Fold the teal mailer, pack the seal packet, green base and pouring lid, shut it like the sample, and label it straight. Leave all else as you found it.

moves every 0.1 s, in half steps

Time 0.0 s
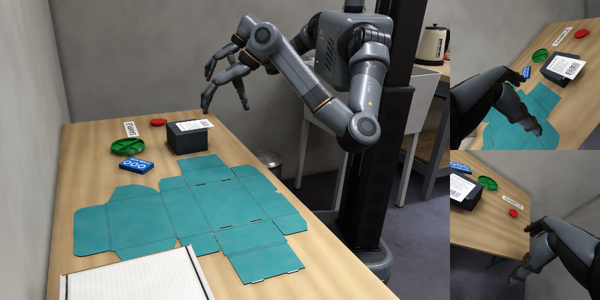C525 R498589608501600500400501494096t517487622i529606624m506607625r482607621e557589678 L499583502499600499600501506096t517513622i529394623m506393625r482393621e588593475

hold
R500494500 L500494500
R500480500e498482500 L500480500e498482500
R500462500e500464500 L500464500e500464500
R502454500e500456500 L502454500e500456500
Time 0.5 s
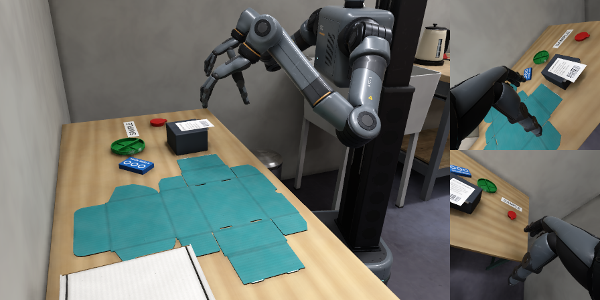C525 R498583608501600500400501494096t517487622i529606624m506607625r482607621e556585678 L499577502499600499600501506096t517513622i529394623m506393625r482393621e587589475

R502454500e498458498 L502454500e498456500
R500460500e502460500 L500460500e500460500
R498476500e506468503 L498476500e506470501
R500494500
hold
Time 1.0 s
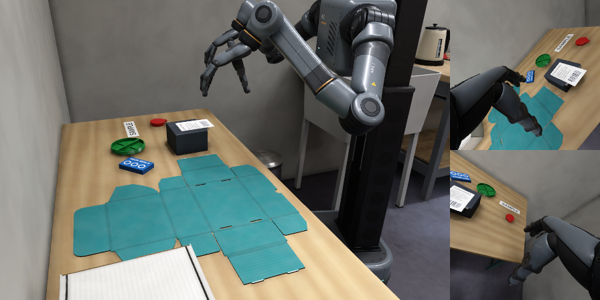C525 R498576608501600500400501494096t517487622i529606623m506607625r482607621e557576678 L499570502499600499600501506096t517513622i529394623m506393625r482393621e588580475

hold
hold
hold
B500500501
B499500506
B499500514
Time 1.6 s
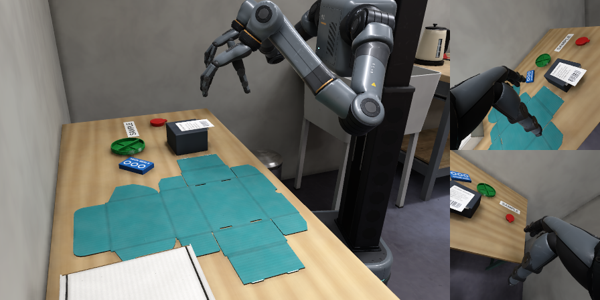C525 R498576607501600500400501494096t517487622i529606623m506607625r482607621e557576678 L500570502499600499600501506096t517513622i529394623m506393625r482393621e588580475

L502500500 B498500524
L502500498 B497500532
B497500538
R502498498 L504500498 B496500544
B495500551
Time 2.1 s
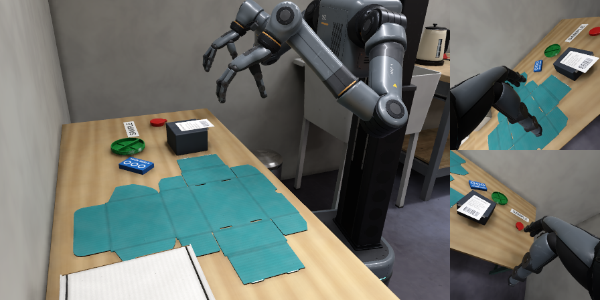C525 R497576592501600500402501482096t517487622i529606623m506607625r482607621e547576669 L512570487499600499598501518096t517513622i529394623m506393625r482393621e604580472

R500500498 B495500557
B495500562
B494500567
B493500572
L502498500 B493499576
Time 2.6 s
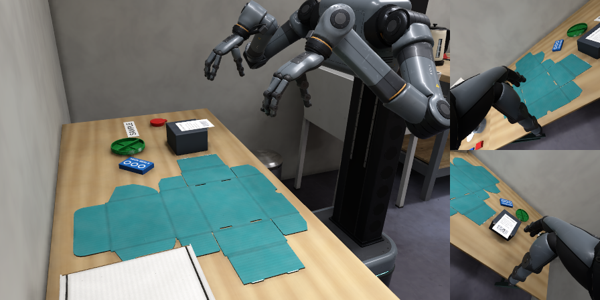C525 R502576562501600500409501459096t517487622i529606623m506607625r482607621e532576649 L541571465500600499591501541096t517513622i529394623m506393625r482393621e634580471

B493499580
B493499582
B493499583
B492499583
B492499584
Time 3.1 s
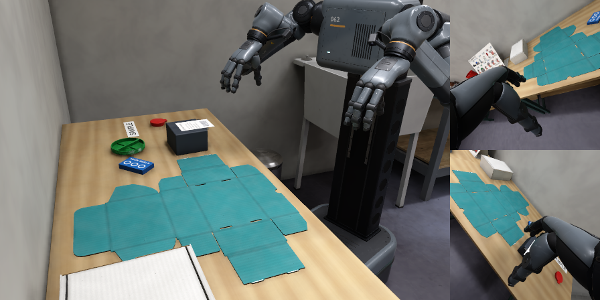C525 R518576528501600501426501433096t517487622i529606623m506607625r482607621e520576620 L585570447500600499574501567096t517513622i529394623m506393625r482393621e671580481

B492499583
B493499582
R500500500 L500500500 B493499579
B493499577
B494499572
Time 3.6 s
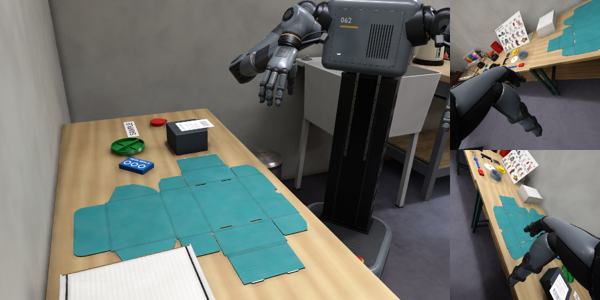C525 R543576500500600501449501414096t517487622i529606623m506607625r482607621e517576588 L632570443500600499551501586096t517513622i529394623m506393625r482393621e704580502

B494499568
B494499563
B495499558
B496499552
L498500500 B496499545
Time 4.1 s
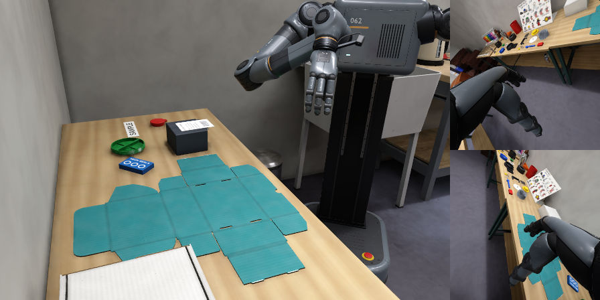C525 R568576485500600501471501404096t517487622i529606623m506607625r482607621e522576564 L668570450500600499529501596096t517513622i529394623m506393625r482393621e724580524

R498500500 B496499538
L498498500 B497500531
L498498500 B498500523
R498500500 B499500516
R496500500 L496500498 B500500509
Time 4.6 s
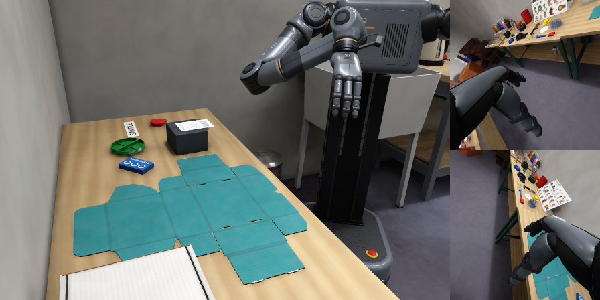C525 R580576480500600501482501402096t517487622i529606623m506607625r482607621e526576554 L683570456500600499518501598096t517513622i529394623m506393625r482393621e731580536

B503500503
B509500500
B519500500
B530500501
B539500503
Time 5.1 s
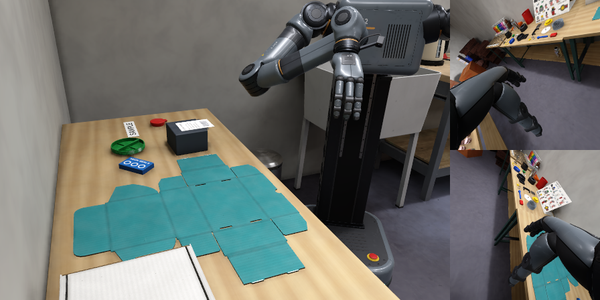C525 R579575473500600500482500402096t517487622i529606623m506607625r482607621e525576546 L682570449500600499518501598096t517513622i529394623m506393625r482393621e729580528

B547500504
B554500504
B560500504
B564500503
B567500503
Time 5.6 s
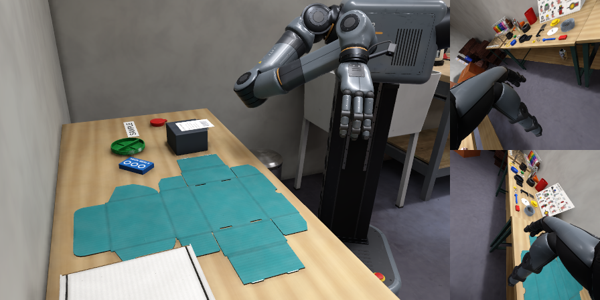C525 R574576442500600501482501402096t517487622i529606623m506607625r482607621e519576516 L677570420500600499518501598096t517513622i529394623m506393625r482393621e724580499

B568500503
B566500503
B564500502
B561501502
B556501502
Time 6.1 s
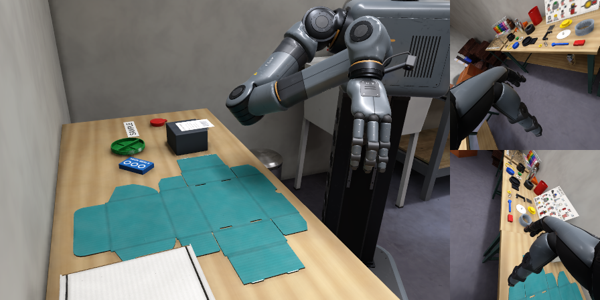C525 R569576407500600501483501401096t517487622i529606623m506607625r482607621e514576480 L672570384500600499517501599096t517513622i529394623m506393625r482393621e719580465

B549500501
B541500499
B532500500
B523500501
B512500500
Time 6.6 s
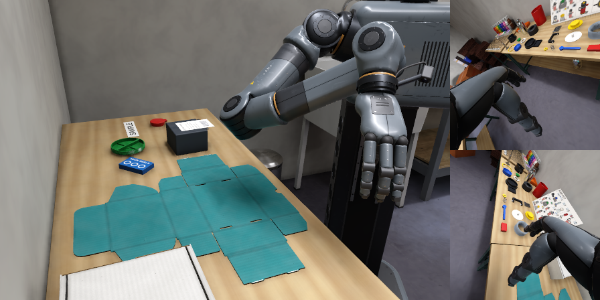C525 R565576385500600501483501401096t517487622i529606623m506607625r482607621e510576459 L669570364500600499517500599096t517513622i529394623m506393625r482393621e715580444

B503500498
B499500491
B497500480
L498500500 B496500468
R496502498 B496501459
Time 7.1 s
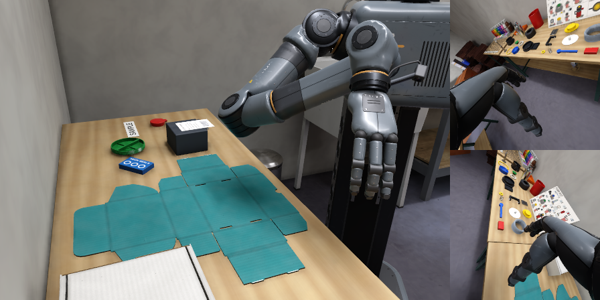C525 R561576389500600501479501402096t517487622i529606623m506607625r482607621e509576464 L663570362500600499521501598096t517513622i529394623m506393625r482393621e713580440

L496500498 B495501452
R498500502 B494501445
B493501438
B492501432
B491501427
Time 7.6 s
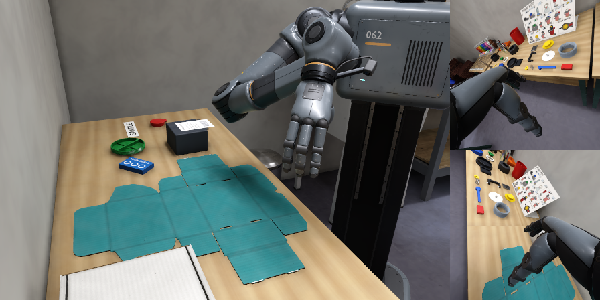C525 R538576407500600501458501409096t517487622i529606623m506607625r482607621e504576492 L632570358500600499542501591096t517513622i529394623m506393625r482393621e698580424

R498500502 L498500502 B491501424
B491501421
B491501420
B491501420
B491501421
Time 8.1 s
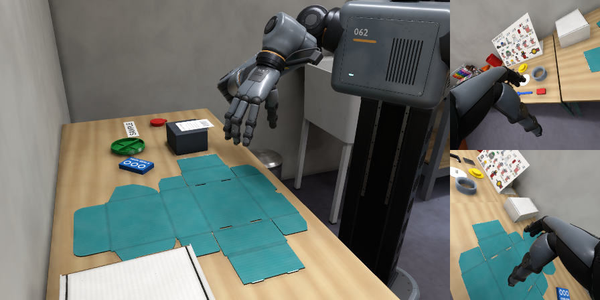C525 R516576439501600500433501425096t517487622i529606623m506607625r482607621e508576531 L591570365500600499567501575096t517513622i529394623m506393625r482393621e674580408

L500498500 B491501424
B491501428
B492501434
B493501440
B494501447
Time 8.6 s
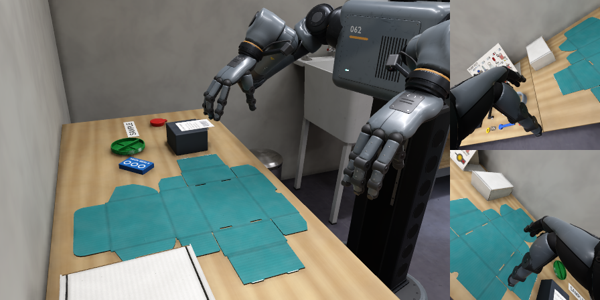C525 R505576472501600500416501446096t517487622i529606623m506607625r482607621e522576563 L558570381500600499584501554096t517513622i529394623m506393625r482393621e649580401

R502500498 L502502498 B495501454
B496501464
B497501473
R500498498 L502500498 B498501483
R500498496 L504500498 B499501492
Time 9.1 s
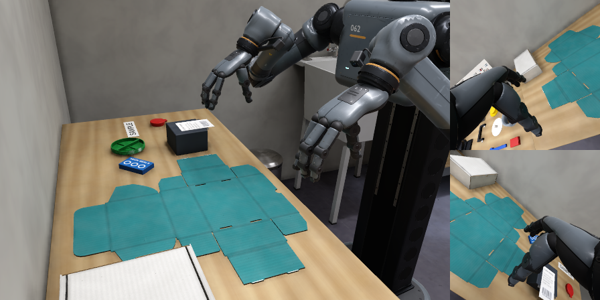C525 R503576489501600500410501457096t517487622i529606623m506607625r482607621e531576576 L544570392500600499590501543096t517513622i529394623m506393625r482393621e636580400

L502500498
hold
hold
hold
B500500500
Lm500504500
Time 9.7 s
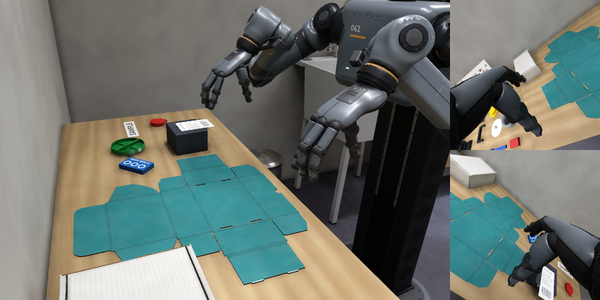C525 R503576489501600500410501457096t517487622i529606623m506607625r482607621e531576576 L544570392500600499590501543096t517513622i529394623m506393625r482393621e636580400

Lm500524498r501516502
Lm500551481r504543493
Li500501500m500556457r505563466
Lm500537456r503550448
Lm500515471r501525457
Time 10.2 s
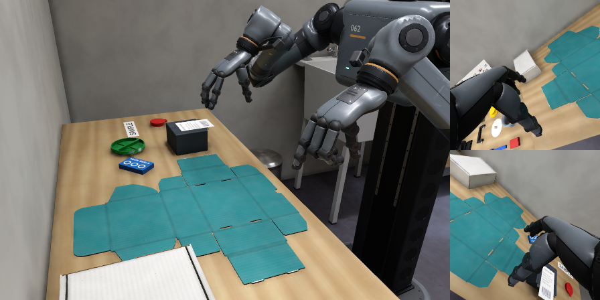C525 R503576489501600500410501457096t517487622i529606623m506607625r482607621e531576576 L544570392500600499590501543072t517513622i529395624m506453588r487455592e636580400

Lm500503491
Lm500502495r500501493
Lr500500495
Rm500496500 Lm500500497
Rm500476498r501485501
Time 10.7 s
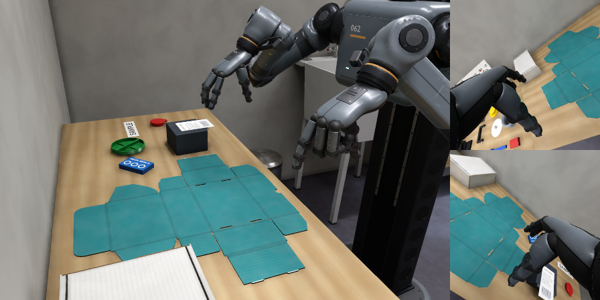C525 R503576489501600500410501457096t517487622i529606623m506606625r482607621e531576576 L544570392500600499590501543071t517513622i529395624m506456576r487460568e636580400

Rm500449481r504457493
Ri500499500m500444457r505437466
Rm500463456r503449449
Rm500485471r501475456
Rm500497491
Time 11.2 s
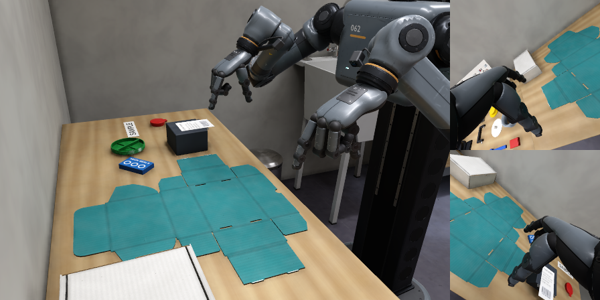C525 R503576489501600500410501457071t517487622i529605624m506545580r487540576e531576576 L544570392500600499590501543071t517513622i529395624m506456575r487460567e636580400

Rm500498495r500500491
R498500500t500501500i499496501 L498500500t500498500i500504501
R475504494493488509500t500507502i499488502 L470504507499514510500t500493502i499512502
R444512485482472518500t500512502i498484501 L435508514500532522500t500488502i498516502
R428520482478464524500t500514501i499486500 L417514520499540528500t500486501i499514500
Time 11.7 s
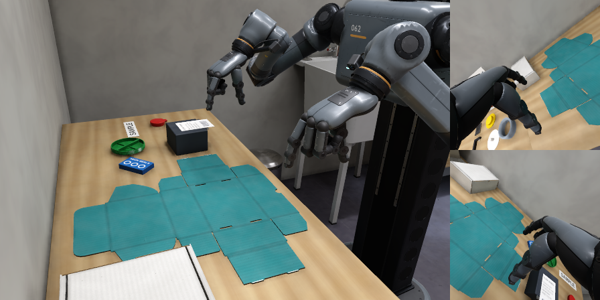C525 R497577487495600494414493449060t517492623i528594625m506543575r487540567e533576580 L537571393492600500594508532060t517508623i528406625m506456575r487460567e635581401

R422524483476462526500i499489500 L411520520499542530500i499510499
R424532483476462526500t500506500i499489500 L413528518499542530500t500494500i499510499
R426540481476462526500i499487500 L413534516499542530500i499512500
R426554479476464526500t500502498i499488500 L413546518499540530500t500498498i499513500
R426568479476466524500t500508499i499490500 L415554520501540530500t500492499i499511500
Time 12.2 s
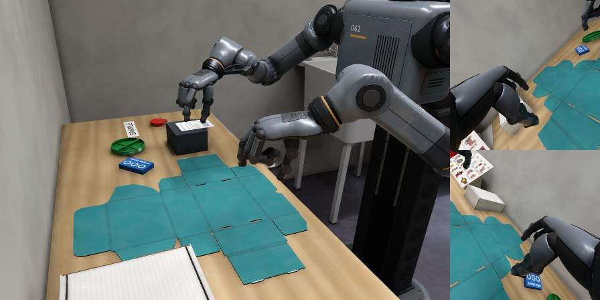C525 R476587481479593469442463428040t517503624i526575625m506543575r487540567e540578589 L512579399467594506594533494040t517497624i526424625m506456575r487460567e628585405

R432582482482474518500t500511500i500495500 L417564520501536528500t500489500i500504500
R444584485487484513500t500511500i500497500 L423572517500530522500t500489500i500504500
R462582483493492507500t500511500 L433582516499522516500t500489500
R476574484t500510500i500499500 L443586513499514512500t500490500
R489568485t500501500i500496499r500500499 L459582512501508508500t500499500i500503500
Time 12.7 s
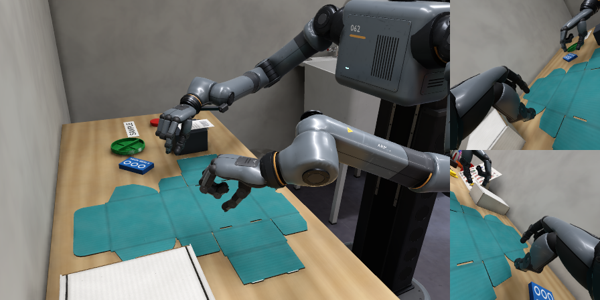C525 R463608476475587457457450425022t517519624i526570625m506543575r487540567e539579585 L492599404454587517582549471021t517481624i526431625m506456575r487460567e618587409

R497566486t501512498i499485496m500500498r500500498 L471574511500502504500t501488498i499514497m500500498r500499498
R499542490t500502500i500501500m500501500r500500499 L483568508t500498500i500499500m500500499r500499500
R500516496t500509499i499495499m500500499 L486566505t500490498i499506498r500500499
Rt499499501i501508502m500500501r500500501 L492544503t499502501i501492502m500500501r500500501
L498518502
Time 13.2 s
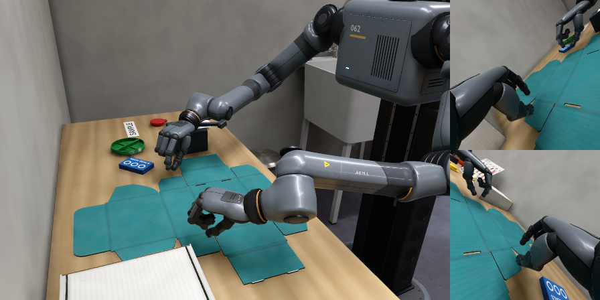C525 R462618474475587457457450425011t517526623i525564624m506544574r487540566e540582582 L487617405453586517581550471010t517473623i525437624m506456574r487460566e614589414

hold
hold
Rt500499500i500501500
hold
hold
Re519522486
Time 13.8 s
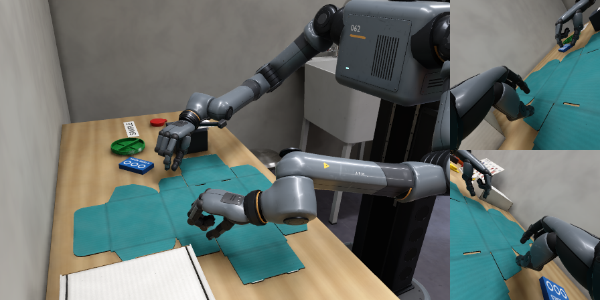C525 R462617474475587457457450425016t517524624i526569625m506544575r487540567e540582582 L487617405453587517581550471016t517477624i525431625m506456575r487459567e614589414

Re534542471
R502502500e541546462
Re540544456
Re542542450
Re543538442
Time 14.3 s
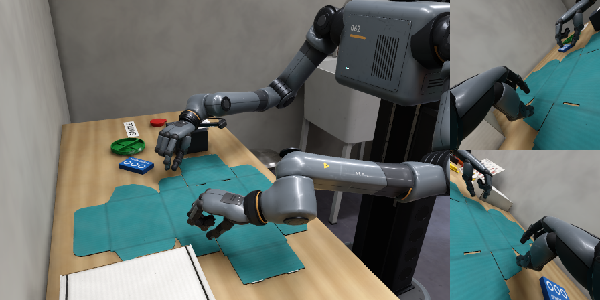C525 R462617474475587456457450425016t517524624i526569625m506544575r487540567e550594571 L487617405453587517581550471016t517477624i525431625m506456575r487459567e614589414

Re542534436
Re537526440
hold
hold
hold
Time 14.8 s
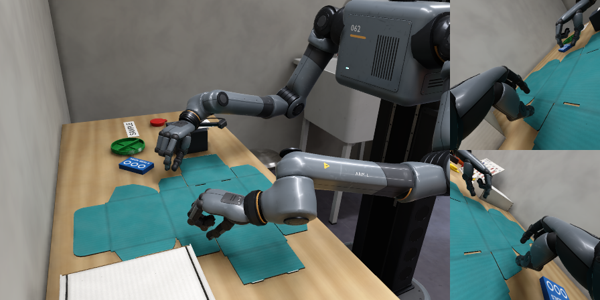C525 R462618473475587457457450425016t517524624i526569625m506544575r487540567e557599560 L487617405453587517581550471016t517477624i525431625m506456575r487459567e614589414

hold
R500500500
R500508500 L500508498
R502524500 L500522498
R502536500 L500532498
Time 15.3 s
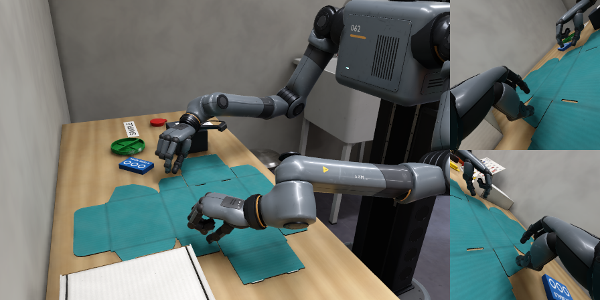C525 R463621474475587457457450425016t517524624i526569625m506544575r487540567e557599560 L487620405453587517581550471016t517477624i525431625m506456575r487459567e613590414

R502540498 L500534496
R502530498 L500526498
L500520500
L496518500
Rt501495501 Lt500506501
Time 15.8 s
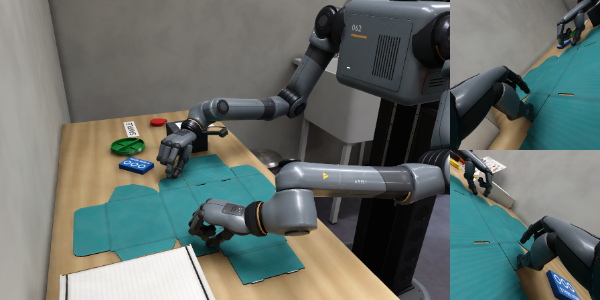C525 R463624474475586457457450425012t516527623i526569625m506544575r487540567e558599560 L487623404453586517581550471011t517472623i525431625m506456575r487459567e613590415

Rt502494501 Lt499507501
R501514492t502493501 L498516498t499509501
R503514484 L501516490
R508514475t502492501 L504516480t499510502
R511514467t502492502 L507514469t498512502
R513514461t503491502 L511514461t496514502
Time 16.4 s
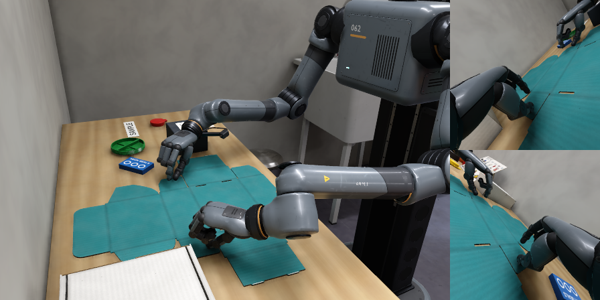C525 R464624470474586457457450425014t516526623i526569625m506544575r487540567e558599558 L488623402453586517581550470010t519470622i525431625m506456575r487459567e613589413

R513514461e501500486 L515514461t496515502
R513516465t503491502e497498494 L513514465t495516502
R509516471 L510514473t495517502
R505508484t503490501 L508506479t494518502
R502492496t503490501 L507488483t494519502
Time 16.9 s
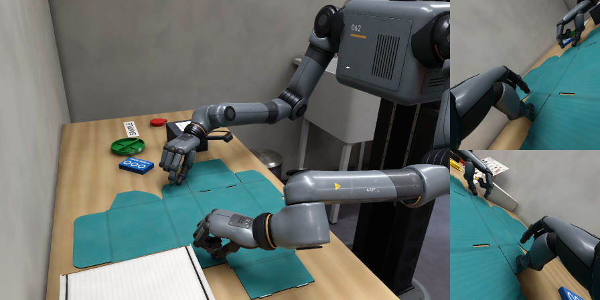C525 R466624463475587457457450425015t517525624i526569625m506544575r487540567e558599555 L490622395452586517581551471013t518474623i525431625m506456575r487459567e613587411

R495482514 L510480477t495517501
R485478539 L515478461
R484480544t499504500 L515482463t499503500
R492490525t498507499 L507490483t503491500
Lt503488500
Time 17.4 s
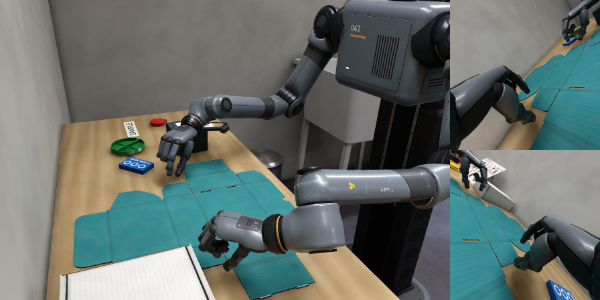C525 R464620470475587457457450425021t518519624i526569625m506544575r487540567e556598561 L494618387453587517582550471028t514488625i525431625m506456575r487459567e615585408

Lt503489499
Lt502493499
R500504502 L500504502500502500500t501497499
R503514508 L502514502
R503522512500502500500 L502522502
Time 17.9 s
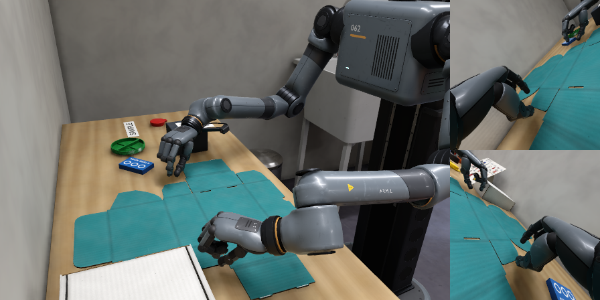C525 R464621471475587457457450425017t517523623i526569625m506544575r487540567e557598561 L493619388453587517581550470016t517476623i525431625m506456575r487459567e614585408

R505524512 L502524502
R505518508 L502518502
R500508504
hold
hold
R500508500 L500508500
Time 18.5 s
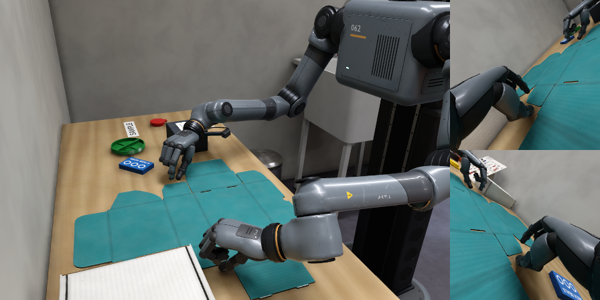C525 R465624473475587457456450425016t518524623i526569625m506544575r487540567e558599563 L494623388453587518581550470015t517476623i525431625m506456575r487459567e614586409

R500512500t499499501 L500512500t500501501
Lt500502501
Lt500504501
Rt499496501 L496510500
Lt500506501
Rt499495501
R498508498 L496506502t500507501
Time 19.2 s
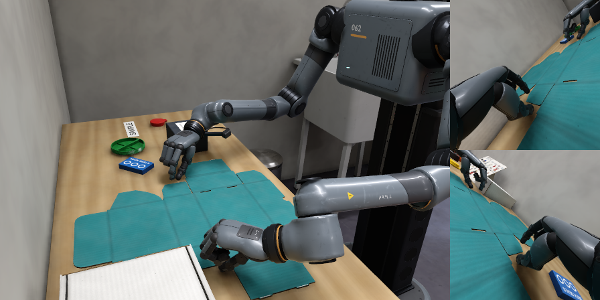C525 R465625473475587457456450425014t517526624i526569625m506544575r487540567e558599563 L494623388453587517581550470013t517474623i525431625m506456575r487459567e614586409

R498506496t499494500 L496504502
R499506490t499494500 L495504509t500507501
R503506486t499494500 L495504512
R505508484t500495501 L493506517t501506501
R506506481 L493504517t501505501
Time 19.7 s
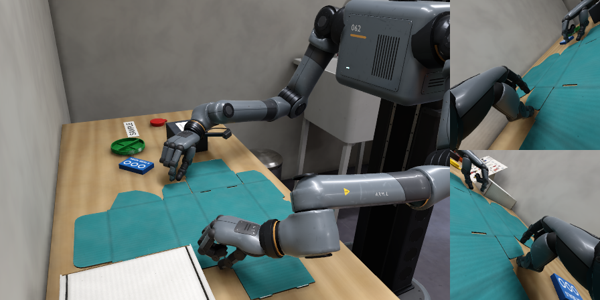C525 R466624471474587457456450425017t515523623i526569625m506544575r487540567e558599561 L493622390453587517581550470018t516478624i525431625m506456575r487459567e614586410

R506498479t502496501 L493498517
R504488482502500498500 L491488515500502498500t501503501
R501482486504500498500 L493482513497500494500
R501478488508500495500t503501500 L493478509497500490500t502498500
R501476486517500490500t503504500 L491476511494500482500t503495499
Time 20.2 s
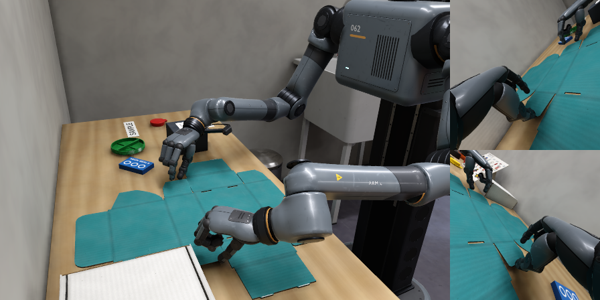C525 R466621467477590462455456423023t515517624i526569625m506544575r487540567e557599558 L492619393459590515584544468024t515484625i525431625m506456575r487459567e614586409

R500474482525500486500t504506500 L487474513492502473500t503493499
R500474474528500481500t504508499 L484474520489500467500t504491499
R503474468528500481500t505509499 L482474526487500467500t504490499
R506474459530502481500t505510499 L479476536489500467500t505489499
R510478453528504481500t505512499 L476480542491498469500t505488499
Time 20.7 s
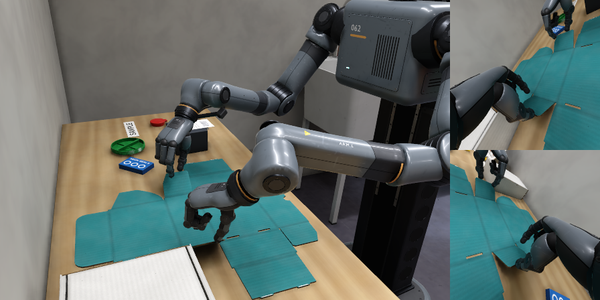C525 R467614461492599489450486415022t514517624i526569625m506544575r487540567e545592548 L489612398487599504593514465022t514482624i525431625m506456575r487459567e604578405

R513482449513506491500t506512499e469476467 L476486546497494484500t506488498
R517492446494508501500t507513498e493496491 L478494550502492504500t507487498
R519508448481510510500t507514498e515512509 L481506554508490521500t507485498
R519524448471510517500t508514498e532526517 L480524550511490531500t506486498
R514538453468510521500t503508499e538532525 L482536540513488535500
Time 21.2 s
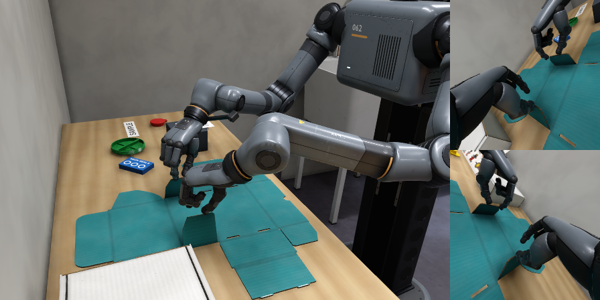C525 R472611448485597479444474421006t523534621i526569625m506544575r487540567e543591545 L484610412475597507593526473006t523466621i525431625m506456575r487459567e604581409

R512540459468510521500t499500501e546532516 L483536536511488537500t498500500
R511536471472510521500t497496502e549528508 L491534531509490535500t497504501
R514530479476508518500t497494502e544522502 L496528526507492532500t497506501
R513530483483506514500t497494501e530514499 L498528518504492520500t497506502
R509532485491504507500t497493501e516506495 L495530512503494508500t498507502
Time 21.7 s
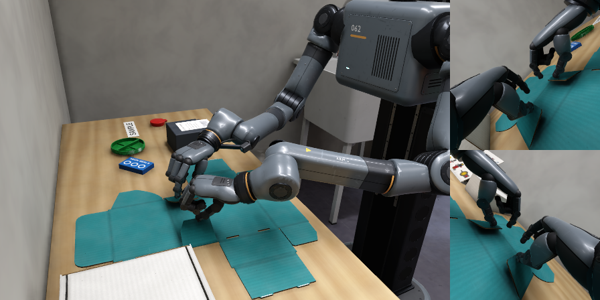C525 R474620441468587462445451433011t519529623i526569625m506544575r487540567e553597547 L481618419451587510585550482011t518471623i525431625m506456575r487459567e612593419

R501528490496504502500t497493501e505502493 L495528509500496502500t498506502
R499522494t497494501e501500494 L496522504t498506501
R500514496t498494500e500500496 L498512502500498500500
R498514498t499493501 Lt499506500
Rt500492501
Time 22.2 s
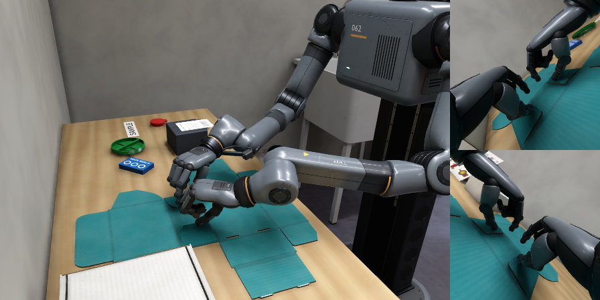C525 R474622440467586461444449434013t516527623i526569625m506544575r487540567e554597546 L480620420450586509585550484013t516473623i525431625m506456575r487459567e612594422

Rt500492501 Lt500507501
Rt501491501 Lt500508501
hold
R498506500t501490502 L500504500t500509501
R508468499502494498500t501489502e474490524 L507468505500508500500
R516428505500488500500t501489502e454478544 L517426509500514500500t501509501
R512406527500486500500t501494501e447470563 L527406488500514500500
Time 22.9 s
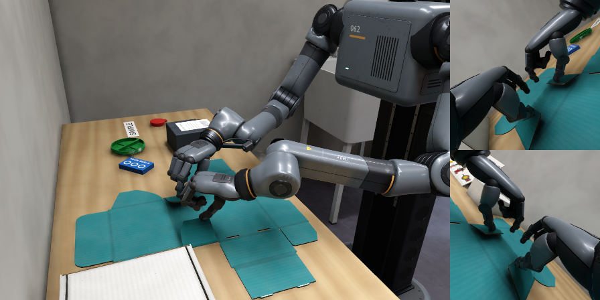C525 R476615440469586460447450432022t517518624i526569625m506544575r487540567e549595551 L482613420451587511584550480021t516482624i525431625m506456575r487459567e614593419

R509416555500486500500t500503500 L541416464500514500500t501497500
R517444579500486500500t500506499 L562442450500514500500t500494500e545474448
R532470591500488500500t500507499 L582468450502512500500
R549484594500490500500 L597484457502510500500
R558490589500494500500 L603490465
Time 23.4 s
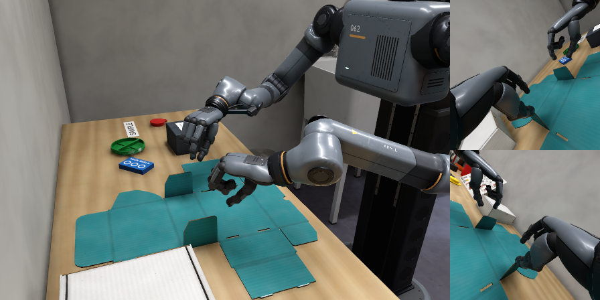C525 R483601460473586457455449426018t517522624i526569625m506544575r487540567e546589577 L500599409452586517581550471017t517477624i525431625m506456575r487459567e629587407

R564498587500496498500 L606498472500504498500
R568506582 L604506479
R569516578 L603516485
R573528574502500500500e577480577 L604526491
R572540564e580482563 L596538497
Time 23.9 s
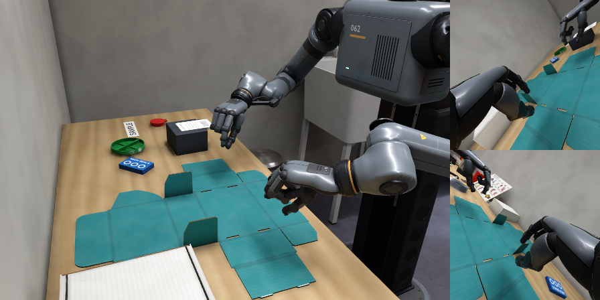C525 R502604482474586457456450426017t517523624i526569625m506544575r487540567e564585600 L528602404453587517581550469017t517477624i525431625m506456575r487459567e655584408

R565550550 L583550503
R547562534 L560562503
R530564517 L536562503
R513542507 L516542503
R502516502 L504516502500500500500
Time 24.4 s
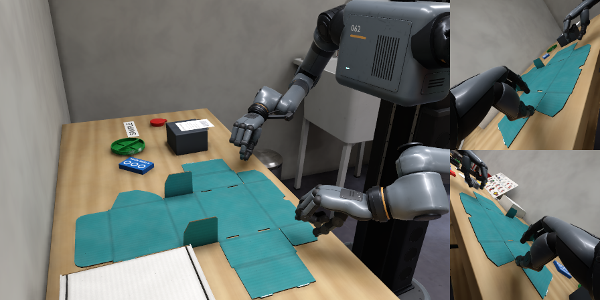C525 R513617490474587457456450425017t517523624i526569625m506544575r487540567e581585605 L542615405453587517581550470017t517477624i525431625m506456575r487459567e668584416

R500502500
L500500500
R500502500 L500504500
R502522502 L504524502
R504542504 L506544503
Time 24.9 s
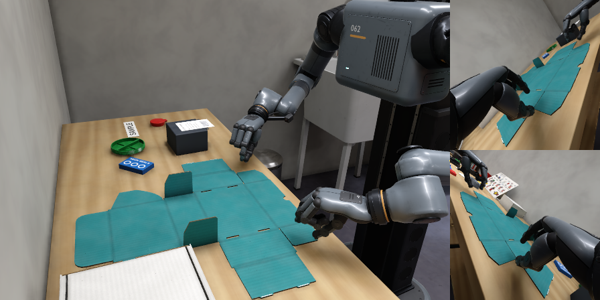C525 R514619490475587457456450425017t517523624i526569625m506544575r487540567e581586605 L543618405453587517581550469017t517477624i525431625m506456575r487459567e668585417

R504538504 L504542504
R502524500 L500524504
R503512492 L499510508
R503510488 L495506514t500501500
R503508484 L493506517
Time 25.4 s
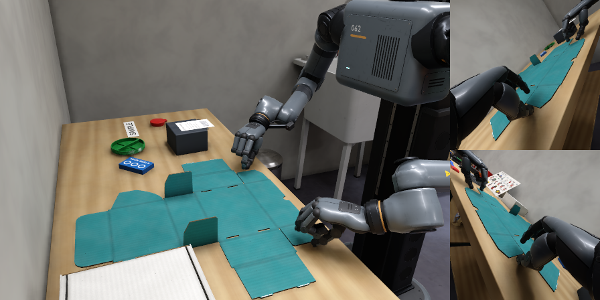C525 R515624489474587457456450425013t516526623i526569625m506544575r487540567e584588603 L543623407453587517581550469014t516475623i525431625m506456575r487459567e668586419

R505504484t501496501 L493502515
R505496484t501495501 L493494515t501503500
R505486484 L491484515500500498500t501504500
R503480486504500496500t502496501 L491478513499500494500
R501478488509500493500t503501500 L493478511497500490500t503498500
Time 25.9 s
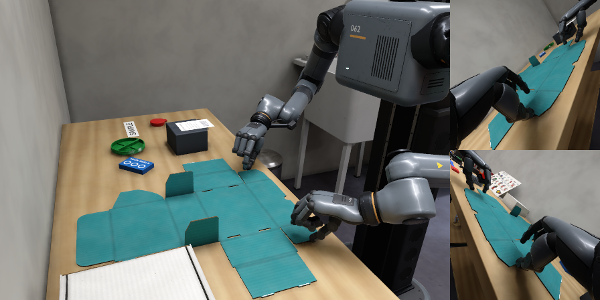C525 R516622486475588459456452424022t514518624i526569625m506544575r487540567e582589601 L541621410455588516582548469022t514482624i525431625m506456575r487459567e667586418

R499476486517500488500t504504500 L491476511494500480500t504495500
R498474482523500486500t505506500 L487474513492500473500t504493500
R500472476528500481500t505508499 L484474520489500469500t505492500
R501474470530502481500t506509499 L482476526489500467500t505491500
R507476461530502481500t506511499 L479476534489500467500t506490499
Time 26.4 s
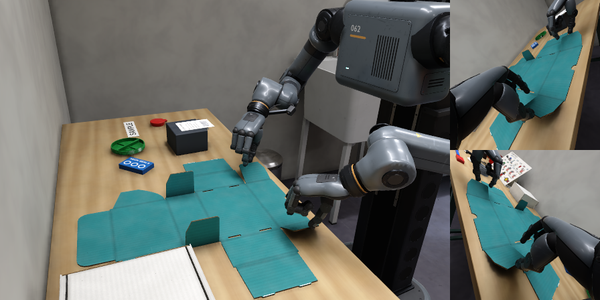C525 R515616482487597480451477416023t514517624i526569625m506544575r487540567e563589595 L539615413478597507591523465022t514482624i525431625m506456575r487459567e659583409

R512478455526502482500t507512499 L478480542491498469500t507488499
R516482450513504489500t508514498 L478484546497494484500
R517490448496508500500t510515498 L480492550504490504500t508486498
R521506448479510510500t511517498 L483506554510490521500t509484498e517538551
R521522448469510517500t512518498 L483522554513490531500t509483498
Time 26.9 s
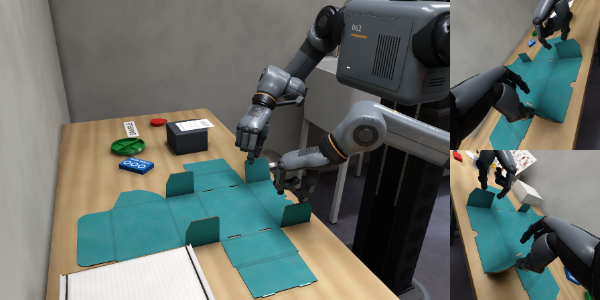C525 R520609470490599486446483417017t517523623i526569625m506544575r487540567e554592580 L535608425484599504594516469017t518477623i525431625m506456575r487459567e650586409

R514542453470512519500 L482538542513488537500t505489498
R508540457468512521500 L481536534512488539500
R513530469470510521500t499498501 L491530531509490535500t498502500
R518528480474508520500t497496501 L498526526507490530500t497504501
R515530485483506514500t496494501 L498528520504492520500t497506502
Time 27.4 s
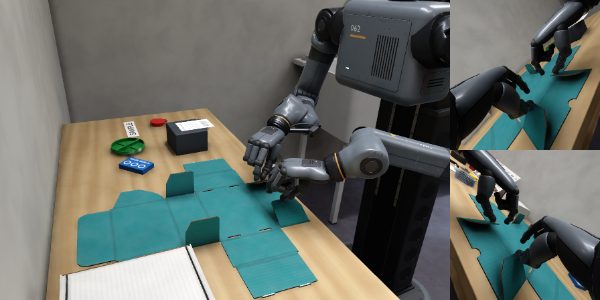C525 R523617460471589464445454431007t523533622i526569625m506544575r487540567e576600578 L531616435455589510586546480007t521467622i525431625m506456575r487459567e662594428

R505532488492506505500t495493501 L495530512503494510500t497507502
R497528490t496493501e517506488 L495526507502496502500t497507501
R497522494t496493501e505504493 L496522504500496500500t497507501
R500514498t497493501e504502496 L498512502t497506500
Rt498491502e504502498 Lt498506501
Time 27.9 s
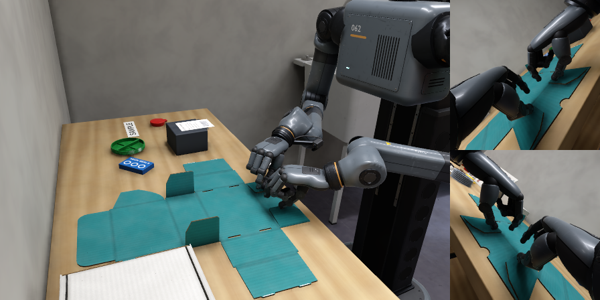C525 R524622457468586461444450434010t517530622i526569625m506544575r487540567e582602575 L530621437450586509585551484012t517472623i525431625m506456575r487459567e663596434

Rt498489502 Lt499508501
R496512500502502500500t499488502 Lt499509501
Rt499487502 L498510498
Rt499486502 Lt499510502
R498506500t499485502 L500502500500502498500t499510502
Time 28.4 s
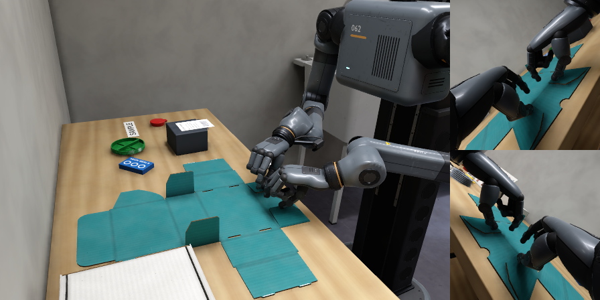C525 R524622457467586462444449434011t517529622i526569625m506544575r487540567e582602575 L530621437450586509585551484013t517473623i525431625m506456575r487459567e662596435

R504468500500494500500t499484502 L504466504500508498500t499511502
R508426503500486500500t499484502 L508424503500514500500
R492406523500484500500t500491501e423472541 L508406477500516500500t501505500
R468418549502486500500t501503500 L505418445500514500500t501497500e495446402
R448446569500488500500t501509499 L502448415500514500500t501494499e499432400
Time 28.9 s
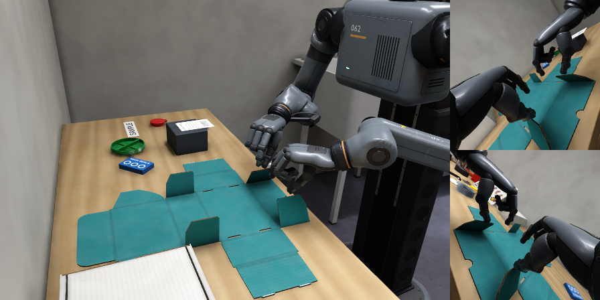C525 R522605462471587459451450429027t516513625i526569625m506544575r487540567e569597584 L532604432452587514583550476023t516483624i525431625m506456575r487459567e662589418

R437470582500488500500t501510499 L503472397500512500500t501493499e502422407
R434484586500490500500 L504486389502508500500e501426426
R432490587 L502490389502506500500t500498500e493446448
R427496585500498500500 L498496392
R425504579502498500500t500501500 L494502394500502498500
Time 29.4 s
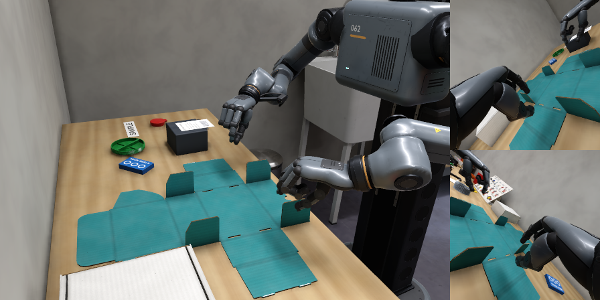C525 R503601485474586457456450426017t517523624i526569625m506544575r487540567e559576607 L532599403453587517581550470017t517477624i525431625m506456575r487459567e661573401

R422516575506500497500 L488516393500500496500
R420526569508502495500 L482526395497500492500
R419538560510504495500 L477540406495498488500
R426550547511504493500 L473552420495496486500
R446560527511504493500 L477564446495494486500
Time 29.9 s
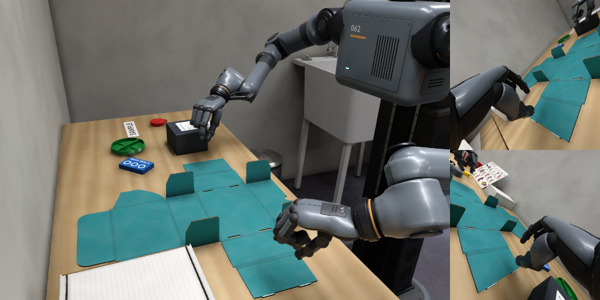C525 R483609503478590463453457423017t517523624i526569625m506544575r487540567e551558613 L527608376460590515585543469016t517477624i525431625m506456575r487459567e647573396

R467564511512504495500 L483566471495494488500
R486542503 L493542491
R498512500502502500500 L498514498
hold
hold
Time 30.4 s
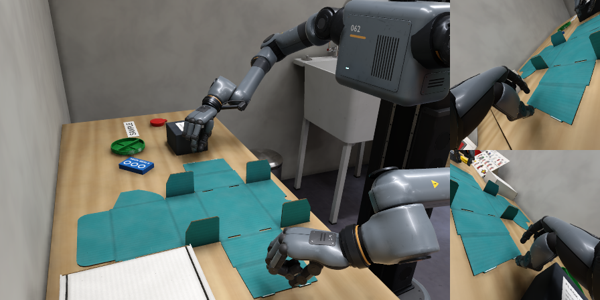C525 R478618505480593468450462422017t517523624i526569625m506544575r487540567e548560610 L524617372464593512588538471016t517477624i525431625m506456575r487459567e642575396

R504524502 L504522500
R508544503 L506544501
R508540501 L506540503
R504522498 L502524504
R503510494 L499512508
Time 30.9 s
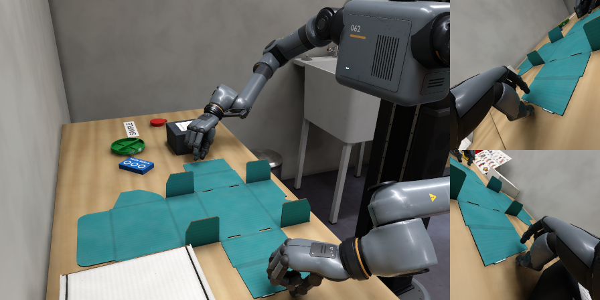C525 R480625505479593468450462422016t517524624i526569625m506544575r487540567e550565609 L525623372464593511588538471015t517476624i525431625m506456575r487459567e641577398

R503508488 L495512514
R503508484 L493512517
R505506484t501498500 L493510517t501502500
R503496488496500500500 L495500514502502504500
R501484490494500503500 L495488510505500506500t502504501
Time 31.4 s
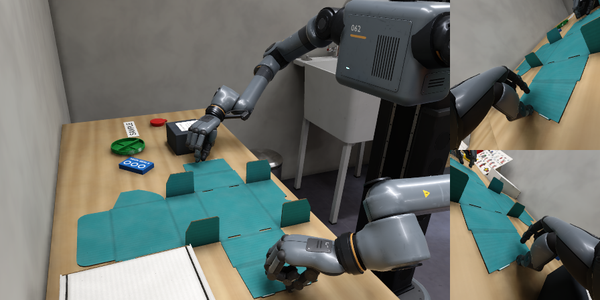C525 R481625502479592468450462422016t516524623i526569625m506544575r487540567e550568608 L524623375463592512587538470015t515475623i525431625m506456575r487459567e642578398

R501476490494500503500t501498501 L495478509
R505472490t502500500 L495472510t503501501
R503470488504500498500t503502500 L493470513500500496500t504498500
R500468480511500493500t504505500 L489470517497502488500t504495500
R501468472519500486500t505507500 L484470524494502478500t505493499
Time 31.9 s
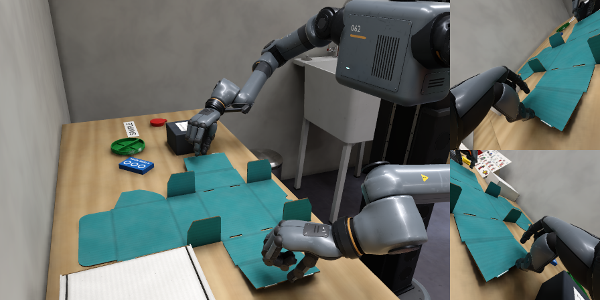C525 R481618499480593470450464421023t514517624i526569625m506544575r487540567e547564608 L523617378466593511588536470024t514484624i525431625m506456575r487459567e642575396

R503468466524502482500t506509499 L479472530491500471500t506491499
R506470459528502479500t507511499 L475472538491500465500t507489499
R512472451528500479500t507513499 L476474546491498465500t508487498
R515478444515502489500t509515498 L476482550496496482500t509485498
R519486444500506498500t510516498 L477490554502494500500t510484498e492502501
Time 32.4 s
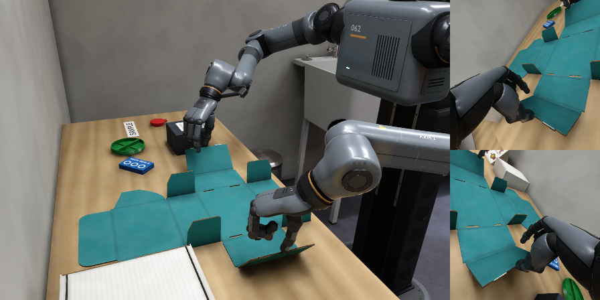C525 R482609490494600492446490416025t512515624i526569625m506544575r487540567e531556597 L519608386491600502595509469025t513485624i525431625m506456575r487459567e633567390

R520498450490506503500t511518498 L481500554507494511500t511481498
R516512452485506507500t511518498 L482514548509494515500t511480497
R507522463485506507500t507513498 L483526534509494515500t508483497
R500518476485502507500t501505499 L486524517507498515500
R505492506481492510500t498498501e525498534 L506494499510510521500t499501501
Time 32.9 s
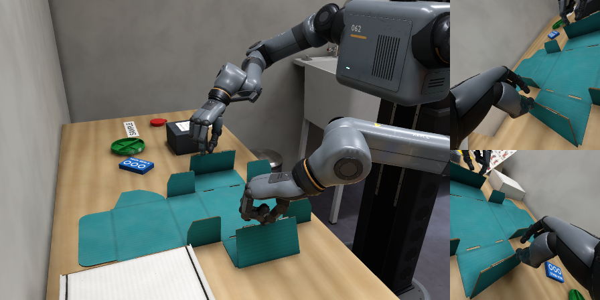C525 R486608479488598482444478420003t525537621i526569625m506544575r487540567e533565593 L515607396480598506594521473002t526462620i525431625m506456575r487459567e636571393

R511470533473480512500t497494502 L531468483512522527500t497507503
R509470551471472513500t495492502 L541470466515526529500t495509503
R500488562471470513500t495491501 L540486450515528529500t494510503
R492504563471470513500t495492501 L533504443515528529500t494509502
R489516561471472511500 L529514443516528527500t496506501
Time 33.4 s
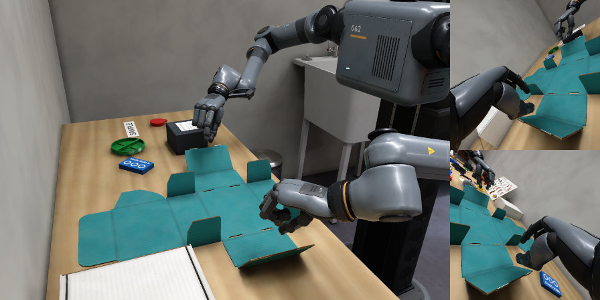C525 R487603491484588455468452418013t518526623i526569625m506544575r487540567e541551609 L523602387459588525577548457013t519473624i525431625m506456575r487459567e642573394

R491530559471472511500 L532528449516530527500
R495538553471474511500 L530538459514528527500
R499526532483482508500 L516528478508516517500
R501510510 L503510494
L502500500
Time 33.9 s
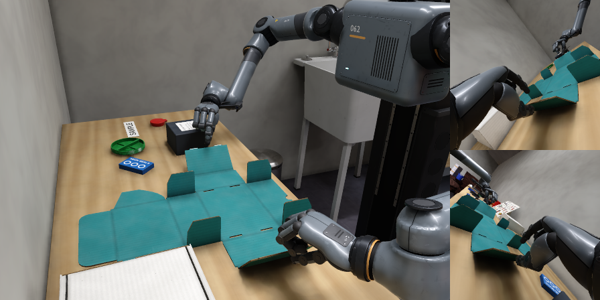C525 R486610502488577437486436425016t517524623i526569625m506544575r487540567e540545610 L528608379451576542558565450016t517476624i525431625m506456575r487459567e633578397

hold
hold
hold
R512466481512492497500 L504502502490514503500
R526436459524482496500 L508502503479526508500
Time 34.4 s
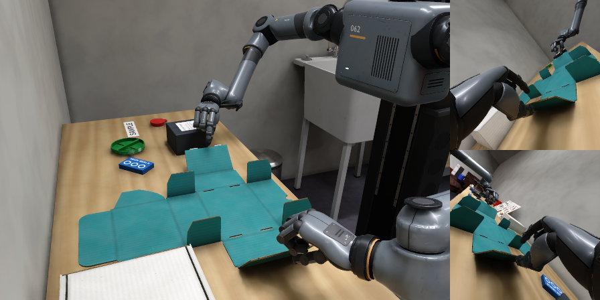C525 R487607500490579439488438422016t517524623i526569625m506544575r487540567e539542610 L529608380452577541556563446016t517476624i525431625m506456575r487459567e633577397

R526448433528480495500 L510502501475530508500
R522476412530480493500e434472438 L510508503477528508500
R521490400528480493500e429480420 L503520510484518503500e488494497
R521494400526482496500 L496530518
R527494399526480496500 L492532525500502500500
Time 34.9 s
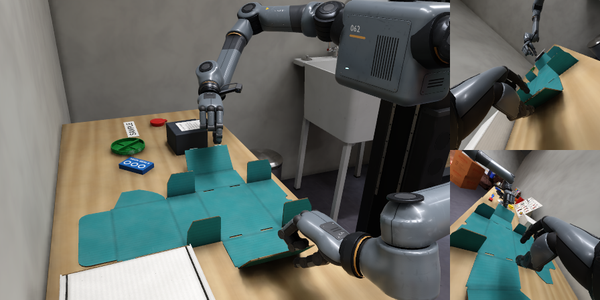C525 R494600477504592461501461408016t517524623i526569625m506544575r487540567e522531592 L530612382455582537540555427016t517476624i525431625m506456575r487459567e628575396

R533498401526480496500 L492532527
R540506404528480495500 L493518517
R544518410530480495500
R551528417528480495500 L500500502
R555536423526480496500
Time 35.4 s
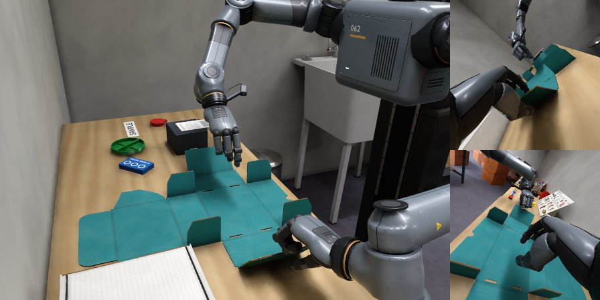C525 R505604453514598488519486403016t517524623i526569625m506544575r487540567e510519557 L529617385456581537540555427016t517476624i525431625m506456575r487459567e628578398

R560542428526480496500
R559544436524482498500
R537528463514490499500
R515508487
hold
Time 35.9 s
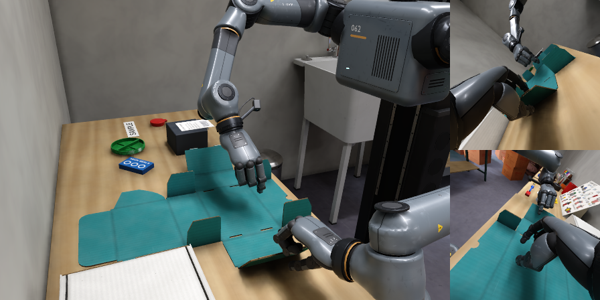C525 R517613440516598507531501405016t517524623i526569625m506544575r487540567e513520533 L529617385456581537540555427016t517476624i525431625m506456575r487459567e628578398

hold
hold
hold
L500500498
R500500500 L500500498
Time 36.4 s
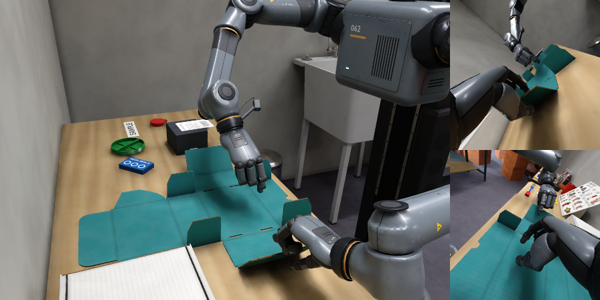C525 R517613441516598506530501405016t517524623i526569625m506544575r487540567e513520534 L529617385456581537540555427016t517476624i525431625m506456575r487459567e628578398

hold
hold
R518530496 Lt500495500i500504500
R532558493 Lt500493500i499506500
R524562496 Li499506500
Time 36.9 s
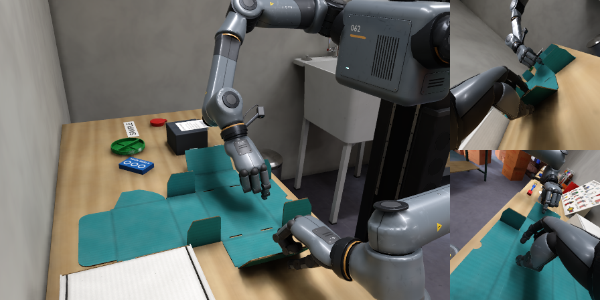C525 R520619440517598506530501405016t517524623i526569625m506544575r487540567e513524532 L529617385455581537540555427011t517473624i525434625m506456575r487459567e628578398

R508550499 Lt500494500i499507500
R502540500 Lt500495500i499507500
R502532500 Lt500495500i499507500
R500522502 Lt500494499i499507499
Lt500494499i499507499
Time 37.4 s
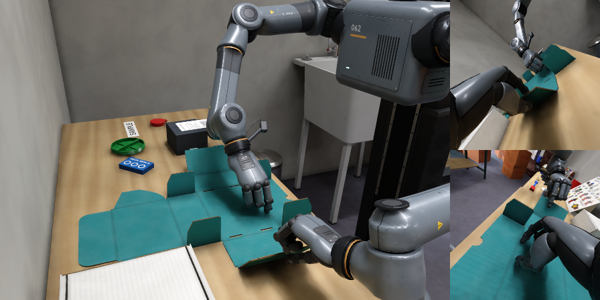C525 R521626440516599506530501405017t517523623i526569625m506544575r487540567e513530530 L529616385455581537540555427000t517465624i524444625m506456575r487459567e628577398

L498504498500500500500t500495500
L496502498t500500499i500502500
L494490505494498499500t502486495i499515493m500500498r500500498
Rt498501501 L493476511488496495500t504472486i498528483m500500497r500500497
L491466517483494493500t506462479i497535475
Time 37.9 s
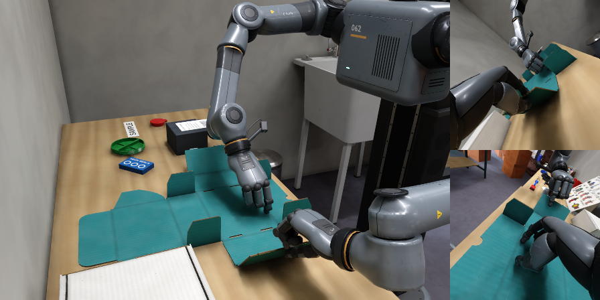C525 R521626439516599506530502405017t518523623i526569625m506544575r487540567e513529530 L529614387456584533541551425000t516462623i524449624m506456573r487459565e631577397

L490460523479492492500m500500497r500500497
Rt498501500 L487454531477490490500m500500497r500500497
L483452538475490490500m500500497
Rt497501500 L480456546473490490500m500500497r500500497
L479458552471490491500
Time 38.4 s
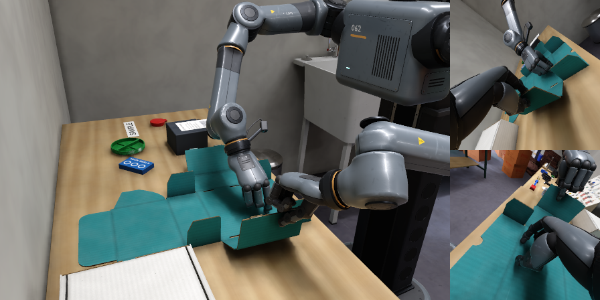C525 R521626440515599507530502405017t518523623i526569625m506544575r487540567e513529530 L526602396462592509553530420000t515460622i524449624m506456569r487459561e639572394

L477466554471490491500i497534476m500500497r500500497e500468480
L477472554475492490500
L478480548479494492500m500500497r500499498
L482488540483494493500
L488494521
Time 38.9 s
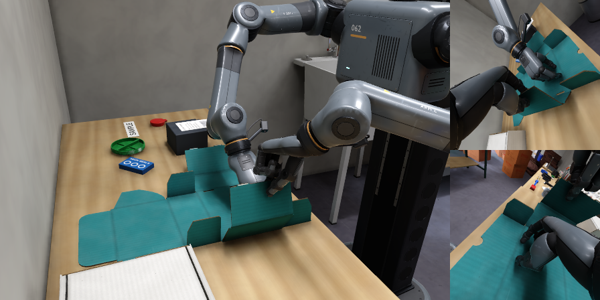C525 R521626440515599507530502405017t517523624i526569625m506544575r487540567e513529530 L521595409469594485561507421000t514458621i524449624m506456565r487459558e635567390

Rt497502500 L496500500500502500500t509467482m500499498r500499499
L507512467512508505500
L519522438525510508500
L523534426531512511500
L522540428533514511500
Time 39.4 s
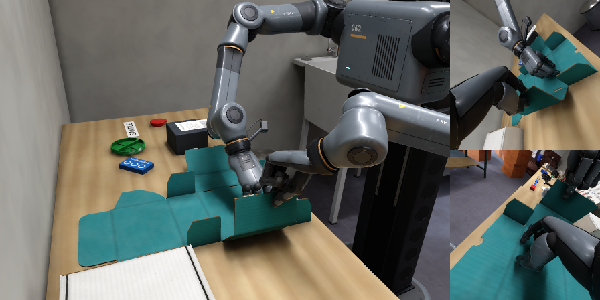C525 R521626440515599507530502405016t517524624i526569625m506544575r487540567e513529530 L524599400464593500555522420000t514459622i524449624m506455563r486458557e640568391

L512526455521510508500
hold
Lt509466481i497535475
hold
L498502496
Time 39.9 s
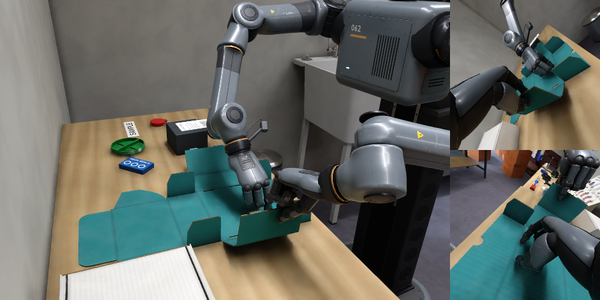C525 R521626440516599507530502405016t517524624i526569625m506544575r487540567e513529530 L526602395460591510551531420000t515459622i524449624m506455563r486458557e639571393

L498504496500500498500t507473487i498528483
Lt502491497i499510496
Lt500501500i500499500
Lt500501500i500499500
Lt500502500i500499500
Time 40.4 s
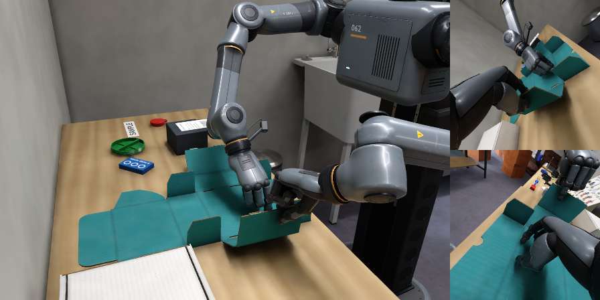C525 R521626440515599507530502405016t517524624i526569625m506544575r487540567e513529530 L526602395461591510552531420000t515462623i524446625m506455563r486458557e639571393

Li500499499
Lt501505500i501494500m500500502r500501501
Lt501513500i501486499m500501505r500501505
Lt501514501i501485501m500500506r500502506
Lt501511501m500500506r500502506
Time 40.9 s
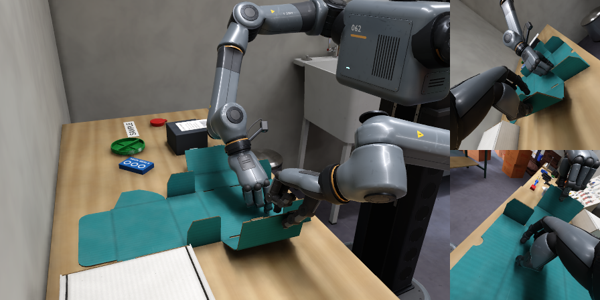C525 R521626440515599507530502405016t517523624i526569625m506544575r487540567e513529530 L526602395461591510551531420013t516474623i525433625m506455568r487459562e639571393

Lt501504501i500496501m500500506r500501505
Lm500501505
L497496494m500501504
L504464480506502501500r500500501
L514434473508504503500r500500501
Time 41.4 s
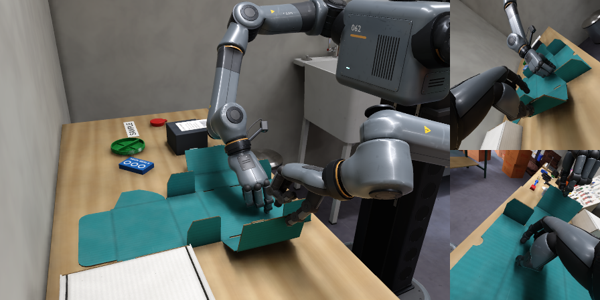C525 R521626440515599507530502405016t517524624i526569625m506544575r487540567e513529530 L527596393460591513550533420016t517476624i525431625m506456575r487460566e639570392

L533452509506502501500
Rt496501500 L551486558504498498500
L560504581501496494500
L558508585499496492500e578484515
Rt497502501 L552524582497494490500e570480514
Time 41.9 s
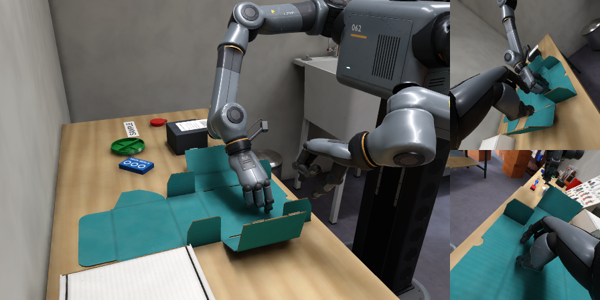C525 R521626440516599507530502405016t516523623i526569625m506544575r487540567e513529530 L542593410463592512554532422016t517476624i525431625m506456575r487460567e655566394

L547542578497490488500
L541560573495488486500
L534566561493488487500
L517544537495492490500
Rt498501499 L503516512
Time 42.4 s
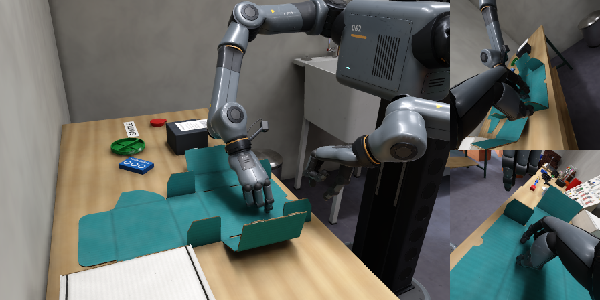C525 R521626440515599507530502405016t516524625i526569625m506544575r487540567e513529530 L552605425471596504563522426016t517476624i525431625m506456575r487460567e667563398

hold
hold
hold
hold
L494502497
hold
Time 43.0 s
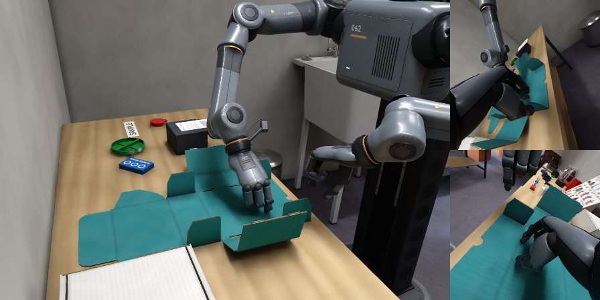C525 R521626440515599507530502405016t517523624i526569625m506544575r487540567e513529530 L551605425471596504563522426016t517476624i525431625m506456575r487460567e667563397

L494504497
hold
hold
hold
L490524499
L482548500
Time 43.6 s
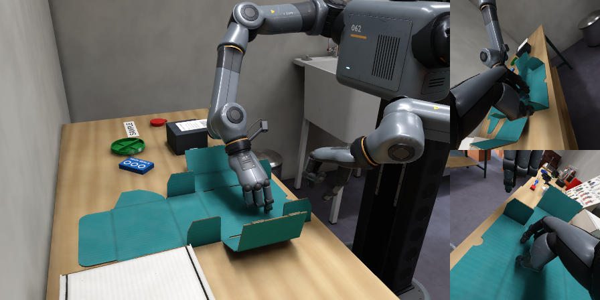C525 R521626440515599507530502405016t517523624i526569625m506544575r487540567e513529530 L550608425471596504563522426016t517476624i525431625m506456575r487460567e666564397

L478558500
L478552500
L486532499
hold
hold
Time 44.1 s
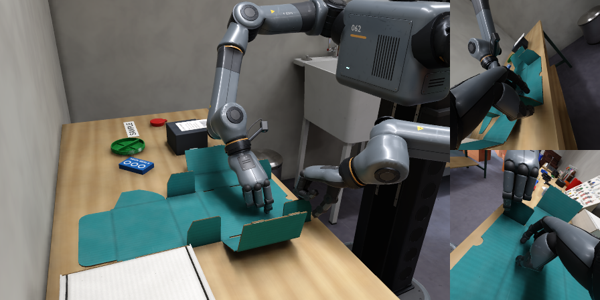C525 R521626440515599507530502405016t517523623i526569625m506544575r487540567e513529530 L547618426471596504563522426016t517476624i525431625m506456575r487460567e662569399

hold
Lt500494500i499506500
hold
Lt500494500i499506500
Lt500495500i499507500
L496504498t500495500i499506500
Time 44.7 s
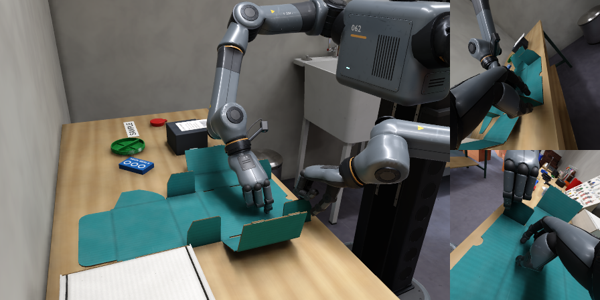C525 R521626440515599507530502405016t517523623i526569625m506544575r487540567e513529530 L547617426471596504563522426006t517470624i525438625m506456575r487460567e662569399

Lt500495500i499507500
Lt500495500i499507500
L498502496t500495500i499507500
Rt498502500 Lt500494500
Lt500494500i500504499
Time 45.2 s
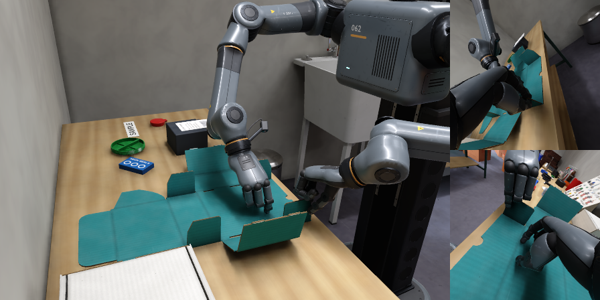C525 R521626440515599507530502405016t517523623i526569625m506544575r487540567e513529530 L547618425471596504563522426000t517463624i524448625m506456575r487460567e662569399

Lt501492497i499509496
Lt503477490i498524488m500500498r500499498
L494498497t506465481i497537477m500500497r500500497
L488490495t507462478i497539473
L481482494m500500497r500500497
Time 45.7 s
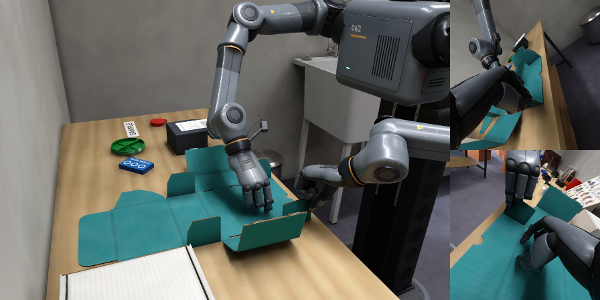C525 R521626440515599507530502405016t517524623i526569625m506544575r487540567e513529530 L546617425471596504563522426000t515460623i524450625m506456572r487460564e661569398

L477478490m500500497r500500497
L471478487m500500497
L465478485m500500497r500500497
L458480484
Rt500498501 L456488484t511464479m500500497r500500497
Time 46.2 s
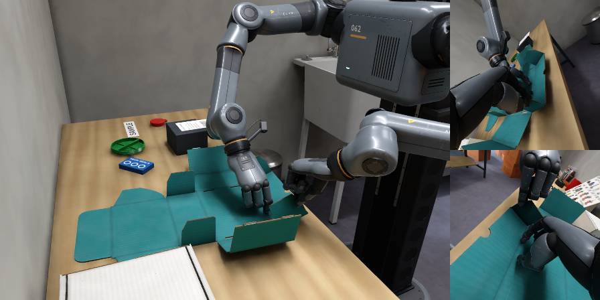C525 R521626439515599506530501405014t515526623i526569625m506544575r487540567e513529530 L539611423472596505564522426000t512459622i524451624m506456568r487460560e654570396

L454496482
Rt500497501 L454504480m500500497r500499498
L456514478
Rt499496501i500500501 L458522478t514467481m500499498
Rt499495501 L462528477r500499499
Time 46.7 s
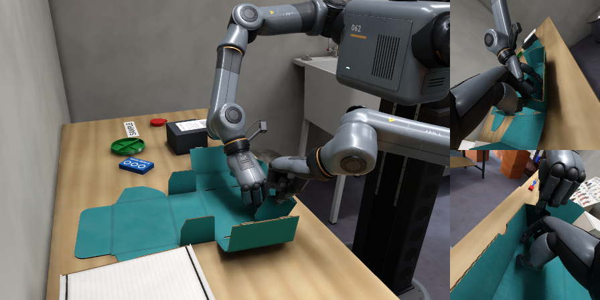C525 R520626439516599505529500404014t517526623i526569625m506544575r487540567e513530530 L527609420471596505564523426000t510456621i524452624m506456565r487459557e643572394

L470532479498502500500
Rt498493501 L476532482
Rt497492501 L483532486
Rt497490501i500502500 L491530489t517470482i497537473r500499500
Rt497489501 L497524490
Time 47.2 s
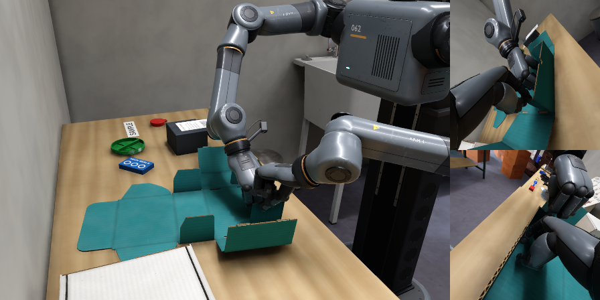C525 R521626439516599505530500404012t517528623i525569625m506544575r487540567e513530530 L521612418470595505563524426000t509454620i523453624m506455564r486458557e637574395

Rt497489502 L514514495
Rt498489502 L536500503t519469482
L555496509
Rt498489502 L563498512
Rt499489501 L549500512
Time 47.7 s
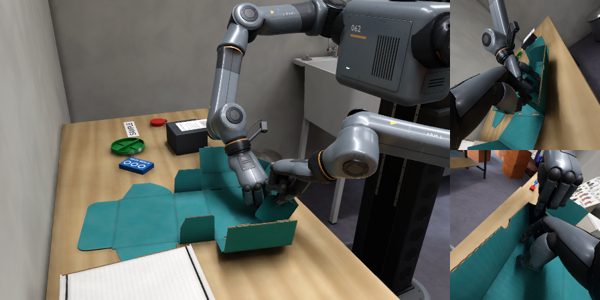C525 R521626439516599506530501405015t516525624i526570625m506544575r487540567e513529530 L531611420470595504563523426000t509452619i523453624m506455564r486457557e647572395

Rt498489501i500499500 L527500506t520472483
hold
Rt497488501
Rt496488501
Lt511485494i498520489
Rt496487501 Lt500501500i500501500
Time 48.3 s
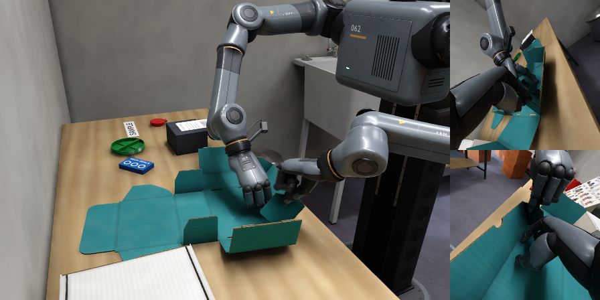C525 R522626439516599506530501405015t518525623i526569625m506544575r487540567e513529530 L534611421469595504563523426000t509452619i523453624m506455564r486457557e650571395

Rt495487501 Li500499500
Ri500500499 Lt501501500i500499500
Lt502501500i500499500
Lt501501500i500498500
Rt496487501 L496502502t505511502i501488500m500501504r500501504
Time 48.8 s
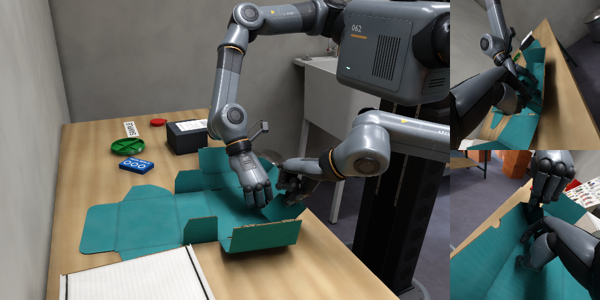C525 R522626439516599506530501405016t517524623i526569624m506544575r487540567e513530529 L535610421470595504563523426000t507456620i524450624m506455564r486457557e650571395

Ri500500501 Lt505520502i502478499m500501507r500501505
Lt510525502i502479499m500502507r500501505
Lt506515502i501489500m500500506r500501505
Rt495487501 Lt503505501i500498501m500500505r500501505
L498504498t501498501r500501504
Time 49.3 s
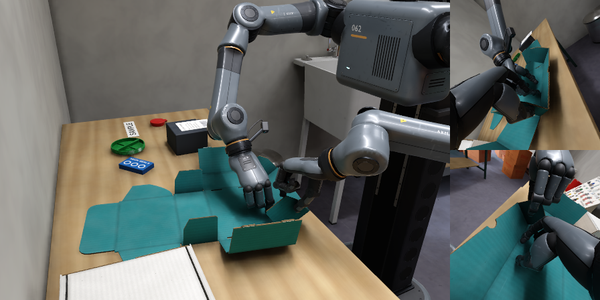C525 R522626439516599506530501405016t517524623i526569625m506544575r487540567e513530530 L534610421471595504563523426020t517480623i526429624m506457573r487459564e650571395

Rt495486501
Lt500497500
R483502516i500500499 L504480498t500498500
R462468528 L516444497
R449436537 L498430498
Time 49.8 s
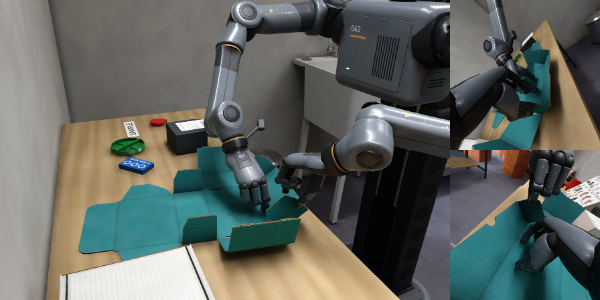C525 R518624442516598507530501405027t513513624i525569624m506544575r487540567e512527533 L536605420471596505563523426016t517476623i526431625m506457575r487459566e652568394

R450420549t503507500 L458442500498500500500
R455428560496500500500t504511499 L426464503496500502500
R454442570492502501500t504512499i500500501 L409484510493500507500
R455450578488504503500 L408502522489500511500
R456456586484506505500 L413516536485502513500
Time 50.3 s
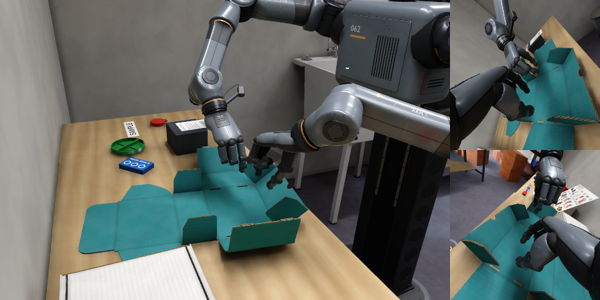C525 R505606458514599500528496404018t516522624i526569625m506544575r487540567e511516553 L517597422467594500562521424016t517476623i526431625m506457575r487459566e634570392

R460466592480506506500 L424530545483502516500
R460480594476508506500 L432542552482500518500
R459488598473508508500 L441554558482500520500
R461494600469510509500 L449560559480502520500
R465500598465512509500 L466550547483502516500
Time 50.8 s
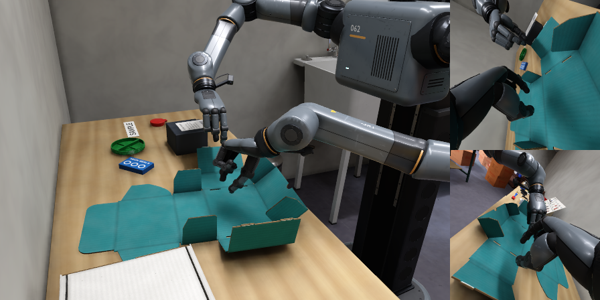C525 R494600483506597475522475406016t517523623i526569625m506544575r487540567e519520587 L499608436453587485558517420016t517476623i526431625m506457575r487459566e619579401

R468506595461512512500 L486524525
R474528585457512512500
R478560572457514512500
R485564552467512511500e527552528
R492536523482506506500
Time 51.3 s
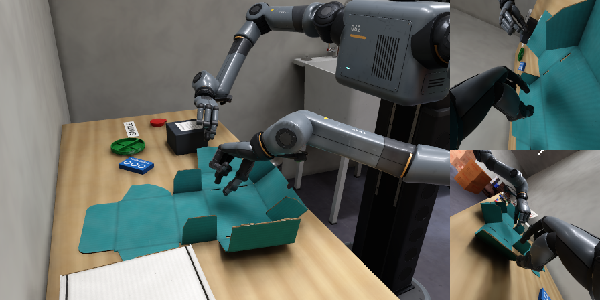C525 R487609504491582443516445418016t517523623i525569625m506544575r487540567e532534605 L497611439450585482557516419016t517476623i526431625m506457575r487459566e618582403

hold
hold
hold
R500500500
hold
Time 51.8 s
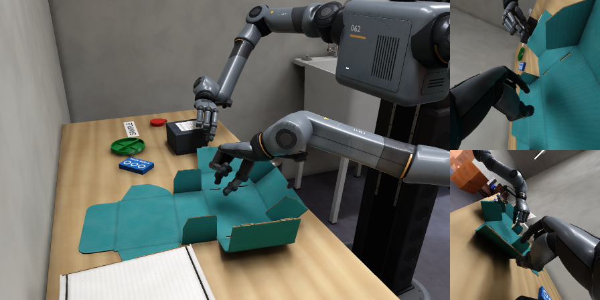C525 R487610504490580441516443420016t517523623i525569625m506544575r487540567e532535605 L497611439450585482557516419016t517476623i526431625m506457575r487459566e618582403

R498500502 L502500502
hold
L502500502
hold
hold
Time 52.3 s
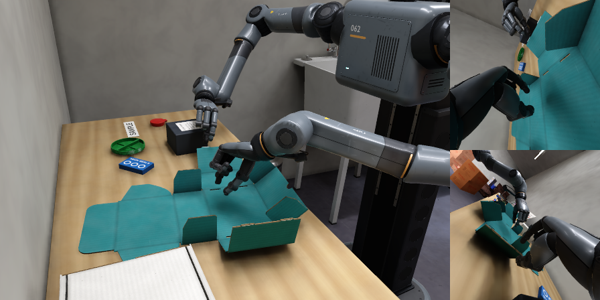C525 R486610504490580441516443420016t517523623i526569625m506544575r487540567e532535605 L497611439450585482557516419016t517476623i526431625m506457575r487459566e618582403

R512466501500510500500
R528440501500518500500
R551472503502516500500
R558522501500512500500
R538558497500508500500
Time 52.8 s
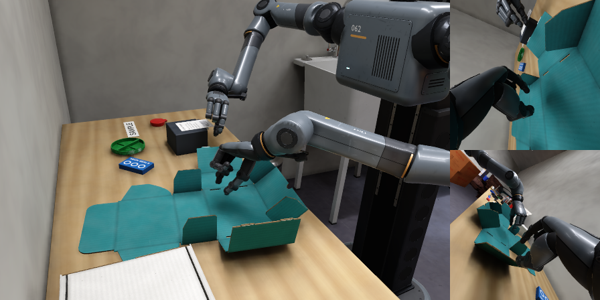C525 R495605505483580443507443418016t517524623i525569625m506544575r487540567e540529612 L497611439450585482556516419016t517476623i526431625m506457575r487459566e618582403

R513570489
R504562474
R507542465
R508520475
R503506492
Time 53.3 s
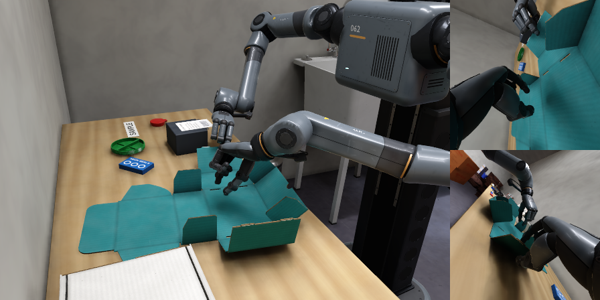C525 R498618499483580443506443418016t517524623i525569625m506544575r487540567e537542609 L497611439450585482557516419016t517476623i526431625m506457575r487459566e618582403

hold
hold
Rt500502500i499496500 L491530509
Rt500504500i499494500 L483558516
Ri499494500 L487562513
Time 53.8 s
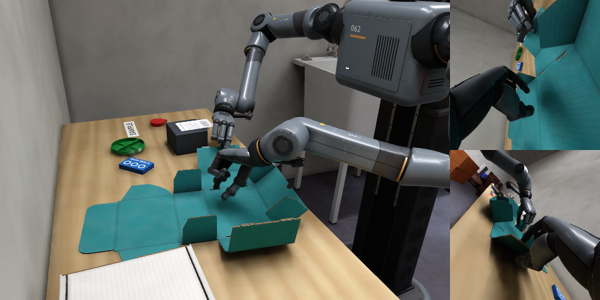C525 R498618499483581443506443418013t517525624i525566625m506544575r487540567e537542609 L495617441450585482557516419016t517476623i526431625m506457575r487459566e617584406

Rt500504500i499493499 L495550507
Rt500504500i499493499 L498538502
Rt500504500 L500530500
Rt500504500i499496500 L502524498t501501500
Rt500504500i500496500 L500522498t503502501
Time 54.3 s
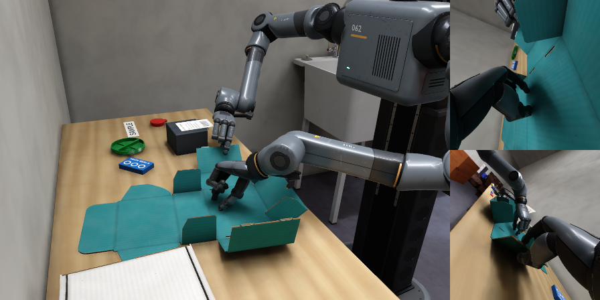C525 R499618499483580443506443418003t517531624i524557625m506544575r487540567e537542609 L495625442449584481556516419014t513474623i526431625m506457575r487459566e617586408

Rt500504500i500496500 Lt505503501
R496500498t500505500i500496500 Lt506503501
R499488494504502502500t500505500i500496500
R499476486510504503500t500505500 Lt507504502
R500466478518508504500t501506498i500494498 Lt508504502
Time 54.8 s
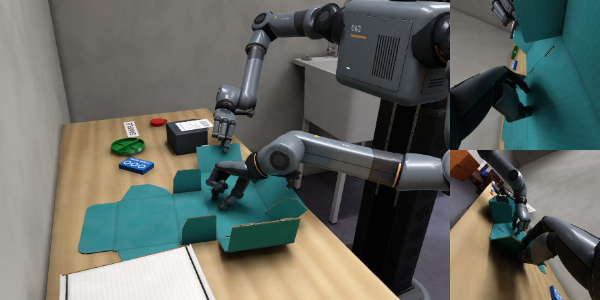C525 R499615498481582446505446416000t517536624i524553625m506544575r487540567e538541609 L495625442449584481556516419015t513475623i526431625m506457575r487459566e617586408

R505458469522508504500t502521491i498480489m500500497r500500498
R509454463524508504500t505533483i498468479r500500497 Lt509504502
R510452457527510506500t506536480i497465475m500500497
R510454451529510507500t507535480m500500497r500500497e496564478 Lt509505501
R511456443529512507500m500500497r500500497e474558456 Lt509505501
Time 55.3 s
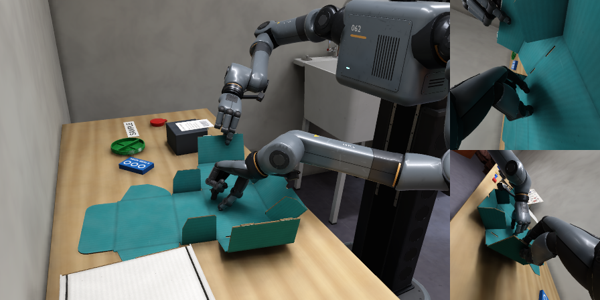C525 R501604489473591469499468405000t515540622i524550624m506544572r487540564e540551609 L494624442449584481556516419015t515475624i526431625m506457575r487459566e617586408

R511462439529512507500t508534481i497465475m500500497e456548438 Lt510505501e505508508
R511470439527510506500m500500497r500500497e449538426
R509478445525508506500
R508484455520506504500m500500497r500500497 Lt510505501
R504492474
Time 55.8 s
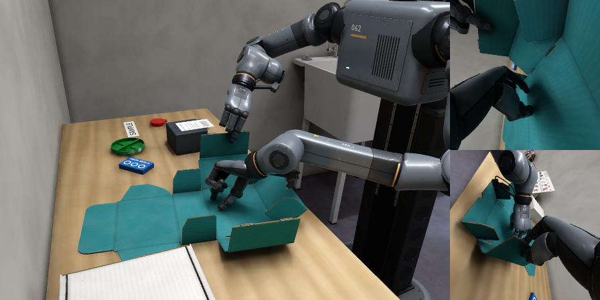C525 R504596475466594494491491401000t514541622i524550624m506544567r487540559e528561590 L494624442449584481556516419015t516476623i526431625m506457575r487459566e617587409

R498500496m500500497r500501498
R491510531488494497500 Lt510506501
R483522558473488494500
R480534572465486493500t509532482m500501498r500501499
R480540570467486493500
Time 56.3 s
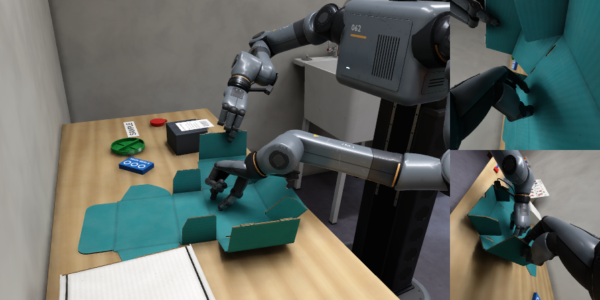C525 R502600484470593478497476403000t514541622i524551624m506544564r487541557e537556604 L494624442449584481556516419016t516476623i526431625m506457575r487459566e616587409

R486528543479490494500 Lt510506502
hold
R498502500
Lt510506501
Rt507526488i498471483r500501500
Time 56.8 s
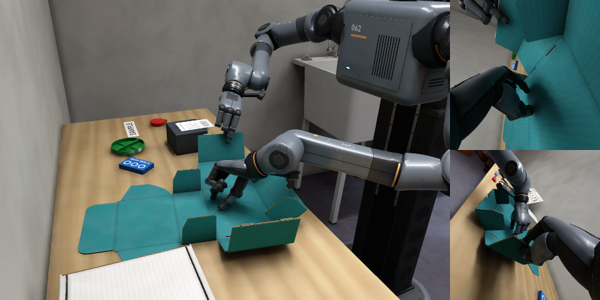C525 R501604489473591468499466406000t515540622i524551624m506545563r487542557e541550609 L494624442449584481556516419015t517476624i526431625m506457575r487459566e617587409

Rt502509497i499490496 Lt510507501
R498502498t500499500i500501500r500499500
Rt500499500r500499500
Rt500499499i500502499
Rt500499499i500502499
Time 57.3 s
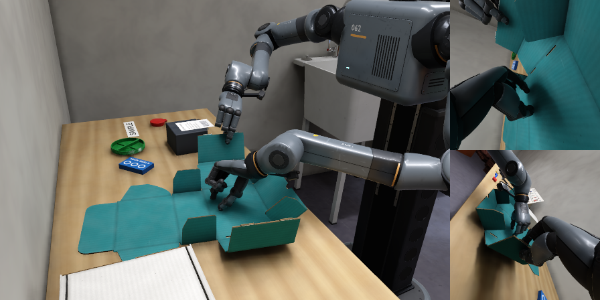C525 R501604489473591468500467406000t515537622i524553625m506545563r487541557e541550609 L494624442449584481556516419016t517476624i526431625m506457575r487459566e616587409

Rt501495500i501506500m500500502r500500502
Rt501487501i501514500m500500506r500499505
Rt501486501i501514501m500498507r500499507
Rt501490501m500499508 Lt511507501
Rt501496501m500500506r500500505
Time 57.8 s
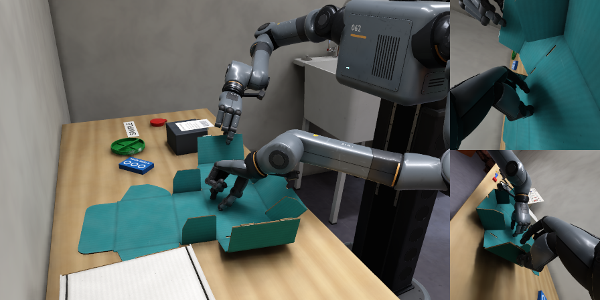C525 R501604489473591468500467406015t516524623i525568625m506543570r487540563e541550609 L494624442449584481556516419016t517476624i526431625m506457575r487459566e616587409

hold
R496496502m500500502
R494466519496500498500m500500501r500500501
R488438527492498499500m500500501
R477442494
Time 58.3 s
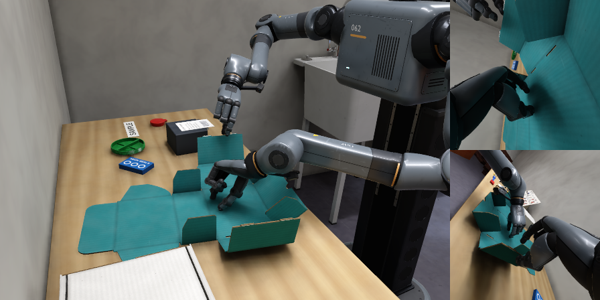C525 R499596493474590465500464407017t517523624i525569625m506544574r487540566e542540612 L494624442449584481556516419016t517476624i526431625m506457575r487459566e616587409

R463460449502498498500 Lt510507501
R455478424506498497500
R450488416508498499500
R448494414510500499500
R444500419514500501500
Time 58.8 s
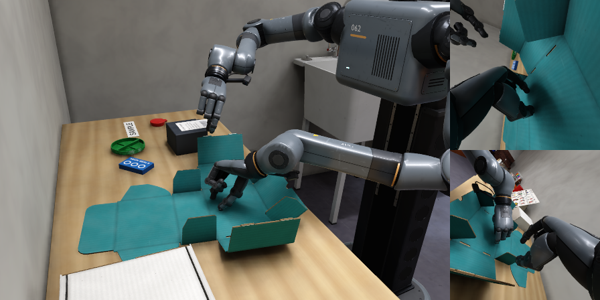C525 R488590475476592469501469405017t517523624i525569625m506544575r487540566e527547596 L494624442449584481556516419016t517477624i526431625m506457575r487459566e616587409

R443522429522500500500
R444548439526500500500
R450568452528502501500
R457574466528502503500
R474550482518500502500
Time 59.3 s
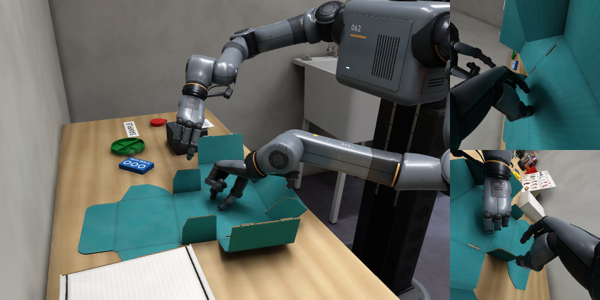C525 R475602461475596492502492400017t517523624i525569625m506544575r487540566e516551571 L494624442449584481556516419016t517476624i526431625m506457575r487459566e616587409

hold
R496506500 L506526497
hold
R496508498
R490530497
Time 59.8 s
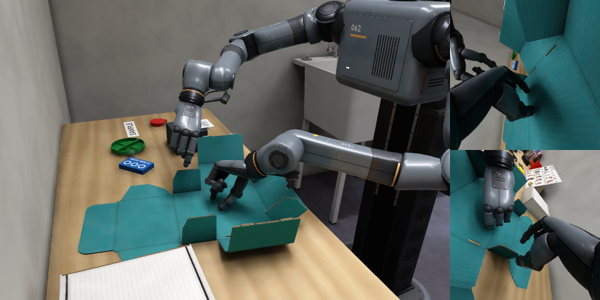C525 R474605460475597494502495400017t517523624i525569625m506544575r487540566e516552569 L494624442449584481556516419016t517476623i526431625m506457575r487459566e616587409

R482552498
R478564496
R480560496
R488538497
R494514499
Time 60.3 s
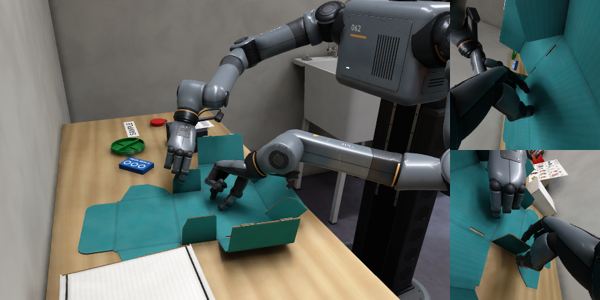C525 R470618460475597494502495400017t517523624i525569625m506544575r487540566e517557565 L494624442449584481556516419016t517476623i526431625m506457575r487459566e616587409

hold
Lt509508501
hold
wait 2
R496504496
hold
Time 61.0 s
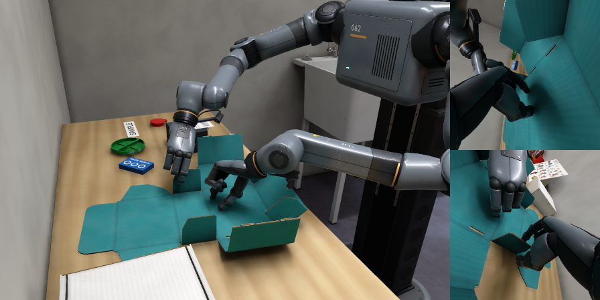C525 R469619459475597494502495400017t517523624i525569625m506544575r487540566e517557565 L494624442449584481556516419016t517477623i526431625m506457575r487459566e616587409

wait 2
Rt500504500i500498500
Rt500506500i499495500
Rt500506500 Lt509507502
Rt500505500i499495500
Rt500505500i499495500
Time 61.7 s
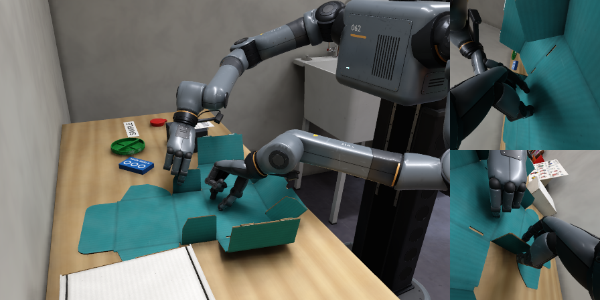C525 R469618459475597494502495400008t517529624i525564625m506544575r487540566e517557565 L494624442449584481556516419016t517476624i526431625m506457575r487459566e616587409

Rt500505500i499495500
Rt500505500i499495500 Lt509508501
Rt500505500i499495500
Rt500505500i499495500
Rt500505500i499494500
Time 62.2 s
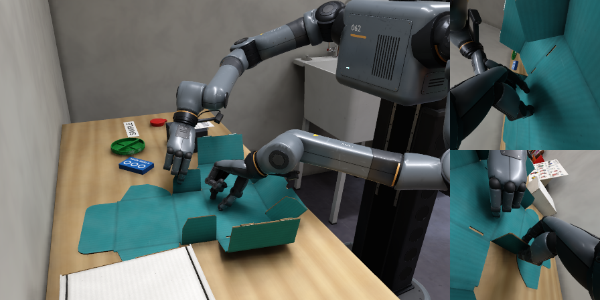C525 R469619459475597494502495400000t517536624i524557625m506544575r487540566e517558565 L494624442449584481556516419016t517476624i526431625m506457575r487459566e616587409

Rt500506500i499494500
Rt501508497i499492497
Rt503523490i498478488m500500497r500500498
Rt505535480i497467477r500500497
Rt506537478i497464474m500500497
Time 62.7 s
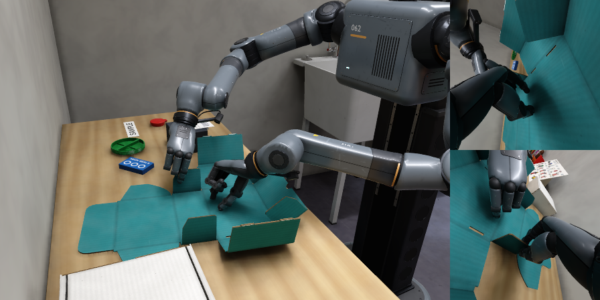C525 R469619459475597494502495400000t516541623i524553625m506544573r487540565e517558565 L494624442449584481556516419016t517476624i526431625m506457575r487459566e616587409

Rt507536479m500500497r500500497
R498498500i497463475m500500497r500500497
R504492500500498504500m500500497
R510486499499498508500m500500497r500500497
R518480500497500510500
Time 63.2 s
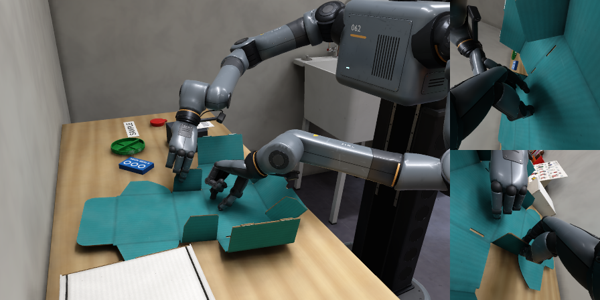C525 R471617459472596494502494400000t515542622i524553625m506544568r487540561e517558566 L494624442449584481556516419016t517476624i526431625m506457575r487459566e616587409

R524476504497500512500i497463474m500500497r500501497
R531478505497498514500
R537480507497498514500t508534480m500500497r500501498
R541486506497498514500
R545494506497498514500e516516527 Lt508508500
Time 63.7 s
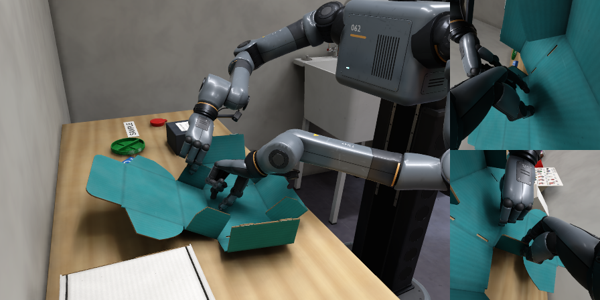C525 R478612461459591491503491400000t515543622i524554625m506544564r487542557e521562574 L494624442449584481556516419017t518477624i526431625m506457575r487459566e617587409

R547500506497498514500i497462473m500501499r500501499
R547506508497498512500
R547512508499498512500 Lt507506501
R547516508499498512500
R543520506499500510500 Lt507505502
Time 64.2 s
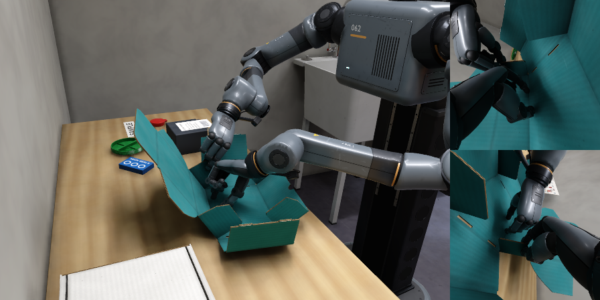C525 R489611464445583487504487401000t513543622i524554625m506545563r486543556e528569581 L494624442449584481556516419018t518478623i526431625m506457575r487459566e617587409

R537524505501498508500
R532526503501498508500 Lt507504502
R528528503501498508500t512533481
R520526502 Lt506504501
R512522499 Lt506504501
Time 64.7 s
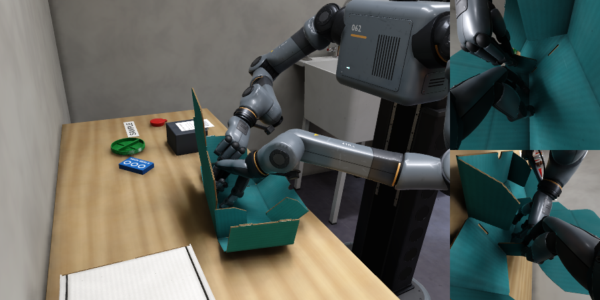C525 R496614465437577485506486401000t513543622i524554625m506545563r486543556e535576584 L494624442449584481556516419017t518477624i526431625m506457575r487459566e617587409

hold
Lr500500501
Lt506503501
hold
L501520492r500500501
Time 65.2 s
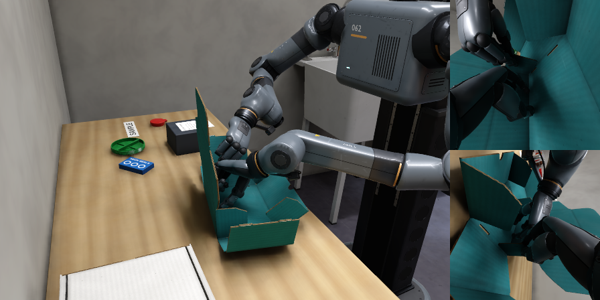C525 R497614465437577485506485401000t513543622i524554625m506545563r486543556e535576584 L495624442448583481556516419016t517477624i526431625m506457575r487460567e617587409

Rt513533481i497461472 L518488476
R504516498 L536450459
L548420450t502502500
L556416451504502498500t496498499
L562422452507504491500t494497499
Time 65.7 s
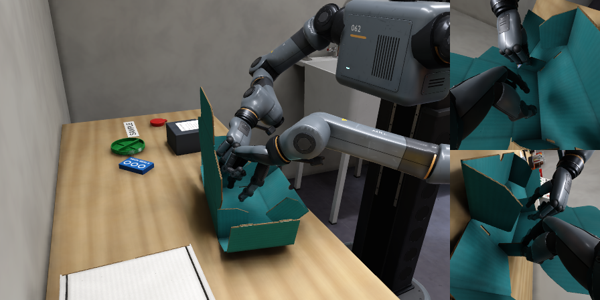C525 R497614465438577485506486401000t514543622i524554625m506545563r486543556e535576584 L506608431450585483556517419018t521478624i526431625m506457575r487460567e627579399

L568430452511506487500
L576450447516508482500
L585468442522512478500e561438468
L589484442526514474500
Rt513533481 L583494444526514474500
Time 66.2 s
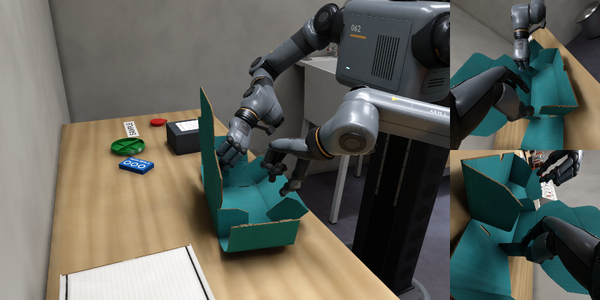C525 R497614465438577485506486401000t514543622i524554625m506545563r486543556e535576584 L529598417466594503552521417017t517477623i526431625m506457575r487460567e642563389

L551496465516510482500
hold
L502500498
hold
hold
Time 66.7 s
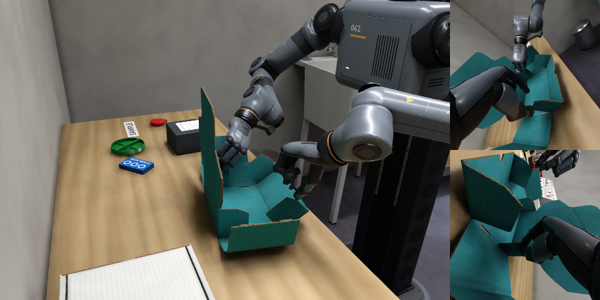C525 R497614465438577485506486401000t515543622i524554625m506545563r486543556e535576584 L534598415472596509551523417017t517477623i526431625m506457575r487460567e645560388

L492524501
L486548503
L482558504
L484552503
Rt514533481i498460471 L490532503
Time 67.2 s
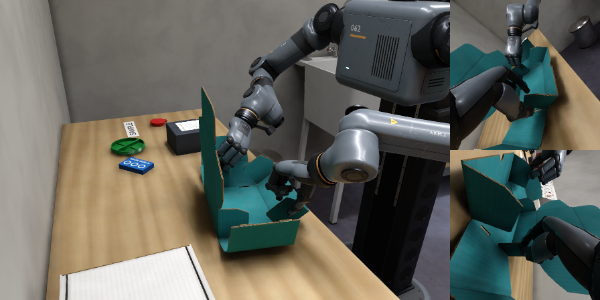C525 R497614465438577485506486401000t515543622i524554625m506545563r486543556e535576584 L530610416472596509551522417017t517477623i526431625m506457575r487460567e642565390

hold
hold
hold
hold
hold
L498502496
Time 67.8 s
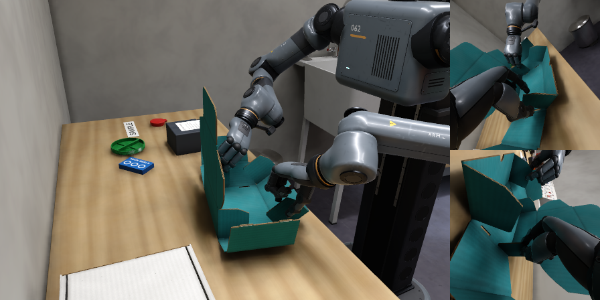C525 R497615465438577485506486401000t516543622i524554625m506545563r486543556e535576584 L530610416472596509551522417017t517477623i526431625m506457575r487460567e642566390

hold
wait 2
Lt500496500i500504500
hold
Lt500496500i500504500
Lt500496500i500504500
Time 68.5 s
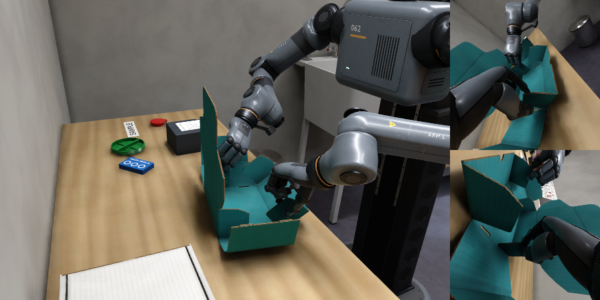C525 R497615465438577485506486401000t516543622i524554625m506545563r486543556e535576584 L530610415472596509551522417011t517473623i525434625m506457575r487460567e642566390

Lt500496500i500504500
L500500498i500504500
Lt500496500i500504500
Lt500496500i500504500
Lt500496500i500504500
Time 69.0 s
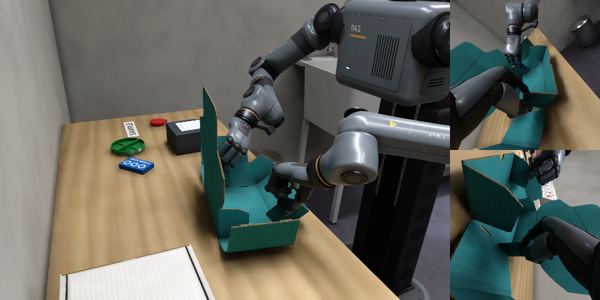C525 R497615465438577485506486401000t516543622i524554625m506545563r486543556e535576584 L530610415472596509551522417003t517468624i525440625m506457575r487460567e642566390

Lt500496500i500505500
Lt500496500i500505500
Lt500496500i500505500
Lt500496500i500505500
Lt500496500i500504500
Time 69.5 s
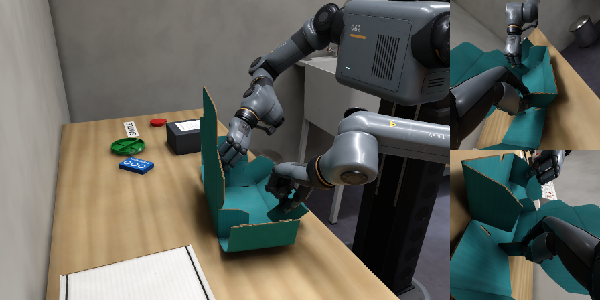C525 R497615465438577485506486401000t516543622i524554625m506545563r486543556e535576584 L530610415472596509551522417000t517463624i524446625m506457575r487460567e642566390

Lt500499500i500502500
Lt502486495i499515493m500500499r500500498
R500512500502500502500i498460470 L494504499t504472486i498529483m500500497r500500497
R502514500501500510500 L488510499t506462478i497536474
R502514500501498516500 L480512498m500500497r500500497
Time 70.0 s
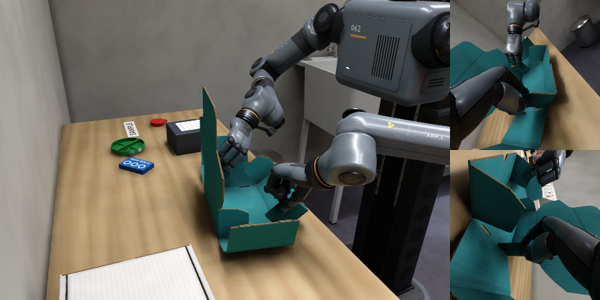C525 R497615465435574485506486401000t516543622i524553625m506545563r486543556e537578584 L529610415472596509551523417000t515459623i524449624m506457572r487460565e641566391

R502514500501498516500 L473514494i497536475m500500497r500500497
R502514498501500516500 L471518491t508465480m500500497r500500497
R502514498502500518500 L471522491i497536475m500500497r500500497
R502514500502500518500 L475524490
R500514500501498516500 L477528490t511467481i497536474m500500497r500500497
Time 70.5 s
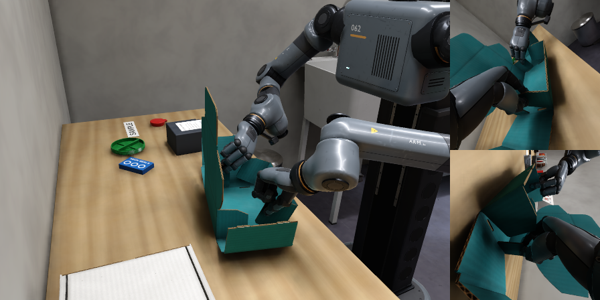C525 R498615465423562484509486401000t516542623i524553625m506545563r486543556e542583584 L522613415472595509551523417000t512456621i524449624m506456568r487460560e634569392

R500514500502498518500 L481528490
R500514500502500518500 L485528491t513468482m500500497r500499498
R500514500502500518500 L489528491
R500514502502500518500e518514500 L493526493
R500514502502500518500 L495524492t515468482m500499498r500499499
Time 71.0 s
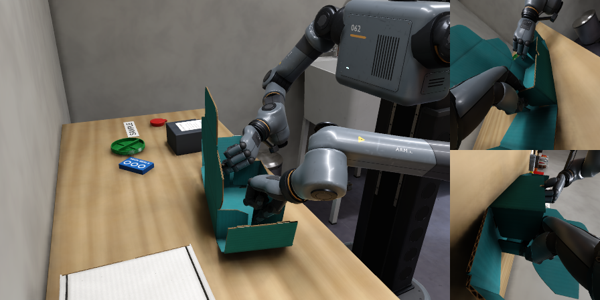C525 R498615465414548482512486402000t517541623i524553624m506545563r486543556e548587584 L517617414472595509551523417000t511456621i524450624m506456565r487459558e629571393

R500514500503500516500 L497522492498500498500
R500514500505502514500 L499520494
R500514500505502514500
R500514500505502514500
R500514502507502513500 Lt516467481r500499499
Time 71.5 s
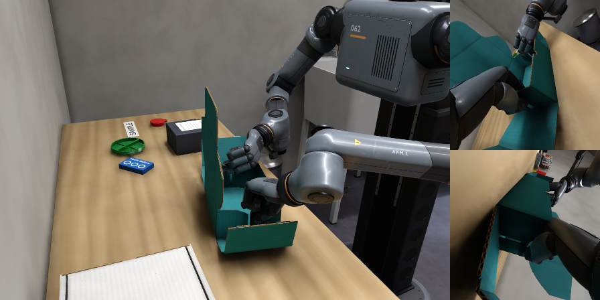C525 R498615465408536484513489401000t518540623i524552624m506545563r486543556e551590583 L516618414472596509552523418000t511456621i524450624m506455563r487458557e628572393

R500516502507500513500
Rt511537479i498462472 L501516494
hold
hold
R498512496503500506500 L501514494500500500500
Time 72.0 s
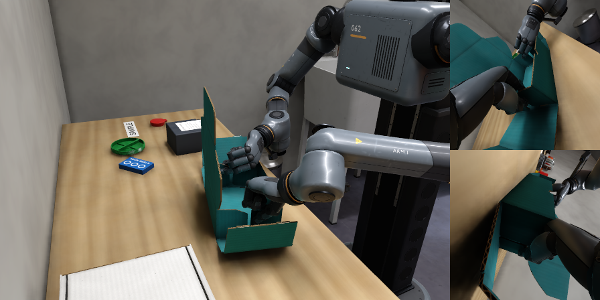C525 R498615465407533484514492401000t518540623i524552624m506545563r486543556e551590583 L517617414472596509552523418000t511456621i524450624m506455563r486457556e628572393

R491510495503498506500 L501510494500498500500t517467481i498537474
R483510493503494506500 L499510494498494498500
R475514492503490506500 L499508494498490498500
R469514491501486506500 L499510494498486500500
R465514491500486504500 L500510496498486500500
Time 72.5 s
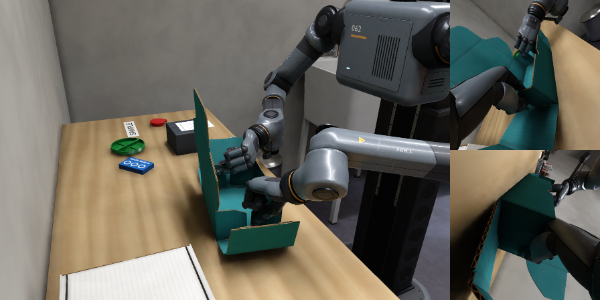C525 R495614463408532477521492403000t519540624i524552624m506545563r486543556e548588583 L517617413471595507558523422000t512457622i524450624m506455563r486457556e631572393

R467514491502486504500 L500510496500488498500t518466480i498536473
R471516491502488504500t509537479i498463473 L500510496500490498500
R477518494502492504500 L500514496498492500500
R484520497 L500518496
R486520499502498504500t505538478i497465476
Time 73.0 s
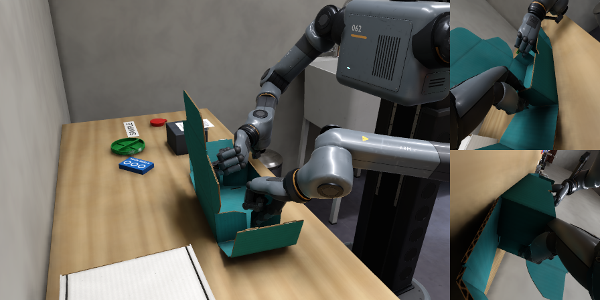C525 R491614461410532470529492405000t518540624i524551624m506545563r486543556e545586582 L517617413470595504565523428000t512457622i524450624m506455563r486457556e633572393

hold
hold
Lt519466479i498536473
hold
hold
R494518501500502504500
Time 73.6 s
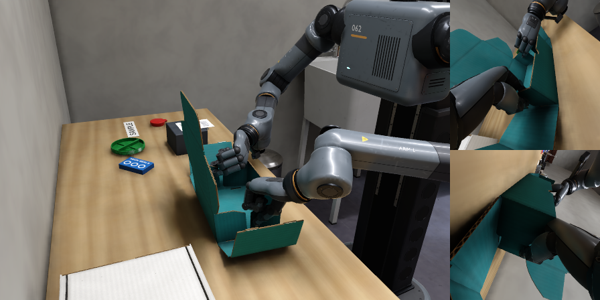C525 R491614461410533470529492405000t516540623i524552624m506545563r486543556e545586582 L516618413470595504565523428000t513457622i524450624m506455563r486457556e633572393

R500518502502504504500
R506518501502504504500
R508516501502504504500
R508516499 Lt519465479i498537473
hold
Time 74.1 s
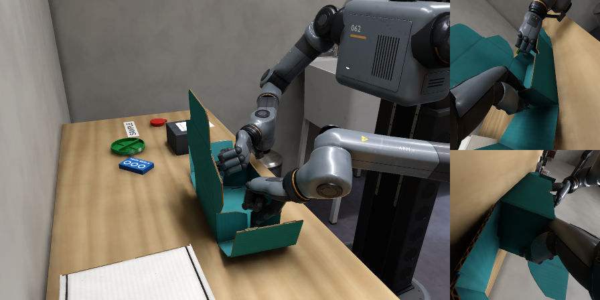C525 R492615461410534473526492404000t516540623i524552624m506545563r486543556e545586582 L516618413470595504565523428000t513457622i524450624m506455563r486457556e633572393

R504514498501500508500
hold
hold
R506518499
R508520499
R508520499
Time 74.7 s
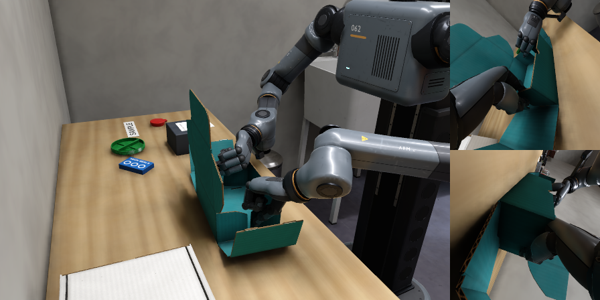C525 R492615461410535473525491404000t516540623i524552624m506545563r486543556e546587582 L516617413470595504565523428000t513457622i524450624m506455563r486457556e633572393

L500518496
R506518499
hold
Lt514473486i498530481
Lt506490497i499511495
Lt500501500i500499500
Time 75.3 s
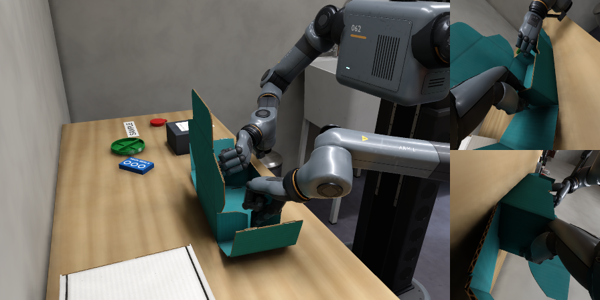C525 R493615461410535473525491404000t516540623i524552624m506545563r486543556e545586582 L516617413470595504565523427000t512458622i524450624m506455563r486457556e633572393

Li500499500
Lt501502500i500499500
Lt501502500i500499500
Lt502506500i501494499m500500502r500501502
Lt503514501i501487500m500500505r500501505
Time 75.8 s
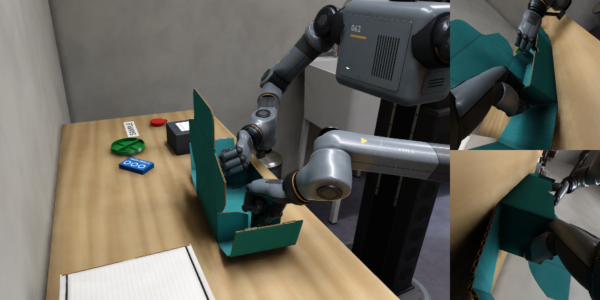C525 R493615461410536473525492404000t516540623i524552624m506545563r486543556e545586582 L516619413470595503565523427000t513463622i524445624m506455563r486458557e633572394

Lt504519501i502480499m500501511r500501505
Lt503517501i502483500m500501509r500501505
Li501490501m500502510r500501505
Lm500499508r500501505
Lm500499508
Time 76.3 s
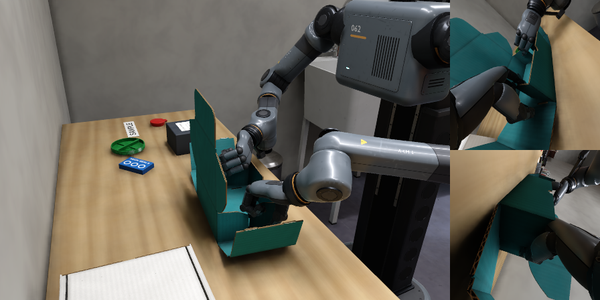C525 R493615461411536473525492404000t516540623i524552624m506545563r486543556e545586583 L517619413471596504565523427024t517481623i526426625m506457577r487459565e633573394

Lm500498505
L500496498500502500500m500500499
L504468498499518506500m500499497
L508436495497536516500m500501495
L510416481496542520500
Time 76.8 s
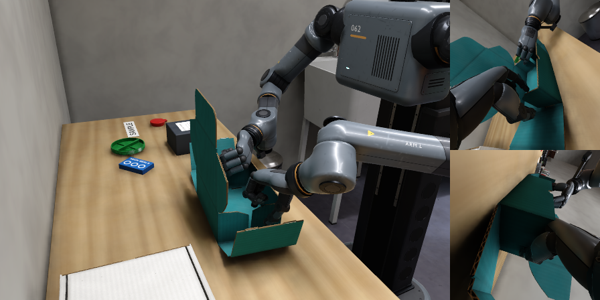C525 R493615461411536473525492404000t516540623i524552624m506545563r486543556e545586583 L518610412464593508549526417025t517482623i526426625m506456576r487459566e633570392

L513410465498538520500
L508410453500528518500e493470485
L499412442502522518500e487470485
L498426432504514518500
L501444422506506518500
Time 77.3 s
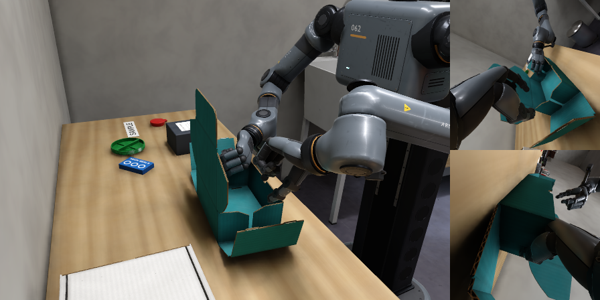C525 R493615461411536473525492404000t516540623i524552624m506545563r486543556e546586582 L519587398451585517526533409024t517482623i526426625m506456575r487459566e631563389

L514476408511494515500
L526510405517484513500
L528544413521482512500
L523566426521486510500
L514588453517494509500e487528517
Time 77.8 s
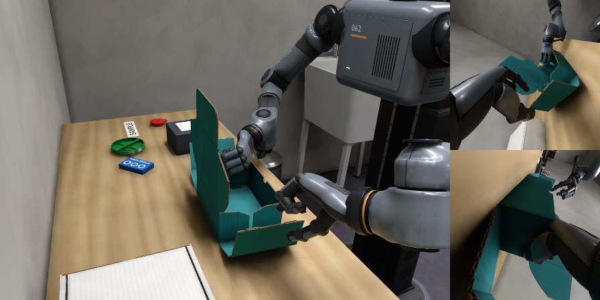C525 R493615461411536473525492404000t516540623i524552624m506545563r486543556e545586582 L525594376438575524530551419024t517482623i526426625m506456575r487459566e633568391

L502600482511498507500
L494606505507500505500
L492596519504500504500
L493558515
L496522504
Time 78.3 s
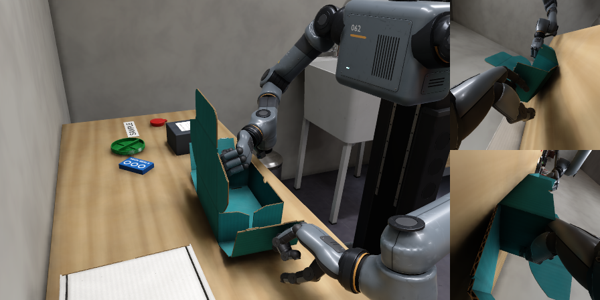C525 R493615461411536473525492404000t516540623i524552624m506545563r486543556e545586582 L525616378435571528528556422024t517482623i526426625m506456575r487459566e627576397

hold
hold
L497516512
L496528526
L494516527
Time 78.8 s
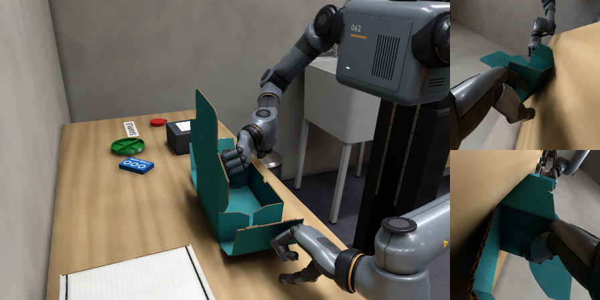C525 R493615461411536473525492404000t516540623i524552624m506545563r486543556e545586582 L524619382436571528528556422024t517482623i526426625m506456575r487459566e628578398

L492492521502500500500
L488472521506510503500
L484464526511520507500
L479466530515526511500i500499499
L477472534519530512500
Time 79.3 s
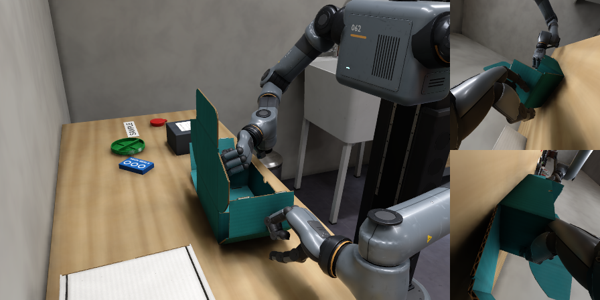C525 R493615461411536473525492404000t516540623i524552624m506545563r486543556e546586582 L521611389437564544513564424024t517482623i526427625m506456575r487459566e622577398

L476476540521532512500
L474480545521532512500
L472488549517530509500i500497501
L472492551510526505500
L478494542502522500500
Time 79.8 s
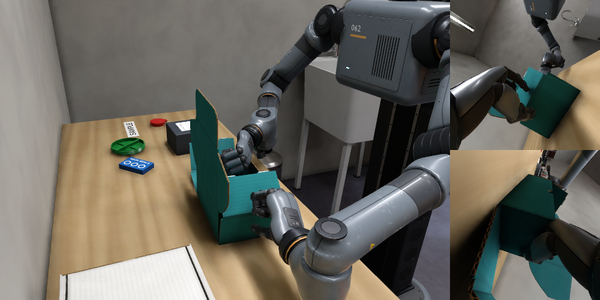C525 R493615461411536473525492404000t516540623i524552624m506545563r486543556e545586582 L515606403448551568487575435025t517482623i526425625m506456575r487459566e602573402

L483496532496518496500
L486500525492508497500e498498498
L488504527488498495500
L494510527481492494500
L496510524477488492500
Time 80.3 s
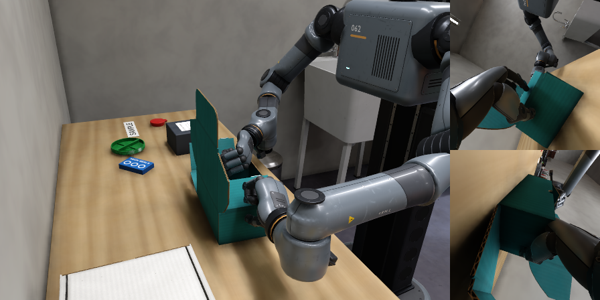C525 R493615461411536473525492404000t516540623i524552624m506545563r486543556e545586583 L513607411452562562490566426025t517482623i526424625m506456575r487459566e604574402

L497508516484492495500i500501500
hold
hold
Li500501500
L498506500i500502500
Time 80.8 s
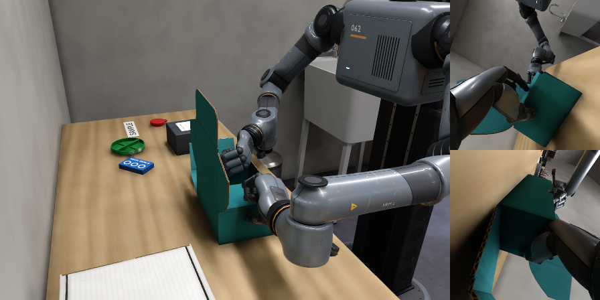C525 R493615461411536473525492404000t516540623i524552624m506545563r486543556e545586582 L513607412451565558492563423025t517482623i526425625m506456575r487459566e609576401

L498514502494496497500
L497524506488492495500i500502500
L496528504
L498528502i500502500
L496528498
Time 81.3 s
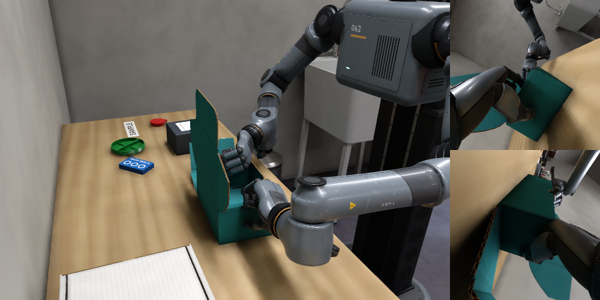C525 R493615461411536473525492404000t516540623i524552624m506545563r486543556e545586582 L513612413450569553496559419025t517482623i526425625m506456575r487459566e611578402

L494528497
L494530499496498498500i500503499
L496532502491496495500
L496532504489496493500i500504499
L496534504487494493500
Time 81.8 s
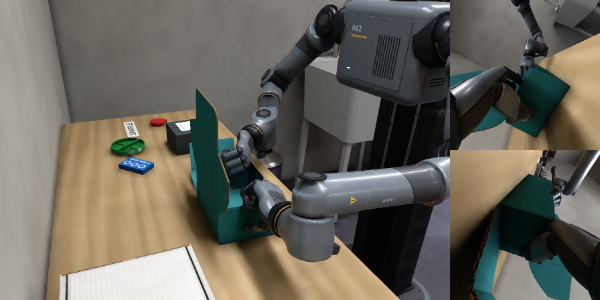C525 R493615461411536473525492404000t516540623i524552624m506545563r486543556e545586582 L512613412449572547498554416026t517482623i526425625m506455572r487459566e612578402

L497534506487492493500i500504500m500502504
L497536508485492491500
L497536510485494489500e518500494
L497536510483494491500m500502507
L497534508485494493500
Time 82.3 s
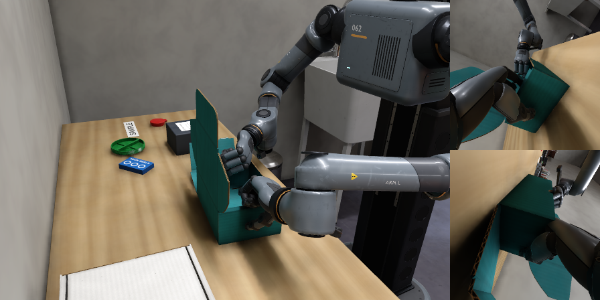C525 R493615461411536473525492404000t516540623i524552624m506545563r486543556e545586582 L512614413450580532507541409023t517482623i526428625m506457571r487459566e617577399

L499532506489494493500
L499530506493496495500i500498500
hold
Li500498500m500499509
Lm500499510
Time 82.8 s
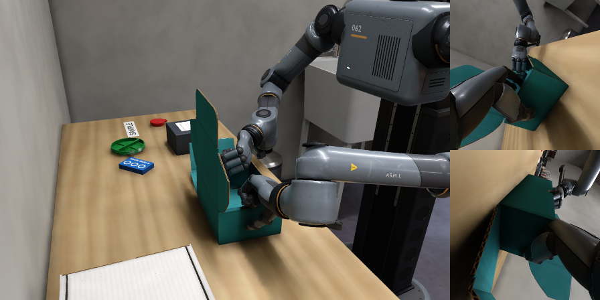C525 R493615461410536474525492404000t516540623i524552624m506545563r486543556e545586582 L512614413450582527510536407023t517482623i526426625m506458570r487459566e619577399

Lm500498511
Lm500498511
Lm500498512
hold
hold
Lm500498512
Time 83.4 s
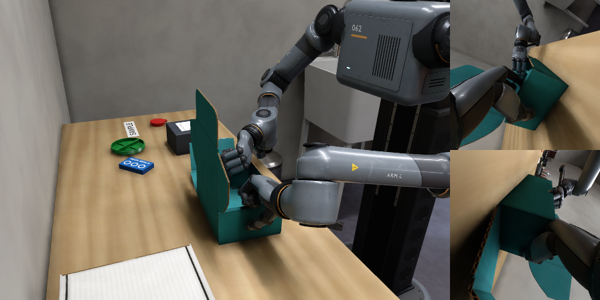C525 R493615461410536473525492404000t516540623i524552624m506545563r486543556e545586582 L512614413450582527510536407023t517482623i526426625m506458572r487459566e619577398

Lt500497500i500499500m500498508
L498530504498498496500t500495500m500498504
L498530502495498494500
L498528502491496493500t500496500m500498504
L500526500489494493500t500497500
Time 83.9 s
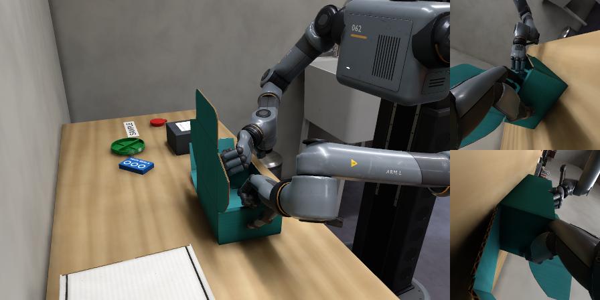C525 R493615461411536474525492404000t516540623i524552624m506545563r486543556e545586582 L512615413451584523512532406020t517477623i526425625m506457570r487459566e620577398

L500522500490494495500t500497500
L500518498487494493500t500497500m500500505
L500514498487494493500t500497500
L500508496485494493500t500497500
L500502496485494493500t500497500
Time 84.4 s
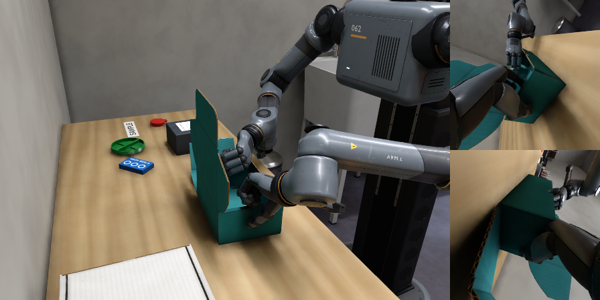C525 R493615461410536474525492404000t516540623i524552624m506545563r486543556e545586582 L512614412454588509519520404016t517473623i526424625m506457572r487459566e623575396

L500498496488494495500t500497500
L498498498i500501500
Lt500498500i500501500
Lt500498500i500501500
L498504498t500498500i500499500
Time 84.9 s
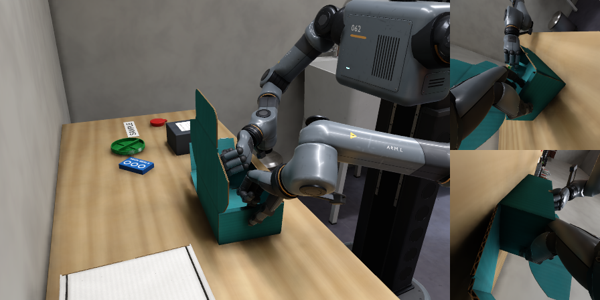C525 R493615461411536473525492404000t516540623i524552624m506545563r486543556e545586582 L512613411455589503522514403013t517470623i526424625m506457574r487459566e624573395

Lt500498500
L498506498t500498500
L498514500496498498500t500502500i500501500
L498524500494496497500t501488496i499516497m500500499r500500499
L498528502492496497500t503473489i498530491m500500498r500500497
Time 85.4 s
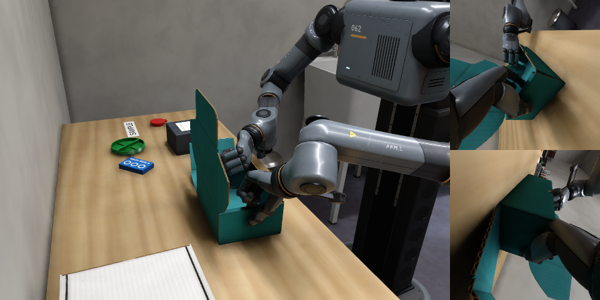C525 R493615461411536473525492404000t516540623i524552624m506545563r486543556e545586582 L512614411455590500523512404012t517469623i526425625m506456572r487459566e624573395

L500530500492496497500t505463482i497538485m500500497
L500530500t505464481i498525489m500500497r500500497
Lt506464482i498525488m500500497r500500497
L500526500m500500497
Lr500500497
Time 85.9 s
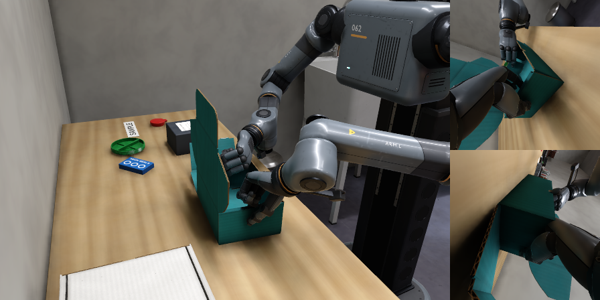C525 R493615461411536473525492404000t516540623i524552624m506545563r486543556e545586582 L512615411456590496526508404001t516464622i525439622m506454567r487459562e625573395

Lm500500498r500500497
hold
Lm500501498r500499497
hold
hold
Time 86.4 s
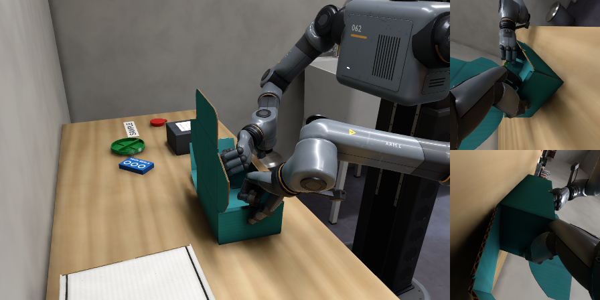C525 R493615461411536473525492404000t516540623i524552624m506545563r486543556e545586582 L512615411456590495526508404000t515463621i524443620m506453564r487459557e625573395

hold
L500506500508506499500i498520490r500499499
L500492498514508501500
L498490500
L496492504504504502500t506469484i498523488
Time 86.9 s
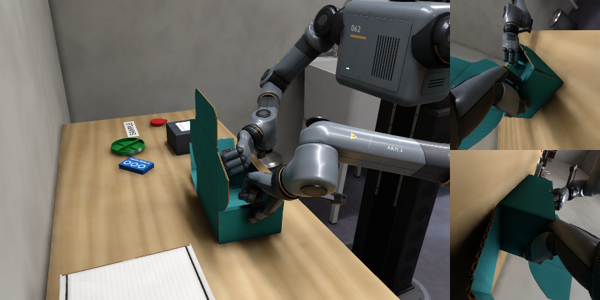C525 R493615461411536473526492404000t516540623i524552624m506545563r486543556e545586583 L513614411456590502524513404000t516461621i525441622m506454564r486457556e624573395

hold
hold
hold
hold
L498510504498500500500
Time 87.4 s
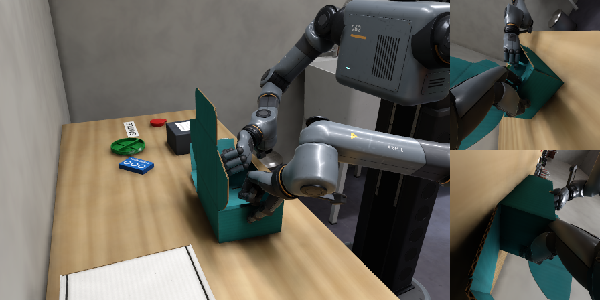C525 R493615461410536473526492404000t516540623i524552624m506545563r486543556e546586583 L513614411456590502523513404000t516461621i525441622m506454564r486457556e624573395

L496522504494498499500
L497524506494498499500
L499526506494500497500
L499526506496500496500
hold
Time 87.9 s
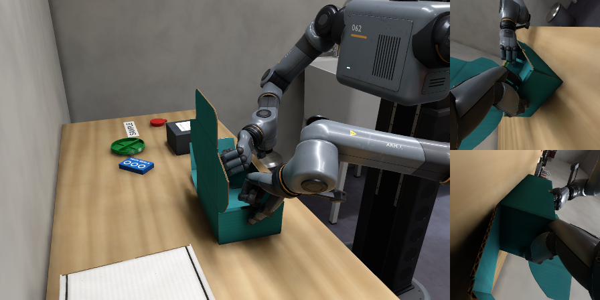C525 R493615461410536474525492404000t516540623i524552624m506545563r486543556e545586582 L513615411456590496527509404000t515460621i525441622m506454563r486457556e625573395

hold
L497528506t505476489i499517492
Lt502491497i500506498
L497532506t500501500i500499500m500500501
L497534508t500501500i500499500
Lt500500499i500498500m500500501
L498530504500502496500
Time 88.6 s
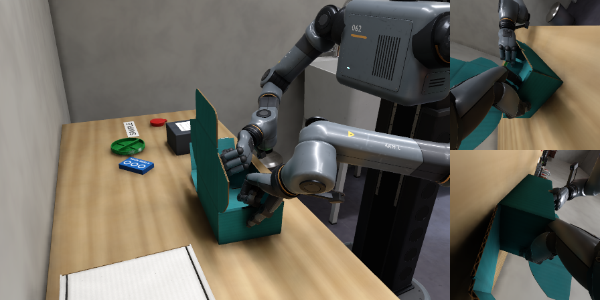C525 R493615461410536474525492404000t516540623i524552624m506545563r486543556e545586582 L512616411456590496526509404002t514466622i525440622m506454560r486457556e624574395

L500528502t501497499i500501500
Lt501496499i500503500m500500503
Lt501495499i499504500
Lt502494499
Lt502493499m500500504
Lt502493498
L500526502t502494498i500499500m500501505
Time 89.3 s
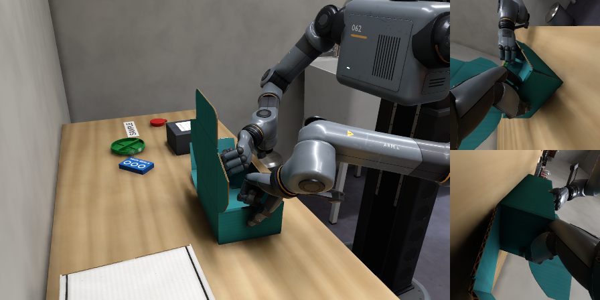C525 R493615461410536474525492404000t516540623i524552624m506545563r486543556e545586582 L512616411456590496526508404001t514466622i524443622m506455560r486457556e624574395

L498514502504502498500t502495498
L498502502508504499500m500500506
L498490504508506501500t502495498e500494496
L497476506508504503500m500499504
L501448510t501494497m500499501
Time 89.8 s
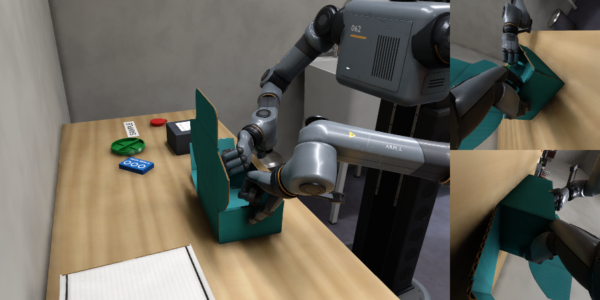C525 R493615461411536473525492404000t516540623i524552624m506545563r486543556e545586583 L512613412456590502523513404002t516467622i525442622m506455566r486457556e624573394

L507428515502500500500m500500498
L508434527501490494500t500492497m500500497
L506456540503478488500t500491497m500500497
L496486541503470484500t500503501i500497501m500501502r500501503
L485510537502466482500t500511504i500494502m500501505r500501505
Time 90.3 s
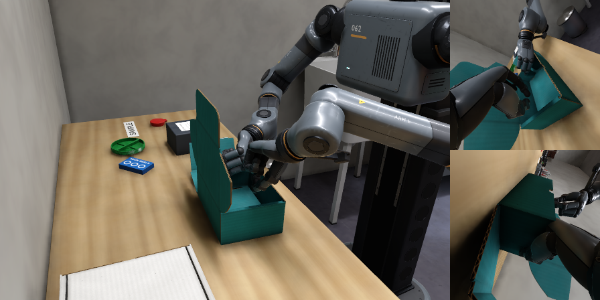C525 R494615461410535473525492404000t516540623i524552624m506545563r486543556e546586582 L514600419462593498538513408000t516460619i525442622m506455564r486458557e626569392

L477528534504464482500t501513504i501493502m500500506r500500506
L477534530504466482500t501510503i501494502m500500506r500501505
L486524517501478488500m500500505r500501505
Lm500501505r500501504
L498502500i500499500r500501503
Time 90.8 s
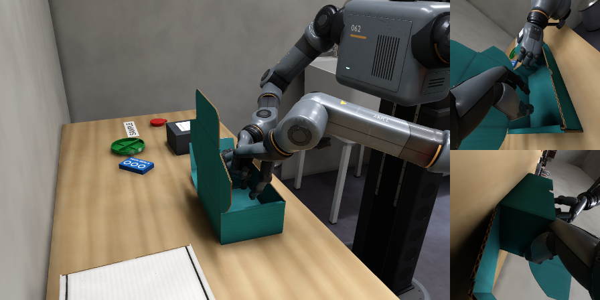C525 R493615461410536474525492404000t516540623i524552624m506545563r486543556e545586582 L511606426475597492559508420013t517474624i525434625m506456573r487459565e622572394

hold
Lm500500501
hold
L498504498
hold
L496504500
hold
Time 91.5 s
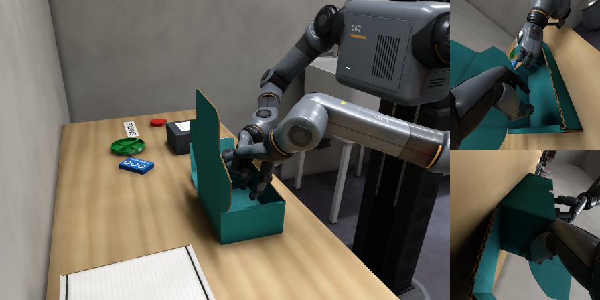C525 R493615461410536473525492404000t516540623i524552624m506545563r486543556e545586582 L511606425475597492559509420013t517474624i525433625m506456575r487460566e622572394

hold
hold
Rt503521491i498480490 L496540502
R498514502499500510500t500501500i500499500 L494576505
R498508502500502500500t500499500i500501500 L494582505502498500500
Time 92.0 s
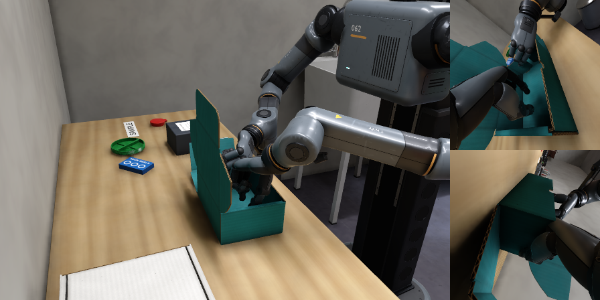C525 R494615461411537474525492403000t516539624i524553625m506545563r486543556e545586582 L510616426475597492559509420013t517474624i525433625m506456575r487460566e622574396

R500502504503504492500t500499500i500501500 L496570502
R500494504503504486500t501499499i500502499 L498556502
R503488506502504482500t501498499i500502499 L500540502
R505486506504504480500t501491500i501509500m500499504r500499504 L504524502
R502488504504504478500t501486500i502515500m500500506r500498506 L502524500
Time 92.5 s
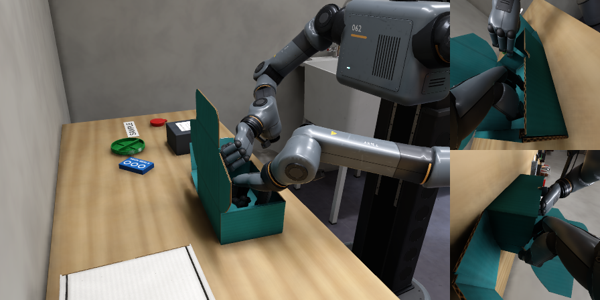C525 R495613463418553479520491402002t516533623i525559624m506544565r487542558e539580583 L510625427474596491560509420012t514473623i525433625m506456575r487460566e622578399

R508488503507508469500t501483501i502518501m500500506r500498508
R521486508509510461500i501512500m500500506e460456502 Lt503502501
R535490515505506461500t500493500m500500505r500500504e475462510 Lt503502501
R542498516499502466500m500499505e496478520 Lt504502501
R537504505491496471500r500500502e506490522
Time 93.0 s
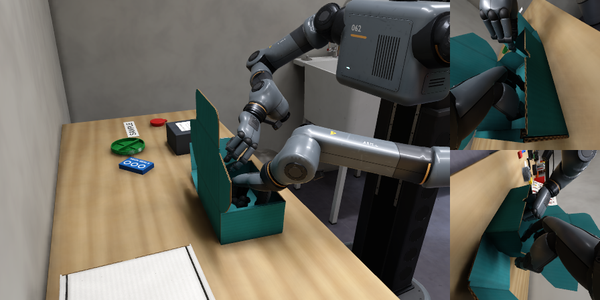C525 R504611466438576483512488401024t517519623i526574625m506544574r487541566e532571586 L510625426475596491560508420012t515474623i525433625m506456575r487460566e622578399

R527506490484490475500e507496515
R517504468480486482500 Lt504502501
R512502457481484488500 Lt505502501
R505502467487488493500
R497496490496494496500 Lt505502501
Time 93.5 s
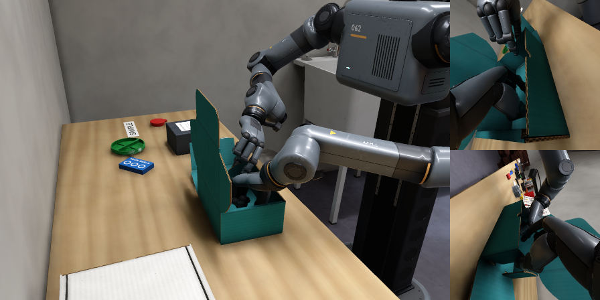C525 R509611459450580466520472406024t517518623i526574624m506544575r487540567e533572586 L510624426475596491560508420013t516474623i525433625m506456575r487460566e622578399

R485460513501488492500 Lt505503501
R473422531503478486500
R460410546501478486500
R455418554499484488500
R460442550499492490500 Lt504503502
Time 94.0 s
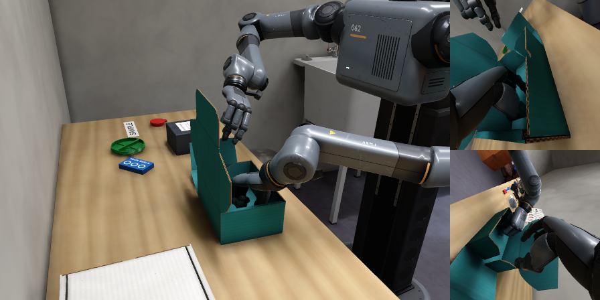C525 R501592470464584459531469410024t517518623i526574624m506544575r487540567e524540595 L510624426475596491560508420013t517474623i525433625m506456575r487460566e622578399

R468464541497498494500
R473478535498498496500 Lt505503502
R477482532500498496500
R474488545496502496500 Lt505503501
R470504573488510497500e542458538
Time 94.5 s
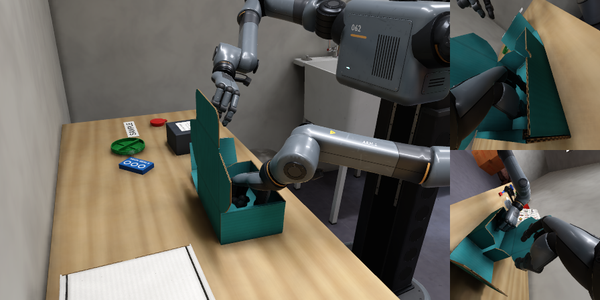C525 R495586482467583455530464412024t517518623i526574624m506544575r487540567e528518599 L510624426474596491560508420013t517474624i525433625m506456575r487460566e622578399

R468526593480516498500e553486551
R472552593476518496500
R474572573478514498500 Lt504504500
R484594540484508499500 Lt505503500
R493608509488502499500
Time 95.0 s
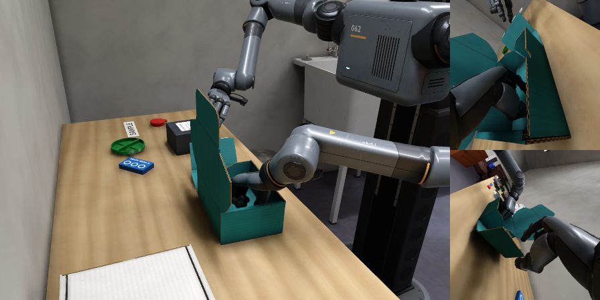C525 R490604501462574444519447417024t517518623i526574624m506544575r487540567e535521607 L510624427474596491560508420014t517475623i525433625m506456575r487460566e622578398

R501610484492498501500
R504592474494498501500
R505556484
R502544496i499485500
Ri498473500
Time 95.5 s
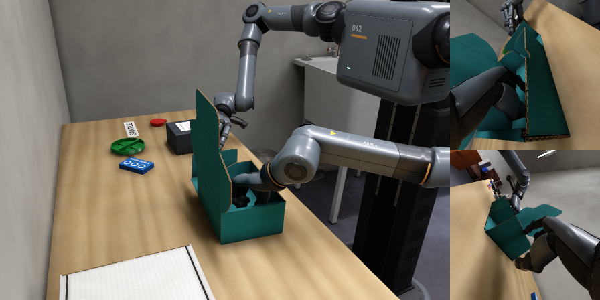C525 R491616496462568438520440422036t517518623i528598624m506544575r487540567e528533601 L510624426474596491560509420013t516474623i525433625m506456575r487460566e622578399

Ri497467500
Ri496462499
Ri496458497
Ri496455495 Lt506505502
Ri496453493
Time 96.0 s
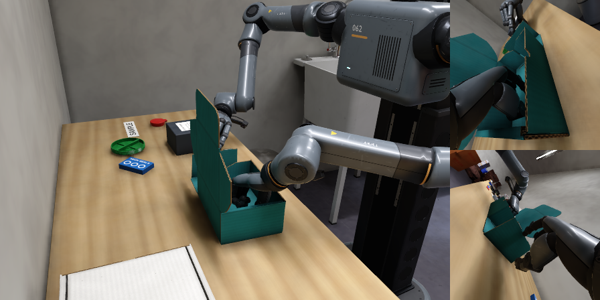C525 R491614496463567436520439423033t517518623i528592625m506544575r487540567e528533601 L510624426474596491560509420012t517473623i525433625m506456575r487460566e622578399

Ri496452490
Ri496453489 Lt506506502
Ri496454488 Lt506507501
hold
Lt506507501
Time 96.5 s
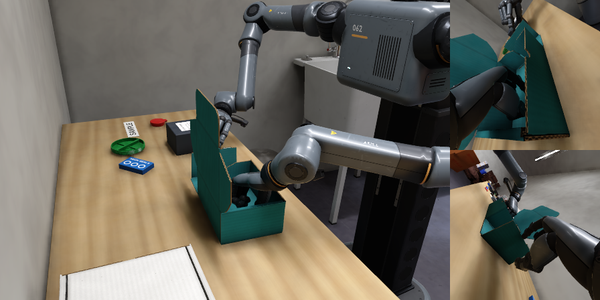C525 R491613496463566435521438424028t517519623i527583625m506544575r487540567e528533601 L510624427474596491559509420012t516474623i525433625m506456575r487460566e622578399

hold
hold
hold
Lt507507502
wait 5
Lt507508501
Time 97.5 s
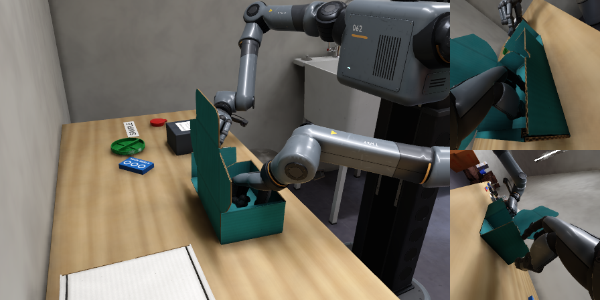C525 R491613496463566435521438425027t517519623i527581625m506544575r487540567e529532601 L510624427474596491559509420013t516474624i525433625m506456575r487460566e622578399

hold
hold
hold
hold
hold
Lt508508501
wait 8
Lt508509502
hold
hold
hold
hold
hold
Lt507509501
hold
hold
hold
Lt507507501
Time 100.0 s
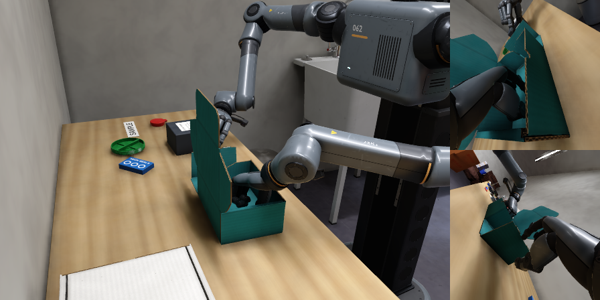C525 R491612496463566435521438425027t517519623i527580625m506544575r487540567e528532601 L510624427474596491559509420016t518477624i525433625m506456575r487460566e622578399

Lt506506501
hold
Lt505504501
hold
Lt504503501
hold
hold
Lt504503501
Lt503502501
hold
hold
Lt503502501
Ri497463489 Lt503501501
hold
hold
Lt503501501
hold
Lt503500501
hold
Lt502500500
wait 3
Lt503500500
hold
Lt503499500
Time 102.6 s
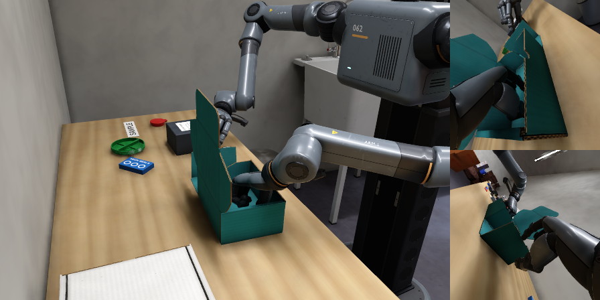C525 R491612496462566435521438425026t517519623i527579625m506544575r487540567e529532601 L511624427474596491560508420014t517475624i525433625m506456575r487460566e622578399

hold
hold
hold
hold
hold
hold
Lt503499500
hold
Lt503498500
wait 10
Lt502498501
R492546505
R492526505522502500500
R492502503524502500500e507470507 Le503506506
R494484499524500498500 Lt503497500
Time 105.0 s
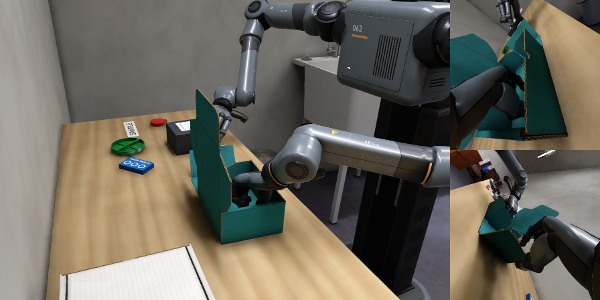C525 R491612498462571440519443420011t517519623i524549617m506544575r487540567e530529602 L511624427475596491560508420014t517475624i525433625m506456575r487460566e622578399

R495452490514498501500i500497499
R495434507510500501500i502521509
R492434523i502528510 Lt501497499
R484466540504500500500i502525508 Lt500497500
R480504548 L496526502
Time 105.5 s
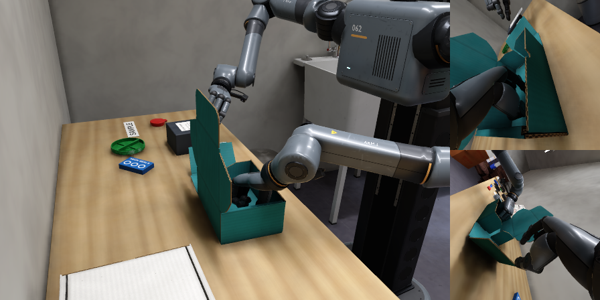C525 R490598502462575446520449416021t517519623i526569624m506544575r487540567e537519608 L511624426475596491560508420013t518474624i525433625m506456575r487460566e622578399

R485516533i501505501
R491510509 L498526500
L498526498t500496499
R495504494
hold
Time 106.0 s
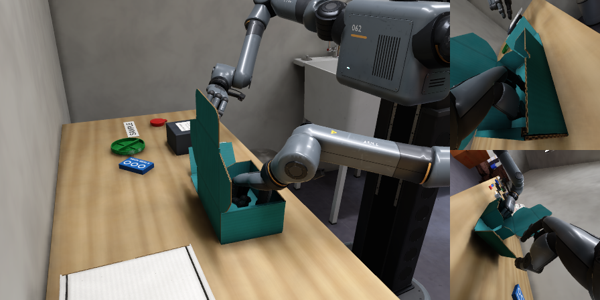C525 R489599506462575446520449416024t517518623i526574625m506544575r487540567e538519609 L511624426475596491560508420014t517475624i525433625m506456575r487460566e622578399

hold
R494506499
R492508497 Lt500496500
hold
hold
hold
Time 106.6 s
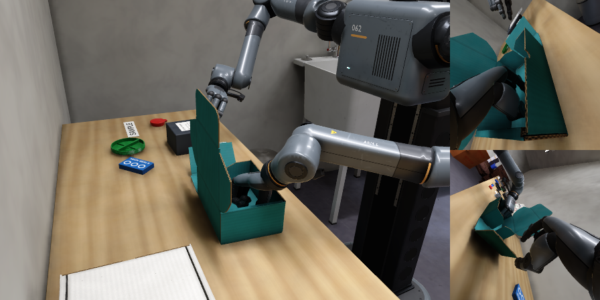C525 R488600506462575446520449416024t517518623i526574625m506544575r487540567e538519609 L511624427475596491560508420014t517475624i525433625m506456575r487460566e622578399

R502490474508500501500
R508476451516500505500 Lt500495500
R511470443519502506500
R504482455514502505500e489490489
R505494469510500501500e482482484
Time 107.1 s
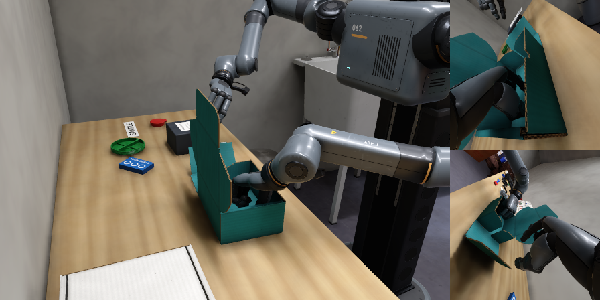C525 R491594496459579455521461411024t517518623i526574625m506544575r487540567e536518607 L511624426475596491560508420013t517474624i525433625m506456575r487460566e622578399

R506498473506498499500e482472478
R508500473506498499500e477464468
R504498476508500501500e476456462
R504496478508502501500 Lt504501500
R502496480508502501500 Lt504503500
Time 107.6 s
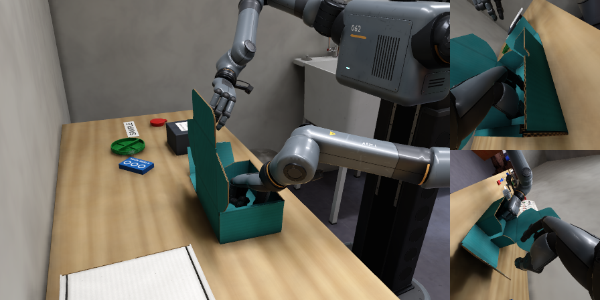C525 R493593490458581460522466409024t517518623i526574625m506544575r487540567e530508598 L510625427474596491560509420008t514469622i525433625m506456575r487460566e622578399

R502498480508500501500 Lt505505501
R502498478508500501500 Lt505505501
R505500463510502503500 Lt506506502
R511502439517502507500 Lt506507502
R513506423523504508500 Li500499501
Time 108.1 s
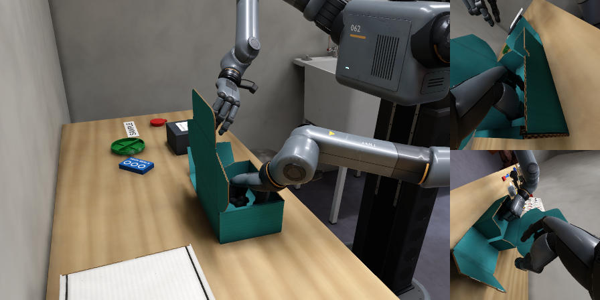C525 R495592480454584469522477405024t517518623i526574625m506544575r487540567e524493579 L509625427474596491559509420009t515471622i525434625m506456575r487460566e622578399

R507518427521508508500 Lt507508503i500498501
R501530440515510509500e516446322
R497538450511510507500e539462312 Lt507510502
R494544458507506505500e538492342 Lt507512502
R495556466504502504500e511528403 Lt507512502i500501500
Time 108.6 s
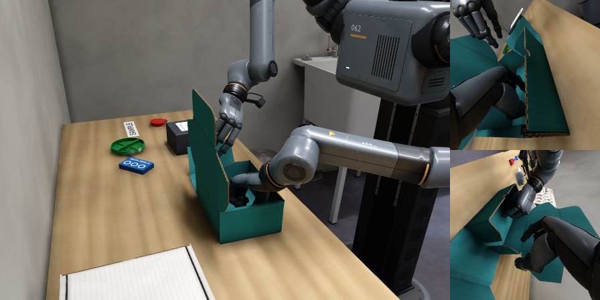C525 R494601466447583483516490402024t517518623i526574625m506544575r487540567e529480532 L509625427474596492559509420010t516470623i525432626m506456575r487460566e622578399

R496564478 Lt508513502i500501499
R495562488
R500546482496498496500 Lt508514503
R509522467489496493500 Lt508514502
R512504457485494491500
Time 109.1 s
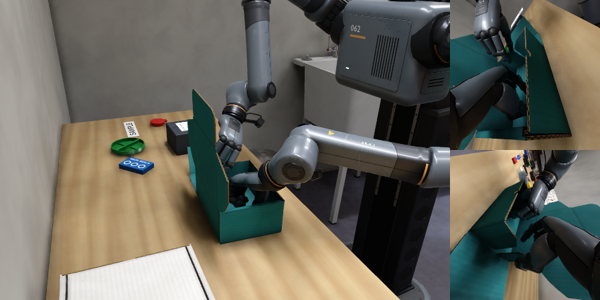C525 R495612460450584478518485403024t517518623i526574625m506544575r487540567e524492525 L509624427474596491559509420011t517472623i525433625m506456575r487460566e622578399

R512500453485494489500 Lt508515502
R507502465489496491500
R503500484494498497500
R499492510498494498500
R495480537499486494500 Lt506514502
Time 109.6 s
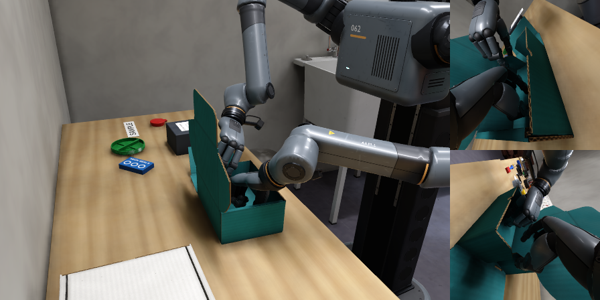C525 R496611456456584470522477405024t517518623i526574625m506544575r487540567e521496530 L509624427474596492559509420012t518473623i525433625m506456575r487460566e622578399

R494454547497482492500
R502428542497484492500e495474625
R508416541495488492500e504480638
R507420552493490493500e512502656 Lt505514502
R499434560491494495500e521528663
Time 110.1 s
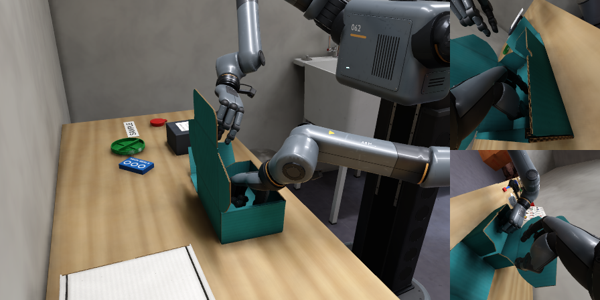C525 R498591469465585461531471410024t517518623i526574625m506544575r487540567e520491564 L509624427474596492559509420013t518474624i525433625m506456575r487460566e622578399

R494450567491498495500e531558662 Lt505514502
R490466565491500495500e539578647
R487486551494502497500e536574609
R485502535494504499500e531564572
R487508529494504499500e525548550 Lt505513501e506506501
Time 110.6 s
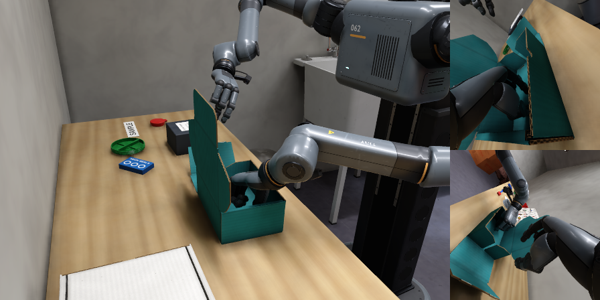C525 R495586484466583456528464411024t517518623i526574625m506544575r487540567e529508597 L509624427474596491559509420013t517475624i525433625m506456575r487460566e622578399

R491508529496504498500e521518530
R491506529494502499500
R489514537490506499500
R481534558486516499500 Lt504513502
R481540560488518499500
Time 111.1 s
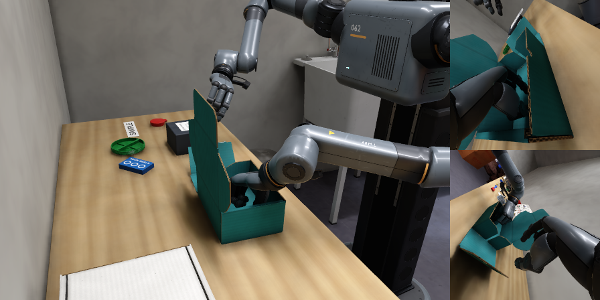C525 R492590497463579452520456412024t517518623i526574625m506544575r487540567e536511605 L509624427474596492559509420013t517474623i525433625m506456575r487460566e622578399

R487522533494512501500 Lt504514502
R494506505
hold
hold
hold
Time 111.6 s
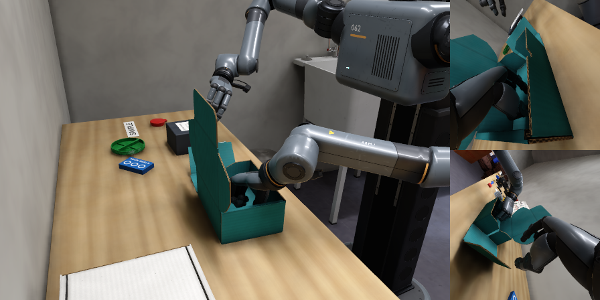C525 R491592499461578452517455413024t517518623i526574625m506544575r487540567e537512607 L509624427474596492559509420013t517474624i525433625m506456575r487460566e622578399

hold
R500500496
R502498496
Lt505513501
hold
hold
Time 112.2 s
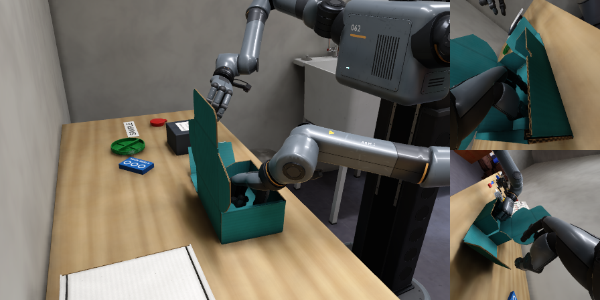C525 R491591499461578452517455412024t517518623i526574625m506544575r487540567e538512607 L509624427474596491559509420013t517474623i525433625m506456575r487460566e622578399

R492512501497496486500t500505500i500496500e489500491
R486524505496490474500t500506500i499494499
R490540505497488470500t500501500i500498500
R494560499497490472500t500504499i499495499
R499570488498492478500t501516496i499484495m500500498r500500498e457534464
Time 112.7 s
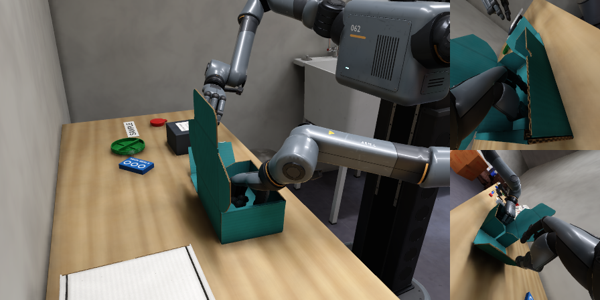C525 R490600500481583447514449415018t517522623i526569625m506544575r487540567e531514601 L509624427474596491559509420013t517474623i525433625m506456575r487460566e622578399

R504564476t500501500i500498500m500501500r500499500e468542475
R507554469i501504501r500500501e476538478 Lt504512502
R509546469m500500501r500500501 L508524495502498498500
R506536473
hold
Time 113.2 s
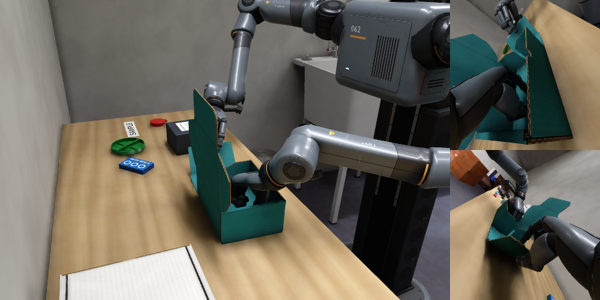C525 R492614494485583447513448415016t517524623i525568625m506544575r487540567e523524594 L509624427474596491560509420013t517474623i525433625m506456575r487460566e622579399

R499504494 L508524495
Lt505512503
R500502498
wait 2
R498502498
hold
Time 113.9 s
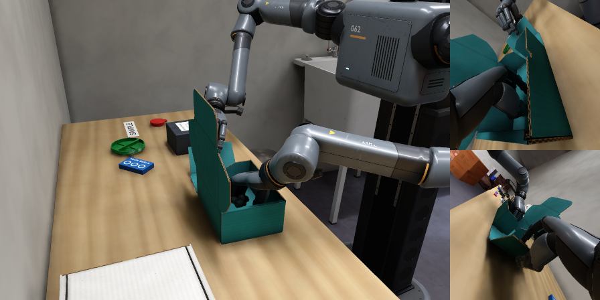C525 R492615493485583447513448415017t517523623i525569625m506544575r487540567e523524594 L509624427474596491560509420012t517473624i525433625m506456575r487460566e622579399

R498502498 Lt505513501
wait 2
Rt500501500i500499500
Rt500505500i500496500 Lt505514501
hold
Ri500496500
Rt500503500i500496500
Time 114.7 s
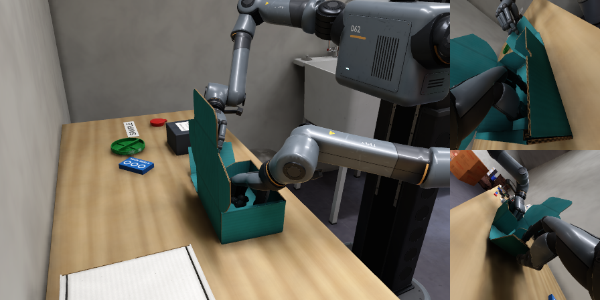C525 R492615494485583447513448415010t517528623i525565625m506544575r487540567e523524594 L509624427474596491560509420013t517474623i525433625m506456575r487460566e622579399

Rt500503500i500496500 Lt505513502
Rt500503500i500496500
Rt500504500i500495500
Rt500504500i500495500
Rt500504500i500495500
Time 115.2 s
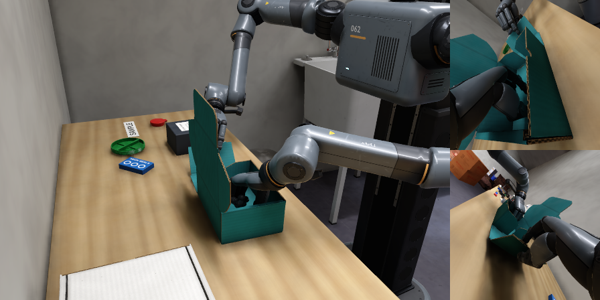C525 R492615494485583447513448415003t517532623i525559625m506544575r487540567e523524594 L509624427474596491560509420013t517474623i525433625m506456575r487460566e622579399

Rt500504500i500495500
Rt500504500i500495500 Lt505512503
Rt500504500i500495500
Rt500504500i500496500
Rt500503499i499495498
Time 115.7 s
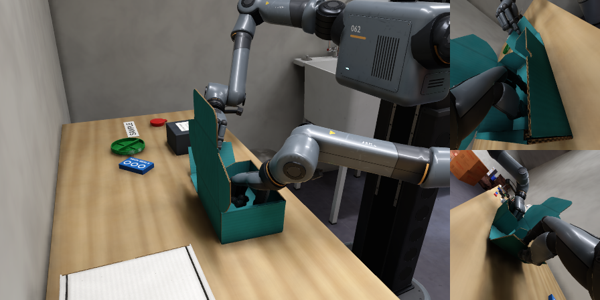C525 R492614494485583447513448415000t517537624i524553626m506544575r487540567e523524594 L509624427474596491560509420012t517474624i525433625m506456575r487460566e622579399

Rt502518493i498481490m500500498r500500498
Rt504532484i497469480m500500497r500500497
Rt506538479i497464475 Lt505513501
Rt506536479i497465475m500500497r500500497
Rt507536480m500500497r500500497 Lt505514501
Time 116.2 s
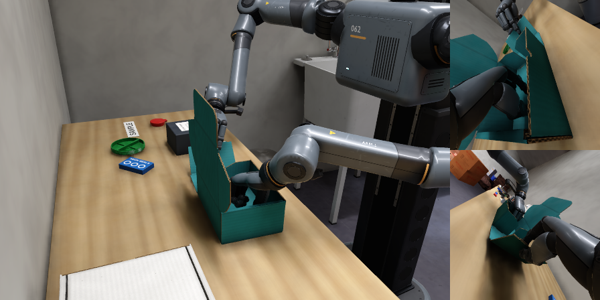C525 R493614493485583447513448416000t516539623i524551624m506544572r487540564e523524594 L509624427474596491560509420012t517473624i525433625m506456575r487460566e622579399

R498500498i497464475m500500497
R499488490506502501500m500500497r500500497
R502472482514506505500
R504470480517506507500m500500497r500500497
R505480484512504505500
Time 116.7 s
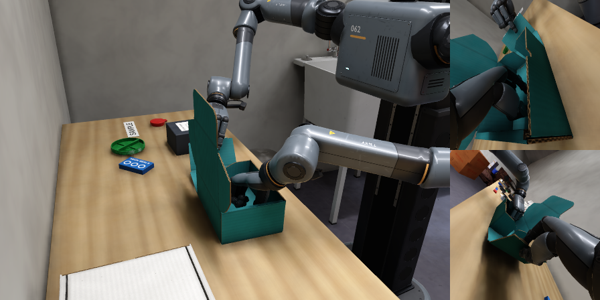C525 R493610491481587453511455412000t515539623i524551624m506544568r487540560e525522596 L509624427474596491560509420013t517474623i525433625m506456575r487460566e622579399

R497486486508504503500m500500497r500501498
R497486486508504503500e502498504
R505486484508500503500e495488494
R508486481508498501500t508535480m500501498r500501499
R510486481510502501500e480438456
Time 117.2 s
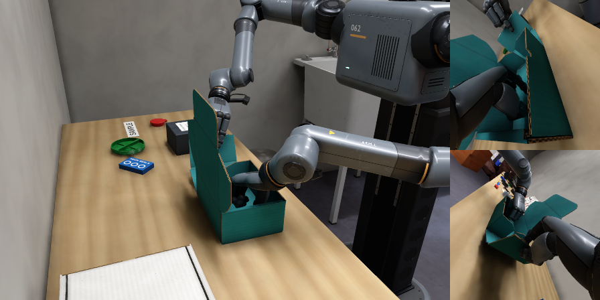C525 R494606487479589460510461408000t515540622i524550624m506544564r487541558e525520596 L509624427474596491560509420013t517474623i525433625m506456575r487460566e622578399

R512482475512504503500e476410432 Lt506514502
R515478470514504505500e478392410
R510478473517506507500e487398405
R508480473516506505500e498410408 Lt505513502
R511478463520506504500e509404381 Lt505513502
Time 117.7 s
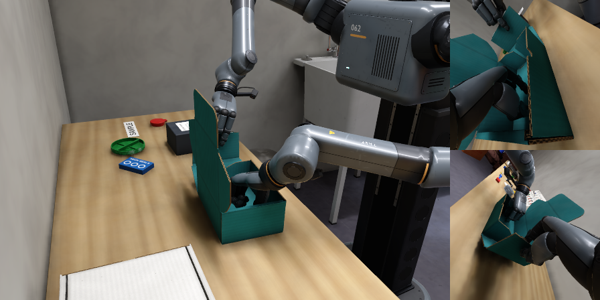C525 R497602481474592471506472404000t515541622i524551624m506545563r487542557e521496575 L509624427474596491560509420013t518474623i525433625m506456575r487460566e622578399

R515476448525508508500e531390337
R517478440527508510500e561394312
R519480440525508508500e591414307 Lt505511502
R512488459516506505500e580450360
R504496482t510532482i497464474r500501499e539484440 Lt504512502
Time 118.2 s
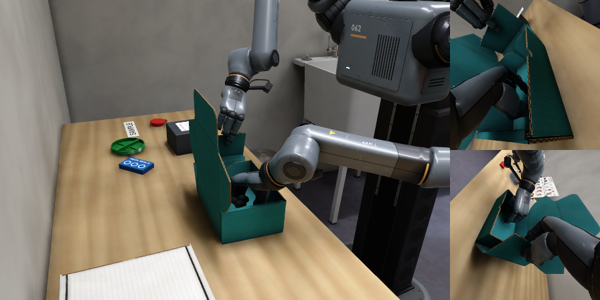C525 R500596470466594493500493400000t514542621i524551624m506545563r487542557e536474531 L509624427474596491560509420012t518473624i525433625m506456575r487460566e622578399

R491506517492496497500e470514545
R479516552477490492500e421548644
R474528569469486489500e411586693 Lt504514501
R476536566467486489500e436614703 Lt504514501
R481532554473490492500e469616671 Lt504514501
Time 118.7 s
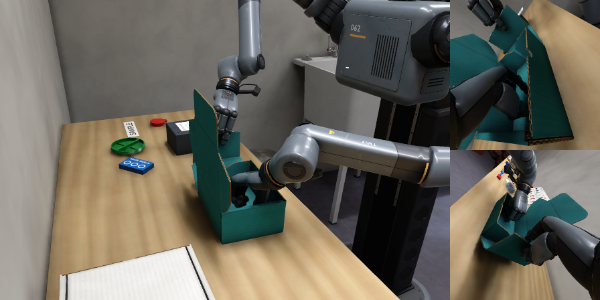C525 R496601481474593472506473404000t515541622i524551624m506545563r486543556e522489564 L509624427474596491560509420014t517475624i525433625m506456575r487460566e622578399

R487518529488494497500
R495504507
hold
Lt503512502
Lt503512502
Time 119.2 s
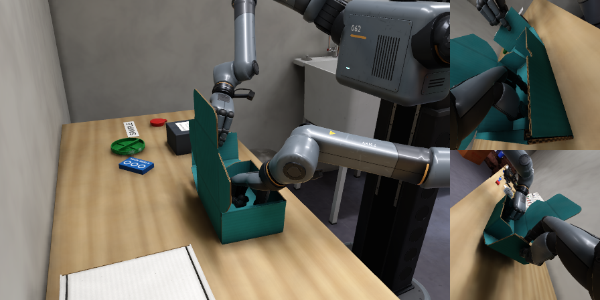C525 R495603485476591466508467406000t516540622i524551624m506545563r486543556e521498576 L509624427474596491560509420013t517474623i525433625m506456575r487460566e622578399

Rt506522491i498476487
R498502498t501504499i500496498
Rt500499500i500501500
Rt500499500i500502500
Rt500498500i500501500
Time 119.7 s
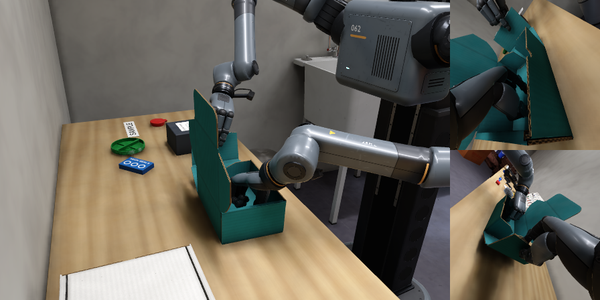C525 R495604485476591466508468406000t515538623i524553625m506545563r486543556e521498576 L509624427474596491560509420013t517474623i525433625m506456575r487460566e622578399

R498502498500500500500t500498499i500502499
Rt501492500i501508500m500499503r500499503
Rt501487501i501515500m500499507r500498506 Lt504511502
Rt501483501i502518500m500498508r500498507
Rt501486501i501514500m500499507r500498507
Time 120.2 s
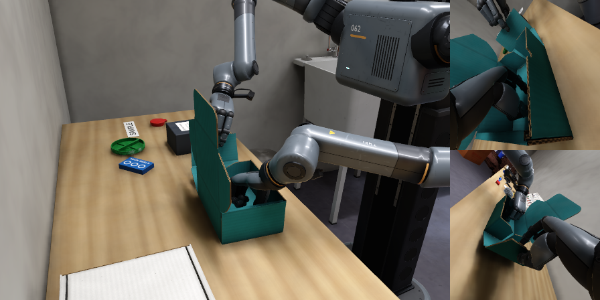C525 R495604485476591466508467406012t516526623i525567625m506543569r487541561e521498577 L509624427474596491560509420013t517474623i525433625m506456575r487460566e622578399

Rt501492500m500500505r500499505
hold
Rm500501502
Rr500500501
R498496498
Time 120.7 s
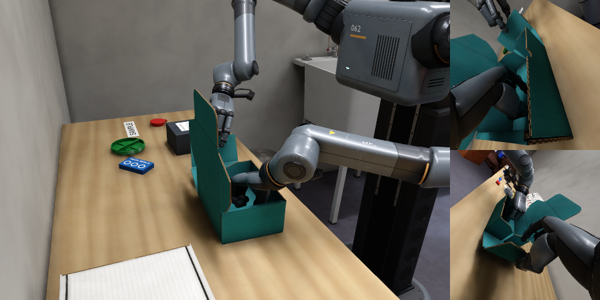C525 R495603485476591466508467406024t517518623i526574625m506544574r487540566e521498577 L509624427474596491560509420013t517474623i525433625m506456575r487460566e622578399

R495482507498498498500m500500501e512514543
R493472513496498498500e523530574
R492468519494498497500e529540582
R491468517494498497500e531544578
R488470523494498505500e537544573 Lt504512501
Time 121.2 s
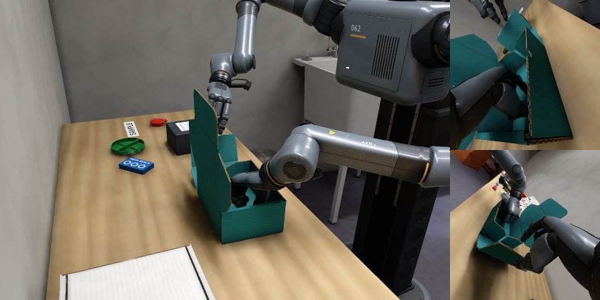C525 R494595490478590462509463408024t517518623i526574625m506544575r487540567e527505593 L509624427474596491560509420013t517474624i525433625m506456575r487460566e622578399

R488482541490500521500e546532568
R485500558483502532500
R481530558478498526500
R484550548481494514500 Lt504512502
R492538523
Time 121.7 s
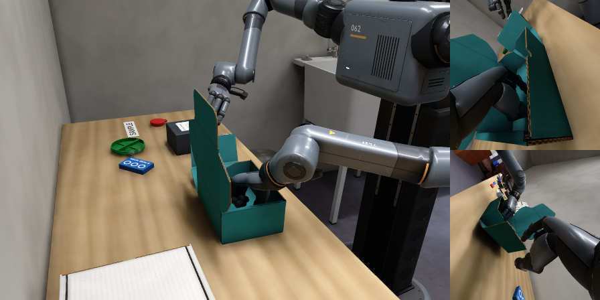C525 R490600504462577449519453414024t517518623i526574625m506544575r487540567e535513605 L509624427474596491560509420014t517475623i525433625m506456575r487460566e622578399

R496514504496498500500
hold
Lt504511502
R499510492500500500500
R502540480494500501500
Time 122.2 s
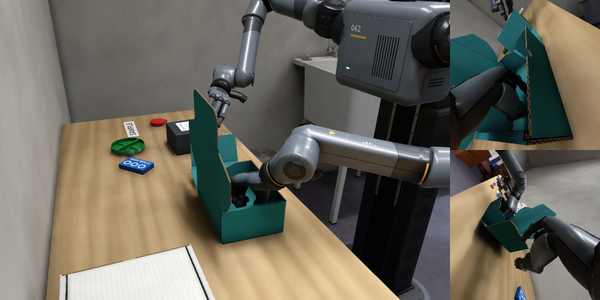C525 R490601503462576447520451415024t517518623i526574625m506544575r487540567e534514604 L509624427474596491560509420013t517474623i525433625m506456575r487460566e622578399

R503568470490498501500 Lt504511502
R505578465488498501500
R505570467490500501500
R507552469
R507530471498498500500
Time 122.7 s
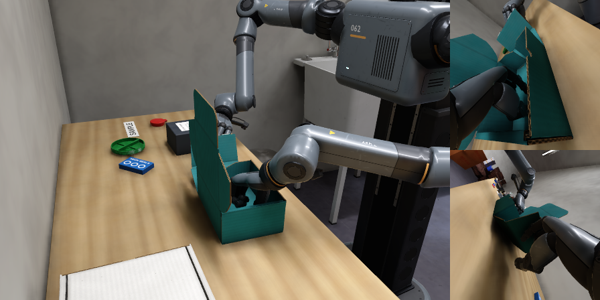C525 R492618494462571441521444420024t517518623i526574625m506544575r487540567e523526594 L509624427474596491560509420013t517474623i525433625m506456575r487460566e622578399

R506504473
R502484476498494500500
R501472472496486498500
R503468466492478499500
R502470460486474499500
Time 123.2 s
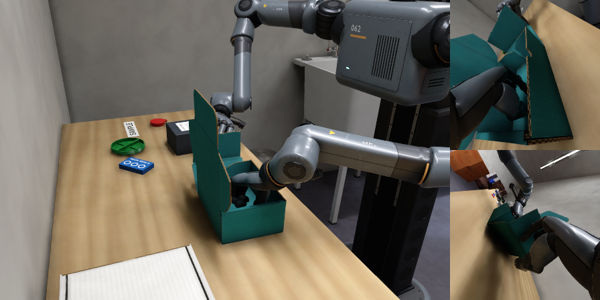C525 R494613487470568432531440426024t517518623i526574625m506544575r487540567e521526590 L509624427474596491560509420013t517474623i525433625m506456575r487460566e622578399

R504476457484474499500i500501501
R506480453484474497500i500501501e476508452
R507484449486474497500
R509490447488476499500
R507494449492478499500i500502500 Lt505510502
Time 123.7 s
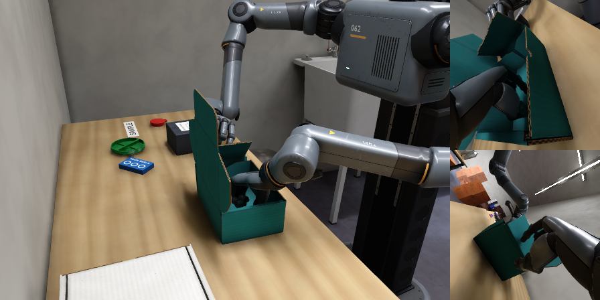C525 R497607474489558419545430444024t517518623i526573625m506544575r487540567e515529578 L509624427474596491560509420013t517474623i525433625m506456575r487460566e622578399

R506496455498480498500
R505498461504482500500i500502500
R505502467
R505506469506500503500
R507510471512506505500e497488490
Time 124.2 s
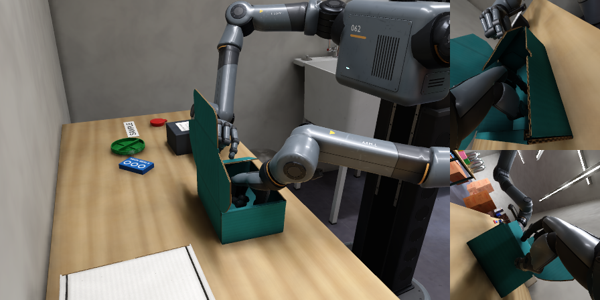C525 R499607465496560420551433446025t517518623i526575625m506544575r487540567e512530570 L509624427474596491560509420013t517474624i525433625m506456575r487460566e622578399

R508512475514508505500 Lt504511502
R505510484510506503500
hold
R496504498502500500500 Lt504512502
Ri500499499
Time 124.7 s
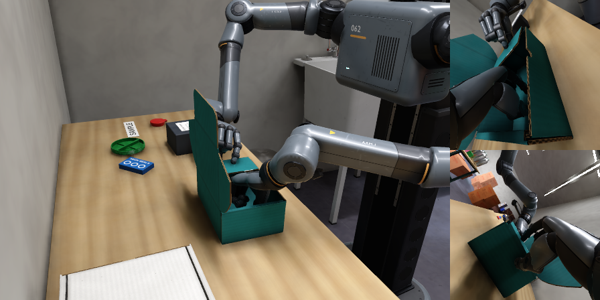C525 R500609463493565424550437441025t517518623i526576625m506544575r487540567e512528569 L509624427474596491560509420013t517474624i525433625m506456575r487460566e622578399

hold
R498506496502502500500i500497499
R499516492508504501500
R499526490512506503500t500504500i500496500 Lt504512501
R497528490508504503500t500507500i499494500m500500498r500500498
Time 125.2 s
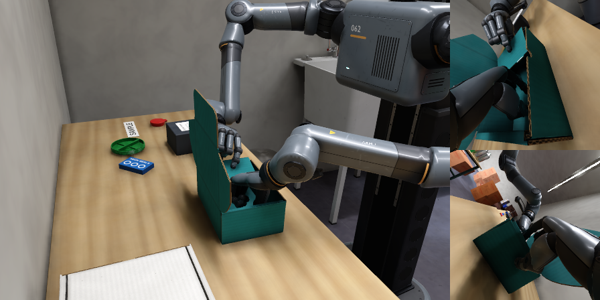C525 R500612462490569428549441436023t517519623i526575624m506544575r487540567e512529568 L509624427474596491560509420013t517474624i525433625m506456575r487460566e622578399

R495528494m500500497
R493530495i500494499r500500497
R495530492502500500500m500500497
R497528492506502501500m500500498r500501498
R499530492510504501500m500499498r500501498
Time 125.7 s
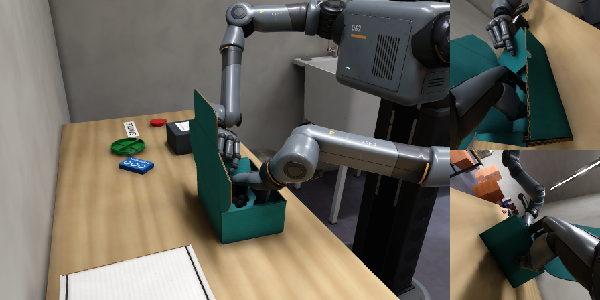C525 R499615462487570430549443434020t517523623i526572624m506546570r487541563e512531567 L509624427474596491560509420014t516475623i525433625m506456575r487460566e622578399

R499532490512504501500i500498500m500499498r500500497 L505524493
R501532488514506503500t501501500i500499500r500500497 Lt506511501
R501534488516508505500t501500500i500500501r500501498e500500496 Lt506510502
R501534488518508504500t500499500i500501500r500501500e500506498
R501534488518508502500i500501500m500498504r500500502e500510500
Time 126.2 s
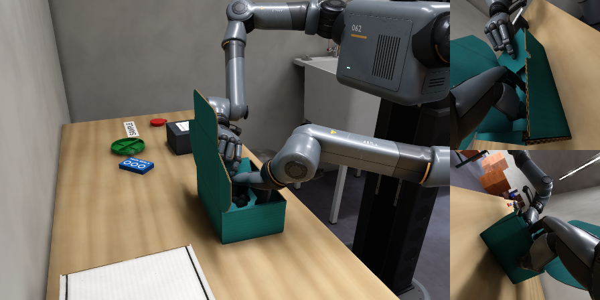C525 R499615461480577440547454425022t517521623i526573625m506546564r487542560e512528569 L510624427474596491560509420016t517477624i525433625m506456575r487460566e622578399

R503534490518508502500m500498506 Lt506507501
R501532492516506503500t501500500m500498508r500499502 L499526494t506506501
R503532492514504501500i500500501r500500502
Rm500499509 L501526494t505505501
Rm500500509r500500502 Lt505504501
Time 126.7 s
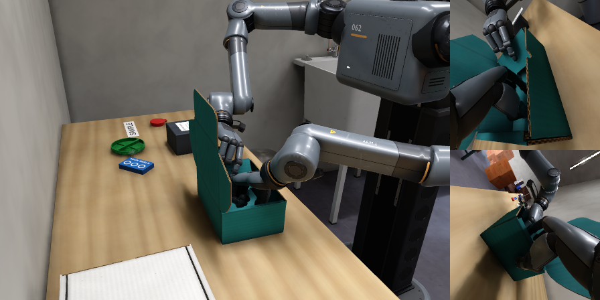C525 R499616460476582448545462419023t517520623i526575625m506543564r487541563e512529571 L510624427474596491560508420016t517477624i525433625m506456575r487460566e622578399

Ri500500499m500500509
Lt504503501
Rt500499500m500501506r500500502
Rm500501508 Lt504503501
Rt499499500m500501509
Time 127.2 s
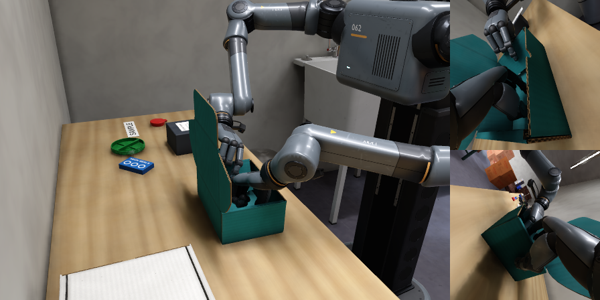C525 R500616460476582448545462419024t517519623i526575624m506543566r487541566e512529571 L510624427474596490560508421015t518476624i525433625m506456575r487460566e622578399

R500526496504502500500i500498500m500501510 Lt504503501
R500526496506504501500i500497500m500500509
R502526496508502499500e500514498 Lt503502500
R503524494512502499500i500497500e490466461 Le504504502
R500524496514506503500i500497500e488432437
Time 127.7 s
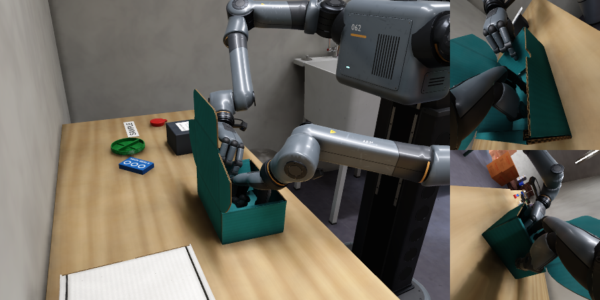C525 R499616461473584453543467416022t516519623i526571624m506542567r487541566e512527570 L510624427474596490560508420015t517476623i525433625m506456575r487460566e622578399

R500520498516506503500e492436434 Lt503501501
R500516500516506503500i500497500e499440440 Lt503500501
R500512500516508505500i500497500e504436431
R498506500518508504500t501507499i500495499m500502506
R498500500518506504500t502520496i499483495m500502502r500500498 Lt503501501
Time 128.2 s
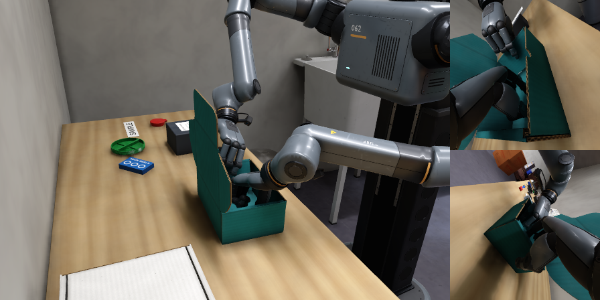C525 R499616462467589467539481410017t517521623i525567624m506543572r487541566e512509555 L510624427475596490560508421014t517475623i525433625m506456575r487460566e622578399

R496498500514506505500t504533490i498471488m500501499r500500497
Rt504535486i498468484m500500497 Lt503501501
R494500499t503524490i499480490m500500497r500500497 Lt502502501
Rt503530486i498478488m500500497r500500497 L500524502
Rm500500497
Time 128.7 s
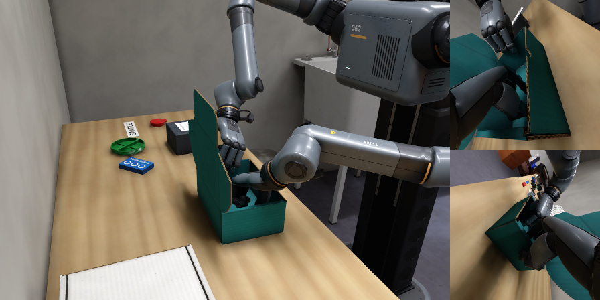C525 R499616463465589472537486408000t517535621i524555621m506544568r487541562e514502547 L510624426475596490560508421013t518474624i525433625m506456575r487460566e623578399

R498498498500500500500t504531486i498475486m500500497r500500497 L500526500
R498502496t505531485i498473485m500500497
R498514496504502502500t505532485i498472484r500501497
R497522494508502501500 L502526498t502501501
R497528494510502501500t505532484i498471483m500501499r500501498
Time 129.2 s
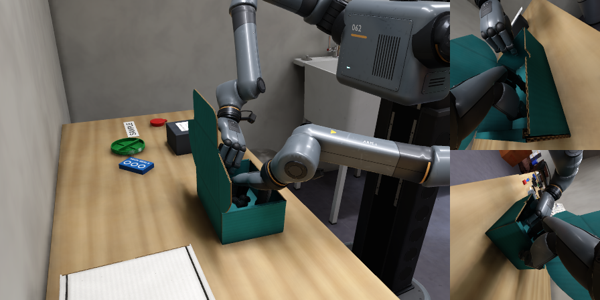C525 R499616463463590475535488407000t516535621i524554622m506544564r487542558e515500544 L510624427475596490560508420014t516475624i525433625m506456575r487460566e622578399

R498530496510502501500
hold
R496530496
hold
hold
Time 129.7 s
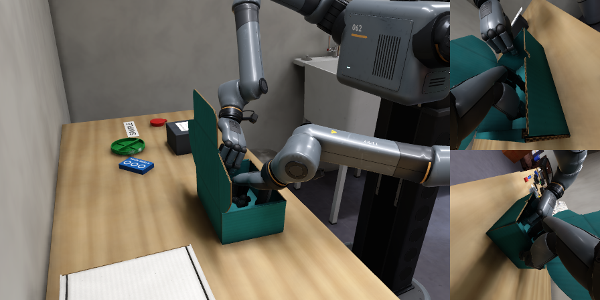C525 R499616463462590478534491406000t515535621i524554622m506545564r487542557e517498539 L510624427474596490560508420014t516475624i525433625m506456575r487460566e622578399

Rt504522491i498480490r500501500
R496530496t501505498i500495498r500501500
R495534494t500499500i500501500r500499500
R495532494i500501500r500499500 Lt504501500
R496528498t501500500i500503501 Lt504501500
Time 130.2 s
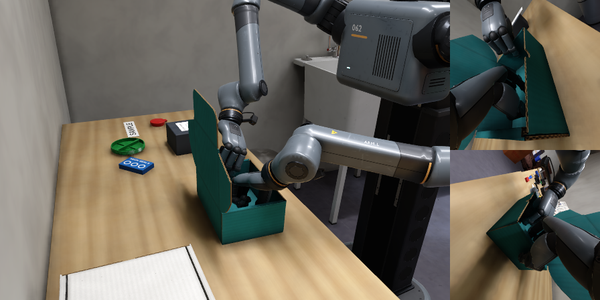C525 R499617462462590478534491407003t514530622i524555622m506545560r487542557e517499538 L510624427474596490560508421013t516474623i525433625m506456575r487460566e622578399

Ri500503500m500500502
Ri500501500m500500503 L498524498
Rt501503499 Lt504502501
Rt501504499m500498504
R496526502t501505498m500498505
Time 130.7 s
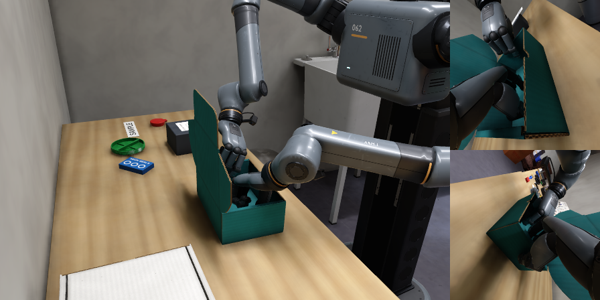C525 R499618462462590478535492407005t515529622i524556622m506545560r487542557e517499538 L510624426474596491560508421012t516474623i525433625m506456575r487460566e623578399

Rm500499505 L498524500t504503501
Rt501506498
Rm500500506 L498524498t505503501
Rt501507498m500500507
hold
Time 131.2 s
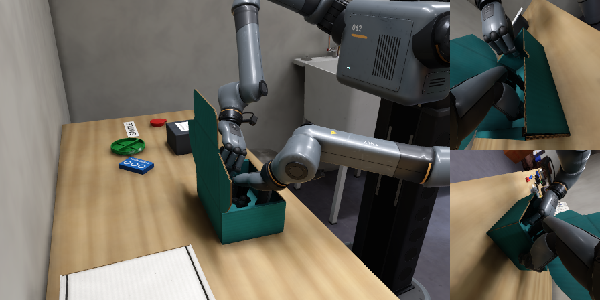C525 R499618462462590478535492407004t515530621i524556622m506545560r487542557e517499538 L510624427474596491560508421013t517474623i525433625m506456575r487460566e622578399

Rt502507498m500500508
Rt502508498m500500508
Rt502508498m500500508
Rt502509498m500500509e492518503
Re489524511
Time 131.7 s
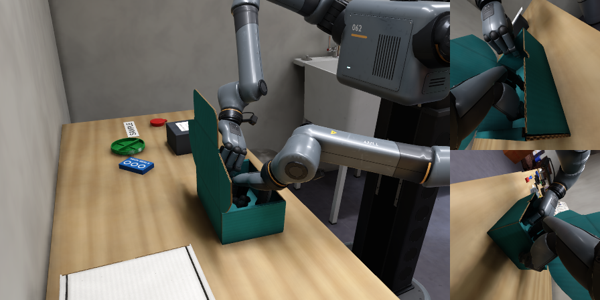C525 R499617462462590477535491407002t515532621i524556622m506545562r487542557e516499539 L510624427474596490560508420014t517475623i525433625m506456575r487460566e622578399

Rt502509497m500500509e487528517
Rt502509497e489526513 Lt504501501
hold
Rt502509497m500499508
hold
hold
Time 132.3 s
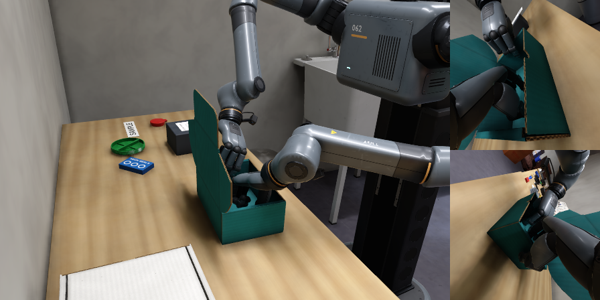C525 R499617462462590477535491407001t516533621i524556622m506545563r487542557e515501542 L510624427474596490560508420014t517475624i525433625m506456575r487460566e622578399

R496514496500500496500t502503498i500506501m500500510r500500502 Lt504503501i500498500
R496502496496498496500t503501500i501509502m500499514r500499505 L500518498
R495494494494496497500t503499501i501510502m500501512r500498506 L504478498
R499480494494496497500t502498502i501507502m500502515r500499506 L510432495t504504501
R512452503t501496502i501505501m500503513r500500505 L517398484t500501500
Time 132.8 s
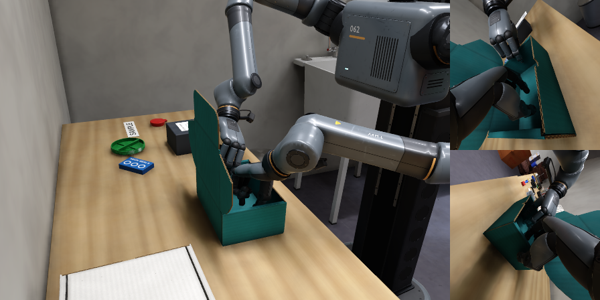C525 R499613461465589472536486408009t519530622i525567625m506544580r487540564e514502549 L511615426475597492560509421018t521478624i526431625m506456575r487460566e624576396

R521422514498498496500t499495502m500501502 L528396473502500500500t497500499
R519420536499500490500t498494501m500499495r500500502 L536410453504500498500t496499499
R507432558498504482500 L540426432506498495500
R495448575496506476500m500499494 L543442422507498491500
R488460585493504472500e524560658 L544452414507498491500
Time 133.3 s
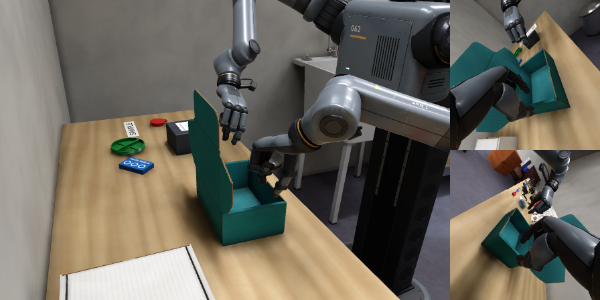C525 R502594474477593470532478408016t517524623i526569625m506544576r487540566e520494571 L522594409479598496562510422017t517477623i526431625m506456575r487460566e632564389

R482474592495504470500m500500498e534586654 L548460409509496489500
R478484592497506472500 L550466405511494489500
R485492558498504482500 L551476401513492487500
R496498518 L547486403513494487500
L528496437
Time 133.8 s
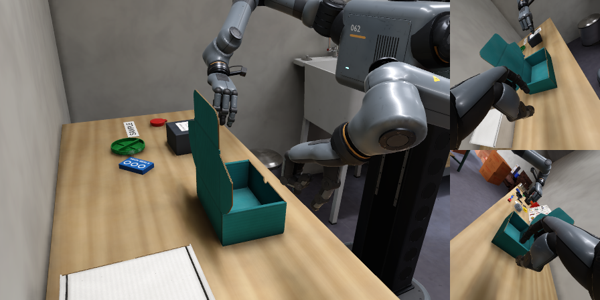C525 R500591490491594468525471408016t517524623i526569625m506544575r487540566e528508596 L535586385488599505567512427017t517477623i526431625m506456575r487460566e638557386

L508502477504498498500
L500500500500498498500
hold
hold
L500502500
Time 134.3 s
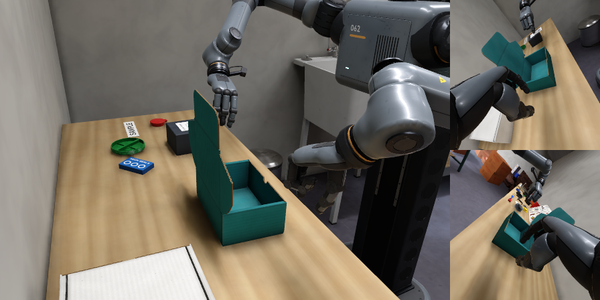C525 R500591490491594468525471408016t517524623i526569625m506544575r487540566e528508596 L535586384489599505567512427017t517477623i526431625m506456575r487460566e639556386

L502502500
R502500500
hold
hold
hold
hold
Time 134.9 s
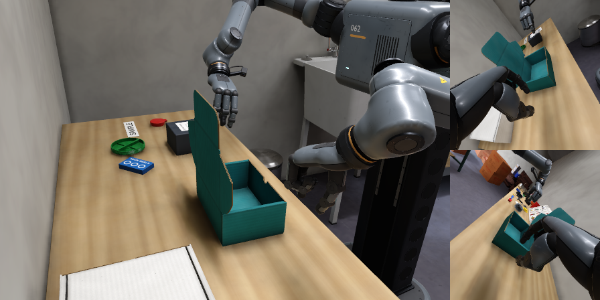C525 R500591489491594468525471408016t517524623i526569625m506544575r487540566e528508596 L536586384489599505567512427017t517477623i526431625m506456575r487460566e639556386

Re503514510
Re503528516
Re506532520
Re506532518
Re505534516
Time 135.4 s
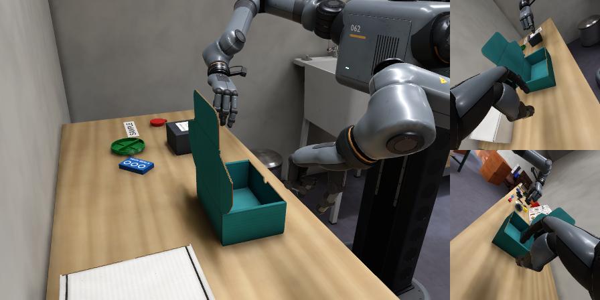C525 R500591489491594468525471407016t517524623i526569625m506544575r487540566e529515599 L536586384489599505567512427017t517477623i526431625m506456575r487460566e639556386

Re505536516
Re505534514
Re505534512
Re507538513
Re507542511
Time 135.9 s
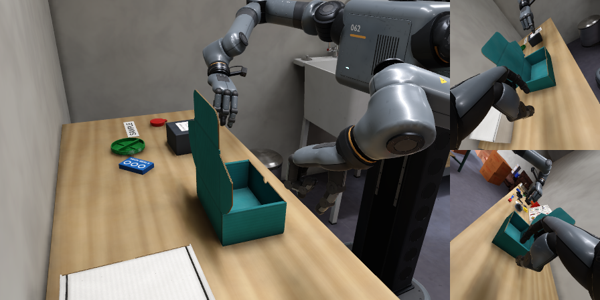C525 R500591489491594468525471407016t517524623i526569625m506544575r487540566e530524603 L536586384489599505567512427017t517477623i526431625m506456575r487460566e639556386

Re507546511
Re509548511 Le498500500
Re511554509
Re513558509
Re514564505
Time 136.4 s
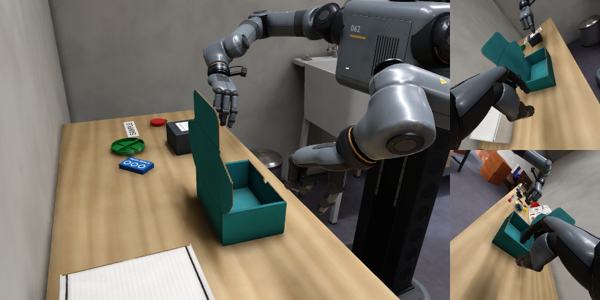C525 R500591489491594468525471408016t517524623i526569625m506544575r487540566e533538605 L536586384489599505567512427017t517477623i526431625m506456575r487460566e639556386

Re516570501
Re520580494
Re523586490
Re526590482
Re528592471
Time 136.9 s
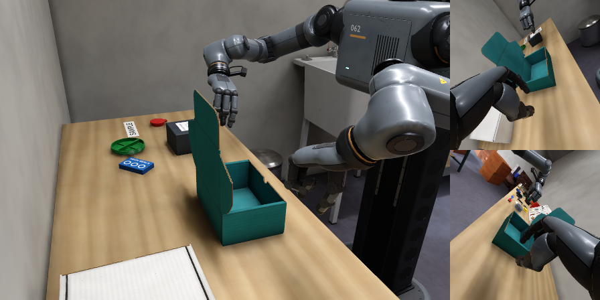C525 R500591489491594468525471408016t517524623i526569625m506544575r487540566e539560603 L536586384489599505567512427017t517477623i526431625m506456575r487460566e639556386

Re531590463
Re534588455
Re535584445
R500500500e530568449
R500500500e515536470
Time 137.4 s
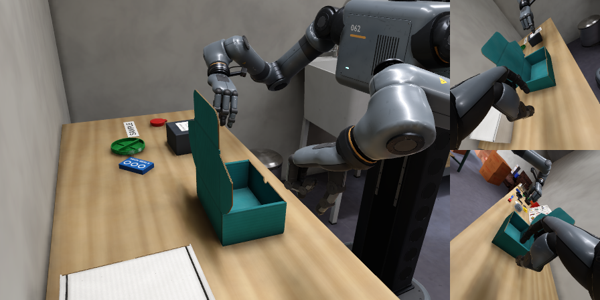C525 R500591489491594468525471408016t517524623i526569625m506544575r487540566e547583590 L536586384489599505567512427017t517477623i526431625m506456575r487460566e639556386

hold
hold
hold
Rt500497501i500505501m500500501
Rt499482502i502522500m500505514r500500507
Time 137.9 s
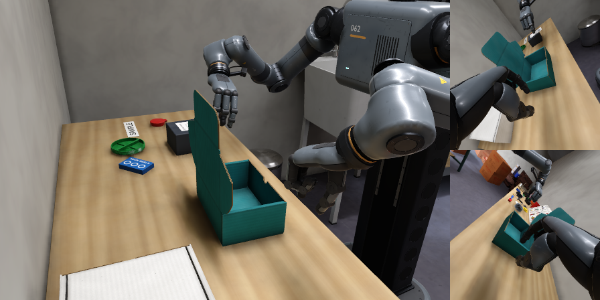C525 R500591489491594468525471408019t517522624i526571625m506544576r487540566e548584589 L536586384489599505567512427017t517477623i526431625m506456575r487460566e639556386

Rt499460497i504541493m500531536r500512532
Rt500448486i505548486m500560537r496552547
Rt501458484i504540483m500574521r493581534
Rt501475485i503523486m500562498r493579507
Ri501511492m500535491
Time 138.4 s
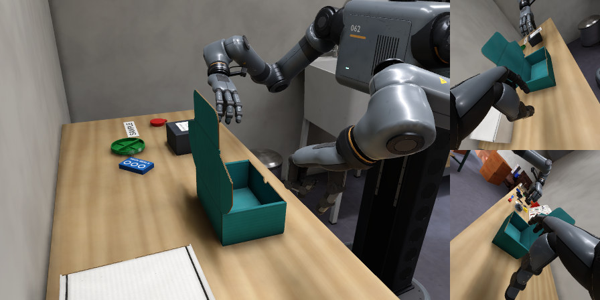C525 R500591489491594468525471408096t517466610i531627608m506623611r481620610e548584589 L536586384489599505567512427017t517477623i526431625m506456575r487460566e639556386

Rt500495495r498518491
Rr499506496
Rt500500499m500501500r500502500
R488502519504512498500t500505504i499494505m500494505r501495505
R466508549511528493500t500509509i499488510m500488510r501489510
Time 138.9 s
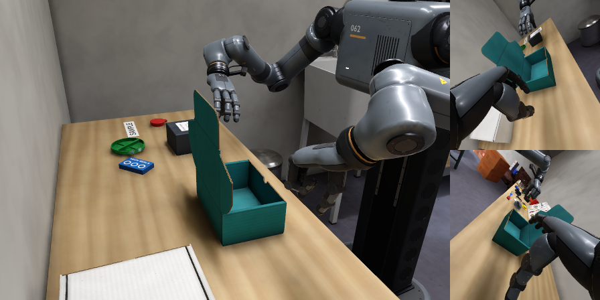C525 R498591492491595471518473405096t517466609i531627609m506628610r480628607e548584590 L536586384489599506568512427017t517477623i526431625m506456575r487460566e639556386

R451508561515540489500t500512509i499488510m500488510r501487510
R444508551517542486500t500512507i499488509m500488509r501487509
R430506530517540488500t500510504i499487508m500488507r501487508
R415504510517540488500i499487507m500487506r501487506
R405502497513536491500i499487506m500488504r501488504
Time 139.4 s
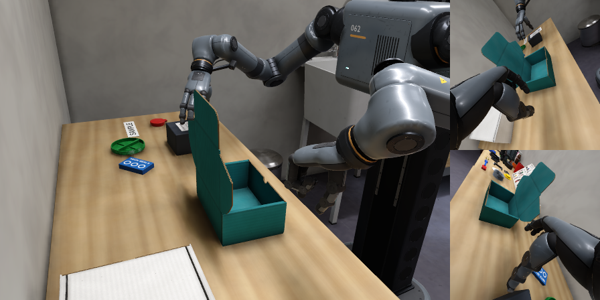C525 R479594502495599489479488403096t517482620i529608623m506609623r482607620e544579591 L536586384489599505567512427017t517477623i526431625m506456575r487460566e639556386

R399502491511528493500t500502501i499488503m500489502r501488501
R398502487510522495500t500503502i499490502r501494500
R400500485508520495500t500505503i500495500m500494501r500496500
R402500481506518497500t500510504i500497500m500494501r500496500
R402502479506514497500t500513502m500495500
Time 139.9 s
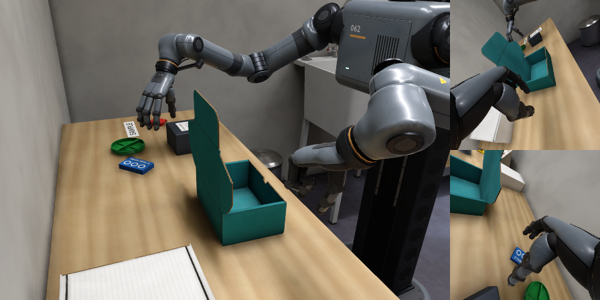C525 R452594499499600498459498409091t517489623i528596625m506597625r483597621e528572577 L536586384489599505568511427017t517477623i526431625m506456575r487460566e639556386

R407510476504510500500t500509502i500501500m500500499
R417520475502506500500t500510502i499493500m500496499
R438538481t499501500i500499500m500499500
R463556487t500509501i500496501m500497501
R483550493500500502500t500522500i499492501m500494500
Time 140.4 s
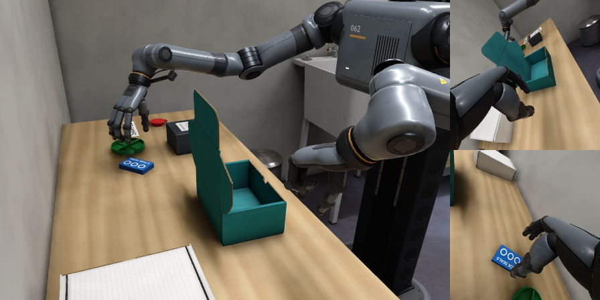C525 R435604495501600500456500410075t517502625i528593626m506594625r483595621e520565561 L536586384489599505568511427017t517477623i526431625m506456575r487460566e639556386

R496524496t500498500i500501500m500501500
Rt500505500i500496500m500498500
R502500500500500502500t500487498i501507498m500504500
Ri500504499
Rm500503500
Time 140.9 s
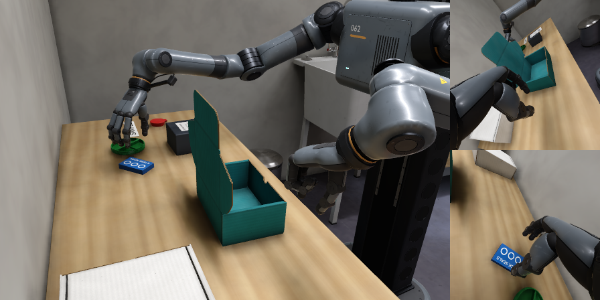C525 R434605494500600500455500411077t517501624i528593625m506594624r483595621e520566560 L536586384489599505567512427017t517477623i526431625m506456575r487460566e639556386

Ri500502500
hold
R500498502
hold
hold
R500506500
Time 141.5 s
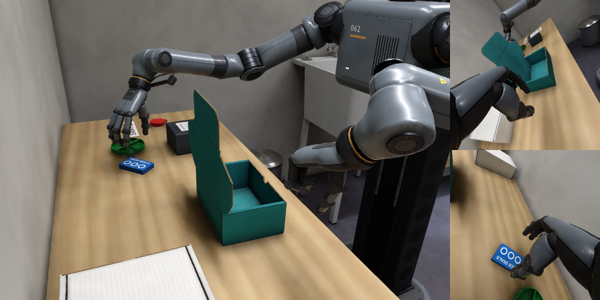C525 R434605495500600500455500410079t517499623i528595625m506595625r483595621e520566560 L536586384489599505567512427017t517477623i526431625m506456575r487460566e639556386

R500538500
R500572500
R500578500
R500568500
R500554500
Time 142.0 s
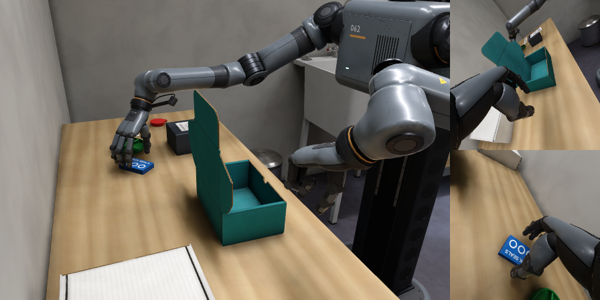C525 R434623495500600500456500410079t517499623i528595625m506595625r483595621e522569557 L535586384489599505567511427017t517477623i526431625m506456575r487460566e639556386

R500544500
R500524500
hold
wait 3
Rt500504500i500497500m500497500r500497500
Rt500506500i500495500m500495500r500495500
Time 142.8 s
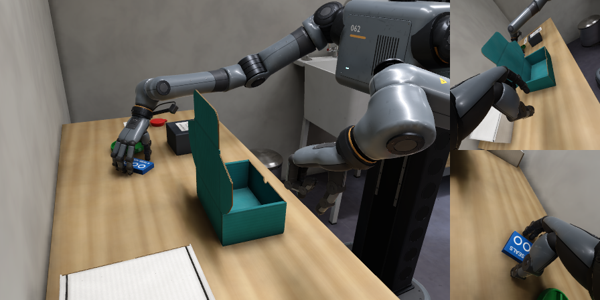C525 R434627495500600500455500410077t517500623i528593625m506594625r483594621e522570556 L536586384489599505567512427017t517477623i526431625m506456575r487460566e639556386

Rt500506500r500495500
Rt500506500i500495500m500495500r500495500
Rt500506500i500495500m500495500r500495500
Rt500506500i500495500m500495500r500495500
Rt500505500i500495500m500495500r500495500
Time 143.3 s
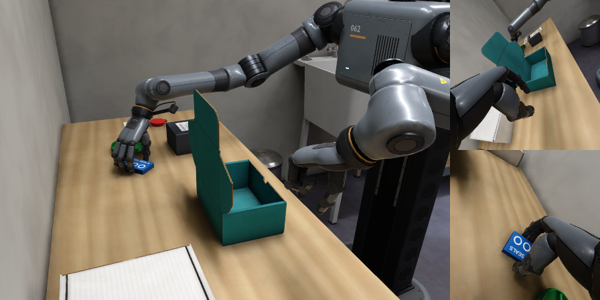C525 R434627495500600500455500410060t517509623i527586625m506586625r484586621e522570556 L536586384489599505567512427017t517477623i526431625m506456575r487460566e639556386

Rt500505500i500495500m500495500r500495500
Rt500504500i500495500m500495500r500495500
Rt500504500i500495500m500495500r500495500
Rt500499500i500499500m500495500r500495500
Rt500501500m500500499r500495500
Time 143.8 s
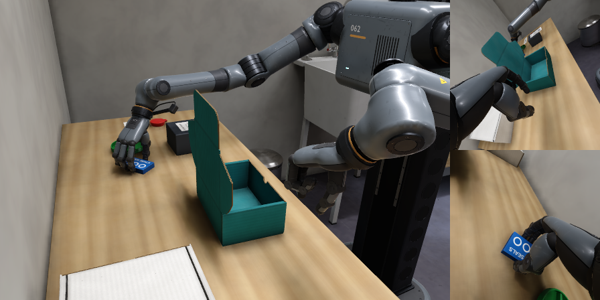C525 R434627495500600500455500410053t517511623i527581625m506580625r484579621e522570556 L536586384489599505567512427017t517477623i526431625m506456575r487460566e639556386

Rt500506500i500498500r500499500
Rt500512500i500495500m500500499
Rt500512499m500498500r500498500
Ri500494499m500496500r500498500
Ri499493499
Rr500497499
hold
Rt501511499
R500496500
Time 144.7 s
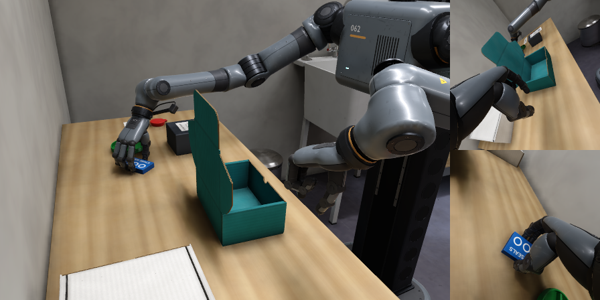C525 R434627495500600500455500410050t517513624i527580625m506580624r485579621e522570556 L536586384489599505567512427017t517477623i526431625m506456575r487460566e639556386

R500486500
R502460500
R504434502
R506410503500498500500
R512400505500494500500
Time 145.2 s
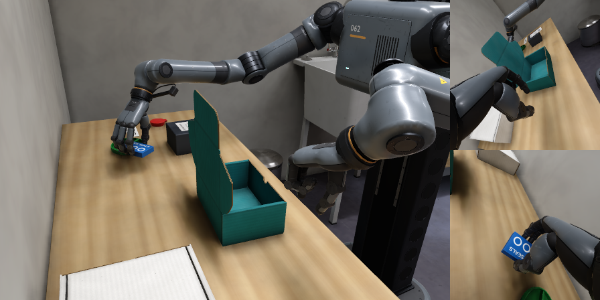C525 R435611495500600500456500410050t517513624i527580625m506580624r485579621e521568560 L536586384489599505567512427017t517477623i526431625m506456575r487460566e639556386

R531408507500486500500
R553426509500478500500
R579454513500476498500
R598474513500478498500
R606486513502480498500
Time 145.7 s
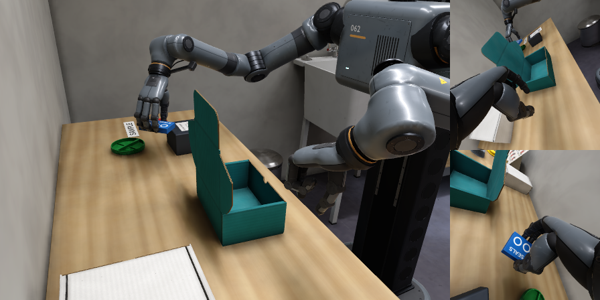C525 R454596498499600500474499403050t517513624i527580625m506580624r485579621e525570572 L536586384489599506567512427017t517477623i526431625m506456575r487460566e639556386

R609488508502480498500
R609490504500480498500
R609494502500478498500
R610496494500474498500
R605496482500472498500
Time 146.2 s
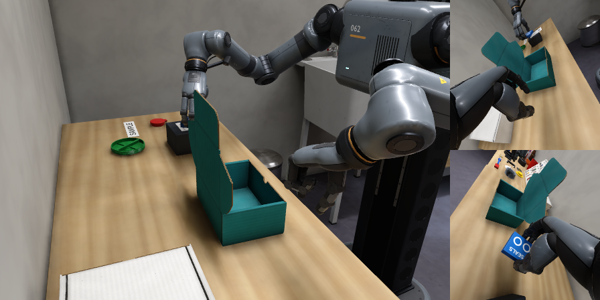C525 R484593498499600500495500400050t517513624i527580625m506580624r485579621e535576585 L536586384489599506567512427017t517477623i526431625m506456575r487460566e639556386

R586500454500466498500
R566502426502462498500
R550504407502468498500
R541504400500476498500
R541504398498480498500
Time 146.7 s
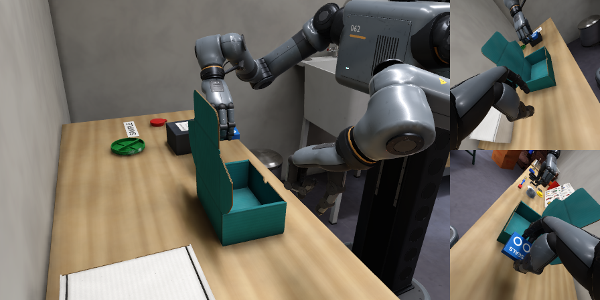C525 R500593476500600500523500403050t517513624i527580625m506580624r485579621e530577573 L535586384489599505568511427017t517477623i526431625m506456575r487460566e639556386

R539506400498484500500
R537508398498488500500
R535508398500492500500
R530512405500496500500
R524518413498498500500
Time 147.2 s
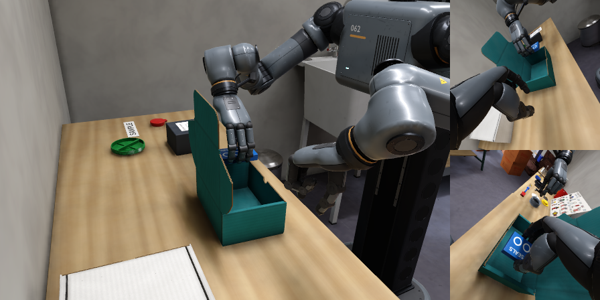C525 R509596449500600501532501405050t517513624i527580625m506580624r485579621e526575552 L536586384489599505568511427017t517477623i526431625m506456575r487460566e639556386

R511528423
R500534436
R497524462
hold
hold
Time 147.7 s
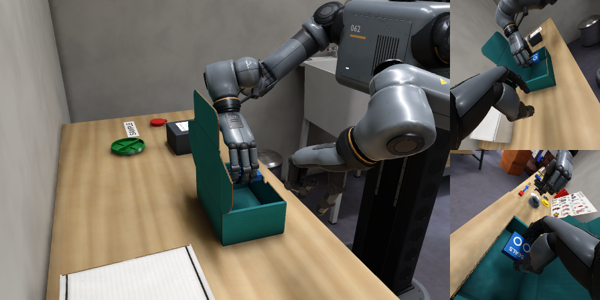C525 R509602437500600500532500405050t517513624i527580625m506580624r485579621e527574541 L536586384489599505568512427017t517477623i526431625m506456575r487460566e639556386

hold
hold
R496546498
R494590497
R494594499
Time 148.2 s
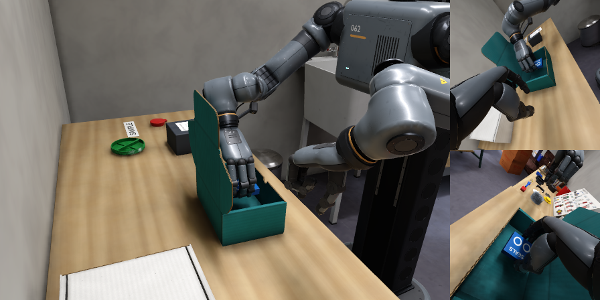C525 R509614437500600500532500405050t517513624i527580625m506580624r485579621e529577541 L536586384489599505567512427017t517477623i526431625m506456575r487460566e639556386

R498578500
R500560500
R500546502
R500524500
hold
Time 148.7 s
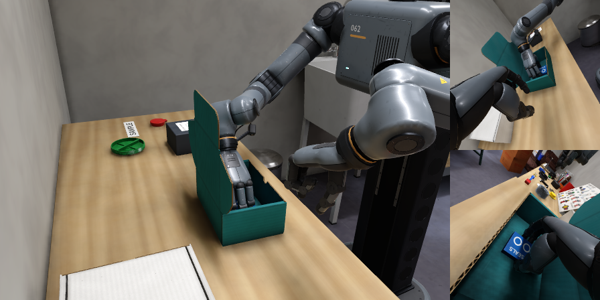C525 R508626437500600500532500405050t517513624i527580624m506580624r485579620e532580541 L536586384489599505567511427017t517477623i526431625m506456575r487460566e639556386

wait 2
Rt500506500i500497500m500499500r500499500
Rt500501500i500500501m500500501r500500501
Rt500499500i500501500m500501500r500501500
Rt500498500i500502500m500502500r500502500
Rt500498500i500502499m500503499r500503499
Rt500498500i500503500m500503500r500503500 L500500500
Rt500492500i501508500m500508500r499509500
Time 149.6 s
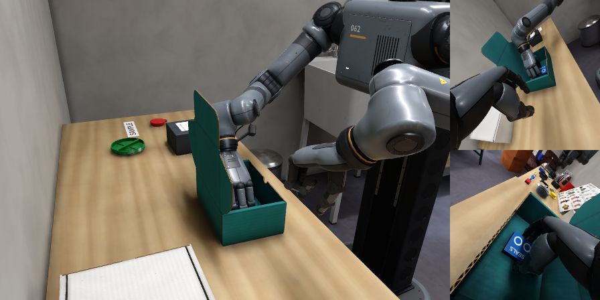C525 R508626437500600500532500405056t517510624i527582624m506583624r484582620e532581541 L536586384489599505567512427017t517477623i526431625m506456575r487460566e639556386

Rt500492500
Rt500494500
Rt500498500
R500494500
R500486500
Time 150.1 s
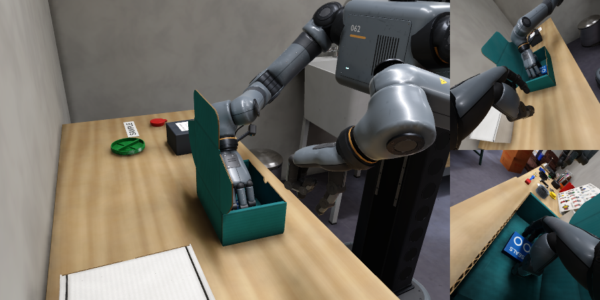C525 R509626437500600500532500405070t517503624i527590625m506590624r484590621e532580541 L536586384489599505568512427017t517477623i526431625m506456575r487460566e639556386

R500462500
R500428502
R502404504
R505398508
R505424508
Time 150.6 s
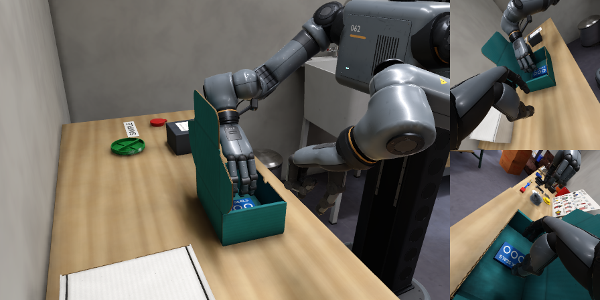C525 R509606438500600500532500405070t517503624i527590625m506590624r484590621e528576542 L536586384489599505567512427017t517477623i526431625m506456575r487460566e639556386

R503466506
hold
R498500500
hold
R509480509500510500500t500495500i501506500m500506500r499506500
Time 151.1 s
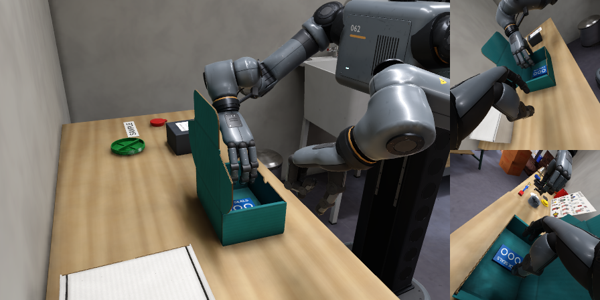C525 R509602438500600500532500405070t517503624i527590625m506590624r484590621e527575542 L536586384489599505567512427017t517477623i526431625m506456575r487460566e639556386

R523448530500530500500t500489500i501511500m500512500r499511500
R527442552500546500500t500485498i501512500m500516500r499515500
R518468571500550500500t500483495i502516495m500518497r499515497e524534564
R506492586500550500500t500483493i502517492m500518494r498518493
R495500601500548500500t500484492i501513492m500515492
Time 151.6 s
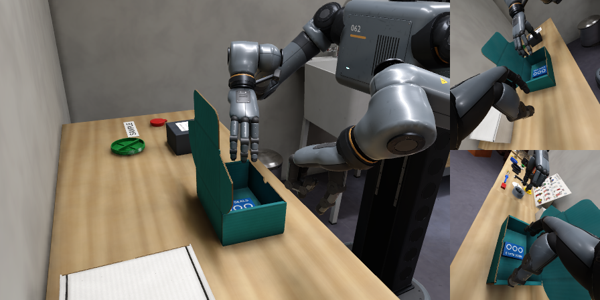C525 R514592453500600499493499400096t517483620i529608623m506611622r482610618e531581557 L536586384489599506567512427017t517477623i526431625m506456575r487460566e639556386

R486502608500544498500t500489495i501512492r499511494
R477502606502542498500i501507494
R467502603502542500500
R453502599502542500500
R440502590502538500500
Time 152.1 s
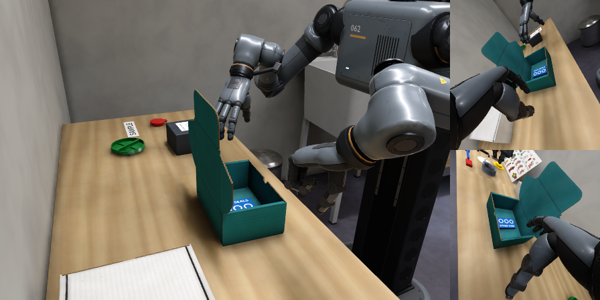C525 R506592482500600499453499411096t517472615i531620615m506621616r481620612e542585579 L536586384489599506567512427017t517477623i526431625m506456575r487460566e639556386

R429502583502534500500
R423502577502530500500
R418502574502528500500
R414502568500524500500
R409500562500522500500
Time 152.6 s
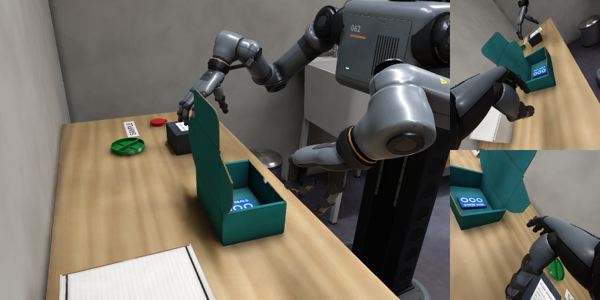C525 R485593503500600499431500428096t517472615i531620614m506621616r481621612e546583588 L536586384489599505567512427017t517477623i526431625m506456575r487460566e639556386

R409500558502520500500
R407502557502520502500
R404502553500518502500
R404500549500516502500
R404500545500514502500
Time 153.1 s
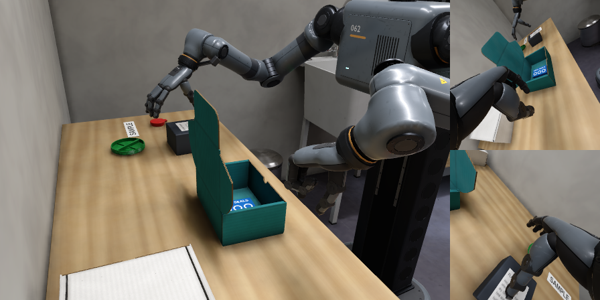C525 R459593518501600500419500441096t517472615i531620614m506621616r481621612e540578588 L536586384489599505568512427017t517477623i526431625m506456575r487460566e639556386

R399502543500514502500
R399504537500512500500
R396504531500510502500
R398508521500510502500
R404514507500508502500
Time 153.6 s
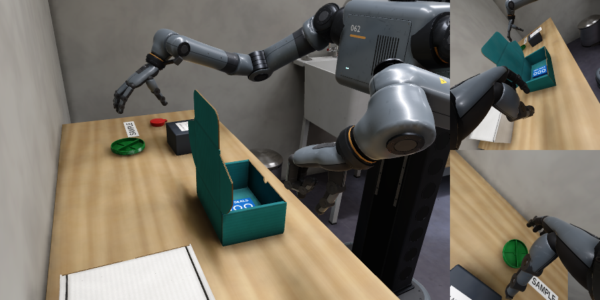C525 R431595528501600500413501451096t517472615i531620614m506621616r481621612e528570579 L536586384489599505567511427017t517477623i526431625m506456575r487460566e639556386

R423532497
R453556492
R479556492
R495530494
hold
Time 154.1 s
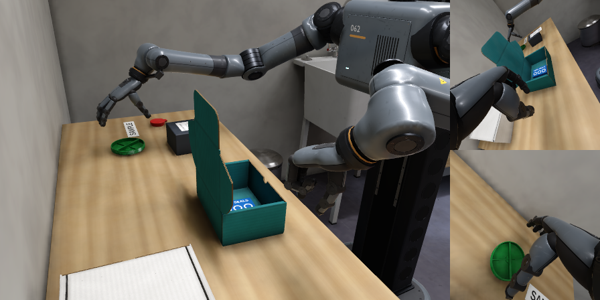C525 R420605527500600500412500452096t517472615i531620614m506621616r481621612e523568570 L535586384489599505568511427017t517477623i526431625m506456575r487460566e639556386

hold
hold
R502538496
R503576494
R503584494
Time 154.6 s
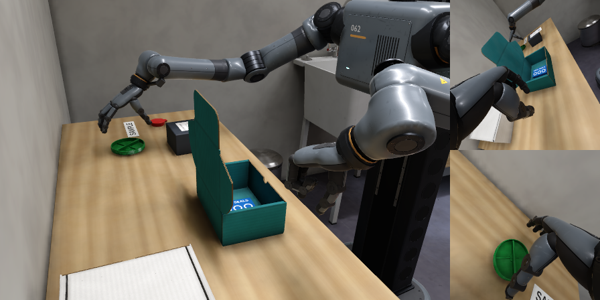C525 R420613526500600500412500452096t517472615i531620614m506621616r481621612e524570569 L536586384489599505567512427017t517477623i526431625m506456575r487460566e639556386

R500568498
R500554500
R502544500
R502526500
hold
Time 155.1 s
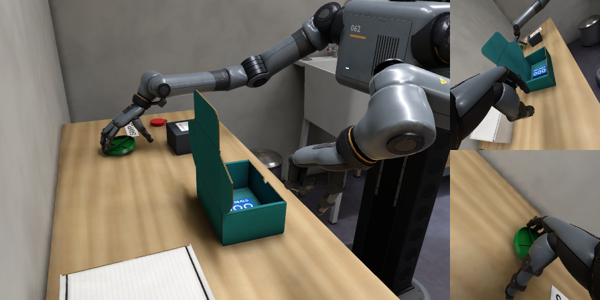C525 R420626525500600500412500452096t517472615i531620614m506623615r481621612e525573566 L536586384489599505567512427017t517477623i526431625m506456575r487460566e639556386

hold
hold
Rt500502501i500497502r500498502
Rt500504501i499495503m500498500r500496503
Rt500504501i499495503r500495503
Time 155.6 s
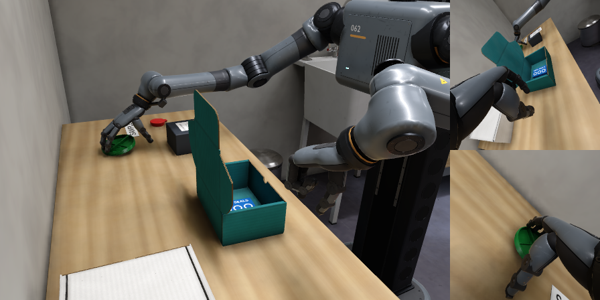C525 R420626525499600500412499452096t517474616i530619616m506623615r481619614e526573566 L536586384489599505568512427017t517477623i526431625m506456575r487460566e639556386

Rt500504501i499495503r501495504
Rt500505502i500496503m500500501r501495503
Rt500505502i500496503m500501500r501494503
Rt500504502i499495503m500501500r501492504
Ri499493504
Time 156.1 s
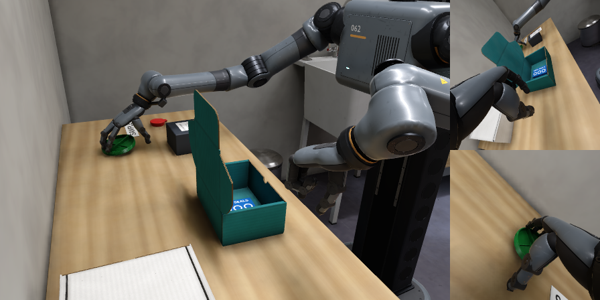C525 R420626525499600500412499452096t517481618i530616618m506623615r481616616e526573566 L536586384489599505567512427017t517477623i526431625m506456575r487460566e639556386

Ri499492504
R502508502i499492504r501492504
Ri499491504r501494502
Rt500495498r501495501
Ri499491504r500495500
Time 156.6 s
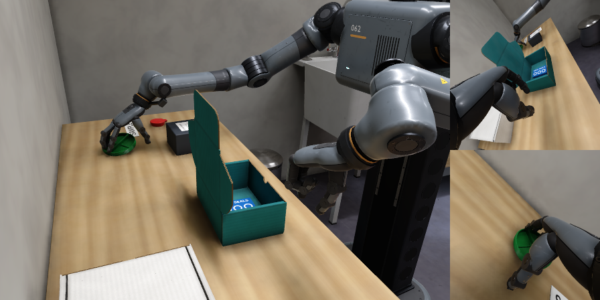C525 R420626525499600499412498452096t517481619i530612621m506623615r482606621e526573566 L536586384489599505567512427017t517477623i526431625m506456575r487460566e639556386

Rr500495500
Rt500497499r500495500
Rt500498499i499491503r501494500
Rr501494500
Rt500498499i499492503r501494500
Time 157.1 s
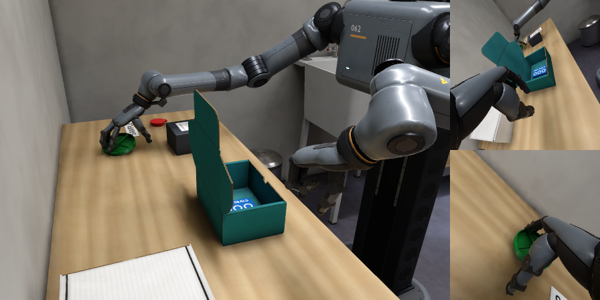C525 R420625525498600499412498452096t517476617i529609622m506623615r483598621e526573566 L536586384489599505567512427017t517477623i526431625m506456575r487460566e639556386

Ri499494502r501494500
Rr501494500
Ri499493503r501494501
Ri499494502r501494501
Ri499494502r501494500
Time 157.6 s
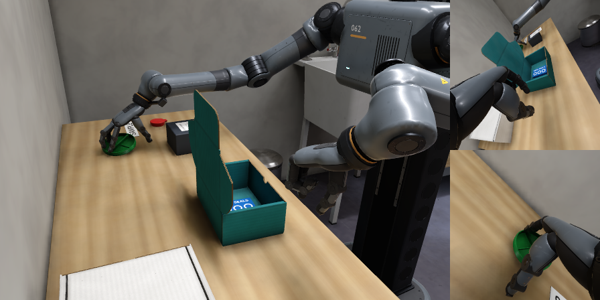C525 R420625525498600499412498452096t517475616i529607623m506623615r483592621e526573566 L536586384489599505567512427017t517477623i526431625m506456575r487460566e639556386

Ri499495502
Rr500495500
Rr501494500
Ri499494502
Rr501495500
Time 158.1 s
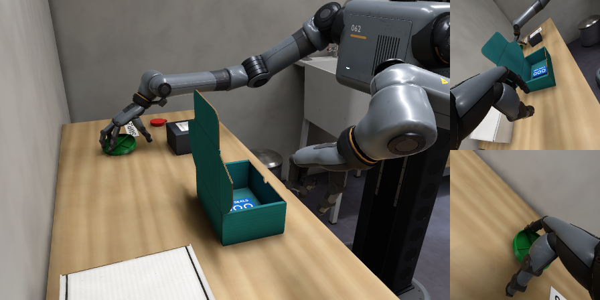C525 R420625525498600499412498452096t517475616i529608623m506623615r484586621e526573566 L536586384489599505567512427017t517477623i526431625m506456575r487460566e639556386

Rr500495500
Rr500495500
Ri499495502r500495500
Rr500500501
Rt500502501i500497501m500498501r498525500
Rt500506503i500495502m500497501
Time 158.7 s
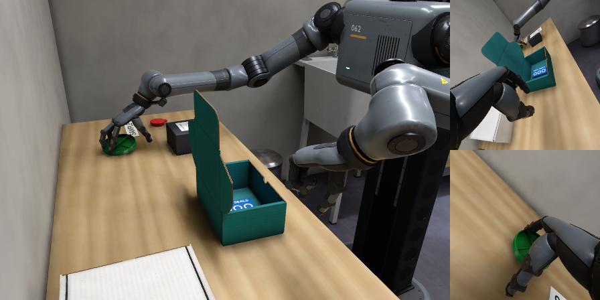C525 R420625525498600499412498452096t517475616i529608623m506622615r484588622e526573566 L536586384489599505567512427017t517477623i526431625m506456575r487460566e639556386

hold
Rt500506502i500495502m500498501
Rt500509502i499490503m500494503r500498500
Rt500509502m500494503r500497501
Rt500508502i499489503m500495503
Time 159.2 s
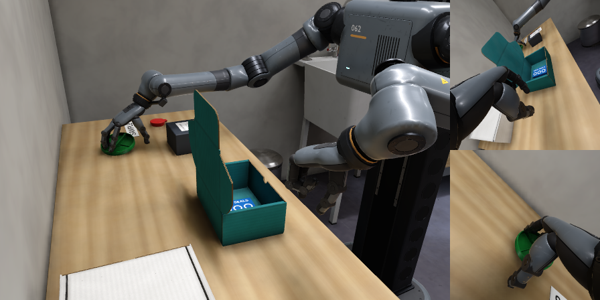C525 R420625525498600499413498452096t517486620i529606624m506616618r482606621e526573566 L536586384489599505567512427017t517477623i526431625m506456575r487460566e639556386

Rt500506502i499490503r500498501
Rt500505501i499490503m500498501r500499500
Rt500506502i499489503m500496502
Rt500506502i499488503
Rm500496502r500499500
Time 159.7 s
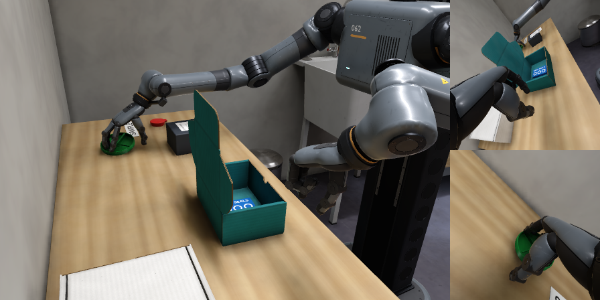C525 R420625525498600499413497452096t517495623i529602625m506612620r482605622e526573566 L536586384489599505567512427017t517477623i526431625m506456575r487460566e639556386

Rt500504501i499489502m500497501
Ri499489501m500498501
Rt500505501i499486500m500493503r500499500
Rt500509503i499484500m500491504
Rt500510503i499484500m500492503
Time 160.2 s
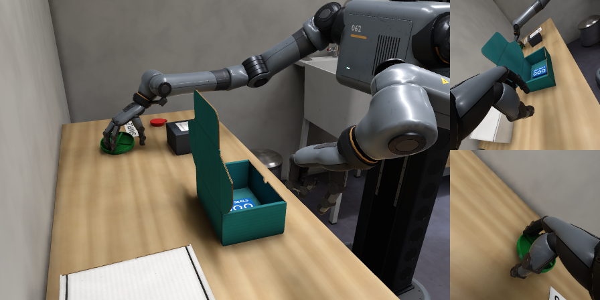C525 R420625525497600498412497452083t517501625i528596625m506605624r482603622e526573566 L536586384489599505567512427017t517477623i526431625m506456575r487460566e639556386

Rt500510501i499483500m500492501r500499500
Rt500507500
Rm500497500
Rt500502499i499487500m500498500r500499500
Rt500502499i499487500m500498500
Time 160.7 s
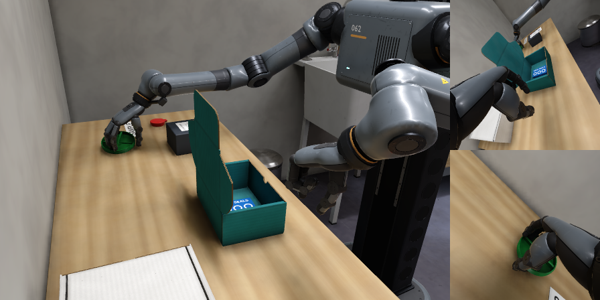C525 R420624525497600498412497452065t517512626i528590624m506597625r482602622e526573566 L536586384489599505567512427017t517477623i526431625m506456575r487460566e639556386

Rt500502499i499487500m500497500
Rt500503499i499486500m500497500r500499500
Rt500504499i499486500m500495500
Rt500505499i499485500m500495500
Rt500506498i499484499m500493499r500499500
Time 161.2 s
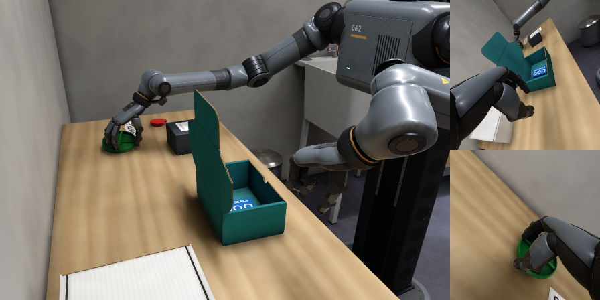C525 R420624525497600498412497452054t518517624i527583625m506591625r483601622e526573566 L536586384489599505567512427017t517477623i526431625m506456575r487460566e639556386

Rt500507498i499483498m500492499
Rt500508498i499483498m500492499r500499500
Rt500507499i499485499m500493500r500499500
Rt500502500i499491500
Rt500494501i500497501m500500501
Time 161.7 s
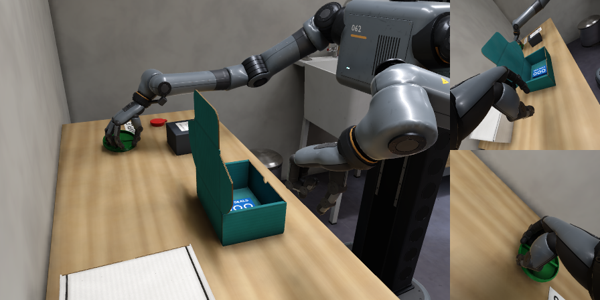C525 R420624525498600499412497452031t518527622i525567624m506580624r483599622e526573566 L536586384489599505567512427017t517477623i526431625m506456575r487460566e639556386

Rt499492501
R503500506t499485501i501509501m500509500r500504499
R503476506t499470499i502526500m500525497r499513495
R494444505t500457493i505546493m500536493r498520492
R487422507500504500500t500464492
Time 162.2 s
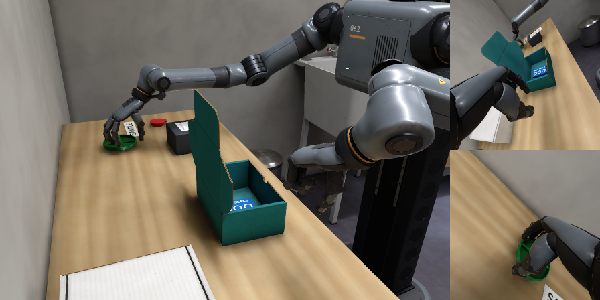C525 R420619526500600500412500452084t517496623i528591625m506602622r482611618e525572568 L535586384489599505567511427017t517477623i526431625m506456575r487460566e639556386

R475426516500506500500t500476492i503529490m500519493r499510495
R466450527
R472474521m500504498
R487492509
R498498502500502500500
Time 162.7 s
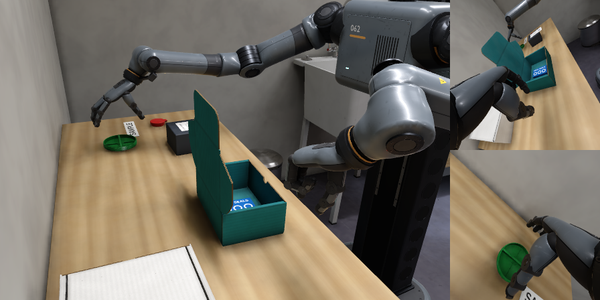C525 R414607530500600500411500454096t516473615i531620615m506621616r481620613e520564566 L535586384489599505567511427017t517477623i526431625m506456575r487460566e639556386

hold
hold
R493538509
R485570515500502500500
R487574511
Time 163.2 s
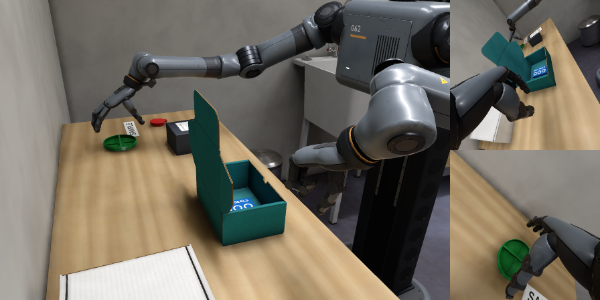C525 R412614532500600500410500456096t516473615i531620615m506621616r481621613e520565564 L536586384489599505567512427017t517477623i526431625m506456575r487460566e639556386

R494558505
R500548502
R502540500
R500524500
hold
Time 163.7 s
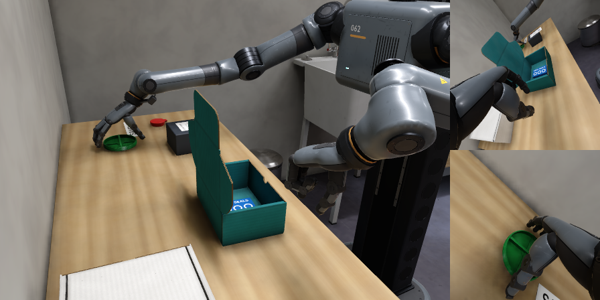C525 R412627533500600500410500456096t516473615i531620615m506621616r481621613e519565559 L536586384489599505568512427017t517477623i526431625m506456575r487460566e639556386

hold
hold
Rt500501500i500497502m500497502r500497502
Rt500504501i499495504m500495504r501495504
Ri499495504
Rt500502501i499494504m500495504r501495503
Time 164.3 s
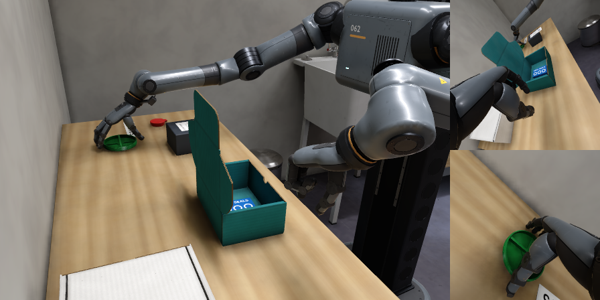C525 R412627533500600500410500456096t517476616i530616618m506617619r481616616e519565559 L536586384489599505567512427017t517477623i526431625m506456575r487460566e639556386

Ri499492504m500494503r501494503
Ri499492504m500494503r501494503
Rt500501500i499494503m500494503r501495503
Rt500503501i500496503m500495503r500496503
Rt500504501i500496502m500495502r500496502
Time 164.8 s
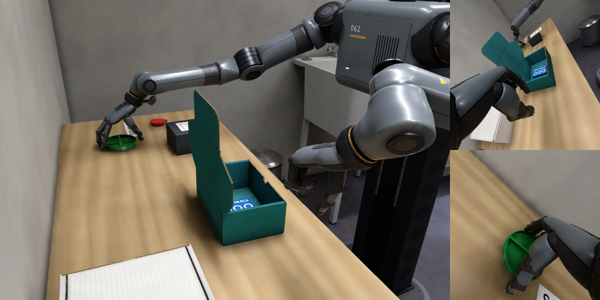C525 R412627533500600500410500456096t517478617i529607623m506609624r482609621e519565559 L536586384489599505567512427017t517477623i526431625m506456575r487460566e639556386

Rt500503501m500495501r501494501
Rt500503501i500495501m500495500r501494500
Rt500505503i500495501m500495500
Ri499494500m500495500r500495500
Rt500501500i500495500m500499500r500495500
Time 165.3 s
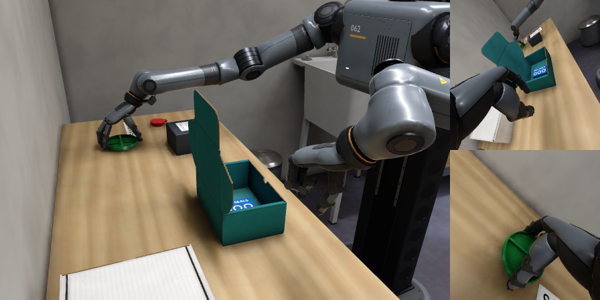C525 R412627533500600500410500456096t517481619i528599625m506603624r483600621e519565559 L536586384489599505567512427017t517477623i526431625m506456575r487460566e639556386

Rt500501500i500499500r500495500
Rt500508503i500498501m500497501r500496500
Rt500515505i500495502m500495501
Rt500519505i500492502m500494501
Rt500517504m500493500r500497500
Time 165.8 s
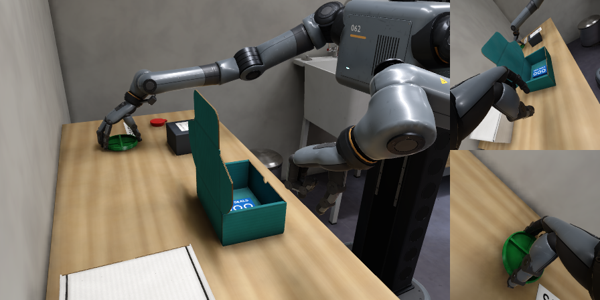C525 R412626533500600500410500456096t517486621i528598625m506604625r483597621e519565559 L536586384489599505567512427017t517477623i526431625m506456575r487460566e639556386

Ri500491501
Rt499513503m500491501r500495501
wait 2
R500498500
R500490500
R502462502
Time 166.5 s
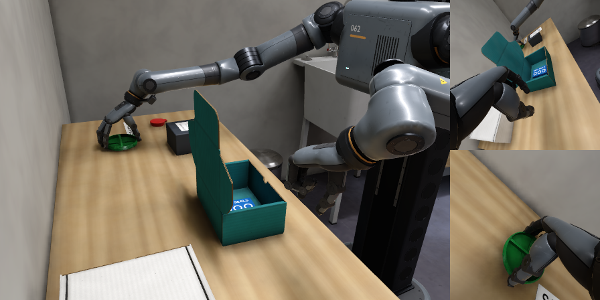C525 R412626533500600500410500456096t517486621i528597625m506603625r483597621e519565559 L536586384489599505567512427017t517477623i526431625m506456575r487460566e639556386

R504432502
R506406503500498500500
R512400501500494500500t498513502i500493501r500497500
R530408497500482500500
R554430493500472500500
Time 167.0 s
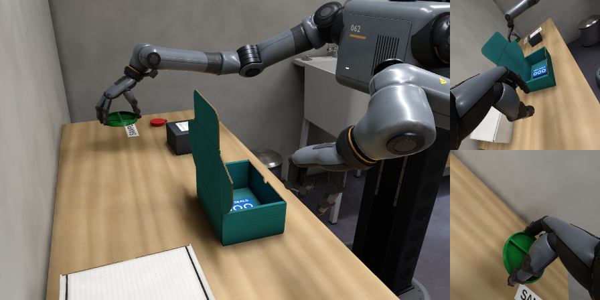C525 R415603533499600500413499450096t517487622i528597625m506604625r483598621e521564569 L536586384489599506567512427017t517477623i526431625m506456575r487460566e639556386

R579456481500468500500t498511502i500492501m500490500r500495501
R596476469500468498500
R599488461500470498500
R601492457500470498500e536524541
R600494455500470498500
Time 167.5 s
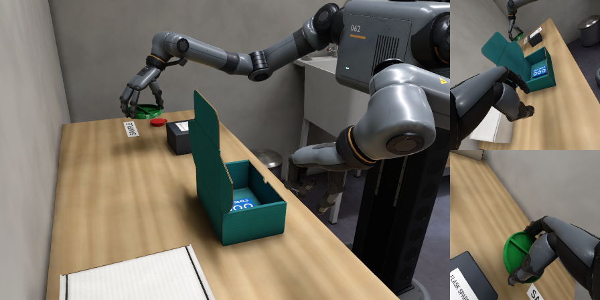C525 R439595524499600500431499428096t517487622i528597625m506604624r483598621e531572582 L536586384489599506567512427017t517477623i526431625m506456575r487460566e639556386

R600494453500472498500
R598496451500474498500
R596496449500474498500t497510502i500491502m500490501
R595496445500474498500
R595498443500474498500
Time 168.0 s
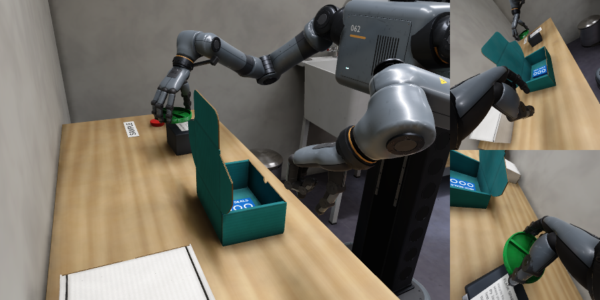C525 R465594511499600500450500413096t516487621i528597625m506603624r483597621e538577588 L536586384489599505567512427017t517477623i526431625m506456575r487460566e639556386

R595498443500474498500
R593498441500474498500t500511503i500494501m500492501
R589498438500476498500
R585498438500476498500
R584498434500476498500
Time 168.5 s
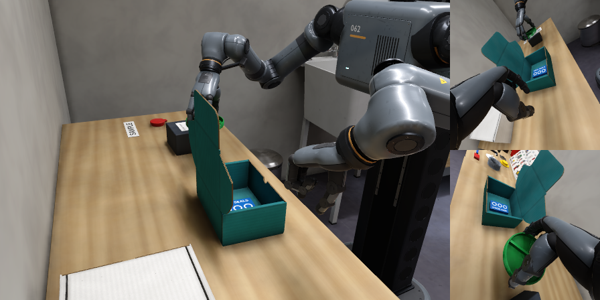C525 R491593495500600500472500404096t515485621i528595626m506602625r483596621e541580586 L536586384489599505567511427017t517477623i526431625m506456575r487460566e639556386

R582498428500478498500t501518505i500490500m500489500r500497500
R575498423500478500500
R567498420498478500500
R556500411498478498500t501514502i500494499m500494499r500499500e480508432
R540502404500482500500t501511501i500495499m500496499r500499500
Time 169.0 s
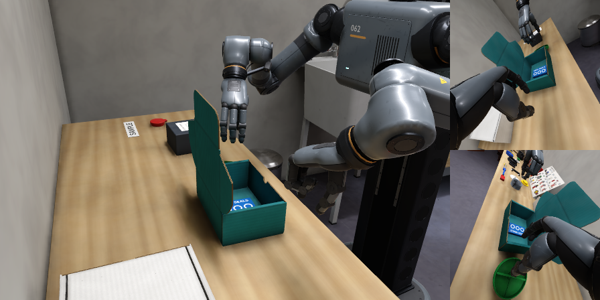C525 R510593473500600500493500400069t516503626i527585626m506591625r483593621e536582573 L536586384489599505567511427017t517477623i526431625m506456575r487460566e639556386

R519504420500488500500t500495498i500502499m500496500r500496500
R503504462t500492497i500499499m500495500
R497500492t500492498i500495500m500495501r500496500
Rt500499499i500495500m500495500r500496500
Rt500504500i500495500m500495500r500496500
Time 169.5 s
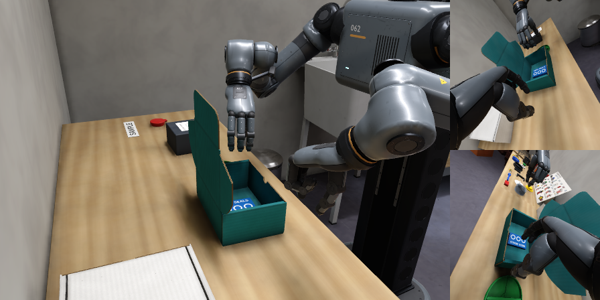C525 R512593462500600500499500400065t517500624i526579625m506583625r484589621e533582564 L536586384489599505567511427017t517477623i526431625m506456575r487460566e639556386

Ri500495500m500495500r500496500
Rt500504500m500495500r500496500
R500500500t500504500i500495500m500495500r500495500
Rt500504500i500495500m500495500r500495500
Rt500505500i500495500m500495500r500495500
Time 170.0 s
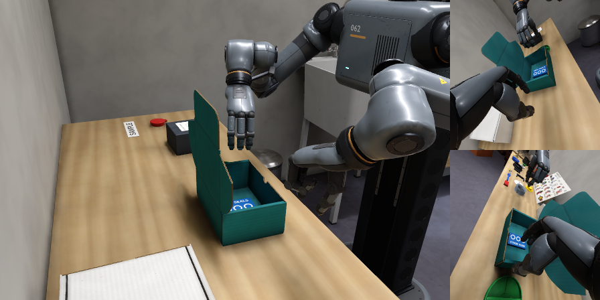C525 R512593462500600500498500400051t517506624i526573625m506576625r484582621e533582564 L536586384489599505567512427017t517477623i526431625m506456575r487460566e639556386

Rt500505500i500495500m500495500r500495500
Rt500505500i500495500m500495500r500495500
Rt500505500i500495500m500495500r500495500
Rt500506500i500495500m500495500r501494500
Rt500506500i500495500m500495500r501494500
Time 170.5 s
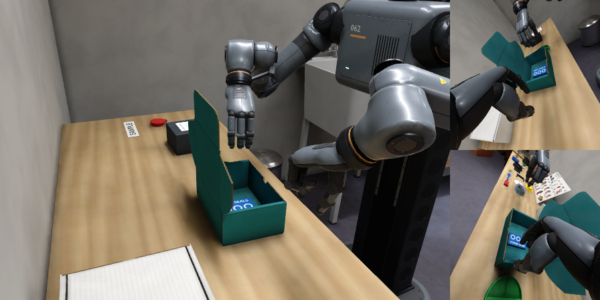C525 R512593462500600500498500400037t517514624i525565625m506568625r485574621e533582564 L536586384489599505567512427017t517477623i526431625m506456575r487460566e639556386

Rt500506500i500495500m500495500r501494500
Rt500506500i500495500m500495500r501494500
Rt500506500i500495500m500495500r501494500
Rt500506500i499495500m500495500r501494500
Rt500506500i499494500m500495500r501494500
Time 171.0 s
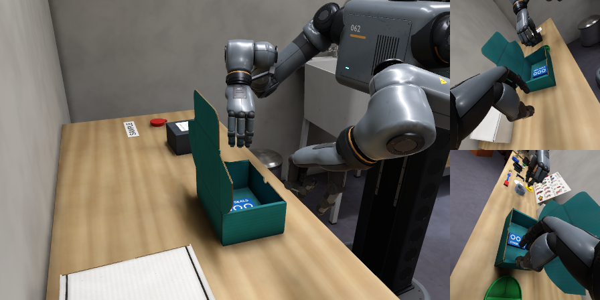C525 R512593462500600500498500400021t517522624i524558625m506561625r486565621e533582564 L536586384489599505567512427017t517477623i526431625m506456575r487460566e639556386

Rt500506500i499494500m500495500r501494499
Rt500506500i500495500m500495500r501494499
Rt500506500m500494500r501494500
Rt500507500m500495500
Rt500506500i500501500m500499500r500498500
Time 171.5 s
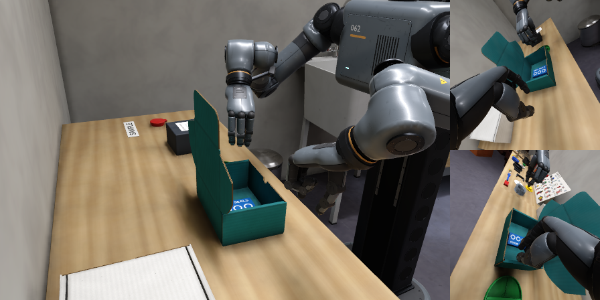C525 R512593462500600500498500400005t517531624i524552625m506553625r487556621e533582564 L536586384489599505567512427017t517477623i526431625m506456575r487460566e639556386

R493500515500512500500t500499500i501512500m500511500r499508500
R481502536500530500500t500491500i502517501m500513500r499512500
R474504547500542500500t500485500i502520500m500515500r499516500
R474506549502546500500t500482500i502520500m500515500r498517500
R476506542502546500500t500481500i502520499m500517500r498519500
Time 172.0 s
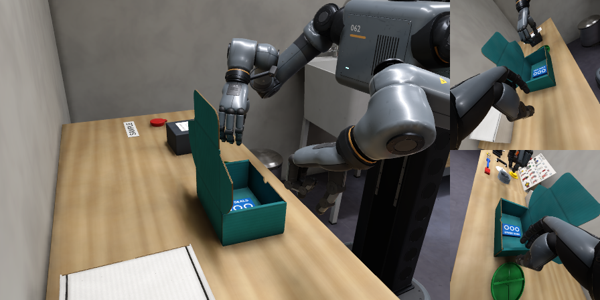C525 R507594471500600501470501404033t517521624i526572625m506569625r485572621e537584571 L536586384489599505567512427017t517477623i526431625m506456575r487460566e639556386

R477508534500544502500t500481500i502520500m500521500r499515501
R476516528500544502500t500481500i502519500m500523500r498518500
R478526526502544500500t500482499i502518500m500523500r499516499
R480538522502544500500t500482497i502517497m500521499r498517499
R481548516502544502500t500482493i502516494m500519495r498518496
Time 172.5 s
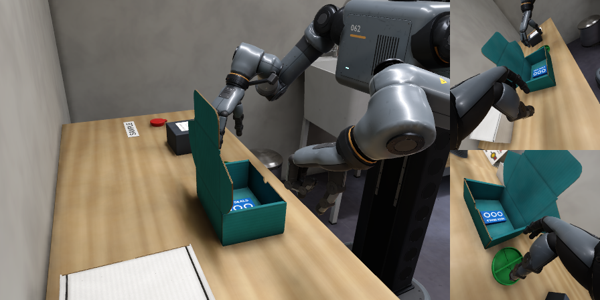C525 R501600479500600501434501425094t517492623i529602624m506602625r483599621e543588574 L536586384489599505567512427017t517477623i526431625m506456575r487460566e639556386

R487540509500534502500t500482492i502517491m500515493r498521492
R494518505t500485493i501513492m500513492
R500504502500502500500r499511494
Rm500505497
Rr500502499
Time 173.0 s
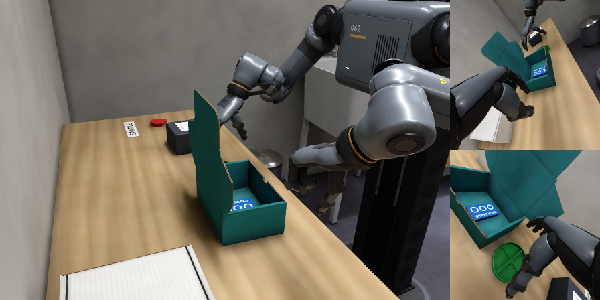C525 R500605481500600501423501436096t517473615i531619615m506620616r481620613e546590574 L536586384489599505567512427017t517477623i526431625m506456575r487460566e639556386

R500522500500502500500
R500560502498502500500
R500578502498502500500
R500572502
R500560500
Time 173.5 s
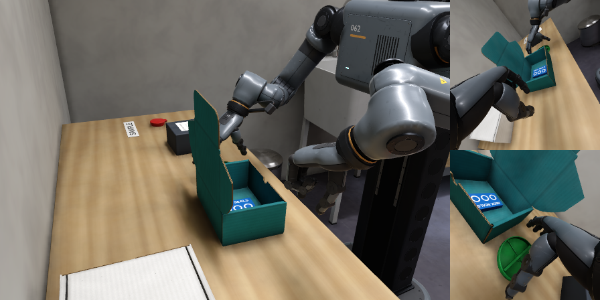C525 R499619481500600501422500437096t517472615i531620615m506621616r481621612e552593577 L536586384489599505567511427017t517477623i526431625m506456575r487460566e639556386

R502550500
R502532500
R500514502
R500502500
hold
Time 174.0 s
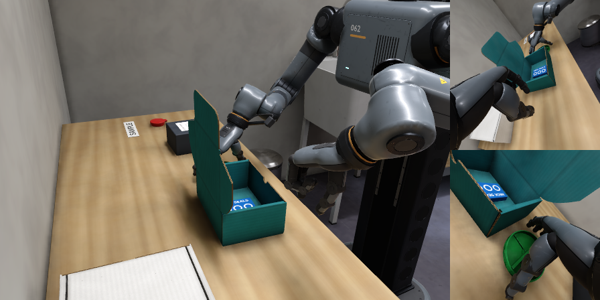C525 R500627481500600500422500437096t517472615i531620615m506621616r481621612e554594577 L536586384489599505567511427017t517477623i526431625m506456575r487460566e639556386

Ri500499500r500499501
Rt500505502i499495504m500495504r501494504
hold
Rt500505501i499495503m500495503r501494504
Rt500504501i499493504m500494503r501494503
Rt500504502i499493504m500494503r501495503
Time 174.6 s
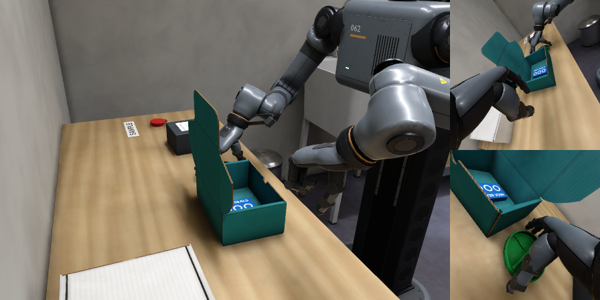C525 R500626481500600500422500437096t517479617i530613619m506615620r481614617e554594577 L536586384489599505567512427017t517477623i526431625m506456575r487460566e639556386

Rt500505503m500495503r501495503
Ri499494503m500496503r500496503
Rt500501500i499494502m500496502r500495502
Rt500501501m500495502r501494501
Rt500504502i500496501m500494501r501494500
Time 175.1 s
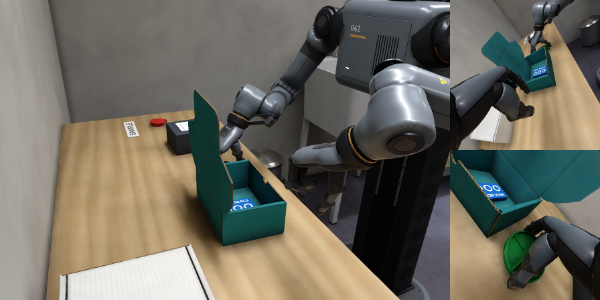C525 R500626481500600500422500437096t517482619i529604624m506608624r482606621e554594577 L536586384489599505567512427017t517477623i526431625m506456575r487460566e639556386

Ri500496501r500495500
Rt500506503i499493501m500495500r500495500
Rt500501500m500501500r500495500
Rt500506502i500497501m500499500
Rt500515504i500496502m500497501r500498500
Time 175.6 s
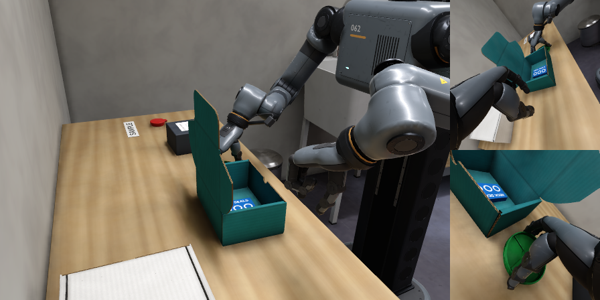C525 R500626481500600501422500437096t517483620i528599625m506605625r483599621e554594577 L536586384489599505567512427017t517477623i526431625m506456575r487460566e639556386

Rt500524506i500491502m500493501r500497501
Rt500524505i499489502
Rr500496501
Rt500521505
R498506500
hold
R498502500i500490502
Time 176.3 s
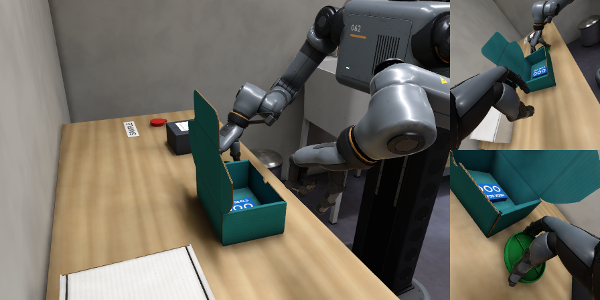C525 R500626481500600501422501437096t517488620i528599625m506604625r483601621e554594577 L536586384489599505567512427017t517477623i526431625m506456575r487460566e639556386

R498498500
R501478506t499515505i500492502r500496501
R507454515t499510504i500494501m500495501
R515432529500496500500t500501501i500498500m500499500r500499500
R519412536500488500500t500497499i500500499m500499499
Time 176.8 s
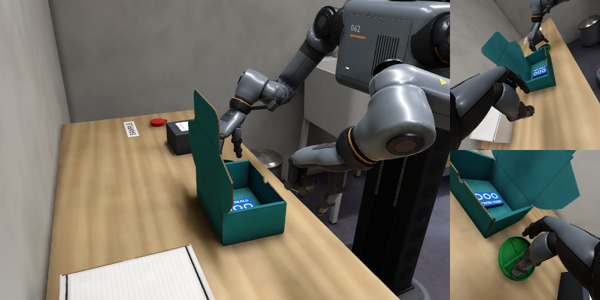C525 R502614485500600500424500435082t517498625i528593626m506600625r483597622e553592580 L536586384489599506568512427017t517477623i526431625m506456575r487460566e639556386

R519412536500474500500t500501500i500497499m500498499r500501500
R515430529500466500500t500498499i500501499m500496500r500496500
R507462515500478500500t500500499i500501499m500495500
Rt500500499i500499499m500495500
Rt500502499i500498499m500496499r500496500
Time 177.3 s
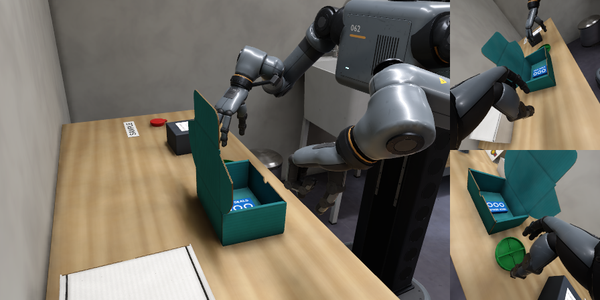C525 R505602490500600500436500423077t517499624i528591625m506594625r483594621e550587586 L536586384489599505567512427017t517477623i526431625m506456575r487460566e639556386

R500500500t500503500i500496500m500495500r500496500
Rt500504500i500495500m500495500
Rt500505500i499494500m500495500r500496500
Rm500495500r500496500
Rt500504500i500495500m500495500r500496500
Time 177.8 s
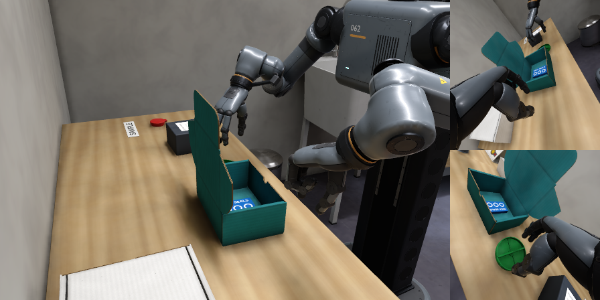C525 R505602490500600500436500423065t517505624i527585625m506587624r484588621e550587586 L536586384489599505567512427017t517477623i526431625m506456575r487460566e639556386

Rt500504500i500495500m500495500r500496500
Rt500504500i500495500m500495500r500496500
Rt500504500i500495500m500495500r500495500
Rt500504500i500495500m500495500r500495500
Rt500504500i500495500m500495500r500495500
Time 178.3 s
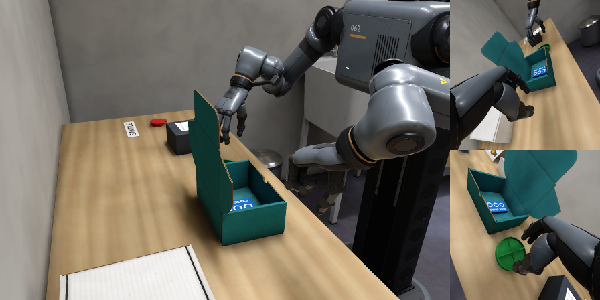C525 R505602490500600500436500423052t517510624i526577625m506579625r484581621e550587586 L536586384489599505567512427017t517477623i526431625m506456575r487460566e639556386

Rt500504500i500495500m500495500r500495500
Rt500504500i500495500m500495500r500495500
Rt499504500i500495500m500495500r500495500
Rt499505500i500495500m500495500r501494500
Rt500505500i500495500m500495500r501494500
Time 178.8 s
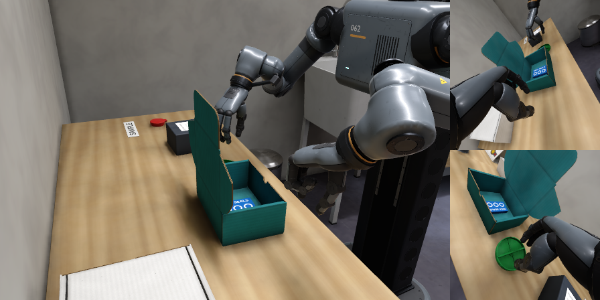C525 R505602490500600500436500423038t517516624i526570625m506572624r485574621e550587586 L536586384489599505567512427017t517477623i526431625m506456575r487460566e639556386

Rt500505500i500495500m500495500r501494500
Rt500505500i500495500m500495500r501494500
Rt500505500i500495500m500495500r501494500
Rt500505500i500495500m500495500r501494500
Rt500505500i500495500m500495500r501494499
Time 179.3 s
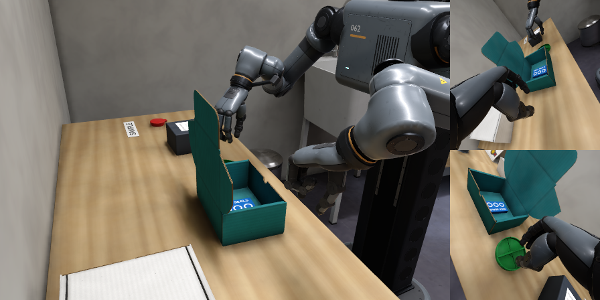C525 R505602490500600500436500423024t517523624i525562625m506564625r486565621e550587586 L536586384489599505567512427017t517477623i526431625m506456575r487460566e639556386

Rt500506500i500495500m500495500r501494499
Rt500506500i499495500m500495500r501494500
Rt500506500i499495500m500495500
Rt500506500i499494500m500495500r500495500
Rt500506500i499494500m500495500r501494500
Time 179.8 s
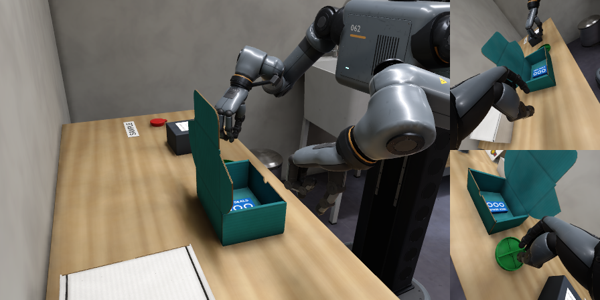C525 R505602490500600500436500423008t517532624i524555625m506557625r487557621e550587586 L536586384489599505567512427017t517477623i526431625m506456575r487460566e639556386

Rt500506500m500495500r501494500
Rt500504500i500499500m500498500r500498500
R498506496500486500500t500496500i501513501m500509500r499508499
R491514493498464498500t500489500i502517500m500513500r499515500
R485520491498450498500t500485500i501514499m500517500r498519500
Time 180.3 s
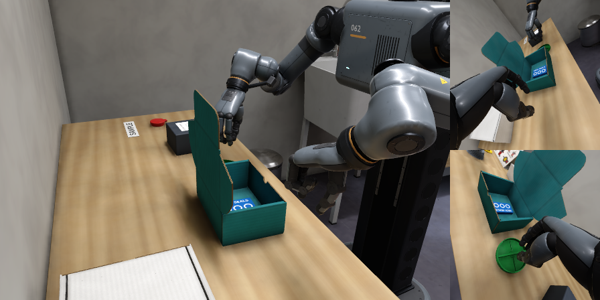C525 R503604489501600500450500413018t517529624i525564625m506563625r486563621e549586587 L536586384489599505567512427017t517477623i526431625m506456575r487460566e639556386

R485522491498446498500i501512499m500512500r499513500
R485522489498446496500m500508500r499508500
R485522489498448496500r500503500
R485522489498448498500
R487522489498446498500
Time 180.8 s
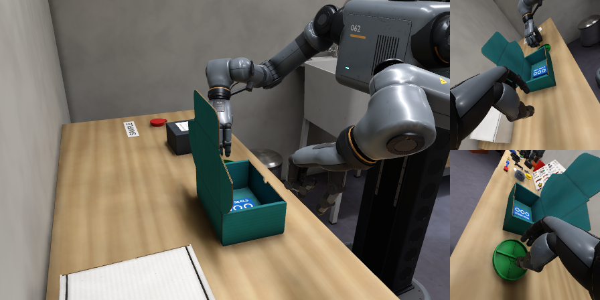C525 R500610486504600499499499400036t517521624i526573625m506573625r485573621e541580586 L536586384489599505567512427017t517477623i526431625m506456575r487460566e639556386

R489516493500460498500
R496506496500482498500
hold
hold
R504504502t500502500i500499500m500499500r500499500
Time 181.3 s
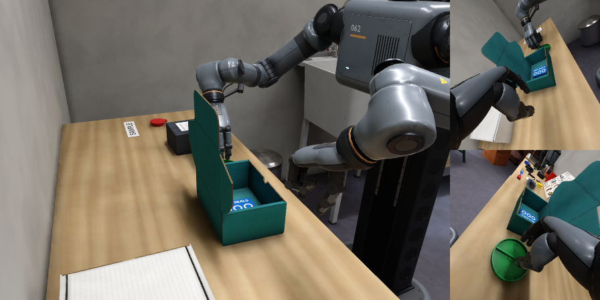C525 R499612485505600499512499401036t517521624i526573625m506573625r485573621e537578583 L536586384489599505567511427017t517477623i526431625m506456575r487460566e639556386

R523526506501502506500i500498500m500498500r500495500
R541548510501502510500t501512498i500494499m500497499
R533548507501500508500t500503500i500498500m500498500r500498500
R512540503t500507498i500496499m500498499r500499500
R500534500t501518494i499489497m500494498r500499500
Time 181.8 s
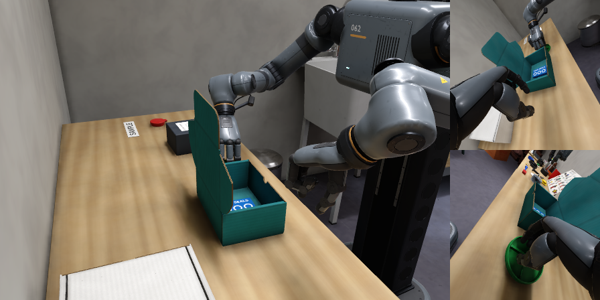C525 R505623487500600500512500401024t517528623i525568624m506570624r485569621e543581587 L536586384489599505567512427017t517477623i526431625m506456575r487460566e639556386

R498530500t499500500i500499500m500499500
R500516500t501509498i500495499m500497500
R502504500t499487504i500505502m500501502
Rt500488503i500506502
Rt499486503i501507502
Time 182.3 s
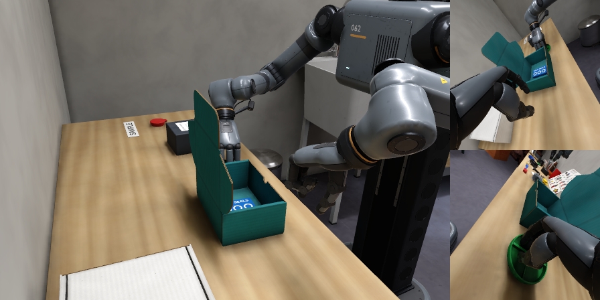C525 R505625486500600499512500401020t517530623i525566624m506568625r486568621e544582587 L536586384489599505567512427017t517477623i526431625m506456575r487460566e639556386

Rt500496501i500501501m500498500r500497500
Rt500502501i500496501m500495500r500495500
Ri500495500m500494500
Rt500505500i499494500m500495500r500495500
Rt500506500i499492499m500494500r500495500
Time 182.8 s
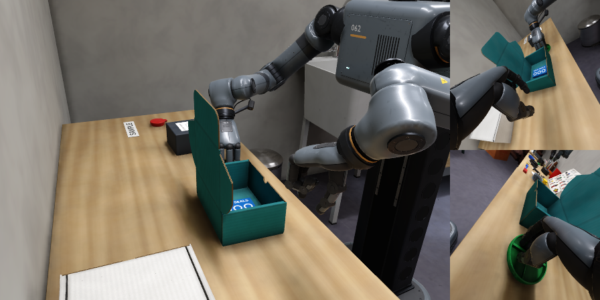C525 R505625487500600500512500401015t517531624i525562625m506562625r486562621e543582587 L536586384489599505567512427017t517477623i526431625m506456575r487460566e639556386

Rt500506500i499494500m500494500r500495500
Ri499494500m500494500r500495500
Rt500507500i499494500m500497500r500495500
Rt500508499i500499499m500499499r500495500
Rt500508499m500500499r500495500
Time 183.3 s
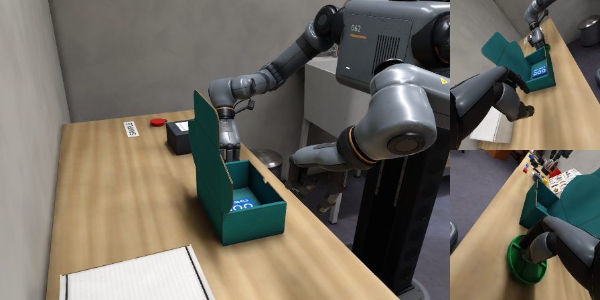C525 R505625486499600500512500401005t516536625i524557625m506557625r487556621e543582587 L536586384489599505567512427017t517477623i526431625m506456575r487460566e639556386

Rt501507497i500494498m500497498r500499499
Rt502514495i499488497m500494498r500497499
Rt503522491i499483495m500491497r500496498
Rt503524490i499484494r500497499
Rr500497499
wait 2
R500500502
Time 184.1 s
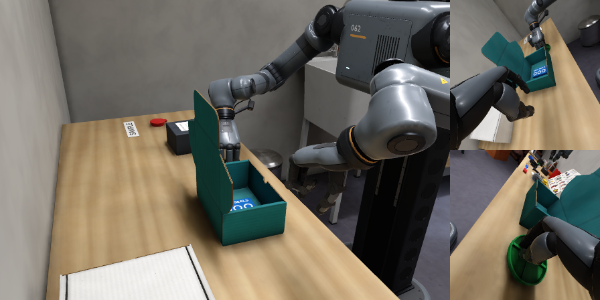C525 R505625486500600499512499401000t516538624i524555625m506555624r487554621e543582587 L536586384489599505567512427017t517477623i526431625m506456575r487460566e639556386

R500492502
R498480502
R500466500
R500454500
R498446500e490492497
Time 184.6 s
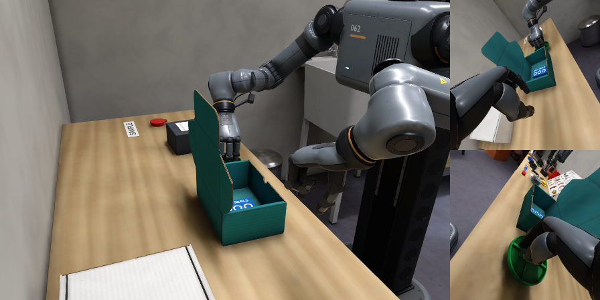C525 R505618487500600500512500401000t516538624i524555625m506555625r487554621e542580587 L536586384489599505567512427017t517477623i526431625m506456575r487460566e639556386

R496440498
R498438496
R497436494
R497438494
R498460496
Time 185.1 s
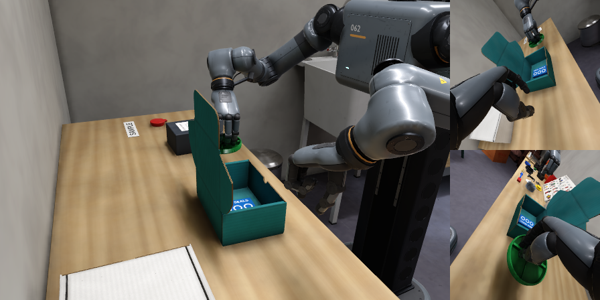C525 R504601486500600500512500401000t516538624i524555625m506555625r487554621e537577586 L536586384489599505567512427017t517477623i526431625m506456575r487460566e639556386

hold
R500500500
hold
R503500492
R512494455
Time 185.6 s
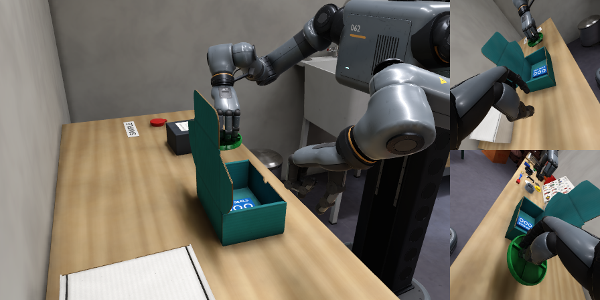C525 R504600484500600500511500401000t516538624i524555625m506555625r487554621e536576585 L536586384489599505567511427017t517477623i526431625m506456575r487460566e639556386

R521488416
R527492395
R528496391
R527500395
R525504397
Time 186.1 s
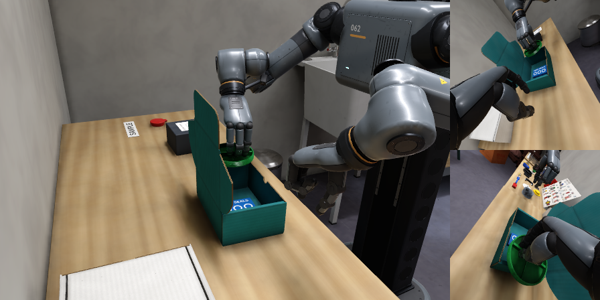C525 R511598455500600501512501401000t516538624i524555625m506555625r487554621e528577563 L536586384489599505568511427017t517477623i526431625m506456575r487460566e639556386

R521512404
R518522412
R512542437
R507560465
R501566486
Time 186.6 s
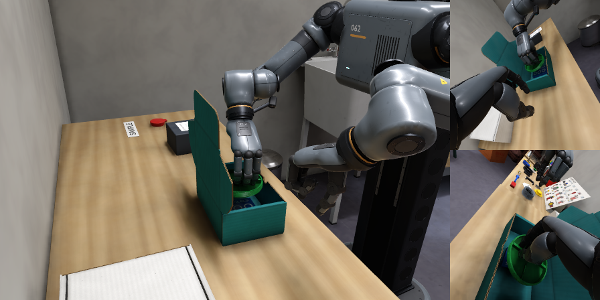C525 R514609438500600501512501401000t516538624i524555625m506555625r487554621e529578547 L536586384489599505568512427017t517477623i526431625m506456575r487460566e639556386

R500560498
R500552500
R500544500
R500526500
R500508502
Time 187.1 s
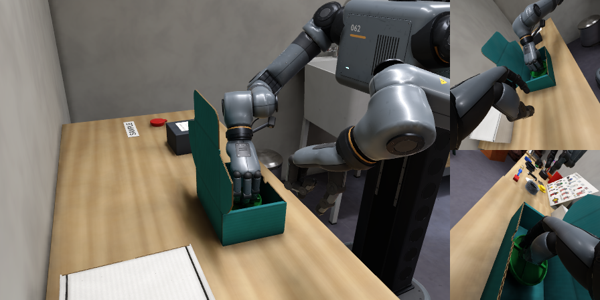C525 R514620438500600500512500401000t516538624i524555625m506555625r487553621e532581547 L536586384489599505567512427017t517477623i526431625m506456575r487460566e639556386

hold
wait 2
Rt503518493i499488495m500496498r500498499
Rt501506498i500496498m500498499r500499500
Rt500499500i500501500m500501500r500501500
Rt500499500i500502500m500502500r500502500
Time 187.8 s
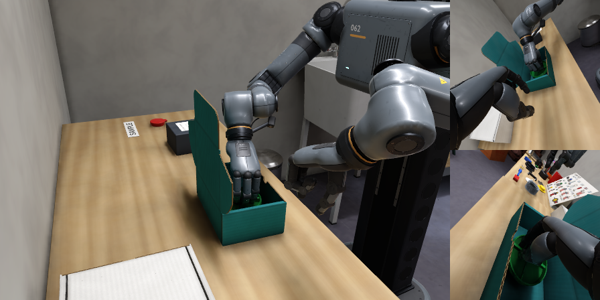C525 R514620438500600500512500401003t516536624i524555625m506555625r487554621e532581547 L536586384489599505567512427017t517477623i526431625m506456575r487460566e639556386

Rt500499500i500502500m500502500r500503500
R500500500t500498500i500502500m500503500r500503500
Rt500495500i501507500m500505500r499506500
Rt500490500i501511500m500510500r499509500
Rm500509500r499510500
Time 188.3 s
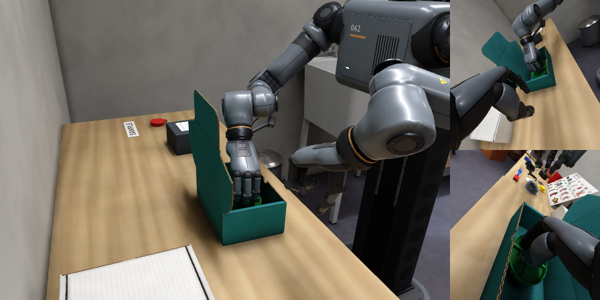C525 R514620438500600500512500401014t516531624i525562625m506561625r486560621e532581547 L536586384489599505567512427017t517477623i526431625m506456575r487460566e639556386

Rm500507500r499508500
hold
hold
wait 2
R500498500
R500486500
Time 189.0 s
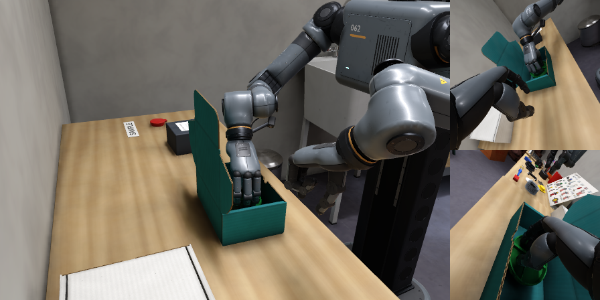C525 R514620438500600500512500401027t516525624i525568625m506568625r486568621e532581547 L536586384489599505567512427017t517477623i526431625m506456575r487460566e639556386

R500470500
R500454502
R500442502
R502434504
R505438508
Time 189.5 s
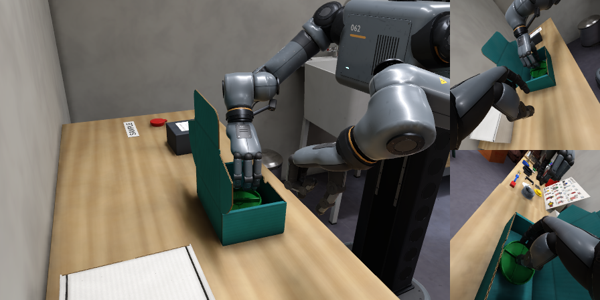C525 R514607438499600500512500401027t516525624i525568625m506568625r486568621e529578547 L536586384489599505567512427017t517477623i526431625m506456575r487460566e639556386

R503462506
hold
hold
hold
R510468519500522500500t500499500i500501500m500501500r500501500
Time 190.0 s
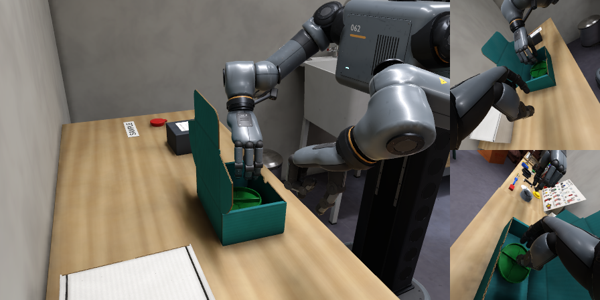C525 R514602439500600500512500401027t516525624i525568625m506568625r486568621e528577547 L536586384489599505567512427017t517477623i526431625m506456575r487460566e639556386

R515438537500544500500t500493500i501507500m500507500r499507500
R508448545500552500500t500488500i501512500m500512500r499512500
R494478547500552500500t501483500i502516500m500517500r499517500e519524528
R482496550500552500500t500482500i502517500m500518500r499516501
R477500554500552500500t500483500i502516500m500517500r499517500
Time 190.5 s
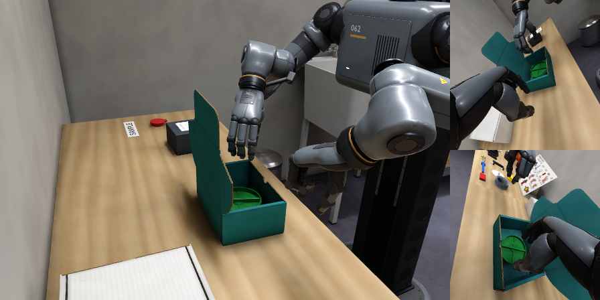C525 R515593451500600500466500406059t517509624i527585625m506585625r484585621e531582555 L536586384489599506567512427017t517477623i526431625m506456575r487460566e639556386

R472500565500550500500
R466500573500550500500
R463500580502550500500
R458502586502550500500
R454502591500550500500
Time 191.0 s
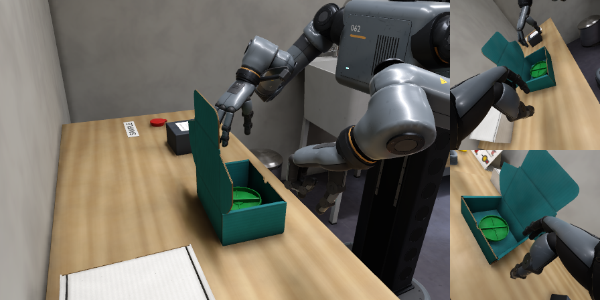C525 R505592471500600500426500433081t516498624i528595625m506596625r483596621e538586567 L536586384489599506567512427017t517477623i526431625m506456575r487460566e639556386

R450502595502546500500
R449500599502544500500
R449500597500540500500
R448502595502536500500
R446502595502534500500
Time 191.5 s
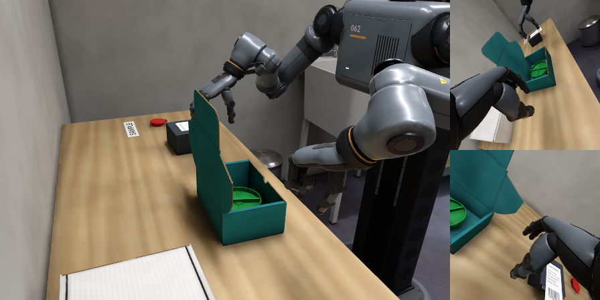C525 R491593497500600500406500467081t516498624i528595625m506596625r483596621e545587580 L536586384489599506567512427017t517477623i526431625m506456575r487460566e639556386

R446500595502532500500e518490543
R446500595500530500500
R446502593500528500500
R446502593502528500500
R446500593502526502500
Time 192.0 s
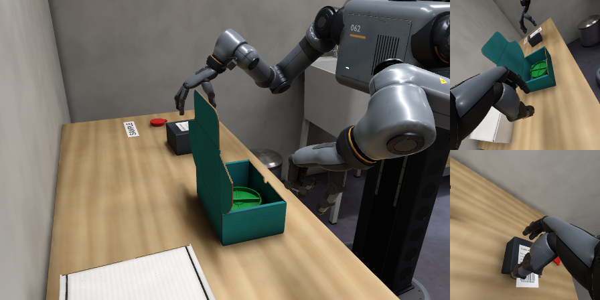C525 R477593524501600500400501495081t516498624i528595625m506596625r483596621e550585590 L536586384489599505567512427017t517477623i526431625m506456575r487460566e639556386

R444500593500524502500
R442502594500522500500
R444502591502520500500e502484522
R442502592502518502500e498482522
R442502592500518502500e496484518
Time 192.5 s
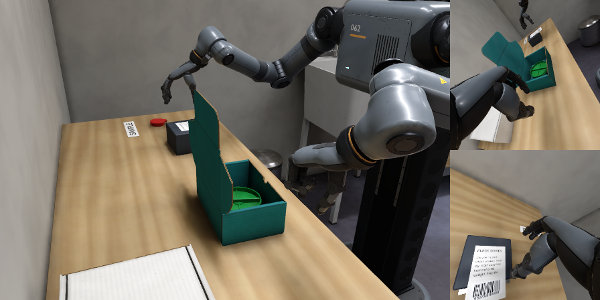C525 R461594549500600500401500516081t516498624i528595625m506596625r483596621e551582596 L536586384489599505567512427017t517477623i526431625m506456575r487460566e639556386

R442502590500516500500
R440502590500514500500
R438504588500510502500
R435504586502508502500
R439512578502506502500
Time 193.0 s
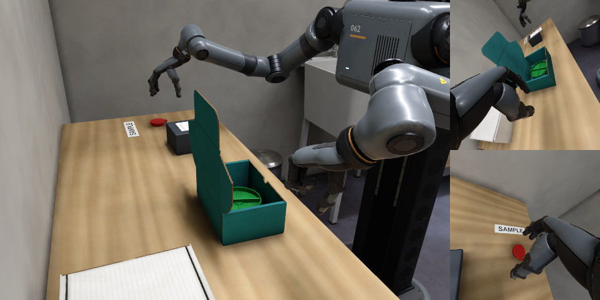C525 R445595574501600500404501527081t516498624i528595625m506596625r483596621e547577598 L536586384489599505567512427017t517477623i526431625m506456575r487460566e639556386

R442522568500504502500
R454544546
R466556527
R483540512
R494514503
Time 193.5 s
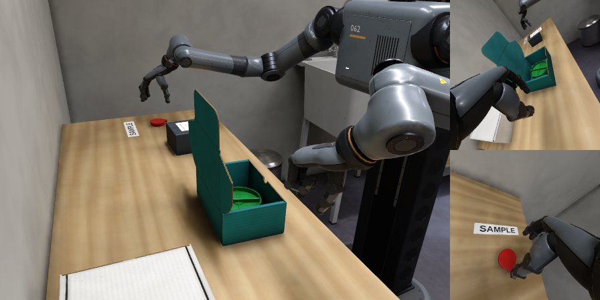C525 R434605586500600500404500529081t516498624i528595625m506596625r483596621e544575596 L535586384489599505568511427017t517477623i526431625m506456575r487460566e639556386

R500502498
hold
hold
hold
R502514500500480500500
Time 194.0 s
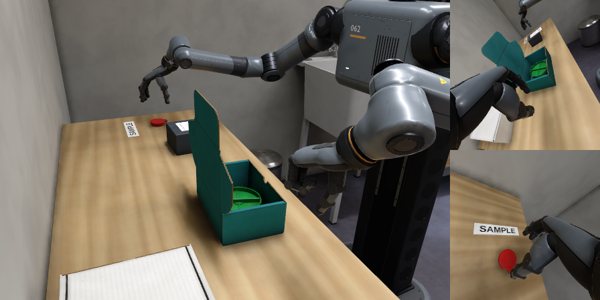C525 R433605586500600500404500529081t516498624i528595625m506596625r483596621e544575596 L536586384489599505567511427017t517477623i526431625m506456575r487460566e639556386

R502530500500460500500
R502538500500454500500
R502544500500456500500
R500554500500466500500
R500564500500478500500
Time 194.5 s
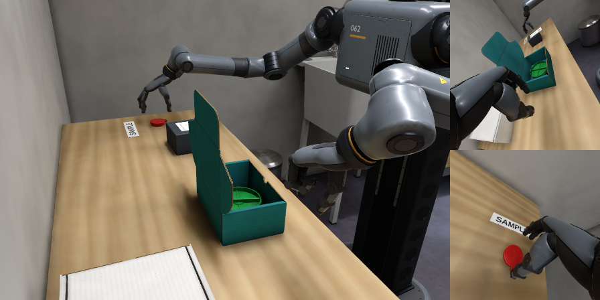C525 R434616586500600500400500492081t516498624i528595625m506596625r483596621e546575598 L536586384489599505567512427017t517477623i526431625m506456575r487460566e639556386

R500560500500490500500
R502548500
R502528500
R500510500500500502500
hold
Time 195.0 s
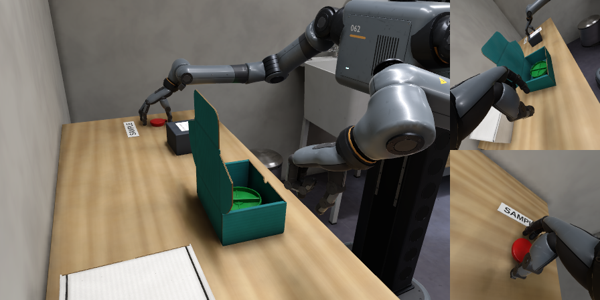C525 R434627585500600500401500487081t516498624i528595625m506596625r483596621e547577597 L536586384489599505567512427017t517477623i526431625m506456575r487460566e639556386

hold
Ri500499500m500497500r500497500
Rt500503500i500497500m500495500r500495500
Rr500495500
Ri500497500m500495500r500495500
Rt500502500i500497500m500495500r500495500
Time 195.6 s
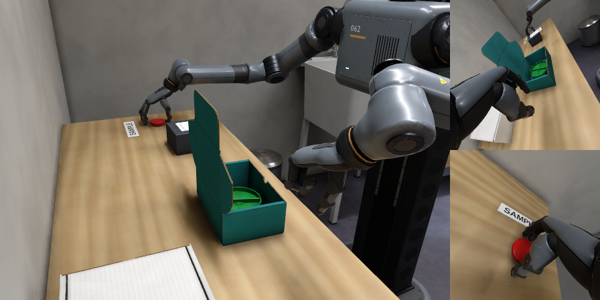C525 R434627585500600500401500487075t516501624i528592625m506591625r483591621e547577597 L536586384489599505567512427017t517477623i526431625m506456575r487460566e639556386

Rm500495500r500495500
Rt500502500i500497500m500495500r500495500
Rm500495500r500495500
Rt500502500i500497500m500495500r500495500
Rm500495500r500495500
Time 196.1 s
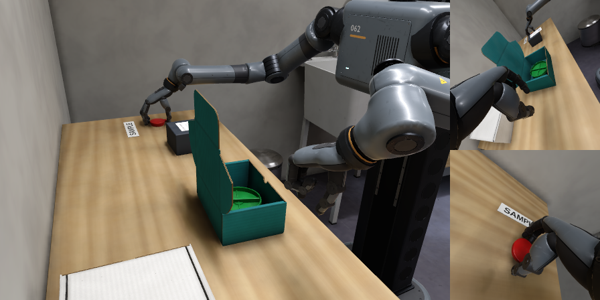C525 R434627585500600500401500487066t517503624i527588625m506583625r484583621e547577597 L536586384489599505567512427017t517477623i526431625m506456575r487460566e639556386

Ri500497500m500495500r500495500
Rt500502500m500495500r500495500
Ri500497500m500495500r500495500
Ri500497500m500495500r500495500
Rt500502500m500495500r500495500
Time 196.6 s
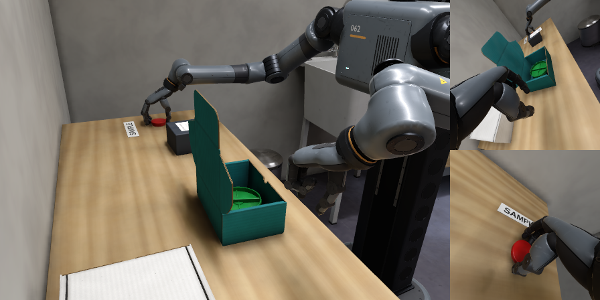C525 R434627585500600500401500487059t517505624i527584625m506576625r485576621e547577597 L536586384489599505567512427017t517477623i526431625m506456575r487460566e639556386

Ri500497500m500498500r500495500
Rt500497499i500497499m500500499r500495500
Ri500496499r500495500
Ri500495500r500495500
Ri500495500r500495500
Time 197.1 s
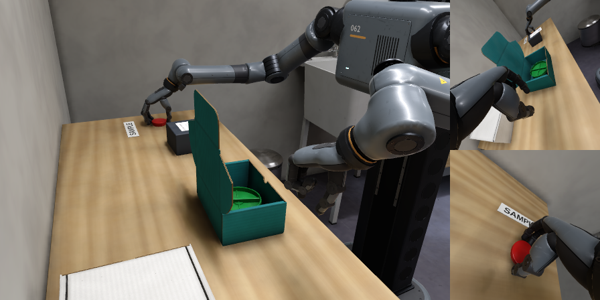C525 R434627585500600500401500487058t517503623i527579624m506575624r485568621e547577597 L536586384489599505567512427017t517477623i526431625m506456575r487460566e639556386

Ri500495500r500495500
Ri500495500r500495500
Ri500495500r500495500
Ri500496500r500495500
Ri500495500r500495500
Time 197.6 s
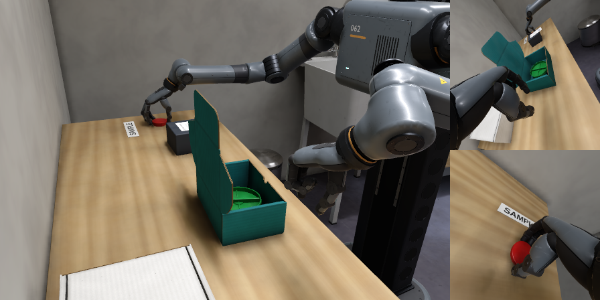C525 R434627585500600500401500487055t517502623i526572625m506575624r486561621e547577597 L536586384489599505567512427017t517477623i526431625m506456575r487460566e639556386

Ri500495500r500495500
Rt500505501i500499500r499506500
Rt500510500i500499499m500499500r499510500
Rt501515500i500497499m500498500
Ri500494499
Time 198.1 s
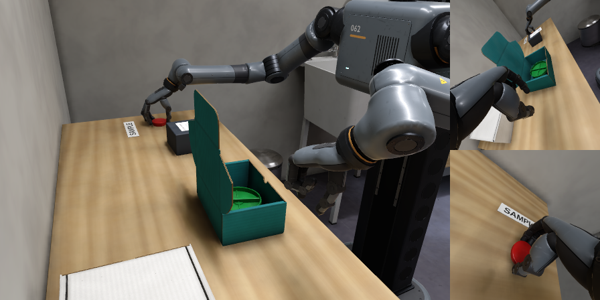C525 R434627585500600500401500487052t516506623i526573625m506575624r486567621e547577597 L536586384489599505567512427017t517477623i526431625m506456575r487460566e639556386

Rt501512500i499489498m500496500
Rm500495499r500498500
Rt501512500
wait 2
R502494500
R502486500
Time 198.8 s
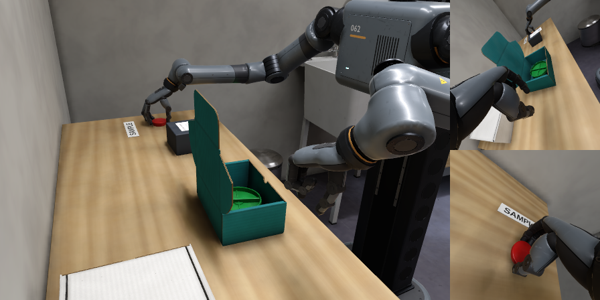C525 R434626585500600500401500487050t516506623i526572625m506573624r486566621e547577597 L536586384489599505567512427017t517477623i526431625m506456575r487460566e639556386

R504460500
R506430495e500476522
R508406495500498500500
R513396493500494500500
R530412475500482498500
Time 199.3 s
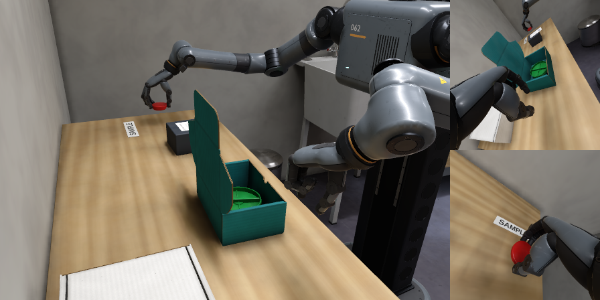C525 R436607584499600500401499485050t516506623i526571625m506573624r486566621e547572602 L536586384489599505567512427017t517477623i526431625m506456575r487460566e639556386

R548432455500470498500
R563458436500464500500
R570476425500464500500
R571488417500466498500
R571492415500466498500
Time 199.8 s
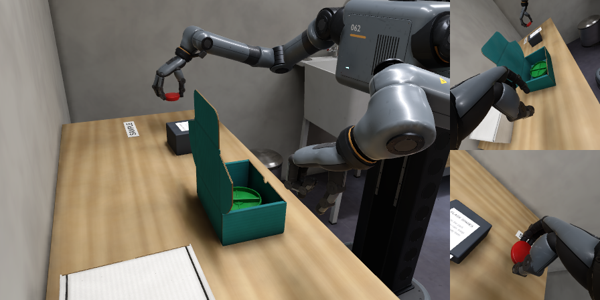C525 R452596567499600501410500456050t516506623i526571625m506573624r486566621e554571608 L536586384489599505567512427017t517477623i526431625m506456575r487460566e639556386

R570494413500466498500
R568494411500468498500
R566494412498468498500
R566496412498468498500
R566498412500470500500t503513500m500497500
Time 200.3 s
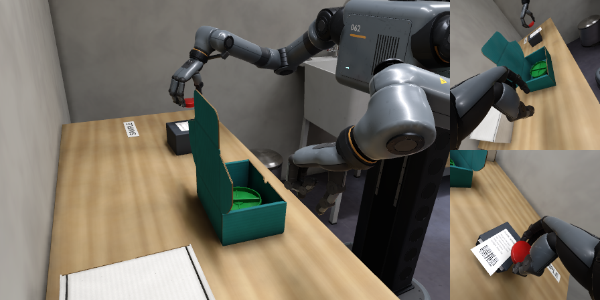C525 R471594543500600501428500431050t516506623i526571625m506573624r486566621e557573608 L536586384489599505567511427017t517477623i526431625m506456575r487460566e639556386

R564496410500472500500
R562496410498472498500
R560496408498470498500
R560498408500470500500
R558498406500472500500
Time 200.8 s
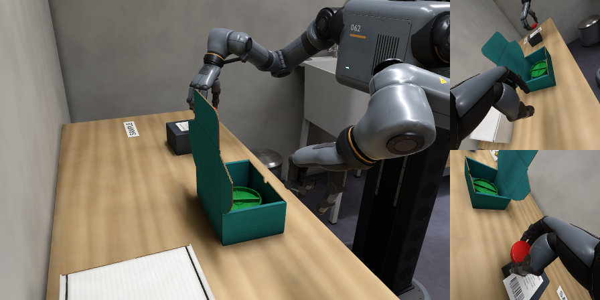C525 R488593518499600501449500414050t518505624i526572625m506573625r486566621e552574604 L536586384489599505567511427017t517477623i526431625m506456575r487460566e639556386

R556498407498474500500t500513500
R554498407498474500500
R551498403500472498500
R547498401500472498500
R541500400498476500500e457516428
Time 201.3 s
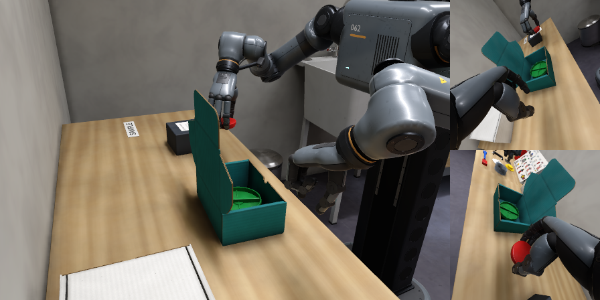C525 R502593492500600501473501404050t516506624i526571625m506573625r486566621e540576591 L536586384489599505567511427017t517477623i526431625m506456575r487460566e639556386

R535500398498478500500e459516419
R525502395498478500500
R514504392500482500500
R506508393500486500500
R502510393498490500500
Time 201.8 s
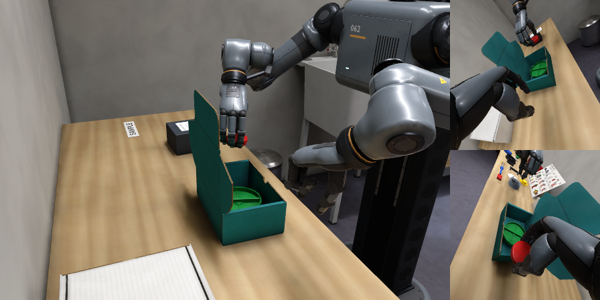C525 R508594462500600501491501400050t516506624i526571625m506573625r486566621e529577567 L536586384489599505568511427017t517477623i526431625m506456575r487460566e639556386

R503514399
R502520407498498500500
R501530420
R500534434
R501524462
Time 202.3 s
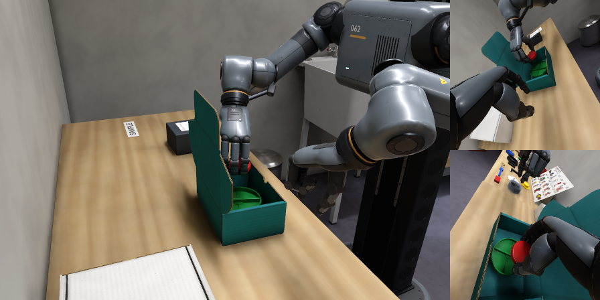C525 R509600438500600501495501400050t516506624i526571625m506573625r486566621e527576546 L536586384489599505568511427017t517477623i526431625m506456575r487460566e639556386

hold
R498502502
R498500502
R498504500
R497532492
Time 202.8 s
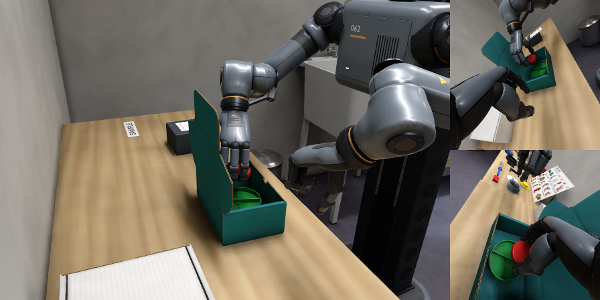C525 R508602437500600500494500400050t516506624i526571625m506573625r486566621e527576545 L536586384489599505567511427017t517477623i526431625m506456575r487460566e639556386

R497558486
R497556488
R498542496
R500534502
R500530502
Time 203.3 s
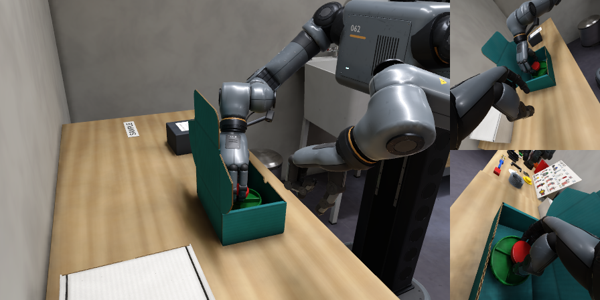C525 R508615435500600500494500400050t516506624i526571625m506573625r486566621e530579544 L536586384489599505567512427017t517477623i526431625m506456575r487460566e639556386

R500518500
hold
R500502500t502514500m500497499
hold
Rt502510500i499493499m500498499
Rt500503500i500498500m500499500
Rt500499500i500501500m500501500r500501500
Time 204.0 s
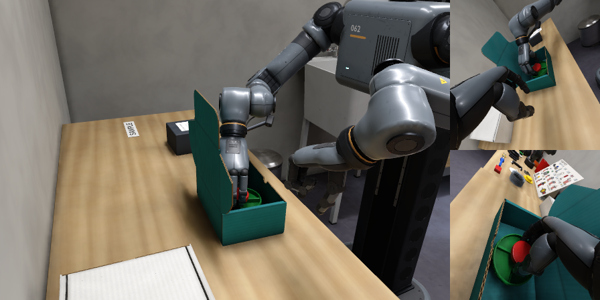C525 R508617435500600500494500400051t517505623i526572625m506573624r486566621e530580544 L536586384489599505567512427017t517477623i526431625m506456575r487460566e639556386

Rt500499500i500501500m500502500r500502500
Rt500498500i500502500m500502500r500503500
Rt500498500i500502500m500503500r500503500
Rt500495500i501507500m500507500r499507500
Rt500492500i502517500m500516500r499516500
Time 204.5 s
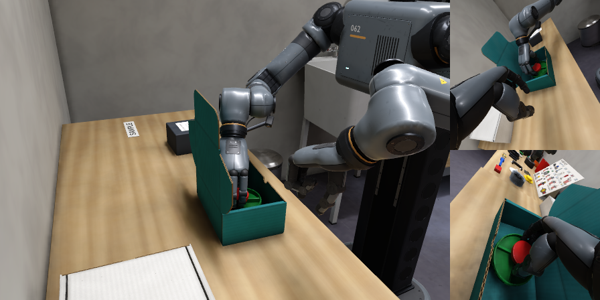C525 R508617435500600500494500400058t516501623i526575625m506577625r485570621e531580544 L536586384489599505567512427017t517477623i526431625m506456575r487460566e639556386

Rt500490500i502520500m500518500r498525500
Rt501495500
Rt501500500
Rt501504500
Rt500505500
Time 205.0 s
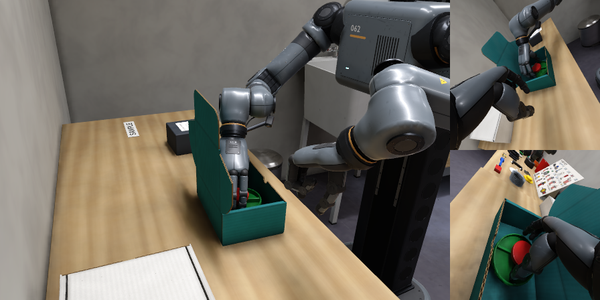C525 R508617435500600500494500400082t517497624i528595625m506595625r483595621e531580544 L536586384489599505567512427017t517477623i526431625m506456575r487460566e639556386

hold
R500498500
R500490502
R500476502
R502444502
R503416508
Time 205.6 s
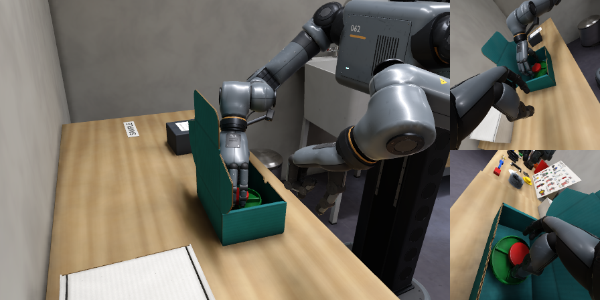C525 R508611435499600500494500400080t517499624i528595625m506595625r483595621e529578544 L536586384489599505567512427017t517477623i526431625m506456575r487460566e639556386

R505410528
R505422550500502500500
R500440570498502500500
R494458587496502500500
R489472595494502501500
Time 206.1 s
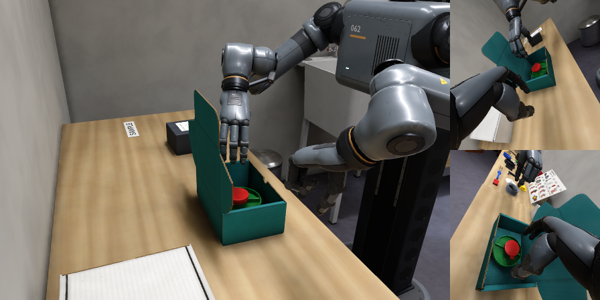C525 R508592450499600498493498400080t517499624i528595625m506595625r483595621e526576556 L536586384489599506567512427017t517477623i526431625m506456575r487460566e639556386

R485480598494502503500
R485486598496502502500
R483490600496502502500
R481494600496502502500
R481496600494502503500
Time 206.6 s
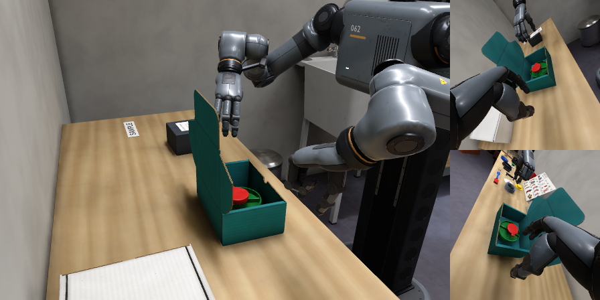C525 R503588476496600492491492401080t517499624i528595625m506595625r483595621e534576581 L536586384489599506567512427017t517477623i526431625m506456575r487460566e639556386

R481498598494504503500e551498580
R482500590e550498566
R489500555498502500500
R494502521500500500500
R498502502
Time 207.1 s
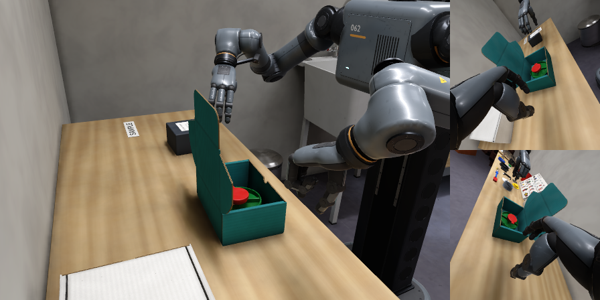C525 R500587494494599489489488401080t517499624i528595625m506595625r483595621e544576595 L536586384489599505567512427017t517477623i526431625m506456575r487460566e639556386

hold
B499500499
B490500492
B476500481
B466501472
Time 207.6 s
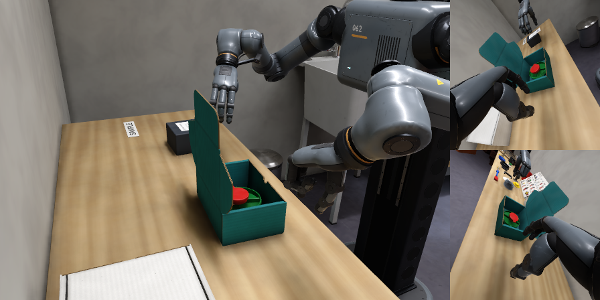C525 R503588498494599490487489401080t517499624i528595625m506595625r483595621e550576599 L536587387490599506566511426017t517477623i526431625m506456575r487460566e640556388

L509492507 B467501472
B478500483
hold
hold
hold
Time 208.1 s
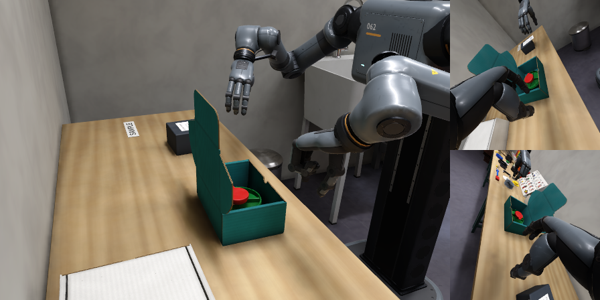C525 R512587510493599490481489402080t517499624i528595625m506595625r483595621e564576607 L539586397489599506562511422017t517477623i526431625m506456575r487460566e642556391

hold
hold
hold
hold
hold
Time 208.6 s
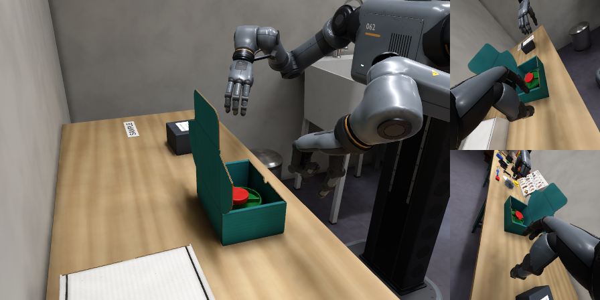C525 R512587510493599490482489402080t517499624i528595625m506595625r483595621e563576607 L539586397489599506562512422017t517477623i526431625m506456575r487460566e642556391

Rm500499500
Rt500497500i500503500m500486498r501493500
Rt500493500i501507500m500462482r503468491
Rt500490499i501509499m500455464r504449469
Rt500492498m500464459r503455452
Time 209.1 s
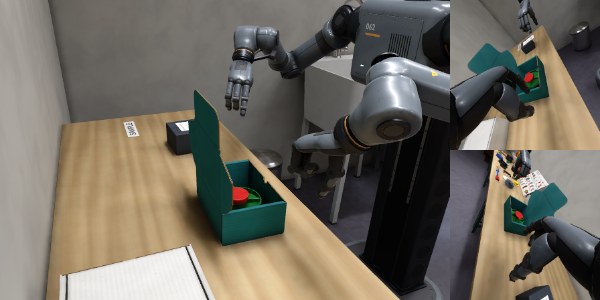C525 R512587510493599490482489402073t517492623i529602625m506560608r486564612e563576607 L539586397489599506562512422017t517477623i526431625m506456575r487460566e642556391

Ri500503499m500484470r501477457
Rt500497499r500494474
Rm500498493
Rm500500495r500500496
hold
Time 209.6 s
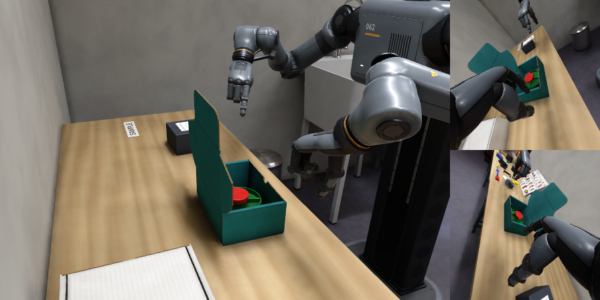C525 R512587510493599490481489402071t517487622i529605624m506544577r487540568e563576607 L539586397489599506562512422017t517477623i526431625m506456575r487460566e642556391

hold
hold
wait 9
R487492491493518491500t500508502i500498501 L481468516504480498500
R472486482486536483500t500514502i499493501 L463438529510460497500
R468484481484542481500t500518502i499488501 L453428536512452497500
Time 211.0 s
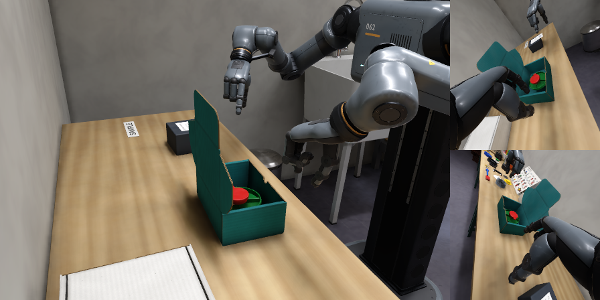C525 R509586507498599485468486406064t517493623i529602625m506544575r487541567e563577605 L535580400490599508573513433017t517477623i526431625m506456575r487460566e642555390

R468484481484542481500t500513500i499488500 L453432538510452497500
R470484481486542481500t500511500i499489500 L451434539510452497500
R470484481486542479500t500511500i499489500 L449438539512450497500
R470484481484542479500t500514500i499488500 L448436543512450497500
R470484481484544481500t500514500i499489500 L444434547512452497500
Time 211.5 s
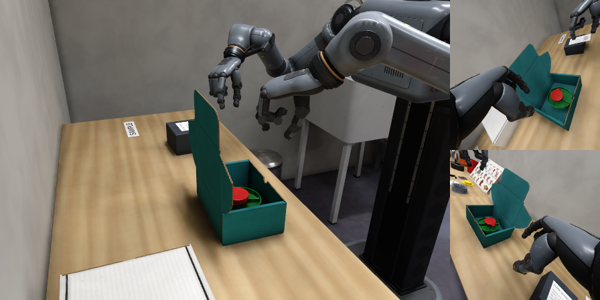C525 R501581502508595471431484429034t517513624i527583625m506544575r487541567e561582597 L522562411488598513595515474017t517477623i526431625m506456575r487460566e634549389

R472486480484544481500t500509500i499488500 L442434551512452499500
R472486480484542481500t500496500i500498500 L440436552512450499500
R472486480486542481500t500500499i499495499m500499499r500500499 L438444548512450497500
R474484480486542479500t500499500i500497500m500499500r500499500 L436452542512450497500
R472484480484542479500t500504500i499495500 L435470532510452497500
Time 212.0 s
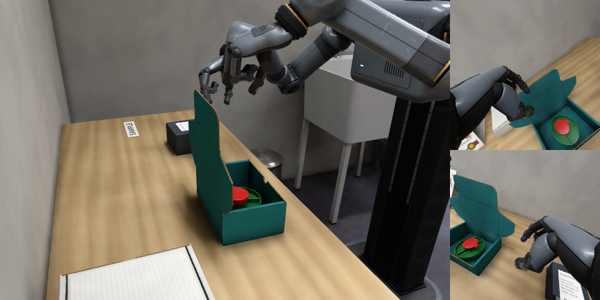C525 R493577496510588454407492465022t517519623i526573625m506544574r487540566e559586587 L505545425484597518597513521017t517477623i526431625m506456575r487460566e613544393

R474486478484542481500t500504500i500496500m500500501 L436486522510454497500
R474486478486544481500 L437510510510456497500
R476484478486544481500t500507499i499493499m500500498r500501498 L440528499508462499500
R476484478484542481500t500501500i500499500m500501500r500501500 L462524497506476499500
R478486478484538481500t500504499i499496499m500500499r500501499
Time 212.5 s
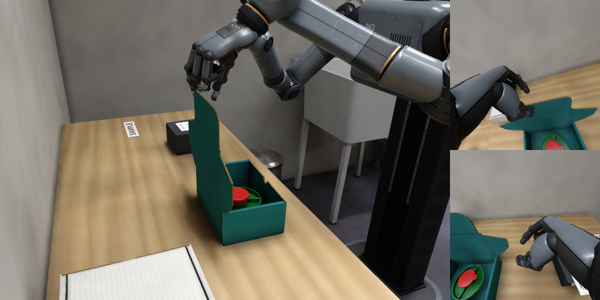C525 R486573489504579439400508505013t517525623i525566624m506544574r487540566e556587574 L489547428480596519584507554017t517477623i526431625m506456575r487460566e597543401

R487490487491524489500t500498500i500503500m500500501r500500501
R498496496 L504500498
hold
hold
hold
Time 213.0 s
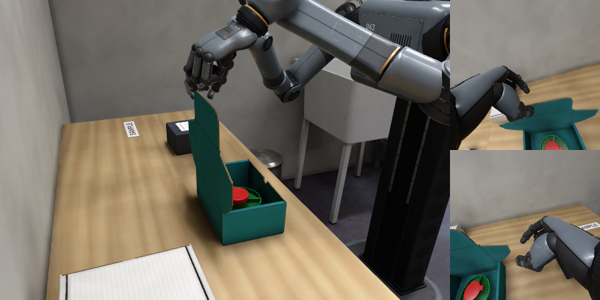C525 R484572488501576435402514515016t517524623i525569624m506544575r487540567e555587570 L489547427479596519584507554017t517477623i526431625m506456575r487460566e597544401

hold
L502498500
hold
R500500500 L500498500
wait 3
L502516502
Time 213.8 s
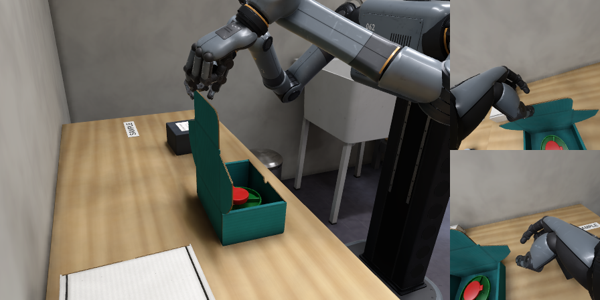C525 R484572487501576435402513515016t517524623i525569624m506544575r487540567e555587570 L489547427479596519584507554017t517477623i526431625m506456575r487460566e597544401

L504532504
L504538504
L502534502
L502522502
hold
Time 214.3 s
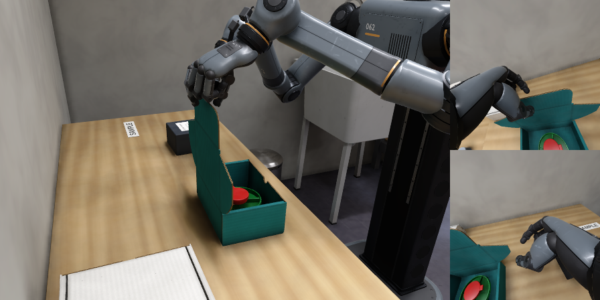C525 R484572487501576435402513515016t517524623i525569624m506544575r487540567e555587570 L490555428479596519584507554017t517477623i526431625m506456575r487460566e599548401

hold
hold
Lt500495500i500504500
hold
L500500500
Lt500496500i500504500
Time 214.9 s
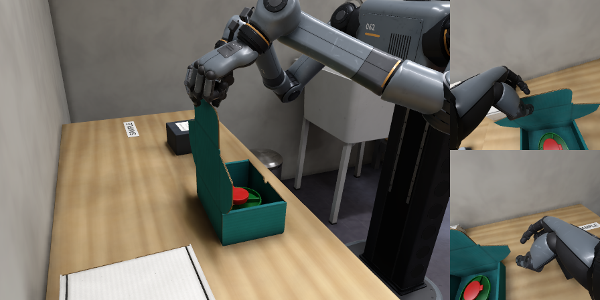C525 R484572487501576435402513515016t517524623i525569624m506544575r487540567e555587570 L490555428479596519584507554011t517473623i525435625m506456575r487460566e599548401

Lt500496500i500504500
Lt500496500
Lt500496500i500504500
Lt500496500i500504500
Lt500496500i500504500
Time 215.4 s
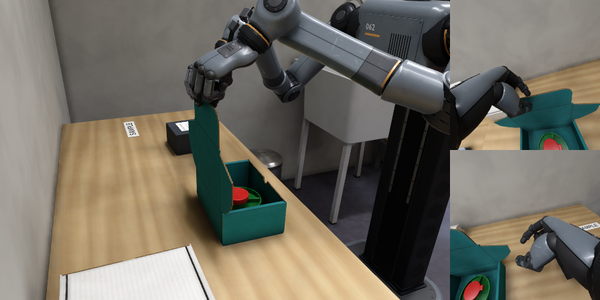C525 R484572487501576435402513515016t517524623i525569624m506544575r487540567e555587570 L490555428479596519584507554002t517467624i525440625m506456575r487460566e599548401

Lt500496500i500504500
Lt500496500i500504500
Lt500496500i500504500
Lt500496500i500505500
Lt500496500i500505500
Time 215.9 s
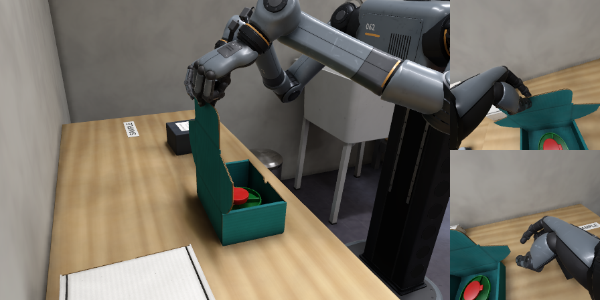C525 R484572487501576435402513515016t517524623i525569624m506544575r487540567e555587570 L490555428479596519584507554000t517462624i524445625m506456575r487460566e599548401

Lt500499499i500502499
Lt501495498i500505497m500500499r500500499
L508502501497500508500t501491497i499508496m500500497r500500497
L525504506490500525500t501490497i499509496
L537504511487500535500m500500497r500500497
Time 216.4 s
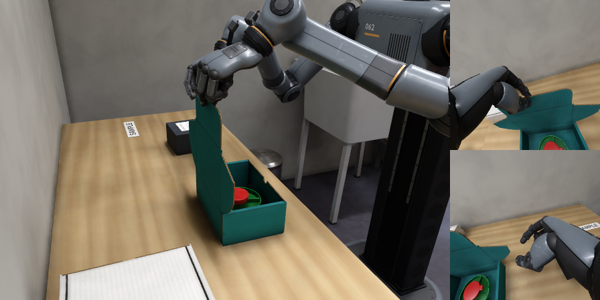C525 R484572488501576435402514515016t517524623i525569624m506544575r487540567e555587570 L492556428471594516583516554000t517460623i524446624m506456572r487460564e604551399

L541508512487498539500i499510496m500500497r500500497
L537514513487498539500m500500497r500500497
L535518513487500539500m500500497r500500497e568542492
L531524511487500539500
L529530509487500539500m500500497r500499497
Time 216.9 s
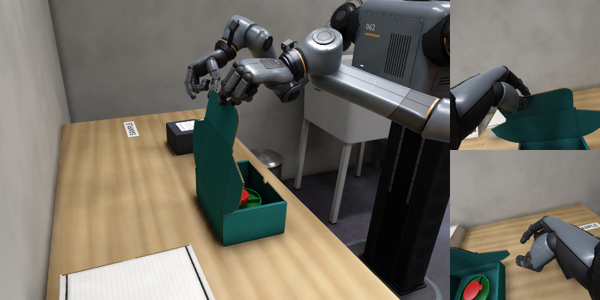C525 R484571488501576435402513515016t517524623i525569624m506544575r487540567e555588570 L501558431438579504569552550000t517459623i524446625m506456568r487460560e621562396

L527536508487500539500
L525542508487500537500
L521550506487500537500t501495498m500500497r500499499e559562535
L518556502487500539500e554560541
L510572501487500537500e544558546
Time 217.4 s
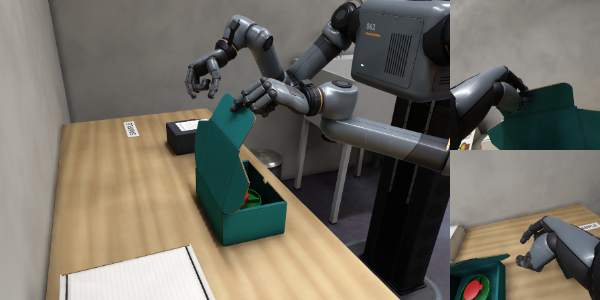C525 R484571488501576435402513515016t517524623i525569624m506544575r487540567e555587570 L508564434414550496544579542000t517457622i524443625m506456564r487458557e637578403

L498598496489500533500t501495498m500499499r500499499e526546542
L490592499492502523500
L490556499
L494520501t502493498
Li499513495
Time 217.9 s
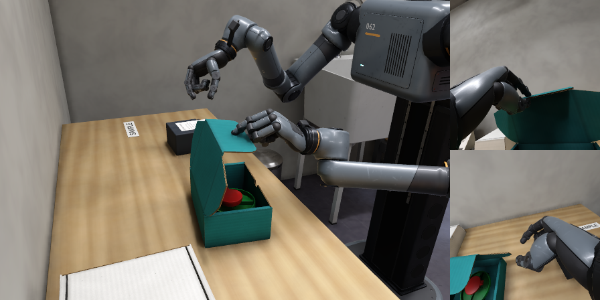C525 R484572487501576435402513515016t517524623i525569624m506544575r487540567e555587570 L507578433406533494529588537000t516459622i524443626m506455563r486457556e640584409

hold
hold
hold
Lt501496499i499507498
Lt500501500i500501500
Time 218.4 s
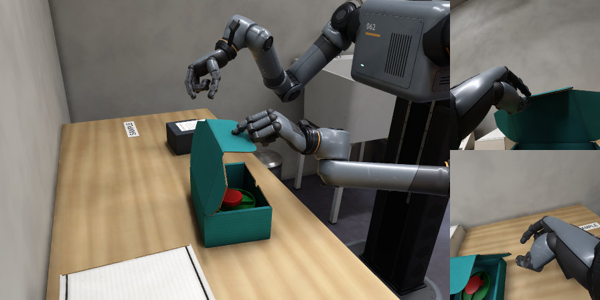C525 R484571487501576435402513515016t517524623i525569624m506544575r487540567e555587570 L508578433406533494529588537000t516459623i525441626m506455563r486457556e640584409

Li500499500
Lt500502500i500499500
Lt500503500i500500499
Lt500504500i500500499
Lt500510500i500496498m500501504r500501504
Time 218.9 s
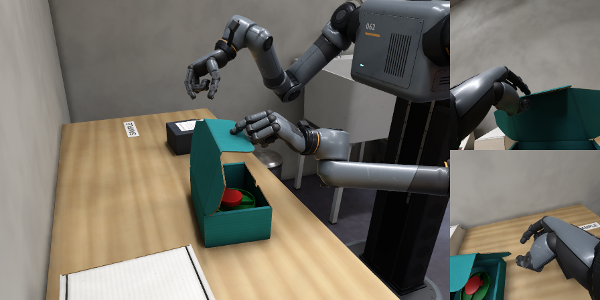C525 R484571488501576435402513515016t517524623i525569624m506544575r487540567e555587570 L507579434406534494530588537001t516462623i525436626m506455563r486457556e640584409

Lt501515501i501491498m500502507r500502506
R500500498 L498504498t501515501i501490498m500502508r500503507
Li501492498m500500507r500501506
Lm500499505r500500504
Lt500503500i500500499m500500503r500500503
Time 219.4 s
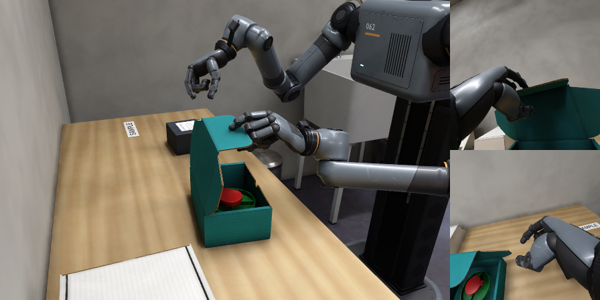C525 R484571487501576435402513515016t517524623i525569624m506544575r487540567e555587570 L507579434406535494530588537022t517478624i526422624m506456574r487460565e640584409

L521490506i500502500m500500503r500500502
L558472519t500501500i500504500
L567464510495504492500i500505501
L547470486488514479500i499505501m500499500
R500500502 L525478466483522467500i500504501m500500499
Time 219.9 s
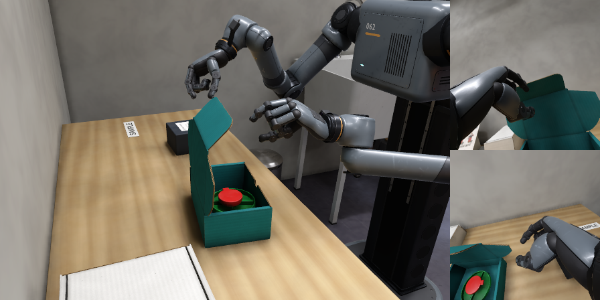C525 R484571487501576435402513515016t517524623i525569624m506544575r487540567e555587570 L519573433410544498542586529021t517480623i526427625m506456576r487460567e651579405

L514486457480524462500e528390431
L512490455480522460500i500501500e518370434
L512490455482522459500e511356445
L512492453482522459500e504348459
L511494449484520457500
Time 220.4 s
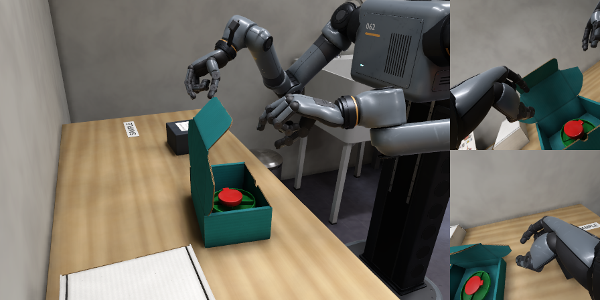C525 R484571488501576435402513515016t517524623i525569624m506544575r487540567e555587570 L523572420434575504575566502021t517480624i526428625m506456575r487460567e656544389

R495500494 L511494447488514461500
R491502485 L510492453495506468500
R488504477 L508494457498502474500
R488504473 L506494457500500476500
R486504473 L500494454504496478500e494464505
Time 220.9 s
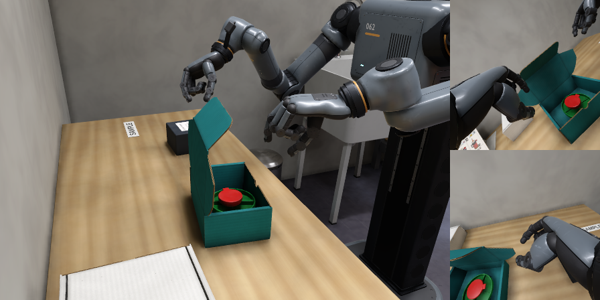C525 R481572482501576435402513515016t517524623i525569624m506544575r487540567e553586567 L526570407456590504590544497021t517480624i526428625m506456575r487460567e654517389

R484504473 L493494448512490479500e488478503
R483504471 L489500445516486480500
R486504473 L481494443520482482500
R491502485 L473496440528476481500
R498502496 L469496441533472485500
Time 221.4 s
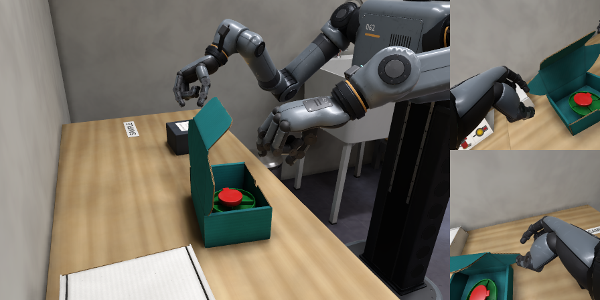C525 R478573476501576436402513515016t517524623i525569624m506544575r487540567e550584562 L521569392470594518594526520021t517480624i526428625m506456575r487460567e648513389

L467498451535470487500
L468498461535468489500
L471500470535466491500
L474502480535464493500
L475506492534466493500
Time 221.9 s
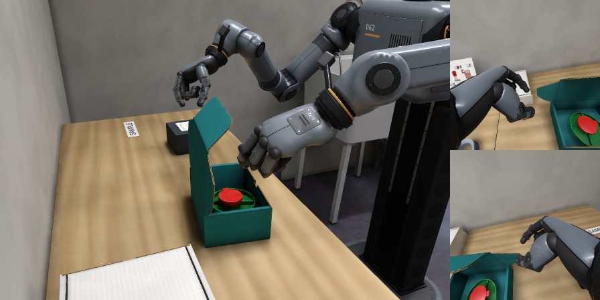C525 R478573476501576435402513515016t517524623i525569624m506544575r487540567e550584562 L513569384469586540584505553021t517479624i526428625m506456575r487460567e639516388

L474510504534466495500
L473512512534464495500
L477512514530468493500
L487506509516482497500
hold
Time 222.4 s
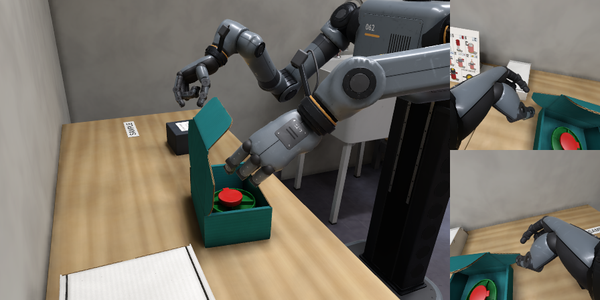C525 R478573477501576435402513515016t517524623i525569624m506544575r487540567e550584562 L507571387462577551569487571021t517479624i526428625m506456575r487460567e633519387

hold
hold
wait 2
L500500502
hold
hold
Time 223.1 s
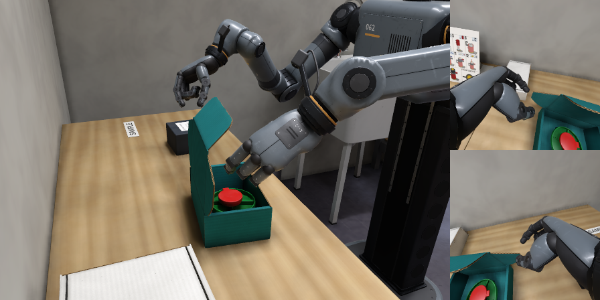C525 R478573476501576435402513515016t517524623i525569624m506544575r487540567e550584562 L507571387462577551569487571021t517480624i526428625m506456575r487460567e633519387

R499512492500512500500i500501501 L462508497500512500500t500499500
R500526482500522500500t500501500i500500501 L425520497502520500500t500495500i500504500e419524509
R496536474500516498500t501505499i500496499m500500499r500500499 L432532508502514500500e429522510
R493538472t500501500i500498499m500500501r500499500 L461538518
R499532472t500504500i499495499m500500499r500500499 L484536528t500497499i500503499m500500499r500500499
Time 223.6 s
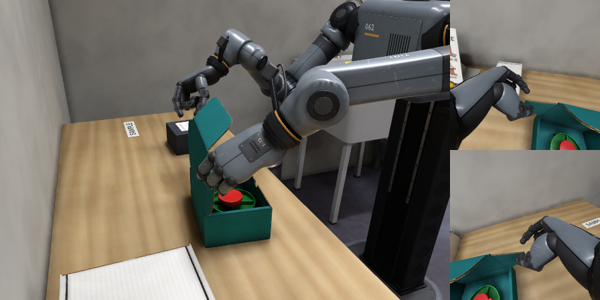C525 R477580472495576436404514525012t517526623i525566624m506544574r487540566e552586558 L495577389467576556576486564014t517475623i525432625m506456575r487460567e619524389

R504528474t500499501i500501501m500500501r500500501 L493532529t500499500i500501500m500499500r500499500
R501516484t500501500i500499500m500500499r500501500 L496522518t500498500i500502500m500500499r500500499
Rt500499501i500502501m500500501r500500501 Lt500495499i499505499m500500498r500500498
Rt500499500i500501500 L500502500t500501500i500500501m500500501r500500501
Lm500500501r500500501
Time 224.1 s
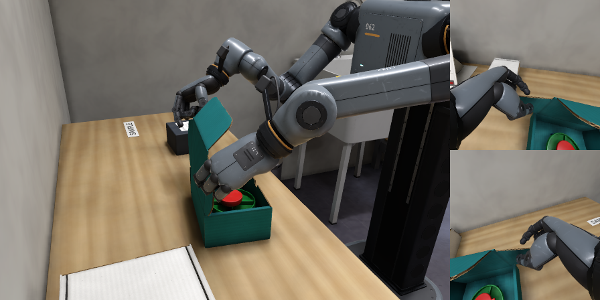C525 R477584468494576436404514525013t517526624i525567625m506544575r487540567e553586557 L494582393467577555575487564008t517471623i525436624m506456573r487460565e618526389

Li500497501
hold
Rt500505500i500496500 Lt500496501i499506500
Lt500495500
Ri500496500 Lt500495500
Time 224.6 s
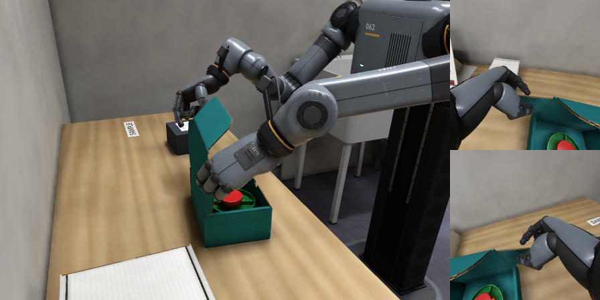C525 R477584468494576436404514525009t517529623i525564625m506544575r487540567e553586557 L494582393467577555575487564009t517472624i525437625m506456575r487460567e618526389

Rt500504500i500495500 Lt500495500i499507500
Rt500503500 Lt500496500i499506500
Rt500503500i500495500 Lt500496500i499507499
Rt500504500i500495500 Lt500495500i499507499
Ri500495500 Lt500495500
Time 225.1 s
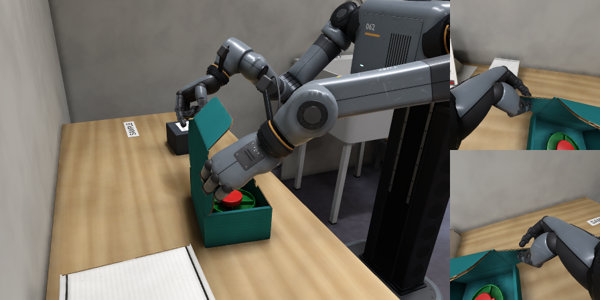C525 R477584468494576436404514525001t517533623i524558625m506544575r487540567e553586557 L494582393467577555575487564000t517466624i524446625m506456575r487460567e618526389

Rt500504500i500495500 Lt500495500
Rt500504500i500495500 Lt500495500i500501500
Rt500501500 Lt500494498i499507497m500500499r500500499
Rt500504499i499496498m500500499r500500499 Lt501488495i499514494m500500497r500500497
Rt501509496i499491495m500500497r500500497 Lt502483493i498520491
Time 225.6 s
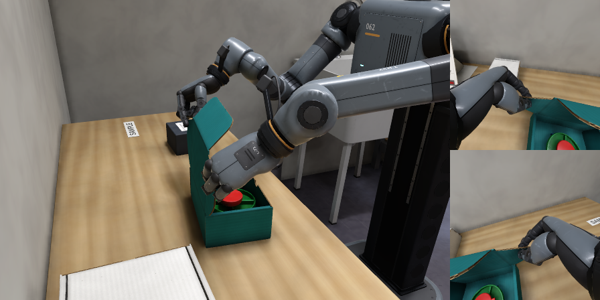C525 R477584468494576436404514525000t517536624i524552625m506544575r487540567e553586557 L494582393467577555575487564000t516462624i524449625m506456574r487460566e618526389

Ri500493496 Lt503483493i499518491m500500497r500500497
Rt501510497i499492497m500500497r500500497 Lm500500497r500500497
Rm500500497r500500497 Li499517492m500500497r500500497
R506500501496508500500i499491497m500500497r500500497 L508500501502492502500m500500497r500500497
R520502504492522501500t502510497m500500497r500500497 L518502504506478503500m500500497r500500497
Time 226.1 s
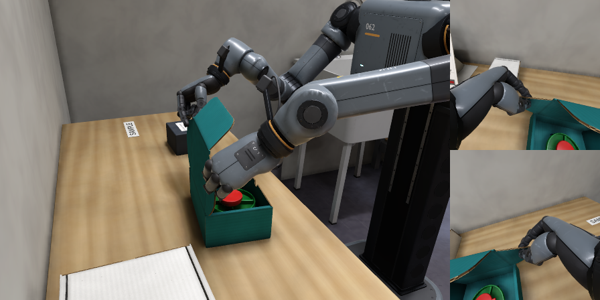C525 R477584468493576435405514527000t516538623i524551624m506544570r487540562e554587556 L494582393465576555574486566000t516461623i524450624m506456569r487460561e619526389

R532504503488534499500i499490496m500500497r500500497 L529504509510466503500
R536504497484542499500t503512496i499489495m500500497e524518494 L534504517514458505500m500500497r500499497
R539504490482548502500t503513495i499487494m500500497r500501497e506506501 L532506525517452509500
R541508484480554502500t504513495i499485493m500500497e503500490 L527506534517444513500t506485494m500500497
R540508476478556504500t505513495i499483491m500500497e499494472 L524506542517444514500
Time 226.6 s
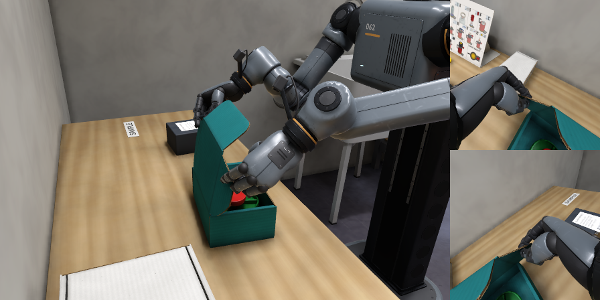C525 R486585468464566433423520561000t514543621i524552625m506544566r487541558e559590555 L502583397440567544542480589000t513458621i524450625m506456565r487459557e630530387

R537506467480550506500t506510497i498482491m500501498r500501499e504494455 L516504549515450515500t508488496m500499498r500499499
R532506459486538503500t506508498e509494443 L507502554511462513500e490554505
R528506455492528503500t506507498m500501499r500501499 L501502554507472507500e483558508
R518504456498518500500t506510496r500501499 L494502549502482502500e477554510
R510502457500508500500 L490500545500492500500i498521490e475548512
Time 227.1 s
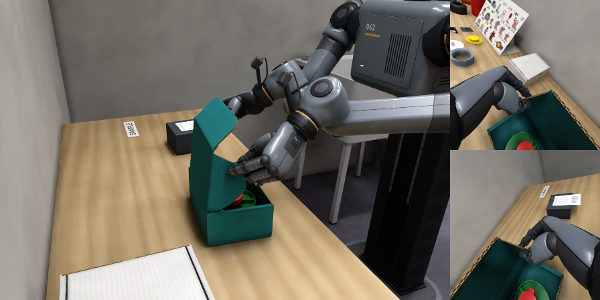C525 R492586459440557444448525581000t516539623i524554625m506545563r486542557e561589542 L504583407422558525512475596000t515461623i524447625m506455563r486458556e628542388

R509502467498502500500t505515494 L493502535502498502500e487540511
R513508483498498500500 L500506524502502504500e501532508
R521514492496496502500 L512512519502504504500e514528505
R530522495496496504500 L520520520503504506500e525534506
R534532497496496504500 L526528520503504508500e533542509
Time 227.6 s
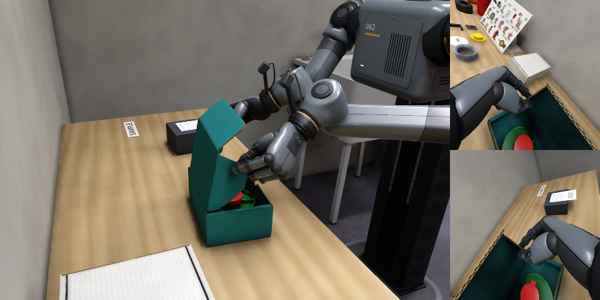C525 R496588457437554445450525583000t517537623i524554625m506545563r486543556e563589540 L507586411419555522510476596000t517463624i524446626m506455563r486458556e630551390

R534538497499494506500 L526534518501506508500e537546511
R532542497503490510500e526524526 L526538516495510509500e537546515
R528544497509486513500 L521542514489512507500e538546517
R524544496513486513500 L517544513484514505500e534544519
R518542496513486511500 L513542513484514505500e530544521
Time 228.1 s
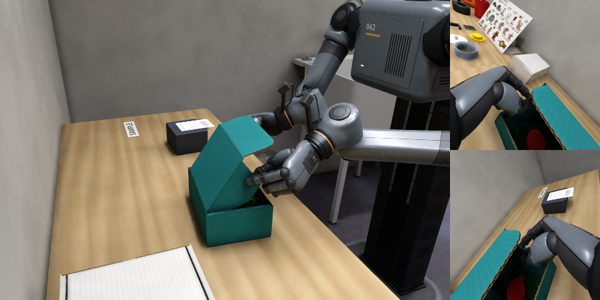C525 R504597459433549444443515581000t518536624i524555625m506545563r486543556e567594547 L514594413416550522516485598000t517464624i524446626m506455563r486458556e641563394

R514540495513486509500 L509540511486512503500e526542524
R510538495513486507500t501519493 L505538510488512501500e522542526
R508536495511488507500 L501536508488510501500e518538524
R503536494510490505500 L501536506488510501500e514530521
R501528494508490503500 L498528504492510501500e509520513
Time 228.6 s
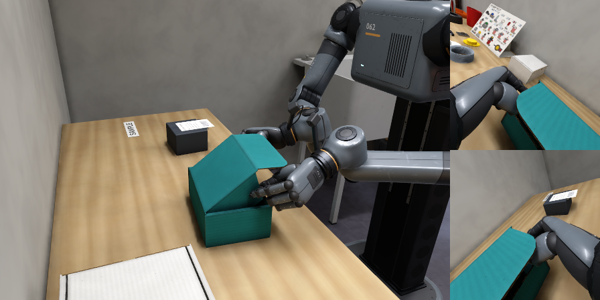C525 R506605459433549444437502578000t519535624i524554625m506545563r486543556e567595552 L517603413416550521523499597000t519465624i524446626m506455563r486458556e647573400

R501516492 L496516504t502480493e503508506
L497508506500504498500
hold
Rt499520493
hold
hold
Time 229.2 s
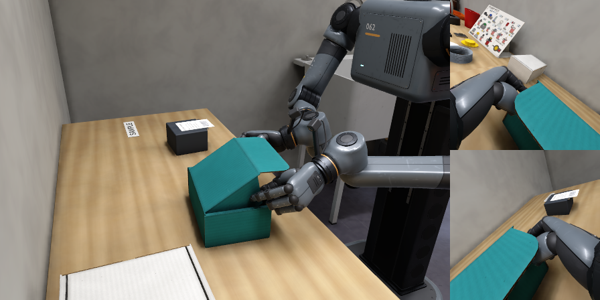C525 R507607459433549444436501577000t519535624i524554625m506545563r486543556e567595553 L517604413416549521524500597000t519465624i524446626m506455563r486458556e648575401

R496492496499496494500t499510497i499490496 L495494510506500497500t500490497i499512496
R490478499495496490500t501500500i500499500 L493482515510494495500t501500500i500501500e491514509
R488470497491498489500t500499500i500501500 L489474513514494495500t500501500i500499500e487520515
R492466499489500487500t500498500i500501500 L492470505517496490500t499502500i500499500e491516513
R507468515498490476500t499498499i500502499 L513474489516506476500t499502499i500498499e507484489
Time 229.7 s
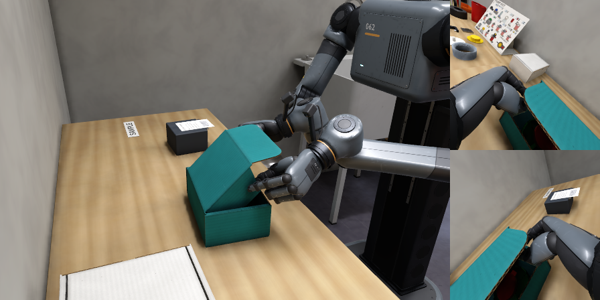C525 R505600460438551440436512576002t519533624i524558626m506545563r486543556e567595552 L516598415417552522519488597001t519468625i524445626m506455563r486458556e646578403

R519472536507476467500t500497499i500501499 L534480479511520465500t499502500i500496500e522440460
R515476553510462473500t499493500i501508499m500499504r500499504 L538480472505536471500t499507499i501485499m500501504r500501504e534412449
R497482558507456483500t498488500i501515499m500498507r500499505 L526480472499544484500t498512499i502479499m500502507r500502506e536404453
R478486562508454497500t498483500i502518500m500499508r500500506 L512482475488544495500t499516499m500501508r500502508
R465488559509452509500i501514500m500500507r500499506 L502486480478542502500t499513500i501487499m500500507
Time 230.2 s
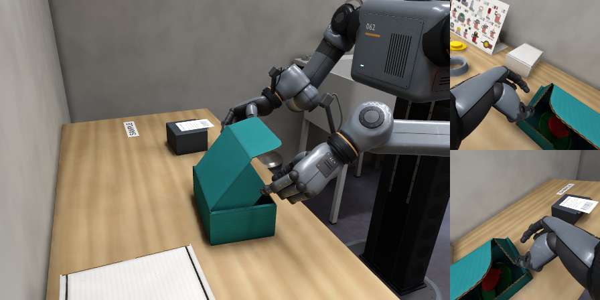C525 R506595474472564429415518549023t518519624i526574625m506543570r487542562e567595572 L523593408439566544548487587023t517481623i526427625m506457570r487460563e654558393

R462492550509452515500t499492500m500501505r500499505 L499490484472540507500t499506500m500499505r500500504
R463492537512452517500 L499490486469538509500r500500503
R468494523512454519500m500500502r500499502e472452571 L499490488469538509500m500500502
R469494509512456521500t500501500e467448555 L499490490469538509500
R468498501514456521500 L497490490467536509500
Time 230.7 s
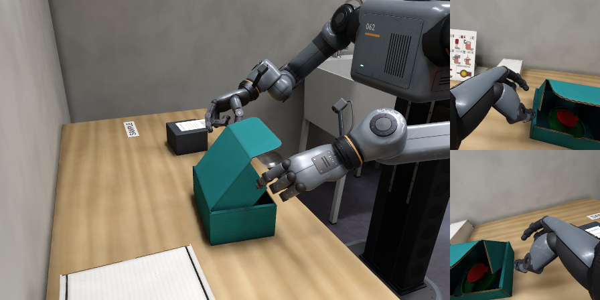C525 R497594481493570428400498509031t517514624i526578625m506544575r487540566e560584593 L523591405450575543576514563029t517485624i526423625m506456575r487460567e655547390

R467498495514456521500 L497490492467536509500
R467500491514458523500 L499490492469536509500
R463500489514458523500 L499490492469536509500
R461502487514456523500 L497490494467536509500
R459500488514456523500 L498488496467536509500
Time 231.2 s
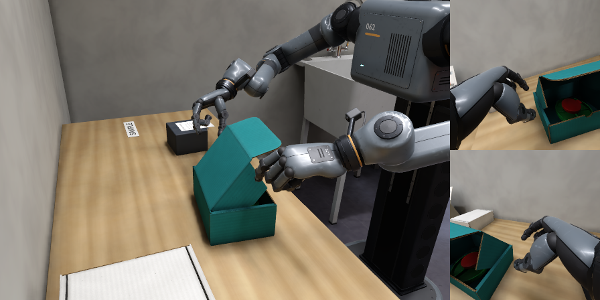C525 R488595478505578438408479466030t517515624i526578625m506544575r487540566e549569598 L523588403457583534590536526029t517485624i526423625m506456575r487460567e653537388

R459502488514458523500 L498488496469536509500
R461502485516458523500 L498488496469536509500
R461502485516458523500 L499488494467534509500
R461502485514458523500e446388461 L499486494466534507500
R465502489514464521500 L500482498472530507500
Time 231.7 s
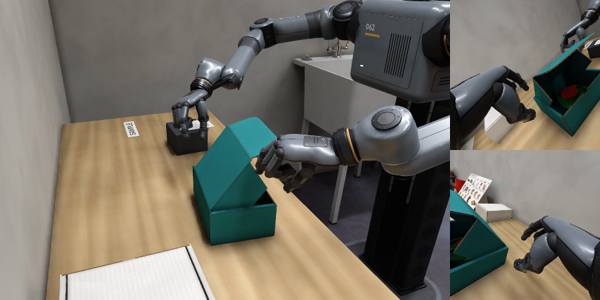C525 R477596475509587452435469431030t517515624i526578625m506544575r487540566e534544591 L523585401459589520588545483029t517485624i526423625m506456575r487460567e647526387

R467500495514472519500e470428455 L498478498478524506500
R475500490512472517500e482480459 L498474500480518504500
R478504480512468517500e488520455 L496456502488496499500
R478508474514466517500 L493440507496474496500
R477510470511468515500 L491438511500468498500
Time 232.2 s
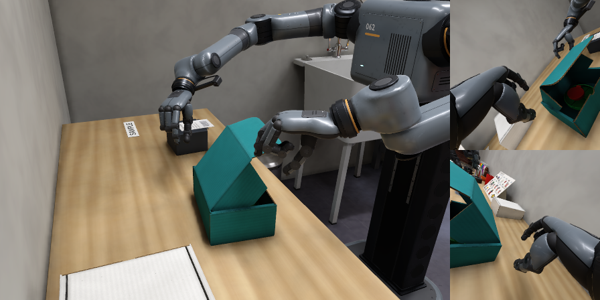C525 R470597471506593465463470412030t517515624i526578625m506544575r487540566e529540579 L521573401458590509588543481029t517485624i526423625m506456575r487460567e647517388

R477512466509474515500 L491450511500470502500
R478514462509478515500 L491458511500472502500
R480514460509478513500 L491460513500474504500
R490530451507482509500 L483452534501470508500e490476505
R499550442505488508500 L475448558503466514500e474482502
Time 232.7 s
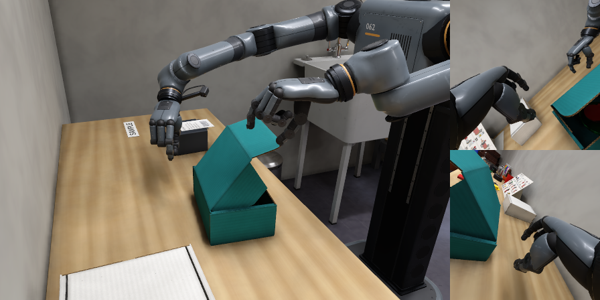C525 R465604459503596473485473405030t517515624i526578625m506544575r487540566e528545558 L518560407452588497588548507029t517485624i526423625m506456575r487460567e647508390

R515566448505494506500 L465452581504464518500e446484501
R527570465 L462470592502464518500
R520548482 L461490600500466518500
R508520495 L461506602500466520500
L463524598500466520500e350520532
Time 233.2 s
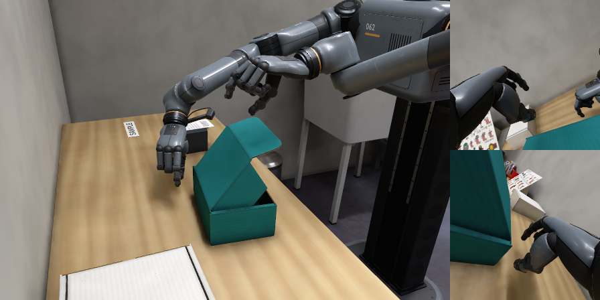C525 R470615452502597474486475404030t517515624i526578625m506544575r487540566e531551547 L507556432441578482571562534029t517485624i526423625m506456575r487460567e622507391

R500500500 L466536591500470518500e355524545
L479530560499482512500
L494512523
R502496498 L502500500500498502500
hold
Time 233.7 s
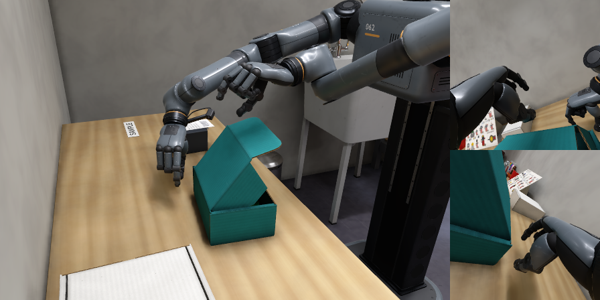C525 R470615452501597474486474404030t517515624i526578625m506544575r487540566e531551547 L503561442437574475562567542029t517485624i526423625m506456575r487460567e602511399

hold
hold
R498502504 L498500502
R498500504 L498500502
hold
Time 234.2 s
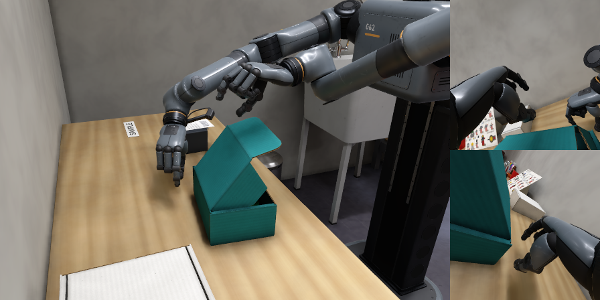C525 R469615453501597474486475404030t517515624i526578625m506544575r487540566e531552547 L503561442437574475562567542029t517485624i526423625m506456575r487460567e602511399

R500500500
hold
hold
R517502507 L515512507
R533506511e492498549 L531524511
R540510516e493496553 L537528515
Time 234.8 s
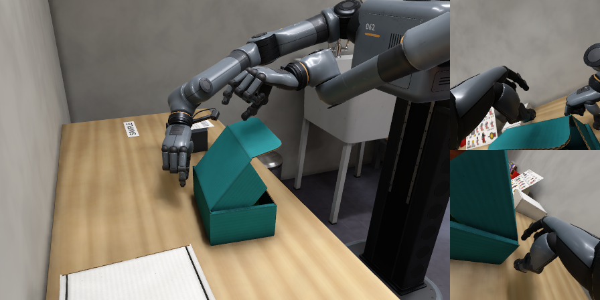C525 R474616454501597474486475404030t517515624i526578625m506544575r487540566e530551553 L507564444437574475562567542029t517485624i526423625m506456575r487460567e602513398

R537508515e494496545 L537530513
R523506508e496498524 L533540511
L527548508
L516544505
R500500500 L506538501t500501500
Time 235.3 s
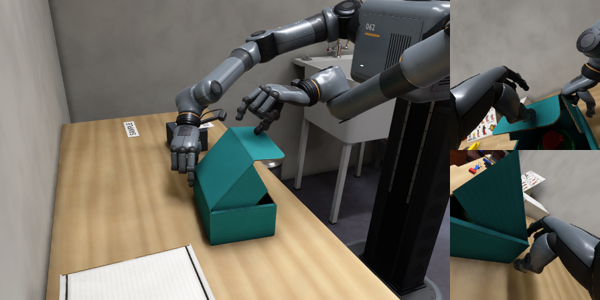C525 R478617456501597474486474404030t517515624i526578625m506544575r487540566e530551559 L514575446437574475562567542027t517484623i526423625m506456575r487460567e600518398

L498534498e490514503
L494532499e488512505
L490532497t500501500e487514507
L486534495t500502500e487518507
L481532494e487516507
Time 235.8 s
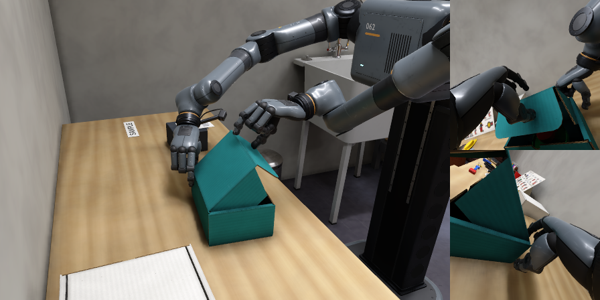C525 R478617456501597474486474404030t517515624i526579625m506544575r487540566e530551559 L512584446437574475562566542029t516485623i526423625m506456575r487460567e597523399

L480532496e486514505
L480532496
Ri500499501 L482530496
L488526497t501499501
L496524498500500500500
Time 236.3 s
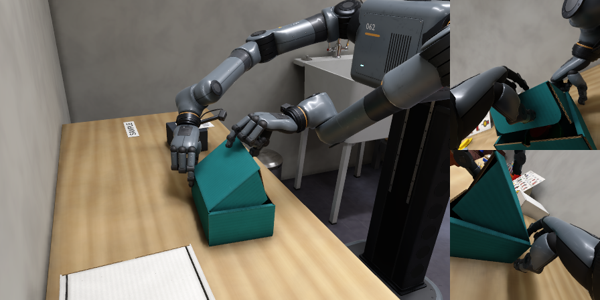C525 R478617456501597474486474404030t517515624i526579626m506544575r487540566e530551559 L508591445438574475562566542030t516486624i526423625m506456575r487460567e594527401

L502526500502500496500
L504526500501500494500t502498500
Ri500498499 L504524500503500490500e496500500
L502526500503500488500e494496503
L500526502503500486500i500501500
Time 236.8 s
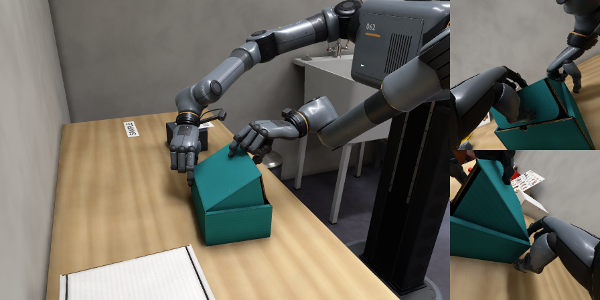C525 R477617456501597474486474404030t517515624i526578625m506544575r487540566e530551559 L510597445443579477567561543031t517486624i526421625m506457573r487460567e594528401

L500524502503500486500i500502500
L498516500503502492500t500492499i499508499m500499501r500500499
Lm500499499r500500497
L496504498502500498500
Li500506499m500500498r500500497
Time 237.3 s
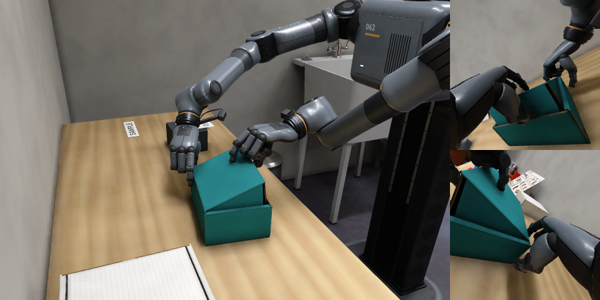C525 R477617456501597474486474404030t517515624i526578625m506544575r487540566e529551559 L510600445447582478570556544027t516484623i526424625m506456572r487460564e594528401

L498502500m500500498r500499498
Lm500500497r500499498
Lm500500497r500500497
Ri500500499 Lt501494500r500500498
Ri500501500 L500504502m500500501r500500499
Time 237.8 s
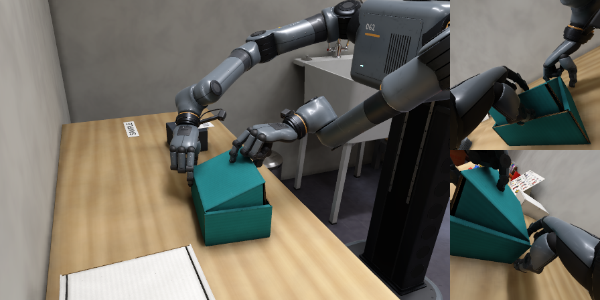C525 R477617456501597474486474404030t517515624i526578624m506544575r487540566e529551559 L510600445447582478570556544027t516484624i526425624m506456568r487459561e594528401

Ri500501500 L500506502r500500501
Ri500500501 L502506502m500500502r500500502
L502506504500500496500r500500502
L500502502503502488500m500500501r500500502
L498498500504502478500m500500501
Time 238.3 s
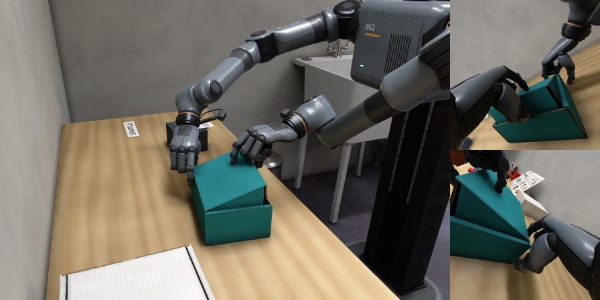C525 R477617456501597474486474404030t517515624i526578625m506544575r487540566e529551559 L511601445452586479573552544025t516483624i526425624m506456571r487459563e594528401

L498496498506502473500
L500496498507502471500e506466497
L500496498507502471500t501496499
R498496500 L500496498506500473500t501495499i499507500
R472472501 L498498498506500473500
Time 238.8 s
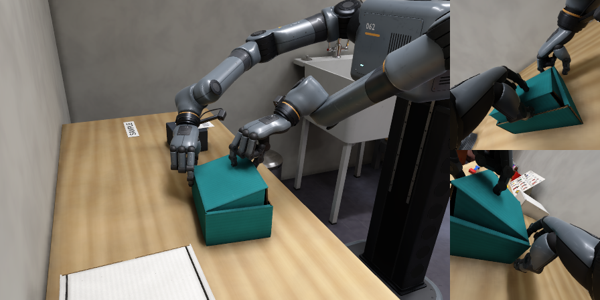C525 R477616456502597474486475404030t517515624i526578625m506544575r487540566e530551559 L511600445475596485584529546020t517478623i526427625m506456571r487459563e595521401

R444444505 L500500498506502473500
R452422522 L514512501505502484500t500495500i499507499
R474412543 L529526505t500494499i499508498e502502498
R490410563 L527534506t500493499i499509498
R501422578 L514532505t501493499i499510498r500500499
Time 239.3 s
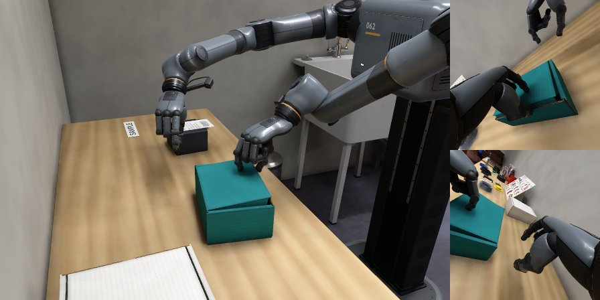C525 R468595467501597474486474404030t517515624i526578625m506544575r487540566e528542564 L515602446483598487586521546015t516474623i526428624m506456571r487459563e596519401

R516440585e507462600 L508532503t501493499i499512498m500500499
R528456588e515462603 L506530501t501493499i499514498
R536470591 Lt501493498i499515497
R540480587 Lt501492498i498517497m500500499r500500499
R525492554 Lt501491498i498518496
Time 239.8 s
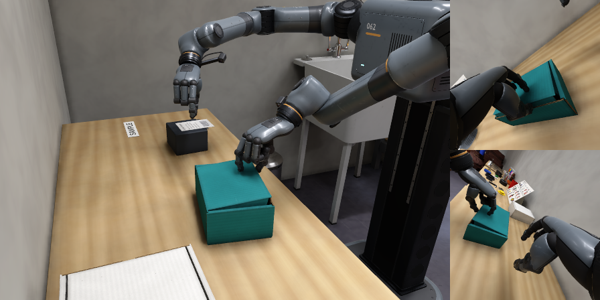C525 R477584490500597474486474404030t517515624i526578625m506544575r487540566e533533592 L515603446481597487586523546013t516471622i526427625m506456570r487459562e596520401

Lt502490498i499519496
Lt502490497i499520495m500500499
Lt502488497i498522495
Lt502487496i498522494r500499499
R496502500 Lt502486496i498523494m500500499
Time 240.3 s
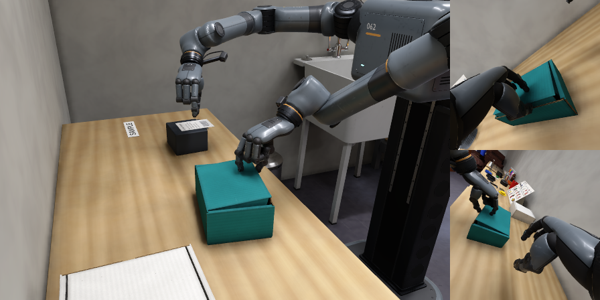C525 R478584491501597474486474404030t517515624i526578625m506544575r487540566e534533594 L515603446481597487586523546013t516471622i526427625m506456569r487459561e596520401

L504522500t502485495i498524493
L504508500t503484495i498525493r500500499
L506490499t503484495i498526492m500500499
L508472501t503484495i498523493
L508456501t501493499i499506499e514466497
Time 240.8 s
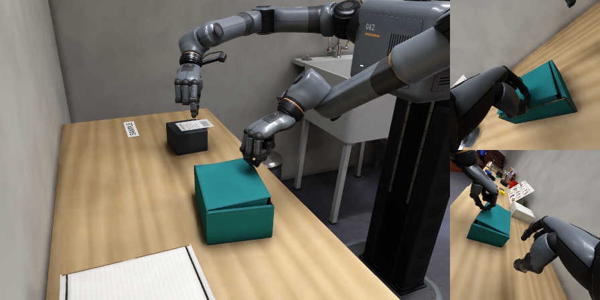C525 R477584491502597474486475404030t517515624i526578625m506544575r487540566e534533594 L516598446484598488587520546000t518459619i524449619m506456568r487459560e597518400

L516444505t499515505i501484506m500500506r500501507
R502500500 L524444504t499515504
L518466500m500500506r500501505
L506490499m500500503
Li500499500
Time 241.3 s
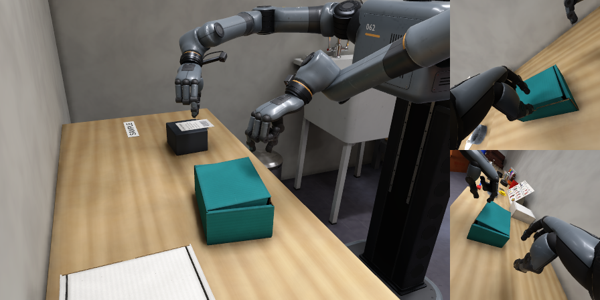C525 R478584490501597474486474404030t517515624i526578625m506544575r487540566e534533594 L520589447485598488587519546013t517474623i525433625m506456574r487460566e602512398

hold
R500500502
L502498500
L508488501
R500500498 L518472502
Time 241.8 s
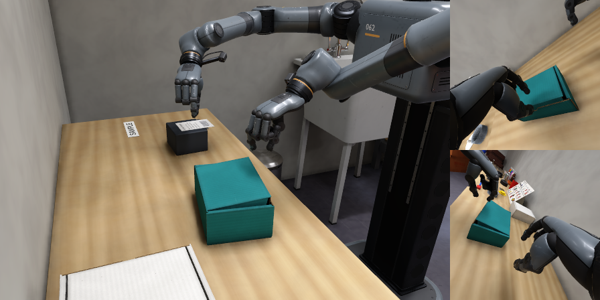C525 R477584491502597474486474404030t517515624i526578625m506544575r487540566e534533594 L521588447485598488587519546013t516474623i525433625m506456575r487460566e602511398

L516474503
hold
L502500500500500498500
hold
hold
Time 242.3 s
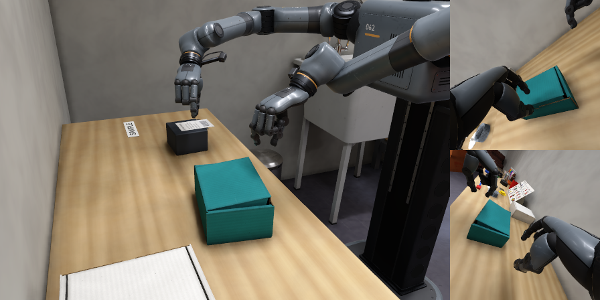C525 R477584490502597474486474404030t517515624i526578625m506544575r487540566e534533594 L523585447485598487587519546013t516474623i525433625m506456575r487460566e605509397

hold
hold
hold
L502498500
hold
hold
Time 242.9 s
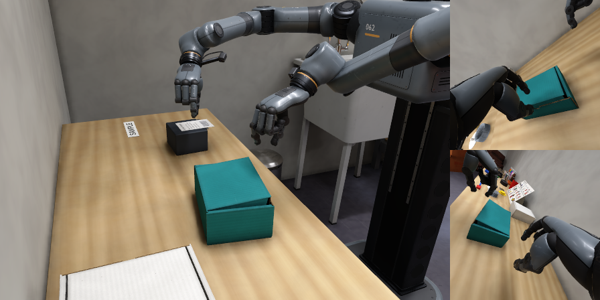C525 R477584490502597474486474404030t517515624i526578625m506544575r487540566e534533594 L523585447485598487587519546013t516474623i525433625m506456575r487460566e605509397

L467522485507502487500t500499500i500501500
L437544472512504477500t500495500i499505500e473506512
L439554473510504481500e467516515
L456554482505504491500i499505500e473524510
L479546492t501496499i500505498e482524506
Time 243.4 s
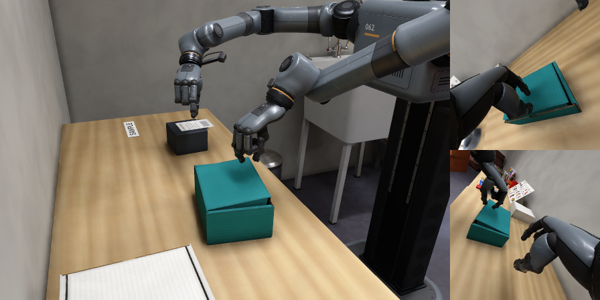C525 R477585490502597474486475404030t517515624i526578625m506544575r487540566e534533594 L512595442498600494590505544006t517470623i525438625m506456575r487460566e599513400

L494534497t502486496i499515495m500500498r500500498
L500524500t501499500i500503500m500499500r500500501
L500520500t500491497i499509497m500500498r500500499
L500512500t499507503i501492503m500500501r500500501
Lt499508503
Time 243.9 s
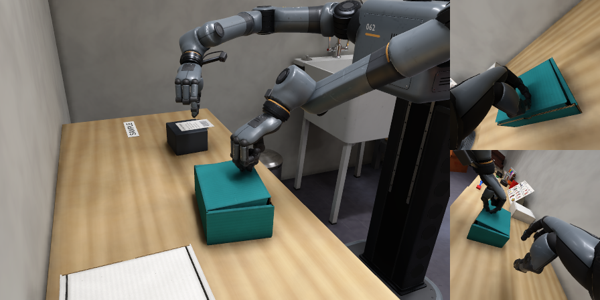C525 R478584491501597474486474404030t517515624i526578625m506544575r487540566e534533594 L511601442497600494590505544000t517461621i524447622m506456573r487460566e597516400

Lt500510504r500500501
Lt499511503
Lt500511503
R500500500 Lt499512502
R504504496 L506512499t499514502i500498500
R526526474492502499500 L506496499t500521502i501493500
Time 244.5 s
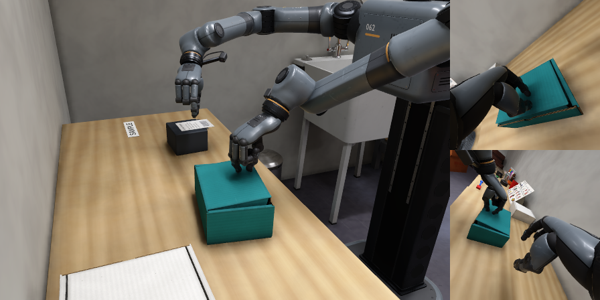C525 R478584490501597474486474404030t517515624i526578625m506544575r487540566e534533594 L510600442497600494590506544001t517465623i525439625m506456575r487460567e597516400

R552550449484502495500 L506482501500500500500t500529501i501487500
R561562442482502496500 L509476509495498516500t501530499i502486500
R558562449482504498500 L514474517491498535500t500509499
R547554460484502497500e501530492 L518482522490500543500t500496499e509520491
R535546469488502497500 L516486525490500543500t500490500i500498500
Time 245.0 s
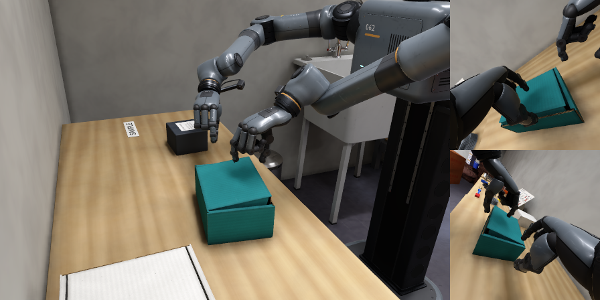C525 R492599476504591459483461410030t517515624i526578625m506544575r487540566e535542593 L513595444477597489586526544035t517492624i526424625m506456575r487460567e600517398

R528544473490502497500 L514492525490500543500
R526542478490502497500 L514500525488498543500
R517524486 L516508527490498543500t500498500e475550514
R508508495498500500500e500502498 L516516527492498543500e472552519
Re500500500 L508522517493500531500
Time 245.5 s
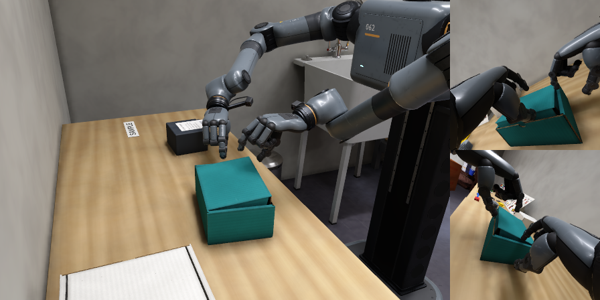C525 R497607471505588453481455413030t517515624i526578625m506544575r487540566e535548591 L516595451442579480568561540029t517485624i526423625m506456575r487460567e596529400

L499526508495500516500
L496518502
hold
hold
hold
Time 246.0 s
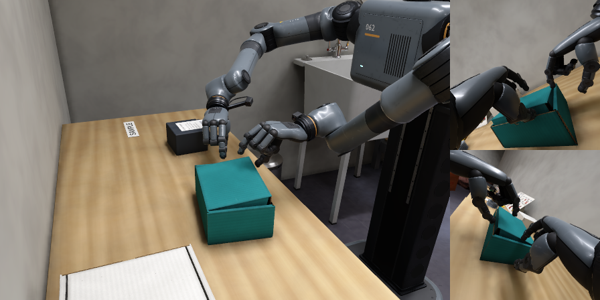C525 R497607471505588453481455413030t517515624i526578625m506544575r487540566e535548591 L515599452436574479564566539028t517484624i526423625m506456575r487460567e593534402

hold
hold
hold
R502500500
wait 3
R502508498
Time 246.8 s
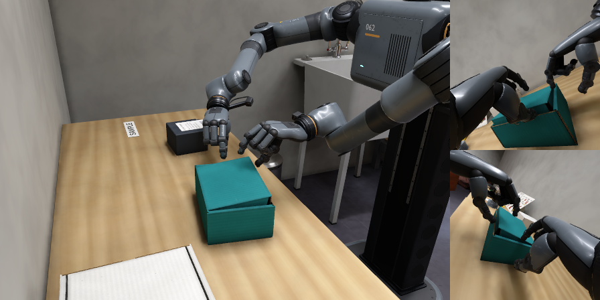C525 R497607471505588453481455413030t517515624i526578625m506544575r487540566e535548591 L515598452436574479564566539028t517484624i526423625m506456575r487460567e593534402

R504516498
R504520498 L496502500
R500516500 L492504499
R500510500 L490502497
L492500497
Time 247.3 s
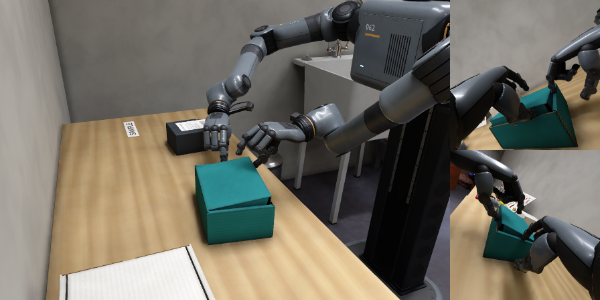C525 R498611471505588453481455413030t517515624i526578625m506544575r487540566e535550590 L514599452436574479564566539028t517485624i526423625m506456575r487460567e593534402

L494498499
R500502500 L494496499
L494492499t500499500
L496488498
Ri500499499 L496482500t500498500
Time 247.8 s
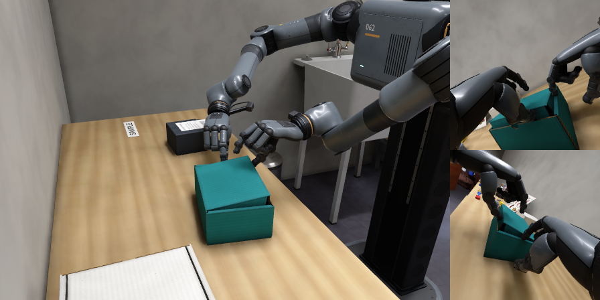C525 R498611471505588453481455413030t517515624i526579625m506544575r487540566e535550590 L513597451436574479564566539030t517486624i526423625m506456575r487460567e593533402

L496478500t500497500
L494476499e502482498
Ri500498500 L494478499e502482498
L496486498t501500500e504490498
Lt500501500e500496500
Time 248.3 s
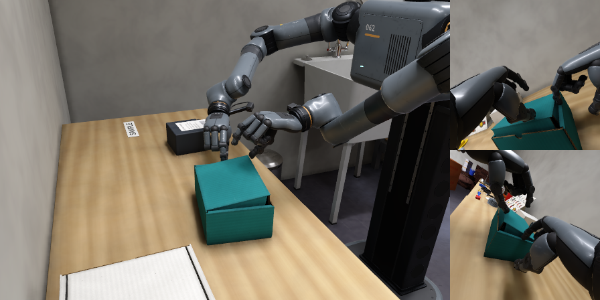C525 R498611471505588453481455413030t517515624i526579625m506544575r487540566e535551590 L511592451436574479564566539027t517484624i526423625m506456575r487460567e594530401

L500498500
Ri500497500
R500500500498500500500 L502502502
R498498498492500499500 L514506503
R498496498488500497500 L524512504
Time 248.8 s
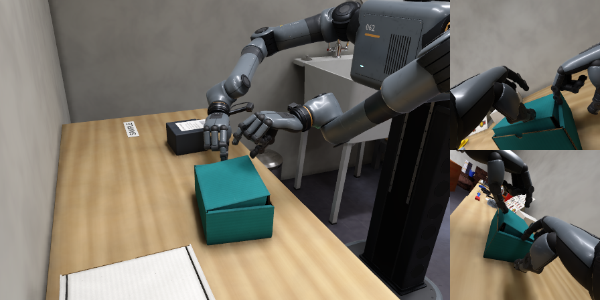C525 R498611471505587451481452414029t517515624i526577625m506544575r487540566e536553591 L513592451436574479564566539028t517484624i526423625m506456575r487460567e594530401

R498500500486500497500i500501500 L520526502
R498508500486500497500 L508536501
R498514500 L496528500
R498516500 L490514497
R500512502 L488504497
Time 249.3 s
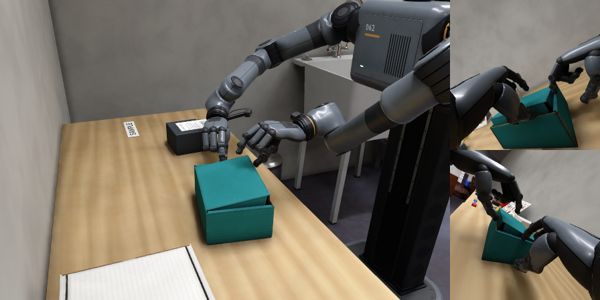C525 R497612470506582443480445419031t517515624i526579625m506544575r487540566e541563591 L514598452436574479564566539028t517484624i526423625m506456575r487460567e594534402

R502510502500500500500 L490502497e496496502
L492500499e496494502
R500506498i500496501 L492500499e496494502
hold
Ri500495500
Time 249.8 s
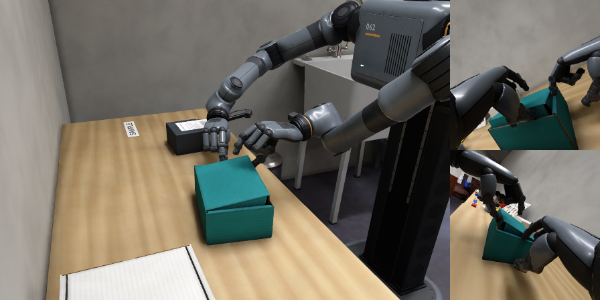C525 R498612471506581442480444419031t517515624i527580626m506544575r487540566e542564591 L512598451436574479564566539030t516486624i526423625m506456575r487460567e593533403

Lt501498500
Lt502498500
Ri500495500
L496498496t502497500
Ri500495500 L496492496
Ri500494500 L494486499
Ri500494499 L494482499
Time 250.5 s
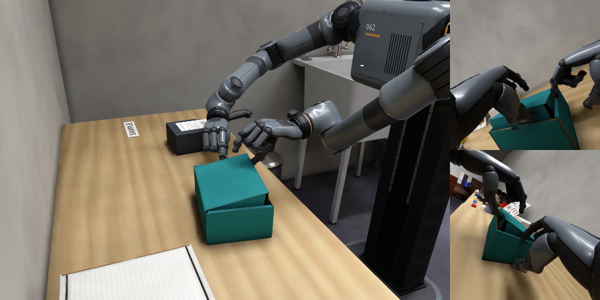C525 R498612470506581442480444420030t517515624i526579625m506544575r487540566e542564591 L512596451436574479564566539029t517486624i526423625m506456575r487460567e593533402

L494480499
L492476499t501496500
L490474497
L490474497e502482498
L490476497500502500500e504480496
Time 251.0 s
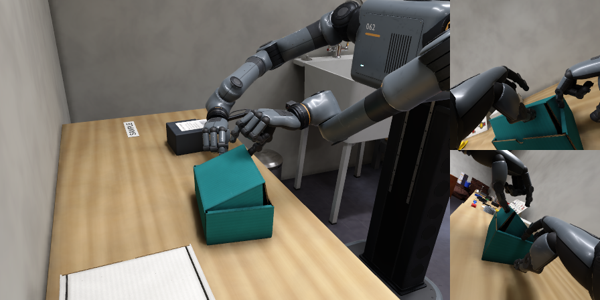C525 R498612470506581442480444420030t517515624i526578625m506544575r487540566e542564591 L510589451436574479564566539028t517484624i526423625m506456575r487460567e594529401

L490482497e502482500
Ri500494500 L494490499e500492500
hold
hold
Lt500498500
L496500498
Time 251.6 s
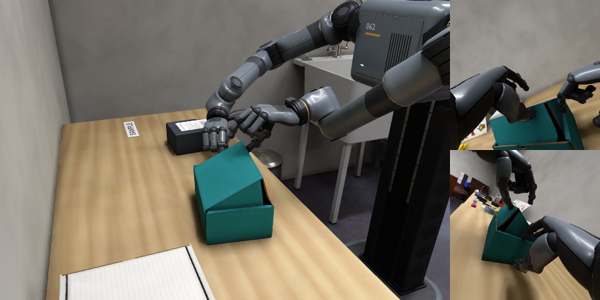C525 R498612470506581442480444420030t517515624i526578625m506544575r487540566e542564591 L509587451436574479564566539027t517484624i526423625m506456575r487460567e594527401

L492496497
L488490497
L486486495
L486484495
L486486497
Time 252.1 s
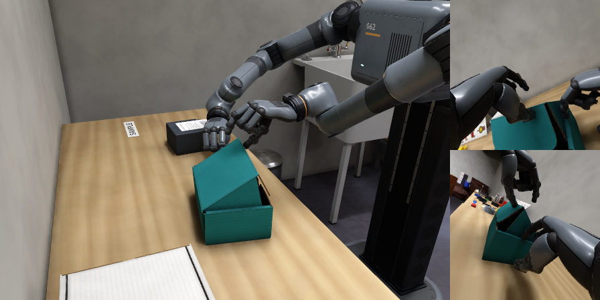C525 R498612470506581442480444420030t517515624i526579625m506544575r487540566e542564591 L507584450436574479564566539028t516485624i526423625m506456575r487460567e595525401

L492488499
L510488499
L532492501e515492489
Ri500493499 L556498501t501498499e523494484
L574502501t500501500e529502483
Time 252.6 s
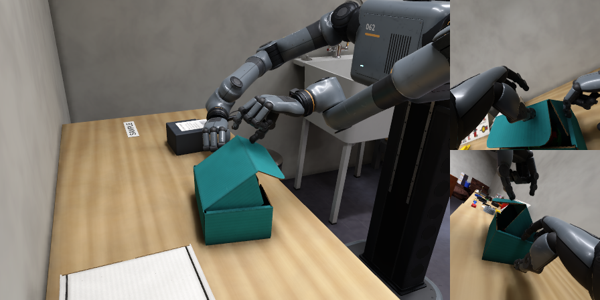C525 R498612470506581442480444420030t517515624i526579625m506544575r487540566e542564591 L514582450436574479564566538026t517482624i526423625m506456575r487460567e598523399

L584508500t500502500e532504479
L588516498e532510481
L590528496e540532478
L584538494e546552478
L552526495e537544485
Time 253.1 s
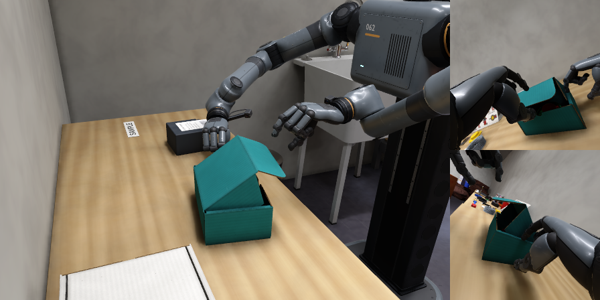C525 R498612470506581442480444420030t517515624i526578625m506544575r487540566e541564591 L538587450436574479564566538028t517484624i526423625m506456575r487460567e609530393

L516510497e516518495
L500502500e498502502
hold
hold
hold
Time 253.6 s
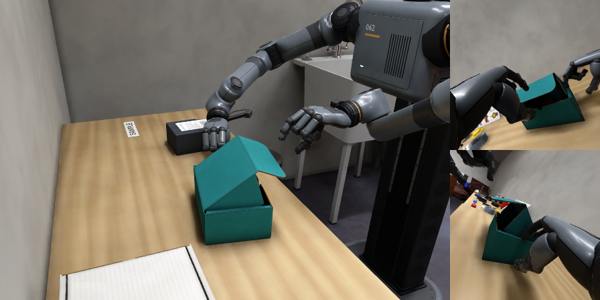C525 R498612470506581442480444420030t517515624i526578625m506544575r487540566e541564591 L540588450436574479564566538028t517484624i526423625m506456575r487460567e611532392

hold
L498502498
hold
hold
hold
R500496504
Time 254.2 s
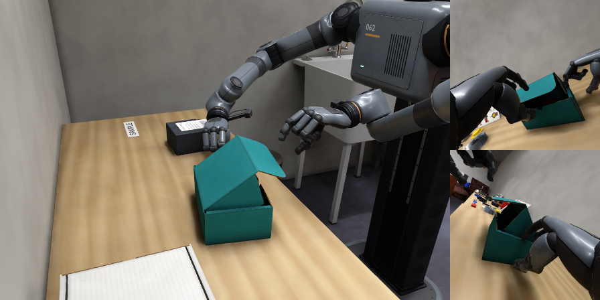C525 R498612470506581442480444420030t517515624i526578625m506544575r487540566e542564591 L540589449436574479564566538028t517484624i526423625m506456575r487460567e611532392

R498480504506500499500e484462505
R484460499522498504500
R470446497539498509500i500503501
R462440497545500510500i501505501
R462444499545502510500i501506501
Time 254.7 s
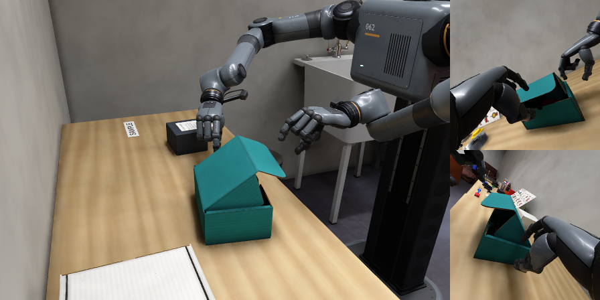C525 R492602471503593463483464408028t517515624i526575625m506544575r487540566e532540587 L540589449436574479564566538028t517484624i526423625m506456575r487460567e611532392

R474466500529502507500
R492488501
hold
hold
R462508497500502500500 L473474492t499503500i500498500
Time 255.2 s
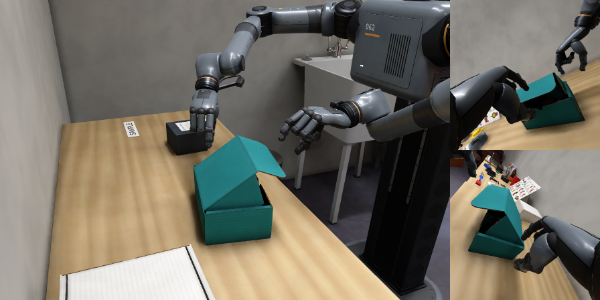C525 R489598472499597475484476404030t517515624i526578625m506544575r487540566e530534584 L539589449436574479564566538028t517484624i526423625m506456575r487460567e611532392

R425518493498504500500 L444452485t500507500i501494500
R422538483498504498500 L428460484500502500500
R441554471498502498500 L426482487e485480507
R472562454498502498500e496540430 L437502488e475492508
R497558440 L453518490e477506510
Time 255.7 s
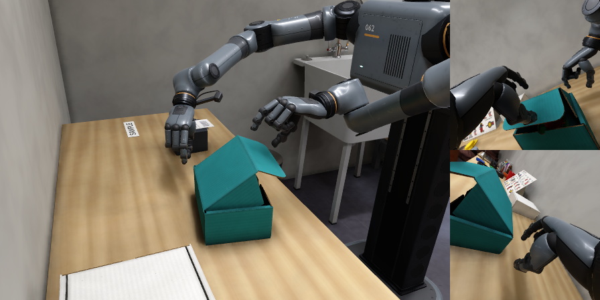C525 R473609465501596474481474405030t517515624i526578625m506544575r487540566e528545569 L522582446436574480565566538037t517490624i527417625m506456575r487460567e608526393

R515544444 L477534494e481518510
R526532457 L494542499e485522509
R526518480 L494532501
R526508498 L490516499
R514500505 L486506497
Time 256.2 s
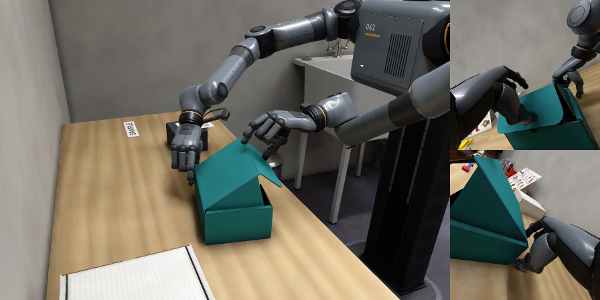C525 R479617456500596474481474405030t517515624i526578625m506544575r487540566e528547562 L518589444436574480565566538038t517491624i527417625m506456575r487460567e604530395

L484500497
L482496498t500499500
L482494496
hold
Ri500499499 L496498500t500497500
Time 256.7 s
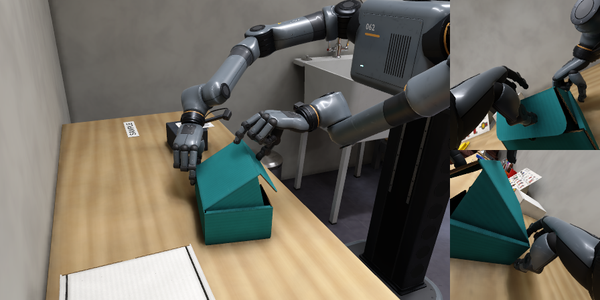C525 R479617457500596474480474405030t517515624i526578625m506544575r487540566e528547562 L514589444436574480565566538039t516493623i527417625m506456575r487460567e603530395

hold
hold
L494498497t501496500
L486496495
L484496495
Ri500501500 L484498497
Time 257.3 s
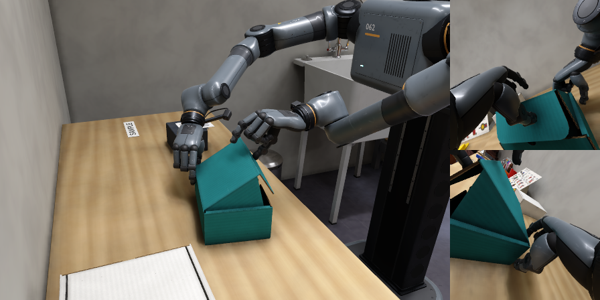C525 R479617457500596474480474405030t517515624i526578624m506544575r487540566e528547562 L511588443436574480565566538038t516492623i527417625m506456575r487460567e603529396

R502500500 L484498497t501496501
L486500497e490494505
Ri500500501 L492500499t502495501
L496500500
Lt502495500
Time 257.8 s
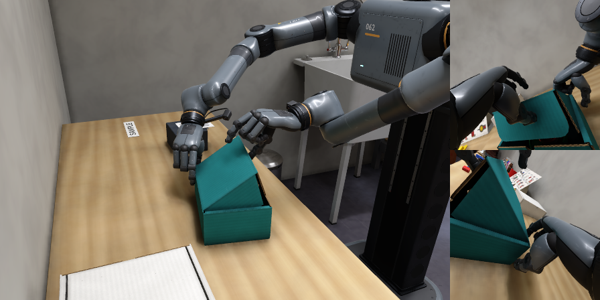C525 R479617457500596474480474405030t517515624i526579625m506544575r487540566e528547562 L509588443436574480565566538038t516491624i527417625m506456575r487460567e602528396

hold
hold
L496506500502502496500
L496510498503502490500
L498518498503500486500t502497500
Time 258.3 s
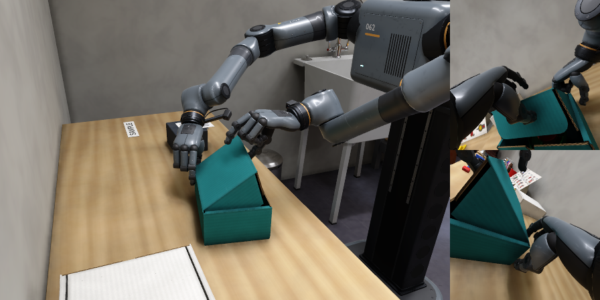C525 R479617457500596474480474406030t517515624i526579625m506544575r487540566e528547562 L509588443439577481568563538035t517489624i527417625m506456575r487460567e602528396

L498526498502500482500t502498500
Ri500498499 L498530500502500480500t502499500
L498530500502500480500
L500528500504500480500
L500524502504500482500t501499500e492492505
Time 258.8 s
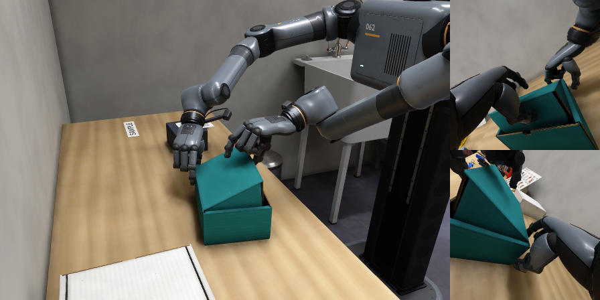C525 R479617457500596474480474405030t517515624i526578625m506544575r487540566e528547562 L509596442454587484578548540036t518490624i527417625m506456575r487460567e601527397

L500514502501500490500e492494505
Le496500502
hold
Lt501498500
L500502502
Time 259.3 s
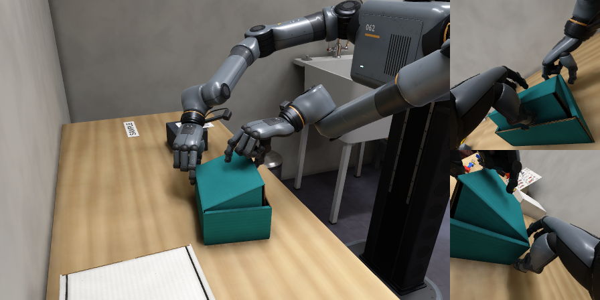C525 R479617457500596474480474405030t517515624i526578625m506544575r487540566e528547563 L509597443458590484580544540038t517491624i527417625m506456575r487460567e600526397

L508502503
Ri500500501 L516498503500500498500
L520492502502500482500t501497500
R496494502 L520486500507500463500t499500500e508456499
R478466506 L520482500508500455500t499501500e504442504
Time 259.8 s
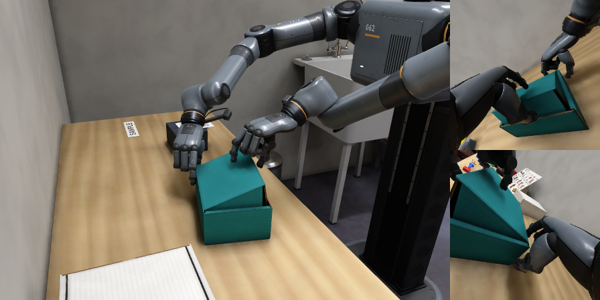C525 R479616457500596474480474405030t517515624i526578625m506544575r487540566e528547563 L513596443471595486585532541036t518489623i527417625m506456575r487460567e602522396

R459436512 L520484502506502457500
R463416529 L516496503504502474500
R480414546 L512512503
R496416563e500450568 L512522503
R509430576 L512526503
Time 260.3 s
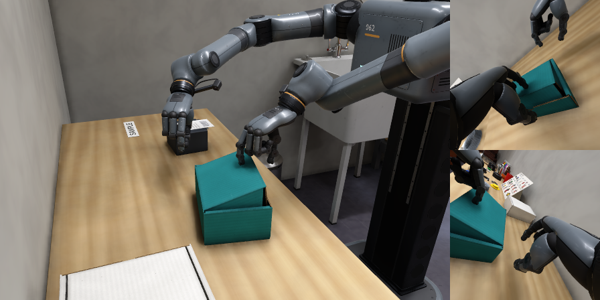C525 R472596466500596474480474405030t517515624i526578625m506544575r487540566e527538572 L518597443491599490590513541037t517490624i527416625m506456575r487460567e602516397

R523442582 L508526501
R536456585 L506524501i500502500
R546468588 L506522501
R548480582e540468585 L504520502i500502500e496508500
R531490551 L502514500
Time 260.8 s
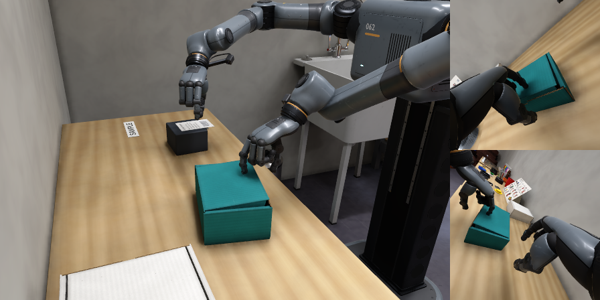C525 R482584489499596473480474406030t517515624i526578625m506544575r487540566e535528597 L520603444490599489590513541038t517490624i527416625m506456575r487460567e601520397

R512498517 L502506500i500503500
L500504498502500498500
hold
L500500500i500503500
hold
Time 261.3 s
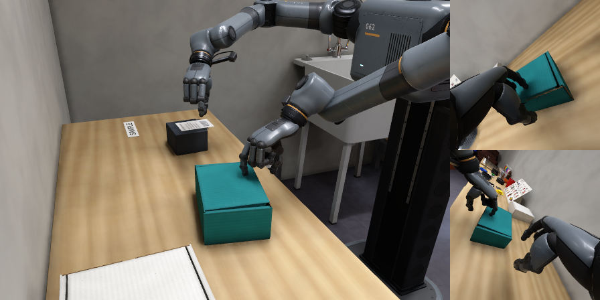C525 R483584491500596473480474405030t517515624i526578625m506544575r487540566e537527599 L520604444491599490590512541037t517490624i527417625m506456575r487460567e601520397

L502506500
L502512500
L502516500i500501500
L502514500
Li500501500
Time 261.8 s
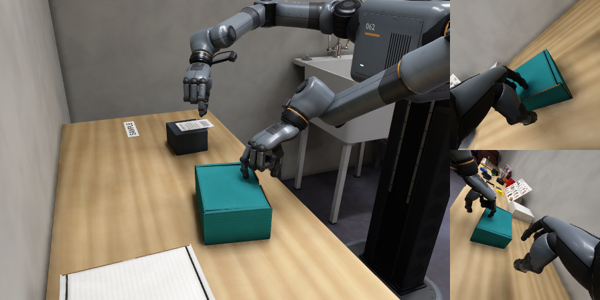C525 R483584491500596473480474405030t517515624i526578625m506544575r487540566e536527599 L520606444491599490590513541037t517490624i527418625m506456575r487460567e601521397

hold
Li500501500
Li500501500
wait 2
Rt500499500i500502500m500500501
Rt500493501i501509501m500501512r500499505
Rt500484501i502516501m500510531r500503526
Rt500477499i502523499m500538546r498529550
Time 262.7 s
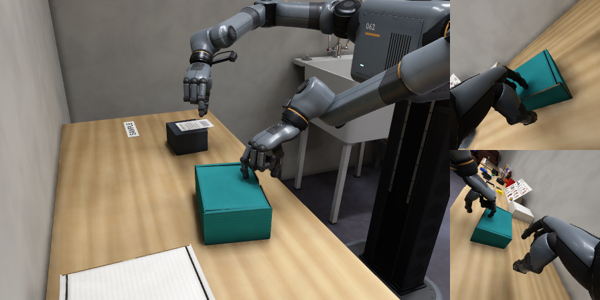C525 R483584491500596473480474405041t517508625i527586627m506544588r487539574e536527599 L520606444491599490590513541037t517490624i527417625m506456575r487460567e601522397

Rt500479497i502520497m500560537r496557549
Rm500554519r495558530
Rm500528503r497537508
Rm500511499r498517498
Rr499510498
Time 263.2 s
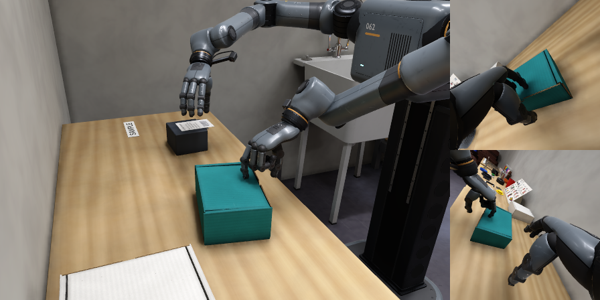C525 R483584491500596473480474405096t517488622i529606624m506604625r483599622e536527599 L520606444491599490590513541037t517490624i527417625m506456575r487460567e601522397

Li500501500
Li500501500
Li500500501
Rr500501500 L500504500i500500501
Li500500501
Li500500499
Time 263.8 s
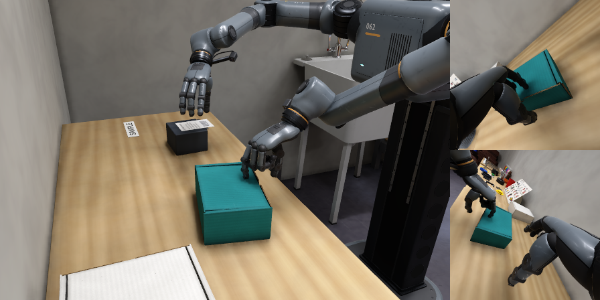C525 R483584491500596473480474405096t517487622i529606624m506607624r482607621e536527599 L520606444490599490590513541037t517490624i527417626m506456575r487460567e601522397

hold
hold
hold
hold
R512504495498506504500t500510502i500497501m500496500r500496500 L500490496500502498500t500497500i500505500
R523508490495512507500t500516502i499491501m500490500r501490500 L497474494500506498500t500491500i499510500
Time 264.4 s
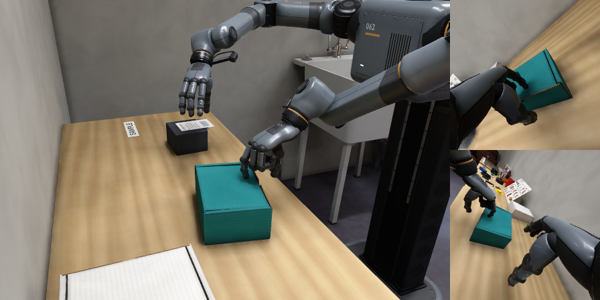C525 R484584491498596473479473406096t517489622i529605624m506606624r482606621e537527599 L520606444491599490590512541036t517490624i527418624m506456575r487460567e601521397

R529508489493516509500t500517501i499489501m500488500r501488500e511474515 L495464492500508500500t500489500i499512500
R533506489491514509500t500513500i499488500m500488500r501488500e511482515 L497464494500508500500t500490500i499511500
R535506489491512507500t500511500i499489500m500488500r501488500e512514519 L499466494498506500500t500491500i500504500
R537512489490514505500t500513500i499488500m500488500r501488500 L495470488498512500500t500497500i500504500
R539512490489518509500t500510500i499488500m500488500r501488500 L490482481498522500500t500498500
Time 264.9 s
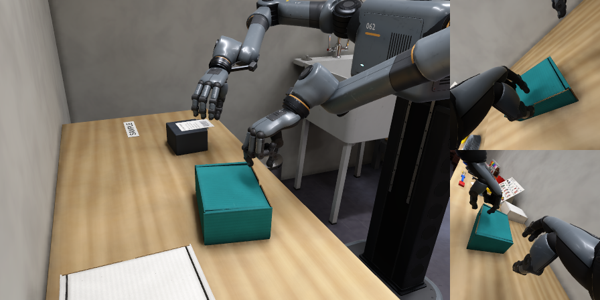C525 R492586487488594467469465412060t517511624i527587625m506587624r484588621e540528604 L519596442490599490594513533017t517477624i526431625m506456575r487460567e606516395

R537512493487520511500i499489500m500488500r501488500 L490488473498526500500i500501500
R534510495487522513500t500503500i499490500m500489500r501489500 L489488471498528500500
R528512497483528516500i500495500m500495500r500495500 L487490465498538500500t500497500i500502500e535486491
R519514506480536518500t500502500i500496500m500497500r500496500 L482490457498548500500t500491498i499508498m500500498r500500498e537480493
R503516536478540520500t500503500m500499500 L480490454498552500500t500499500i500499500m500500501r500500501e532476495
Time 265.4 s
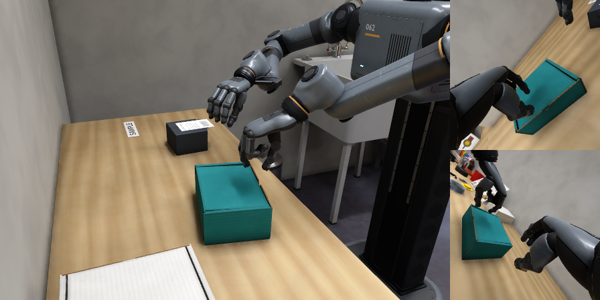C525 R501589486468585459455448427040t517518624i526574625m506574624r485575621e553561609 L516594432487599491599513500012t517474623i525434624m506456574r487460566e615512392

R492514565478540520500i500497500 L480492452498552500500t500501500i500499501m500500501r500500501e514472503
R486516588480538518500t500501500i500499500 L482496453498552500500r500500501e495460512
R483516598482534518500t500501500 L482498459498552500500e467436533
R485516584487526513500 L483496465498540502500
R489514559493518509500 L483490471498526504500e461450538
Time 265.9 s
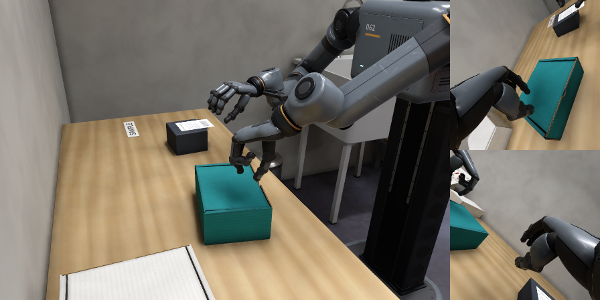C525 R498591506442571459446430453036t517520624i526572625m506573624r485573621e585583613 L510592421483598495589513456013t517475623i525433625m506456575r487460567e612499398

R490510547495514507500 L486492477498522502500e477488516
R492510541495514507500 L494502480498522498500e488512501
R494508543493514507500 L500508478498522498500e488514499
R496510563491514507500 L489502471498532500500e480518502
R498514589491516509500 L482498461498544500500e468534501
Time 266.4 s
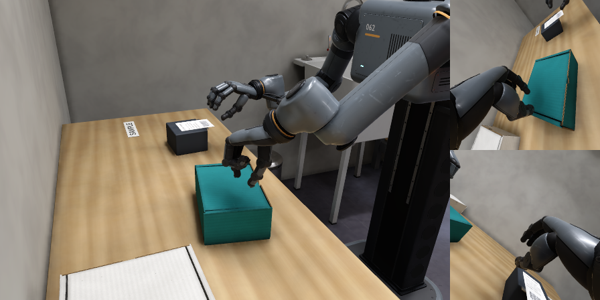C525 R496593520433564462446423465036t517520624i526572625m506573624r485573621e605592606 L508591414482598497576512436013t517475623i525433625m506456575r487460567e607499400

R501520600493518509500 L480500456498552500500e462550501
R503524600493516507500 L480500452498552500500e460560504
R504536586494512505500 L482500451498552500500e453572508
R502550570496508504500 L482500455496550500500e447578517
R500562540 L488500473498532500500e463558515
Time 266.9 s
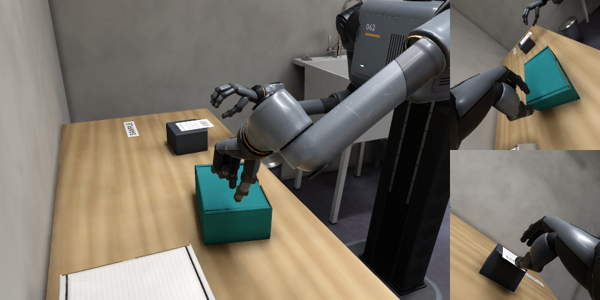C525 R497602545425558468447418476036t517520624i526572625m506573624r485573621e629598583 L503591402482598502536509407013t517475623i525433625m506456575r487460567e594517402

R497566512498502500500 L495498490
R498542500
hold
R500500500
hold
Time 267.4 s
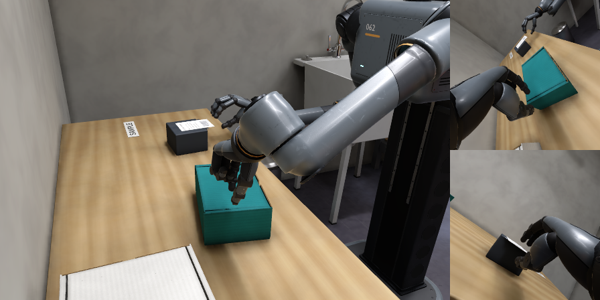C525 R496611546425557468447418478036t517520624i526572625m506573624r485573621e630600574 L502591401482598503532509406013t517475623i525433625m506456575r487460567e593520403

hold
hold
R477502490
R454504482
R450502480
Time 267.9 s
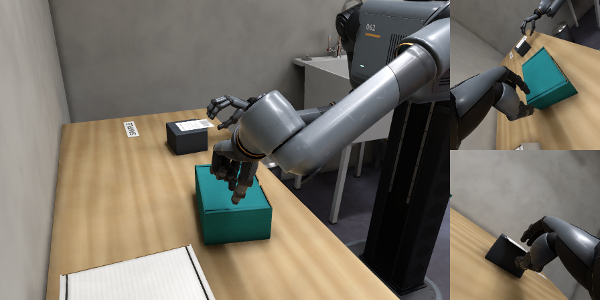C525 R491611544425557468447418478036t517520624i526572625m506573624r485573621e625601574 L502591401482598503532509406013t517475623i525433625m506456575r487460567e593519403

R460500484
R479498490 L500500500
hold
hold
hold
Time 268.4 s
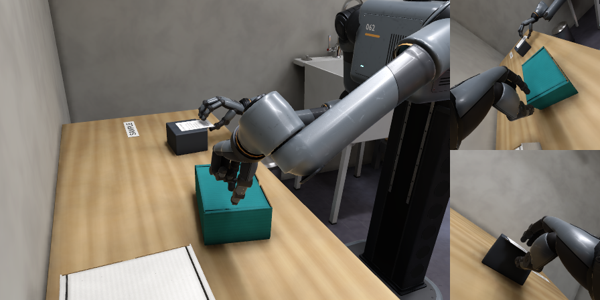C525 R486611542425558468447418478036t517520624i526572625m506573624r485573621e620603574 L502591401482598503532509406013t517475623i525433625m506456575r487460567e593520403

Rt500503500i500497500m500497500r500497500
Rt500505500i499494500m500495500r500495500
hold
Rt500505500i499494500m500495500r500495500
Rt500504500i499494500m500495500r500495500
Rt500504500i499494500m500495500r500495500
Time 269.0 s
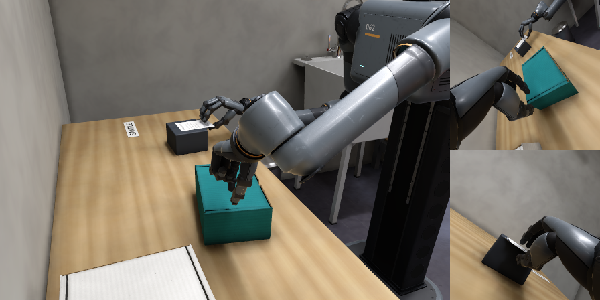C525 R486611542425558468447418478023t517527624i525565625m506567624r486566621e620603574 L502591401482598503532509406013t517475623i525433625m506456575r487460567e593520403

Rt500504500i499494500m500495500r500495500
Rt500504500i499494500m500495500r500495500
Rt500505500i499494500m500495500r500495500
Rt500505500i499493500m500495500r500495500
Rt500505500i499494499m500495500r500495500
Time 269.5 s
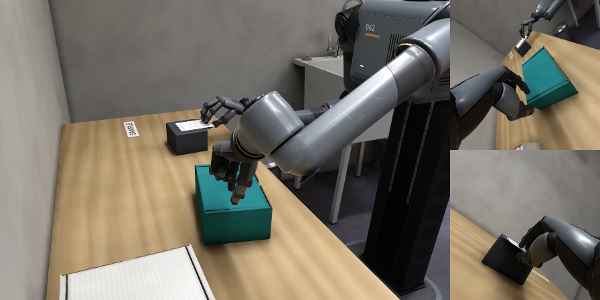C525 R486611542425558468447418478009t517533624i524556625m506559625r486559621e620603574 L502591401482598503532509406013t517475623i525433625m506456575r487460567e593520403

Rt500505500i500498499m500495500r500495500
R500502500t500505500m500495500r500495500
Rt500500499m500495500r500496500
Rt500506498i499494499m500499499r501494500
Rt501512496i499491498m500497498
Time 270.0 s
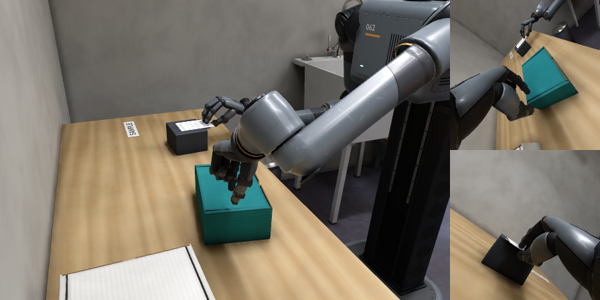C525 R486611542425557468447418478004t517534624i524554625m506555626r487552621e620603574 L502591401482598503532509406013t517475623i525433625m506456575r487460567e593520403

Rt502517494i499489496m500496497
Rr500496498
R500500500t502516495i499489496r500495498
R506480503i499489496m500496498
R513452507t502513496r500495498
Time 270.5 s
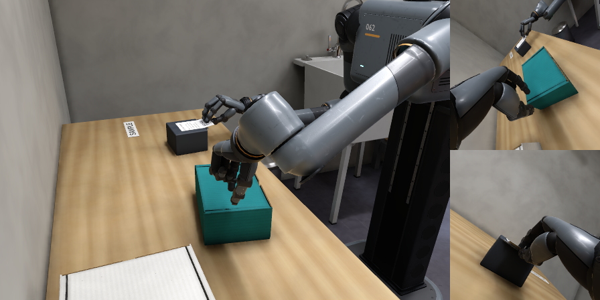C525 R486609542424557468447418477000t517539623i524553625m506553624r487551622e620602576 L502591400482598503532509406013t517475623i525433625m506456575r487460567e593520403

R521420510i499488495m500497499r500494497
R525404506i499490496r500498499
R516412480498502500500
R504428451496504500500
R495450422496506498500
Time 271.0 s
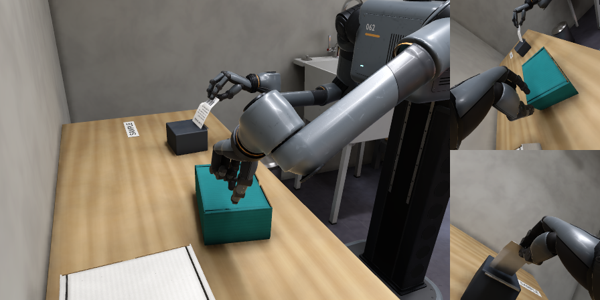C525 R490587539424557469447418480000t517540623i524551625m506554624r488546620e615595599 L502591401482598503532508406013t517475623i525433625m506456575r487460567e592520403

R491472402496506498500e429510494
R491484396496506500500
R492488394498506500500
R494490392498506498500
R496492392496506498500e454524418
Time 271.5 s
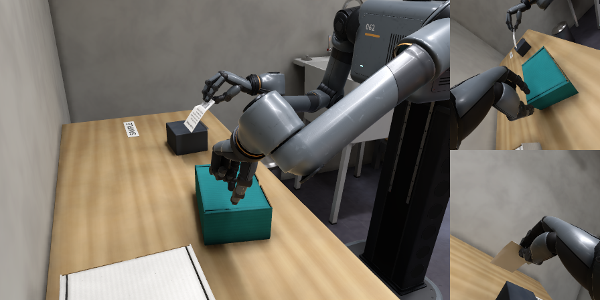C525 R488582511423557472444418485000t517540623i524551625m506554624r487546620e598601587 L502591401482598503532508406013t517475623i525433625m506456575r487460567e593519403

R500496392494506499500e466520411
R506496393494508499500e459510419
R513496398496508498500e441498445
R516498406494508499500e428488460
R516502412494510499500e426484458
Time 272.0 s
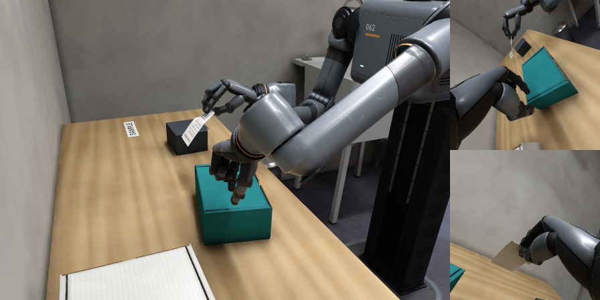C525 R490581482422557475443418494000t517540623i524551625m506554624r487546620e584603569 L502591401482598503532508406013t517475623i525433625m506456575r487460567e593519403

R520502414494510497500e427478452
R524504413492510497500e431474446
R526504415492512497500i499489495m500497499e436470437
R529504417494512497500e443464429
R531506419494514497500e465466419
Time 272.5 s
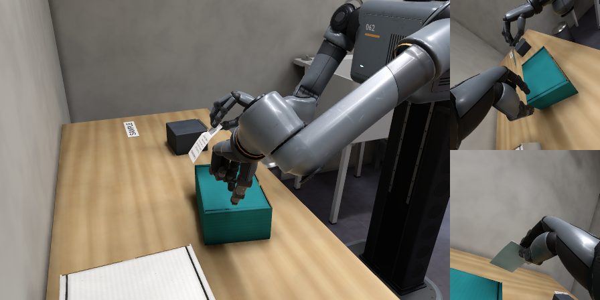C525 R496582459420557480441419506000t517540623i524551625m506554625r487546620e566595553 L502591401482598503532508406013t517475623i525433625m506456575r487460567e593519403

R533508421492514497500e496474410
R537510418492514497500e506472407
R539512418492514497500e498458408
R538512426492512497500e494452414
R522506456e497468448
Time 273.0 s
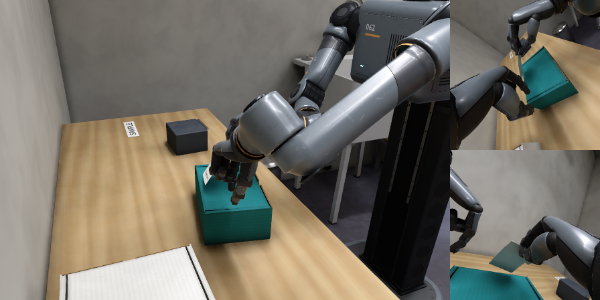C525 R506585437419557486442421521000t517540623i524551624m506554625r487546620e564585528 L502591400482598503532508406013t517475623i525433625m506456575r487460567e593520403

R507500487500502498500e501488484
Re500498498
hold
hold
hold
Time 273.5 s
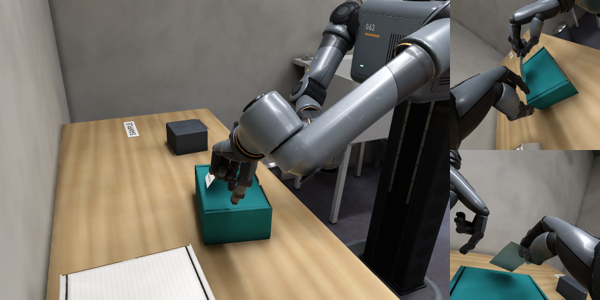C525 R507585436419557487441422521000t517540623i524551624m506554625r487546620e564583526 L502591401482598503532508406013t517475623i525433625m506456575r487460567e592520403

R500508498518496502500e480492506
R498514498532492503500e463482511
R496516500524492502500e471484509
R500520500e486492505
R514530501500500502500e494496501
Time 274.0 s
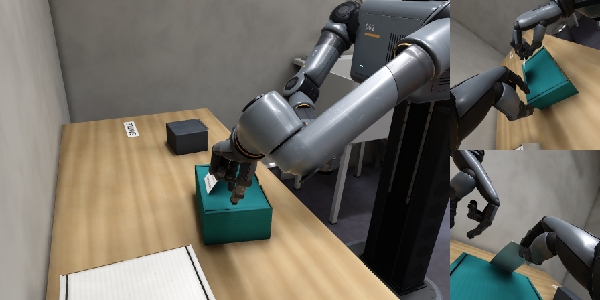C525 R506589435419558492442419506000t517540623i524551624m506554625r487546620e559580528 L502591401482598503532508406013t517475623i525433625m506456575r487460567e593520403

R522536504e498498500
R525540506502500498500e500498500
R525542506503500490500e498498502
R522540504502500482500e496500500
R518538502504500476500e496498502
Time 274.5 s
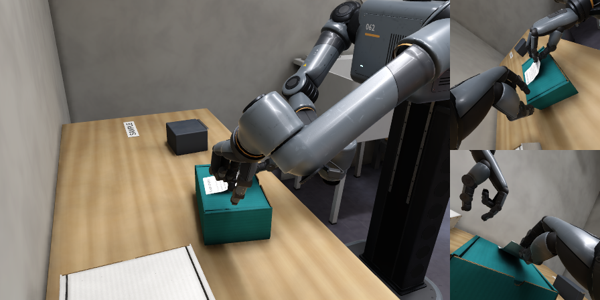C525 R513600437422562493437422505000t517540623i524551624m506554625r487546620e558580528 L502591401482598503532509406013t517475623i525433625m506456575r487460567e593520403

R512522501502500482500e498498500
Rt502509497i499488495r500499499
hold
hold
R500502500 L483502538e494506503
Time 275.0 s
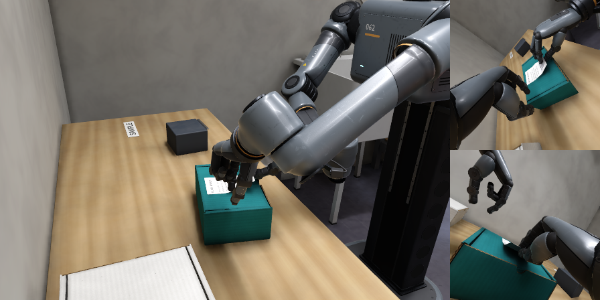C525 R514603437427568494431427504000t517539623i524551624m506554624r487548620e558580528 L502591401482598503532509406013t517475623i525433625m506456575r487460567e593520403

L466504573e491512507
L460508590e481512514
L462514588e478506520
L468522589e472502525
Rt502511496i499490495m500498499 L473528583e474506524
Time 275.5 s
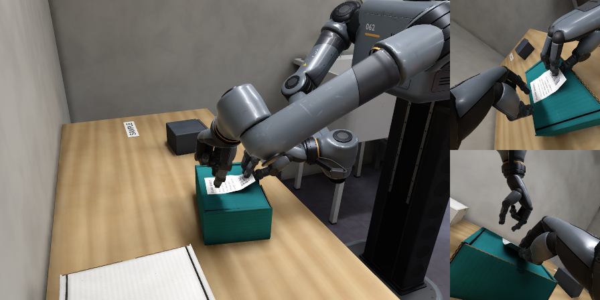C525 R514603437427568494431427504000t517539623i524551624m506554624r487548620e558580528 L493595423482598503532508406013t517475623i525433625m506456575r487460567e587522408

L483538560e480518518
L491546537
L495542516
R500500500 L498532504
L502522500
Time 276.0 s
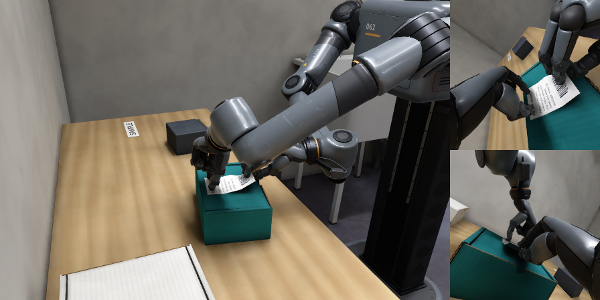C525 R514603437427568494431427504000t517539623i524551624m506554624r487548620e558579528 L490603432482598503532508406013t517474623i525433625m506456575r487460567e584527411

hold
Lt500500501
hold
hold
Rt501506498i500495498m500499500
Rt499500500i500499500m500499500r500499500
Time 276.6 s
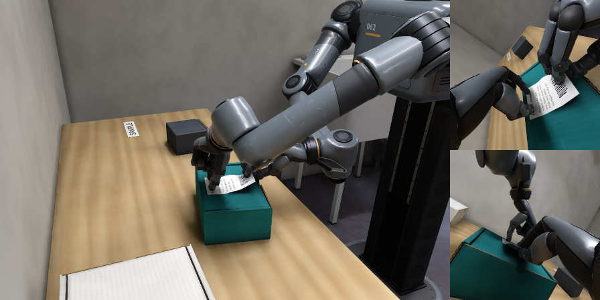C525 R515603437427568494431427504000t517539623i524551624m506554625r487547620e558579528 L490603432482598502533508406013t517474623i525433625m506456575r487460567e584526411

Rt500499500i500501500m500501500r500501500 Lt500501501
Rt500498500i500502500m500502500r500502500
Rt500498500i500503500m500503500r500504500
Rt500497500i500503500m500503500r500504500
Rt499490500i501511500m500509500r499511500
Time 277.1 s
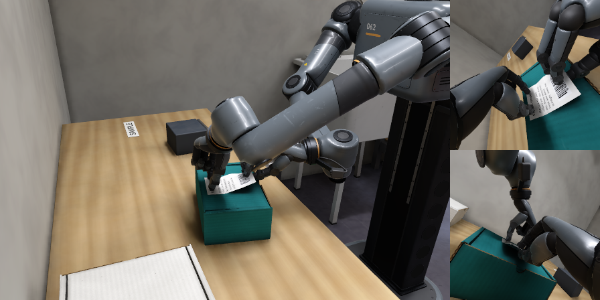C525 R515603437427568494431427504003t517536623i524554624m506557625r487550620e558579528 L490603433482598502533508406013t517475624i525433625m506456575r487460567e584526411

Rt499486500i501513500m500510500r499516501
Rt499485500
R500500498500498500500t499488500r499509501
Rt499491499
Lt500500499
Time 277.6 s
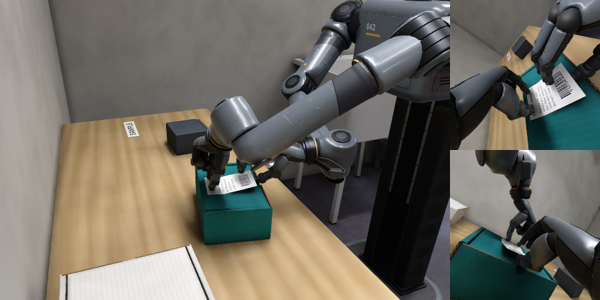C525 R514603437427568494432427504027t518524623i525567624m506567625r486566621e558579528 L490603433482598502533507406014t517475624i525433625m506456575r487460567e583526411

R506498497 L500522498
R508494497
R508494499t499498501
R512492503t500504501 Lt500500501
R524492498503496492500t500508501
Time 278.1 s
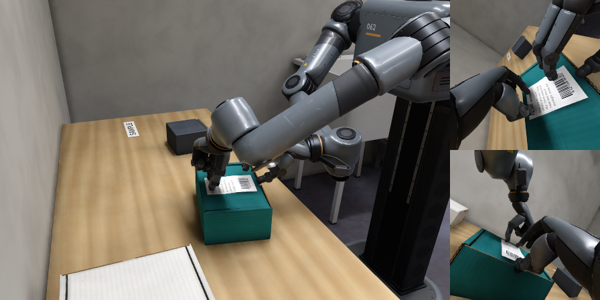C525 R517601437427568493432427504032t516519623i525567624m506567625r486567621e558580529 L490603432482598502533508406013t517474623i525433625m506456575r487460567e583527411

R539490488508488477500
R553502489513484467500t500505500
R564524502513484465500
R555552509509486471500e514524521 Lt501501501
R527580508505492484500e514522517
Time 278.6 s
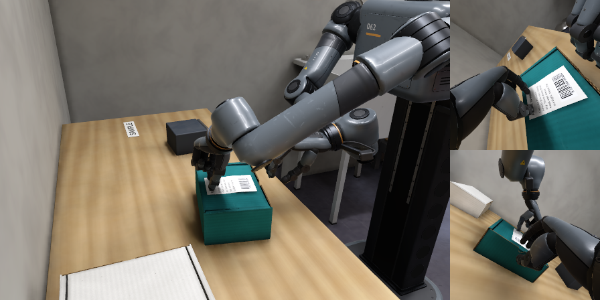C525 R533606437448585492416448488024t517526623i525567624m506567625r486567621e560584532 L490603432482598502533508406012t516474623i525433625m506456575r487460567e583527411

R502582500e513514509
R484560495502500498500
R480532496 L506518497
R488514497 L514512499
L526508502t502502501
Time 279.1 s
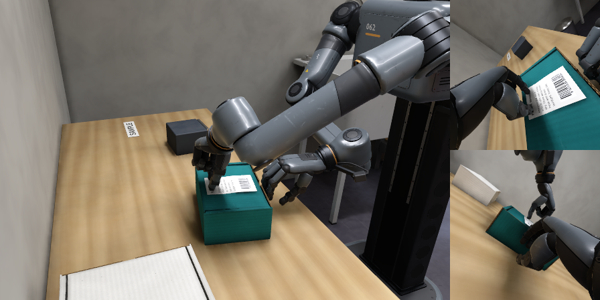C525 R531619437451587493414450487024t517526623i525567624m506567625r486567621e562586533 L491603432482598502532508406012t515473623i525433625m506456575r487460567e584526410

L537506505
R500498500 L543506504t504503501
L543506504
L543506504
L543508506t504503501
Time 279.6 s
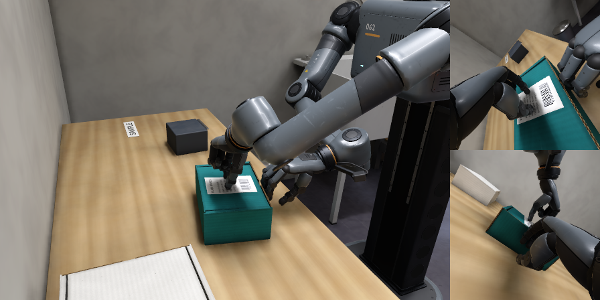C525 R531619437451587493414450487024t517526623i525567624m506567625r486567621e562586533 L501603434482598502532508406013t516474624i525433625m506456575r487460567e592520403

L541508504t504503500
L543506504
L543506504
L541506506
L533506505t501501500
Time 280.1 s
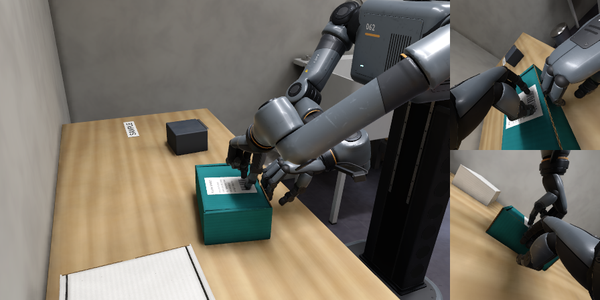C525 R531619437451587493414450487024t517526623i525567624m506567625r486567621e562586533 L511604435482598502532508406014t518476624i525433625m506456575r487460567e600517398

L518504500
hold
hold
Lt500501501
L502506500
L500508500
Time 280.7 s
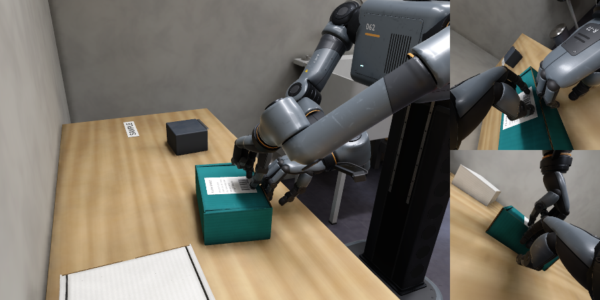C525 R531619437451587493414450487024t517526623i525567624m506567625r486567621e562586533 L513604436482598502532508406014t518475624i525433625m506456575r487460567e601517398

L500510500t499501500
hold
Lt499500500
Lt499500500
hold
R502484502502496498500t500494500i501507500m500507500r499507500 L497488490t499505500i501495500
R510452505504488496500t500488500i501512500m500512500r499512500 L494452476t499513500i501489500
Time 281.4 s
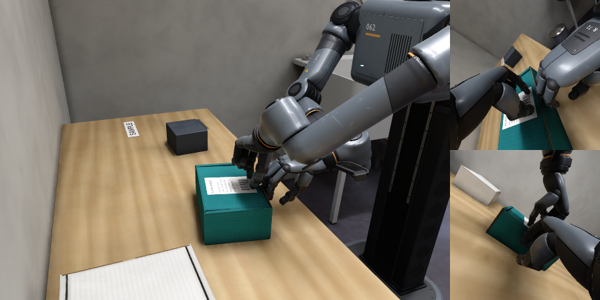C525 R532618437451587492414451486026t517525623i525568624m506568625r486568621e562586534 L513604435482598502532508406014t517475624i525433625m506456575r487460567e601516398

R509438507509478491500t500488500i501512500m500512500r499512500 L496426454502498500500i501488500
R503450510515466489500 L508434431502494498500t500508500
R497466510517460486500e456484544 L514454412504492496500e527480492
R493476511519458484500e456480544 L515470402504490496500
R491478511519458484500e460478542 L513480398504488496500
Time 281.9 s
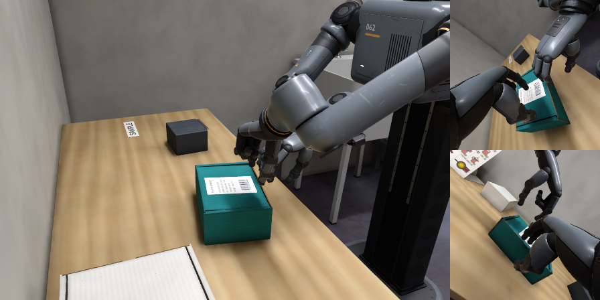C525 R532606439464593491419465453049t517514623i527580624m506580625r484580621e552582544 L515589415484599504538510408032t517487624i526421625m506456575r487460567e608510395

R491476513517458486500 L515486400505486493500e521516488
R490472523515458487500 L519488402505486493500t500499500e515522489
R483466536511456487500 L521492398503486494500e509524491
R474462551509456487500 L519496400503486494500e498522496
R466458569507456487500 L517500400503484494500
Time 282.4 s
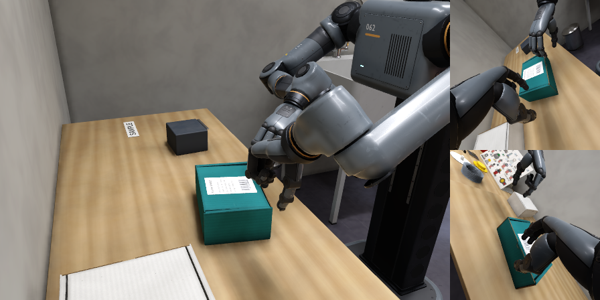C525 R529598447480598492442481421050t517514623i527580624m506580625r484580621e542575559 L520586388489599507550511414031t517486624i526421625m506456575r487460567e611515393

R461460582505460490500 L513500425504488496500
R460464588503468492500 L507500465
R458470590503474492500 L501498494
R454478593501480494500
R452484593502484496500
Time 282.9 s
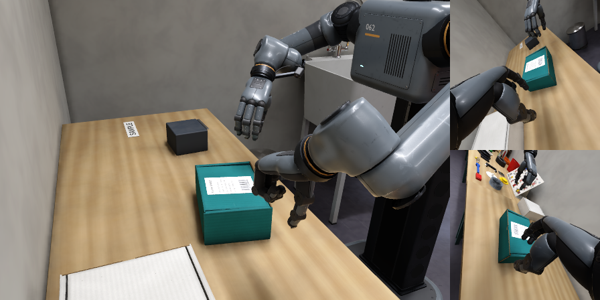C525 R518589471490599490467487407050t517514623i527580624m506580625r484580621e539563587 L522585378490599508555512417031t517486624i526421625m506456575r487460567e610519393

R454488591502490496500
R452492591502494496500 L500502500
R454496591502496498500
R464498572
R483500534
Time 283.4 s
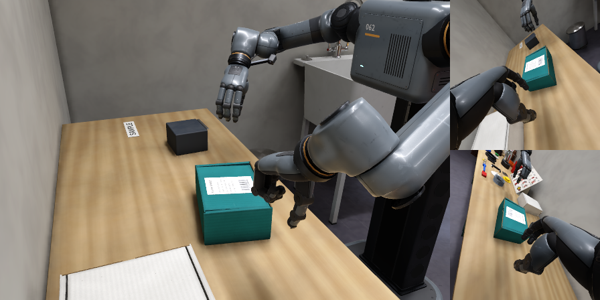C525 R506587494492599489473488405050t517514623i527580624m506580625r484580621e546552606 L522586378490599508555512417031t517486624i526421625m506456575r487460567e610519393

R495500507
hold
hold
hold
hold
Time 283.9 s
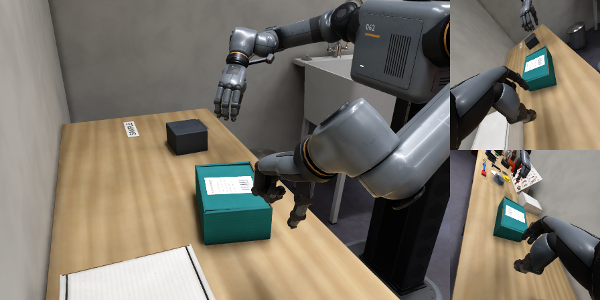C525 R506587495493599490473488405050t517514623i527580624m506580625r484580621e546552607 L522586378490599508555512417031t517486624i526421625m506456575r487460567e610519393

hold
hold
hold
hold
hold
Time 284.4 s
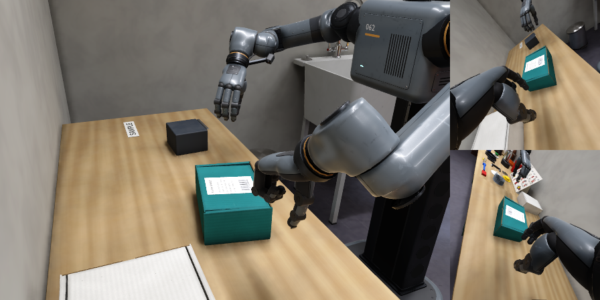C525 R506587495493599490473488405050t517514623i527580624m506580625r484580621e546552607 L522586378490599508555512417031t517486624i526421625m506456575r487460567e610519393

hold
hold
hold
hold
hold
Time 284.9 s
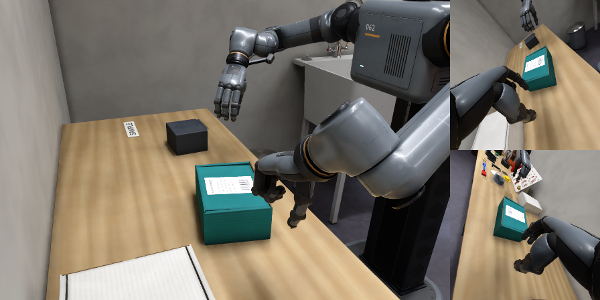C525 R506587495493599490473488405050t517514623i527580624m506580625r484580621e546552607 L522586378490599508555512417031t517486624i526421625m506456575r487460567e610519393

done
